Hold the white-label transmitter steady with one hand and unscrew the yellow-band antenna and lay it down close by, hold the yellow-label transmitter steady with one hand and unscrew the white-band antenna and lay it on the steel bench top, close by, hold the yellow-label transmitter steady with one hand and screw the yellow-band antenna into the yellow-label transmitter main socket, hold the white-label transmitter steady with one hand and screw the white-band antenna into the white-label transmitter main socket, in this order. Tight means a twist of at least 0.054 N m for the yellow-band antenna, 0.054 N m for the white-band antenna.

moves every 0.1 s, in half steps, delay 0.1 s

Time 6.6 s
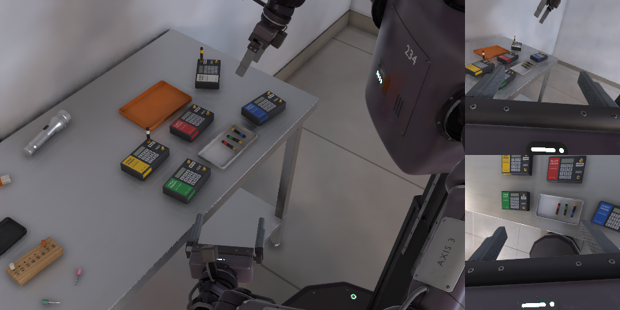C546 R513708531460590485534530589110e598598560 L504713416515507599598488486110e557654323

R502498499 L502498499
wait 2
R504498498e505508497 L504498498e501506497
Re508512494 Le504512494
Re510514493 Le506514493
R504496498e512516492 Le506514493
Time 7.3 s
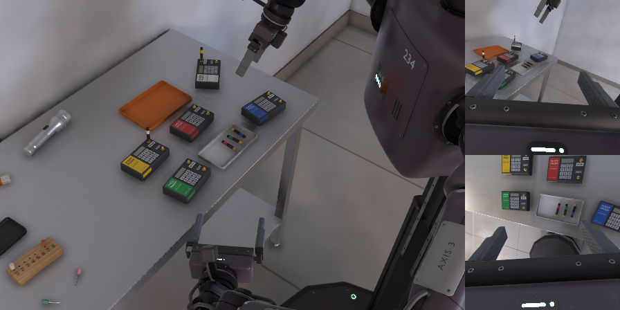C546 R513708531460590485534530589110e599599559 L504713416515507599598488486110e557655322

Re514520491 Le506516493
Re515524490 L502496499e506520490
Re517526490 Le506522490
Re518528487 Le508524489
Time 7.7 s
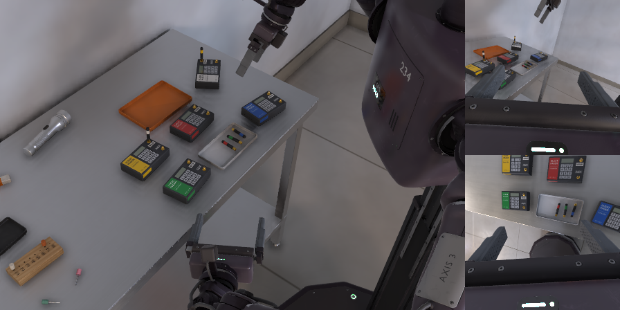C546 R514708530460590485534530589110e602603556 L504712416515507599598488486110e559659320

Re518530487 Le508526489
Re518532487 Le509528491
R502498499e516532488 Le509528491
Re516534488 Le509528491
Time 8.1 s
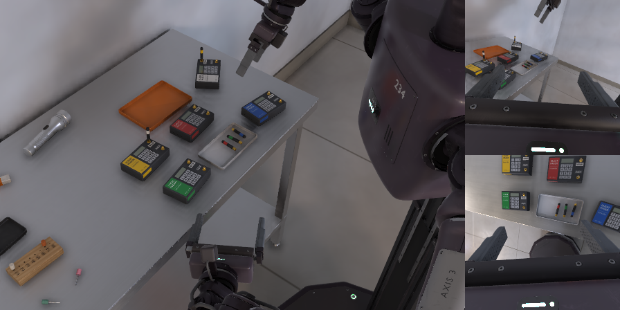C546 R514708530460590485534530589110e607609553 L504712416515507599598488486110e561664318

Re516534488 Le509530491
Re515536489 Le507530492
Re515540490 Le508530494
Re514542491 Le508530494
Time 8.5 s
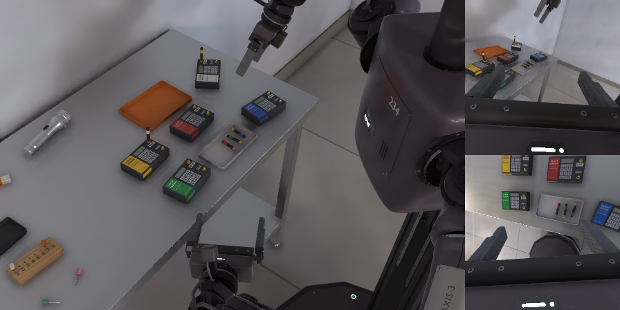C546 R513708531460590486534530589110e611617550 L504712416515507599598488486110e564670316

Re512540492 Le508530494
Re509536491 L502498499e506530495
Re507532492 L502500499e506528495
R502500499e506528493 Le505524496
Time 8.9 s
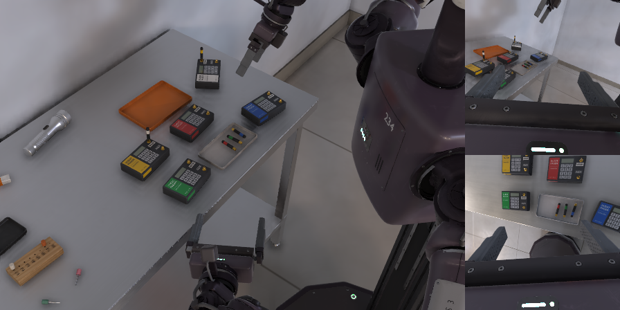C546 R513708530460590485534530589110e615625547 L504712416515507599598488486110e566677314

Re503524496 Le503520496
Re501518497 Le502516499
hold
Re500510500 L502502499e500510500
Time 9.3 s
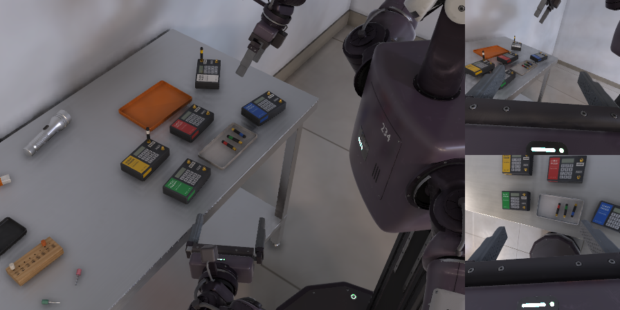C546 R513708530460590485534530589110e617631546 L504712416515507599598488486110e567681313

R503502501 Le500510500
hold
hold
hold
R494510512499508498482e481510520
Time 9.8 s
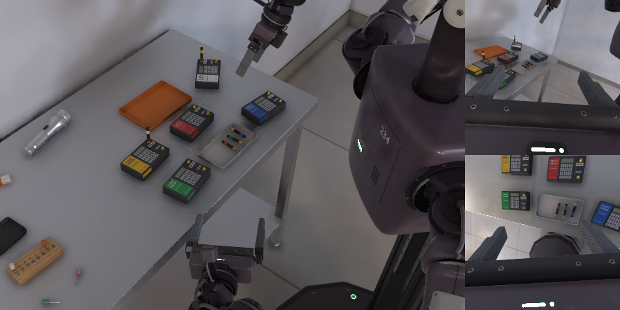C546 R513708531460590485534530589110e617633545 L504713416515507599598488486110e567683313

R483524530500516496500e463524539
R468544555502528490500e440536560
R458560575503540488500e416528557
R454568590508550485500e403502543 L501498502
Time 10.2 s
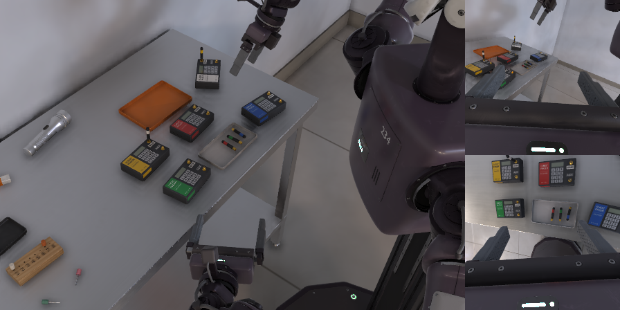C546 R510713537462592490546528584095e610637553 L505713415515507599598488486110e567683313

R457570600515554484500
R459568601520556486500
R463568604524558489500
R465568607527558492500
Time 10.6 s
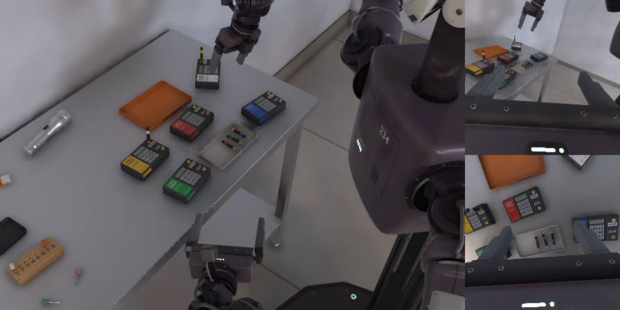C546 R499729558473596511577515562092e588640562 L504713416515507599598488486110e567683313

R465566607531556494500
R468568606535554499500
R475568602538552500500
R484566592537544503500
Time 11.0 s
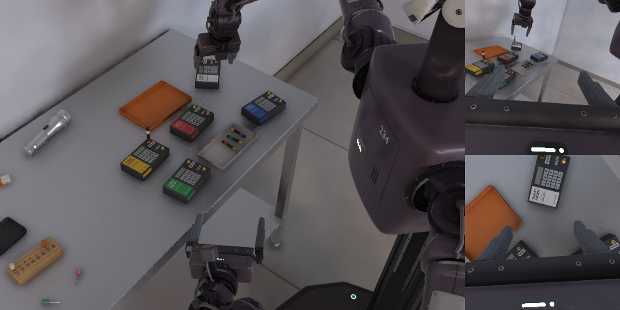C546 R491744581488591540597501526092e567657567 L504713416515507599598488486110e567683313

R490560573532534502500
R495540545521522503500
R499522521512510503500
R502508508
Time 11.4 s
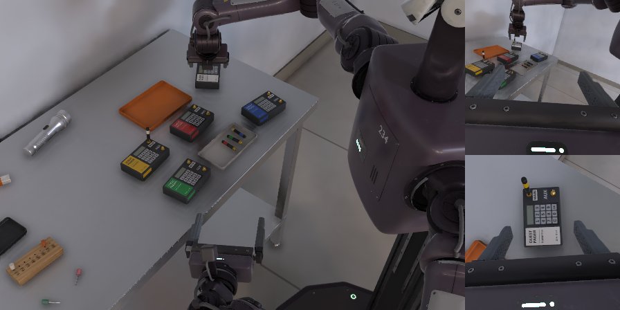C546 R487757597501581559600499500092e557677565 L504713416515507599598488486110e567683313

hold
hold
hold
hold
hold
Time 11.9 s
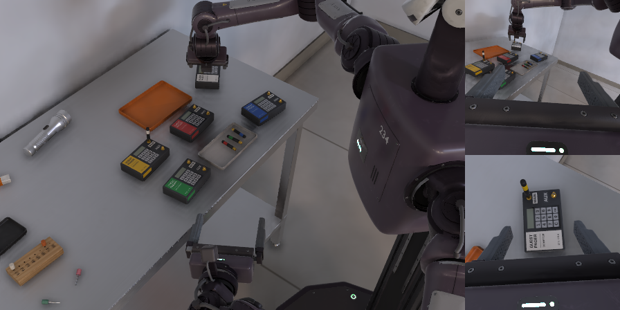C546 R487759598501579561600500499092e556679564 L504713416515507599598488486110e567683313

R504494498
hold
hold
hold
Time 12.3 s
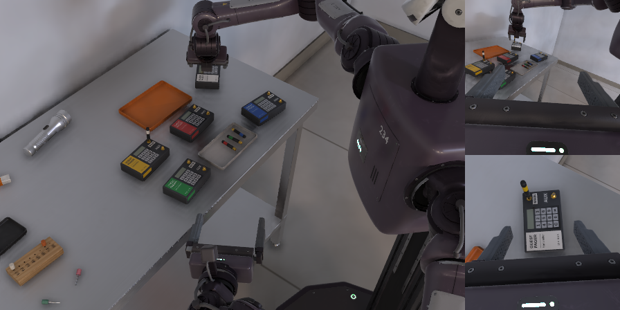C546 R487758598501579561600500499092e556678564 L504713416515507599598488486110e567683313

R502506499
R502516499500502500494
R503530501
R502538504e488514494
R504542503
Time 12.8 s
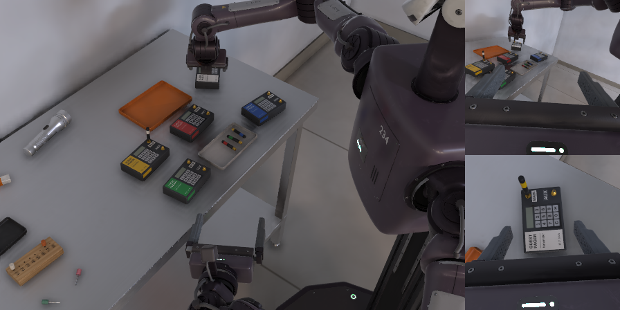C546 R487762599502579561600500498092e556680564 L504713416515507599598488486110e567683313

R502536504
R504528503
R503516501
R502506499
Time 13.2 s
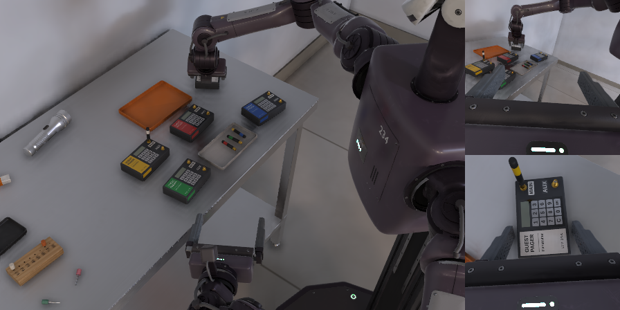C546 R487771600502579561600500498086e554683563 L504713416515507599598488486110e567683313

R504500498
hold
R502498499501500502460
R502498499501500502460
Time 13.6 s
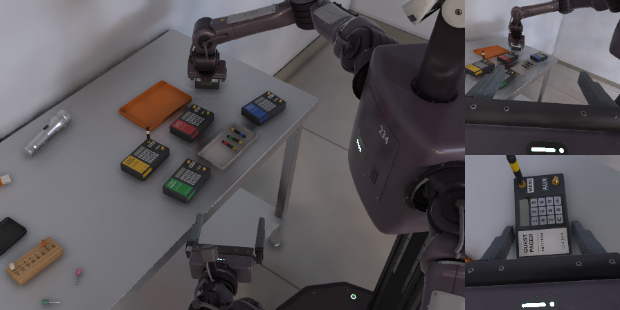C546 R487772600502579561600500498086e554683563 L504713416515507599598488486110e567683313

R504498498500500500460
hold
R502496499
R502496499500500500460
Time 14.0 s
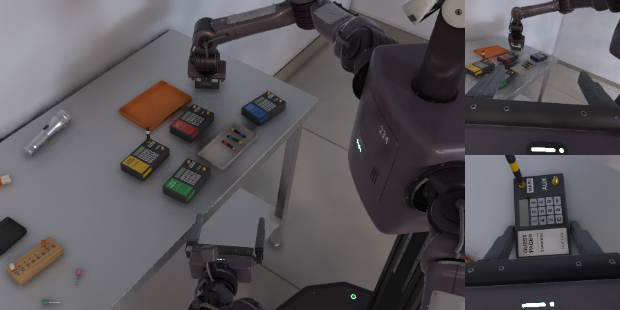C546 R487772600501579561600500498075e554683563 L504713416515507599598488486110e567683313

R502496499500500500490
R502496499500500500490
R502496499501500502490
hold
R504498498502500499500
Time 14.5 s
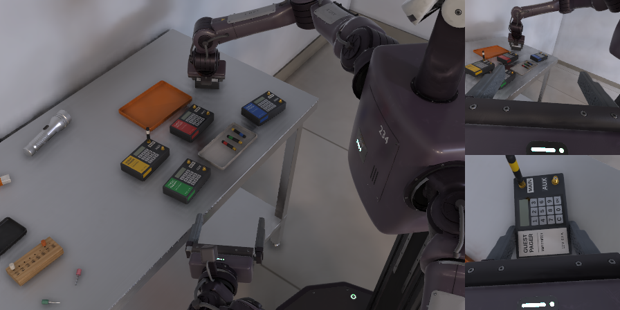C546 R487772600501579561600501498075e554683563 L504713416515507599598488486110e567683313

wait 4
R503496496
hold
hold
R504486498
R501474497
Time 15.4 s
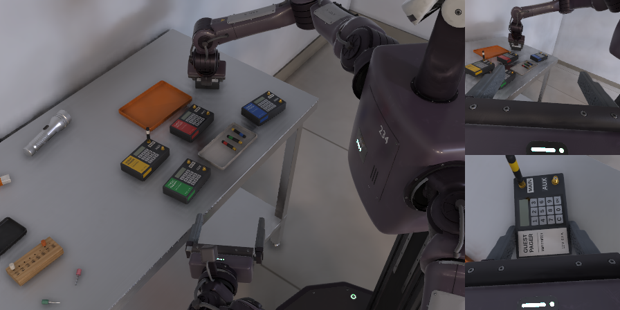C546 R488772600501579561600500498075e554683563 L504713416515507599598488486110e567683313

R494460492500498500500
R483452482500496500500
R461452463498494501500
R436460444497490499500
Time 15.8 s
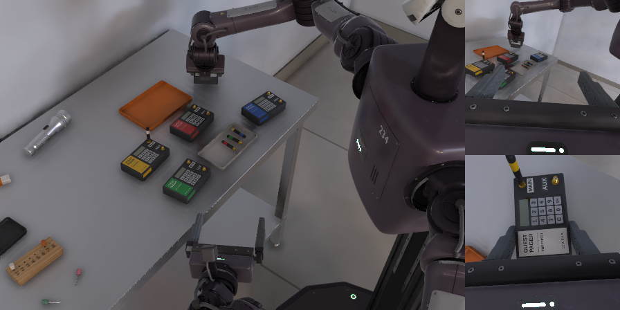C546 R486765598500579561600500499075e554681563 L504713416515507599598488486110e567683313

R418468430497484499500
R413476424497482499500e436530462
R415478423497484499500e429502463
R419476423498484501500e427480462
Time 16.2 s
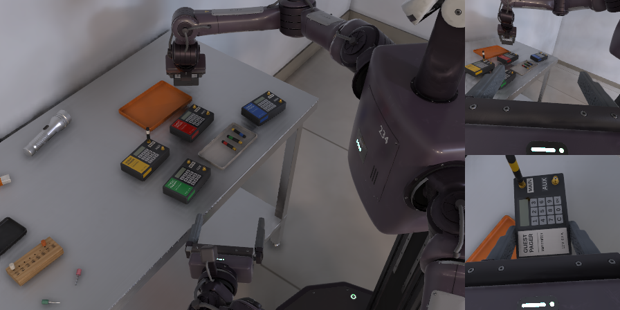C546 R469758584495581559600499510075e544688557 L504713416515507599598488486110e567683313

R433474419498482501500e437472466
R448476414498482501500e445464468
R459478404498482501500e451456470
R466478390498480501500e451452466
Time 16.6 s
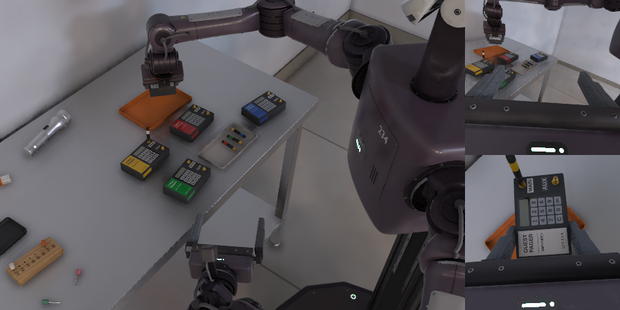C546 R453754566488582556597499523075e530682550 L504713416515507599598488486110e567683313

R473478382498478501500e453456462
R477480380500476500500e453458456
R479480380500476500500e454466449
R476478379501478502500e452470441
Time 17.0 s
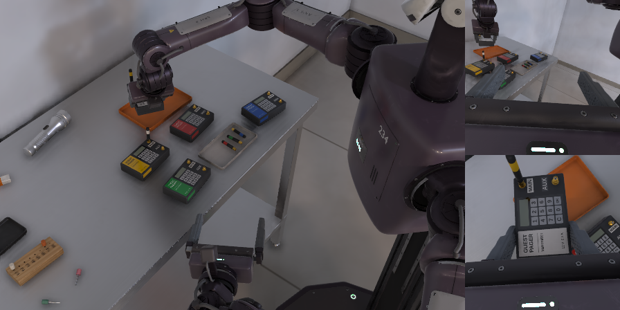C546 R446750541478583552592500539075e521672543 L504713416515507599598488486110e567682313

R476482379501478502500e452466432
R478482378501478502500e454452422
R486486383501478502500e460450419
R502498386501478502500e469462426
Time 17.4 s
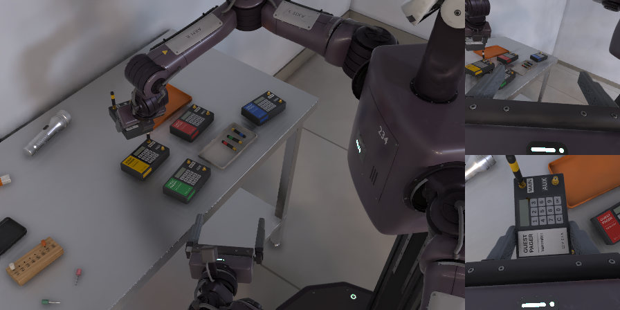C546 R441747515469582548584500554075e511663529 L504713416515507599598488486110e568683313

R521516390503480501500e474476426
R539530395504482503500e476498431
R547536398504484503500e480512434
R551540398503484501500e481510423
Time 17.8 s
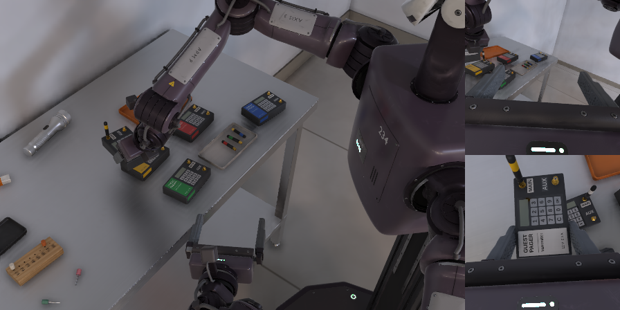C546 R444750490461581544575500566075e506657514 L504713416515507599598488486110e568682313

R550542405503484501500e484514419
R546544414502486504500e488524424
R535546435502488504500
R522548458
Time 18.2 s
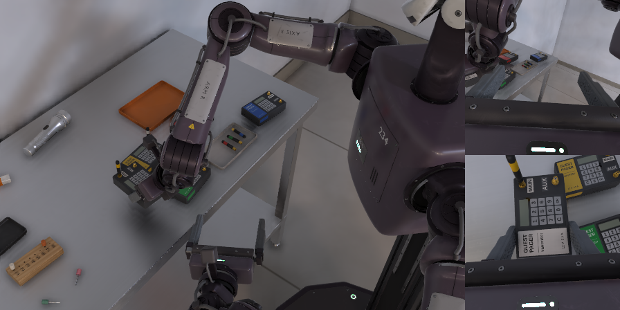C546 R454760469455579541567500574075e502661498 L504713415515507599598488486110e568683313

R511548481500498500500
R505542496500498500500
R504528503
R504514503
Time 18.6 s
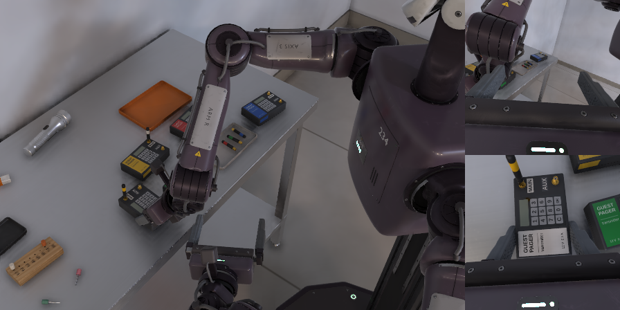C546 R457770463453579540564499577075e502668491 L504713415515507599598488486110e568683313

R503506501500500500517
hold
hold
hold
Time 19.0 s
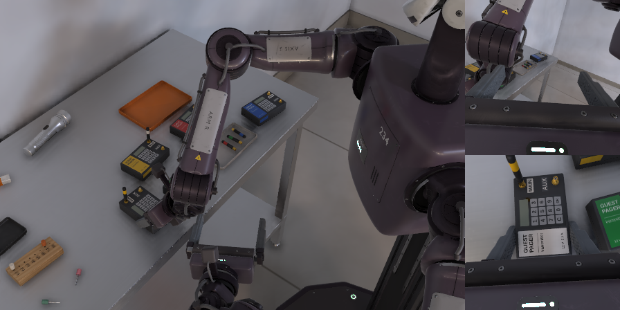C546 R457772464453579540564500577075e502669491 L505713415515507599598488486110e568683313

hold
hold
hold
hold
hold
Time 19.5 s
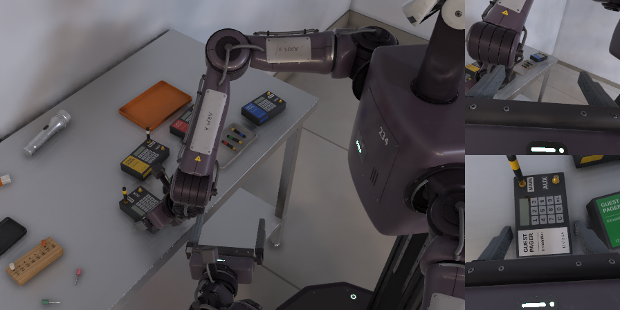C546 R457773463453579540564499577092e502669490 L504713415515507599598488486110e568683313

hold
hold
R502498504
R501500506
R501500506
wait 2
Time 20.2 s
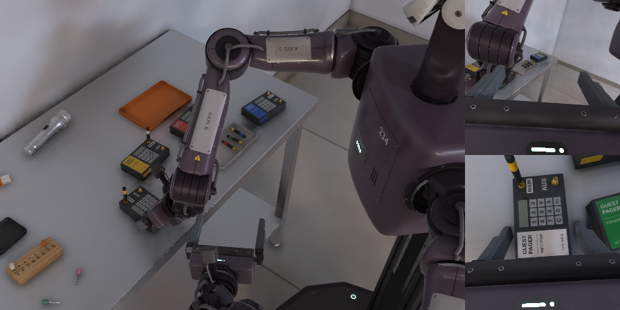C546 R457773464453579540564499577092e502669491 L504713415515507599598488486110e568683313

R503486501
R504470500
R506448499498502501500
R506430499495506504500e502450504
R503420505487520510500e506432504
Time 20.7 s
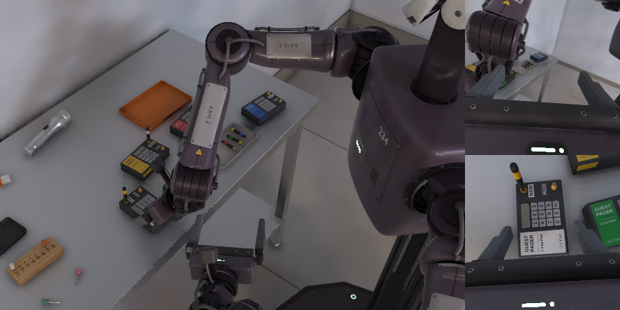C546 R458768464453579540564500577092e502666492 L504713415515507599598488486110e568683313

R497414512479536517500e512422506 L499500503498500501482
R492414519469552523500e516422510 L484502508491494500500
R489420523461566530460e517436523 L465504514484488499500
R487444524457572531460e512468530 L438508523475480499500
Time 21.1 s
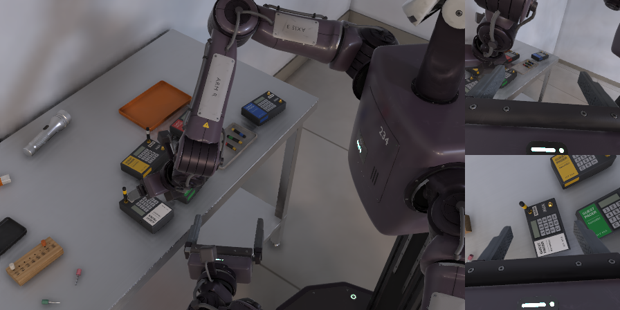C546 R457748465453579539580520556092e504649495 L503713416513510599599488488110e567682313

R483468521454574529460e508484527 L413516532464472499500
R482498517454574524500e503498521 L409536545462464498500
R481518511453574522460e495520522 L414554556463458497500
R483528510455576521464e492534526 L422572564468454498500
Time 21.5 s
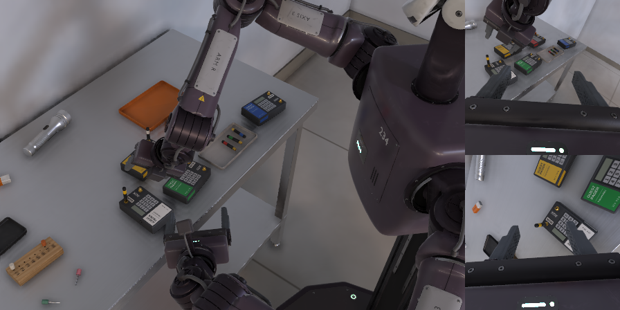C546 R453741469457583537588548495062e506643501 L486718423494532595598486511092e558680317

R483532510454578520500e492540526 L430582571473454499500
R483532510455578517500e493542523 L438588574478452501500
R482528509458578513500e495542522 L445588575482452504500
R484522503459580506500e496538515 L460588579487454506500
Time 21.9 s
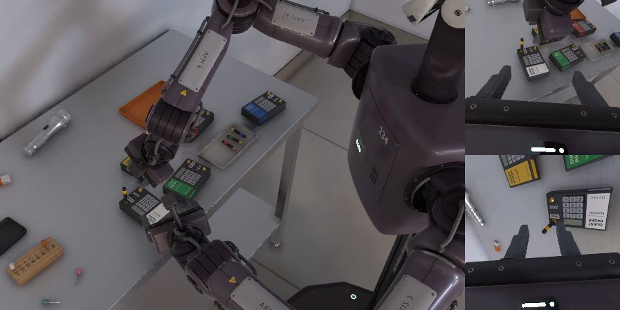C546 R449748471465589530559546433034e505651507 L469735437465550579589491545092e545686328

R484514499458580500500e496536511 L472584582490456507500
R484506494458578491500e495534504 L487580575494462507500
R487500491459576484500e496528495 L497570563499470507500
R489498490465568481500 L501552539500482504500
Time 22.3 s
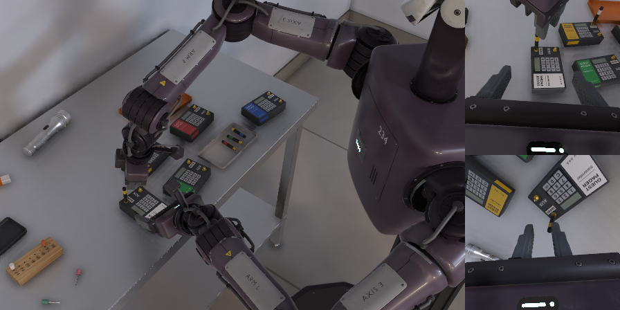C546 R444752471480596518506519402026e504659510 L462753454441553560571498571092e536699345

R490500489473558480500 L501532517499490503500
R496502491484538485500 L502514504
R499504494492520493500
R503502496496508497500
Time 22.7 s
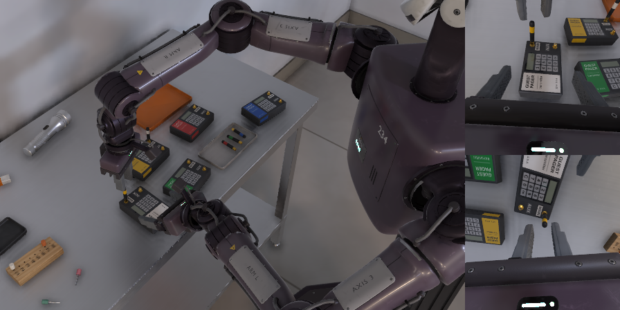C546 R442752470498600502465501406026e503664507 L461761460434552554564500577092e535705353

hold
hold
hold
hold
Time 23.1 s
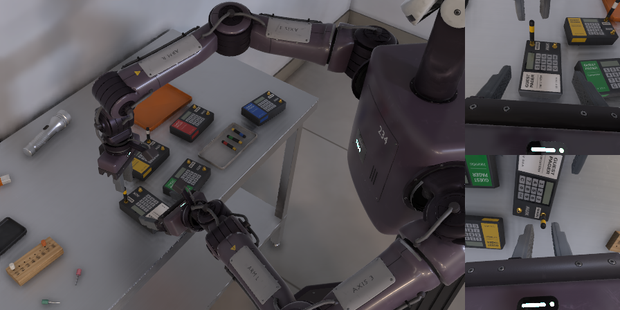C546 R442753469500600500462500408026e503664507 L461761460434552554564500577092e536705353

hold
R504498498
R505498496 L503498496
hold
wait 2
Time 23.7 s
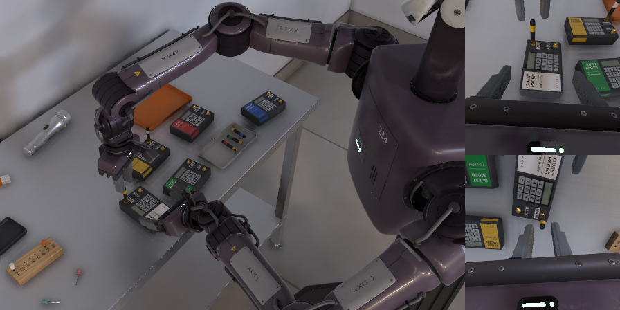C546 R442753469500600500462500408026e503664506 L462761460434552554564500577092e536705352

R503504501 L499508503
R503510501500502500496 L496520506500500500494
R503518501 L495536509
R503522501 L494542510
R503520501 L494534507
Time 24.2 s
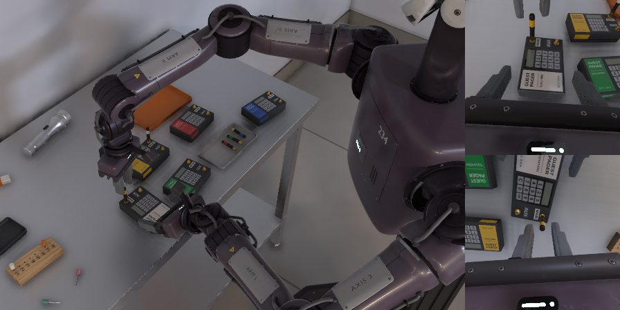C546 R441755469500600500461500408026e503666506 L460766461434553554564500577092e535707355

R502512499 L497522504
R504504498 L500510500
hold
hold
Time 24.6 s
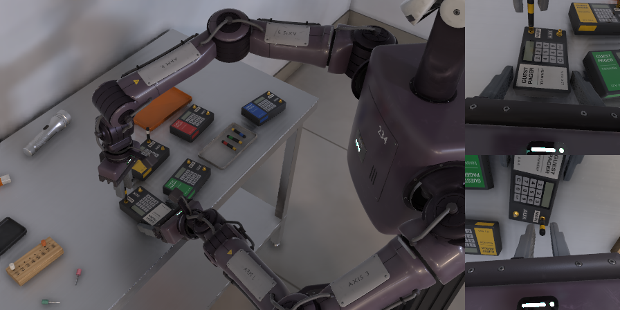C546 R441758469500600500461500408022e503668505 L459772462434552554564500577086e536709358

L501498497500500500460
L501498497500500500460
L502496499500500500460
hold
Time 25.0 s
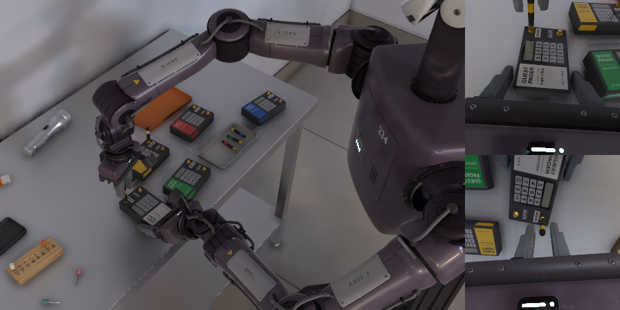C546 R441758469500600500461500408022e503668505 L459772462434553554564500577085e536709358

L502498499501500502460
L502498499501500502490
L502498499500500500490
L502498499500500500490
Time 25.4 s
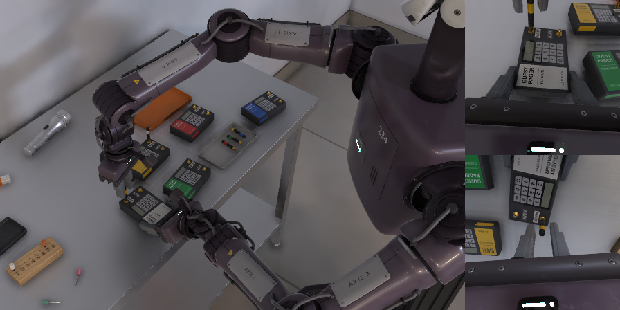C546 R441758469500600500461500408022e503668505 L459772462434552554564500577075e536709358

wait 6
R503498501
R503498501500500500478
hold
hold
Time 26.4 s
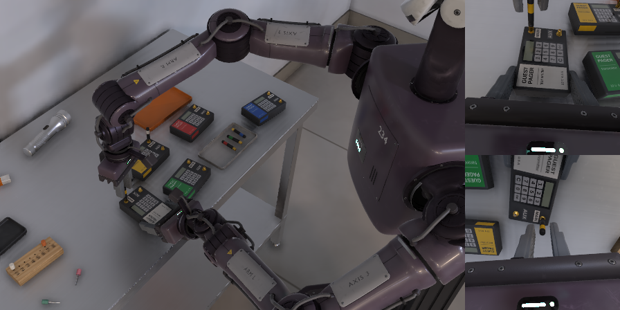C546 R441758469500600500461500408022e503668505 L459772462434553554564500577075e535709358

hold
hold
hold
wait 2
R504498500500492500500
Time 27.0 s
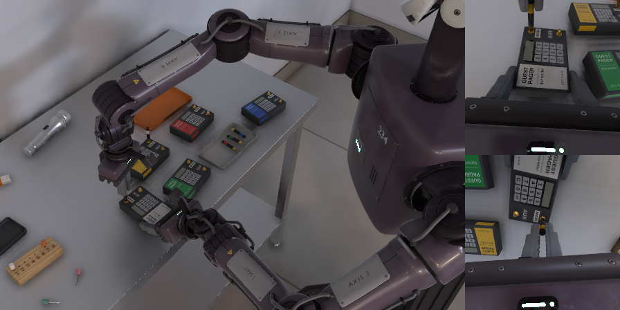C546 R441758469500600500461500408008e503668505 L459772462434553554564500577075e535709358

R504498500500450500500
R504498500500406500500e497484488
R504498500500386500500
R504498500502380499500
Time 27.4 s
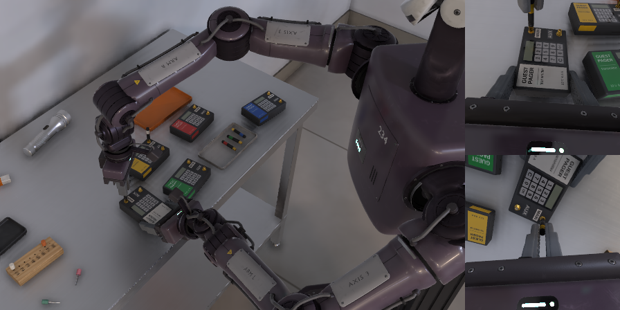C546 R441758469500600500486500401008e503666505 L459772462434553554564500577075e535709358

R504498498502382499500e498476477
R504498498500382500500
R504498498500382500500
R504498498501382502500e498500487
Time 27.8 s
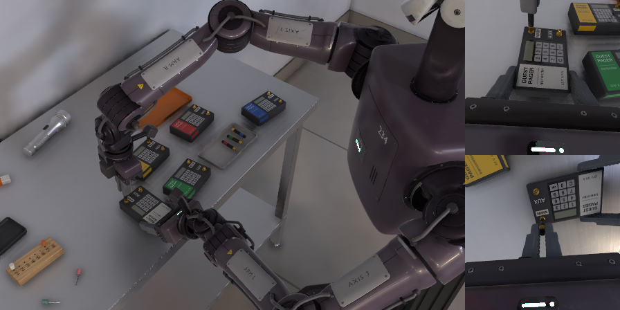C546 R441758469500600500576500435008e503660503 L459772462435553554564500577075e535709358

R504498500500382500500e498506492
R503498501500382500500e498506492
R503498501500382500500e498504492
R503498501500382500500e498508490
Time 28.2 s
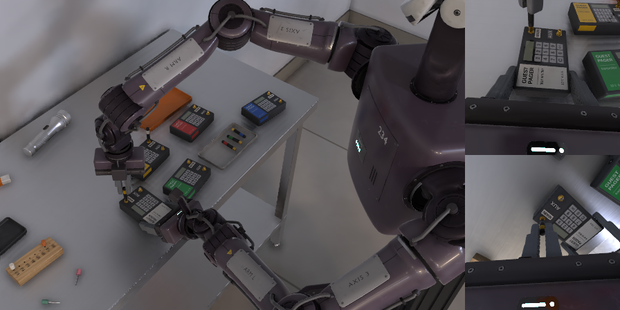C546 R441758469500600500598500520008e503659503 L459772462435553554564500577075e535709358

R504498500500382500500e498510490
R504498500500382500500e498506492
R504498500500382500500e498506492
R504498500500382500500
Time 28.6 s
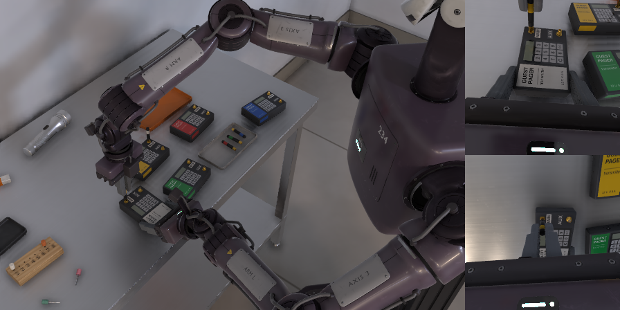C546 R441758469500600500546500589008e503659503 L459772462435553554564500577075e535709358

R504498498500382500500e498506490
R504498498500382500500e498510490
R503500501500382500500e498506492
R503498501500382500500e498504492
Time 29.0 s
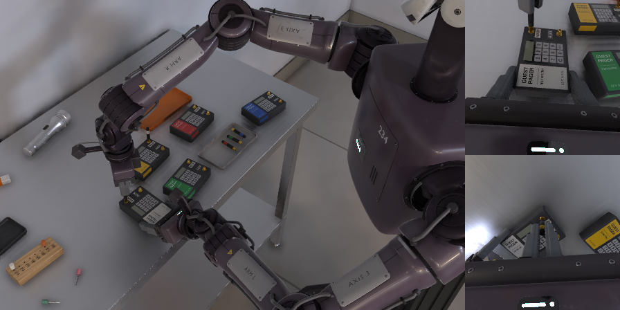C546 R441758469500600500459500591008e503659503 L459772462434553554564500577075e536709358

R504498500502382499500e498508490
R504500500502382499500e498508490
R504500498500382500500
R504500498500390500510
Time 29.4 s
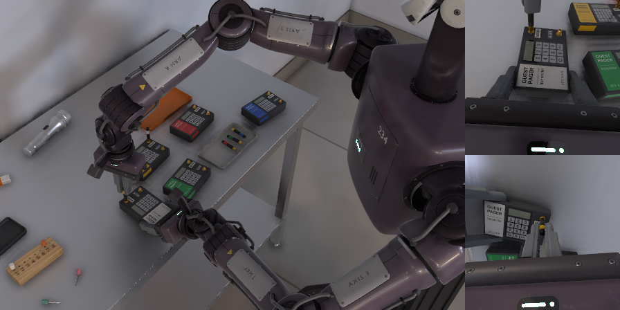C546 R441758469500600500403500525008e503659503 L459772462435553554564500577075e535709358

R504500498502430499508
hold
hold
R504500500500500500500
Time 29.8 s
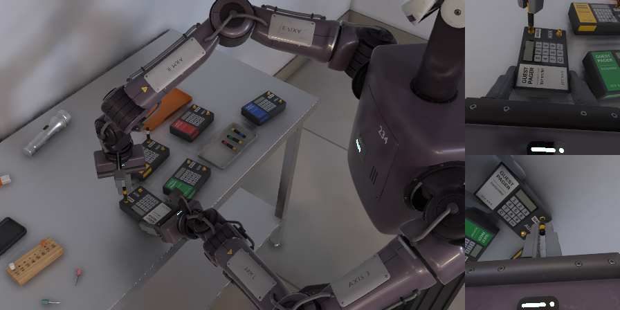C546 R441758469500600500404500472008e503656501 L459772462435553554564500577075e535709358

hold
R502496499500510500500e497516499
R502496499500550500500e495534504
R503498501500594500500
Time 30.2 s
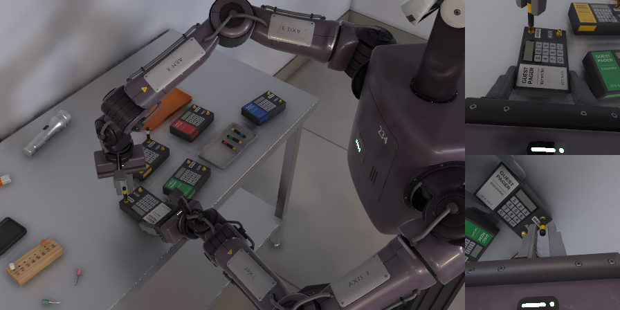C546 R441758469500600500403500475016e503657502 L459772462434553554564500577075e536709358

R504500500500614500500
R504498498501618502500
R504498500501620502500
R504498500500618500500
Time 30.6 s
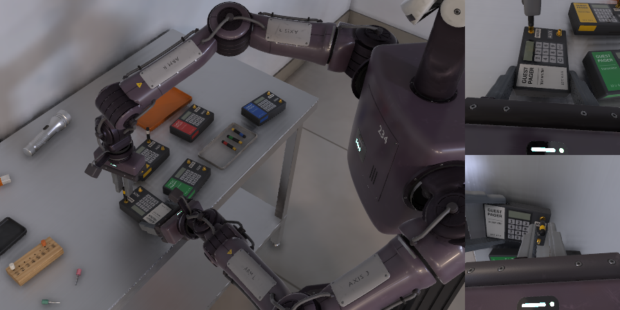C546 R441758469500600500414500551016e503664504 L459772462434553554564500577075e536709358

R504498500500618500500e498516492
R504498498500618500500
R504498498500618500500e501506488
R504500500500618500500e499502489
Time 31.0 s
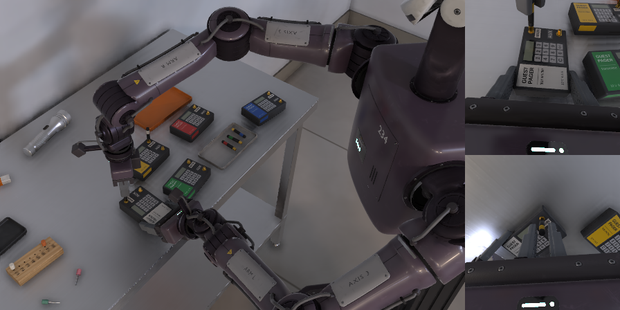C546 R441758469500600500487500599016e503667505 L459772462434553554564500577075e536709358

R504496498501618502500e498500490
R504496498500618500500e498504487 Le499498503
R504500500500618500500e497504488
R504500500500618500500e498504490
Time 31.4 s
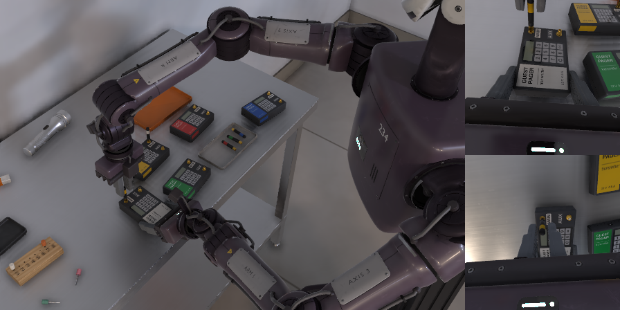C546 R441758469500600500569500572016e503667505 L459772462434552554564500577075e535708359

R502496499500618500500e498502487 Le499502503
R504500500500618500500e499504489
R504496498501618502500e498504487
R504494498500618500500e498502487 Le500500504
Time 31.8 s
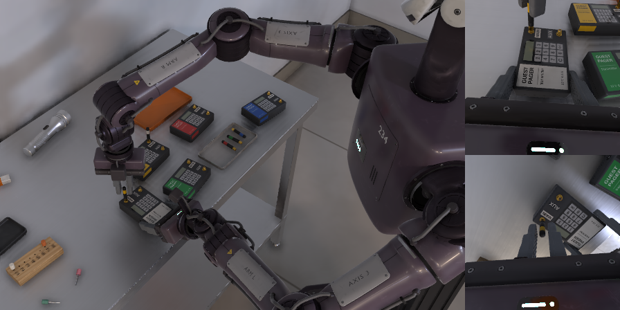C546 R441759469500600500600500491016e503667505 L459772462434552554564500577075e535709358

R506500499500618500500e499506489
R504500500500618500500e498506490
R502496499500618500500 Le499498503
R504498500500620500500e499506489
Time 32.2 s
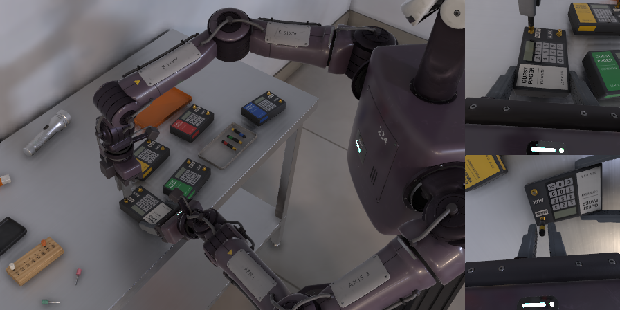C546 R441758469500600500555500417016e503667505 L459772462434553554564500577075e536709359

R504500500500618500500
R501494497501610502484
R506500499500568500500
R504498500500524500500
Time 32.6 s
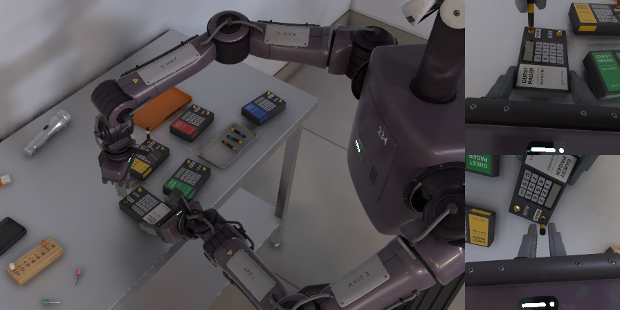C546 R441758469500600501471501404016e503670505 L459772462434552554564500577075e535709358

R504498500500504500500
hold
hold
hold
hold
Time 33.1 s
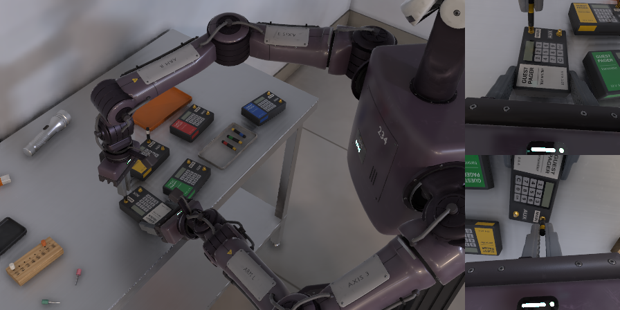C546 R441758469500600500461500408008e503670506 L459772462434552554564500577075e535709358

R504498500500450500500e498484487
R504498500500400500500e496468486
R504498500500382500500
R504498498500382500500
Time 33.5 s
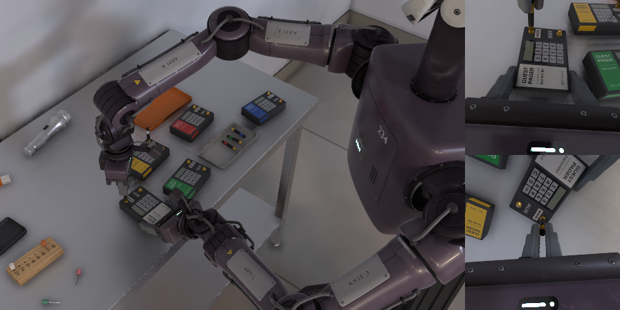C546 R441758469500600500508500400008e503666505 L459772462435552554564500577075e535709358

R504498498502382499500
R504498498502382499500
R504498498500382500500e500478480
R504498500500382500500
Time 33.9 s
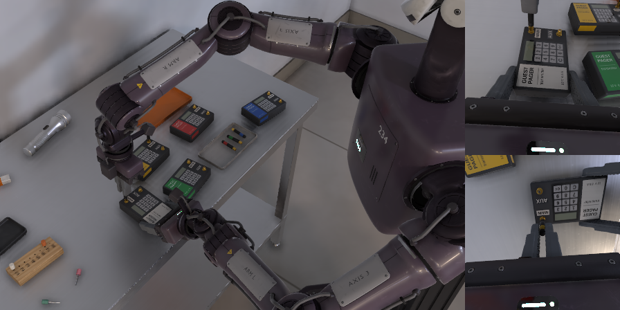C546 R441758469500600500583500444008e503662504 L459772462434552554564500577075e535709358

R504498500500382500500e498498487
R504498500500382500500e498508490
R503498501500382500500e498504492
R503498501500382500500e498506492
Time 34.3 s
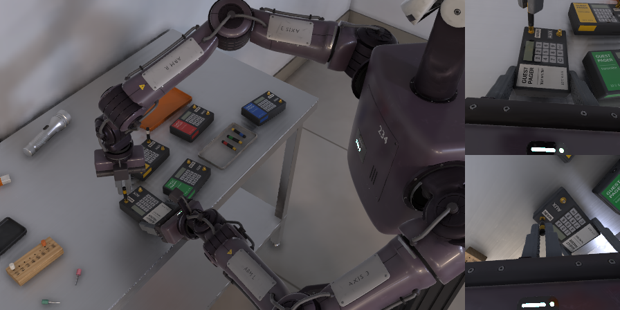C546 R441758469500600500595500530008e503659503 L459772462434552554564500577075e535709358

R504498498501382502500e498512490
R502498499501382502500e498510490
R504500500500382500500
R504500500500382500500e498502487
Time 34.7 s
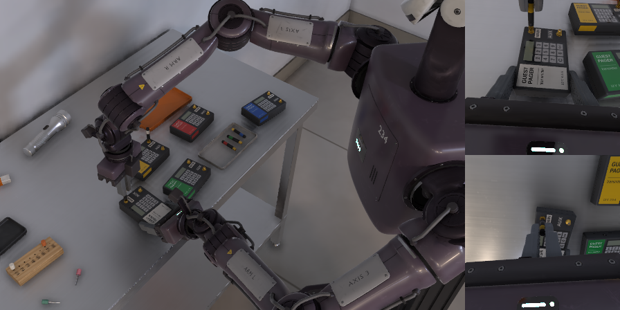C546 R441758469500600500536500593008e503659503 L459772462434552554564500577075e535709359

R504500500502382499500e498510490
R504500500500382500500e498512490
R504500500500382500500e498506492
R504500500500382500500e498504492
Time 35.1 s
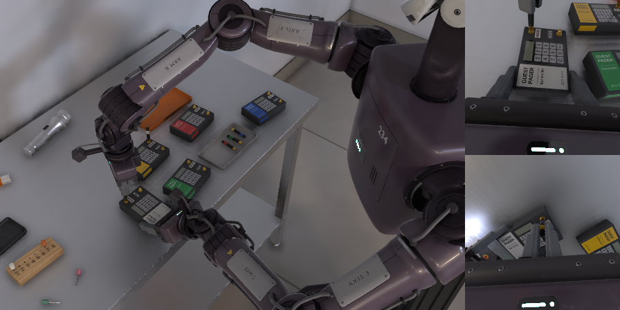C546 R441758469500600500449500586008e503659503 L459772462434552554564500577075e535709358

R504500500500382500500e498506492
R503500501500382500500e498506486
R503500501500382500500e498506486
R504500500500390500510
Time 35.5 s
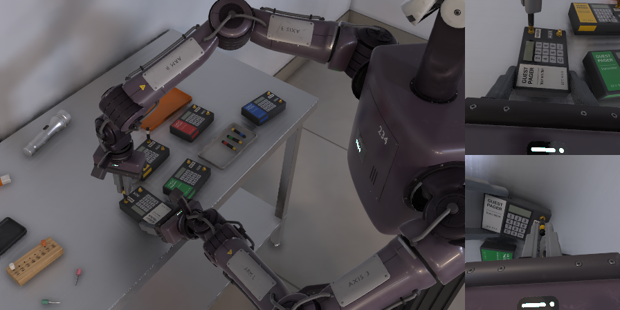C546 R441758469500600500401500514008e503658503 L459772462434552554564500577075e535709358

R504500500500432500508
R504500500502476499500
hold
R502498499
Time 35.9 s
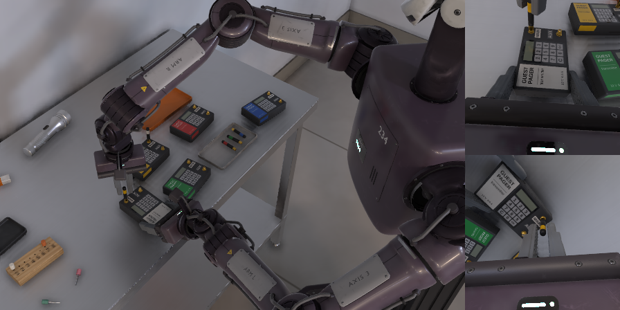C546 R441759469500600501404500472017e503657502 L459772462434552554564500577075e535709358

hold
R504498498498508501500
R504498498498550501500e497530508
R504498500500594500500
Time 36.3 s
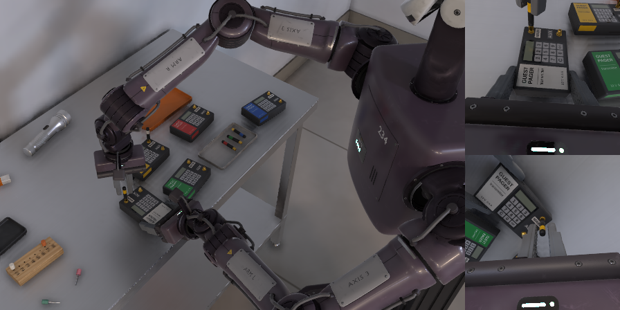C546 R441758469500600500402500479016e503657502 L459772462434552554564500577075e535709358

R504500503502614499500
R504498498501618502500
R504498498501620502500
R504498500500618500500
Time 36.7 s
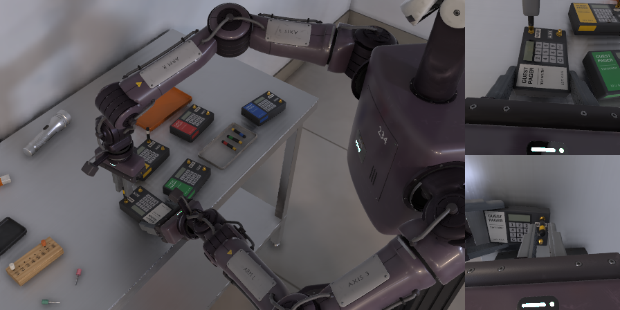C546 R441758469500600500421500561016e503664505 L459772462434552554564500577075e535709358

R504498498500618500500e499518489
R504498498500618500500e498504487
R504496498500618500500
R504496498501618502500e496502491
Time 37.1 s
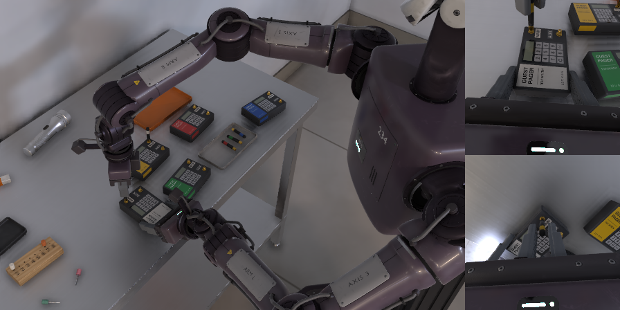C546 R441758469500600500498500600016e503667505 L459772462434553554564500577075e535709358

R504500500501618502500e500500491
R504498500500616500500e497496488
R504500500500618500500
R502498499500618500500e498506487
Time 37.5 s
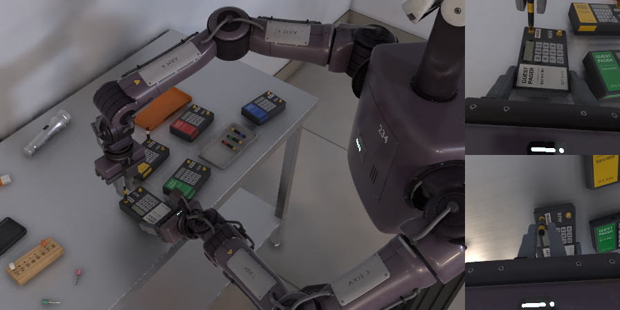C546 R441758470500600500577500564016e503666505 L459772462434552554564500577075e535709359

R504498500500618500500e499502489
R504496498501618502500e498506492
R504498498500618500500e500504487
R504498500500618500500e498504487
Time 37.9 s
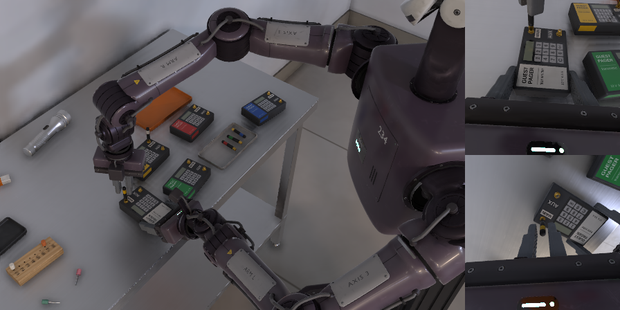C546 R441758469500600500598500480016e503667505 L459772462434552554564500577075e535709358

R504496498500618500500e497500488
R504498500500620500500e496504491
R504498498500618500500e495504489
R504498500500618500500e498504490
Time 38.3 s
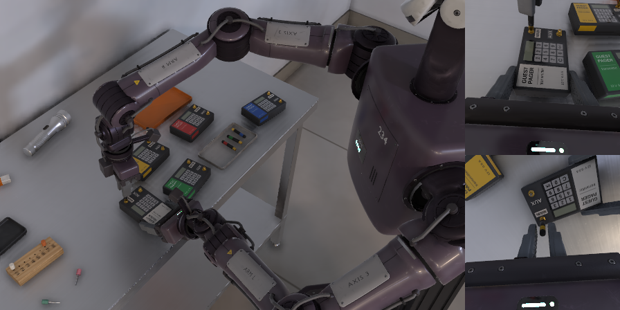C546 R441758469500600500545500411016e503667505 L459772462434552554564500577075e535709358

R504498500500618500500e498504490
R504498500500610500484
R504498498501570502500
hold
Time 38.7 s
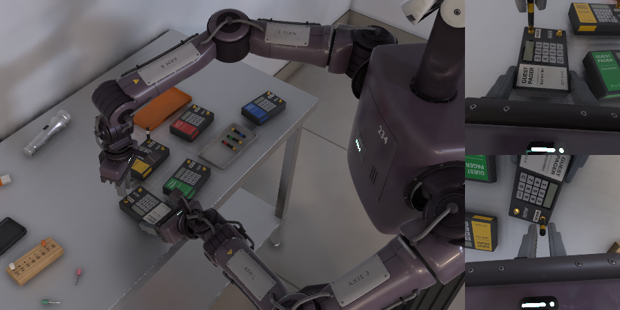C546 R441758469500600500465500406016e503668505 L459772462434552554564500577075e535709358

hold
R503498501500500500500
hold
hold
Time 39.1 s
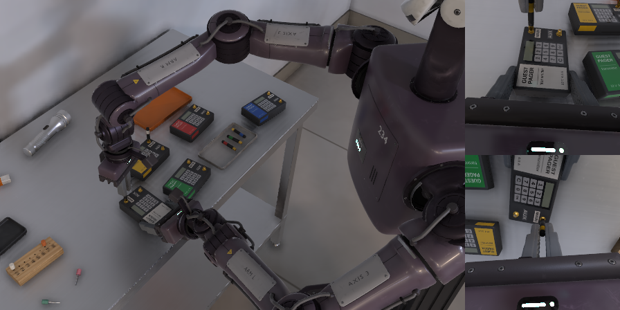C546 R441759469500600500461500408008e503669505 L459772462434552554564500577075e535709358

hold
R504496498500450500500
R504496498500400500500
R504498498500382500500e499478483
R504498500500382500500 L504498498
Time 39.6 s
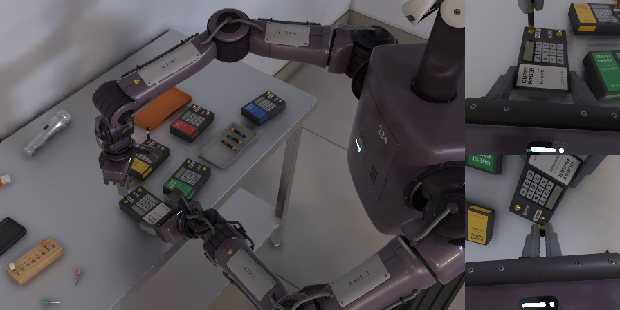C546 R441758469500600500497500400008e503667505 L459772462434552554564500577075e535709358

R504498500500382500500
R504498498502382499500
R504498498502382499500e499476478
R504498498500382500500e499484485
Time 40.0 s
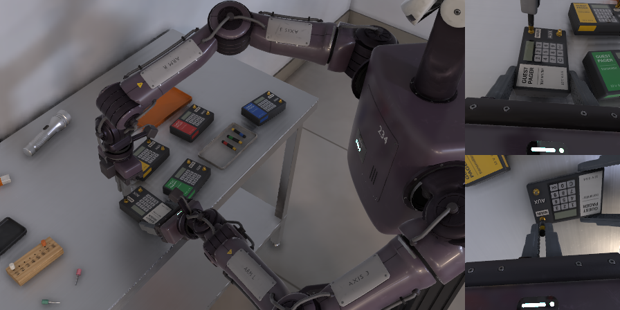C546 R441758469500600500577500436008e503662504 L459772462434552554564500577075e535709358

R504498500500382500500e498500487
R504498500500382500500e498508492
R504498500500384500500
R504498498500382500500e498504486
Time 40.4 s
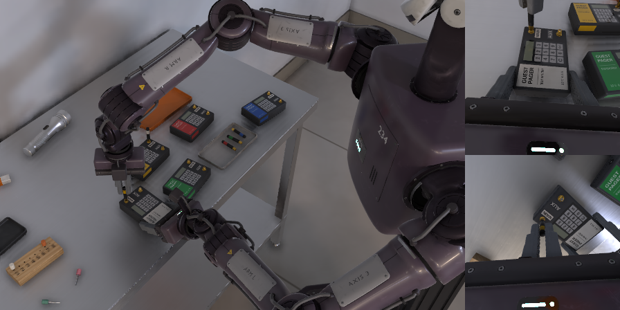C546 R441758469500600500600500509008e503659503 L459772462434552554564500577075e535709358

R504498498503382501500e497512488
R504498500501382502500
R503498501500382500500e498504492
R503498501500382500500e498512490
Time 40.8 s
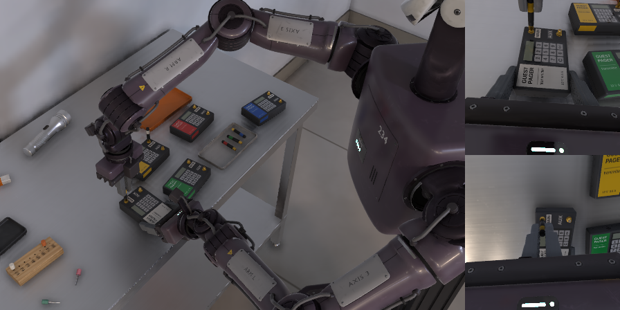C546 R441758469500600500546500589008e503658503 L459772462434552554564500577075e535709358

R503498501500382500500e498508492
R503498501500382500500e498506492
R504498500500382500500e498504492
R503498501500382500500e498502492
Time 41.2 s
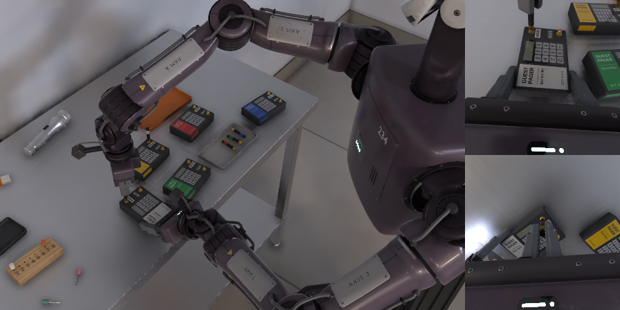C546 R441758469500600500459500591008e503659503 L459772462435552554564500577075e535709358

R504498498500382500500e498508490
R504498498500382500500e498508490
R502498499500382500500e498502492
R503498501500390500510
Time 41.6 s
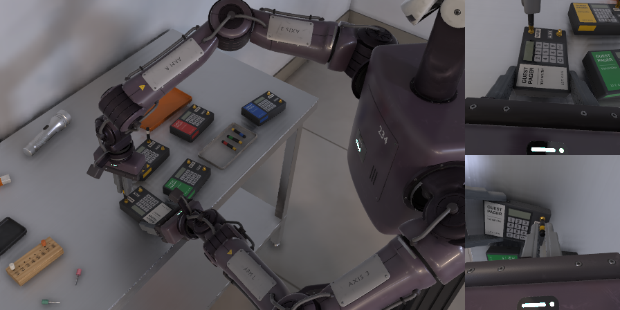C546 R441758469500600500403500525008e503659503 L459772462434552554564500577075e535709358

R503498501500430500508
hold
hold
hold
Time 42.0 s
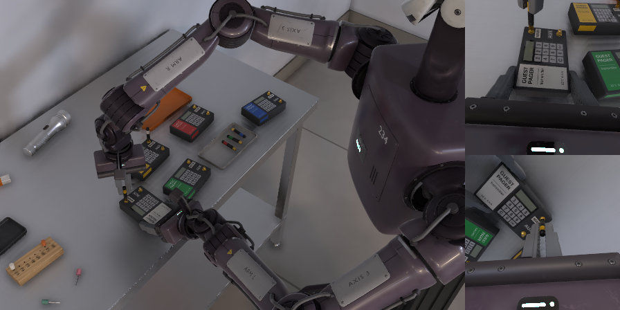C546 R441758469500600500404500472008e503657502 L459772462435552554564500577075e535709358

R504498498
R504498498501508502500
R504498498501550502500
R504498500500594500500
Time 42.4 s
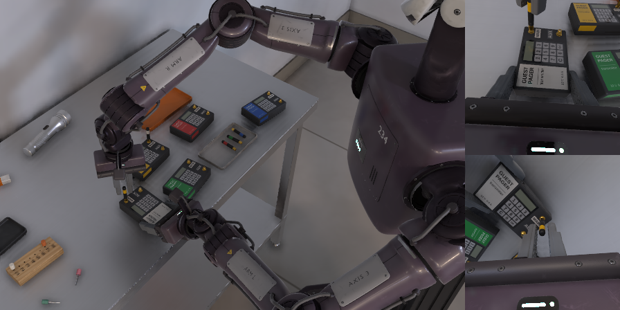C546 R441758469500600500403500475016e503657502 L459772462434552554564500577075e535709358

R504498498500614500500
R504498498500618500500
R504498498500618500500
R504500500500618500500
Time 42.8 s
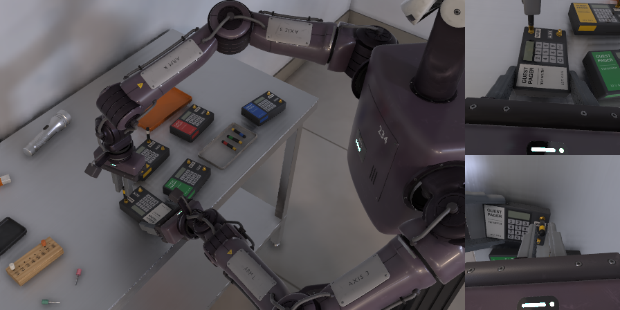C546 R441758469500600500414500551016e503662504 L459772462434552554564500577075e535709358

R504500500500618500500
R504498500501618502500e497516495
R504498498501618502500e499504489 Le499500503
R504498498500618500500
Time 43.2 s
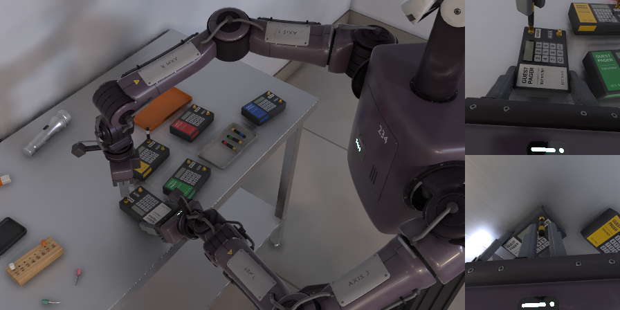C546 R441758469500600500487500599016e503667505 L459772462434552554564500577075e536708359

R504498498500618500500e497504488
R502496499500618500500e496496486
R504496498500618500500e498504487
R504498500500618500500e498506490
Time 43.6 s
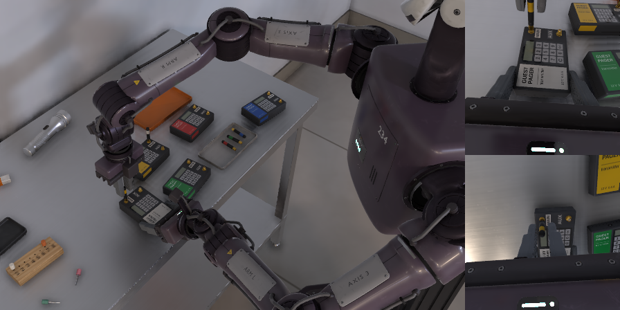C546 R441758469500600500569500572016e503667505 L459772462434552554564500577075e535709358

R504500500500618500500e498502490
R504498498501618502500e498500490
R504498498501618502500
R504498500500618500500e499506489
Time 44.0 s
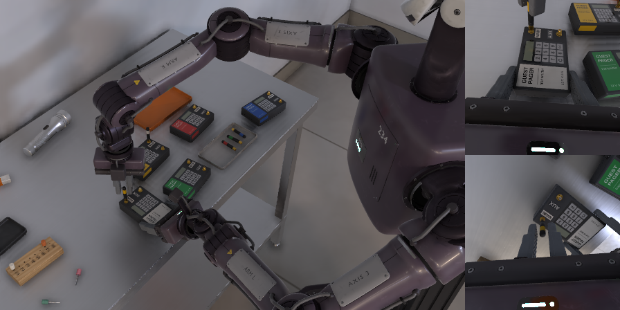C546 R441758469500600500600500491016e503667505 L459772462434552554564500577075e535709358

R505498502499618498500e496494486
R504496498500618500500e498494486
R504498498500618500500
R504498498500618500500e499512489
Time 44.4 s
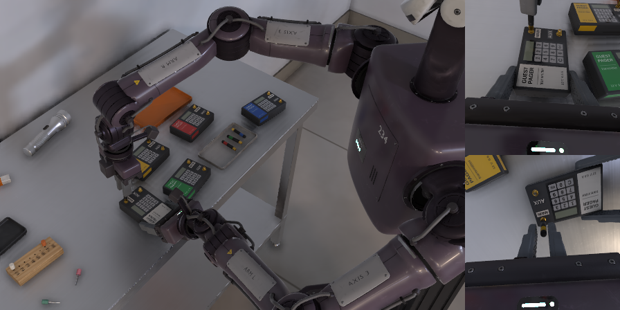C546 R441758470500600500555500416016e503666505 L459772462434552554564500577075e535709358

R504500500500618500500
R504498498501610502484e497514493
R504498500500568500500
R504496500500524500500
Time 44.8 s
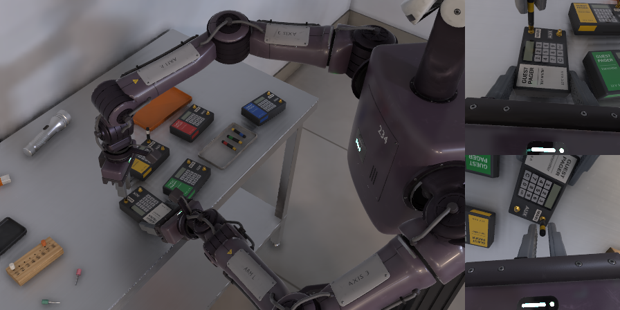C546 R441759469500600500480500402016e503669505 L459772462434552554564500577075e535709358

hold
hold
hold
R504498498500450500500
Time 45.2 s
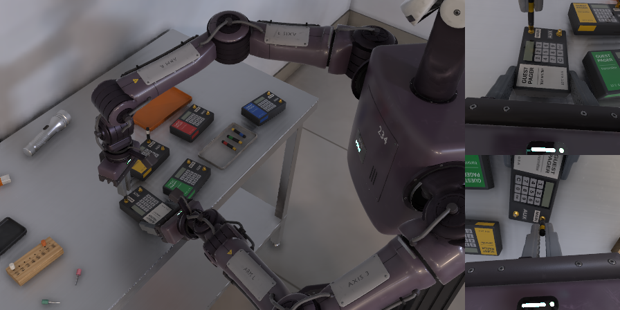C546 R441758469500600500461500408008e503669506 L459772462434552554564500577075e535709358

R504498498500400500500
R504498498500382500500e497478484
R504498500500382500500
R504498500500382500500
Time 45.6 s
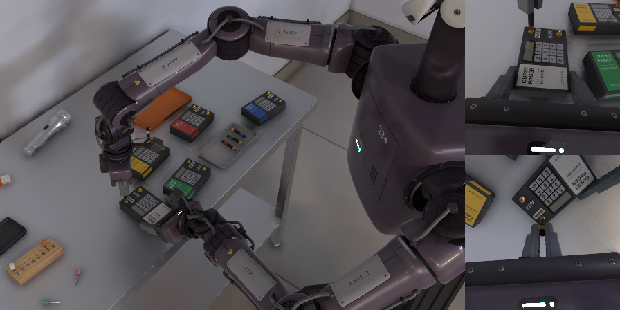C546 R441758469500600500530500405008e503666505 L459772462434552554564500577075e535709358

R504498500502382499500
R504498498503382501500
R504498500500382500500
R503498501500382500500
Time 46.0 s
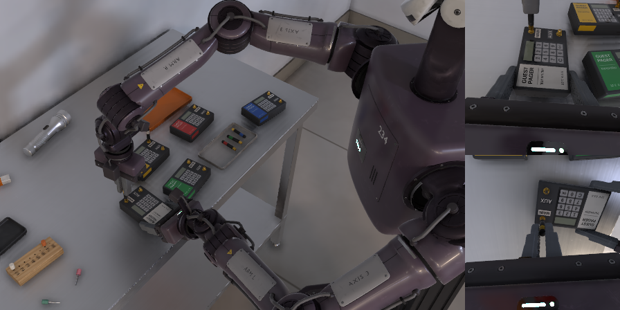C546 R441758469500600500589500454008e503661503 L459772462435552554564500577075e535709358

R503498501500382500500e498498487
R503498501501382502500e498506492
R503498501501382502500e498506492
R503498501500382500500e498510490
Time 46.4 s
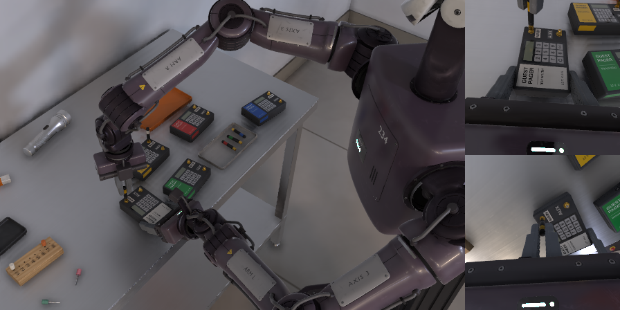C546 R441758469500600500586500551008e503659503 L459772462435552554564500577075e535709358

R502498499500382500500
R503498501501382502500e498502487
R502498499501382502500e498508492
R503498501500382500500e498508492
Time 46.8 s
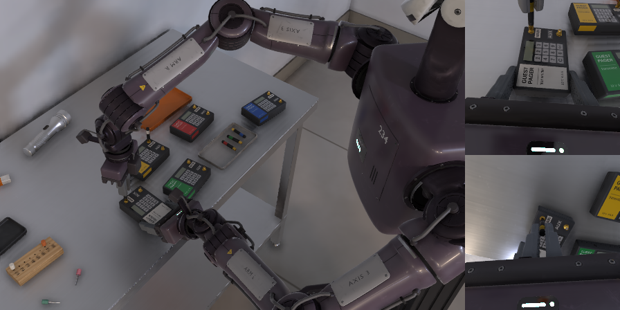C546 R441758469500600500514500599008e503659502 L459772462434552554564500577075e535709359

R503498501500382500500e498504492
R502498499500382500500e498502492
R504498498500382500500e498508490
R504498498501382502500e498512490
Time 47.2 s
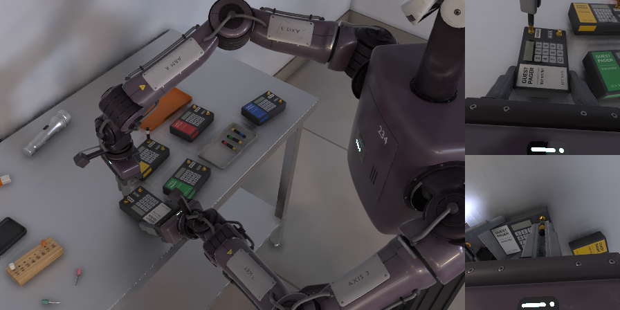C546 R441758469500600500440500580008e503659503 L459772462434552554564500577075e535709358

R504498498500382500500e498506492
R504498500500382500500e498500487
R504498500500390500510
R504498498500432500508
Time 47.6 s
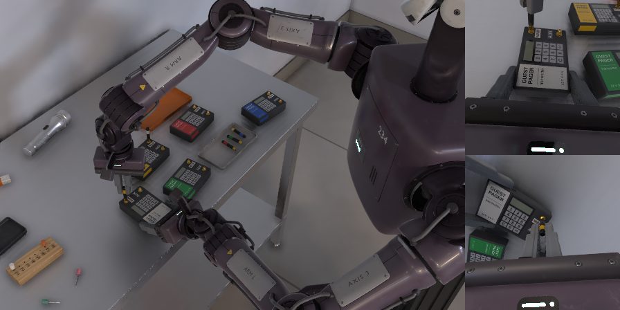C546 R441758469500600500400500492008e503658503 L459772462434552554564500577075e535709358

R504498498502476499500
hold
R502498499500508500500
R504498500500550500500e496530502
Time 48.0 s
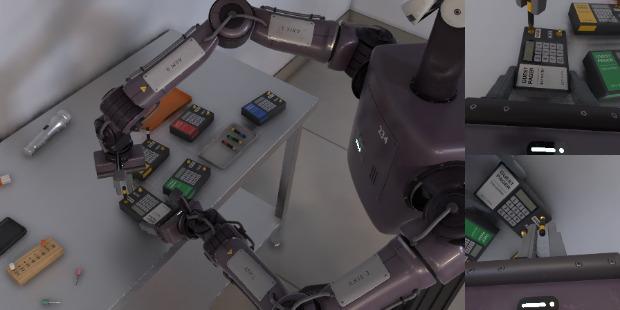C546 R441758469500600500404500473016e503657501 L459772462434552554564500577075e535709358

R504498500500596500500
R505500502500614500500
R504498498501618502500
R504498498501618502500
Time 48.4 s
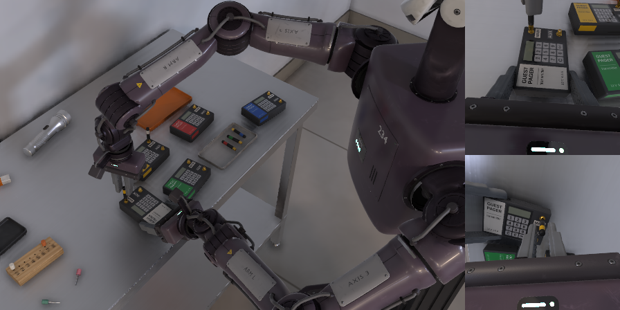C546 R441758469500600500409500541016e503662504 L459772462434552554564500577075e535709358

R504498500500618500500
R503498501500618500500e498514490
R504500498500618500500e498504487
R504498498501618502500
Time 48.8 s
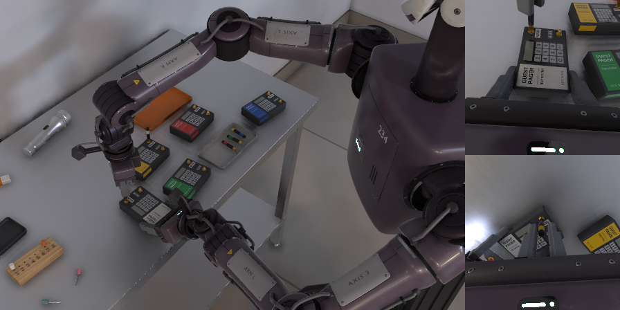C546 R441758470500600500476500597016e503667505 L459772462434552554564500577075e535709358

R504498498501618502500e497506493
R504498500500618500500e498496487
R504496498500618500500
R504498498500618500500e495508489
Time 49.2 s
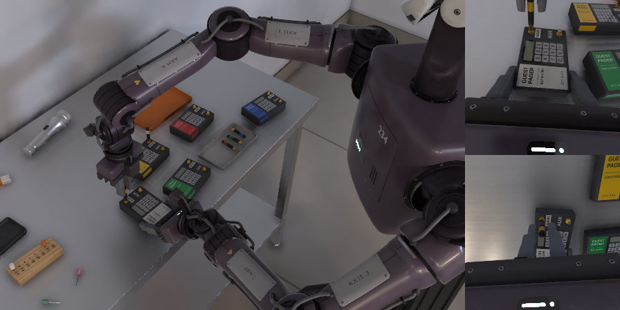C546 R441758469500600500561500579016e503666505 L459772462434552554564500577075e535709358

R504500500500618500500e499502489
R504498500500618500500e499498489
R504498500500618500500
R504496498501618502500e498506492
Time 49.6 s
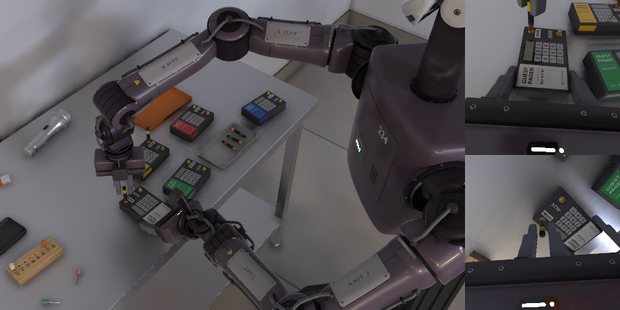C546 R441758469500600500600500502016e503667505 L459772462434552554564500577075e535709358

R504498500500618500500e498502490
R504498500500618500500e498498487
R504500500500618500500e497502488
R502498499500618500500e498508487
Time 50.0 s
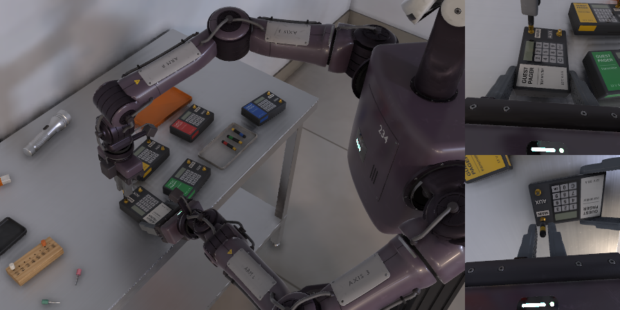C546 R441758470500600500572500431016e503667505 L459772462434552554564500577075e535708359

R504498498500620500500e497506488
R504498498500618500500
R504496498500610500484
R504498500500568500500
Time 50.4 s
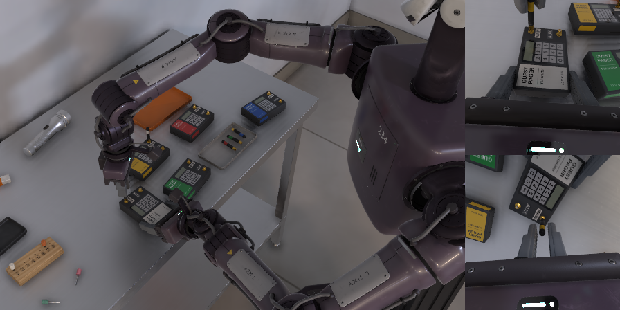C546 R441758469500600500480500402016e503668505 L459772462434552554564500577075e535709358

R504498500500524500500
hold
hold
hold
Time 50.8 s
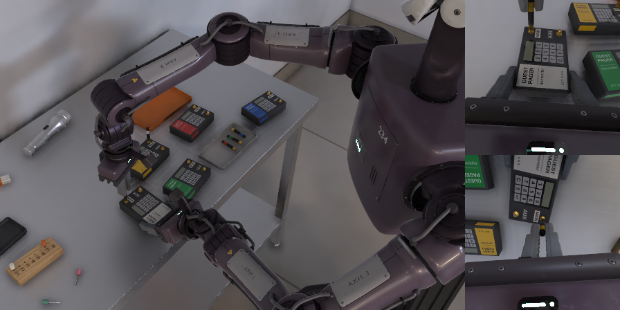C546 R441758469500600500461500408008e503670505 L459772462434552554564500577075e535709358

hold
hold
R504498498501450502500e499486489
R504498498500400500500e495470485
R504498500500382500500
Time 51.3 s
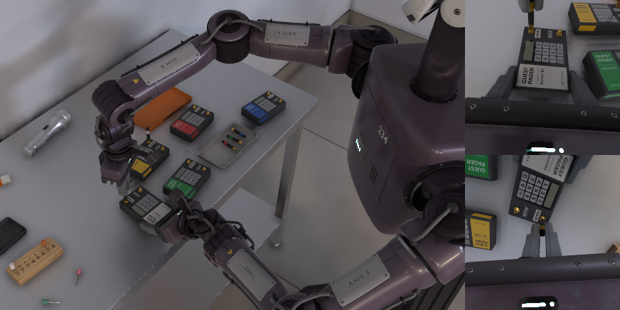C546 R441758469500600500486500401008e503668505 L459772462434552554564500577075e535709358

R504498500500382500500
R504498500500382500500
R504498500501382502500
R504498500501382502500
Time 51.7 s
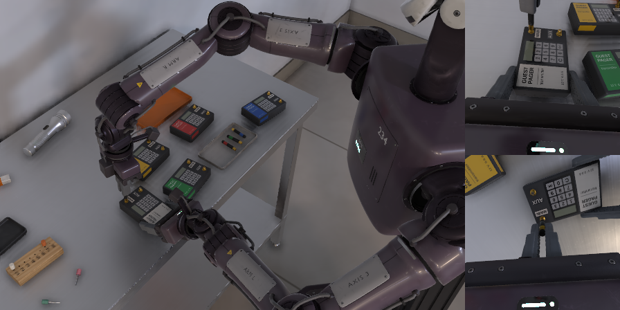C546 R441758469500600500569500427008e503663504 L459772462435552554564500577075e535709358

R503498501502382499500
R502498499502382499500e497498479
R502498499500382500500
R503498501500382500500e498504492
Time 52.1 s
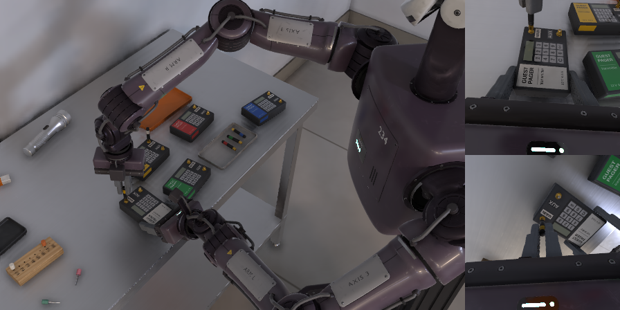C546 R441758469500600500600500509008e503659502 L459772462434552554564500577075e535709358

R504498500501382502500e498510496
R503498501500382500500e498508496
R503498501500382500500e498504492
R503498501500382500500e498500487
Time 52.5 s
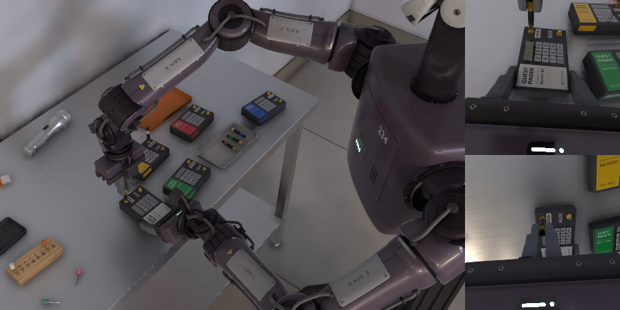C546 R441758469500600500555500583008e503659503 L459772462434552554564500577075e535709358

R503498501500382500500e498506486
R503498501501382502500e498510490
R503498501500382500500e498510490
R504498500500382500500
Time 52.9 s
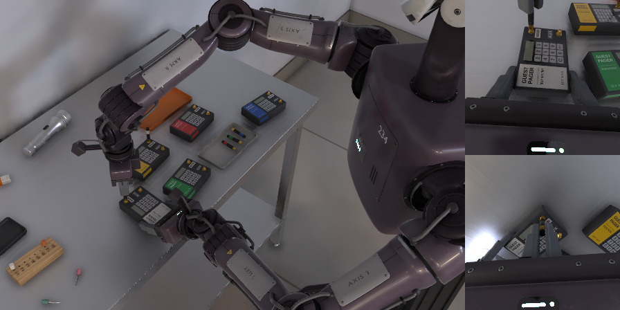C546 R441758469500600500469500595008e503659503 L459772462434552554564500577075e535709359

R504500498500382500500e498502487
R504500498500382500500e498512490
R504498498500382500500e498512490
R504498498500382500500e498504492
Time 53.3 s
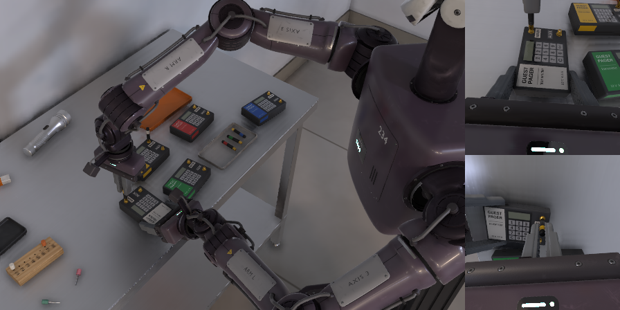C546 R441758469500600500406500535008e503659502 L459772462434552554564500577075e535709358

R504500500500390500500
R504500500500432500500
R504500500500476500500
hold
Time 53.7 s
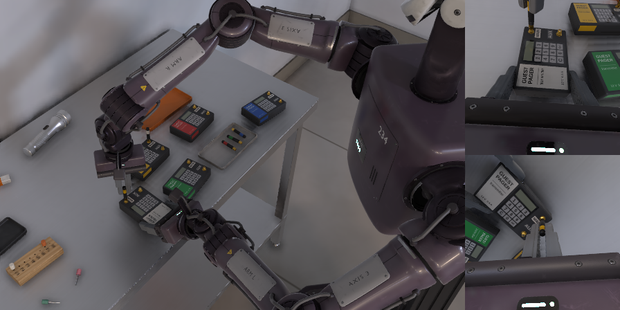C546 R441758469500600500404500473008e503657502 L459772462434552554564500577075e535709358

hold
R504496498
R504492498
R504490498
R504490500
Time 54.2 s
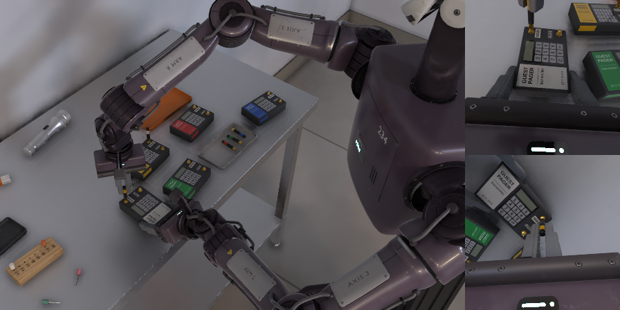C546 R441758469500600500404500472008e503657502 L459772462434552554564500577075e535709358

R503492501
hold
hold
R504498498
R502496499501500502508 L502498499500500500508
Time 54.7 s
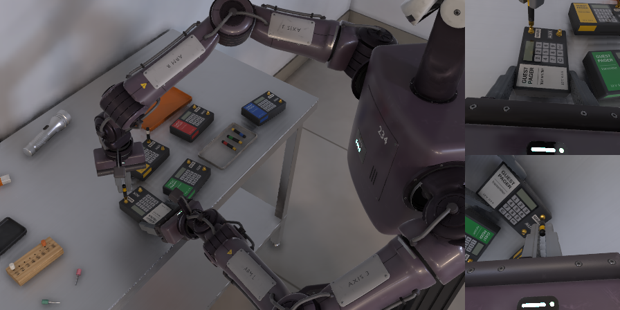C546 R441757469500600500404500472008e503656502 L459772462434552554564500577075e535709358

R496490497498504505500
R484482494491512513500
R465472492481524525500
R444464489469538537500
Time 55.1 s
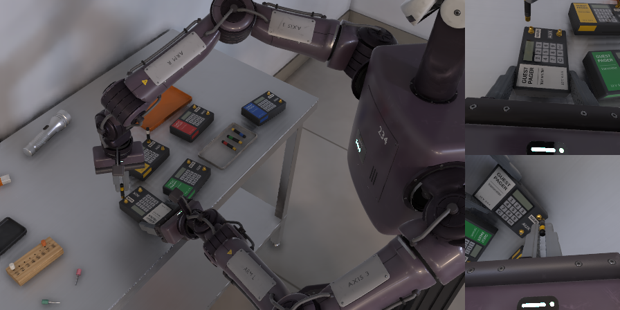C546 R439755469495600497403495476008e504655505 L459772462434552554564500577075e535709358

R426470493458550542500
R417486502450558539500
R416512515444562531500
R416532529438564523500
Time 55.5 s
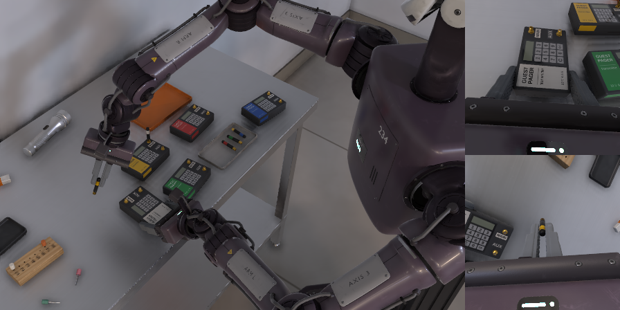C546 R424750468464590477407467517008e508660523 L459772462434552554564500577075e535709358

R420542542434562516500
R430544553434558511500
R446546559439548507500
R460546556449538504500
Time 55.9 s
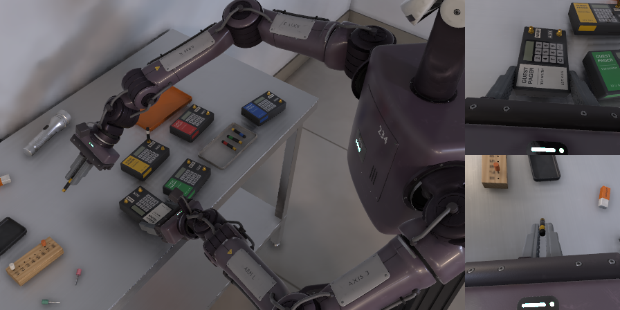C546 R406758476439569461432479570008e513678531 L459772462434553554564500577075e535709358

R479546539466524503500
R492542519483512501500
R500530504494504501500
R504522498
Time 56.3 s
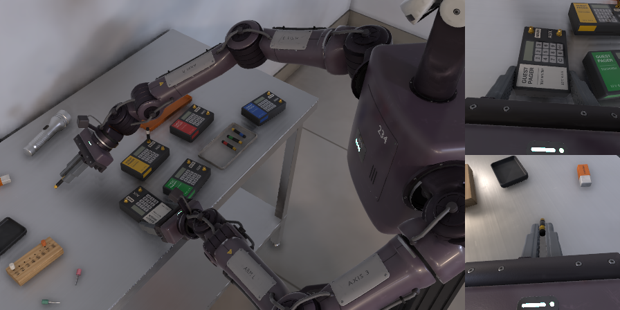C546 R399768486430557457447499585008e515691529 L459772462434553554564500577075e535709358

R504516498
R504514498
R504512498
R504508498501500497515 L502498499501502502517
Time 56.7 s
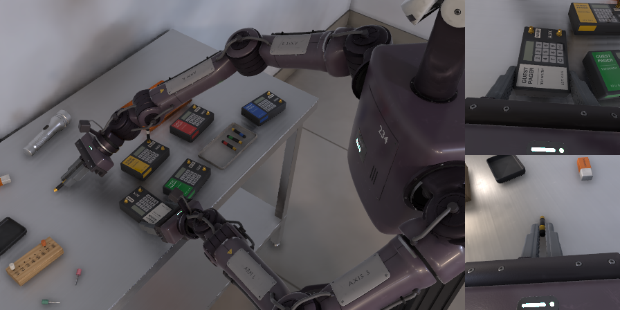C546 R399771486430556457448500585009e514694526 L459772462434553554564500577075e535709358

hold
L502498499500500500500
R503500496
L504498498
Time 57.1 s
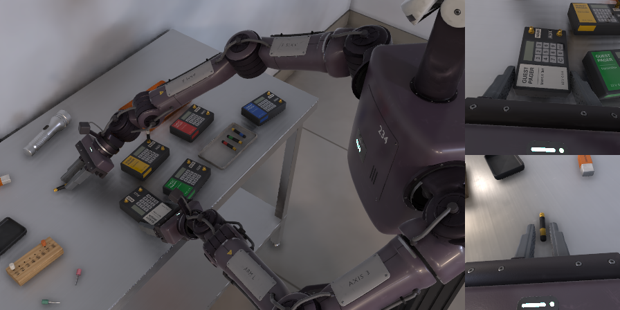C546 R399773486430557457448500585024e514694525 L459772462435552555564500577087e535709358

hold
hold
hold
hold
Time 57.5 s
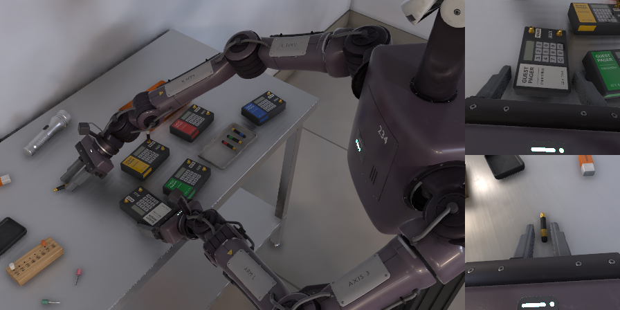C546 R399773486430557457448500585024e514694525 L459772462435552555564500577092e535709358

R507484501
R512472503496504497503
R520464510487514486500 L502496499
R527462516476526474500 L504492498
R532470520465540459500 L505474496
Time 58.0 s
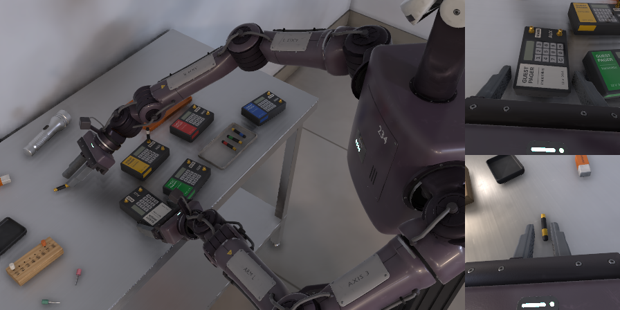C546 R401769487431559458452506587024e516691530 L459772462435552555564500577092e535709358

R536482520456552450500 L506456495
R536486520455560446500 L509434505
R539490521456566445500 L509422520500502500460
R540488523457568447500 L502434550497504499460
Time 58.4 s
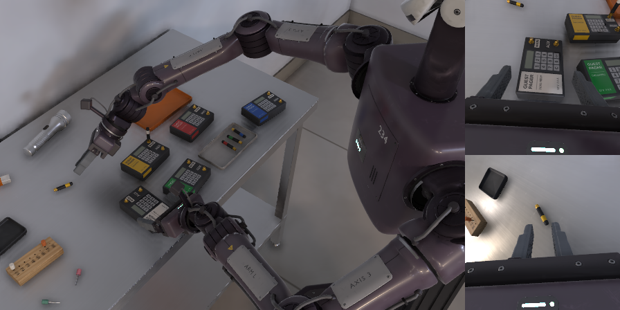C546 R407765491437568462488540591027e519687537 L460765462435552555564500577092e535706355

R540486523458570449500 L494456580496506497460
R536484525462574452500 L480484602498506496500
R536482525464578453500 L467506608496508497500
R538482524466580456500e498494501 L462516598496508497460
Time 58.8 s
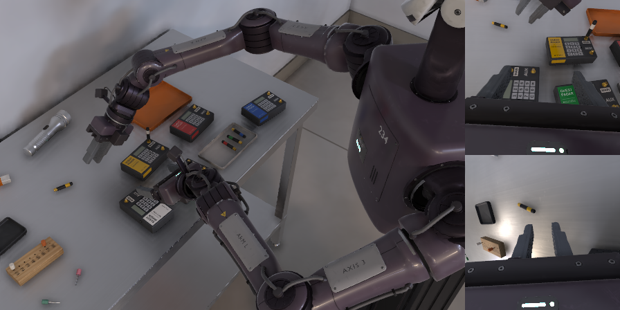C546 R416762497450581469558558558027e522687540 L458753479438554556567500574084e529703368

R540482523470580459500e498490501 L463516575499506498460
R539478521470582461500e496496497 L474514543499502498460
R538478520473584462500 L488510517500502500460
R539480521476586463500 L496506502500500500465
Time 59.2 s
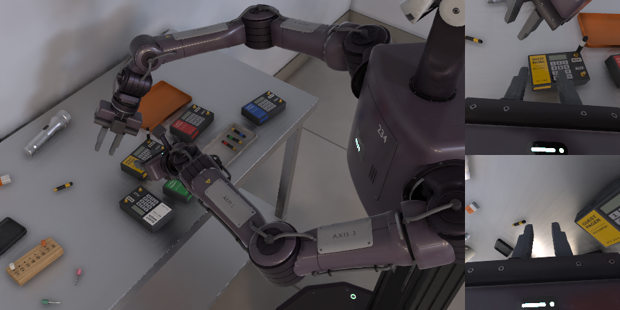C546 R424758503460588476591540497027e523686542 L450757496441557558570500571035e527701389

R537480522478588464500
R538482524481588465500
R538482524485590467500 L504498498
R538482524486590471500e487474495 L504498498
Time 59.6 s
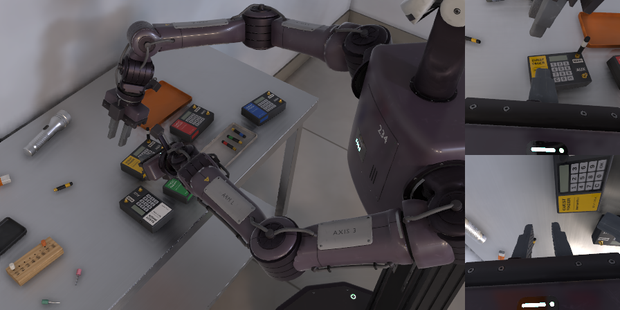C546 R432754509472595483575511434027e522686541 L449758497441557558570500571000e527701391

R540484523489592472500e487454500
R538486524492594473500e488452497
R538492524495594476500e488458494
R539496526498594477500e488454493
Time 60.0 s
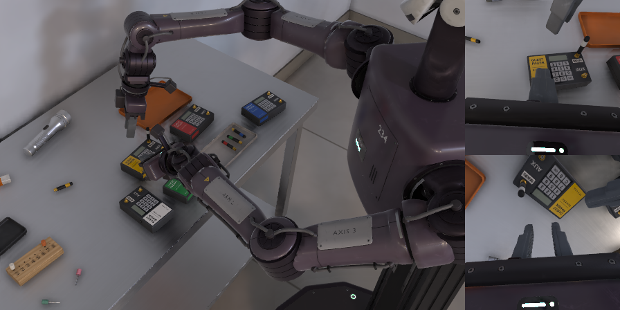C546 R440751514484598491515493401027e521678542 L449758497441557558570500571000e527701391

R538498524500592480500e488456493
R534498521503586483500e489464490
R531502519505574487500e489470485 Le501500506
R521506512505550491500e489484490
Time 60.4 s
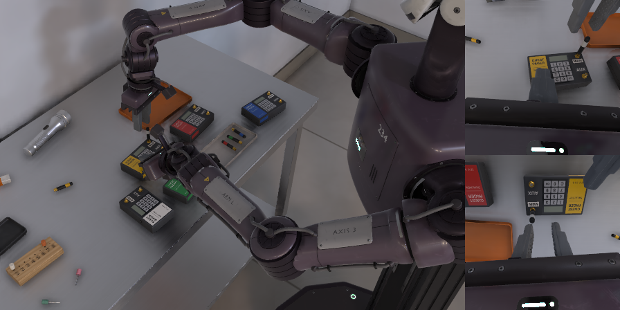C546 R447751520495600498448496415027e520669542 L449758497441557558570500571000e527701391

R512506506502526495500e489494492
R507506501501512497500e491498491
hold
hold
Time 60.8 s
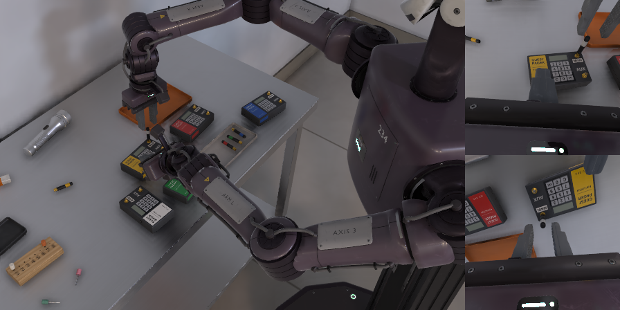C546 R450752522500600500428500431027e519666541 L449758497441557558570500571000e527701391

R504496498
hold
hold
R503504496 L501504502
R501510497500500500495 L499512503
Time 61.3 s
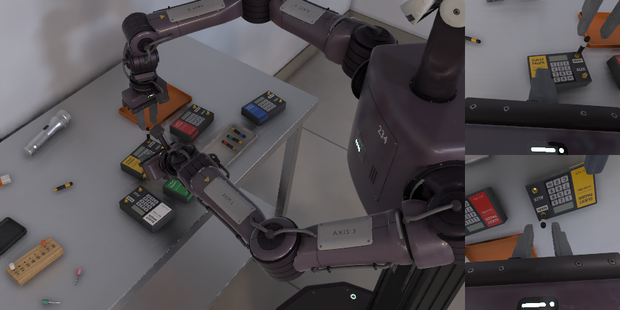C546 R450752522500600501428500431027e519666541 L449758497441557558570500571000e527701391

R502516499 L496520506
R502522499 L493524508501502502500
R502520499 L495526509
R502512499 L498522505
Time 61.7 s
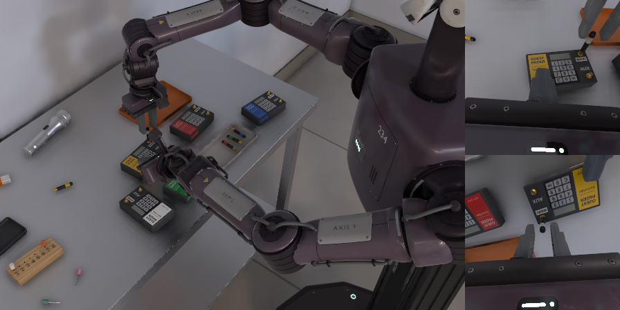C546 R450757522500600500428500431022e519668540 L447764499442556558571500571000e529702396

R504504498 L502516499
L503510496
hold
hold
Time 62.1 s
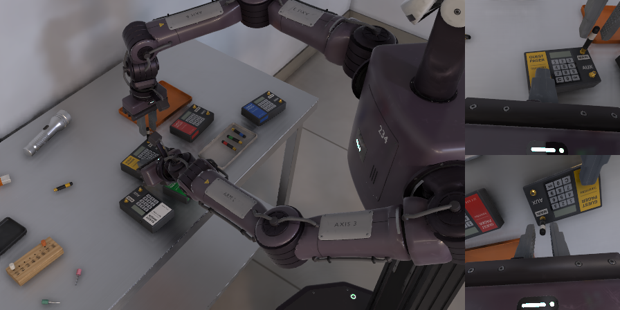C546 R450758522500600500428500431022e518668540 L447766500441556559571500571000e530703399

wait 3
R504498498500500500478
hold
R502498499
hold
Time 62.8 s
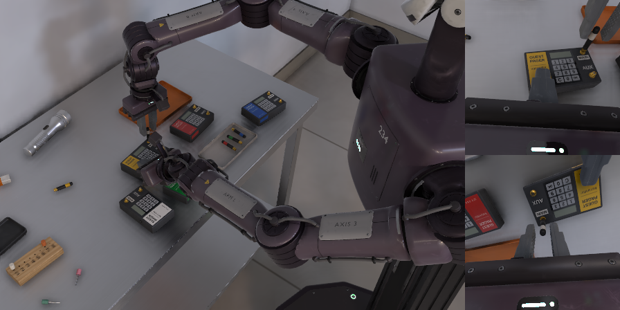C546 R450758522500600500428500431022e518668540 L447766500441555559571500571000e530703399

hold
hold
hold
hold
R502498499500472500500
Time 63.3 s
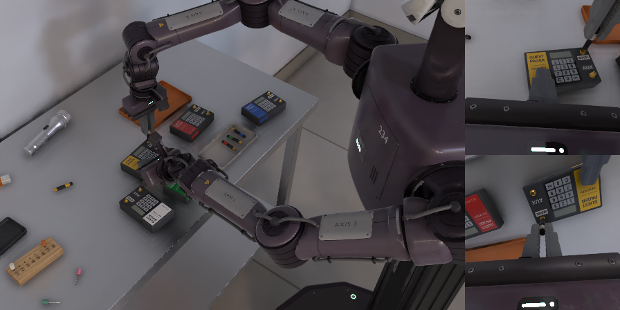C546 R450758522500600500428500431008e518668540 L447766500441555559571500571000e530703399

R502498499500424500500e493486494
R504498498500392500500
R504498498500384500500
R504498498500382500500e493484490
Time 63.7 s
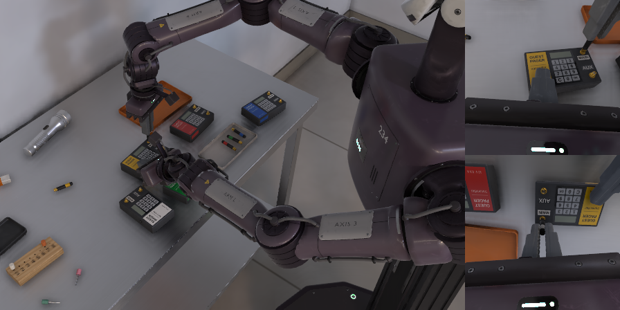C546 R449758522500600500468500405008e518666540 L447766500441555559571500571000e530703399

R504498498502382499500
R504498498502382499500
R504498498500382500500
R502498499500382500500e490482485
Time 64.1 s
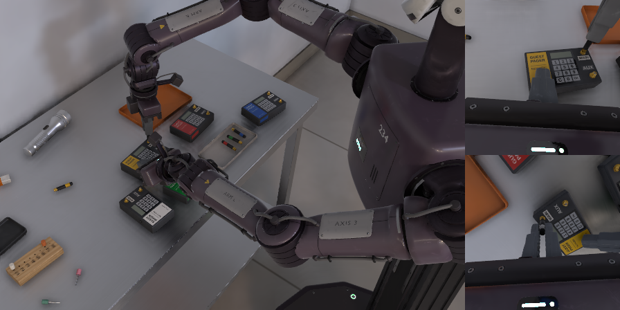C546 R450758522500600500554500416008e518663539 L447766500441555559571500571000e530703400

R502498499502382499500e491488486
R502498499502382499500
R502498499500382500500e495502494
R502498499500382500500e496508497
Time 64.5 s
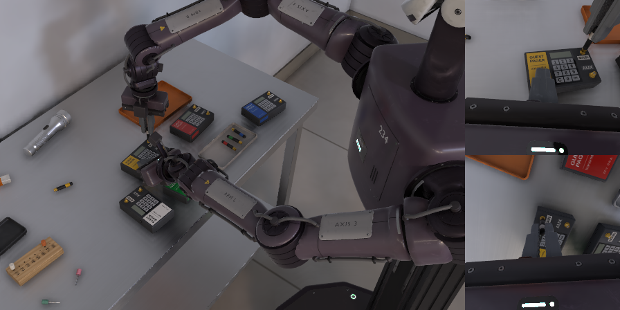C546 R450758522500600500599500490008e517660537 L447766500441555559571500571000e530703399

R502498499500382500500
R502498499500382500500e495502494
R502498499501380502500
R502498499500382500500e499502498
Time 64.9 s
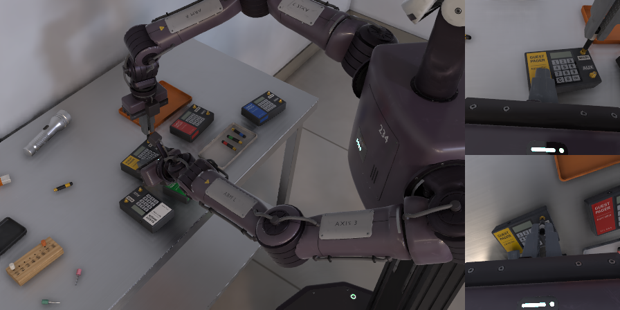C546 R450758522500600500570500571008e517660538 L447766500441555559571500571000e530703400

R502498499500382500500e496512497
R502498499500382500500
R502498499500382500500e495500494
R502498499500382500500
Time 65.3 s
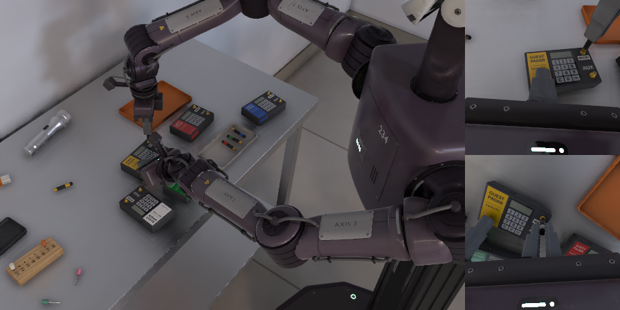C546 R450758522500600500488500599008e517660538 L447766500441555559571500571000e530703399

R502498499500382500500e495502494
R502498499500382500500e496508495
R502498499500382500500
R502498499500408500510
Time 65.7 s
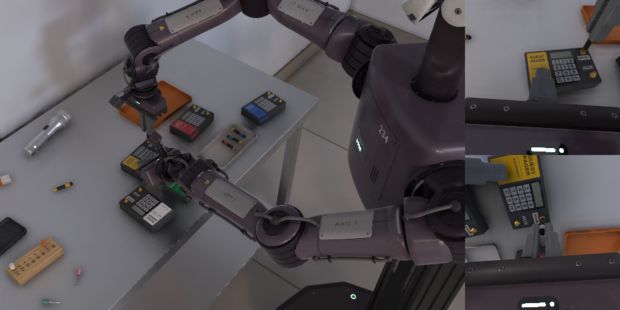C546 R450758522500600500415500552008e517660538 L447766500441555559571500571000e530703399

R504498498500456500508
R504498498500488500500
hold
hold
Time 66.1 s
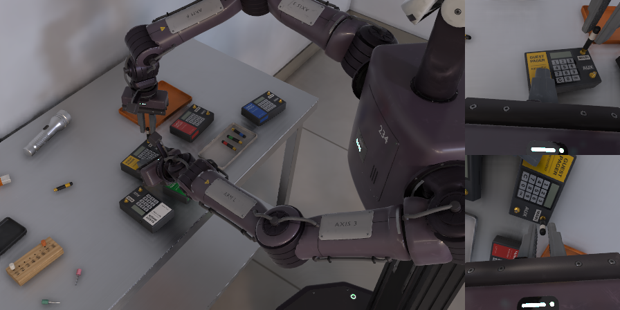C546 R450758522500600500401500512018e517659537 L447766500441555559571500571000e530703399

hold
R502498499500528500500
R502500499500576500500
R502500499500608500500
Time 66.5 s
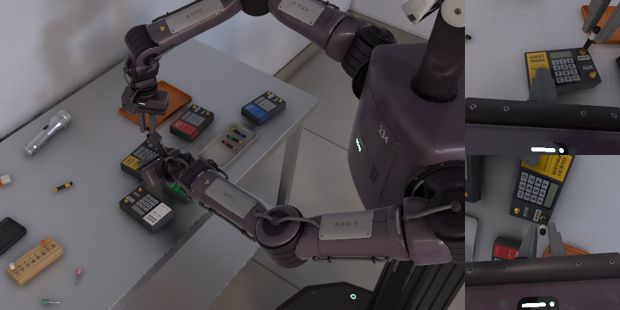C546 R450758522500600500402500520016e517659538 L447766500441555559571500571000e530703399

R502498499500616500500
R502498499500618500500
R504498498500618500500
R504498498500618500500
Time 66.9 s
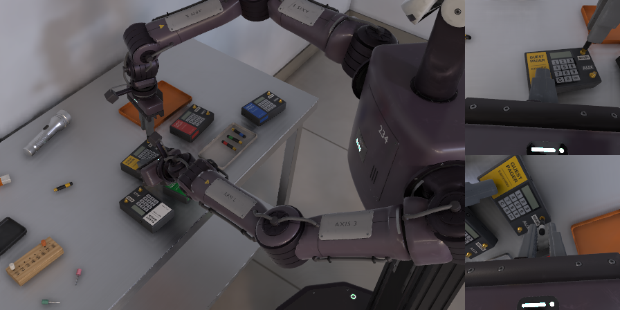C546 R450758522500600500451500587016e518663539 L447766500441555559571500571000e530703399

R502498499502618499500e494510496
R502500499502618499500e492502493
R501498497501618502500e497498493
R501498497501618502500
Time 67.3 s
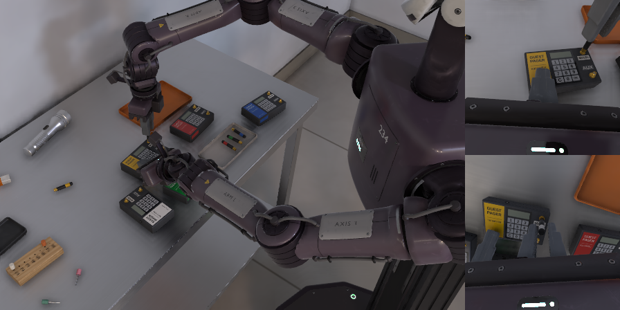C546 R450758522500600500538500593016e518666539 L447766500441555559571500571000e530703399

R502498499500618500500e495504494
R504500498500618500500e495500494
R501498497500618500500e494500492
R502498499500618500500e495502494
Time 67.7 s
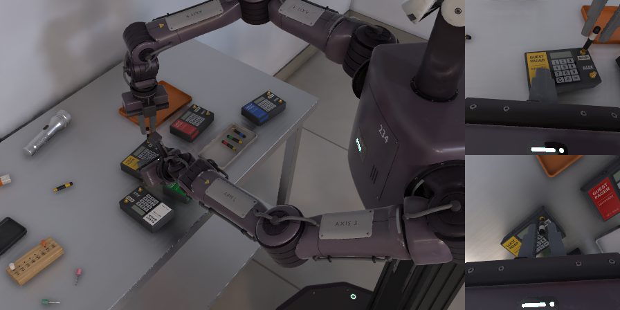C546 R450758522500600500596500528016e518666540 L447766500441555559571500571000e530703399

R502498499500618500500e495500494
R504498498500618500500
R504498498500618500500e497502493
R504500500500618500500
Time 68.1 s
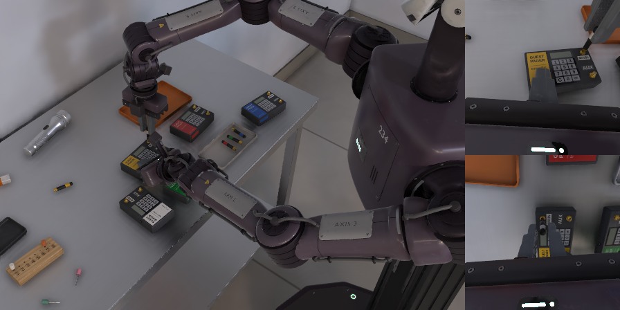C546 R449758522500600500582500443016e518666540 L447766500441555559571500571000e530703399

R501496497500618500500e495502494
R502498499500618500500e494496492
R502498499500618500500e495498494
R504500498500618500500e496504495
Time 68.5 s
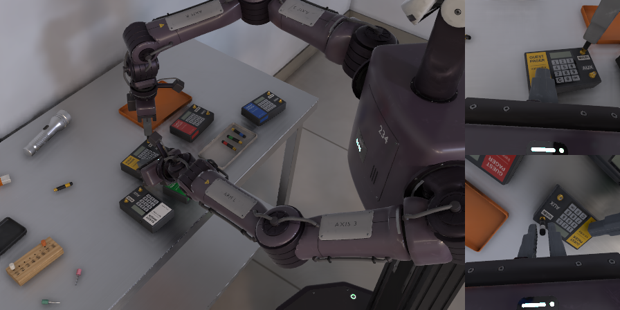C546 R450758522500600500506500400016e518666540 L447766500441555559571500571000e530703399

R502500499500618500500
R502498499500592500484
R504498498500544500500
hold
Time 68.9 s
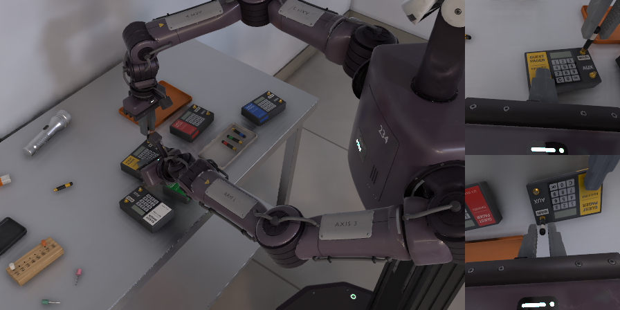C546 R450758522500600500431500427016e518667540 L447766500441555559571500571000e530703399

R502498499
R502498499500500500500
hold
hold
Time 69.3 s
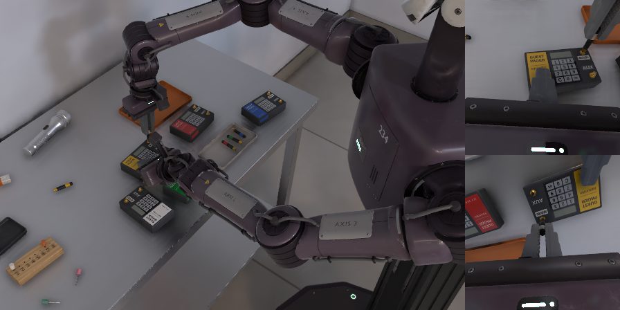C546 R450758522500600500428500431008e518668540 L447766500441555559571500571000e530703399

hold
R502498499500450500500
R502498499500400500500e493484494
R502498499500384500500
R502498499500382500500
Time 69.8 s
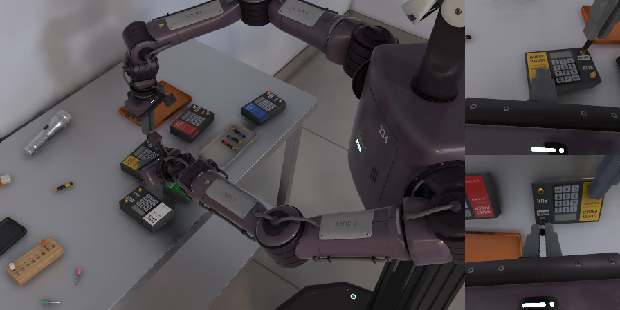C546 R450758522500600500458500409008e518666540 L447766500441555559571500571000e530703399

R502498499500382500500e493484490
R502498499501382502500
R502498499501382502500
R502498499500382500500
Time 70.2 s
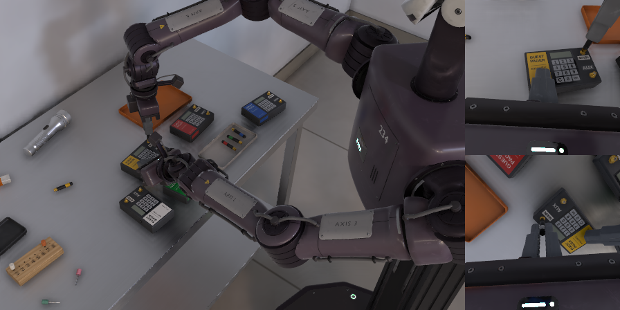C546 R450758522500600500545500410008e518662539 L447766500441555559571500571000e530703399

R501498497502382499500
R501498497500382500500e494498492
R502498499500382500500
R504500498500382500500e495504494
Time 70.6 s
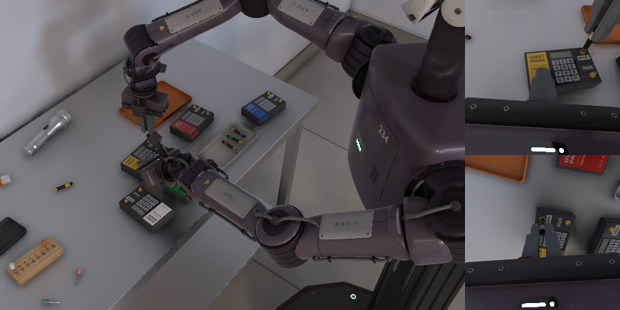C546 R450758522500600500598500479008e517660538 L447766500441555559571500571000e530703399

R504500498500382500500
R504500498500382500500e495504494
R504500498500382500500e496508497
R504500498500382500500
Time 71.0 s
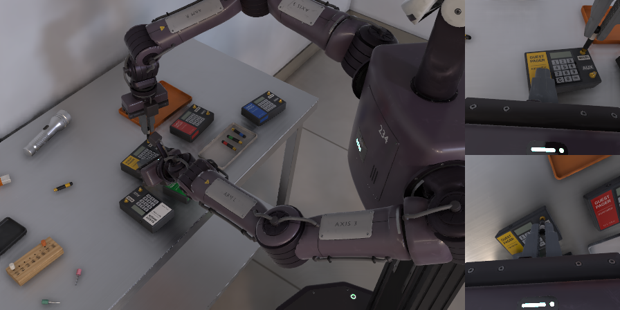C546 R449758522500600500577500564008e517660538 L447766500441555559571500571000e530703399

R504500498500382500500e495504494
R504500498500382500500e496508495
R504500498500382500500
R504500498500382500500e495502494
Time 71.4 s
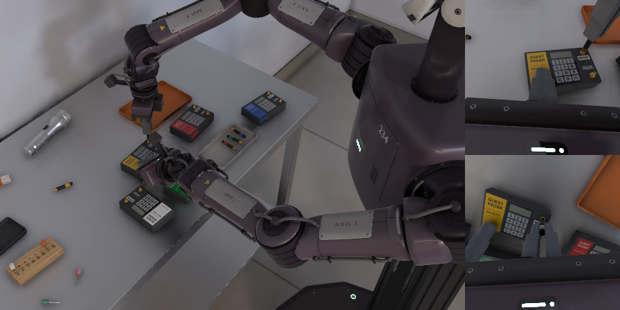C546 R449758522500600500499500600008e517660538 L447766500441555559571500571000e530703399

R504500498500380500500e496506495
R504500498500382500500e496506495
R502500499500382500500e495504494
R502500499502390499510e495504494
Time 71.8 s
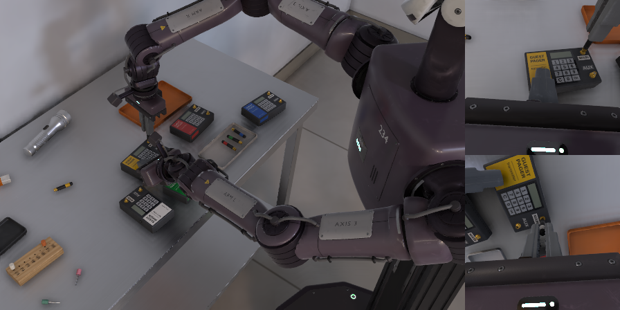C546 R450758522499600500421500561008e517660538 L447766500441555559571500571000e530703399

R502500499502430499508
hold
hold
hold
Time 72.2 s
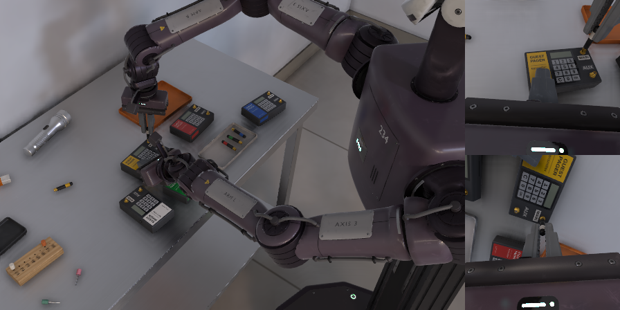C546 R450758522500600500401500512008e517660538 L447766500441555559571500571000e530703399

hold
hold
R502498499
R502496499500508500500
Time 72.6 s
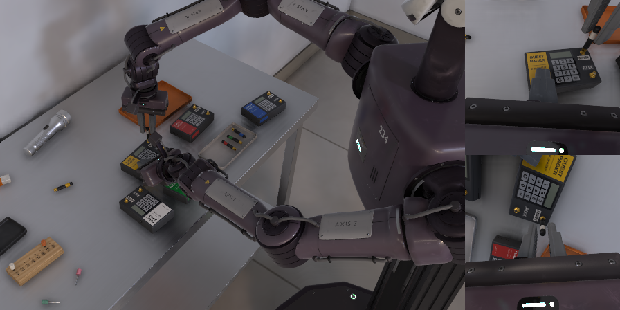C546 R450758522500600500401500513016e517660538 L447766500441555559571500571000e530703399

R502496499500550500500
R504498498500594500500
R502500499500614500500
R502500499500618500500
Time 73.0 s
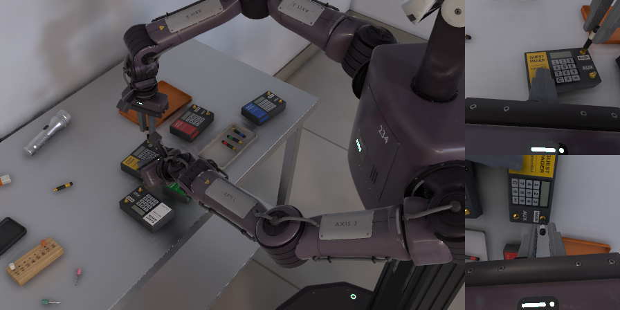C546 R450758522500600500412500547016e517661538 L447766500441555559571500571000e530703399

R504498498501618502500
R502498499501618502500
R502498499500618500500e495504494
R502498499500618500500
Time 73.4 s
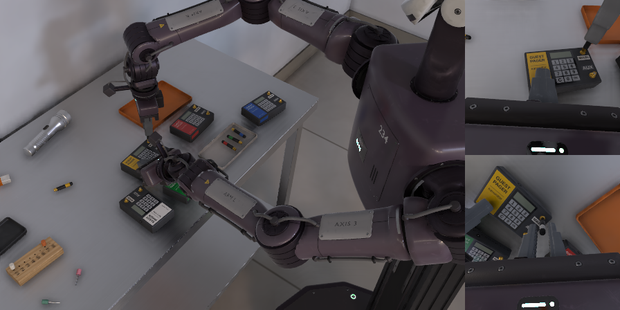C546 R450758522500600500482500598016e518666540 L447766500441555559571500571000e530703399

R501496497500618500500e495500494
R504500498500618500500
R501498497501618502500e497504495
R504500500500618500500e497500495
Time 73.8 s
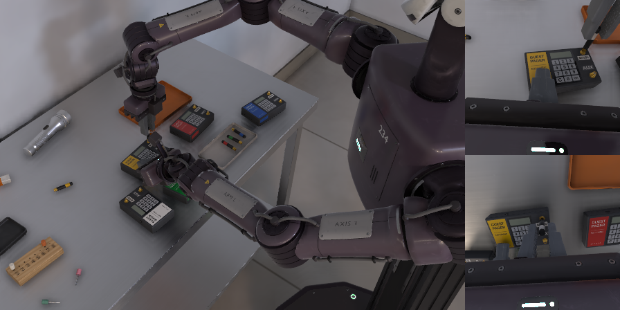C546 R449758522500600500566500575016e518666540 L447766500441555559571500571000e530703399

R502498499500618500500e494498492
R502498499500618500500
R501498497500618500500e494500492
R504500500500618500500
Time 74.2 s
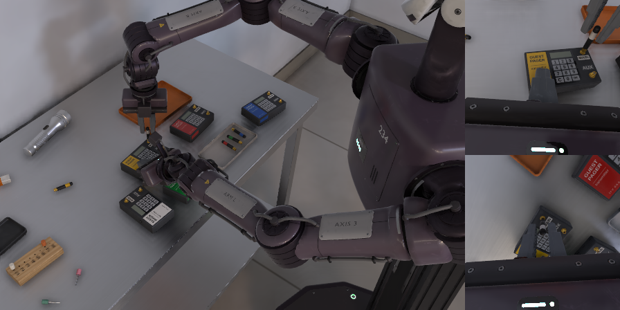C546 R449758522500600500600500495016e518666540 L447766500441555559571500571000e530703399

R501496497500620500500e495500494
R504500498500618500500e495500494
R501498497500618500500e494496492
R502498499500618500500
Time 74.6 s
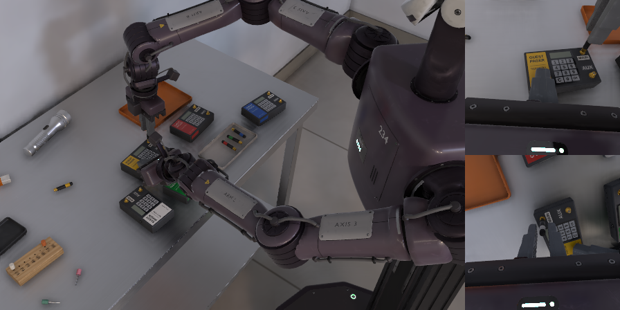C546 R450758522500600500559500419016e518666540 L447766500441555559571500571000e530703399

R502498499500618500500e495502494
R504498500500618500500
R502496499500618500500
R502500499500612500484e494514496
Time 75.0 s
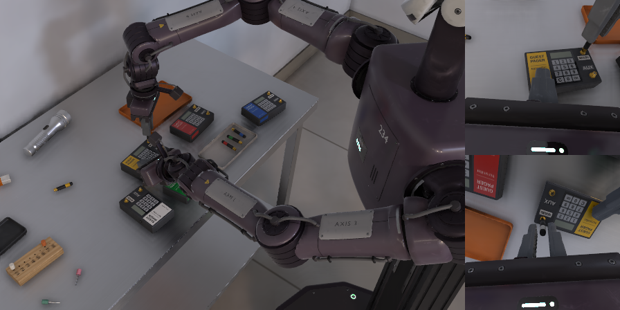C546 R450758522500600500473500404016e518666540 L447766500441555559571500571000e530703399

R504500498500568500500
R504498498500524500500
hold
hold
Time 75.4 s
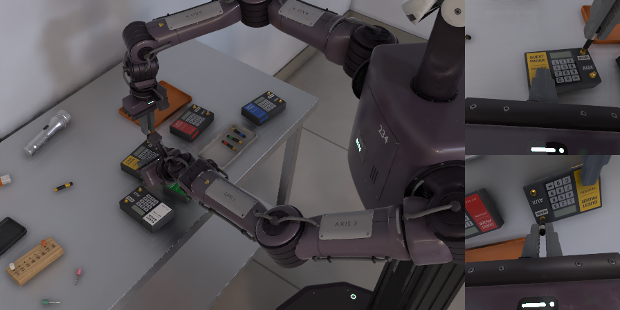C546 R450758522500600500428500431008e518668540 L447766500441555559571500571000e530703399

hold
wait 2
R502498499500450500500
R502498499500400500500
R502498499500382500500
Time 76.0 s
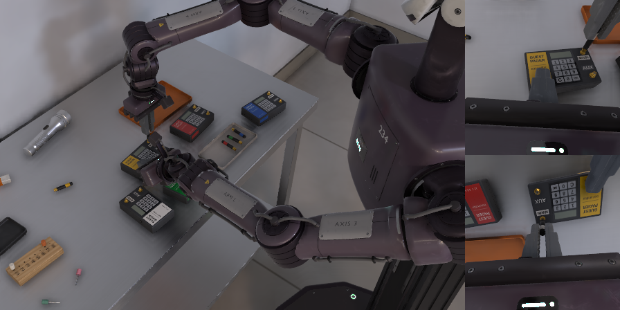C546 R450758522500600500448500415008e518667540 L447766500441555559571500571000e530703399

R502498499500382500500e492484488
R502498499500382500500
R502498499500382500500
R502498499500382500500e492482488
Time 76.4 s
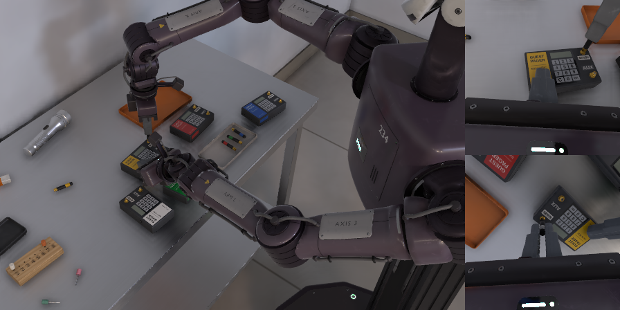C546 R450758522500600500534500406008e518664539 L447766500441555559571500571000e530703399

R504498498500382500500
R504498498501382502500
R502498499500382500500
R502498499500382500500e494500492
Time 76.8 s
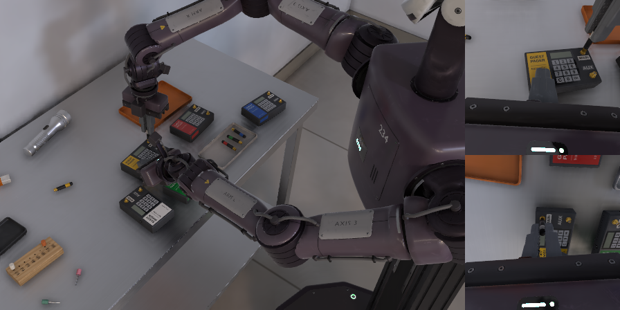C546 R450758522500600500595500468008e518660538 L447766500441555559571500571000e530703400

R504498498500382500500
R504498498500382500500e496506495
R504500498500382500500e496510497
R502500499500382500500
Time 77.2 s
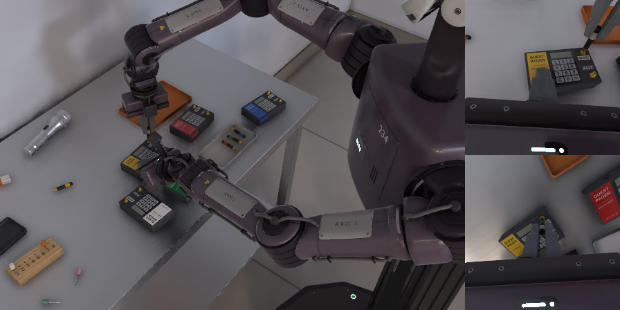C546 R450758522500600500589500545008e517660538 L447766500441555559571500571000e530703399

R502500499500382500500e495504494
R502500499500382500500
R502500499500382500500e496506495
R502500499500382500500
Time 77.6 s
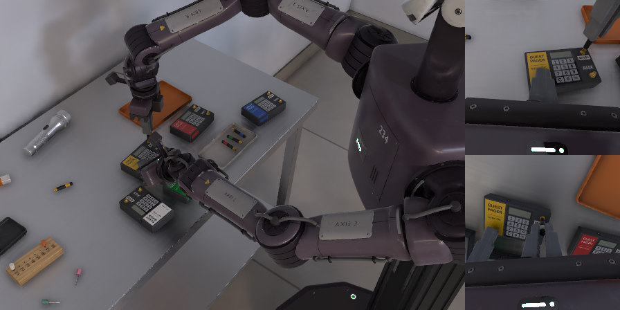C546 R450758522500600500510500600008e517660538 L447766500441555559571500571000e530703399

R502500499500382500500e495502494
R502500499500380500500e496508495
R502500499500382500500
R502500499500382500500e495502494
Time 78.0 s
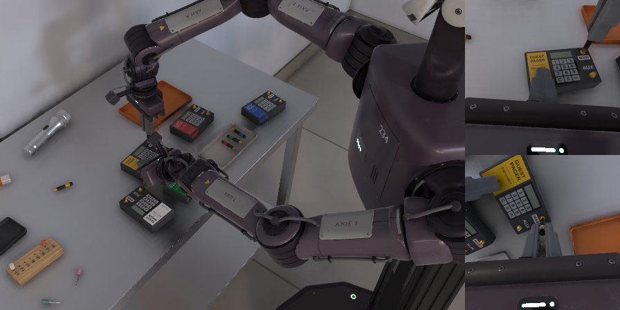C546 R450758522500600500428500569008e517660538 L447766500441555559571500571000e530703399

R502500499500390500510
R502500499500432500508
R502500499500476500500
hold
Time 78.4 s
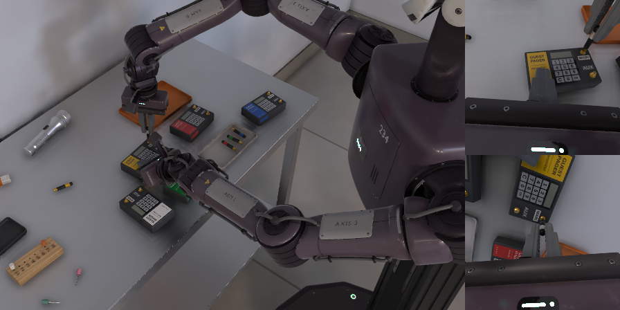C546 R450758522500600500401500513008e517659537 L447766500441555559571500571000e530703400

hold
hold
R504496498500508500500
R504496498500550500500
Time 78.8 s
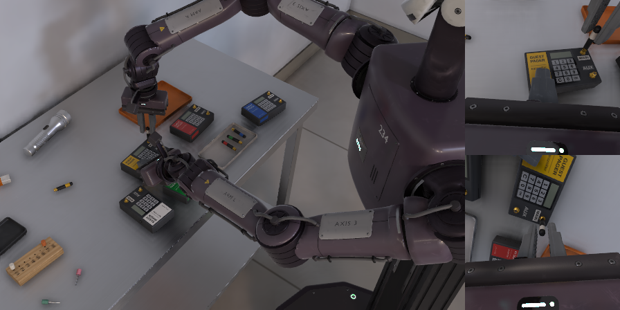C546 R450758522500600500401500513016e517659537 L447766500441555559571500571000e530703399

R502498499501594502500
R502500499500614500500
R502498499500618500500
R502498499500618500500
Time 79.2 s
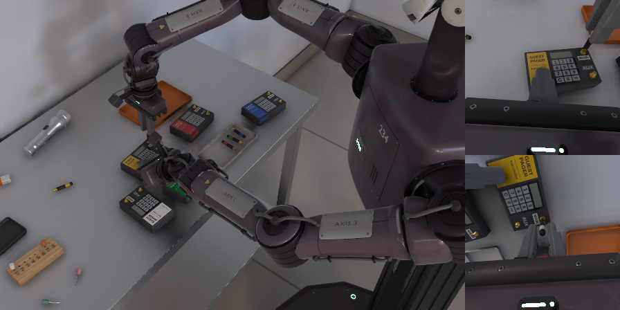C546 R450758522500600500432500574016e518662539 L447766500441555559571500571000e530703399

R504500498500620500500
R504500498500618500500
R502498499500618500500e495502494 Le502500513
R502498499500618500500
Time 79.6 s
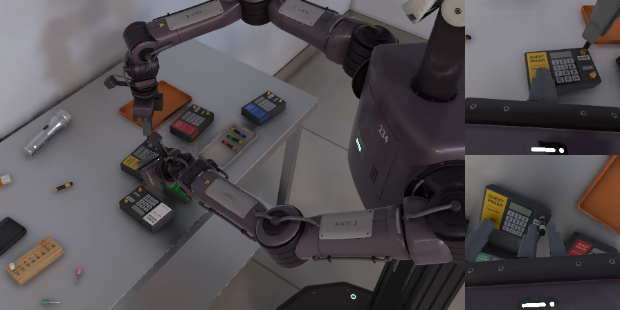C546 R450758522500600500516500599016e518666540 L447766500441555559571500571000e530703399

R501498497500618500500e495500494
R504500498502618499500
R501496497502618499500e492500493
R502498499500618500500
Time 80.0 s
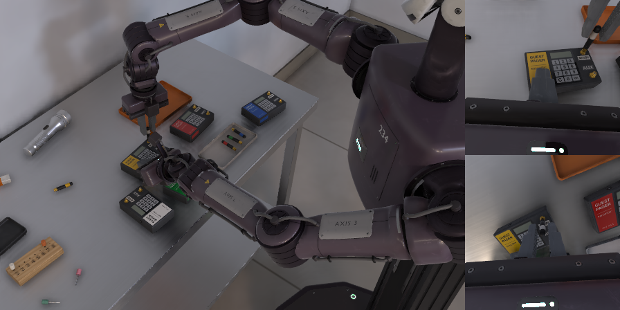C546 R450758522500600500587500549016e518666540 L447766500441555559571500571000e530703399

R502498499500618500500e495498494
R504500500500618500500
R501498497501618502500e497502495
R504500498500618500500e495500494 Le502496513
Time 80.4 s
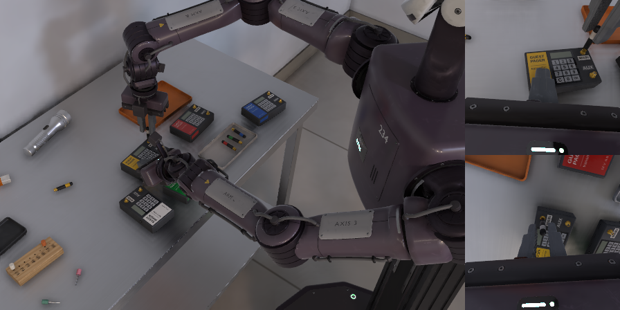C546 R450758522500600500593500463016e518666540 L447766500441555559571500571000e530703399

R502496499500618500500e495500494
R502498499500618500500e495504494
R502500499500618500500e494498492
R502498499500618500500
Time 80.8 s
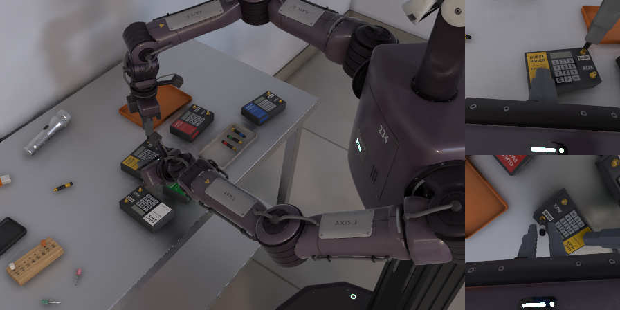C546 R450758522500600500528500404016e518666540 L447766500441555559571500571000e530703399

R504498498500618500500e496504495
R504498498500618500500
R502498499500610500484
R504500498500570500500e497508495
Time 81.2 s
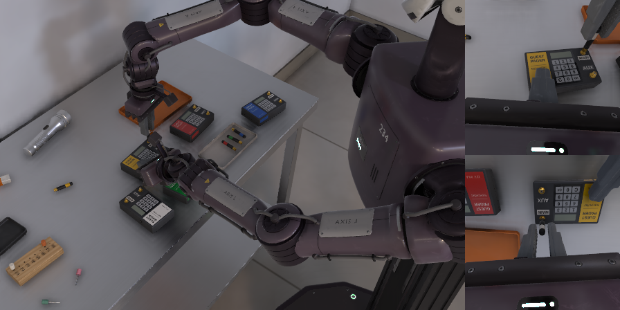C546 R450758522500600500443500418016e518666540 L447766500441555559571500571000e530702400

hold
hold
hold
hold
hold
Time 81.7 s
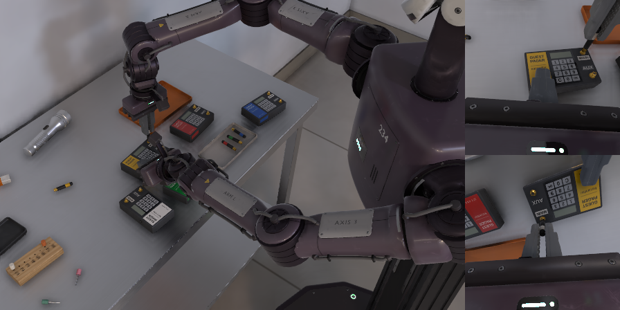C546 R450758522500600500428500431008e518667540 L447766500441555559571500571000e530703400

hold
hold
R502496499
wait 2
R501496497500452500500
R501496497500402500500
R501496497500384500500e493484494
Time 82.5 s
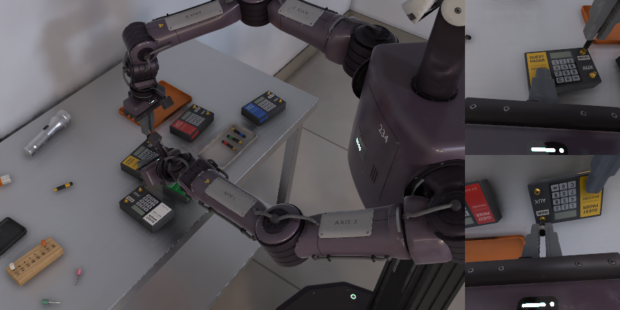C546 R450758522500600500448500415008e518667540 L447766500441555559571500571000e530703400

R504496498500382500500
R504496498500380500500
R502498499500382500500e491484486
R501496497500382500500
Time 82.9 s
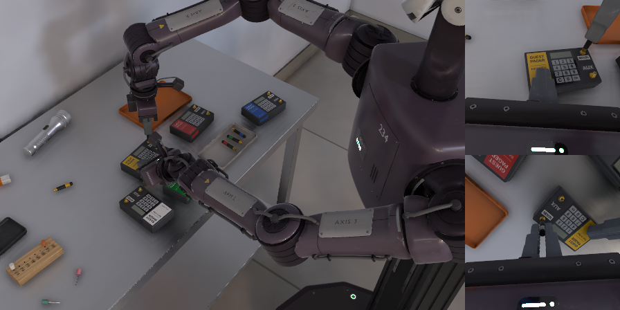C546 R450758522500600500534500406008e518664539 L447766500441555559571500571000e530702400

R501496497500382500500
R502496499500382500500
R504498498500382500500e495502494
R504496498500382500500
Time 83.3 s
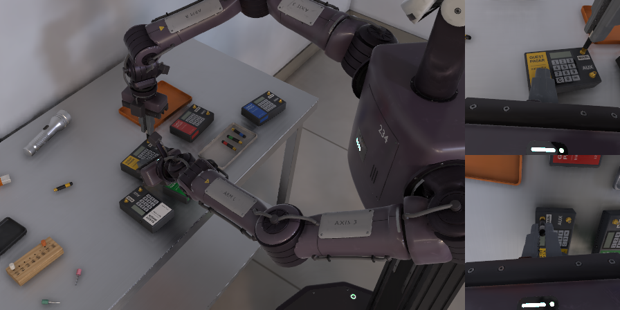C546 R449758522500600500595500468008e517660538 L447766500441555559571500571000e530703399

R504498498500382500500e495504494 L505508496
R501498497500382500500
R501498497500382500500e495504494
R501496497500382500500
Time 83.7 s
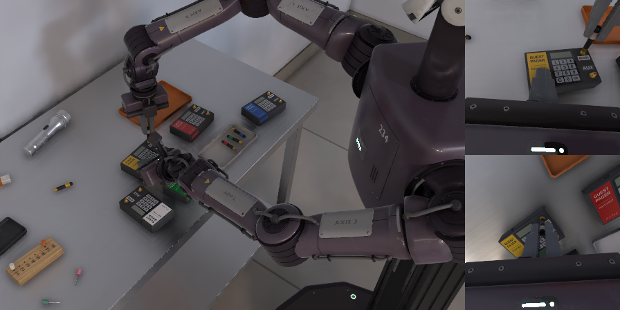C546 R450758522500600500584500554008e517660537 L447766500441555559571500571000e530703400

R504498498498382501500e499500498
R504498498498382501500e496510497
R504498498500382500500
R502498499500382500500e495502494
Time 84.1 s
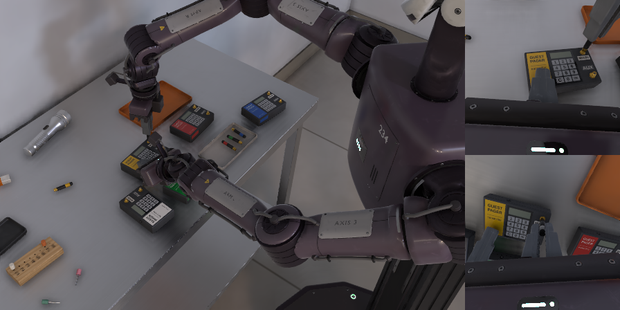C546 R450758522500600500510500599008e517660538 L447766500441555559571500571000e530703399

R502496499500382500500e495506494
R502496499500382500500
R502498499500382500500e496506495
R502498499500382500500
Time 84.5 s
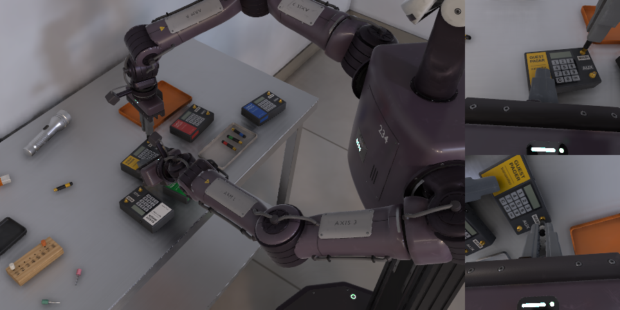C546 R449758522500600500428500570008e517659537 L447766500441555559571500571000e530703399

R504498498500390500510e495504494
R504498498500430500508
hold
hold
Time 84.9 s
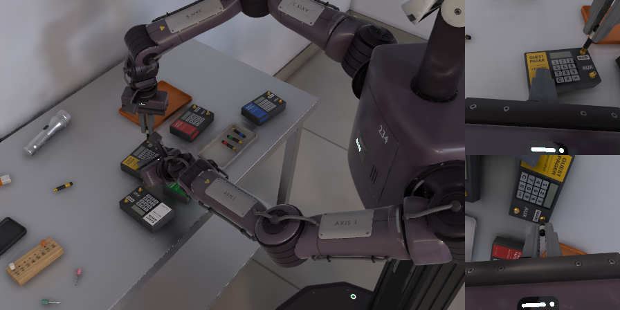C546 R449758522500600500401500513008e517660538 L447766500441555559571500571000e530703399

R504498498500500500500
R502498499
R502498499500508500500
R502498499500550500500
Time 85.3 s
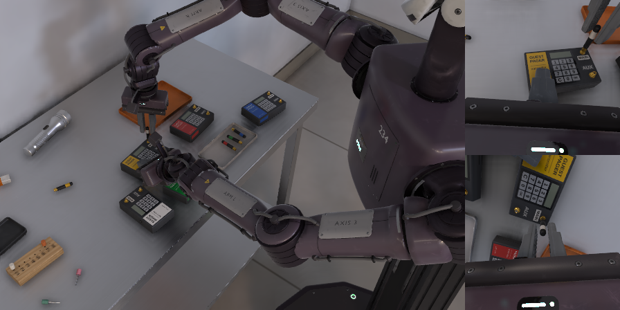C546 R450758522500600500401500513016e517660538 L447766500441555559571500571000e530703399

R502498499500596500500
R502498499500614500500
R504500498500618500500
R504500498500618500500
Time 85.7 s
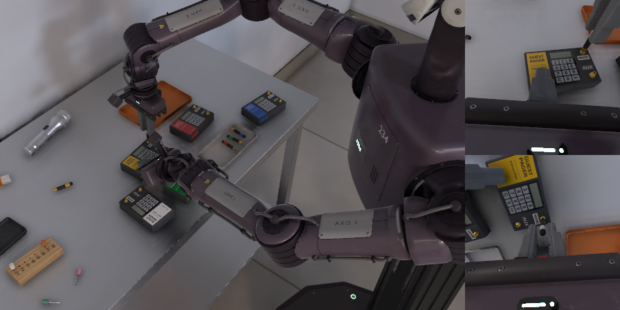C546 R449758522500600500432500574016e518663539 L447766500441555559571500571000e530703399

R502498499500618500500
R502498499500618500500e496502495
R502498499500618500500
R501496497500618500500e495500494
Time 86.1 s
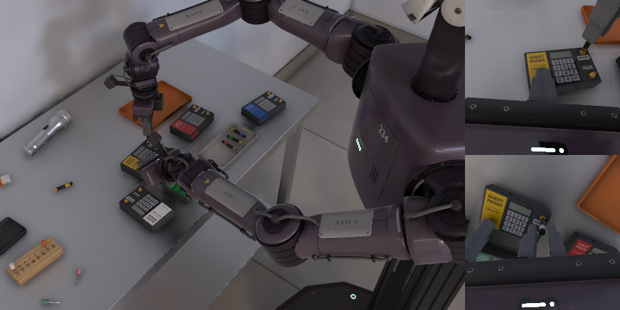C546 R450758522500600500516500599016e518665540 L447766500441555559571500571000e530703400

R502500499500618500500
R501498497500618500500e495500494
R504500500502618499500
R502498499502618499500e493500494
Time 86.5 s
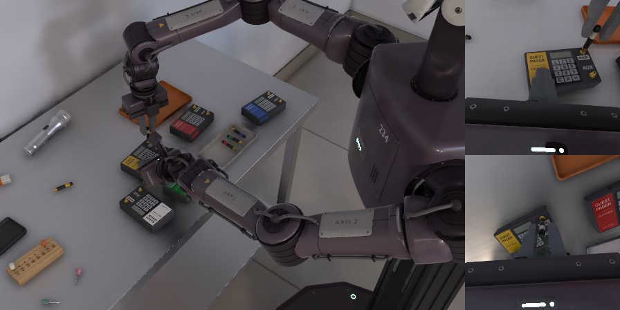C546 R450758522500600500587500549016e518666540 L447766500441555559571500571000e530702400

R502498499500618500500
R501496497500618500500e495502494
R504500498500618500500e496500491
R502498499500618500500e495498494
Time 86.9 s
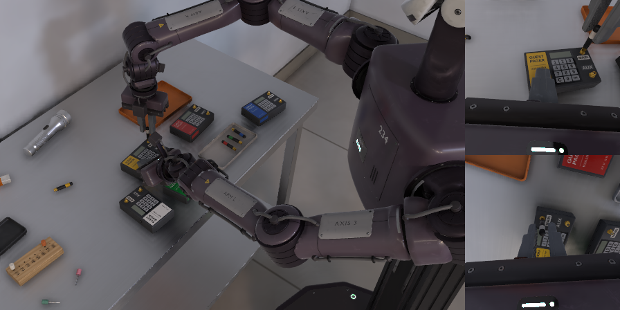C546 R449758522500600500593500462016e518666539 L447766500441555559571500571000e530703399

R502498499500618500500e495500494
R501498497500618500500e494502492
R503498496500618500500e496504495
R504498498500618500500e496500497
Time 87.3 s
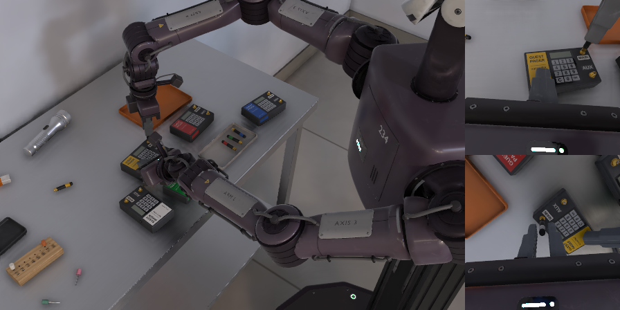C546 R449758522500600500528500404016e518666539 L447766500441555559571500571000e530703399

R502498499500618500500
R502498499500618500500
R504500500500610500484e497512499
R502500499500568500500
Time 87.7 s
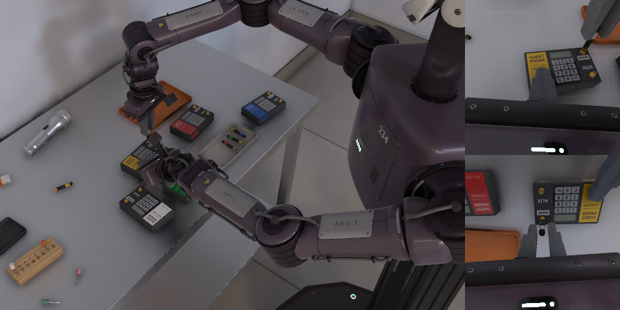C546 R450758522500600500443500418016e518667540 L447766500441555559571500571000e530703399

R502498499500524500500
hold
hold
hold
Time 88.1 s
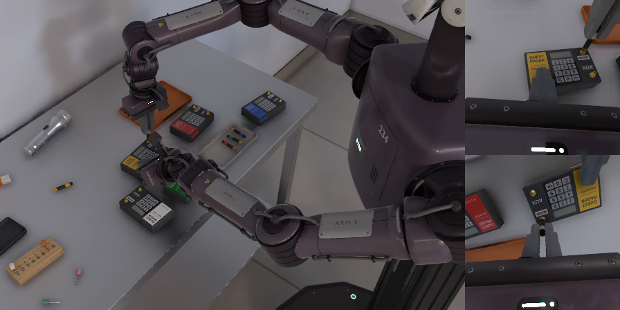C546 R449758522500600500428500431008e518668540 L447766500441555559571500571000e530703400

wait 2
R502498499500450500500
R502498499500400500500
R502498499501384502500
R502498499501382502500e495486489
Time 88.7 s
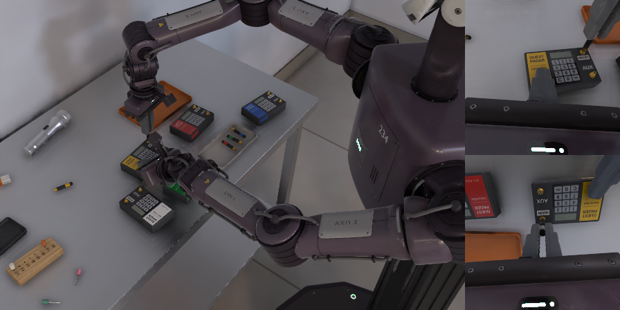C546 R450758522500600500458500409008e518667540 L447766500441555559571500571000e530703400

R501498497500382500500
R501498497500382500500
R501498497500382500500e493480490
R503498496500382500500
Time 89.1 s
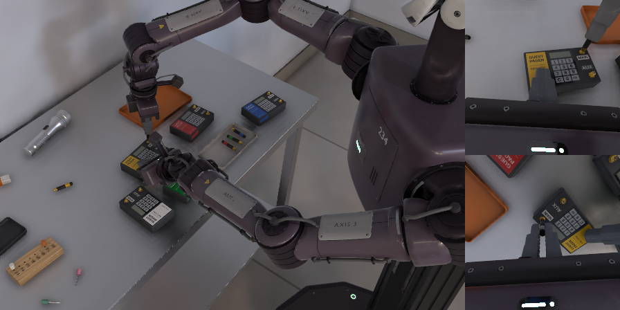C546 R450758522500600500544500410008e518664539 L447766500441555559571500571000e530703399

R503498496501382502500
R503498496500382500500
R503498496500382500500e494500492
R503498496500382500500
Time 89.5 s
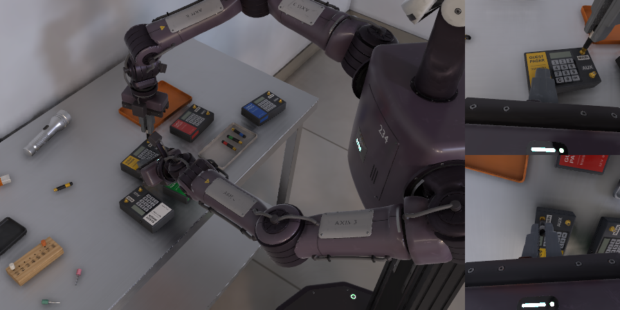C546 R450758522500600500598500479008e517659537 L447766500441555559571500571000e530703399

R503498496500382500500e496508497
R503500496500382500500
R502500499497382499500e495504494
R503500496499380498500e495506494
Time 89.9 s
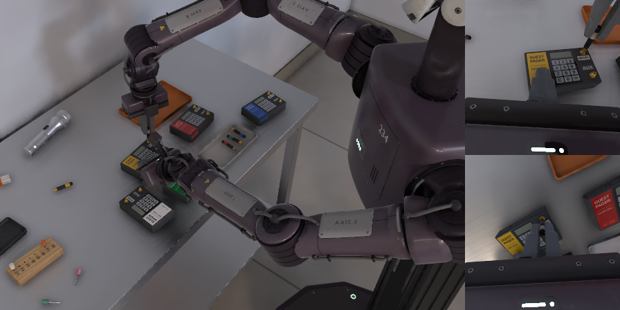C546 R449758522500600501578500563008e517659538 L447766500441555559571500571000e530703400

R503500496500382500500
R504500498500382500500e496506495
R504500498500382500500
R502500499500382500500e495504494
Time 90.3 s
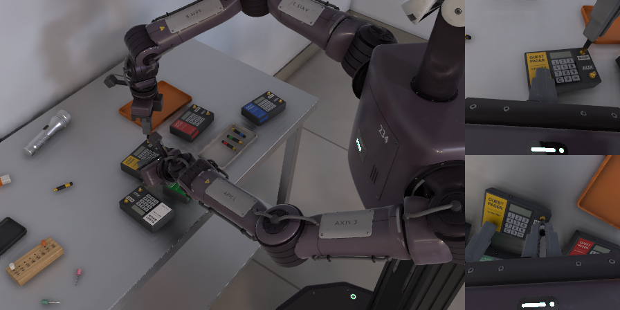C546 R449758522500600501499499600008e517660537 L447766500441555559571500571000e530703399

R502500499499382498500e496508495
R502500499499382498500
R502500499500382500500e496504495
R504500498500388500500
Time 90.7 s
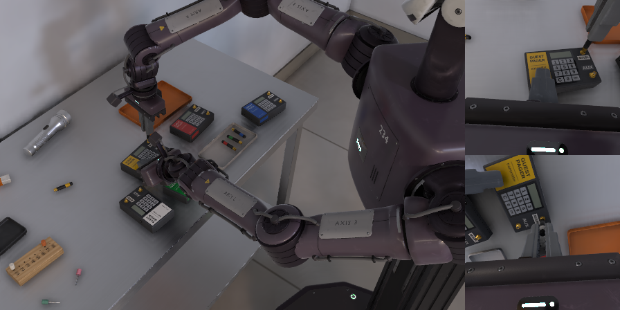C546 R449758522500600500421500561008e517659537 L447766500441555559571500571000e530703399

R504500498500430500500
R502500499500476500500
hold
hold
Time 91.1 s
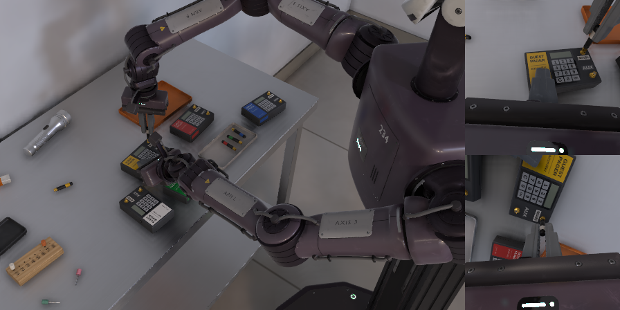C546 R450758522500600500401500513008e517659537 L447766500441555559571500571000e530703400

R502496499
R502492499
R502490499
R502490499
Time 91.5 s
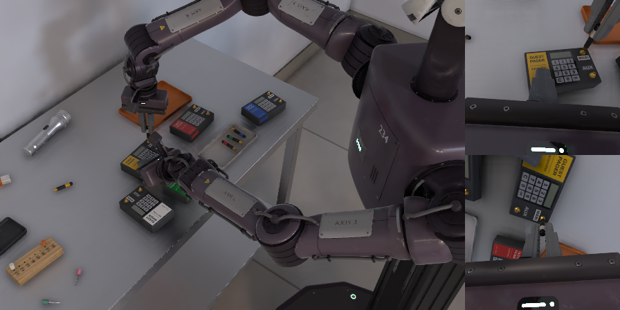C546 R450757522500600500401500513008e517659537 L447766500441555559571500571000e530703400

hold
hold
hold
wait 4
R496494500502508504508
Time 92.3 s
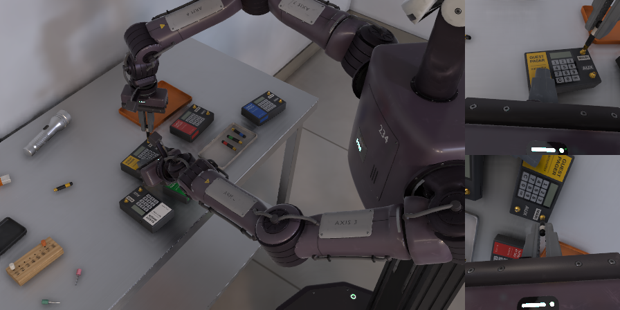C546 R449756522500600500401500513008e517658538 L447766500441555559571500571000e530703400

R486486502502520510500
R469482506501542522500
R451484510501564530500
R442496512496576539500
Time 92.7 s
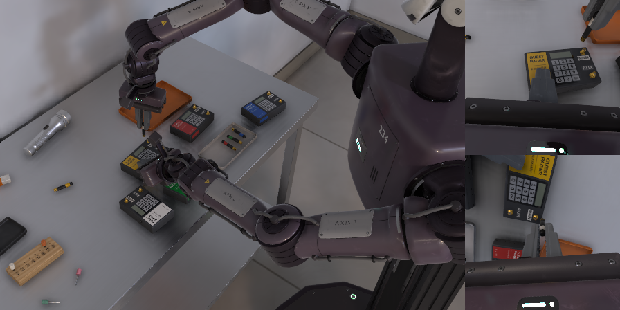C546 R445754523492600502405492529008e519658540 L447766500441555559571500571000e530703400

R433506514491582546500
R434518516485582552500
R433524518479580554500
R435526517474576557500
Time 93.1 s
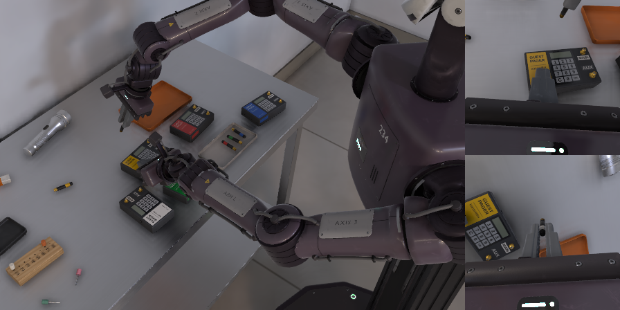C546 R431755526463593509445471578008e522664544 L447766500441555559571500571000e530703400

R435524517468572559500
R441524517463562557500
R449526518463552553500
R466532512472536540500
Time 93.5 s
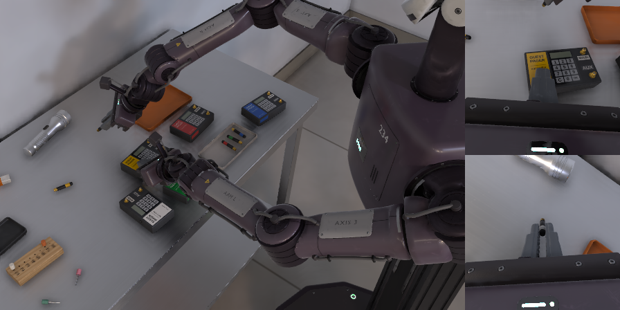C546 R417761530435574517505482598008e524674546 L447766500441555559571500571000e530703399

R480536505483520526500
R492534502493508512500e486524480
R499528498
R502520499
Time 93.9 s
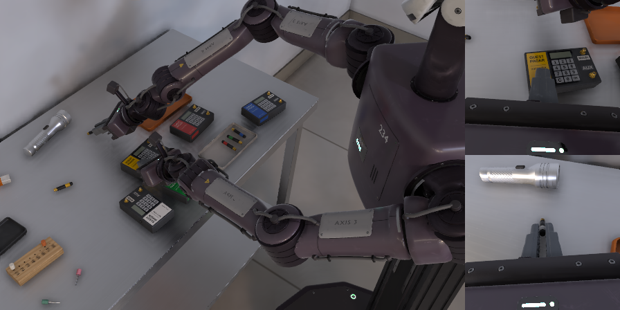C546 R411769532424562520526500597008e523681544 L447766500441555559571500571000e530703399

R504520500
R502514499
R502508499502500499515
R502504499
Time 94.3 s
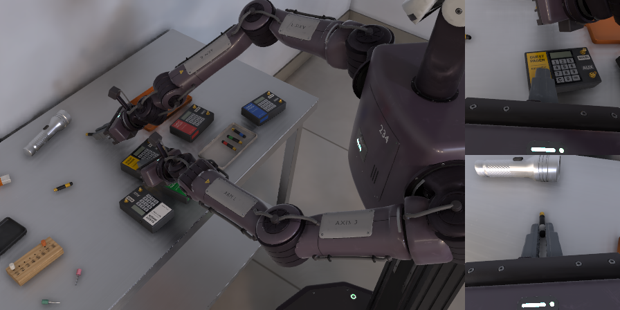C546 R411773532424562520526501597009e522683542 L447766500441555559571500571000e530703400

hold
hold
hold
hold
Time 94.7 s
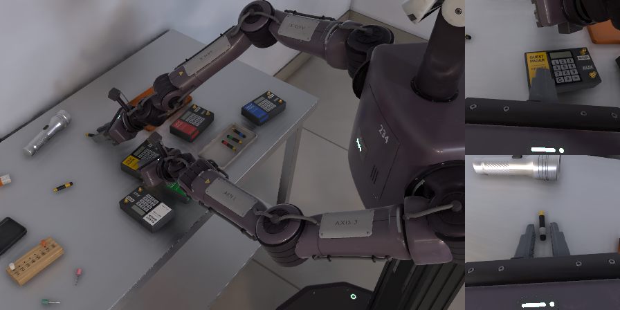C546 R411773532424562520526500597024e522683542 L447766500441555559571500571000e530703400

hold
hold
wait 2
R503486496
R506470493500498500503
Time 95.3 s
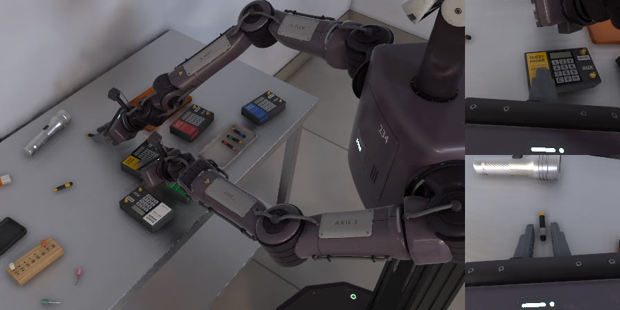C546 R412773532424562520526500597024e522683542 L447766500441555559571500571000e530703400

R501444479501492497500
R494428463503484496500
R481430441504472494500
R472446422503460492500
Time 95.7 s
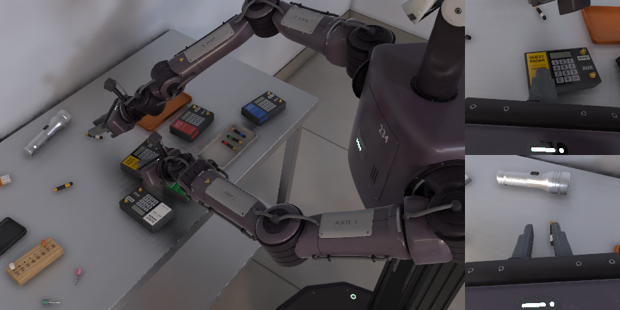C546 R411761526424563514517498599027e524678545 L447766500441555559571500571000e530703400

R467474407500452496500
R467504398497448499500
R471522392495444504500e461518450
R476530394495444509500
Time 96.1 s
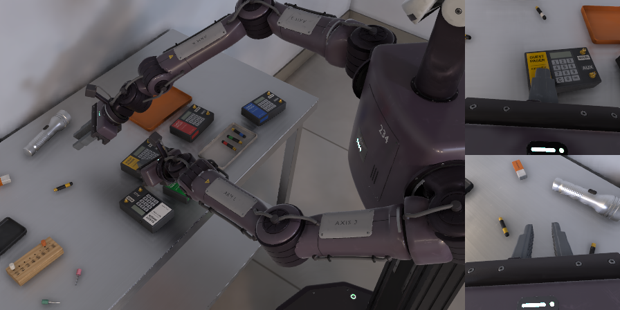C546 R403758506426565486480498598027e519676541 L447766500441555559571500571000e530703400

R485532408494452512500
R492534426493462512500
R496528453494476510500
R500520476
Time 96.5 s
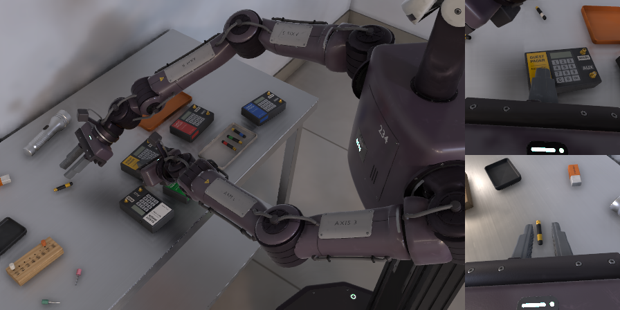C546 R400765487430558459449499586027e513683530 L447766500441555559571500571000e530703400

R503508492499498503500
hold
hold
hold
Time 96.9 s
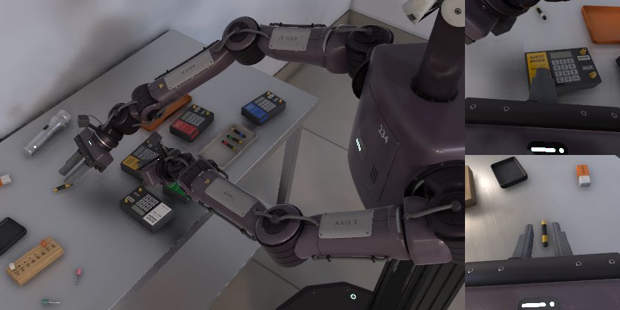C546 R400767486430557457447499585027e513686528 L447766500441555559571500571000e530703400

R502504499500500500495
R500510500
R500516500499500498500
R500520500
R502520499
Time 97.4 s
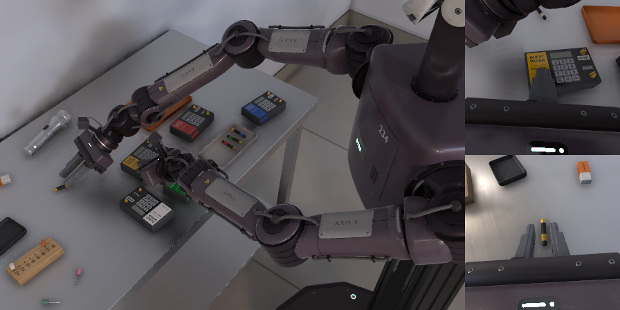C546 R399769486430557457447500585022e512688526 L447766500441555559571500571000e530703400

R502516499
R502508499
R503504496
R502502499
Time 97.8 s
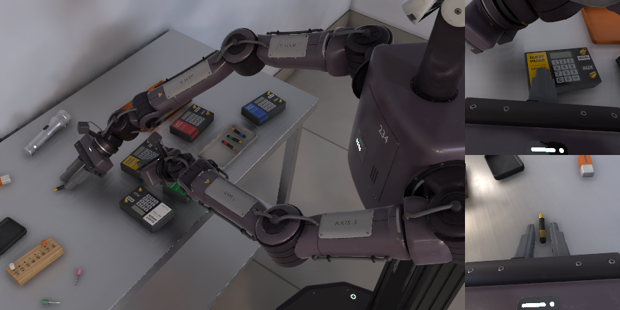C546 R399773486431557456447500585022e512691523 L447766500441555559571500571000e530703400

hold
R502500499500500500478
hold
hold
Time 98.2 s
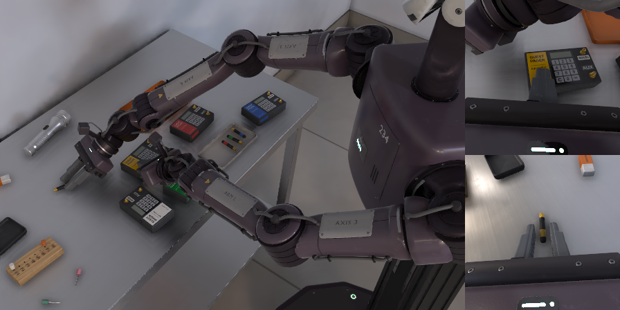C546 R399774486430557456447500585022e512692523 L447766500441555559571500571000e530703400

hold
hold
hold
R504496498
R504492498
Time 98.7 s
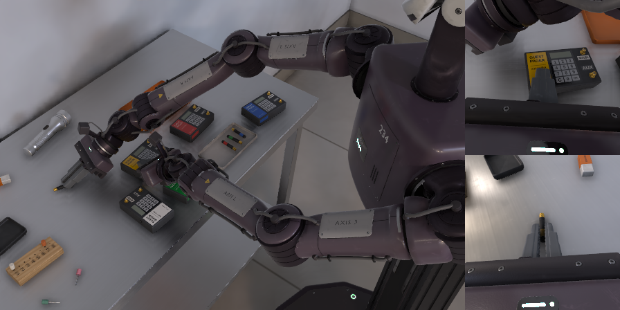C546 R399774486430557456447500585007e512692523 L447766500441555559571500571000e530703400

R502484499
R504478498
R504478498
R502482499
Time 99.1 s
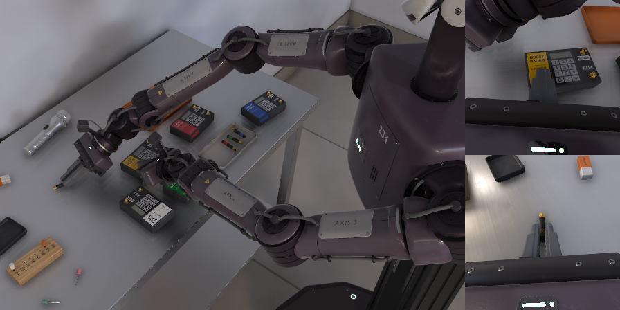C546 R399771486431557456447500585007e512690525 L447766500441555559571500571000e530703400

R502488499
hold
hold
hold
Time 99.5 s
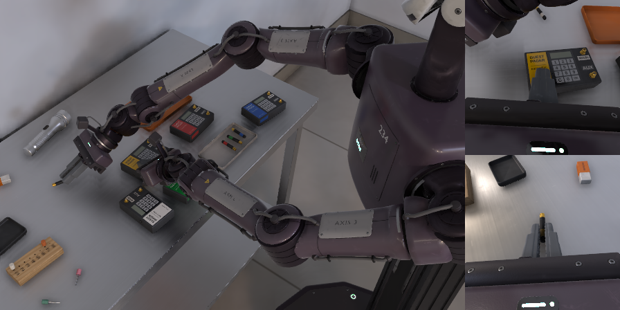C546 R399769486431557456447500585008e512688526 L447766500441555559571500571000e530703400

R509490505493506494500
R516482515482514486500
R527478534466528474500
R540478547452540463500
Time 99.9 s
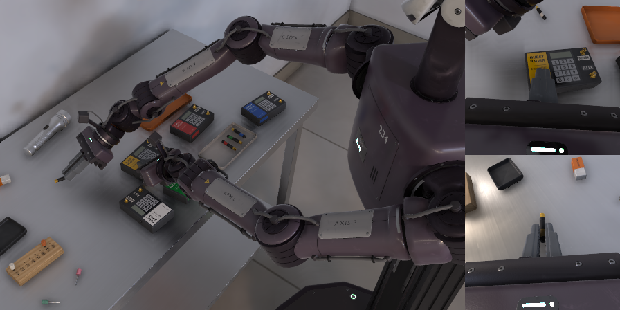C546 R401767488431558456454512588008e514687529 L447766500441555559571500571000e530703400

R550474554443550454500
R554470554438554449500
R559466550441554446500
R562462546442554443500
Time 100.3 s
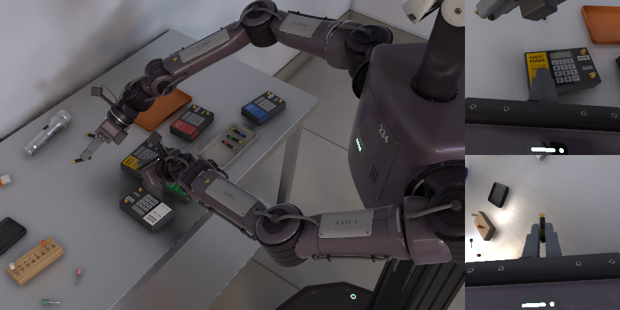C546 R412761501436563456502559581008e523684543 L447766500441555559571500571000e530703400

R562458542446556442500
R564458543448558441500
R564458541449560440500e536474529
R564462543451560439500
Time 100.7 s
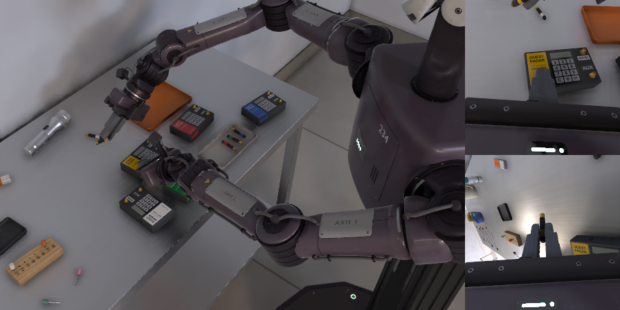C546 R425752511445570455559571539008e534679553 L447766500441555559571500571000e530703400

R567476539455562437500
R570494536458562436500
R571514528463562436500
R567528526469560439500
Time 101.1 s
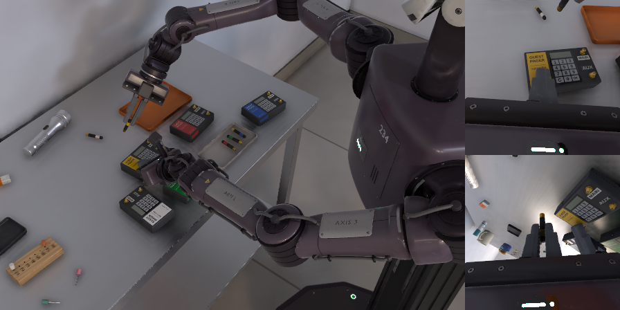C546 R439748519458578453591538483008e542675559 L447766500441555559571500571000e530703399

R555534518477548451500
R538534511484532466500
R520526506491516482500
R509516500499506494500
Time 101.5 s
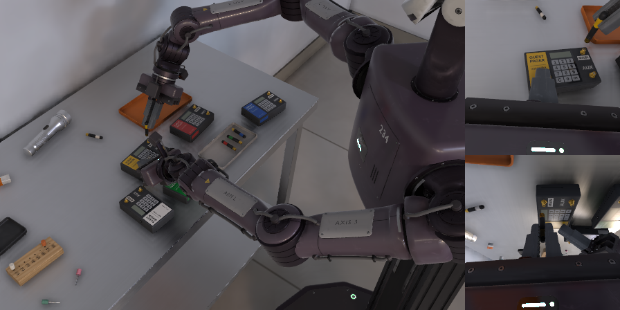C546 R450755523469582452587503450008e544676560 L447766500441555559571500571000e530703399

R504508498
R502502499500500500500
hold
hold
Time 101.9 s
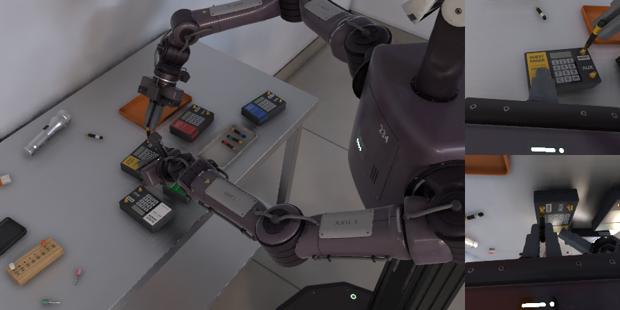C546 R450757523470582452586502449008e544676560 L447766500441555559571500571000e530703399

R501500497
R501502497
R501504497
R501506497
R503506496
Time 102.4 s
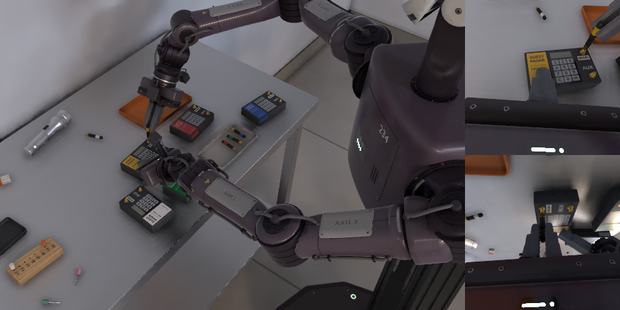C546 R450758523470582452586502449008e543677560 L447766500441555559571500571000e530703399

R501506497
hold
R502502499
hold
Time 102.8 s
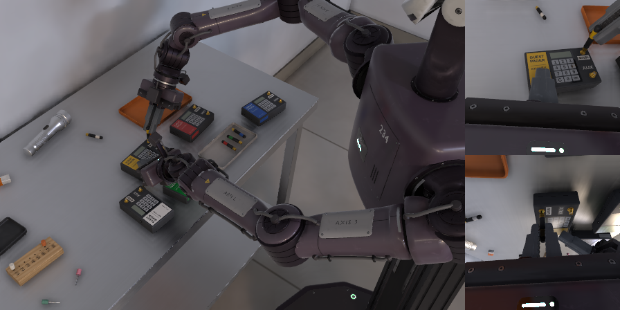C546 R450759523470582452586502449008e543677559 L447766500441555559571500571000e530703399

hold
R502498499
hold
hold
hold
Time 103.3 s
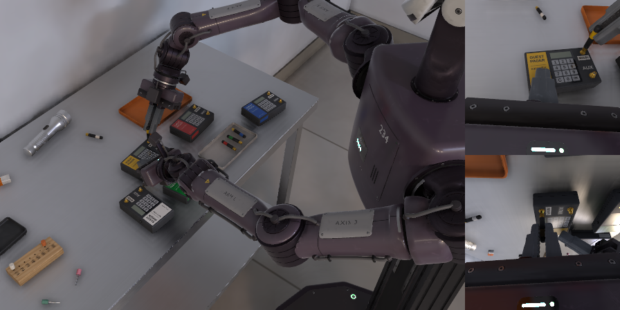C546 R450759523470582452586501449008e543677559 L447766500441555559571500571000e530703399

R502498499500500500518
hold
hold
hold
hold
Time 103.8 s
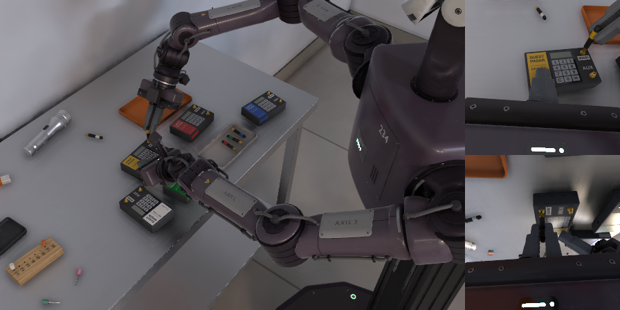C546 R450759523471582452586501449008e543677559 L447766500441555559571500571000e530703399

hold
hold
hold
R501500497504500498500
R501502497511500495500
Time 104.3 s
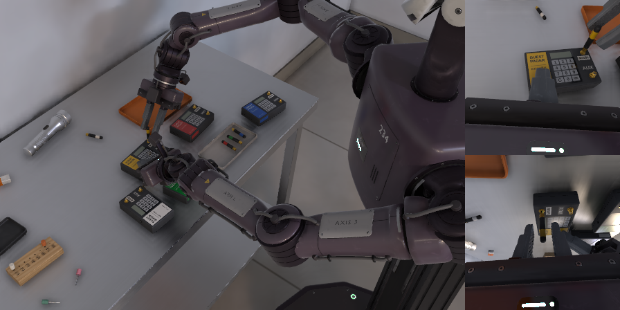C546 R450759523470582452586501449026e543677559 L447766500441555559571500571000e530703399

R501502497523500487500
R500502496536500478500
R499500494546498471500
R499498494550492470500
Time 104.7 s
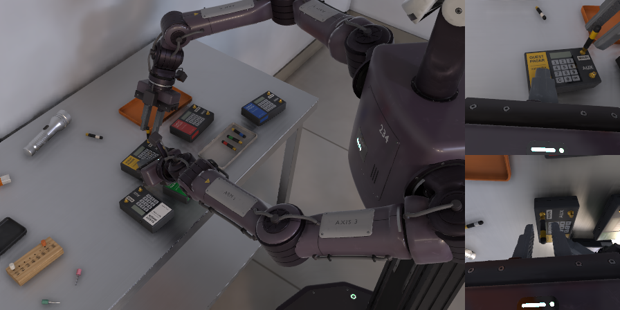C546 R450760523479592466586501449026e537677556 L447766500441555559571500571000e530703399

R500494496548478475496e413468424
R501494497537452485500e433452434
R501492502523426493500e455448452 Le503500512
R504496503510406498500e477460471
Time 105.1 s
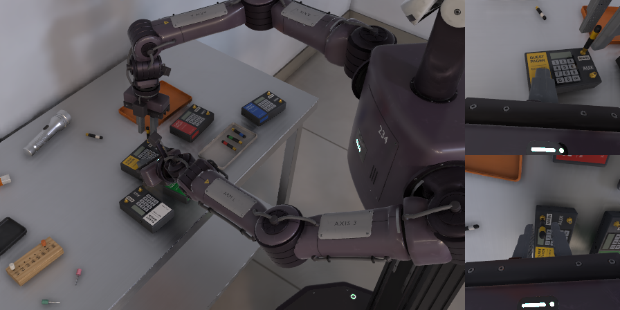C546 R449759522498600496595501468026e520671542 L447766500441555559571500571000e530703399

R503498501502394499500
R504500498500390500500
R501498497500388500500
R501498497500388500500
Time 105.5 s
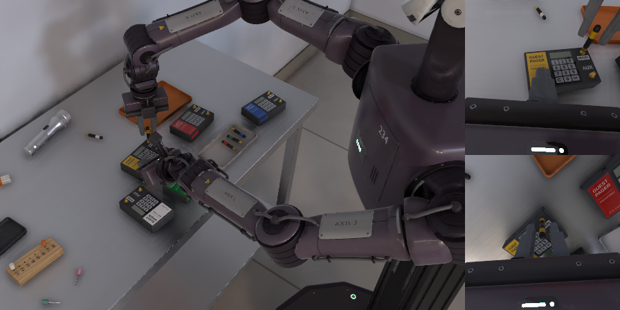C546 R450759522500600500590500543022e518664539 L447766500441555559571500571000e530703399

R501498497500390500500
R502498499500390500500
R504498498500388500500
R503498496500388500500e495498494
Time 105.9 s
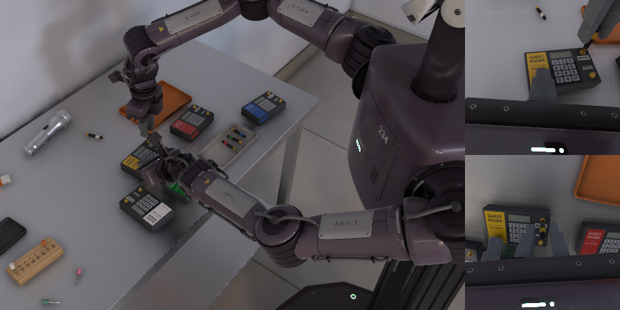C546 R449759522500600500528500596022e517661538 L447766500441555559571500571000e530703399

R502498499500390500500
R503500501500390500500e495504494
R502498499500390500500
R504498498500394500500e499504498
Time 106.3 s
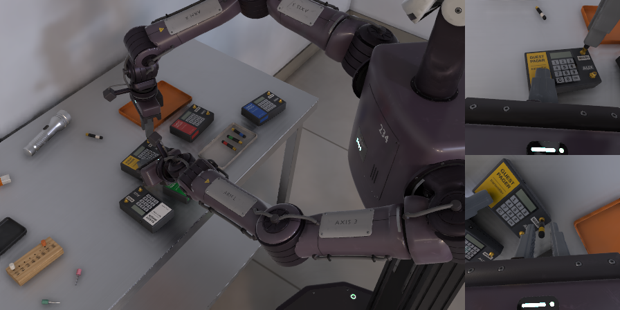C546 R449759522500600500447500585022e517660537 L447766500441555559571500571000e530703400

R501498497500408500500
R502498499500432500500
R501498497500458500500
R504500500500482500500
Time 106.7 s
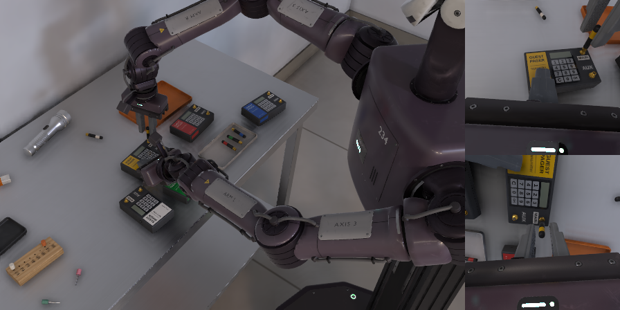C546 R449759522500600500405500532022e517660537 L447766500441555559571500571000e530703399

R502498499
hold
hold
R502498499500500500478
hold
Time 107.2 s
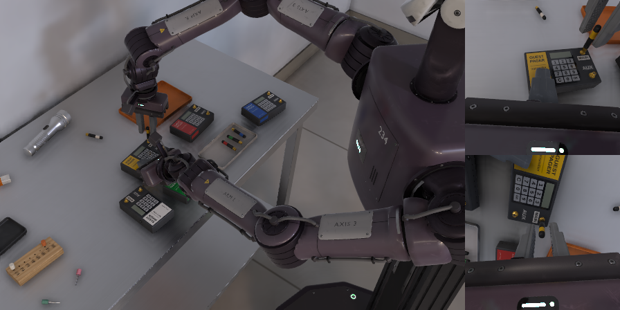C546 R449759522500600500403500524022e517659537 L447766500441555559571500571000e530703399

hold
hold
hold
hold
hold
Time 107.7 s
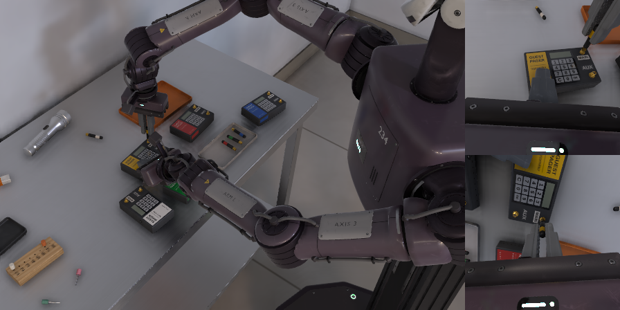C546 R449759522500600500403500524008e517659537 L447766500441555559571500571000e530703399

hold
R502498499500520500500
R502498499500566500500
R502498499500602500500
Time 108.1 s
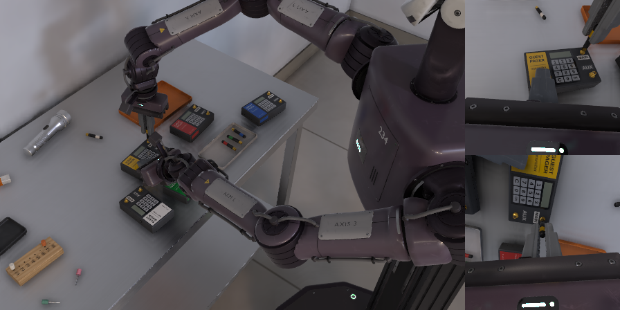C546 R449759522500600500407500537008e517660537 L447766500441555559571500571000e530703399

R502498499501614502500
R502498499501618502500
R502498499500618500500
R502498499500618500500
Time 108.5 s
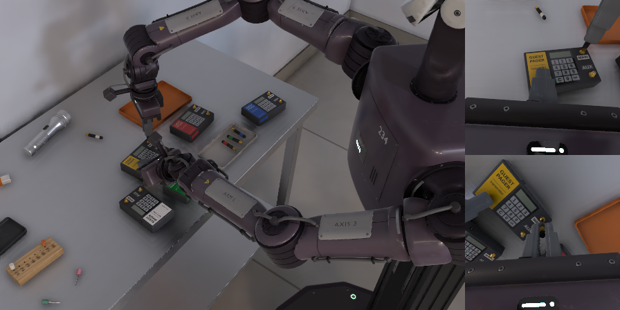C546 R449759522500600500468500595008e518664539 L447766500441555559571500571000e530703399

R504498498500618500500e497516499
R504498498500618500500e496502495
R502498499500618500500
R502498499500618500500e495498494
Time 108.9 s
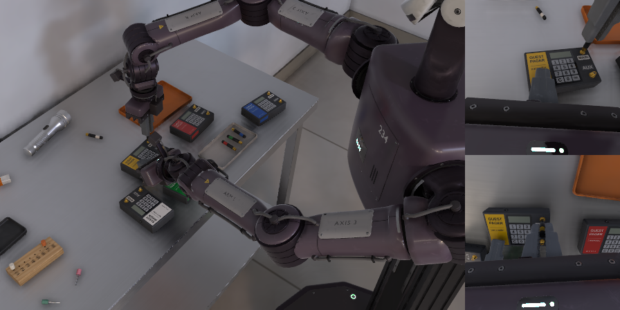C546 R449759522500600500554500584008e518667539 L447766500441555559571500571000e530703399

R502498499500620500500
R502498499502618499500e492502493
R502498499500618500500e495496494
R502498499501618502500
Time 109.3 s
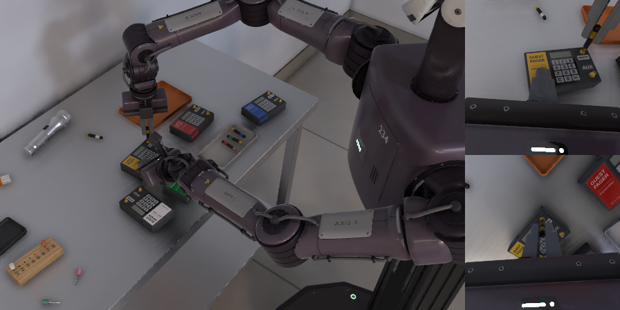C546 R449759522500600500599500510008e518667539 L447766500441555559571500571000e530703399

R502498499500618500500e496504495
R502498499500618500500e494498492
R504498498500618500500
R504498498500618500500e496504495 Le503502512
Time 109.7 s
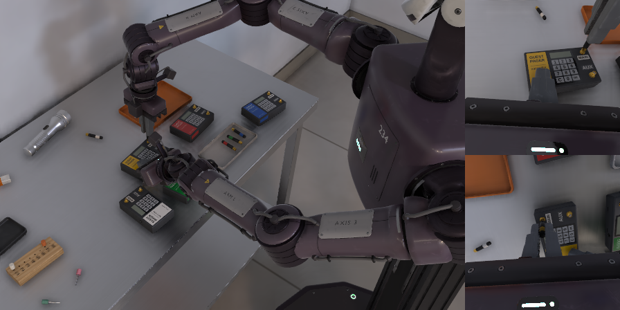C546 R449759522500600500570500429008e518666539 L447766500441555559571500571000e530703399

R504498498500620500500e495500494
R504498498500600500510e495496494
R504498498500554500508
hold
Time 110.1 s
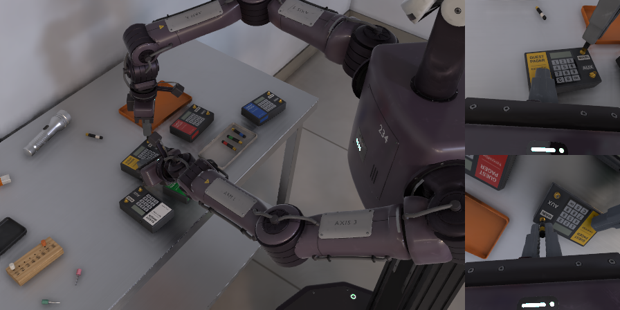C546 R449759522500600500500500400008e518666540 L447766500441555559571500571000e530703400

R502498499
R502498499500500500500
hold
R502498499500480500500
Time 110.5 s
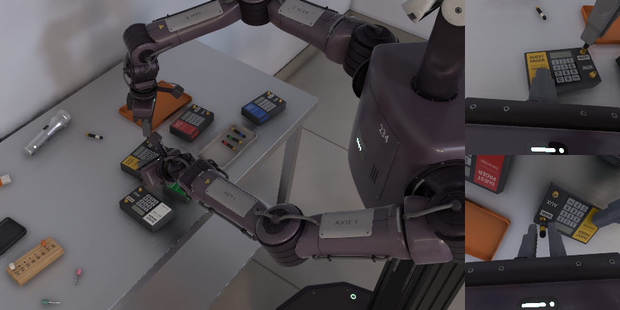C546 R449759522500600500497500400016e518666539 L447766500441555559571500571000e530703400

R502498499500434500500
R501498497500398500500
R503498496500384500500e493482490
R502498499500382500500
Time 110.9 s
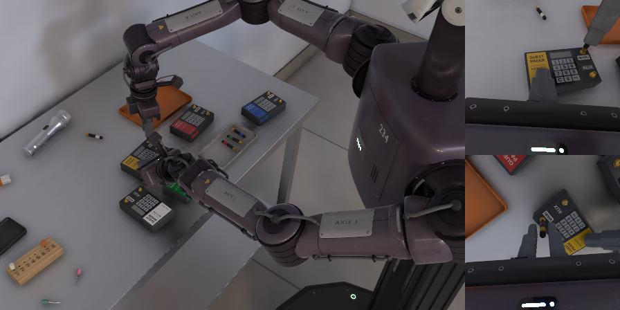C546 R449759522500600500550500413016e518665539 L447766500441555559571500571000e530703400

R502498499500382500500
R502498499501382502500
R502498499501382502500
R502498499500382500500e494502492
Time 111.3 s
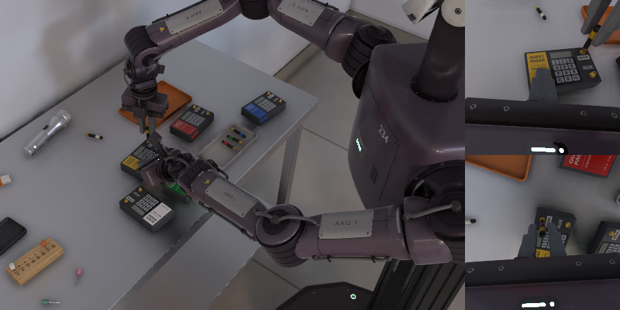C546 R449759522500600500599500485016e517661538 L447766500441555559571500571000e530703400

R502498499502382499500
R502500499502382499500e496504495
R501498497500382500500
R504498500500382500500e496504495
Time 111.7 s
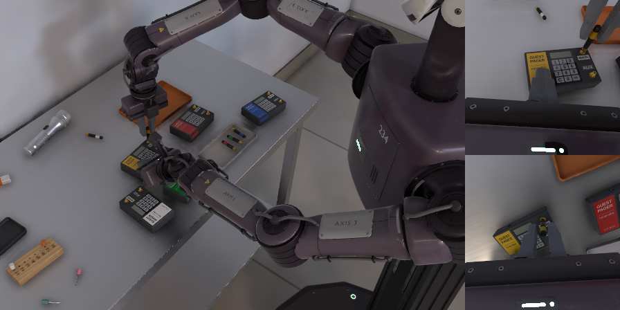C546 R449759522500600500581500559016e517661537 L447766500441555559571500571000e530703399

R504498498500382500500
R503500501500382500500e495504494
R501498497500382500500e495508494
R502498499500382500500
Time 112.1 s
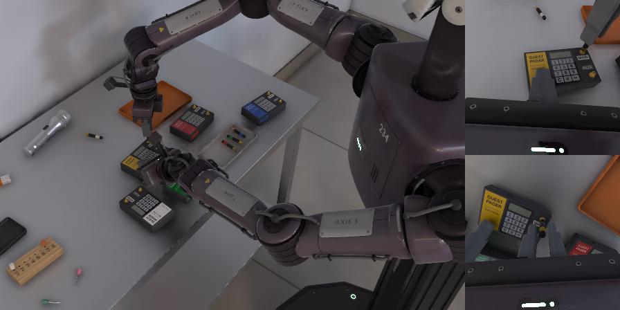C546 R449759522500600500493500600016e517660537 L447766500441555559571500571000e530703400

R502498499500380500500e498498496
R502498499500382500500e496510495
R502498499500382500500
R502498499500400500484e495504494
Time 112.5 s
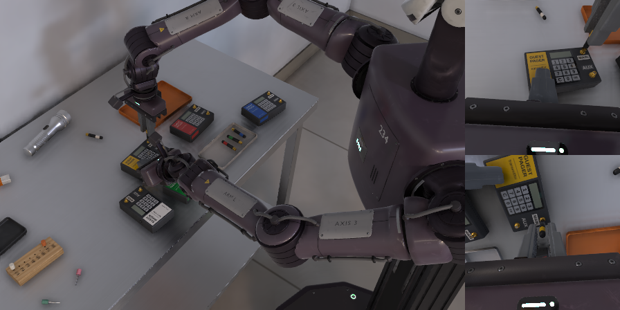C546 R449759522500600500417500556016e517661538 L447766500441555559571500571000e530703399

R503498496500446500500
hold
R502498499
hold
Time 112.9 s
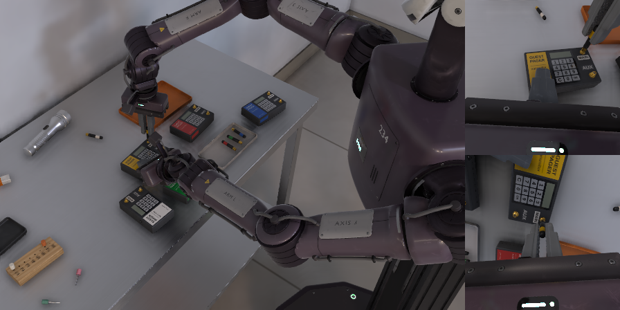C546 R449759522500600500403500524008e517661538 L447766500441555559571500571000e530703400

hold
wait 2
R502498499500550500500
R502498499500600500500
R502498499500616500500
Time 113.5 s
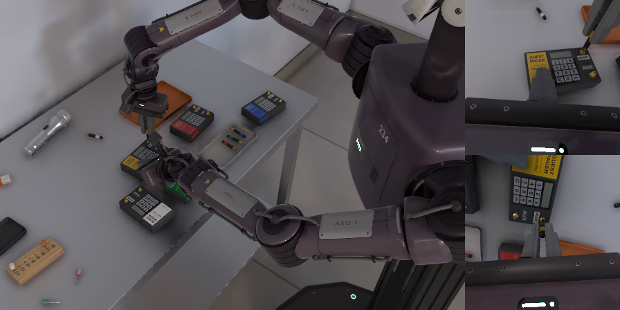C546 R449759522500600500404500529008e517662538 L447766500441555559571500571000e530703400

R502498499501618502500
R502498499501618502500
R502498499500618500500
R502498499500618500500e497506493
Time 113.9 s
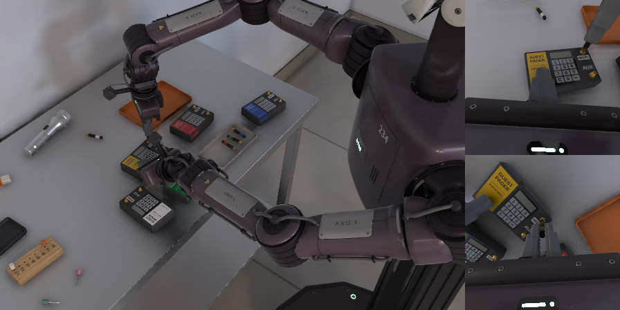C546 R449759522500600500462500592008e518666539 L447766500441555559571500571000e530703400

R504498498500618500500
R504498498500618500500e497500495
R502498499500618500500
R502498499500618500500e495498494
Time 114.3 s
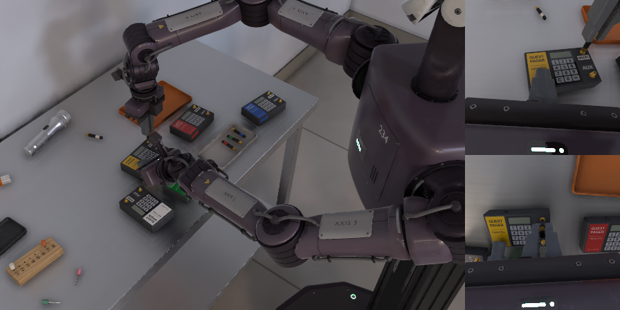C546 R449759522500600500558500581008e518667540 L447766500441555559571500571000e530703399

R502498499500618500500
R502498499500618500500e495498494
R504498498500618500500
R504498498500618500500e494500492 Le502498510
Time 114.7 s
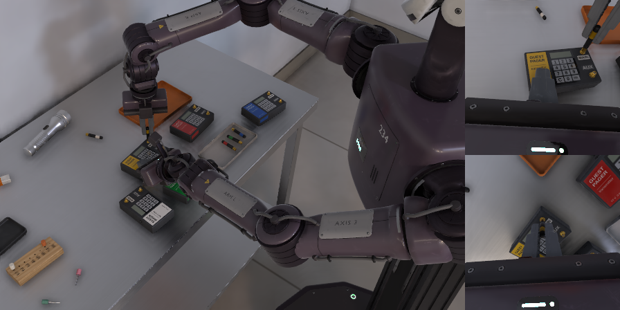C546 R449759522500600500600500505008e518667539 L447766500441555559571500571000e530703400

R502498499500618500500
R502498499500618500500e495500494
R502498499500618500500
R502498499500618500500e497500493
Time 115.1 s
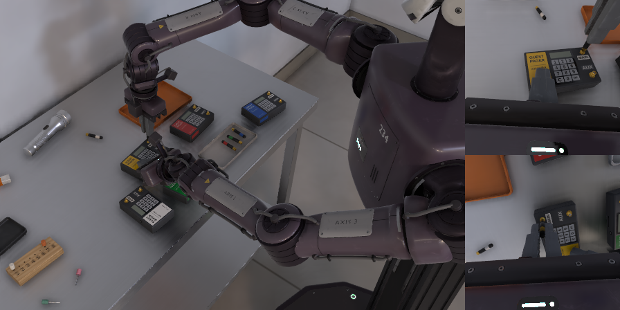C546 R449759522500600500567500425008e518667540 L447766500441555559571500571000e530702400

R502498499500612500510
R502498499500570500508
R502498499500524500500
hold
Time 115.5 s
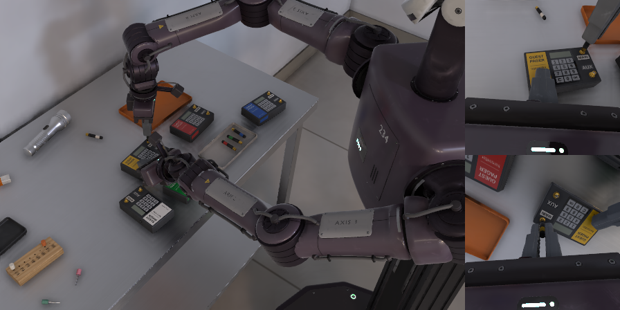C546 R449759522500600500498500400008e518668539 L447766500441555559571500571000e530703400

hold
hold
R504498498500492500500
R504498498500450500500
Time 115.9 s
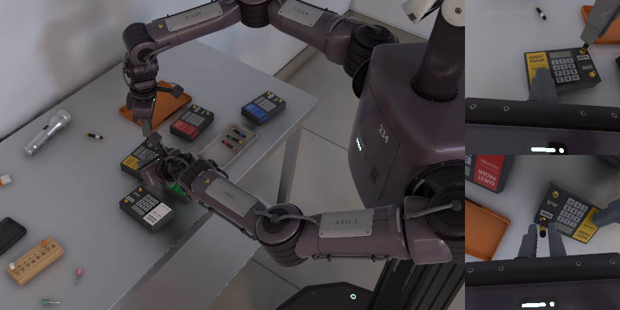C546 R449759522500600500497500400016e518668539 L447766500441555559571500571000e530703400

R502498499500406500500e493486490
R501498497500386500500
R501498497501382502500
R504498498500382500500e493482490
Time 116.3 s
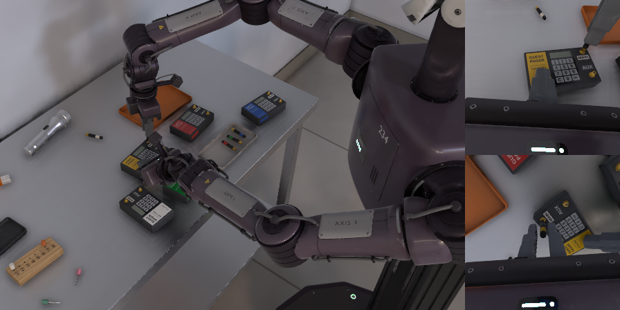C546 R449759522500600500553500415016e518665539 L447766500441555559571500571000e530703399

R502498499500382500500
R501498497501380502500
R504500498502382499500
R502498499500382500500e494498492
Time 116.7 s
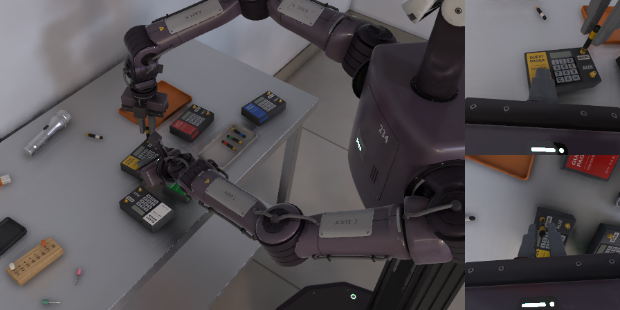C546 R449759522500600500599500489016e517661538 L447766500441555559571500571000e530703400

R502498499500382500500
R503500501500382500500e495502494
R501498497500382500500e495504494
R502498499500382500500e496510495
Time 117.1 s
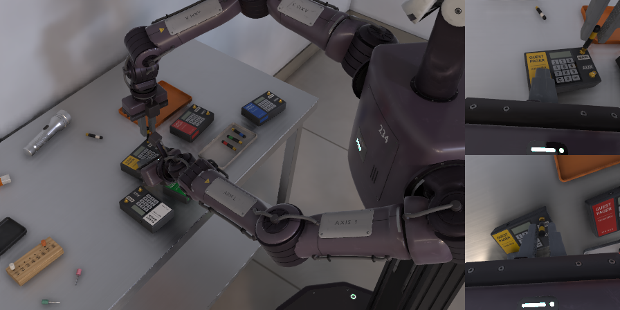C546 R449759522500600500570500571016e517660537 L447766500441555559571500571000e530703400

R504498498500382500500
R504498500500382500500e499500498
R501498497501382502500e496506495
R501498497500382500500
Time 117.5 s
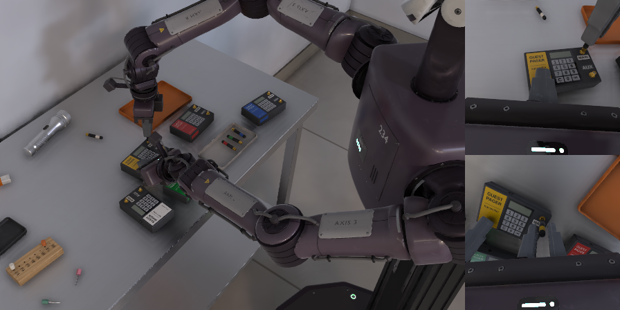C546 R450759522500600500488500599016e517660537 L447766500441555559571500571000e530703399

R502498499500382500500e495504494
R502498499500382500500
R503500501500390500484e495506494
R502498499500432500500
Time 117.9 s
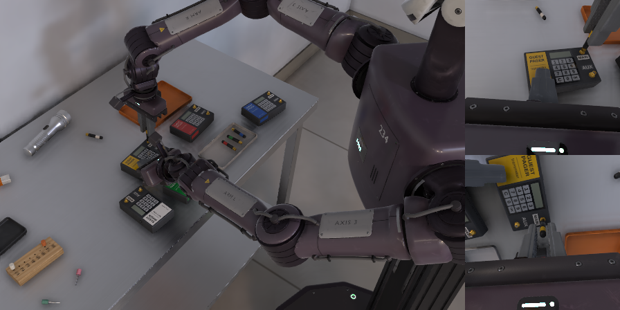C546 R450759522500600500415500553016e517660537 L447766500441555559571500571000e530703400

R502498499500476500500
hold
R502498499
hold
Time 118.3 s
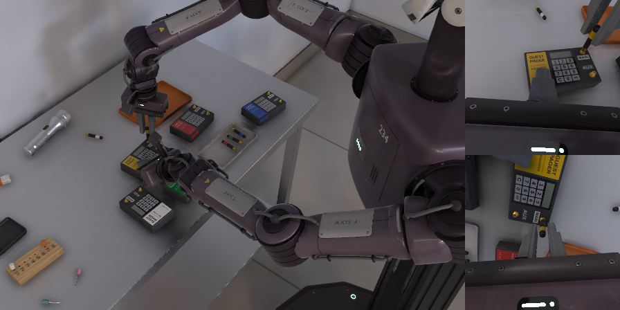C546 R449759522500600500403500524009e517660537 L447766500441555559571500571000e530703400

hold
hold
R504500498500550500500
R504500498500600500500
R504500498500618500500
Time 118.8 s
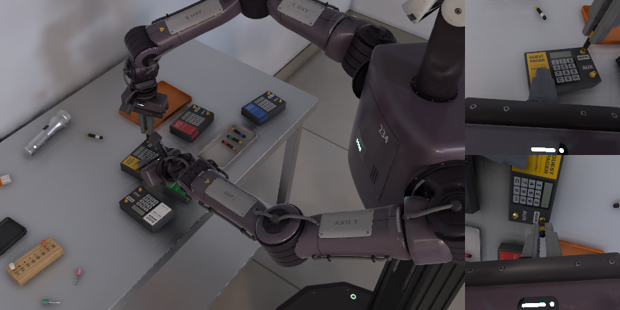C546 R449759522500600500408500539008e517661538 L447766500441555559571500571000e530703400

R504500498500618500500
R504500498500618500500
R504498498500618500500
R502498499500618500500e494508496
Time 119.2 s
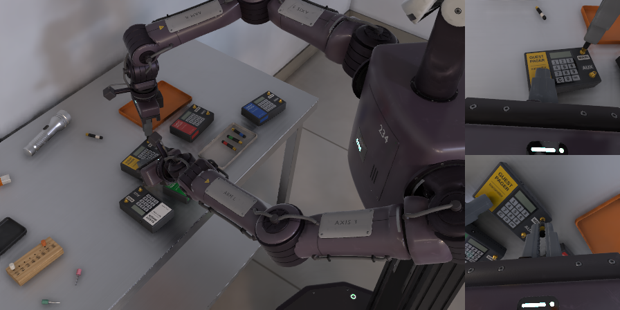C546 R449759522500600500462500592008e518666539 L447766500441555559571500571000e530703400

R502498499500618500500e493502494
R502498499500618500500e495502494
R502498499500618500500e494502496
R502498499500618500500e495500494
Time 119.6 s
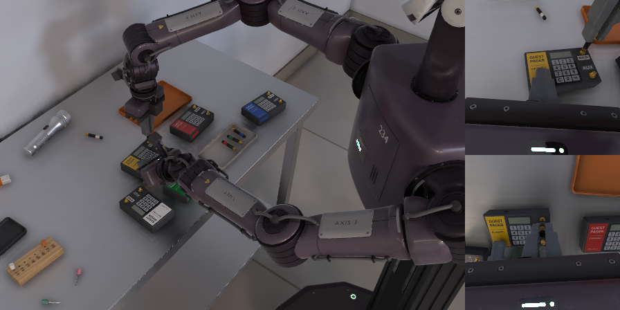C546 R449759522500600500558500581008e518667539 L447766500441555559571500571000e530703399

R502498499500618500500e495498494
R502498499501618502500e497500495
R502498499501618502500 Le503500512
R502500499500618500500e495504494
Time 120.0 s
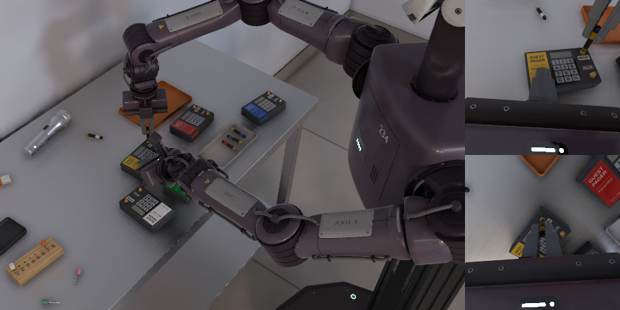C546 R449759522500600500600500505008e518666539 L447766500441555559571500571000e530702400

R504498498499618498500e491496491
R504498498500618500500e497496493
R504498498500618500500
R502498499500618500500e494502492
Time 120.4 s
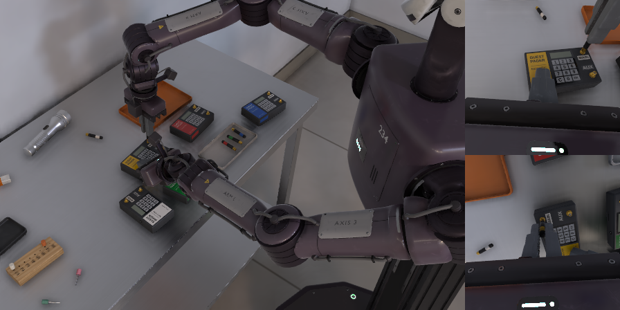C546 R449759522500600500567500425008e518667539 L447766500441555559571500571000e530703400

R502498499500610500510
R502498499500570500508
hold
hold
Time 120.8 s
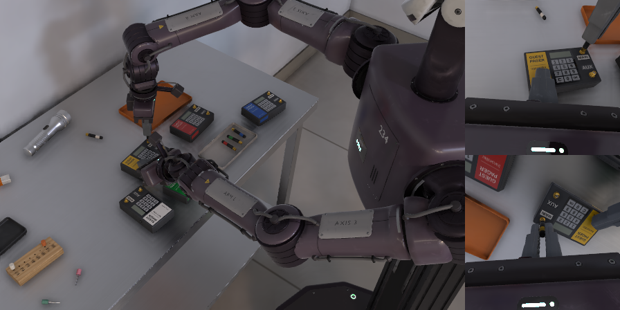C546 R449759522500600500498500400013e518668539 L447766500441555559571500571000e530703399

R504498498500492500500e495492494
R504498498500450500500
R501498497500404500500
R501500497500386500500
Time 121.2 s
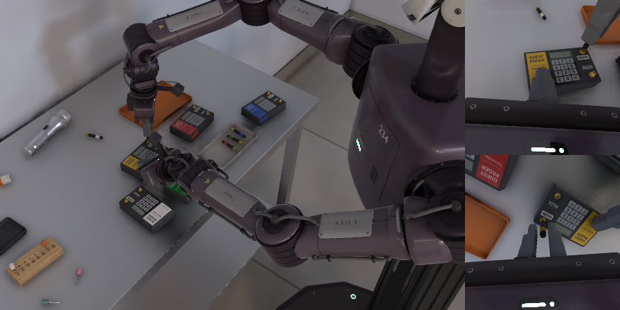C546 R449759522500600500513500401016e518666539 L447766500441555559571500571000e530703399

R502498499501382502500
R504498498500382500500e492482488
R502498499500382500500
R501498497501382502500
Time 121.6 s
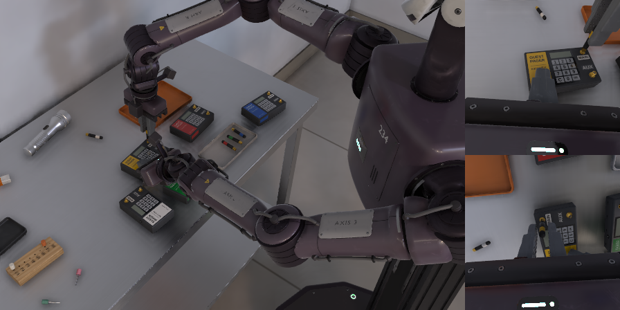C546 R450759522500600500585500447016e517663538 L447766500441555559571500571000e530703400

R504498498500382500500
R502498499500382500500e493500490
R500498500501382502500
R502498499500382500500e495504494
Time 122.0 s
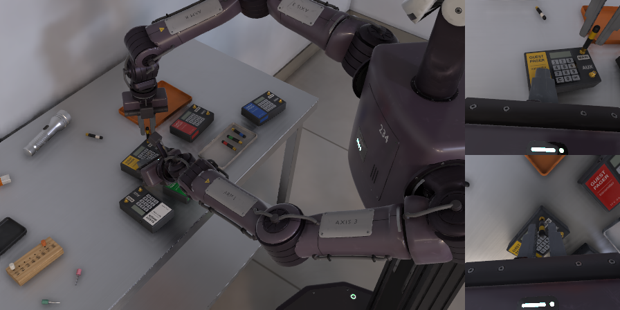C546 R449759522500600500594500534016e517660537 L447766500441555559571500571000e530703400

R501496497500382500500e496508495
R504500498500382500500
R504500500501382502500e495504494
R502498499501382502500
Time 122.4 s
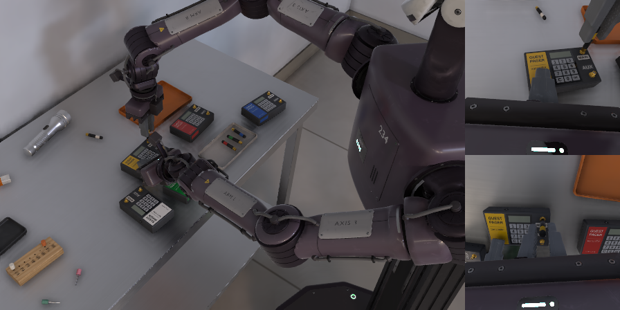C546 R449759522500600500532500595016e517660537 L447766500441555559571500571000e530703399

R502498499500382500500e496506495
R501498497500382500500e496508495
R502500499500382500500
R502498499500382500500e495504494
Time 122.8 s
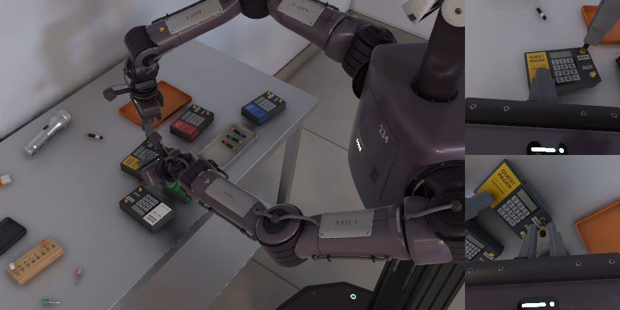C546 R449759522500600500446500584016e517661538 L447766500441555559571500571000e530703399

R502496499500390500484
R504500500500432500500
R501498497500476500500
hold
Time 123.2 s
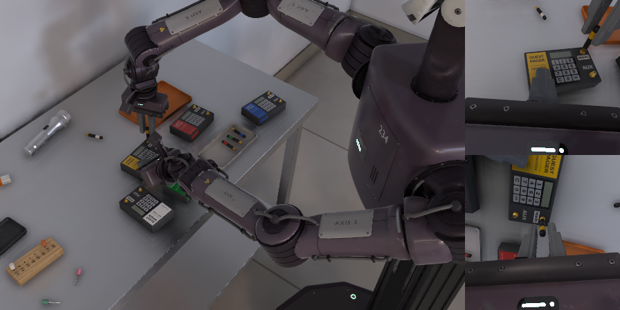C546 R449759522500600500403500526009e517660537 L447766500441555559571500571000e530703399

hold
hold
R504498498501550502500
R504498498501600502500
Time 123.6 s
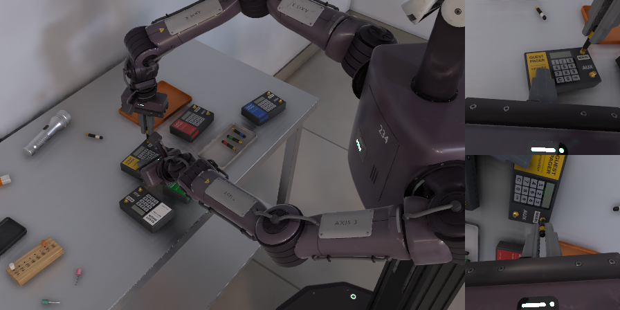C546 R449759522500600500403500525008e517660537 L447766500441555559571500571000e530703399

R502498499500616500500
R502500499500618500500
R502498499500618500500
R502498499500618500500
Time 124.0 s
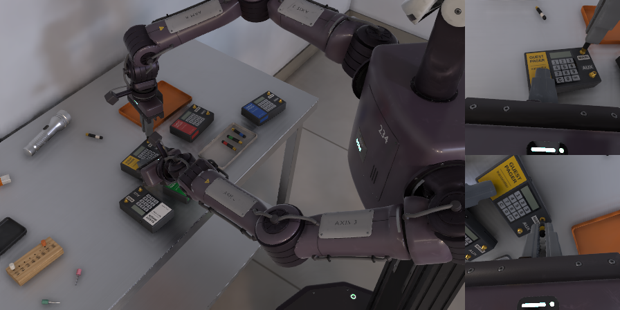C546 R449759522500600500452500588008e517664539 L447766500441555559571500571000e530703399

R502498499500618500500
R502498499500618500500e496506495
R502498499500618500500
R502498499500618500500e495498494
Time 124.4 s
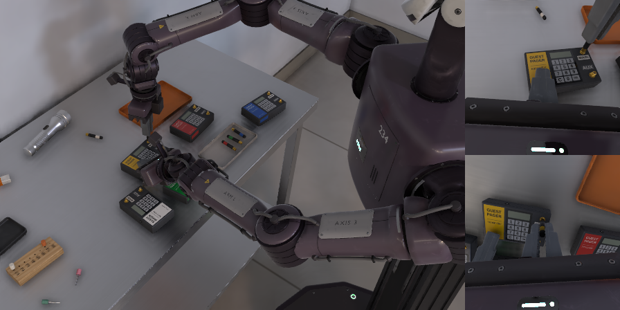C546 R449759522500600500538500592008e518667540 L447766500441555559571500571000e530703399

R502498499500618500500
R502498499500618500500e495498494
R504498498500618500500
R502498499500618500500e497502493
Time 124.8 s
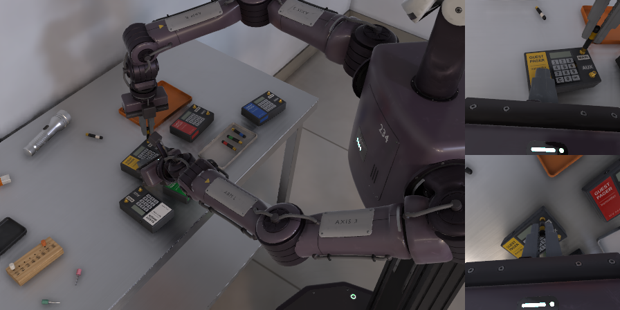C546 R449759522500600500596500527008e518667539 L447766500441555559571500571000e530703400

R502498499500618500500e494498492
R502498499500618500500e494496492
R502498499500618500500
R502498499500618500500e494502496
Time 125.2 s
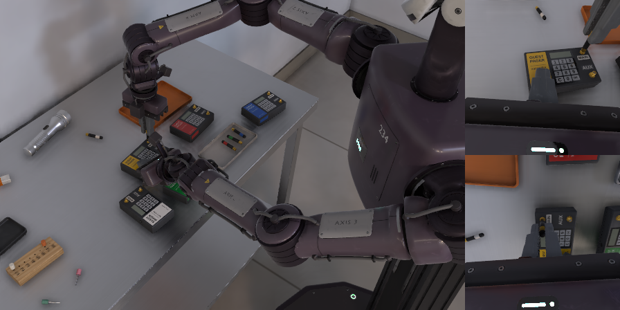C546 R449759522500600500587500452008e518666539 L447766500441555559571500571000e530703399

R504498498500620500500
R504498498500610500510e496498495
R504498498500568500508
R502498499500524500500
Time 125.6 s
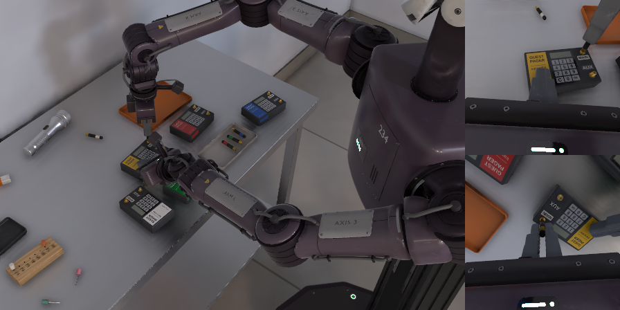C546 R449759522500600500508500400008e518667539 L447766500441555559571500571000e530703399

hold
hold
hold
R504498498500492500500
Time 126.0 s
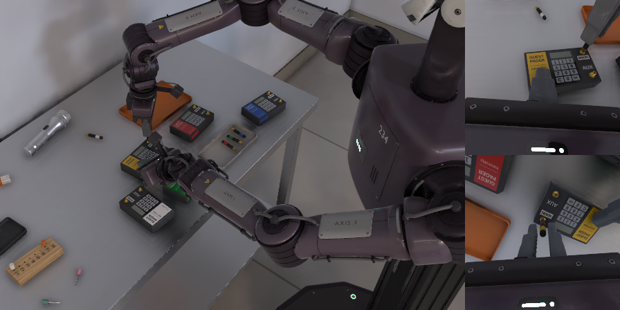C546 R449759522500600500497500400016e518667539 L447766500441555559571500571000e530703399

R504498498500450500500
R502498499500406500500
R501498497501386502500e493480490
R501498497501382502500
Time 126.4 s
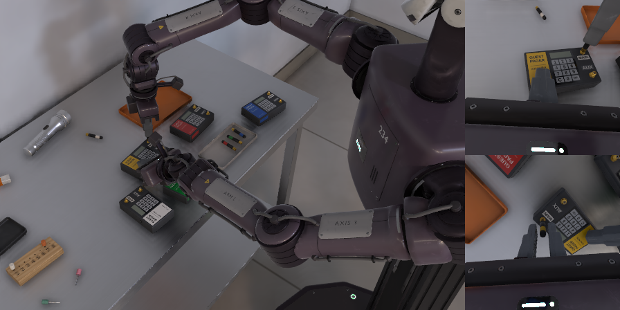C546 R449759522500600500543500410016e518666539 L447766500441555559571500571000e530703399

R502498499500382500500
R504500500502382499500
R502498499500382500500
R501498497500380500500e497494493
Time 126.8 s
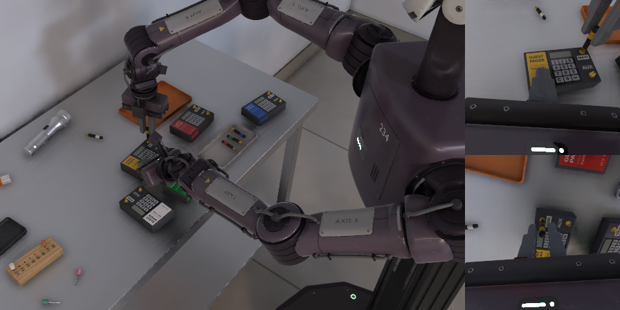C546 R449759522500600500597500478016e517661538 L447766500441555559571500571000e530702400

R502498499500382500500e497500495
R502498499500382500500e496510495
R501496497500382500500
R504500500500382500500e495502494
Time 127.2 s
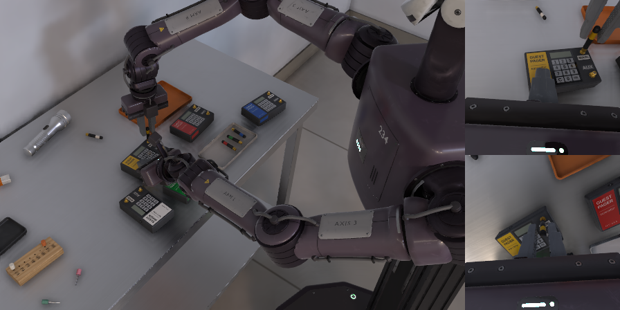C546 R449759522500600500578500563016e517661538 L447766500441555559571500571000e530703399

R502498499501382502500
R502498499501382502500e495504494
R501498497500382500500e496508495
R502500499500382500500
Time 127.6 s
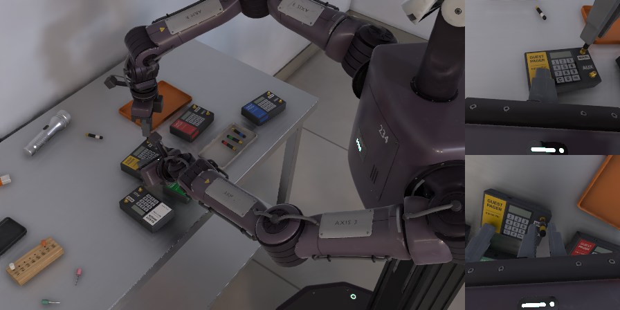C546 R449759522500600500500500600016e517660538 L447766500441555559571500571000e530703400

R502498499500380500500e495502494
R502496499500382500500e496506495
R504500500500382500500e496508495
R502500499500390500484e496506495
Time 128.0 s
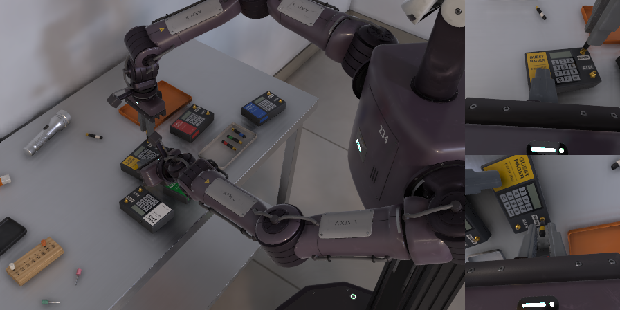C546 R449759522500600500422500562016e517660538 L447766500441555559571500571000e530703400

R502498499500432500500
R504498498500476500500
R503498496
hold
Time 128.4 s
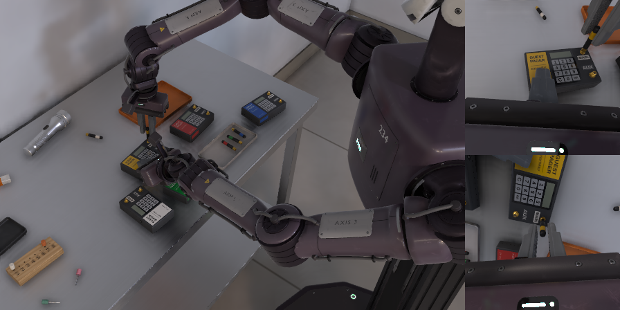C546 R450759522500600500403500524009e517661538 L447766500441555559571500571000e530703400

hold
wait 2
R502498499501550502500
R502498499500600500500
R502498499500616500500
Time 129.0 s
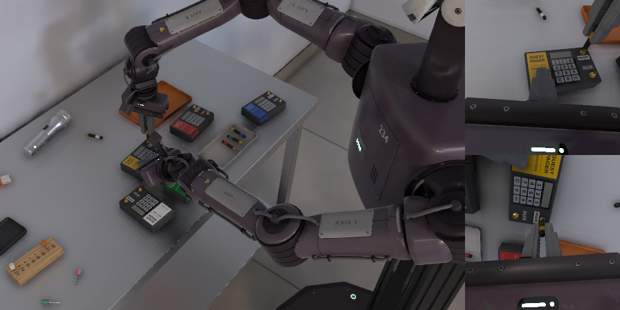C546 R449759522500600500408500539008e517661538 L447766500441555559571500571000e530703400

R502498499500618500500
R502498499500618500500
R502498499500618500500
R502498499500618500500e497506495
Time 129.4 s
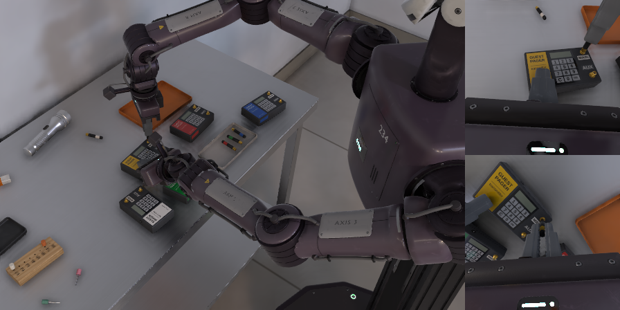C546 R449759522500600500473500596008e518666539 L447766500441555559571500571000e530703399

R502498499500618500500
R502498499502618499500e492502493
R502498499500618500500
R502498499500618500500e497500493
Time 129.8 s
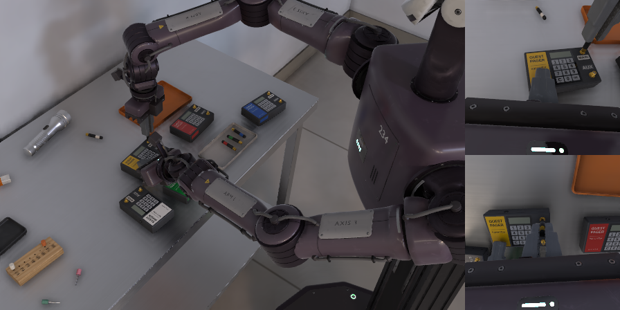C546 R449759522500600500558500581008e518667539 L447766500441555559571500571000e530703399

R504498498500618500500e495494494
R504498498500618500500e497496493
R504498498500618500500
R504498498500618500500e494502492 Le502500510
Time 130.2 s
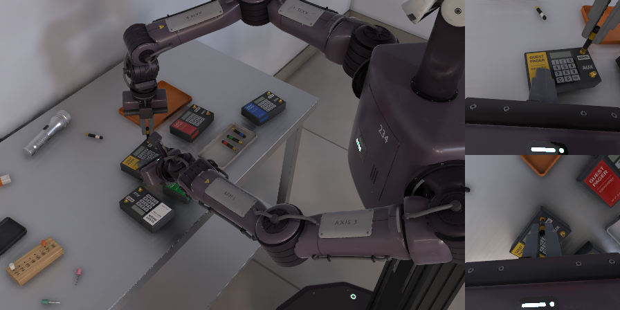C546 R449759522499600500600501505008e518666540 L447766500441555559571500571000e530703400

R502498499500618500500
R502498499500618500500e494500492
R502498499500618500500
R504498498500618500500e497500493
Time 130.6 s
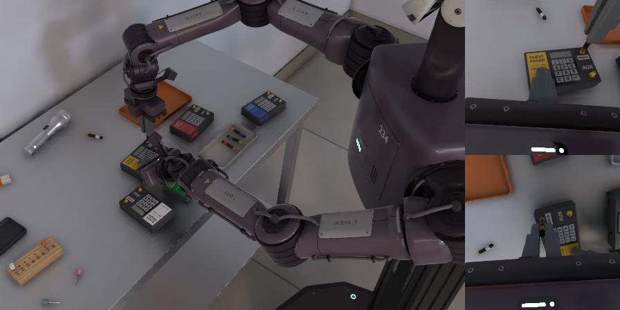C546 R449759522500600500566500425008e518667539 L447766500441555559571500571000e530703399

R504498498500610500510
R504498498500568500508
R502498499500524500500
hold
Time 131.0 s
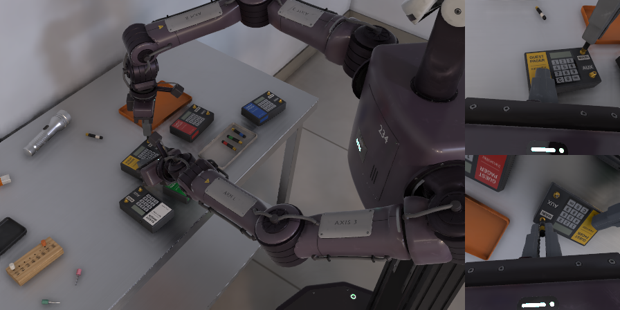C546 R449759522500600500499500400008e518668539 L447766500441555559571500571000e530703399

R502498499500492500500
R504498498500450500500
R501498497500404500500e492486493
R501498497500386500500
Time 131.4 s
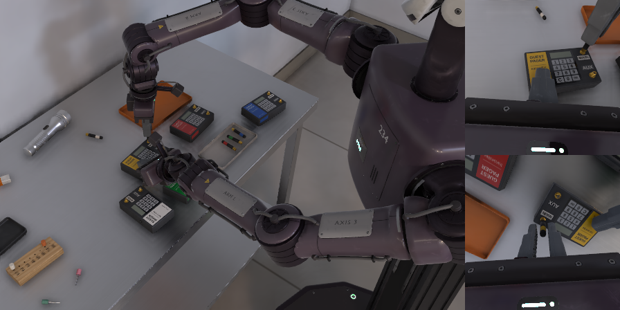C546 R449759522500600500513500401016e518667539 L447766500441555559571500571000e530703399

R501498497500382500500
R504498498500382500500e495482494
R502498499500382500500
R502498499500382500500
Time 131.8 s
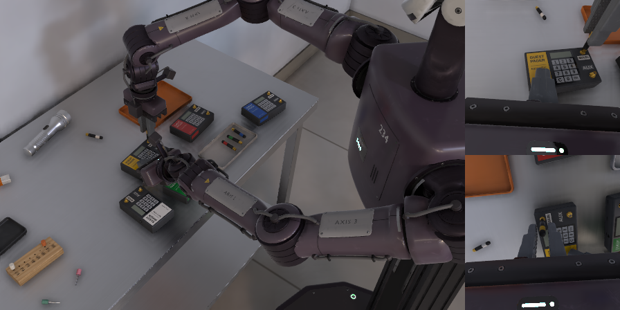C546 R449759522500600500585500447016e517663538 L447766500441555559571500571000e530702400

R503498501500382500500
R502498499500382500500e498496496
R502498499500382500500
R502498499500382500500e495502494
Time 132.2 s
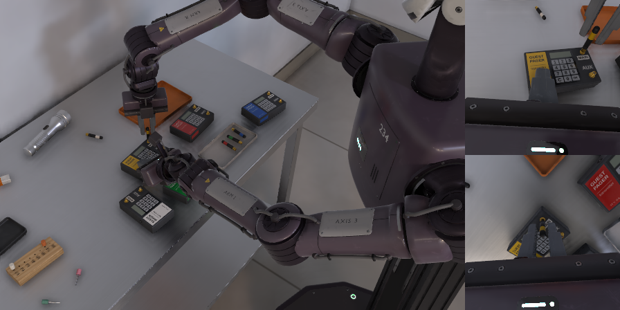C546 R449759522500600500594500533016e517661538 L447766500441555559571500571000e530702400

R501498497501382502500
R504500498500382500500e496510495
R504498498500382500500
R503498501500382500500e495506494
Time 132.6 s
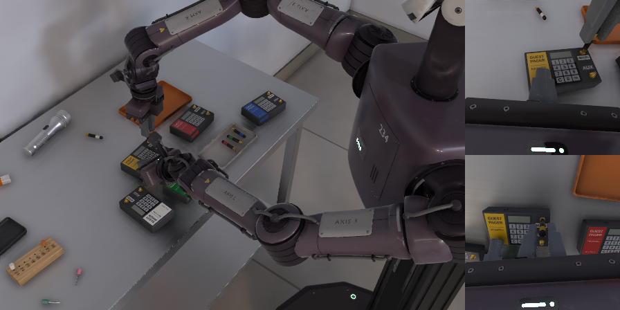C546 R449759522500600500533500595016e517660537 L447766500441555559571500571000e530702400

R502498499500382500500
R502500499500382500500e495504494
R501498497500380500500e496508495
R502498499500382500500
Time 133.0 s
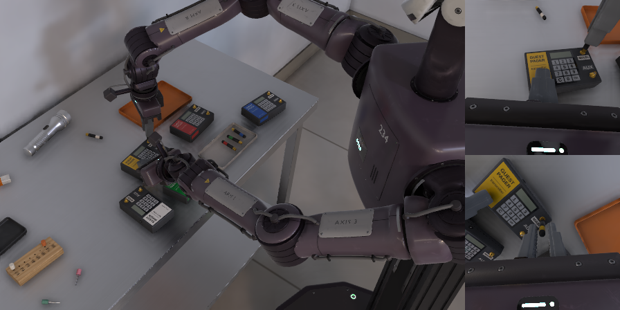C546 R449759522500600500446500584016e517660537 L447766500441555559571500571000e530702400

R502498499500390500484e495504494
R502498499500432500500
R504500500500476500500
hold
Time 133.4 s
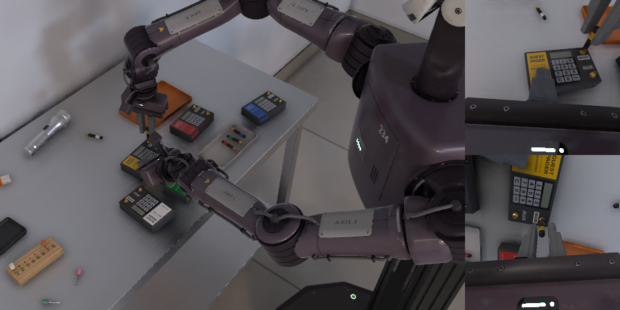C546 R449759522500600500403500526016e517661538 L447766500441555559571500571000e530702400

R501498497
hold
hold
hold
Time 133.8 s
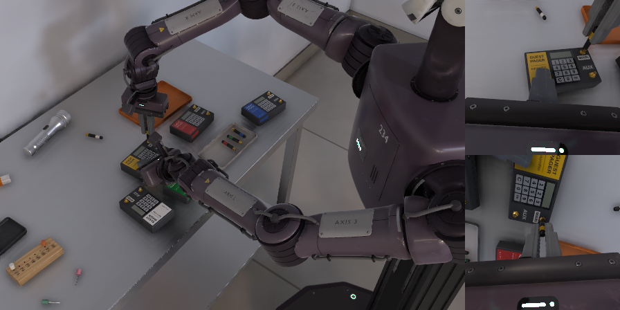C546 R449759522500600500403500524008e517661537 L447766500441555559571500571000e530702400

hold
R502498499500546500500
R502498499501592502500
R502498499501608502500
R502498499500610500500
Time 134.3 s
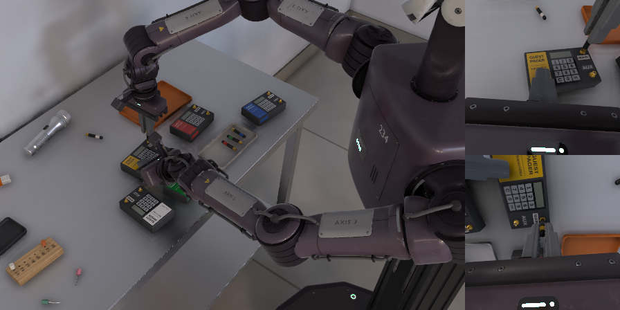C546 R449759522500600500423500564008e517662538 L447766500441555559571500571000e530702400

R502498499500610500500
R502498499501608502500
R504498498501608502500e500512500
R504498498500610500500e497502493
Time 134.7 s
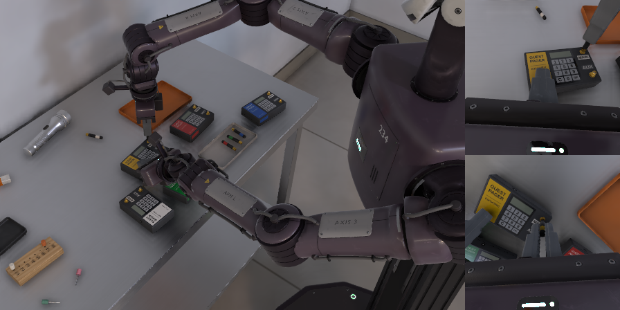C546 R449759522500600500495500600008e518667539 L447766500441555559571500571000e530702400

R502498499500610500500
R502498499500608500500e495500494
R502498499500608500500
R502498499500610500500e497502493
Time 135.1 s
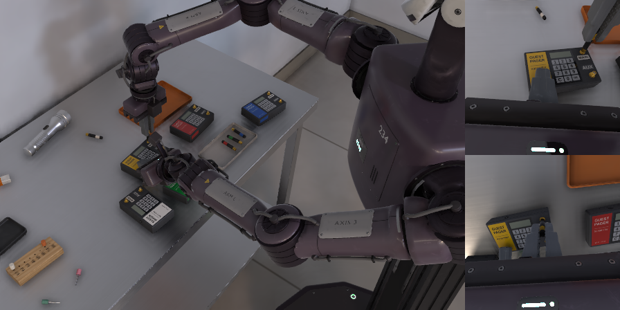C546 R449759522500600500570500571008e518667539 L447766500441555559571500571000e530703399

R502498499500610500500e495500494
R502498499500610500500e495498494
R502498499500610500500
R504498498500610500500e497500495
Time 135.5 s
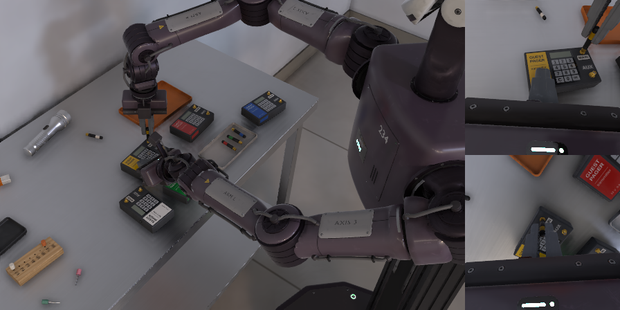C546 R449759522500600500600500496008e518667539 L447766500441555559571500571000e530703399

R504498498500610500500
R502498499500610500500e495500494
R502498499500610500500
R501498497500602500500e493502494
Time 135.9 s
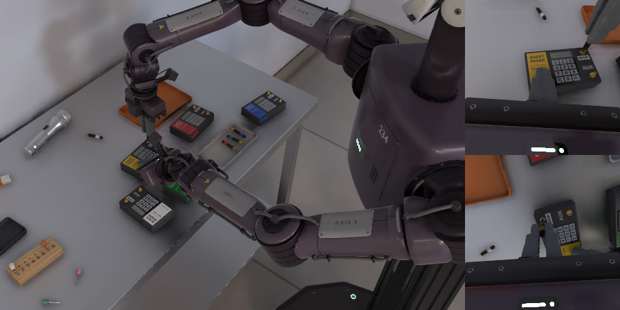C546 R450759522500600500564500423008e518667540 L447766500441555559571500571000e530703399

R502498499500564500500
hold
R502498499500504500500
hold
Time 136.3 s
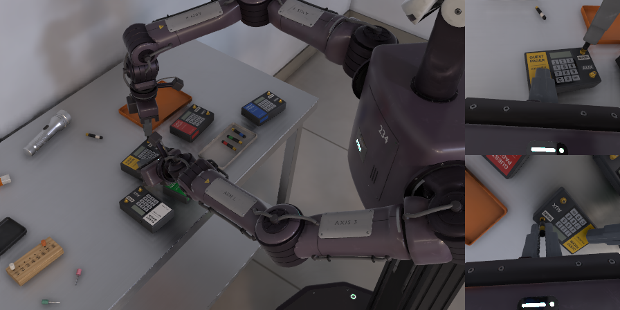C546 R449759522500600500531500405008e518667539 L447766500441555559571500571000e530703399

R502498499500506500500
R502498499500538500500e495498494
R502498499500566500500
R502498499500550500500
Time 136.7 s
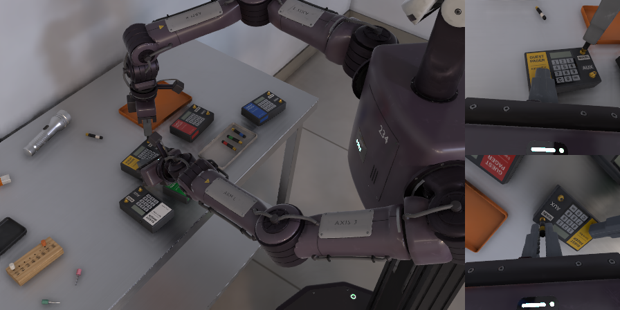C546 R449759522500600500512500401008e518667539 L447766500441555559571500571000e530703399

hold
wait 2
R502498499500500500520
hold
hold
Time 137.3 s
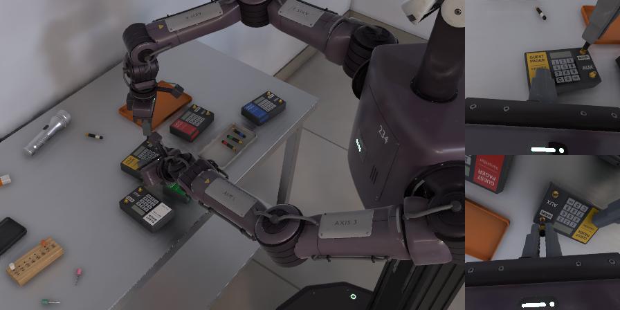C546 R449759522500600500497500400008e518667539 L447766500441555559571500571000e530703399

hold
hold
hold
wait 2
R504484498e497486495 L506496490
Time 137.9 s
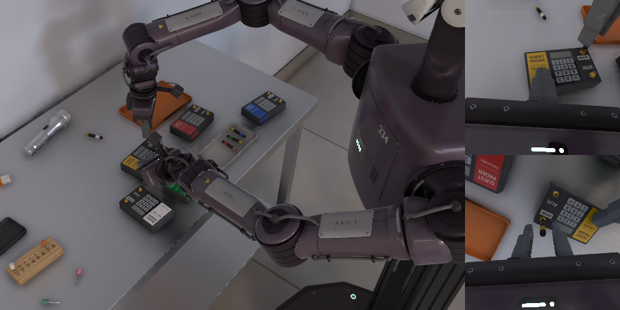C546 R449759522500600500497500400028e518667539 L447766500441555559571500571000e530703399

R502470499501498502497e499472498 L508482483497500499540
R496460500504486509500 L505460464500498500540
R489460505508470516500 L508448443502496499540
R478478510514446524500 L513460414503494501540
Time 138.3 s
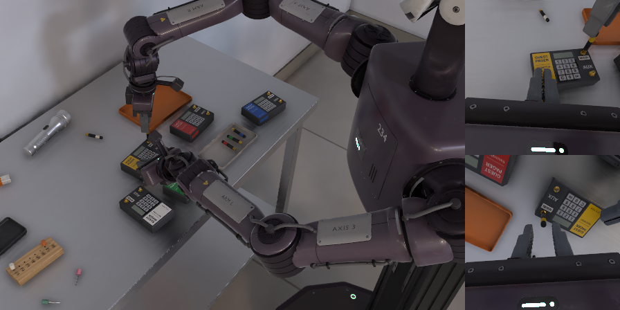C546 R448753523496600501505502400028e519663541 L448761494441556558570500571009e528701393

R467496515520428533500 L520474398503494501540
R461508516527420534500 L533494392502494504540
R459512517534416530500e518498516 L543506395502494504540e527516394
R460514514538414524500e509506509 L551514412504494503533e533518411
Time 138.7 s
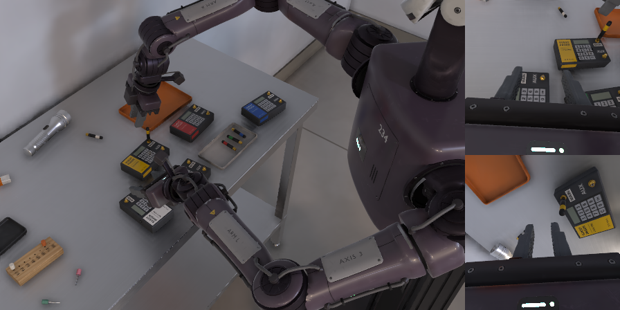C546 R440753526470595509553524419025e525662547 L453757473437554556566500575066e528701368

R459514513542414518500e498512501 L547514431504494503500
R459516513547414511500e493516494 L534514460
R459514513551416509500e487514491 L518512483
R459516511554418507500e486518489 L508508494
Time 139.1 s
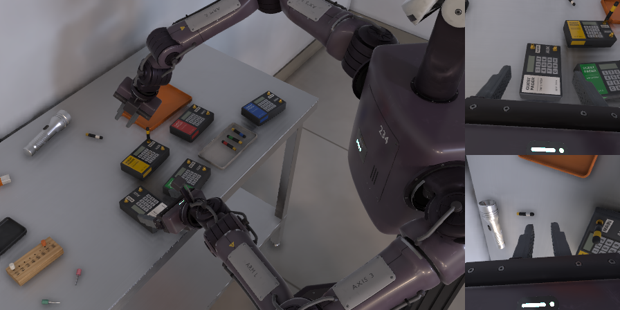C546 R431756529453587513584549479025e527663548 L461760460435552555564500577092e534703353

R458516509556420507500e484526490
R461514507559420503500e486526489
R461512507561422502500e482520486
R460512504563426501500e479520479
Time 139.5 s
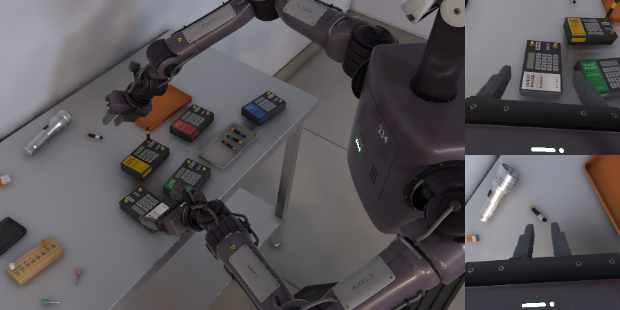C546 R421760532441579516573545551025e525667547 L462761460435553555564500577092e535704352

R461516501564428501500e476522474
R464518499559438499500e476524472
R473520499550450498500e479522474
R483518497533468500500e487522482
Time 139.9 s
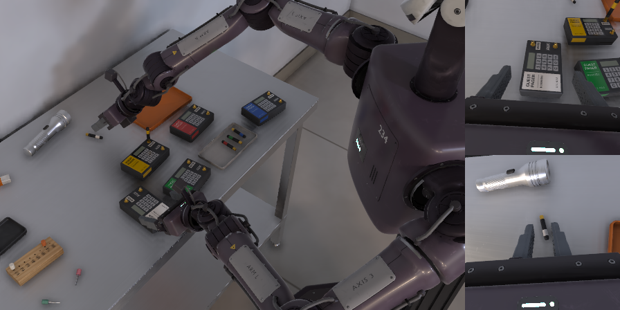C546 R413764532432571518536511593025e520671542 L462761460435553555564500577092e535703352

R495514498516484501500
hold
R502500499
R502498499500500500500
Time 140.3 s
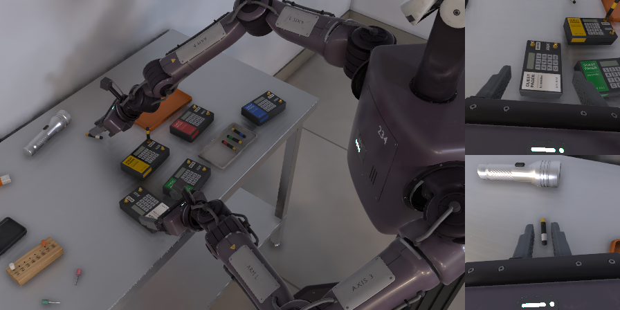C546 R411767532430569519526500597025e519674540 L462761460435553555564500577092e535704352

hold
R504498498500500500497
R504502498 L500504500
R503508501 L499512503500500500494
R502516499 L496524506
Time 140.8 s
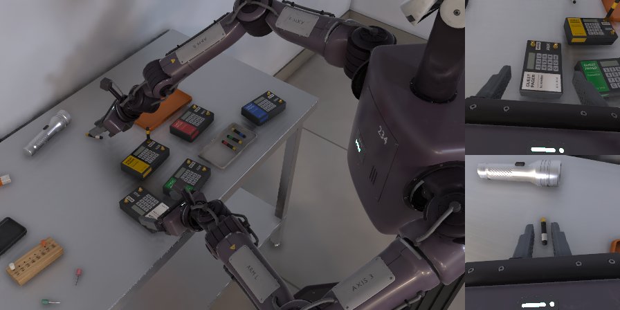C546 R411768532430569518525500597024e519675540 L461761460435552555564500577092e535704352

R502520499 L494532507
R501518497 L494534507501500502500
R502514499499502498500 L495532504
R504508498 L497522504
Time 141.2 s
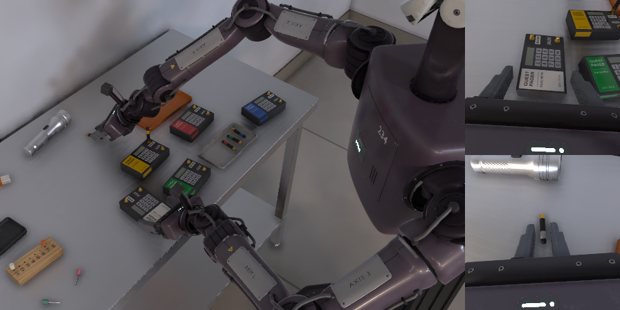C546 R411772532430569518525500597022e518677538 L460768462435552555564500577086e535707356

R504504498502500499500 L498512501
L502504499
hold
hold
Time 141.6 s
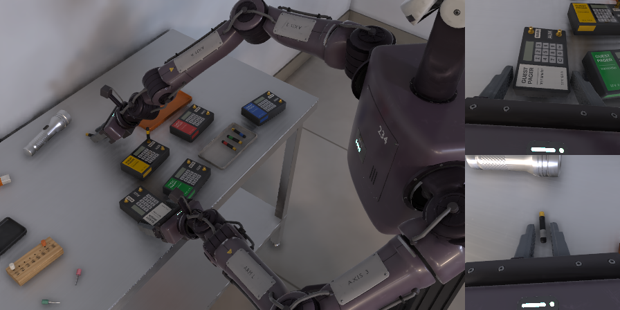C546 R411774532431570519526499597022e517678537 L459772462434552555564500577086e535708358

R502498499500500500478 L502498499500500500460
L502498499500500500460
L502498499500500500460
hold
L502498499500500500460
L502498499500500500490
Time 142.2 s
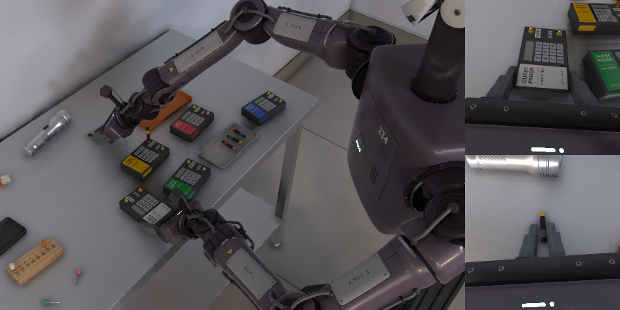C546 R410774532431570519526500597009e517678537 L459772462434552555564500577075e535708358

R504496500 L502498499500500500490
R504492498 L502498499500500500490
R502486499
R502480499
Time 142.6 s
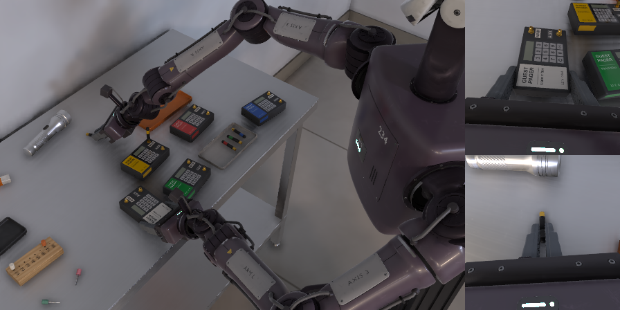C546 R411774532431570519526499597008e517678538 L459772462434552555564500577075e535708358

R504478498
R503480496
R502484499
R502490499
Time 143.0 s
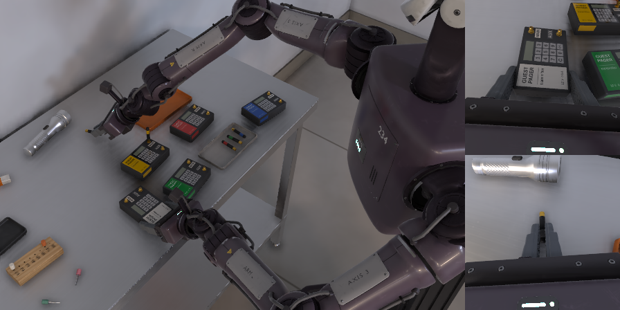C546 R411770532431570519526500597008e518676539 L459772462435552555564500577075e535708358

hold
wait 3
R504496498
hold
hold
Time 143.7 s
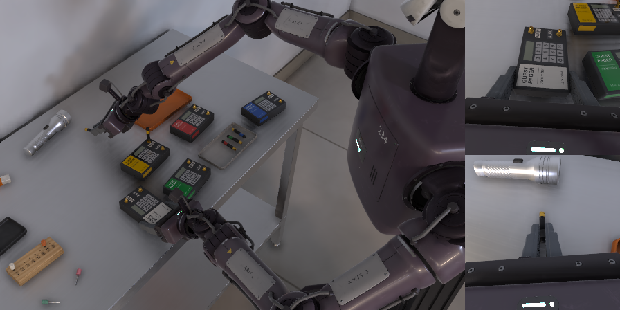C546 R411769532431570519526499597008e518675539 L459772462434552555564500577075e535708358

hold
R507490488492504502500
R511484473480510500500
R521478450463522496500
R530476428447532490500
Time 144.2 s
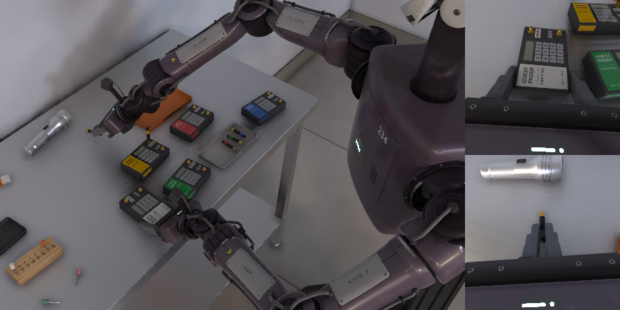C546 R412767528432572515532510594008e519675541 L459772462435552555564500577075e535708358

R536476412436538486500
R542476407427540481500
R546474405426540475500e504500505
R548472409428540470500e504500503
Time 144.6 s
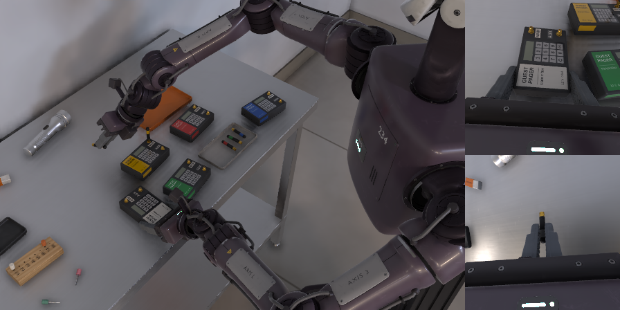C546 R420762510443582494559546566008e522675544 L459772462435552555564500577075e535708358

R547468407428542465500e500504500
R548472409430542460500
R548476411434540454500
R550482414437538450500
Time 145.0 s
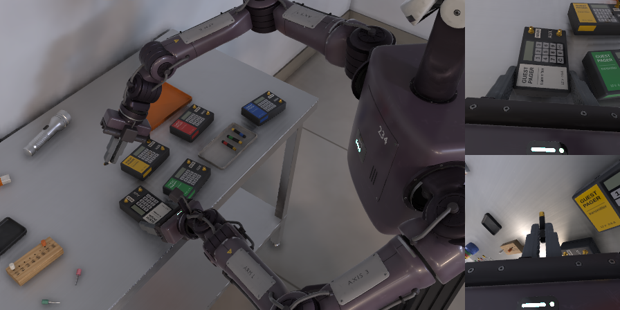C546 R430756490460585465586548516008e524675546 L459772462434552555564500577075e535708358

R550490419441534450500
R547498427446530452500
R538506444460522462500
R525512464475512474500
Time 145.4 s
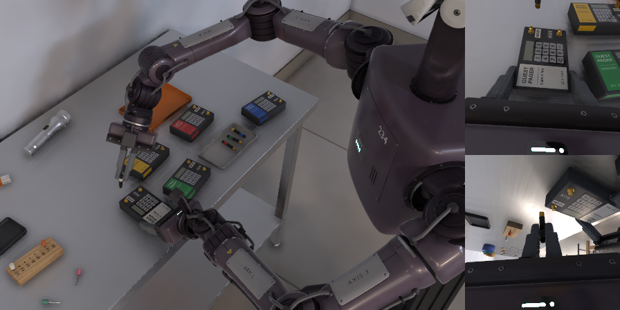C546 R440754474477576439597513479008e524681545 L459772462434552555564500577075e535708358

R513514481487506486500
R507512492
hold
hold
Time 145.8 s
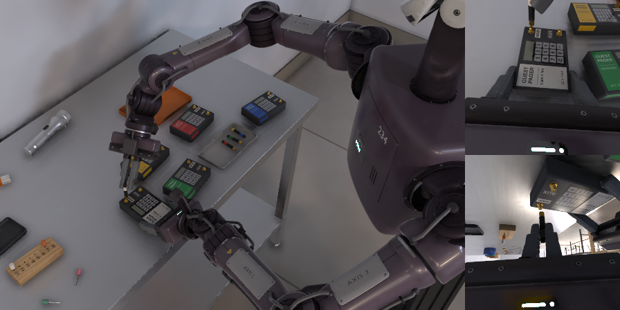C546 R442757470481572433597502475008e523684543 L459772462434552555564500577075e535708358

hold
R500500500
R500502500
R499504498
R501504497
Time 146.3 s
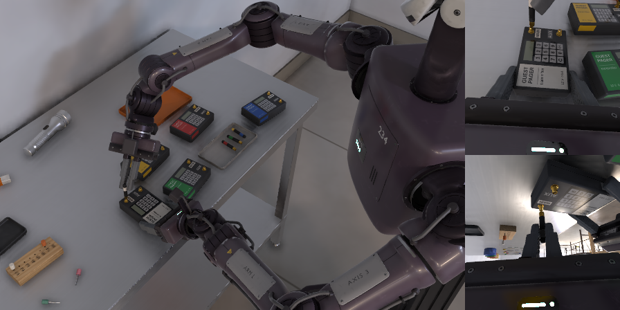C546 R442758470481572433597502475008e523685543 L459772462435552555564500577075e535708358

R501504497
R502504499
R502502499
R502502499
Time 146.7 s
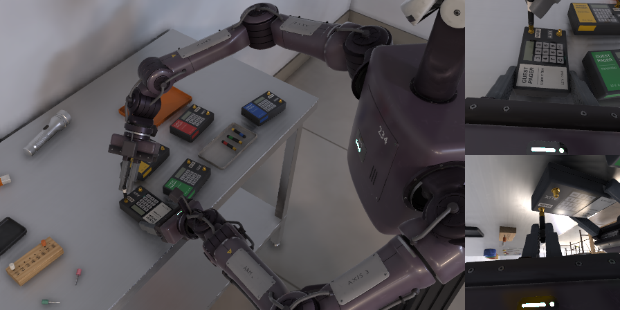C546 R441759470482572433597502475008e523685542 L459772462435552555564500577075e535708358

hold
hold
R502498499
hold
R502498499500500500500
hold
R502498499500500500518
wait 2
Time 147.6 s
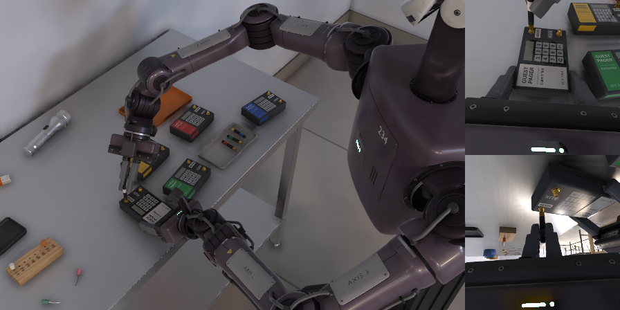C546 R441759470482572433597501475008e523685542 L459772462435552555564500577075e535708358

hold
hold
hold
R504498498504500500500
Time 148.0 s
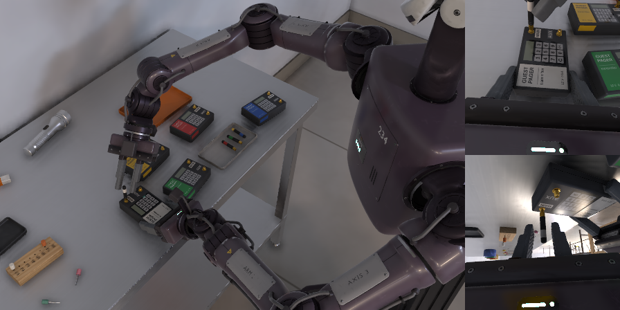C546 R441759470482572433597501475026e523685542 L459772462435552555564500577075e535708358

R504500498513500498500
R502502495522500494500
R504504494537500489500
R504500494550500485500
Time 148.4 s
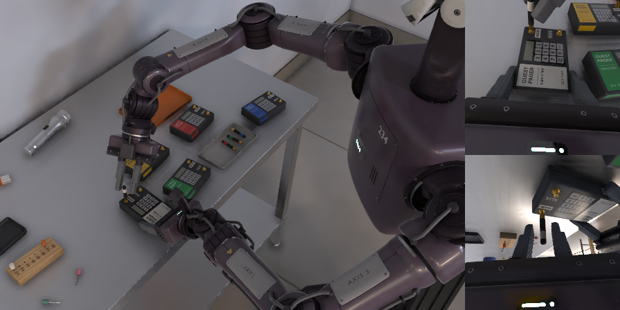C546 R441760470484580443597501475026e520684540 L459772462434552554564500577075e535708358

R502496495559500483500
R503494496559498485500
R505494497555488490500e445458384
R505494497545470492496e459450385
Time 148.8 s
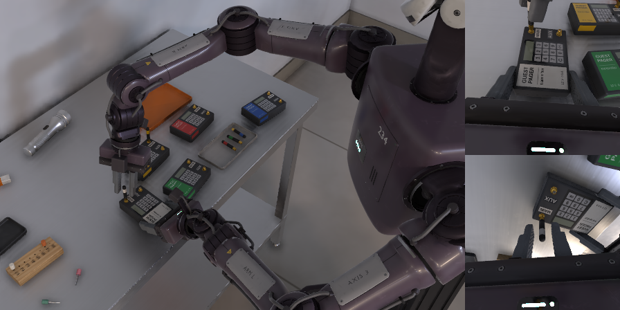C546 R441760469495598480597501477026e508676523 L459772462435552555564500577075e535708358

R502492499531446496500
R501492502518422500500e486470442
R505498502507404501500e494476469
R504498500503396501500
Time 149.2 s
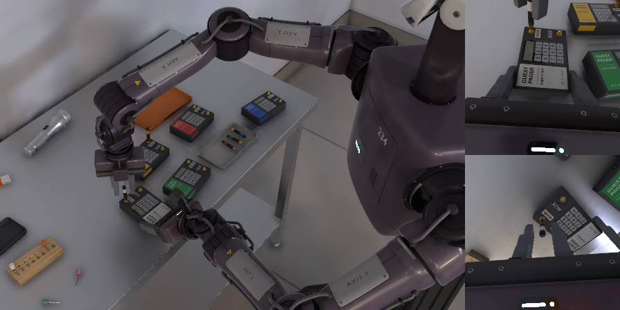C546 R441759469500600500597500525024e503667506 L459772462435552555564500577075e535708358

R504498498500394500500
R504498498500394500500
R504498498500394500500
R504498498500394500500
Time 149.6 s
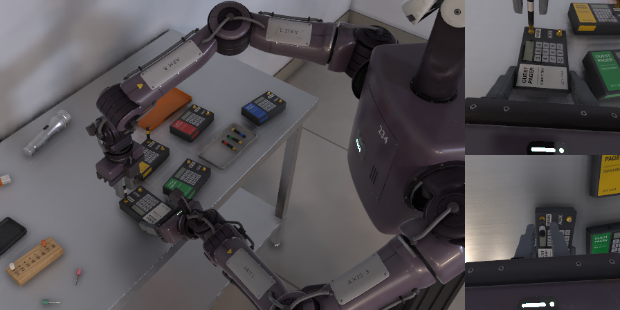C546 R441759469500600500549500587022e503662504 L459772462434552555564500577075e535708359

R504498498500394500500e498502487
R504498498500394500500e498508492
R503500501500394500500e498506492
R502498499500392500500e498502492
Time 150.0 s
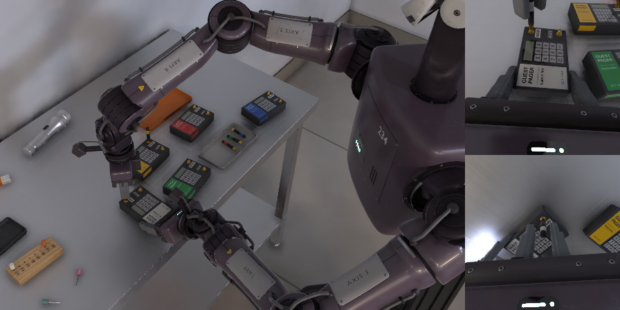C546 R441759469500600500471500596022e503661503 L459772462434552555564500577075e535708358

R504498500500392500500e498506492
R504498500500394500500e498508492
R504498500500394500500e498506492
R504498498500396500500e498504492
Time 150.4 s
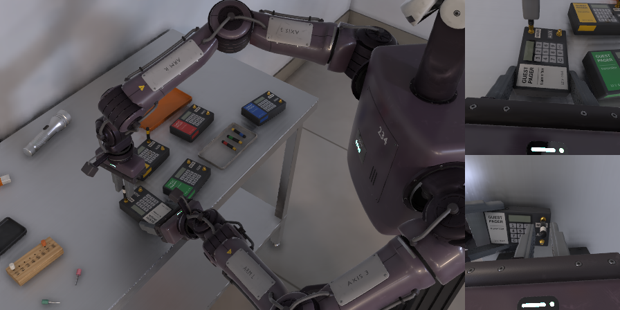C546 R441759469500600500410500544022e503661503 L459772462434552555564500577075e535708358

R502498499500400500500e498502492
R502498499500414500500
R504498498500436500500e498500487
R504498500500460500500
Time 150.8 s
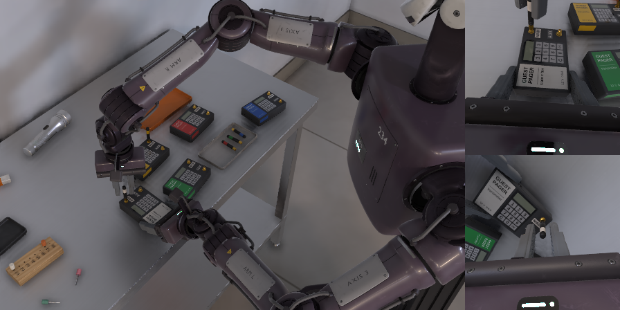C546 R441759469500600500403500477022e503660503 L459772462434552555564500577075e535708358

R504498500
hold
R504498498500500500500
hold
hold
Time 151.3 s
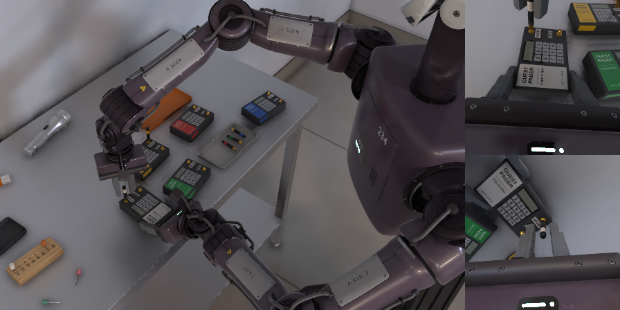C546 R441759469500600500406500465022e503659503 L459772462434552555564500577075e535708358

hold
hold
R503498501
R503498501500500500478
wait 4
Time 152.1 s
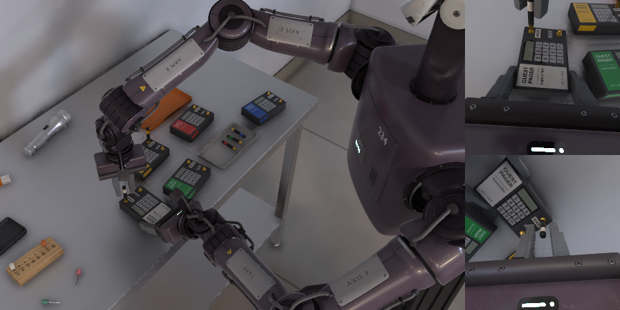C546 R441759470500600500406500465015e503659503 L459772462434552555564500577075e535708358

hold
R504498498500508500500
R504496498500548500500
R504496498500590500500
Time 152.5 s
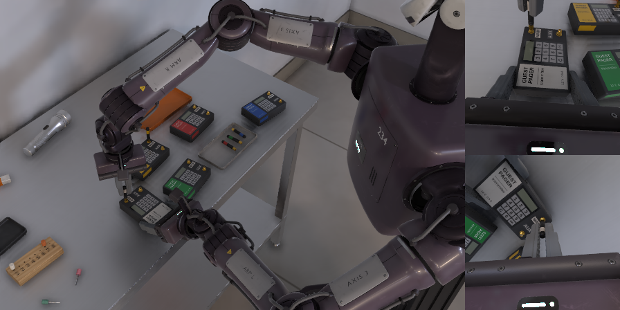C546 R441759469500600500406500467008e503659503 L459772462434552555564500577075e535708358

R504498500500608500500
R504498500500612500500
R504498500500612500500
R504498500501612502500
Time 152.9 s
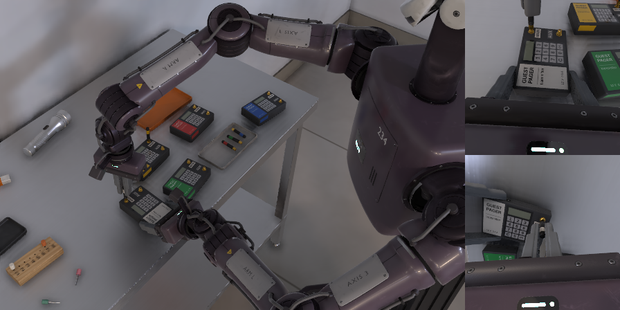C546 R441759469500600500409500541008e503664504 L459772462434552555564500577075e535708358

R504496500500612500500e501514493
R504496500500612500500
R504498498500612500500e501506488 L501498497500500500500
R504498498500612500500e496496486
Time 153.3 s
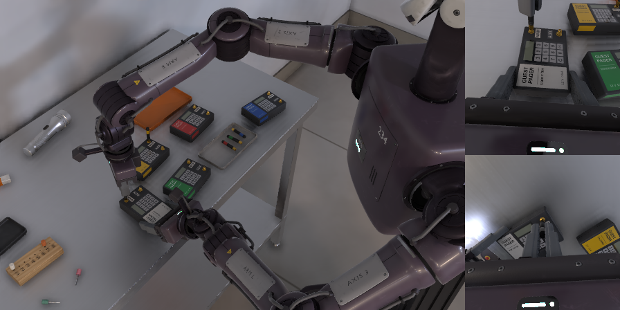C546 R441759470500600500471500596008e503668506 L459772462434552555564500577075e535708358

R504496498502612499500 L502498499
R504496498500612500500e498506490
R506498499500614500500e498496490
R504496500500614500500
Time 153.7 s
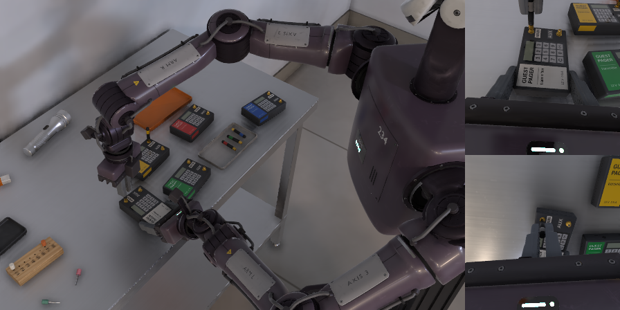C546 R441759469500600500553500585008e503668505 L459772462435552555564500577075e535708358

R504496498500612500500e499510489
R504498500500612500500e499502489
R504496498500612500500e498500487
R504496498500604500510e497504488
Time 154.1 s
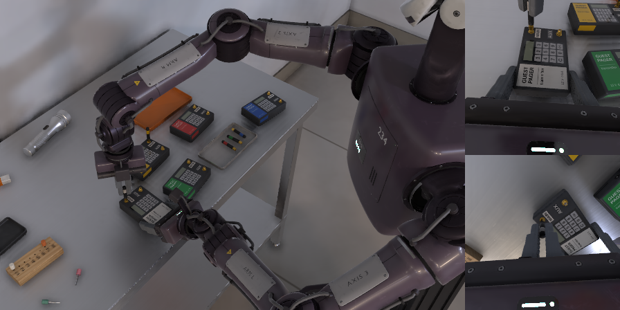C546 R441759470500600500597500526008e503668506 L459772462435552555564500577075e535708358

R504498498500564500508
R506498499500524500500
hold
R504498500500492500500
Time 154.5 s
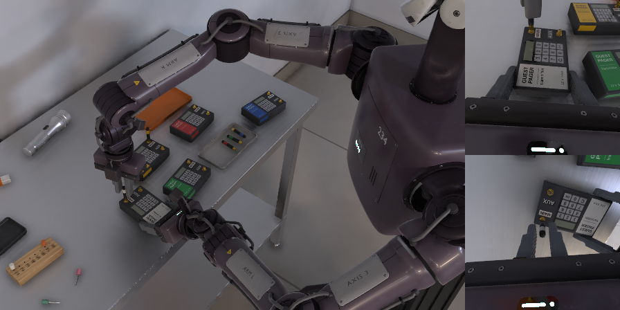C546 R441759469500600500594500465016e503668506 L459772462435552555564500577075e535708358

R503498501500452500500
R502498499500410500500e498482481
R504498498500390500500
R504496498500386500500
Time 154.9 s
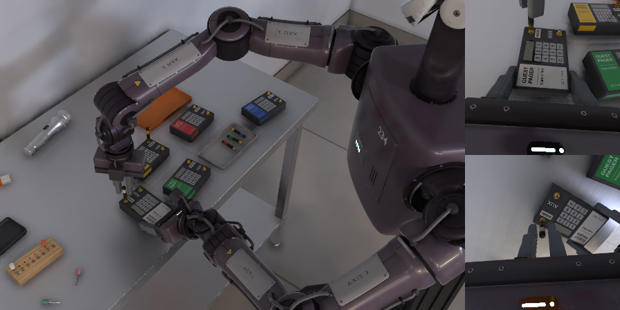C546 R441759470500600500600500499016e503666505 L459772462435552555564500577075e535708358

R504498500500388500500
R504498500500388500500
R502498499501388502500e499494489
R504498498501388502500e499500489
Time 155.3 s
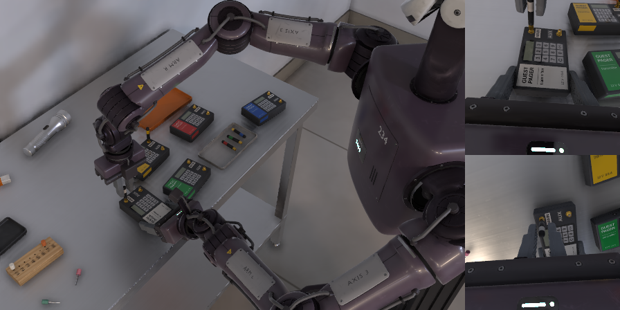C546 R441759470500600500573500568016e503661503 L459772462435552555564500577075e535708359

R504498500500388500500e498504492
R503496501500388500500e498510490
R503498501500388500500e498512490
R504500498500386500500
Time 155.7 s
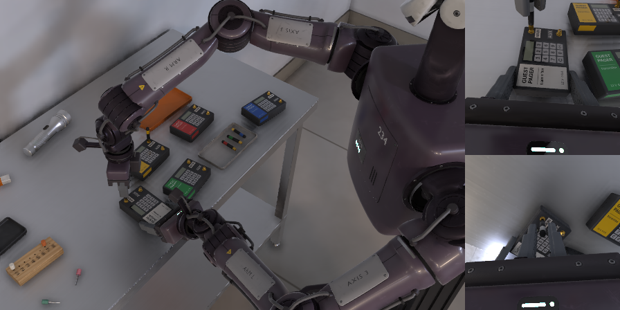C546 R441759470500600500486500599016e503661503 L459772462435552555564500577075e535708358

R504498498500388500500e498502487
R504496498500388500500e498506492
R504500500500388500500e498508492
R503498501500388500500e498506492
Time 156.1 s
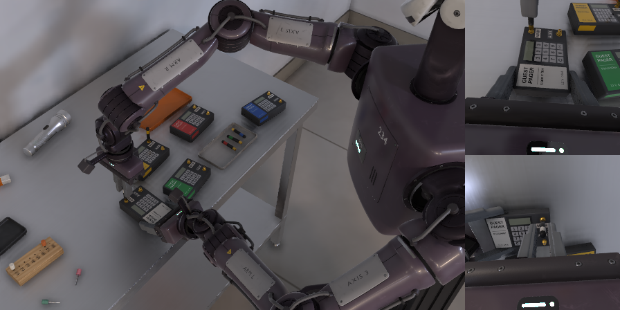C546 R441759469500600500416500555016e503660503 L459772462435552555564500577075e535708358

R503498501500386500500e498502492
R504498498500394500484
R504498498500436500500
R504496498500478500500
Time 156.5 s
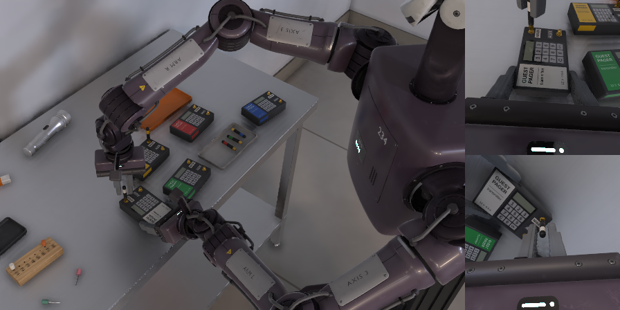C546 R441759470500600500403500474016e503659503 L459772462435552555564500577075e535708358

hold
hold
hold
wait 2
R504498498500548500500
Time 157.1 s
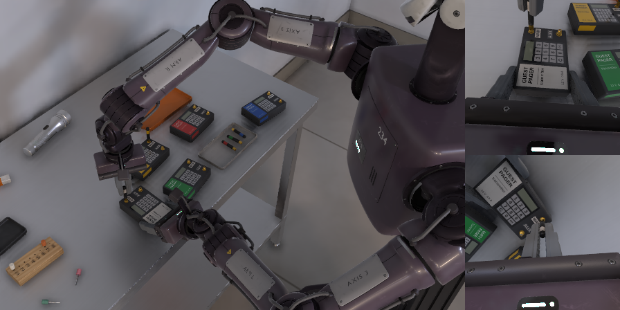C546 R441759470500600500406500465008e503658502 L459772462435552555564500577075e535708358

R504498498500594500500
R504498500500610500500
R504498500500612500500
R504498500500612500500
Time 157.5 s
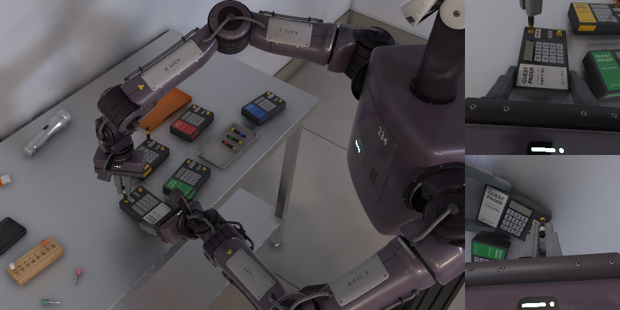C546 R441759469500600500402500520008e503662504 L459772462435552555564500577075e535708358

R504498500500612500500
R504498498500614500500
R504498498500614500500e498514490
R504498498500612500500e497502488
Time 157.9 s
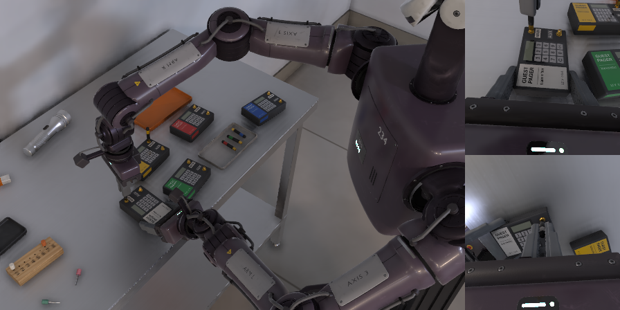C546 R441759470500600500452500588008e503667505 L459772462435552555564500577075e535708358

R504498498501612502500e496500491
R504498498501612502500e498506492
R504498500500612500500e501502488
R504498500500612500500e497498488
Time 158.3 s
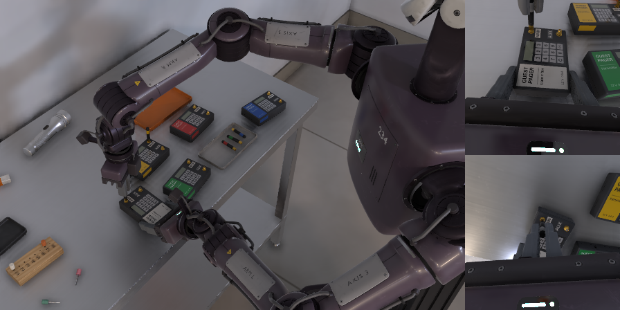C546 R441759469500600500534500594008e503667505 L459772462435552555564500577075e535708358

R504498498500612500500
R504498498500612500500e498506487
R504498500500612500500e499504489
R504498500500612500500e498502490
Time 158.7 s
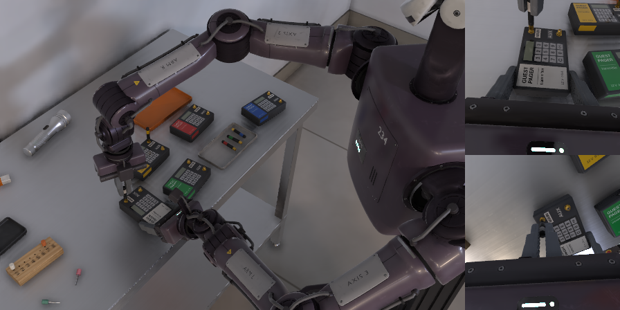C546 R441759469500600500593500536008e503667505 L459772462434552555564500577075e535708358

R504498500500606500510e497496488
R504498498500566500508
hold
R504498498500504500500
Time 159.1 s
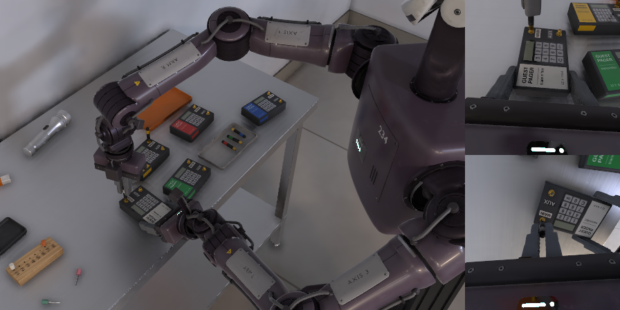C546 R441759470500600500594500467008e503667505 L459772462435552555564500577075e535708359

hold
hold
R504496500500490500500
R504496500500452500500
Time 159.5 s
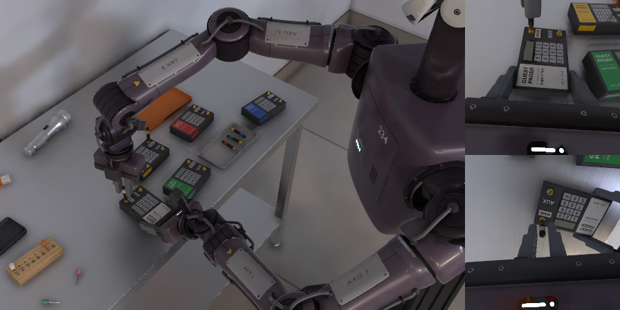C546 R441759469500600500594500465016e503667505 L459772462435552555564500577075e535708359

R504498500501410502500
R504498498501390502500
R502498499500388500500e499478478
R504498498500388500500
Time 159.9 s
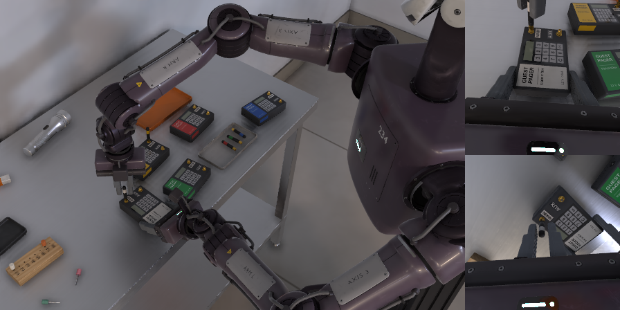C546 R441759470500600500598500521016e503664505 L459772462435552555564500577075e535708359

R504496500500388500500e499490485
R504496500500388500500e498502492
R503498501500388500500e497510495
R503500501500388500500
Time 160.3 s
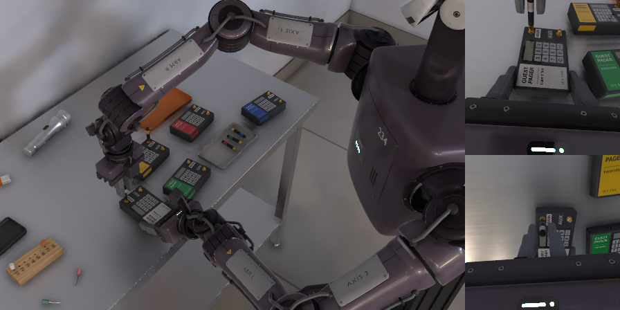C546 R441759469500600500548500588016e503660503 L459772462435552555564500577075e535708358

R504500498500388500500e498506490
R504496498501388502500e498508492
R504498500500388500500e498506492
R502498499500386500500e498504492
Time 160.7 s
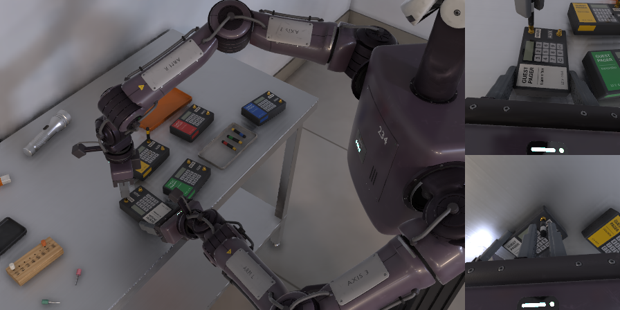C546 R441759469500600500466500594016e503661503 L459772462435552555564500577075e535708358

R502498499500388500500e498508490
R504498500500388500500e498504492
R504498500500388500500e498504492
R502498499500386500500
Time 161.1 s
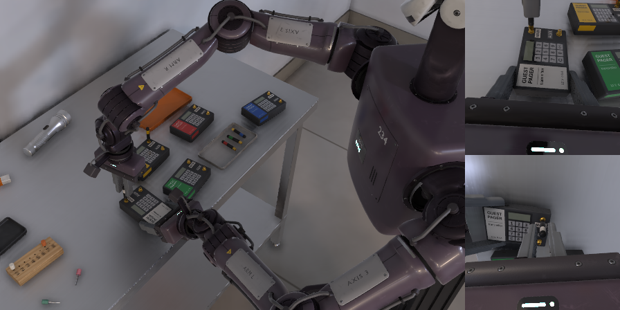C546 R441759469500600500411500545016e503660503 L459772462435552555564500577075e535708358

R502498499500394500484
R504498498500436500500
R504498500500478500500
hold
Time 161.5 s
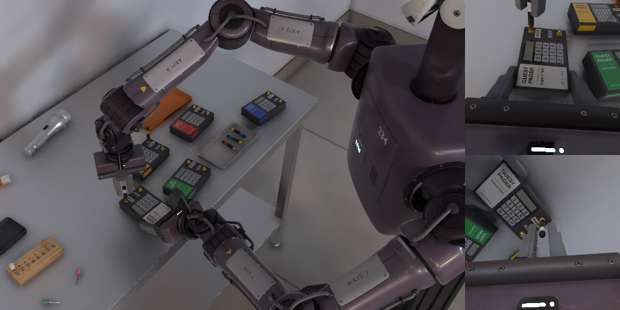C546 R441759469500600500406500466016e503658502 L459772462435552555564500577075e535708358

hold
hold
R504498498501508502500
R504498498501548502500
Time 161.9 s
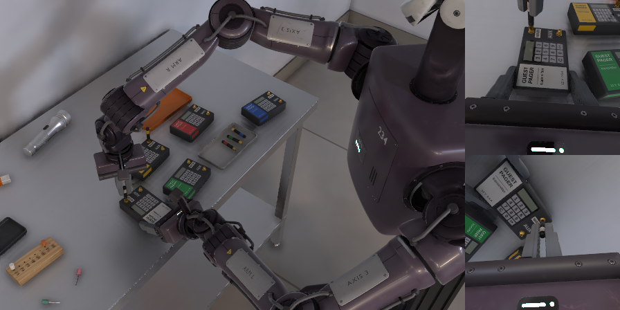C546 R441759470500600500406500465008e503658502 L459772462435552555564500577075e535708358

R504498498500590500500
R503498501500608500500
R504498500500612500500
R504498500500614500500
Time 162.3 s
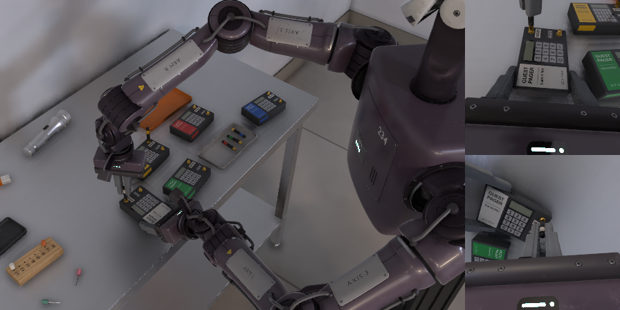C546 R441759469500600500402500520008e503662503 L459772462435552555564500577075e535708358

R504498500500612500500
R504498498500612500500
R504498498500612500500e498516492
R504498498500612500500
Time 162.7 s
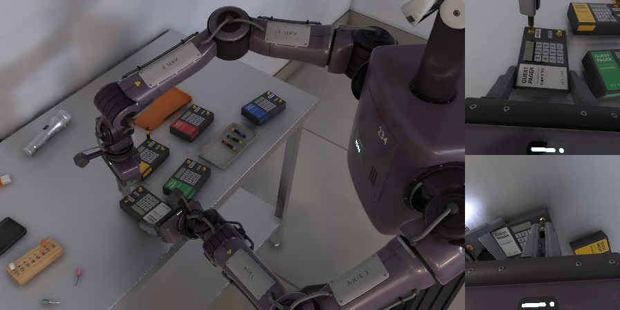C546 R441759470500600500451500587008e503667505 L459772462435552555564500577075e535708358

R504496498500612500500e499506489
R506496499500612500500e498496490
R506498499500612500500e498498487 Le500500504
R505498497500612500500e498502487
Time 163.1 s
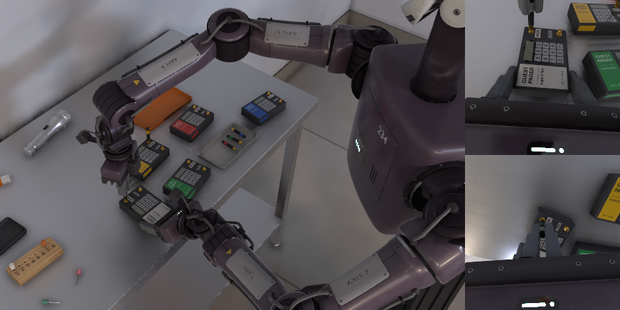C546 R441759470500600500534500594008e503667506 L459772462435552555564500576075e535707359

R504496498500612500500e497504488
R504498498500614500500
R504498500500614500500e499506489
R506498499500612500500e499500489
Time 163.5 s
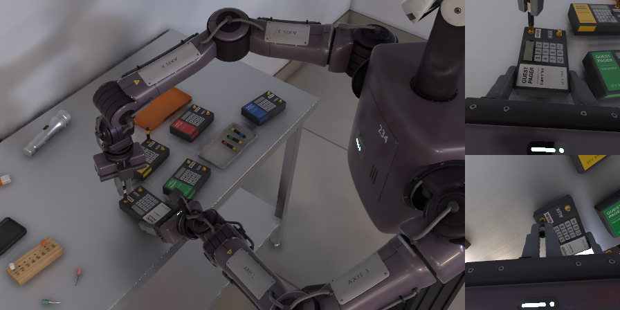C546 R441759469499600500593500536008e503668506 L459772462434552555564500577075e535707359

R504496500500604500510e499500489
R504496498500566500508
hold
hold
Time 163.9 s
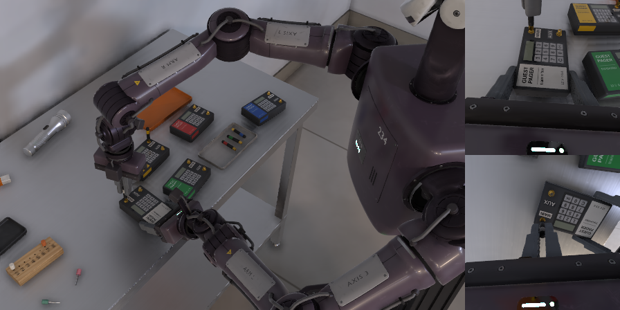C546 R441759470500600500594500466008e503667506 L459772462434552555564500577075e535708358

hold
hold
R504498500500500500500
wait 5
R503500501
hold
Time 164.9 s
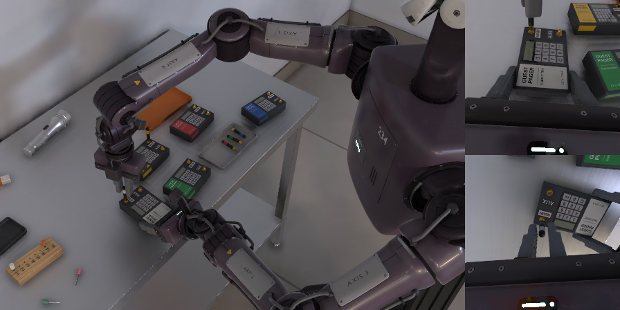C546 R441759470500600500594500466016e503668506 L459772462435552555564500577075e535708358

hold
hold
R504498500500452500500
R504498500500406500500
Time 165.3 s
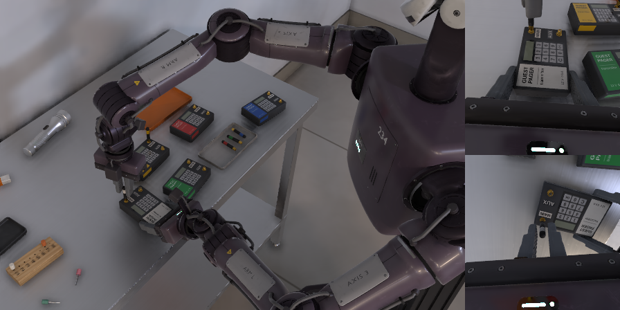C546 R441759470500600500595500470016e503668506 L459772462435552555564500577075e535708358

R504496498500390500500
R504496498500388500500
R504498498500386500500e499478478
R504498498500386500500
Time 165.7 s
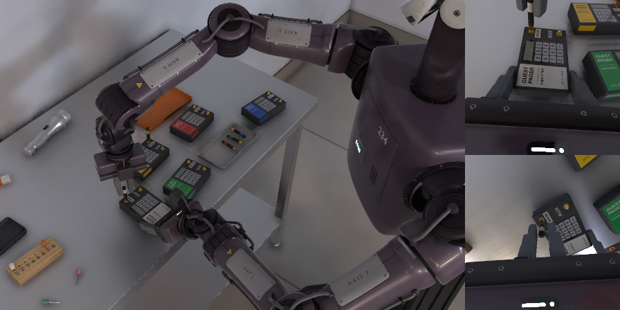C546 R441759470500600500591500541016e503664505 L459772462435552555564500577075e535708358

R503496501500388500500e498494487
R504498500500388500500e498504492
R504500500500388500500e498506492
R504498498500388500500e498504492
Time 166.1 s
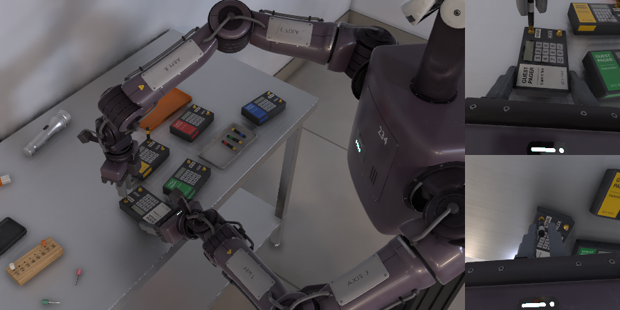C546 R441759470500600500518500598016e503661503 L459772462435552555564500577075e535708358

R502498499500388500500e498502492
R502498499500388500500e498506490
R504498498500388500500e498510490
R504498500500388500500e498508496
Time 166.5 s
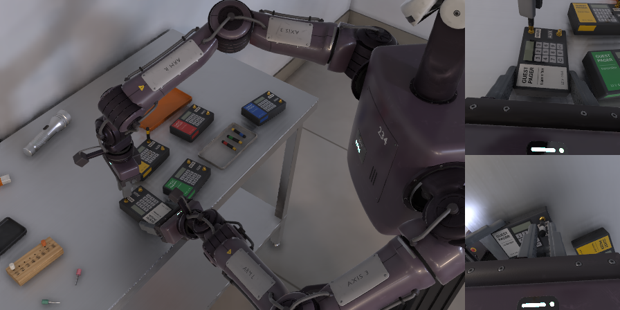C546 R441759470500600500438500578016e503661503 L459772462435552555564500577075e535708358

R504498500500388500500
R504496498500386500500e498502487
R502496499500386500500e498506492
R504500500500396500484
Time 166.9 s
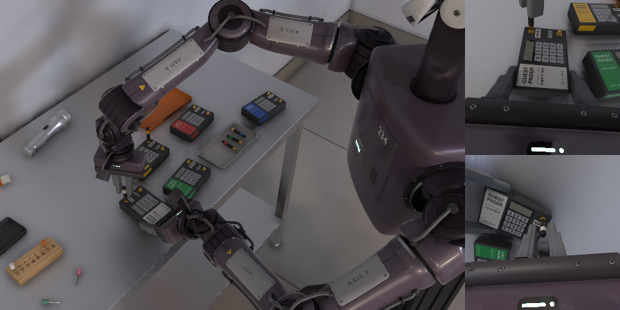C546 R441759469500600500400500504016e503660503 L459772462435552555564500577075e535708358

R503498501500436500500
R504498498500478500500
hold
hold
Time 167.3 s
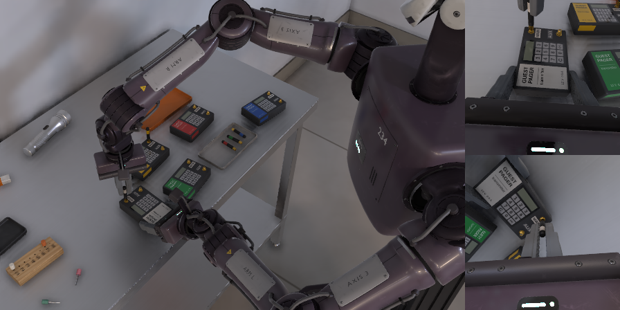C546 R441759470500600500406500465008e503659503 L459772462435552555564500577075e535708358

hold
R504498500500508500500
R504498500500548500500
R504498500500590500500
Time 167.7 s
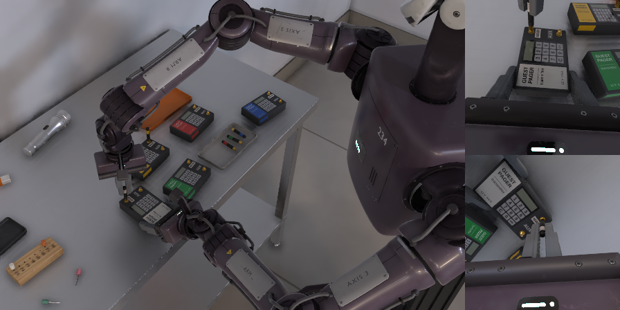C546 R441759470500600500404500472008e503659503 L459772462435552555564500577075e535708358

R504498500500608500500
R504498498500612500500
R504498498500612500500
R504498498500612500500
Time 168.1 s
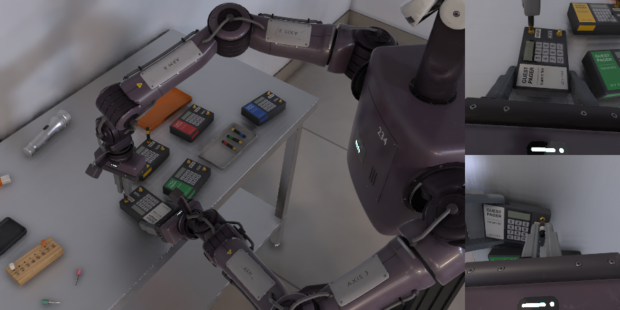C546 R441759470500600500414500551008e503664505 L459772462435552555564500577075e535708358

R504498500500612500500e497520495
R504498500500612500500e498512492
R504498500500612500500e498502490
R504498500500614500500e498502490
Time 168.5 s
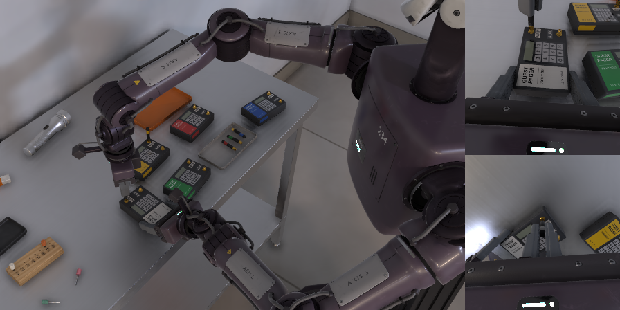C546 R441759470500600500481500598008e503667506 L459772462435552555564500576075e535708358

R504498500501612502500e498506487
R504498498500612500500e498504487 Le500500504
R504498500500612500500e497500488
R504498498500612500500
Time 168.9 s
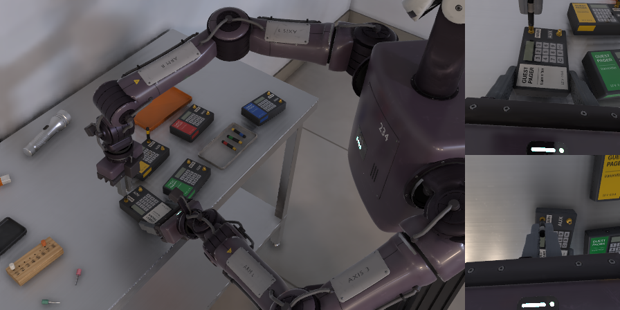C546 R441759470500600500562500579008e503667506 L459772463435552555564500576075e535707359

R504498498500614500500e498504490
R504498500500614500500e498498490
R504498500502612499500e496502486
R504498500500604500510e498502486 Le497500504
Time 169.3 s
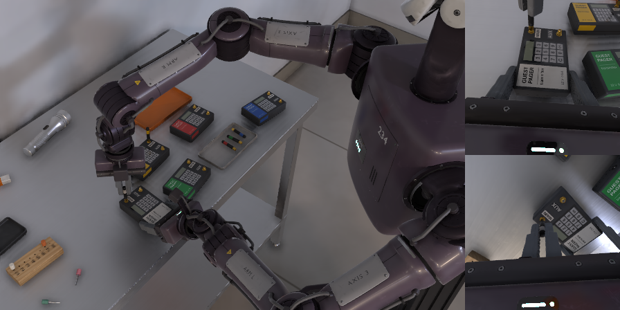C546 R441759470500600500600500504008e503667506 L459772462435552555564500577075e535708358

R504498500500564500508
R504498500500522500500
hold
R504496498500492500500
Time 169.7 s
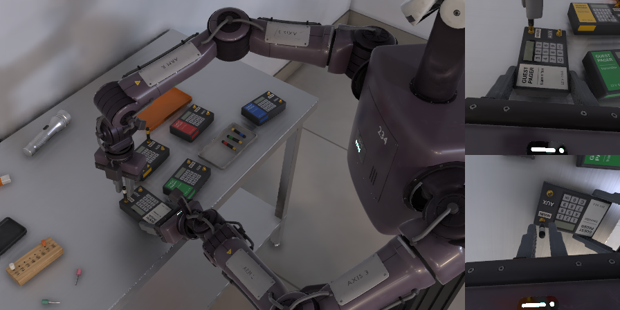C546 R441759470500600500594500465017e503667506 L459772462435552555564500577075e535708358

R504498498500452500500
R504498498500410500500
R502496499500392500500
R502498499500388500500e498476481
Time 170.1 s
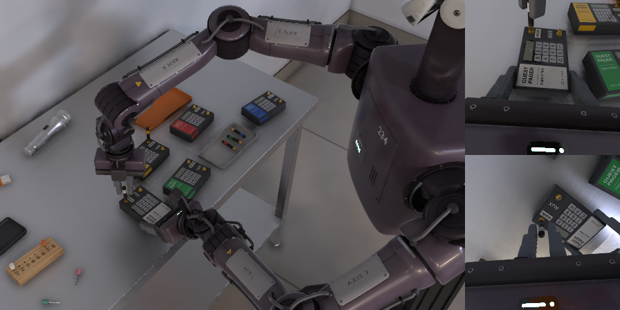C546 R441759470500600500599500511016e503666505 L459772462435552555564500577075e535708358

R504498498501388502500
R504498500501388502500e499488489
R504498500500388500500e498502492
R503498501500388500500
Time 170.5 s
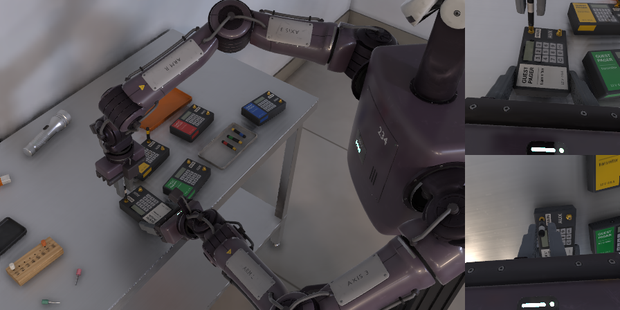C546 R441759470500600500557500582016e503661504 L459772462435552555564500577075e535708358

R502498499500388500500e498504492
R504496498500388500500e498512490
R504498500502388499500e497510495
R503498501500388500500e498502492
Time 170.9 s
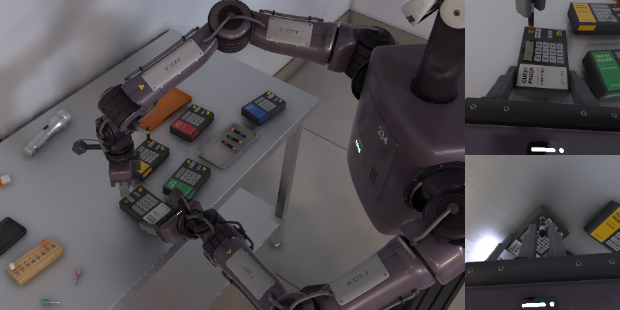C546 R441759470500600500476500597016e503661504 L459772462435552555564500577075e535708358

R504498498500386500500e498504492
R504498498500386500500e498502492
R504500500500388500500e498504492
R502498499500388500500e498508490
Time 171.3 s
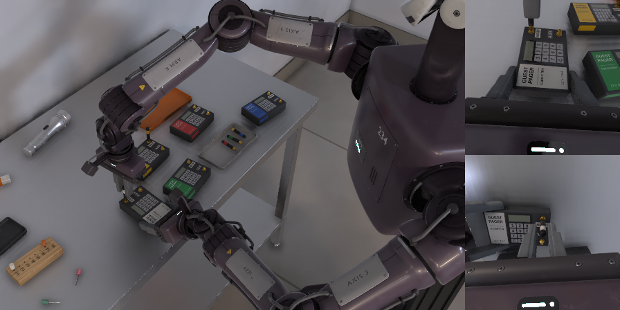C546 R441759470500600500416500554016e503660504 L459772462435552555564500577075e535708358

R504498498500388500500
R504498500500396500484
R504496498500434500500
hold
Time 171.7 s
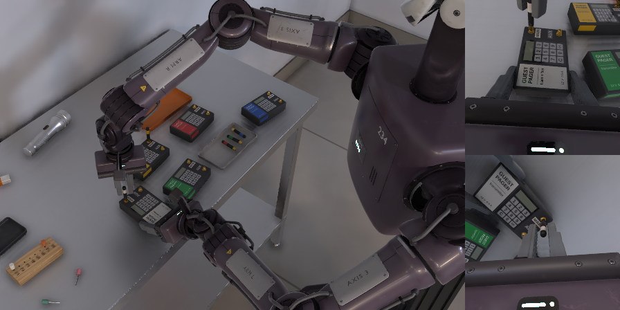C546 R441759470500600500405500469016e503658503 L459772462435552555564500577075e535708358

hold
hold
hold
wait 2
R503498501500546500500
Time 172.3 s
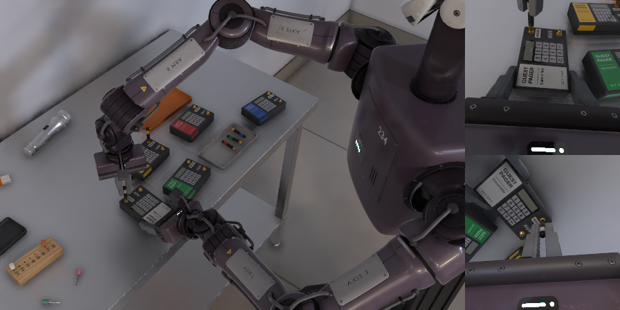C546 R441759469500600500406500465008e503658502 L459772462435552555564500577075e535708358

R503498501500594500500
R503498501501612502500
R504498500501612502500
R504498500500612500500
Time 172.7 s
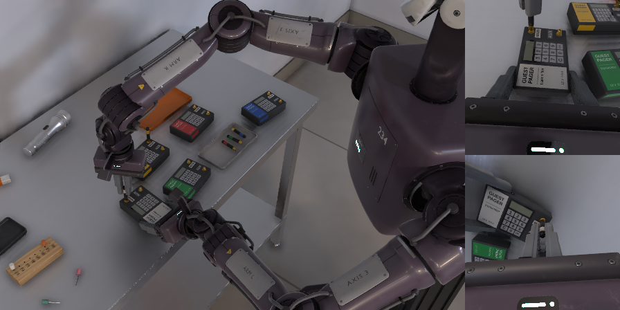C546 R441759470500600500402500521008e503662504 L459772463435552555565500576075e535708358

R504498500500612500500
R504498500500612500500
R504498500500612500500e498514492
R504498500500612500500
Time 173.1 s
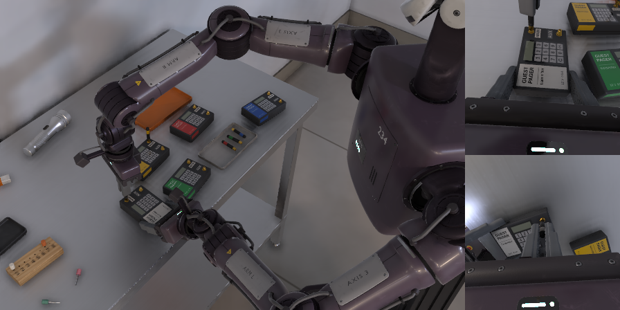C546 R441759470499600500451500587008e503667506 L459772463435552555565500576075e535708358

R505498497502612499500e495506485
R506500499500612500500e497500484
R506498499500612500500e498500487 Le500500504
R506498499500612500500e499504489
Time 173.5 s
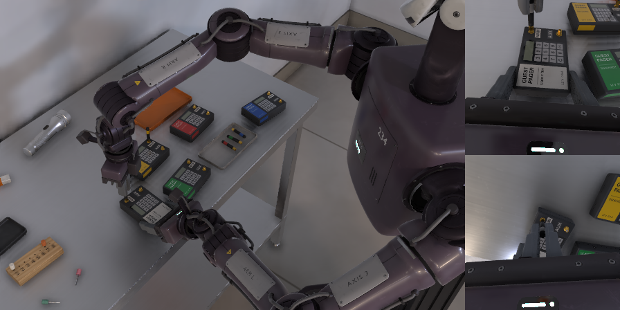C546 R441759470499600500534500594008e503667506 L459772462435552555565500576075e535708358

R505500497500612500500e498502487
R504498498499612498500
R504498498500612500500e498510487
R505498497500612500500e499500489
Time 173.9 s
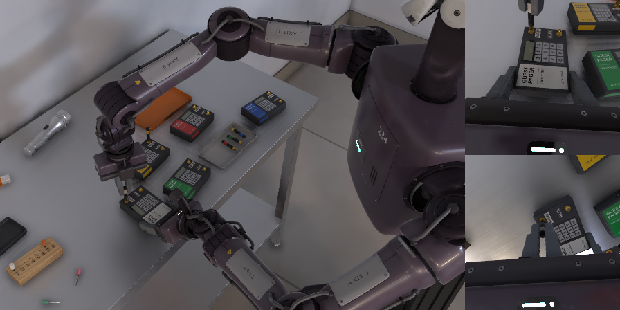C546 R441759470500600500593500536008e503668506 L459772462435552555564500576075e535708358

R506498499500604500510e499498489
R504498498500566500508
hold
hold
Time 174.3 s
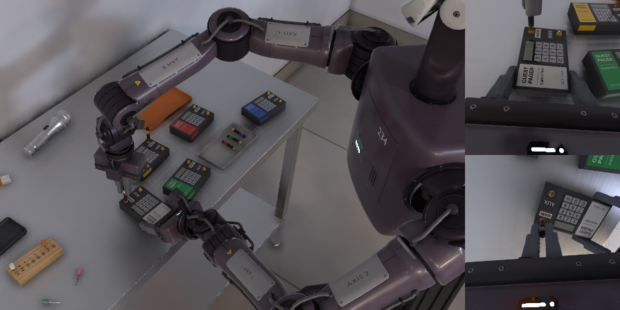C546 R441759470500600500595500470008e503667506 L459772462435552555564500577075e535708358

hold
R504498500500500500500
R504498500500492500500
R504498498500452500500
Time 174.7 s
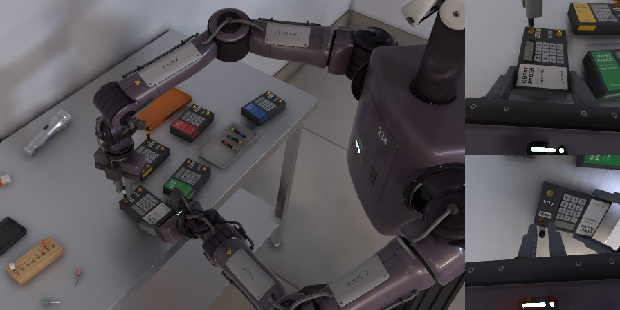C546 R441759470500600500594500466016e503668506 L459772462435552555564500577075e535708358

R504498498500410500500
R504496498500392500500e498478486
R504498498500388500500
R502496499500386500500
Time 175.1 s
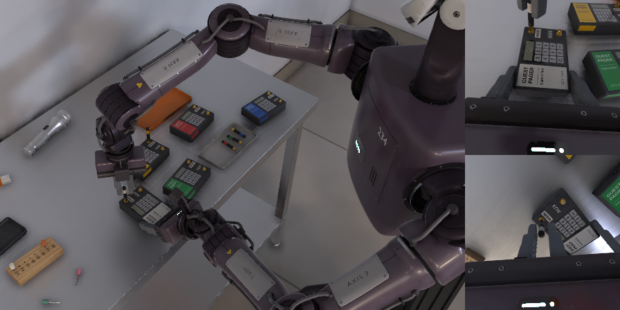C546 R441759470500600500595500531016e503664505 L459772462435552555564500577075e535708358

R503498501500388500500
R504498500500388500500e498496492
R504498498501388502500e498504496
R503498501500388500500e498506490
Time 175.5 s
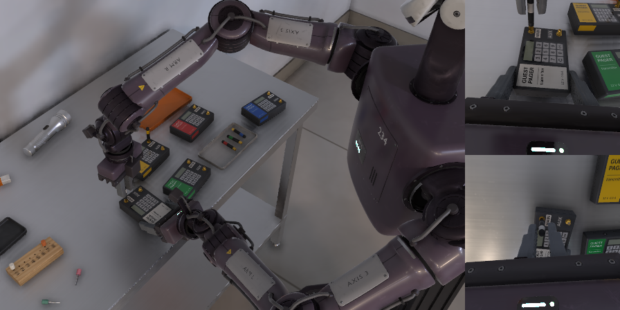C546 R441759470500600500548500588016e503661503 L459772462435552555564500577075e535708358

R503498501500388500500e498504492
R504498498500388500500e498506492
R504498498500388500500e498506492
R502498499500388500500e498502492
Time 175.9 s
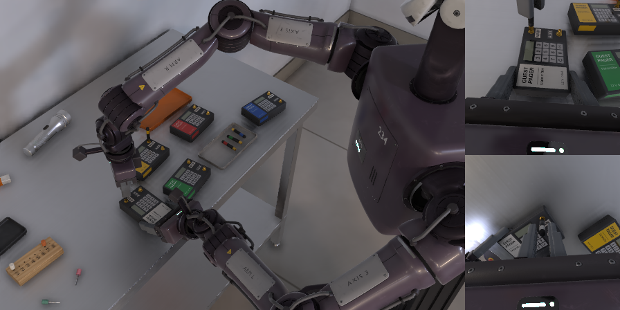C546 R441759470500600500456500590016e503661503 L459772462435552555564500577075e535708358

R503498501500386500500e498502492
R504498500500386500500e498506492
R504498498500388500500e498510490
R504498498500388500500
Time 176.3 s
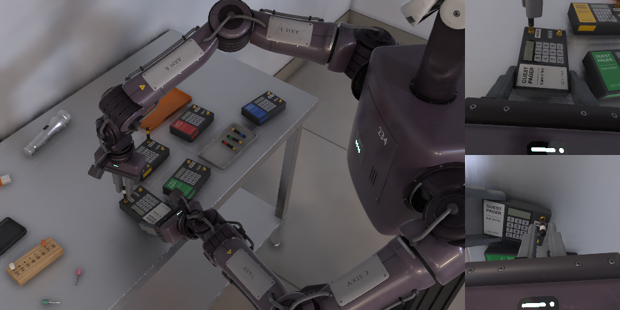C546 R441759470500600500403500525016e503660504 L459772462435552555564500577075e535708358

R504498500500396500484
R504498500500434500500
hold
hold
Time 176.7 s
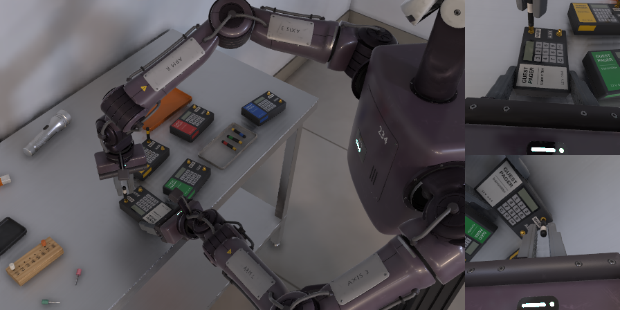C546 R441759470500600500406500465010e503658503 L459772462435552555564500577075e535708359

hold
hold
R504498498500508500500
R504498498500548500500
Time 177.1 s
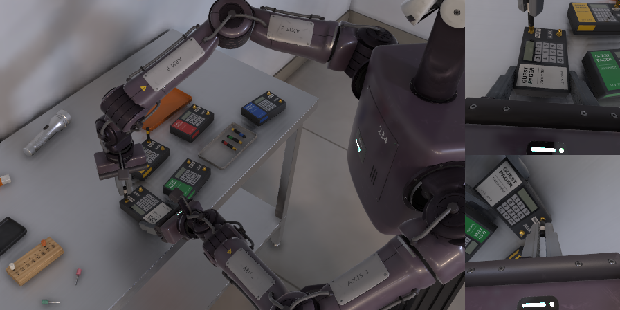C546 R441759470500600500406500466008e503658503 L459772463435552555564500576075e535708358

R504498498500590500500
R504498500500608500500
R504498500500612500500
R504498500500612500500
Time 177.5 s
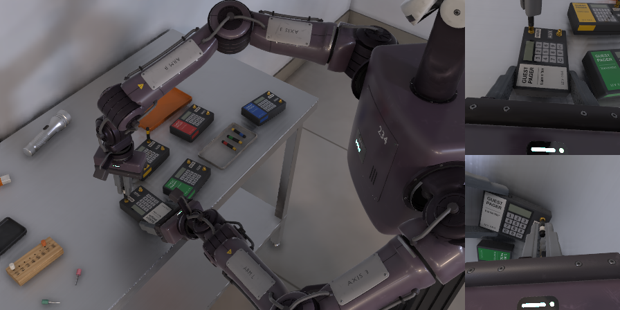C546 R441759470500600500405500531008e503662504 L459772462435552555564500577075e535708358

R504498500500612500500
R504498500502612499500
R504498500502612499500e496514486
R504498498500612500500e501506488
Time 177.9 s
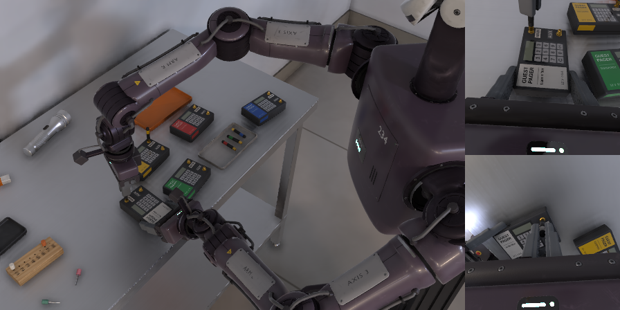C546 R441759470500600500461500592008e503667506 L459772463435552555564500576075e535708358

R504498498500612500500e497502488
R504498498500614500500
R504498498500612500500e498506490
R504498500500612500500e498500490
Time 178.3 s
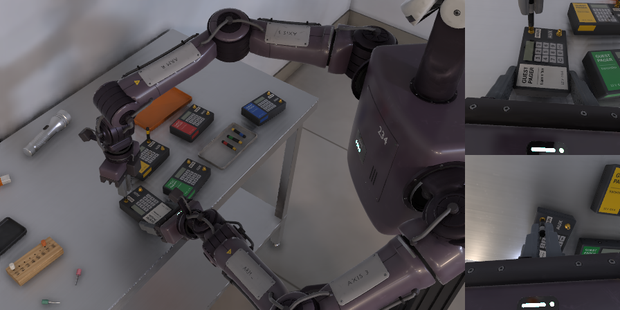C546 R441759470500600500544500590008e503668506 L459772462435552555564500577075e535708358

R504498500502612499500e496500486
R504498500500614500500e498502487 Le499500503
R504498500500614500500e498502490
R504498500500612500500
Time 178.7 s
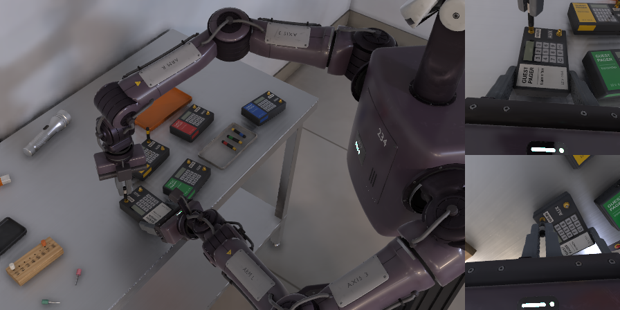C546 R441759470500600500597500525008e503667506 L459772462435552555564500576075e535709358

R506498499500604500510e498508490
R504498500500564500508 Le499502503
R504498498500522500500e497502488
hold
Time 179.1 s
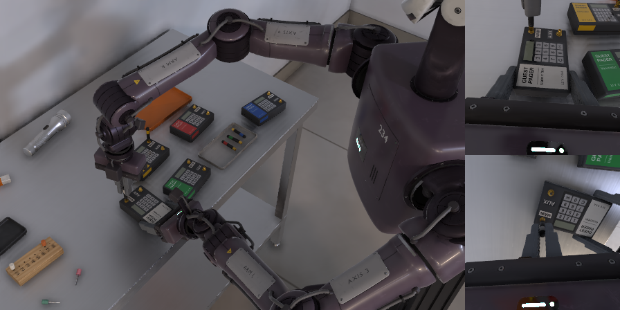C546 R441759470500600500594500466008e503668506 L459772462435552555564500577075e535707359

R504496498500500500500
R504498500
hold
hold
hold
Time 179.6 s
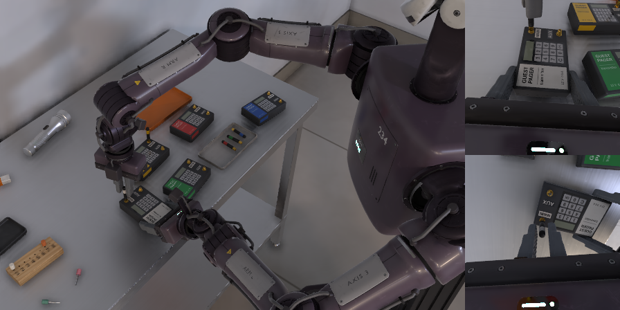C546 R441759470500600500594500465016e503668506 L459772462435552555564500577075e535708358

R504498498500452500500
R504498498500404500500
R504496498500388500500
R504496498500388500500e499478483
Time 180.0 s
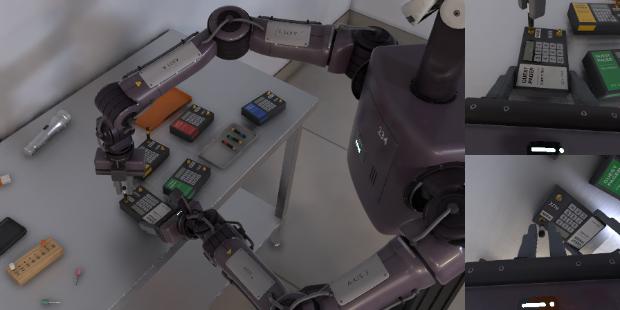C546 R441759470500600500599500511016e503666505 L459772462435552555564500577075e535708358

R504498498500388500500
R502498499500388500500
R503498501500388500500e498496487
R504498498500388500500e498502492
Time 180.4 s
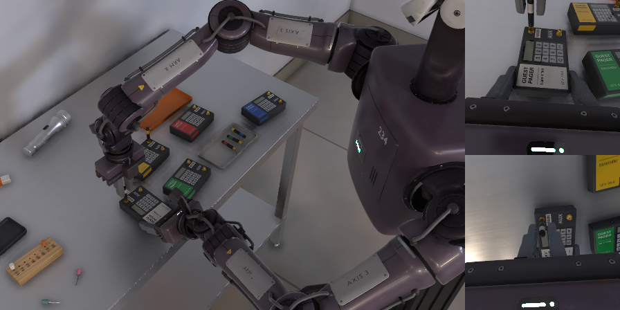C546 R441759470500600500557500582016e503661503 L459772462435552555564500577075e535708358

R504498500500388500500e498504492
R504498498500388500500e498508490
R504498498500388500500e497510495
R504498500500388500500
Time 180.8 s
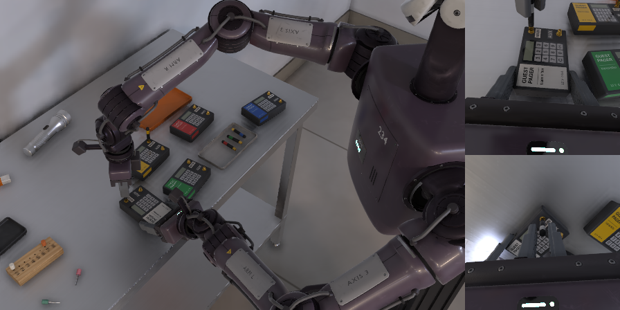C546 R441759470500600500476500597016e503661503 L459772462435552555564500577075e535708358

R503498501500388500500e498502492
R502498499500386500500e498510490
R504498500500388500500e498508492
R504496498500388500500e498504492
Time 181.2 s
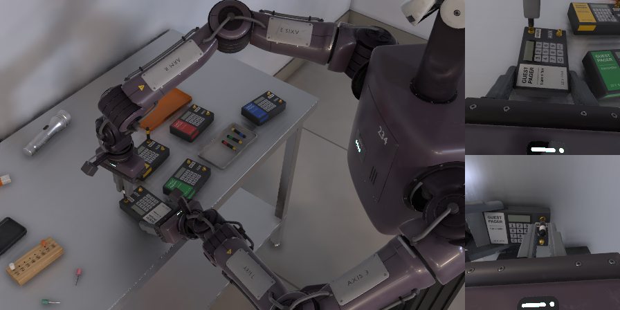C546 R441759470500600500411500545016e503661503 L459772462435552555564500577075e535708358

R504498498500388500500
R504498498500396500484
R502498499500436500500
R503498501500478500500
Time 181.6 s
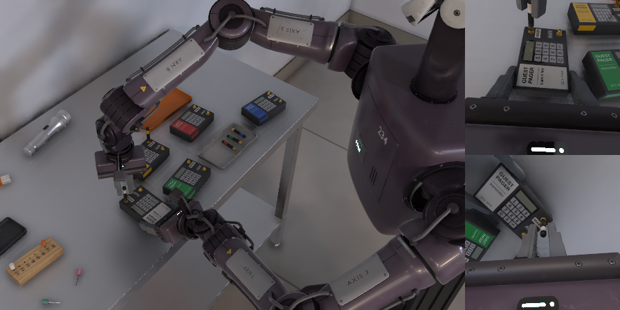C546 R441759470500600500405500469016e503659503 L459772462435552555564500577075e535708358

R504498500500496500500
hold
hold
R504498500500508500500
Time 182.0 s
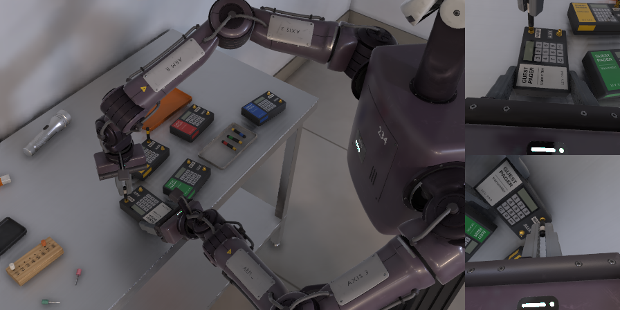C546 R441759470500600500406500465008e503658502 L459772462435552555564500577075e535708358

R504498500500550500500
R504498498500594500500
R504498498500612500500
R504498500500614500500
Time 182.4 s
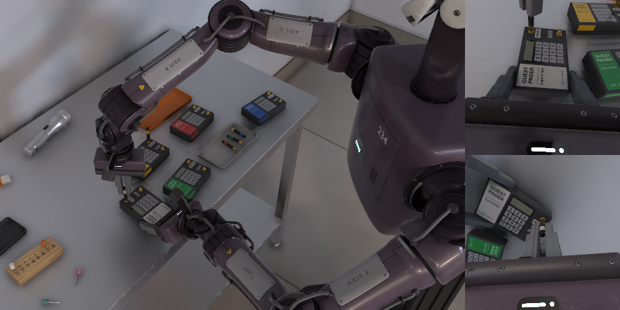C546 R441759470500600500401500512008e503660503 L459772462435552555564500577075e535708358

R504498500500614500500
R504498500500614500500
R504498500501616502500
R504498498500616500500e500516491
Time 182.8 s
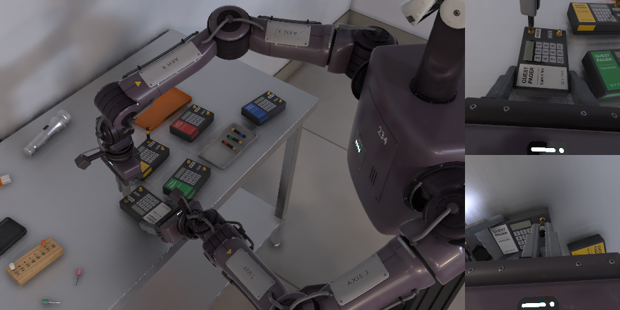C546 R441759470500600500445500583008e503666505 L459772462435552555564500576075e535708358

R504498500500616500500e499506489
R504498498500614500500e497498488
R504498498500616500500
R504498498502616499500e496506486
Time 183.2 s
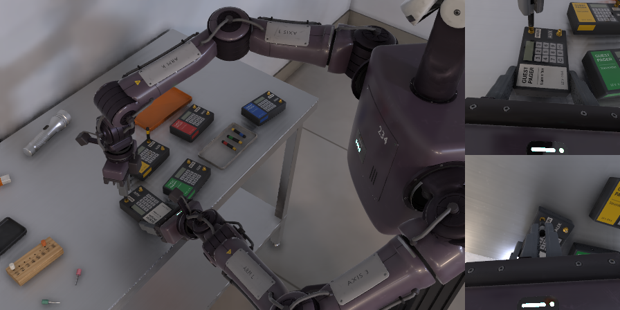C546 R441759470500600500518500598008e503667506 L459772462435552555565500576075e535708358

R504498500500616500500e498498487 Le499504503
R504498500500616500500e498502492
R503498501500616500500e497502488
R504500500502608499500
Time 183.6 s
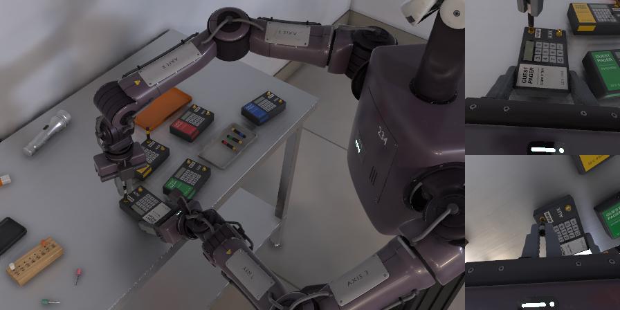C546 R441759470500600500592500539008e503667506 L459772462435552555565500576075e535708358

R504498500500568500500
R504498500500524500500
R504498500
hold
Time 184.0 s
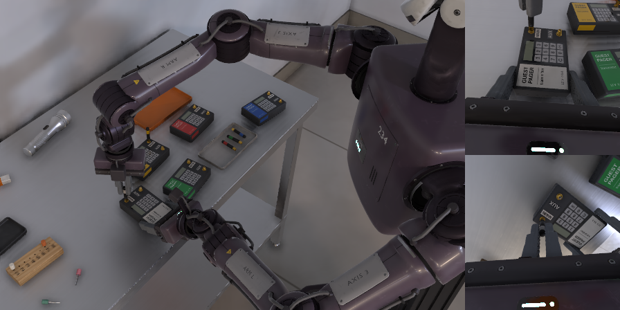C546 R441759470500600500600500499008e503668506 L459772463435552555565500576075e535708358

R504498500500506500500e499498489
R504498500500538500500e497492488
R504498500500566500500
R504498498502550499500
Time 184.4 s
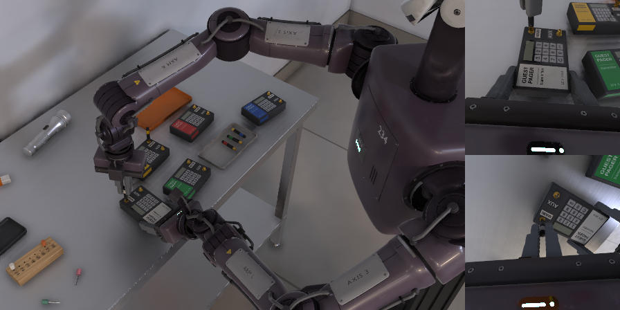C546 R441759470500600500598500480008e503667506 L459772462435552555565500576075e535708358

hold
hold
hold
R504498500501500502520 L502498499500500500517
hold
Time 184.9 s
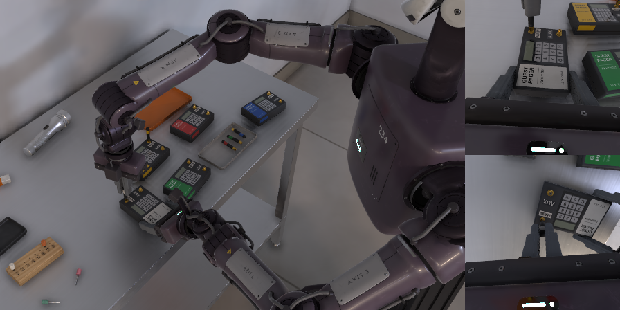C546 R441759470500600500594500466008e503668505 L459772462435552555565500576075e535708359

hold
hold
R504498498
hold
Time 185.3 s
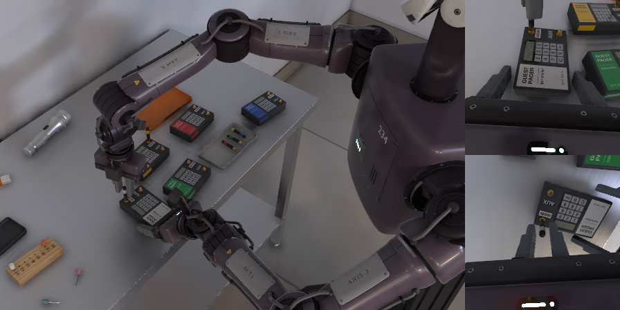C546 R441759470500600501594500466020e503668506 L459772462435552555565500576092e535708359

hold
hold
R504484498e498484490 L505486496
R504466500500498500540e500470491 L506472495
R508438498500492500540e503454496 L508450494
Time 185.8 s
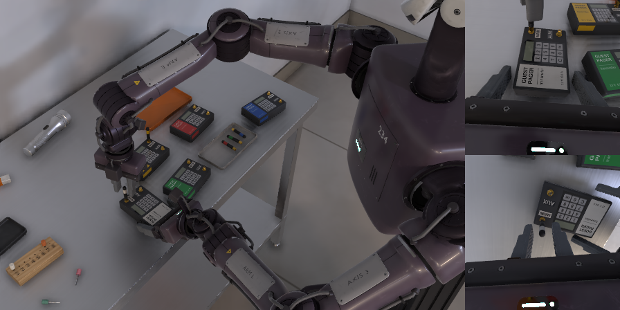C546 R441758470500600501594500466028e503666505 L459771462435552555565500576092e535707358

R514418498501480502540e506442504 L513432490
R521414497502464504540e510442511 L527420483
R529428495504448503540e512444507 L540416477
R534478493505434502540e509466505 L551418472
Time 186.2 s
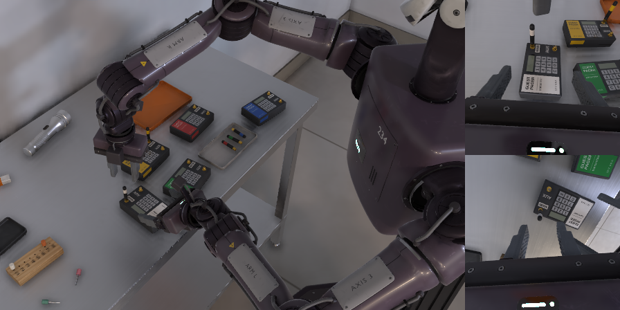C546 R443743469498600501598502481049e505654509 L462757460435552555565500576092e535702351

R537530489508422503529e503492501 L553422468
R538568487510416502500e496512497 L542442476
R538582487509416500500 L526464485
R533572486507424501500e491532495 L514482493
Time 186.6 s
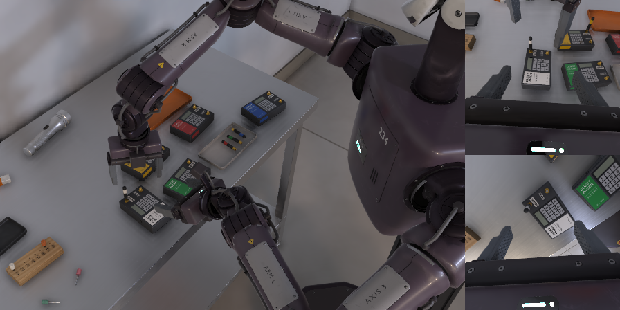C546 R451746467495600505593503537092e506650511 L473741454435552555565500576092e538697340

R527550487507438501500
R519530493504460500500
R514518496502480499500
hold
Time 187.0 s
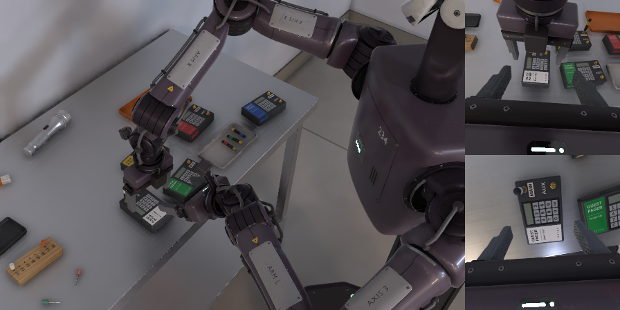C546 R456759465492599507566500575092e505654510 L474739453435552555565500576092e539696339

hold
R502498499
hold
R502500499
R500506500
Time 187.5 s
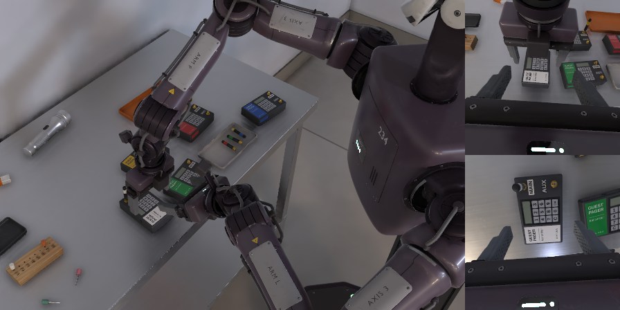C546 R457760465492599507564500577092e505655510 L474739453435552555565500576092e539696339

R500516500500500500494
R499528503
R499538503500502500500
R500542500
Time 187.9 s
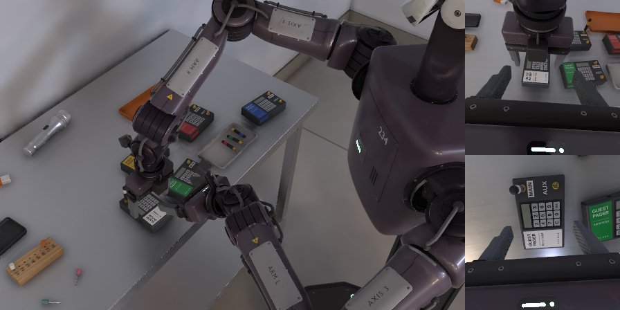C546 R456765465493599507564499577086e504657509 L474739453435552555565500576092e539696339

R500540500
R500528500
R503516501
R503506501
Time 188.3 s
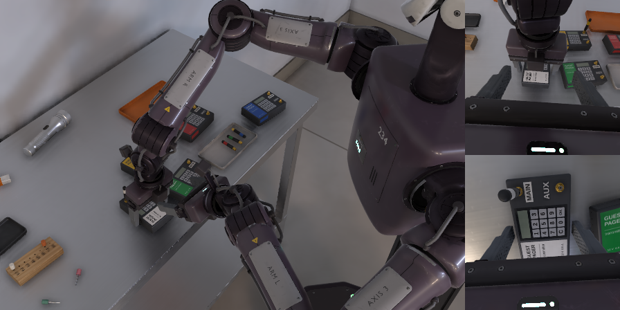C546 R456773465493599507565500576086e503662507 L474739453435552555565500576092e539696339

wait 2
R503498501500500500460
R503498501500500500460
R502498499500500500460
hold
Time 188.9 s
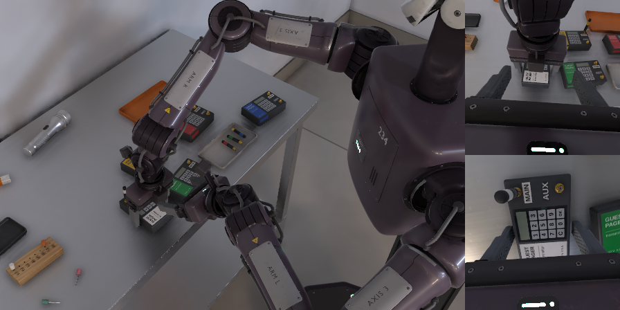C546 R456773465493600507565500576084e503663507 L474739453435552555565500576092e539696339

R504498498500500500460
R504498498498500501490
R504498498498500501490
R503498501500500500490
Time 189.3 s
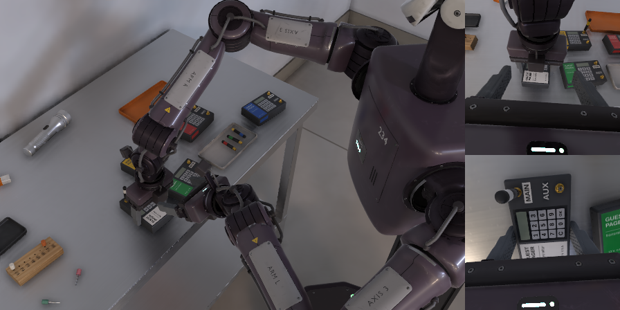C546 R456773465492600506565500576075e503663507 L474739453435552555565500576092e539696339

hold
hold
hold
R502498499
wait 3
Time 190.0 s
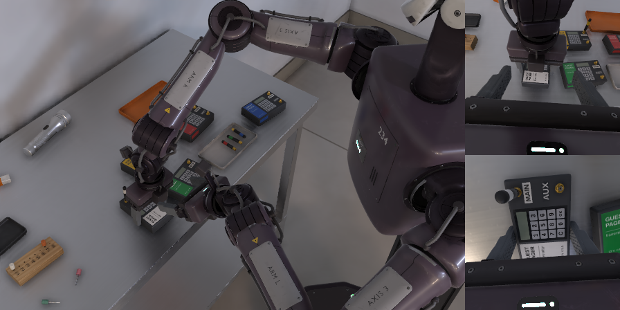C546 R456773465493600507565500576075e503663507 L474739453435552555565500576092e539696339

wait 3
R502488499
R503474501
R503454507501502502500
R507440514500504500500
R513434541500508500500
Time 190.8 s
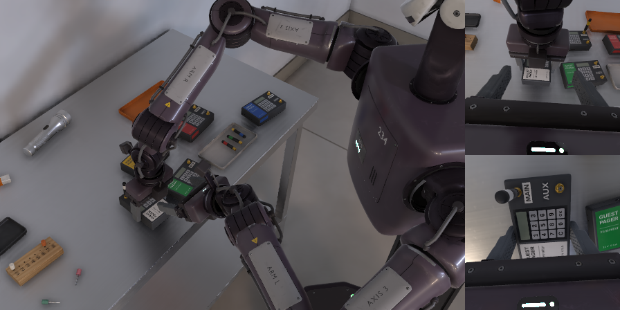C546 R456768466492599507565500576075e504660509 L474739453435552555565500576092e539696339

R520438570500512500500e526460561
R525444594500518500500
R529448608499520498500
R531454616499522498500
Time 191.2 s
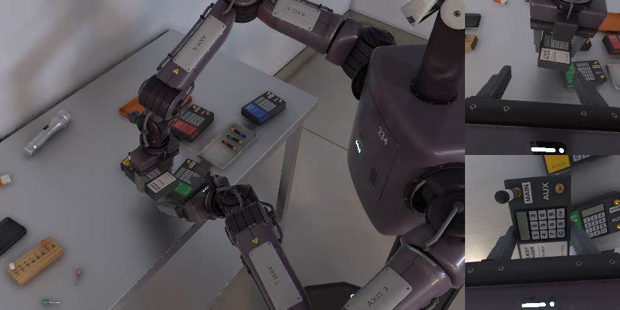C546 R459755480493599507572500570075e510652523 L474739453435552555565500576092e539696339

R531464618500522500500
R531482618500522500500e558500572
R531498618500522500500e557512564
R530508619502522499500e555532560
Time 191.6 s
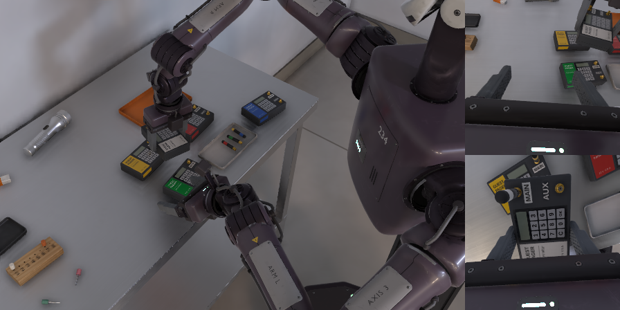C546 R465748506494600507582501557075e524650543 L474739454435552555565500576092e539696339

R530514621502522499500
R531516622502524499500
R531514622500524500500
R531514622501522502500
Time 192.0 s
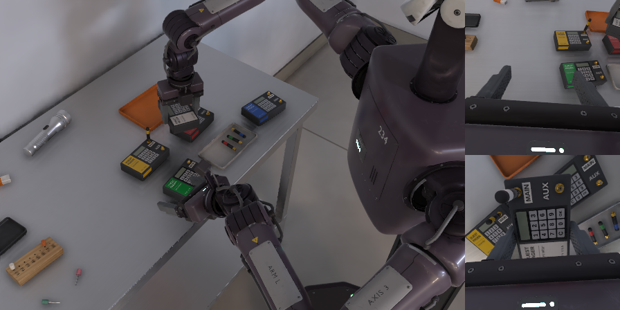C546 R472752533496600508591500541075e538657556 L474739454435552555565500576092e539696339

R530514621503522501500
R530514621502524499500e536532520
R530516621502524499500e528526513
R531520622503522501500
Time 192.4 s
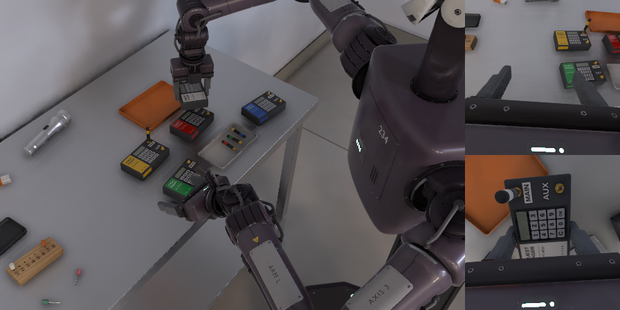C546 R478755560498600508597500525075e549665563 L474739454435552555565500576092e539696339

R528520620503522501500
R529524617503522501500
R525526610501520502500
R522530589501516502500
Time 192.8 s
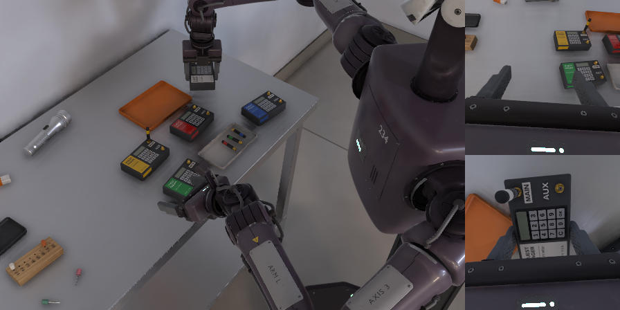C546 R484761587499600509600500508075e553667564 L474739454435552555565500576092e539696339

R515534564503512501500e465518486
R509536533e469522490
R504536509
R502522499501502502500
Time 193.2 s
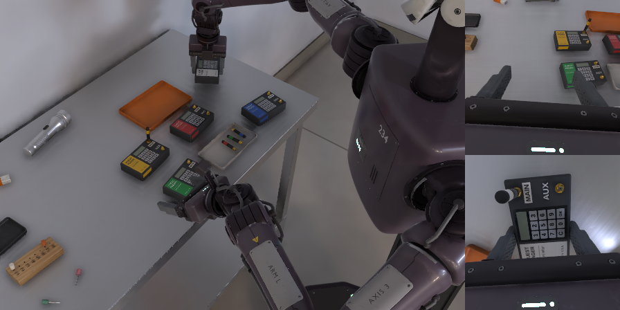C546 R487768602500600509600500499075e547670562 L474739454435552555565500576092e539696339

R504510498500502500517
hold
hold
hold
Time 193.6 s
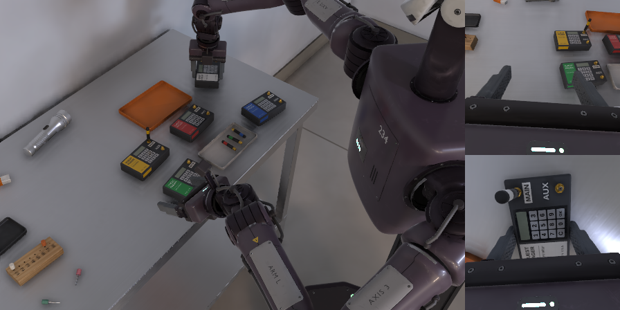C546 R487773603500600509600500498075e546672561 L474739453435552555565500576092e539696339

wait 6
R503496496
hold
hold
hold
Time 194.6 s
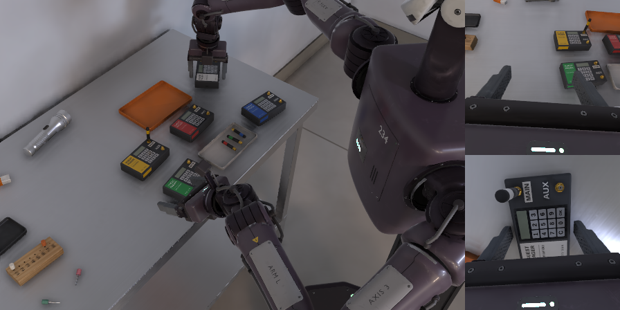C546 R487773603500600509600500498092e546672561 L474739454435552555565500576092e539696339

R505486496
R505470496
R504448498
R504430498501500502500
R504420494504500505500
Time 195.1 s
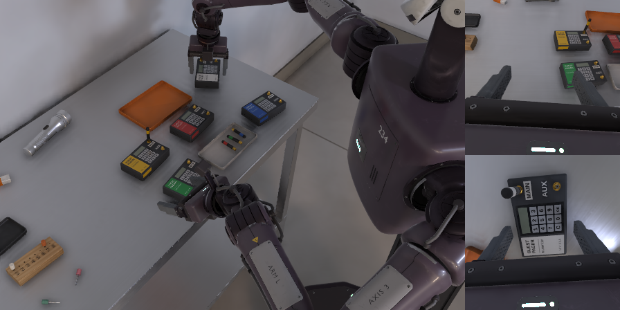C546 R487767602500600509600500498092e548670562 L474739454435552555565500576092e539696339

R508420489511500508500
R515432484519498517500
R519446480528498527500
R522456476533498533500
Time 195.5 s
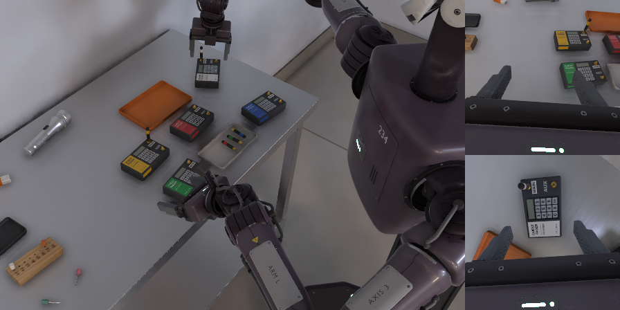C546 R488751601492598518600508499092e564670567 L474739453435552555565500576092e539696339

R520462473538498539500e623542493
R521464470538498539500e615542481
R519466471537498536500
R517474479528500527500
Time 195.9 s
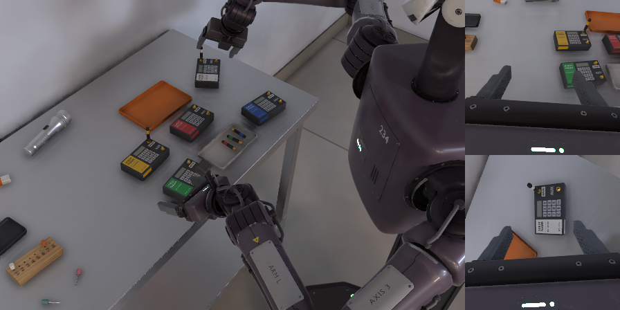C546 R493742595466584543594534506092e591679566 L474739453435552555565500576092e539696339

R513482485517500518500
R507490492509500509500
hold
hold
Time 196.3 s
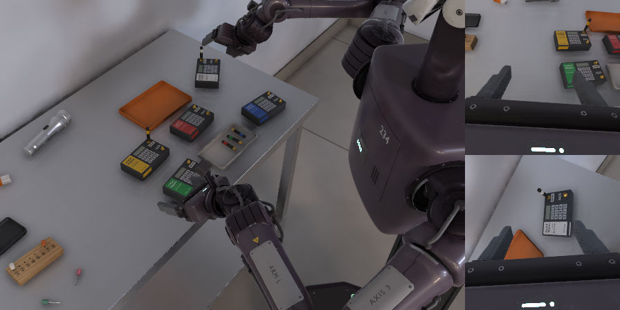C546 R495738592455571555588546512092e603680562 L474739453435552555565500576092e539696339

hold
hold
hold
hold
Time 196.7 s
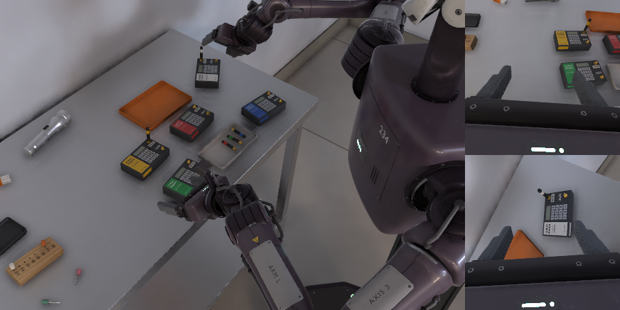C546 R495738592455571555588546512092e603680562 L474739454435552555565500576092e539696339

hold
hold
hold
hold
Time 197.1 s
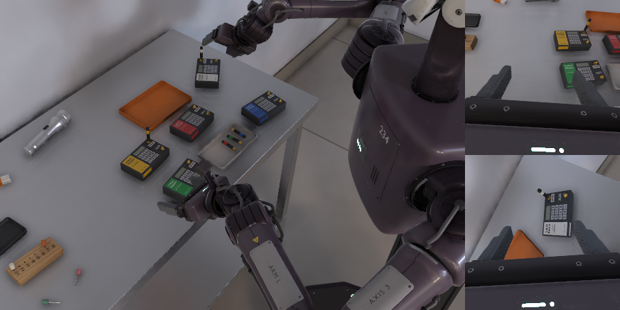C546 R495738592455571555588546512092e603680562 L474739454435552555565500576092e539696339

done
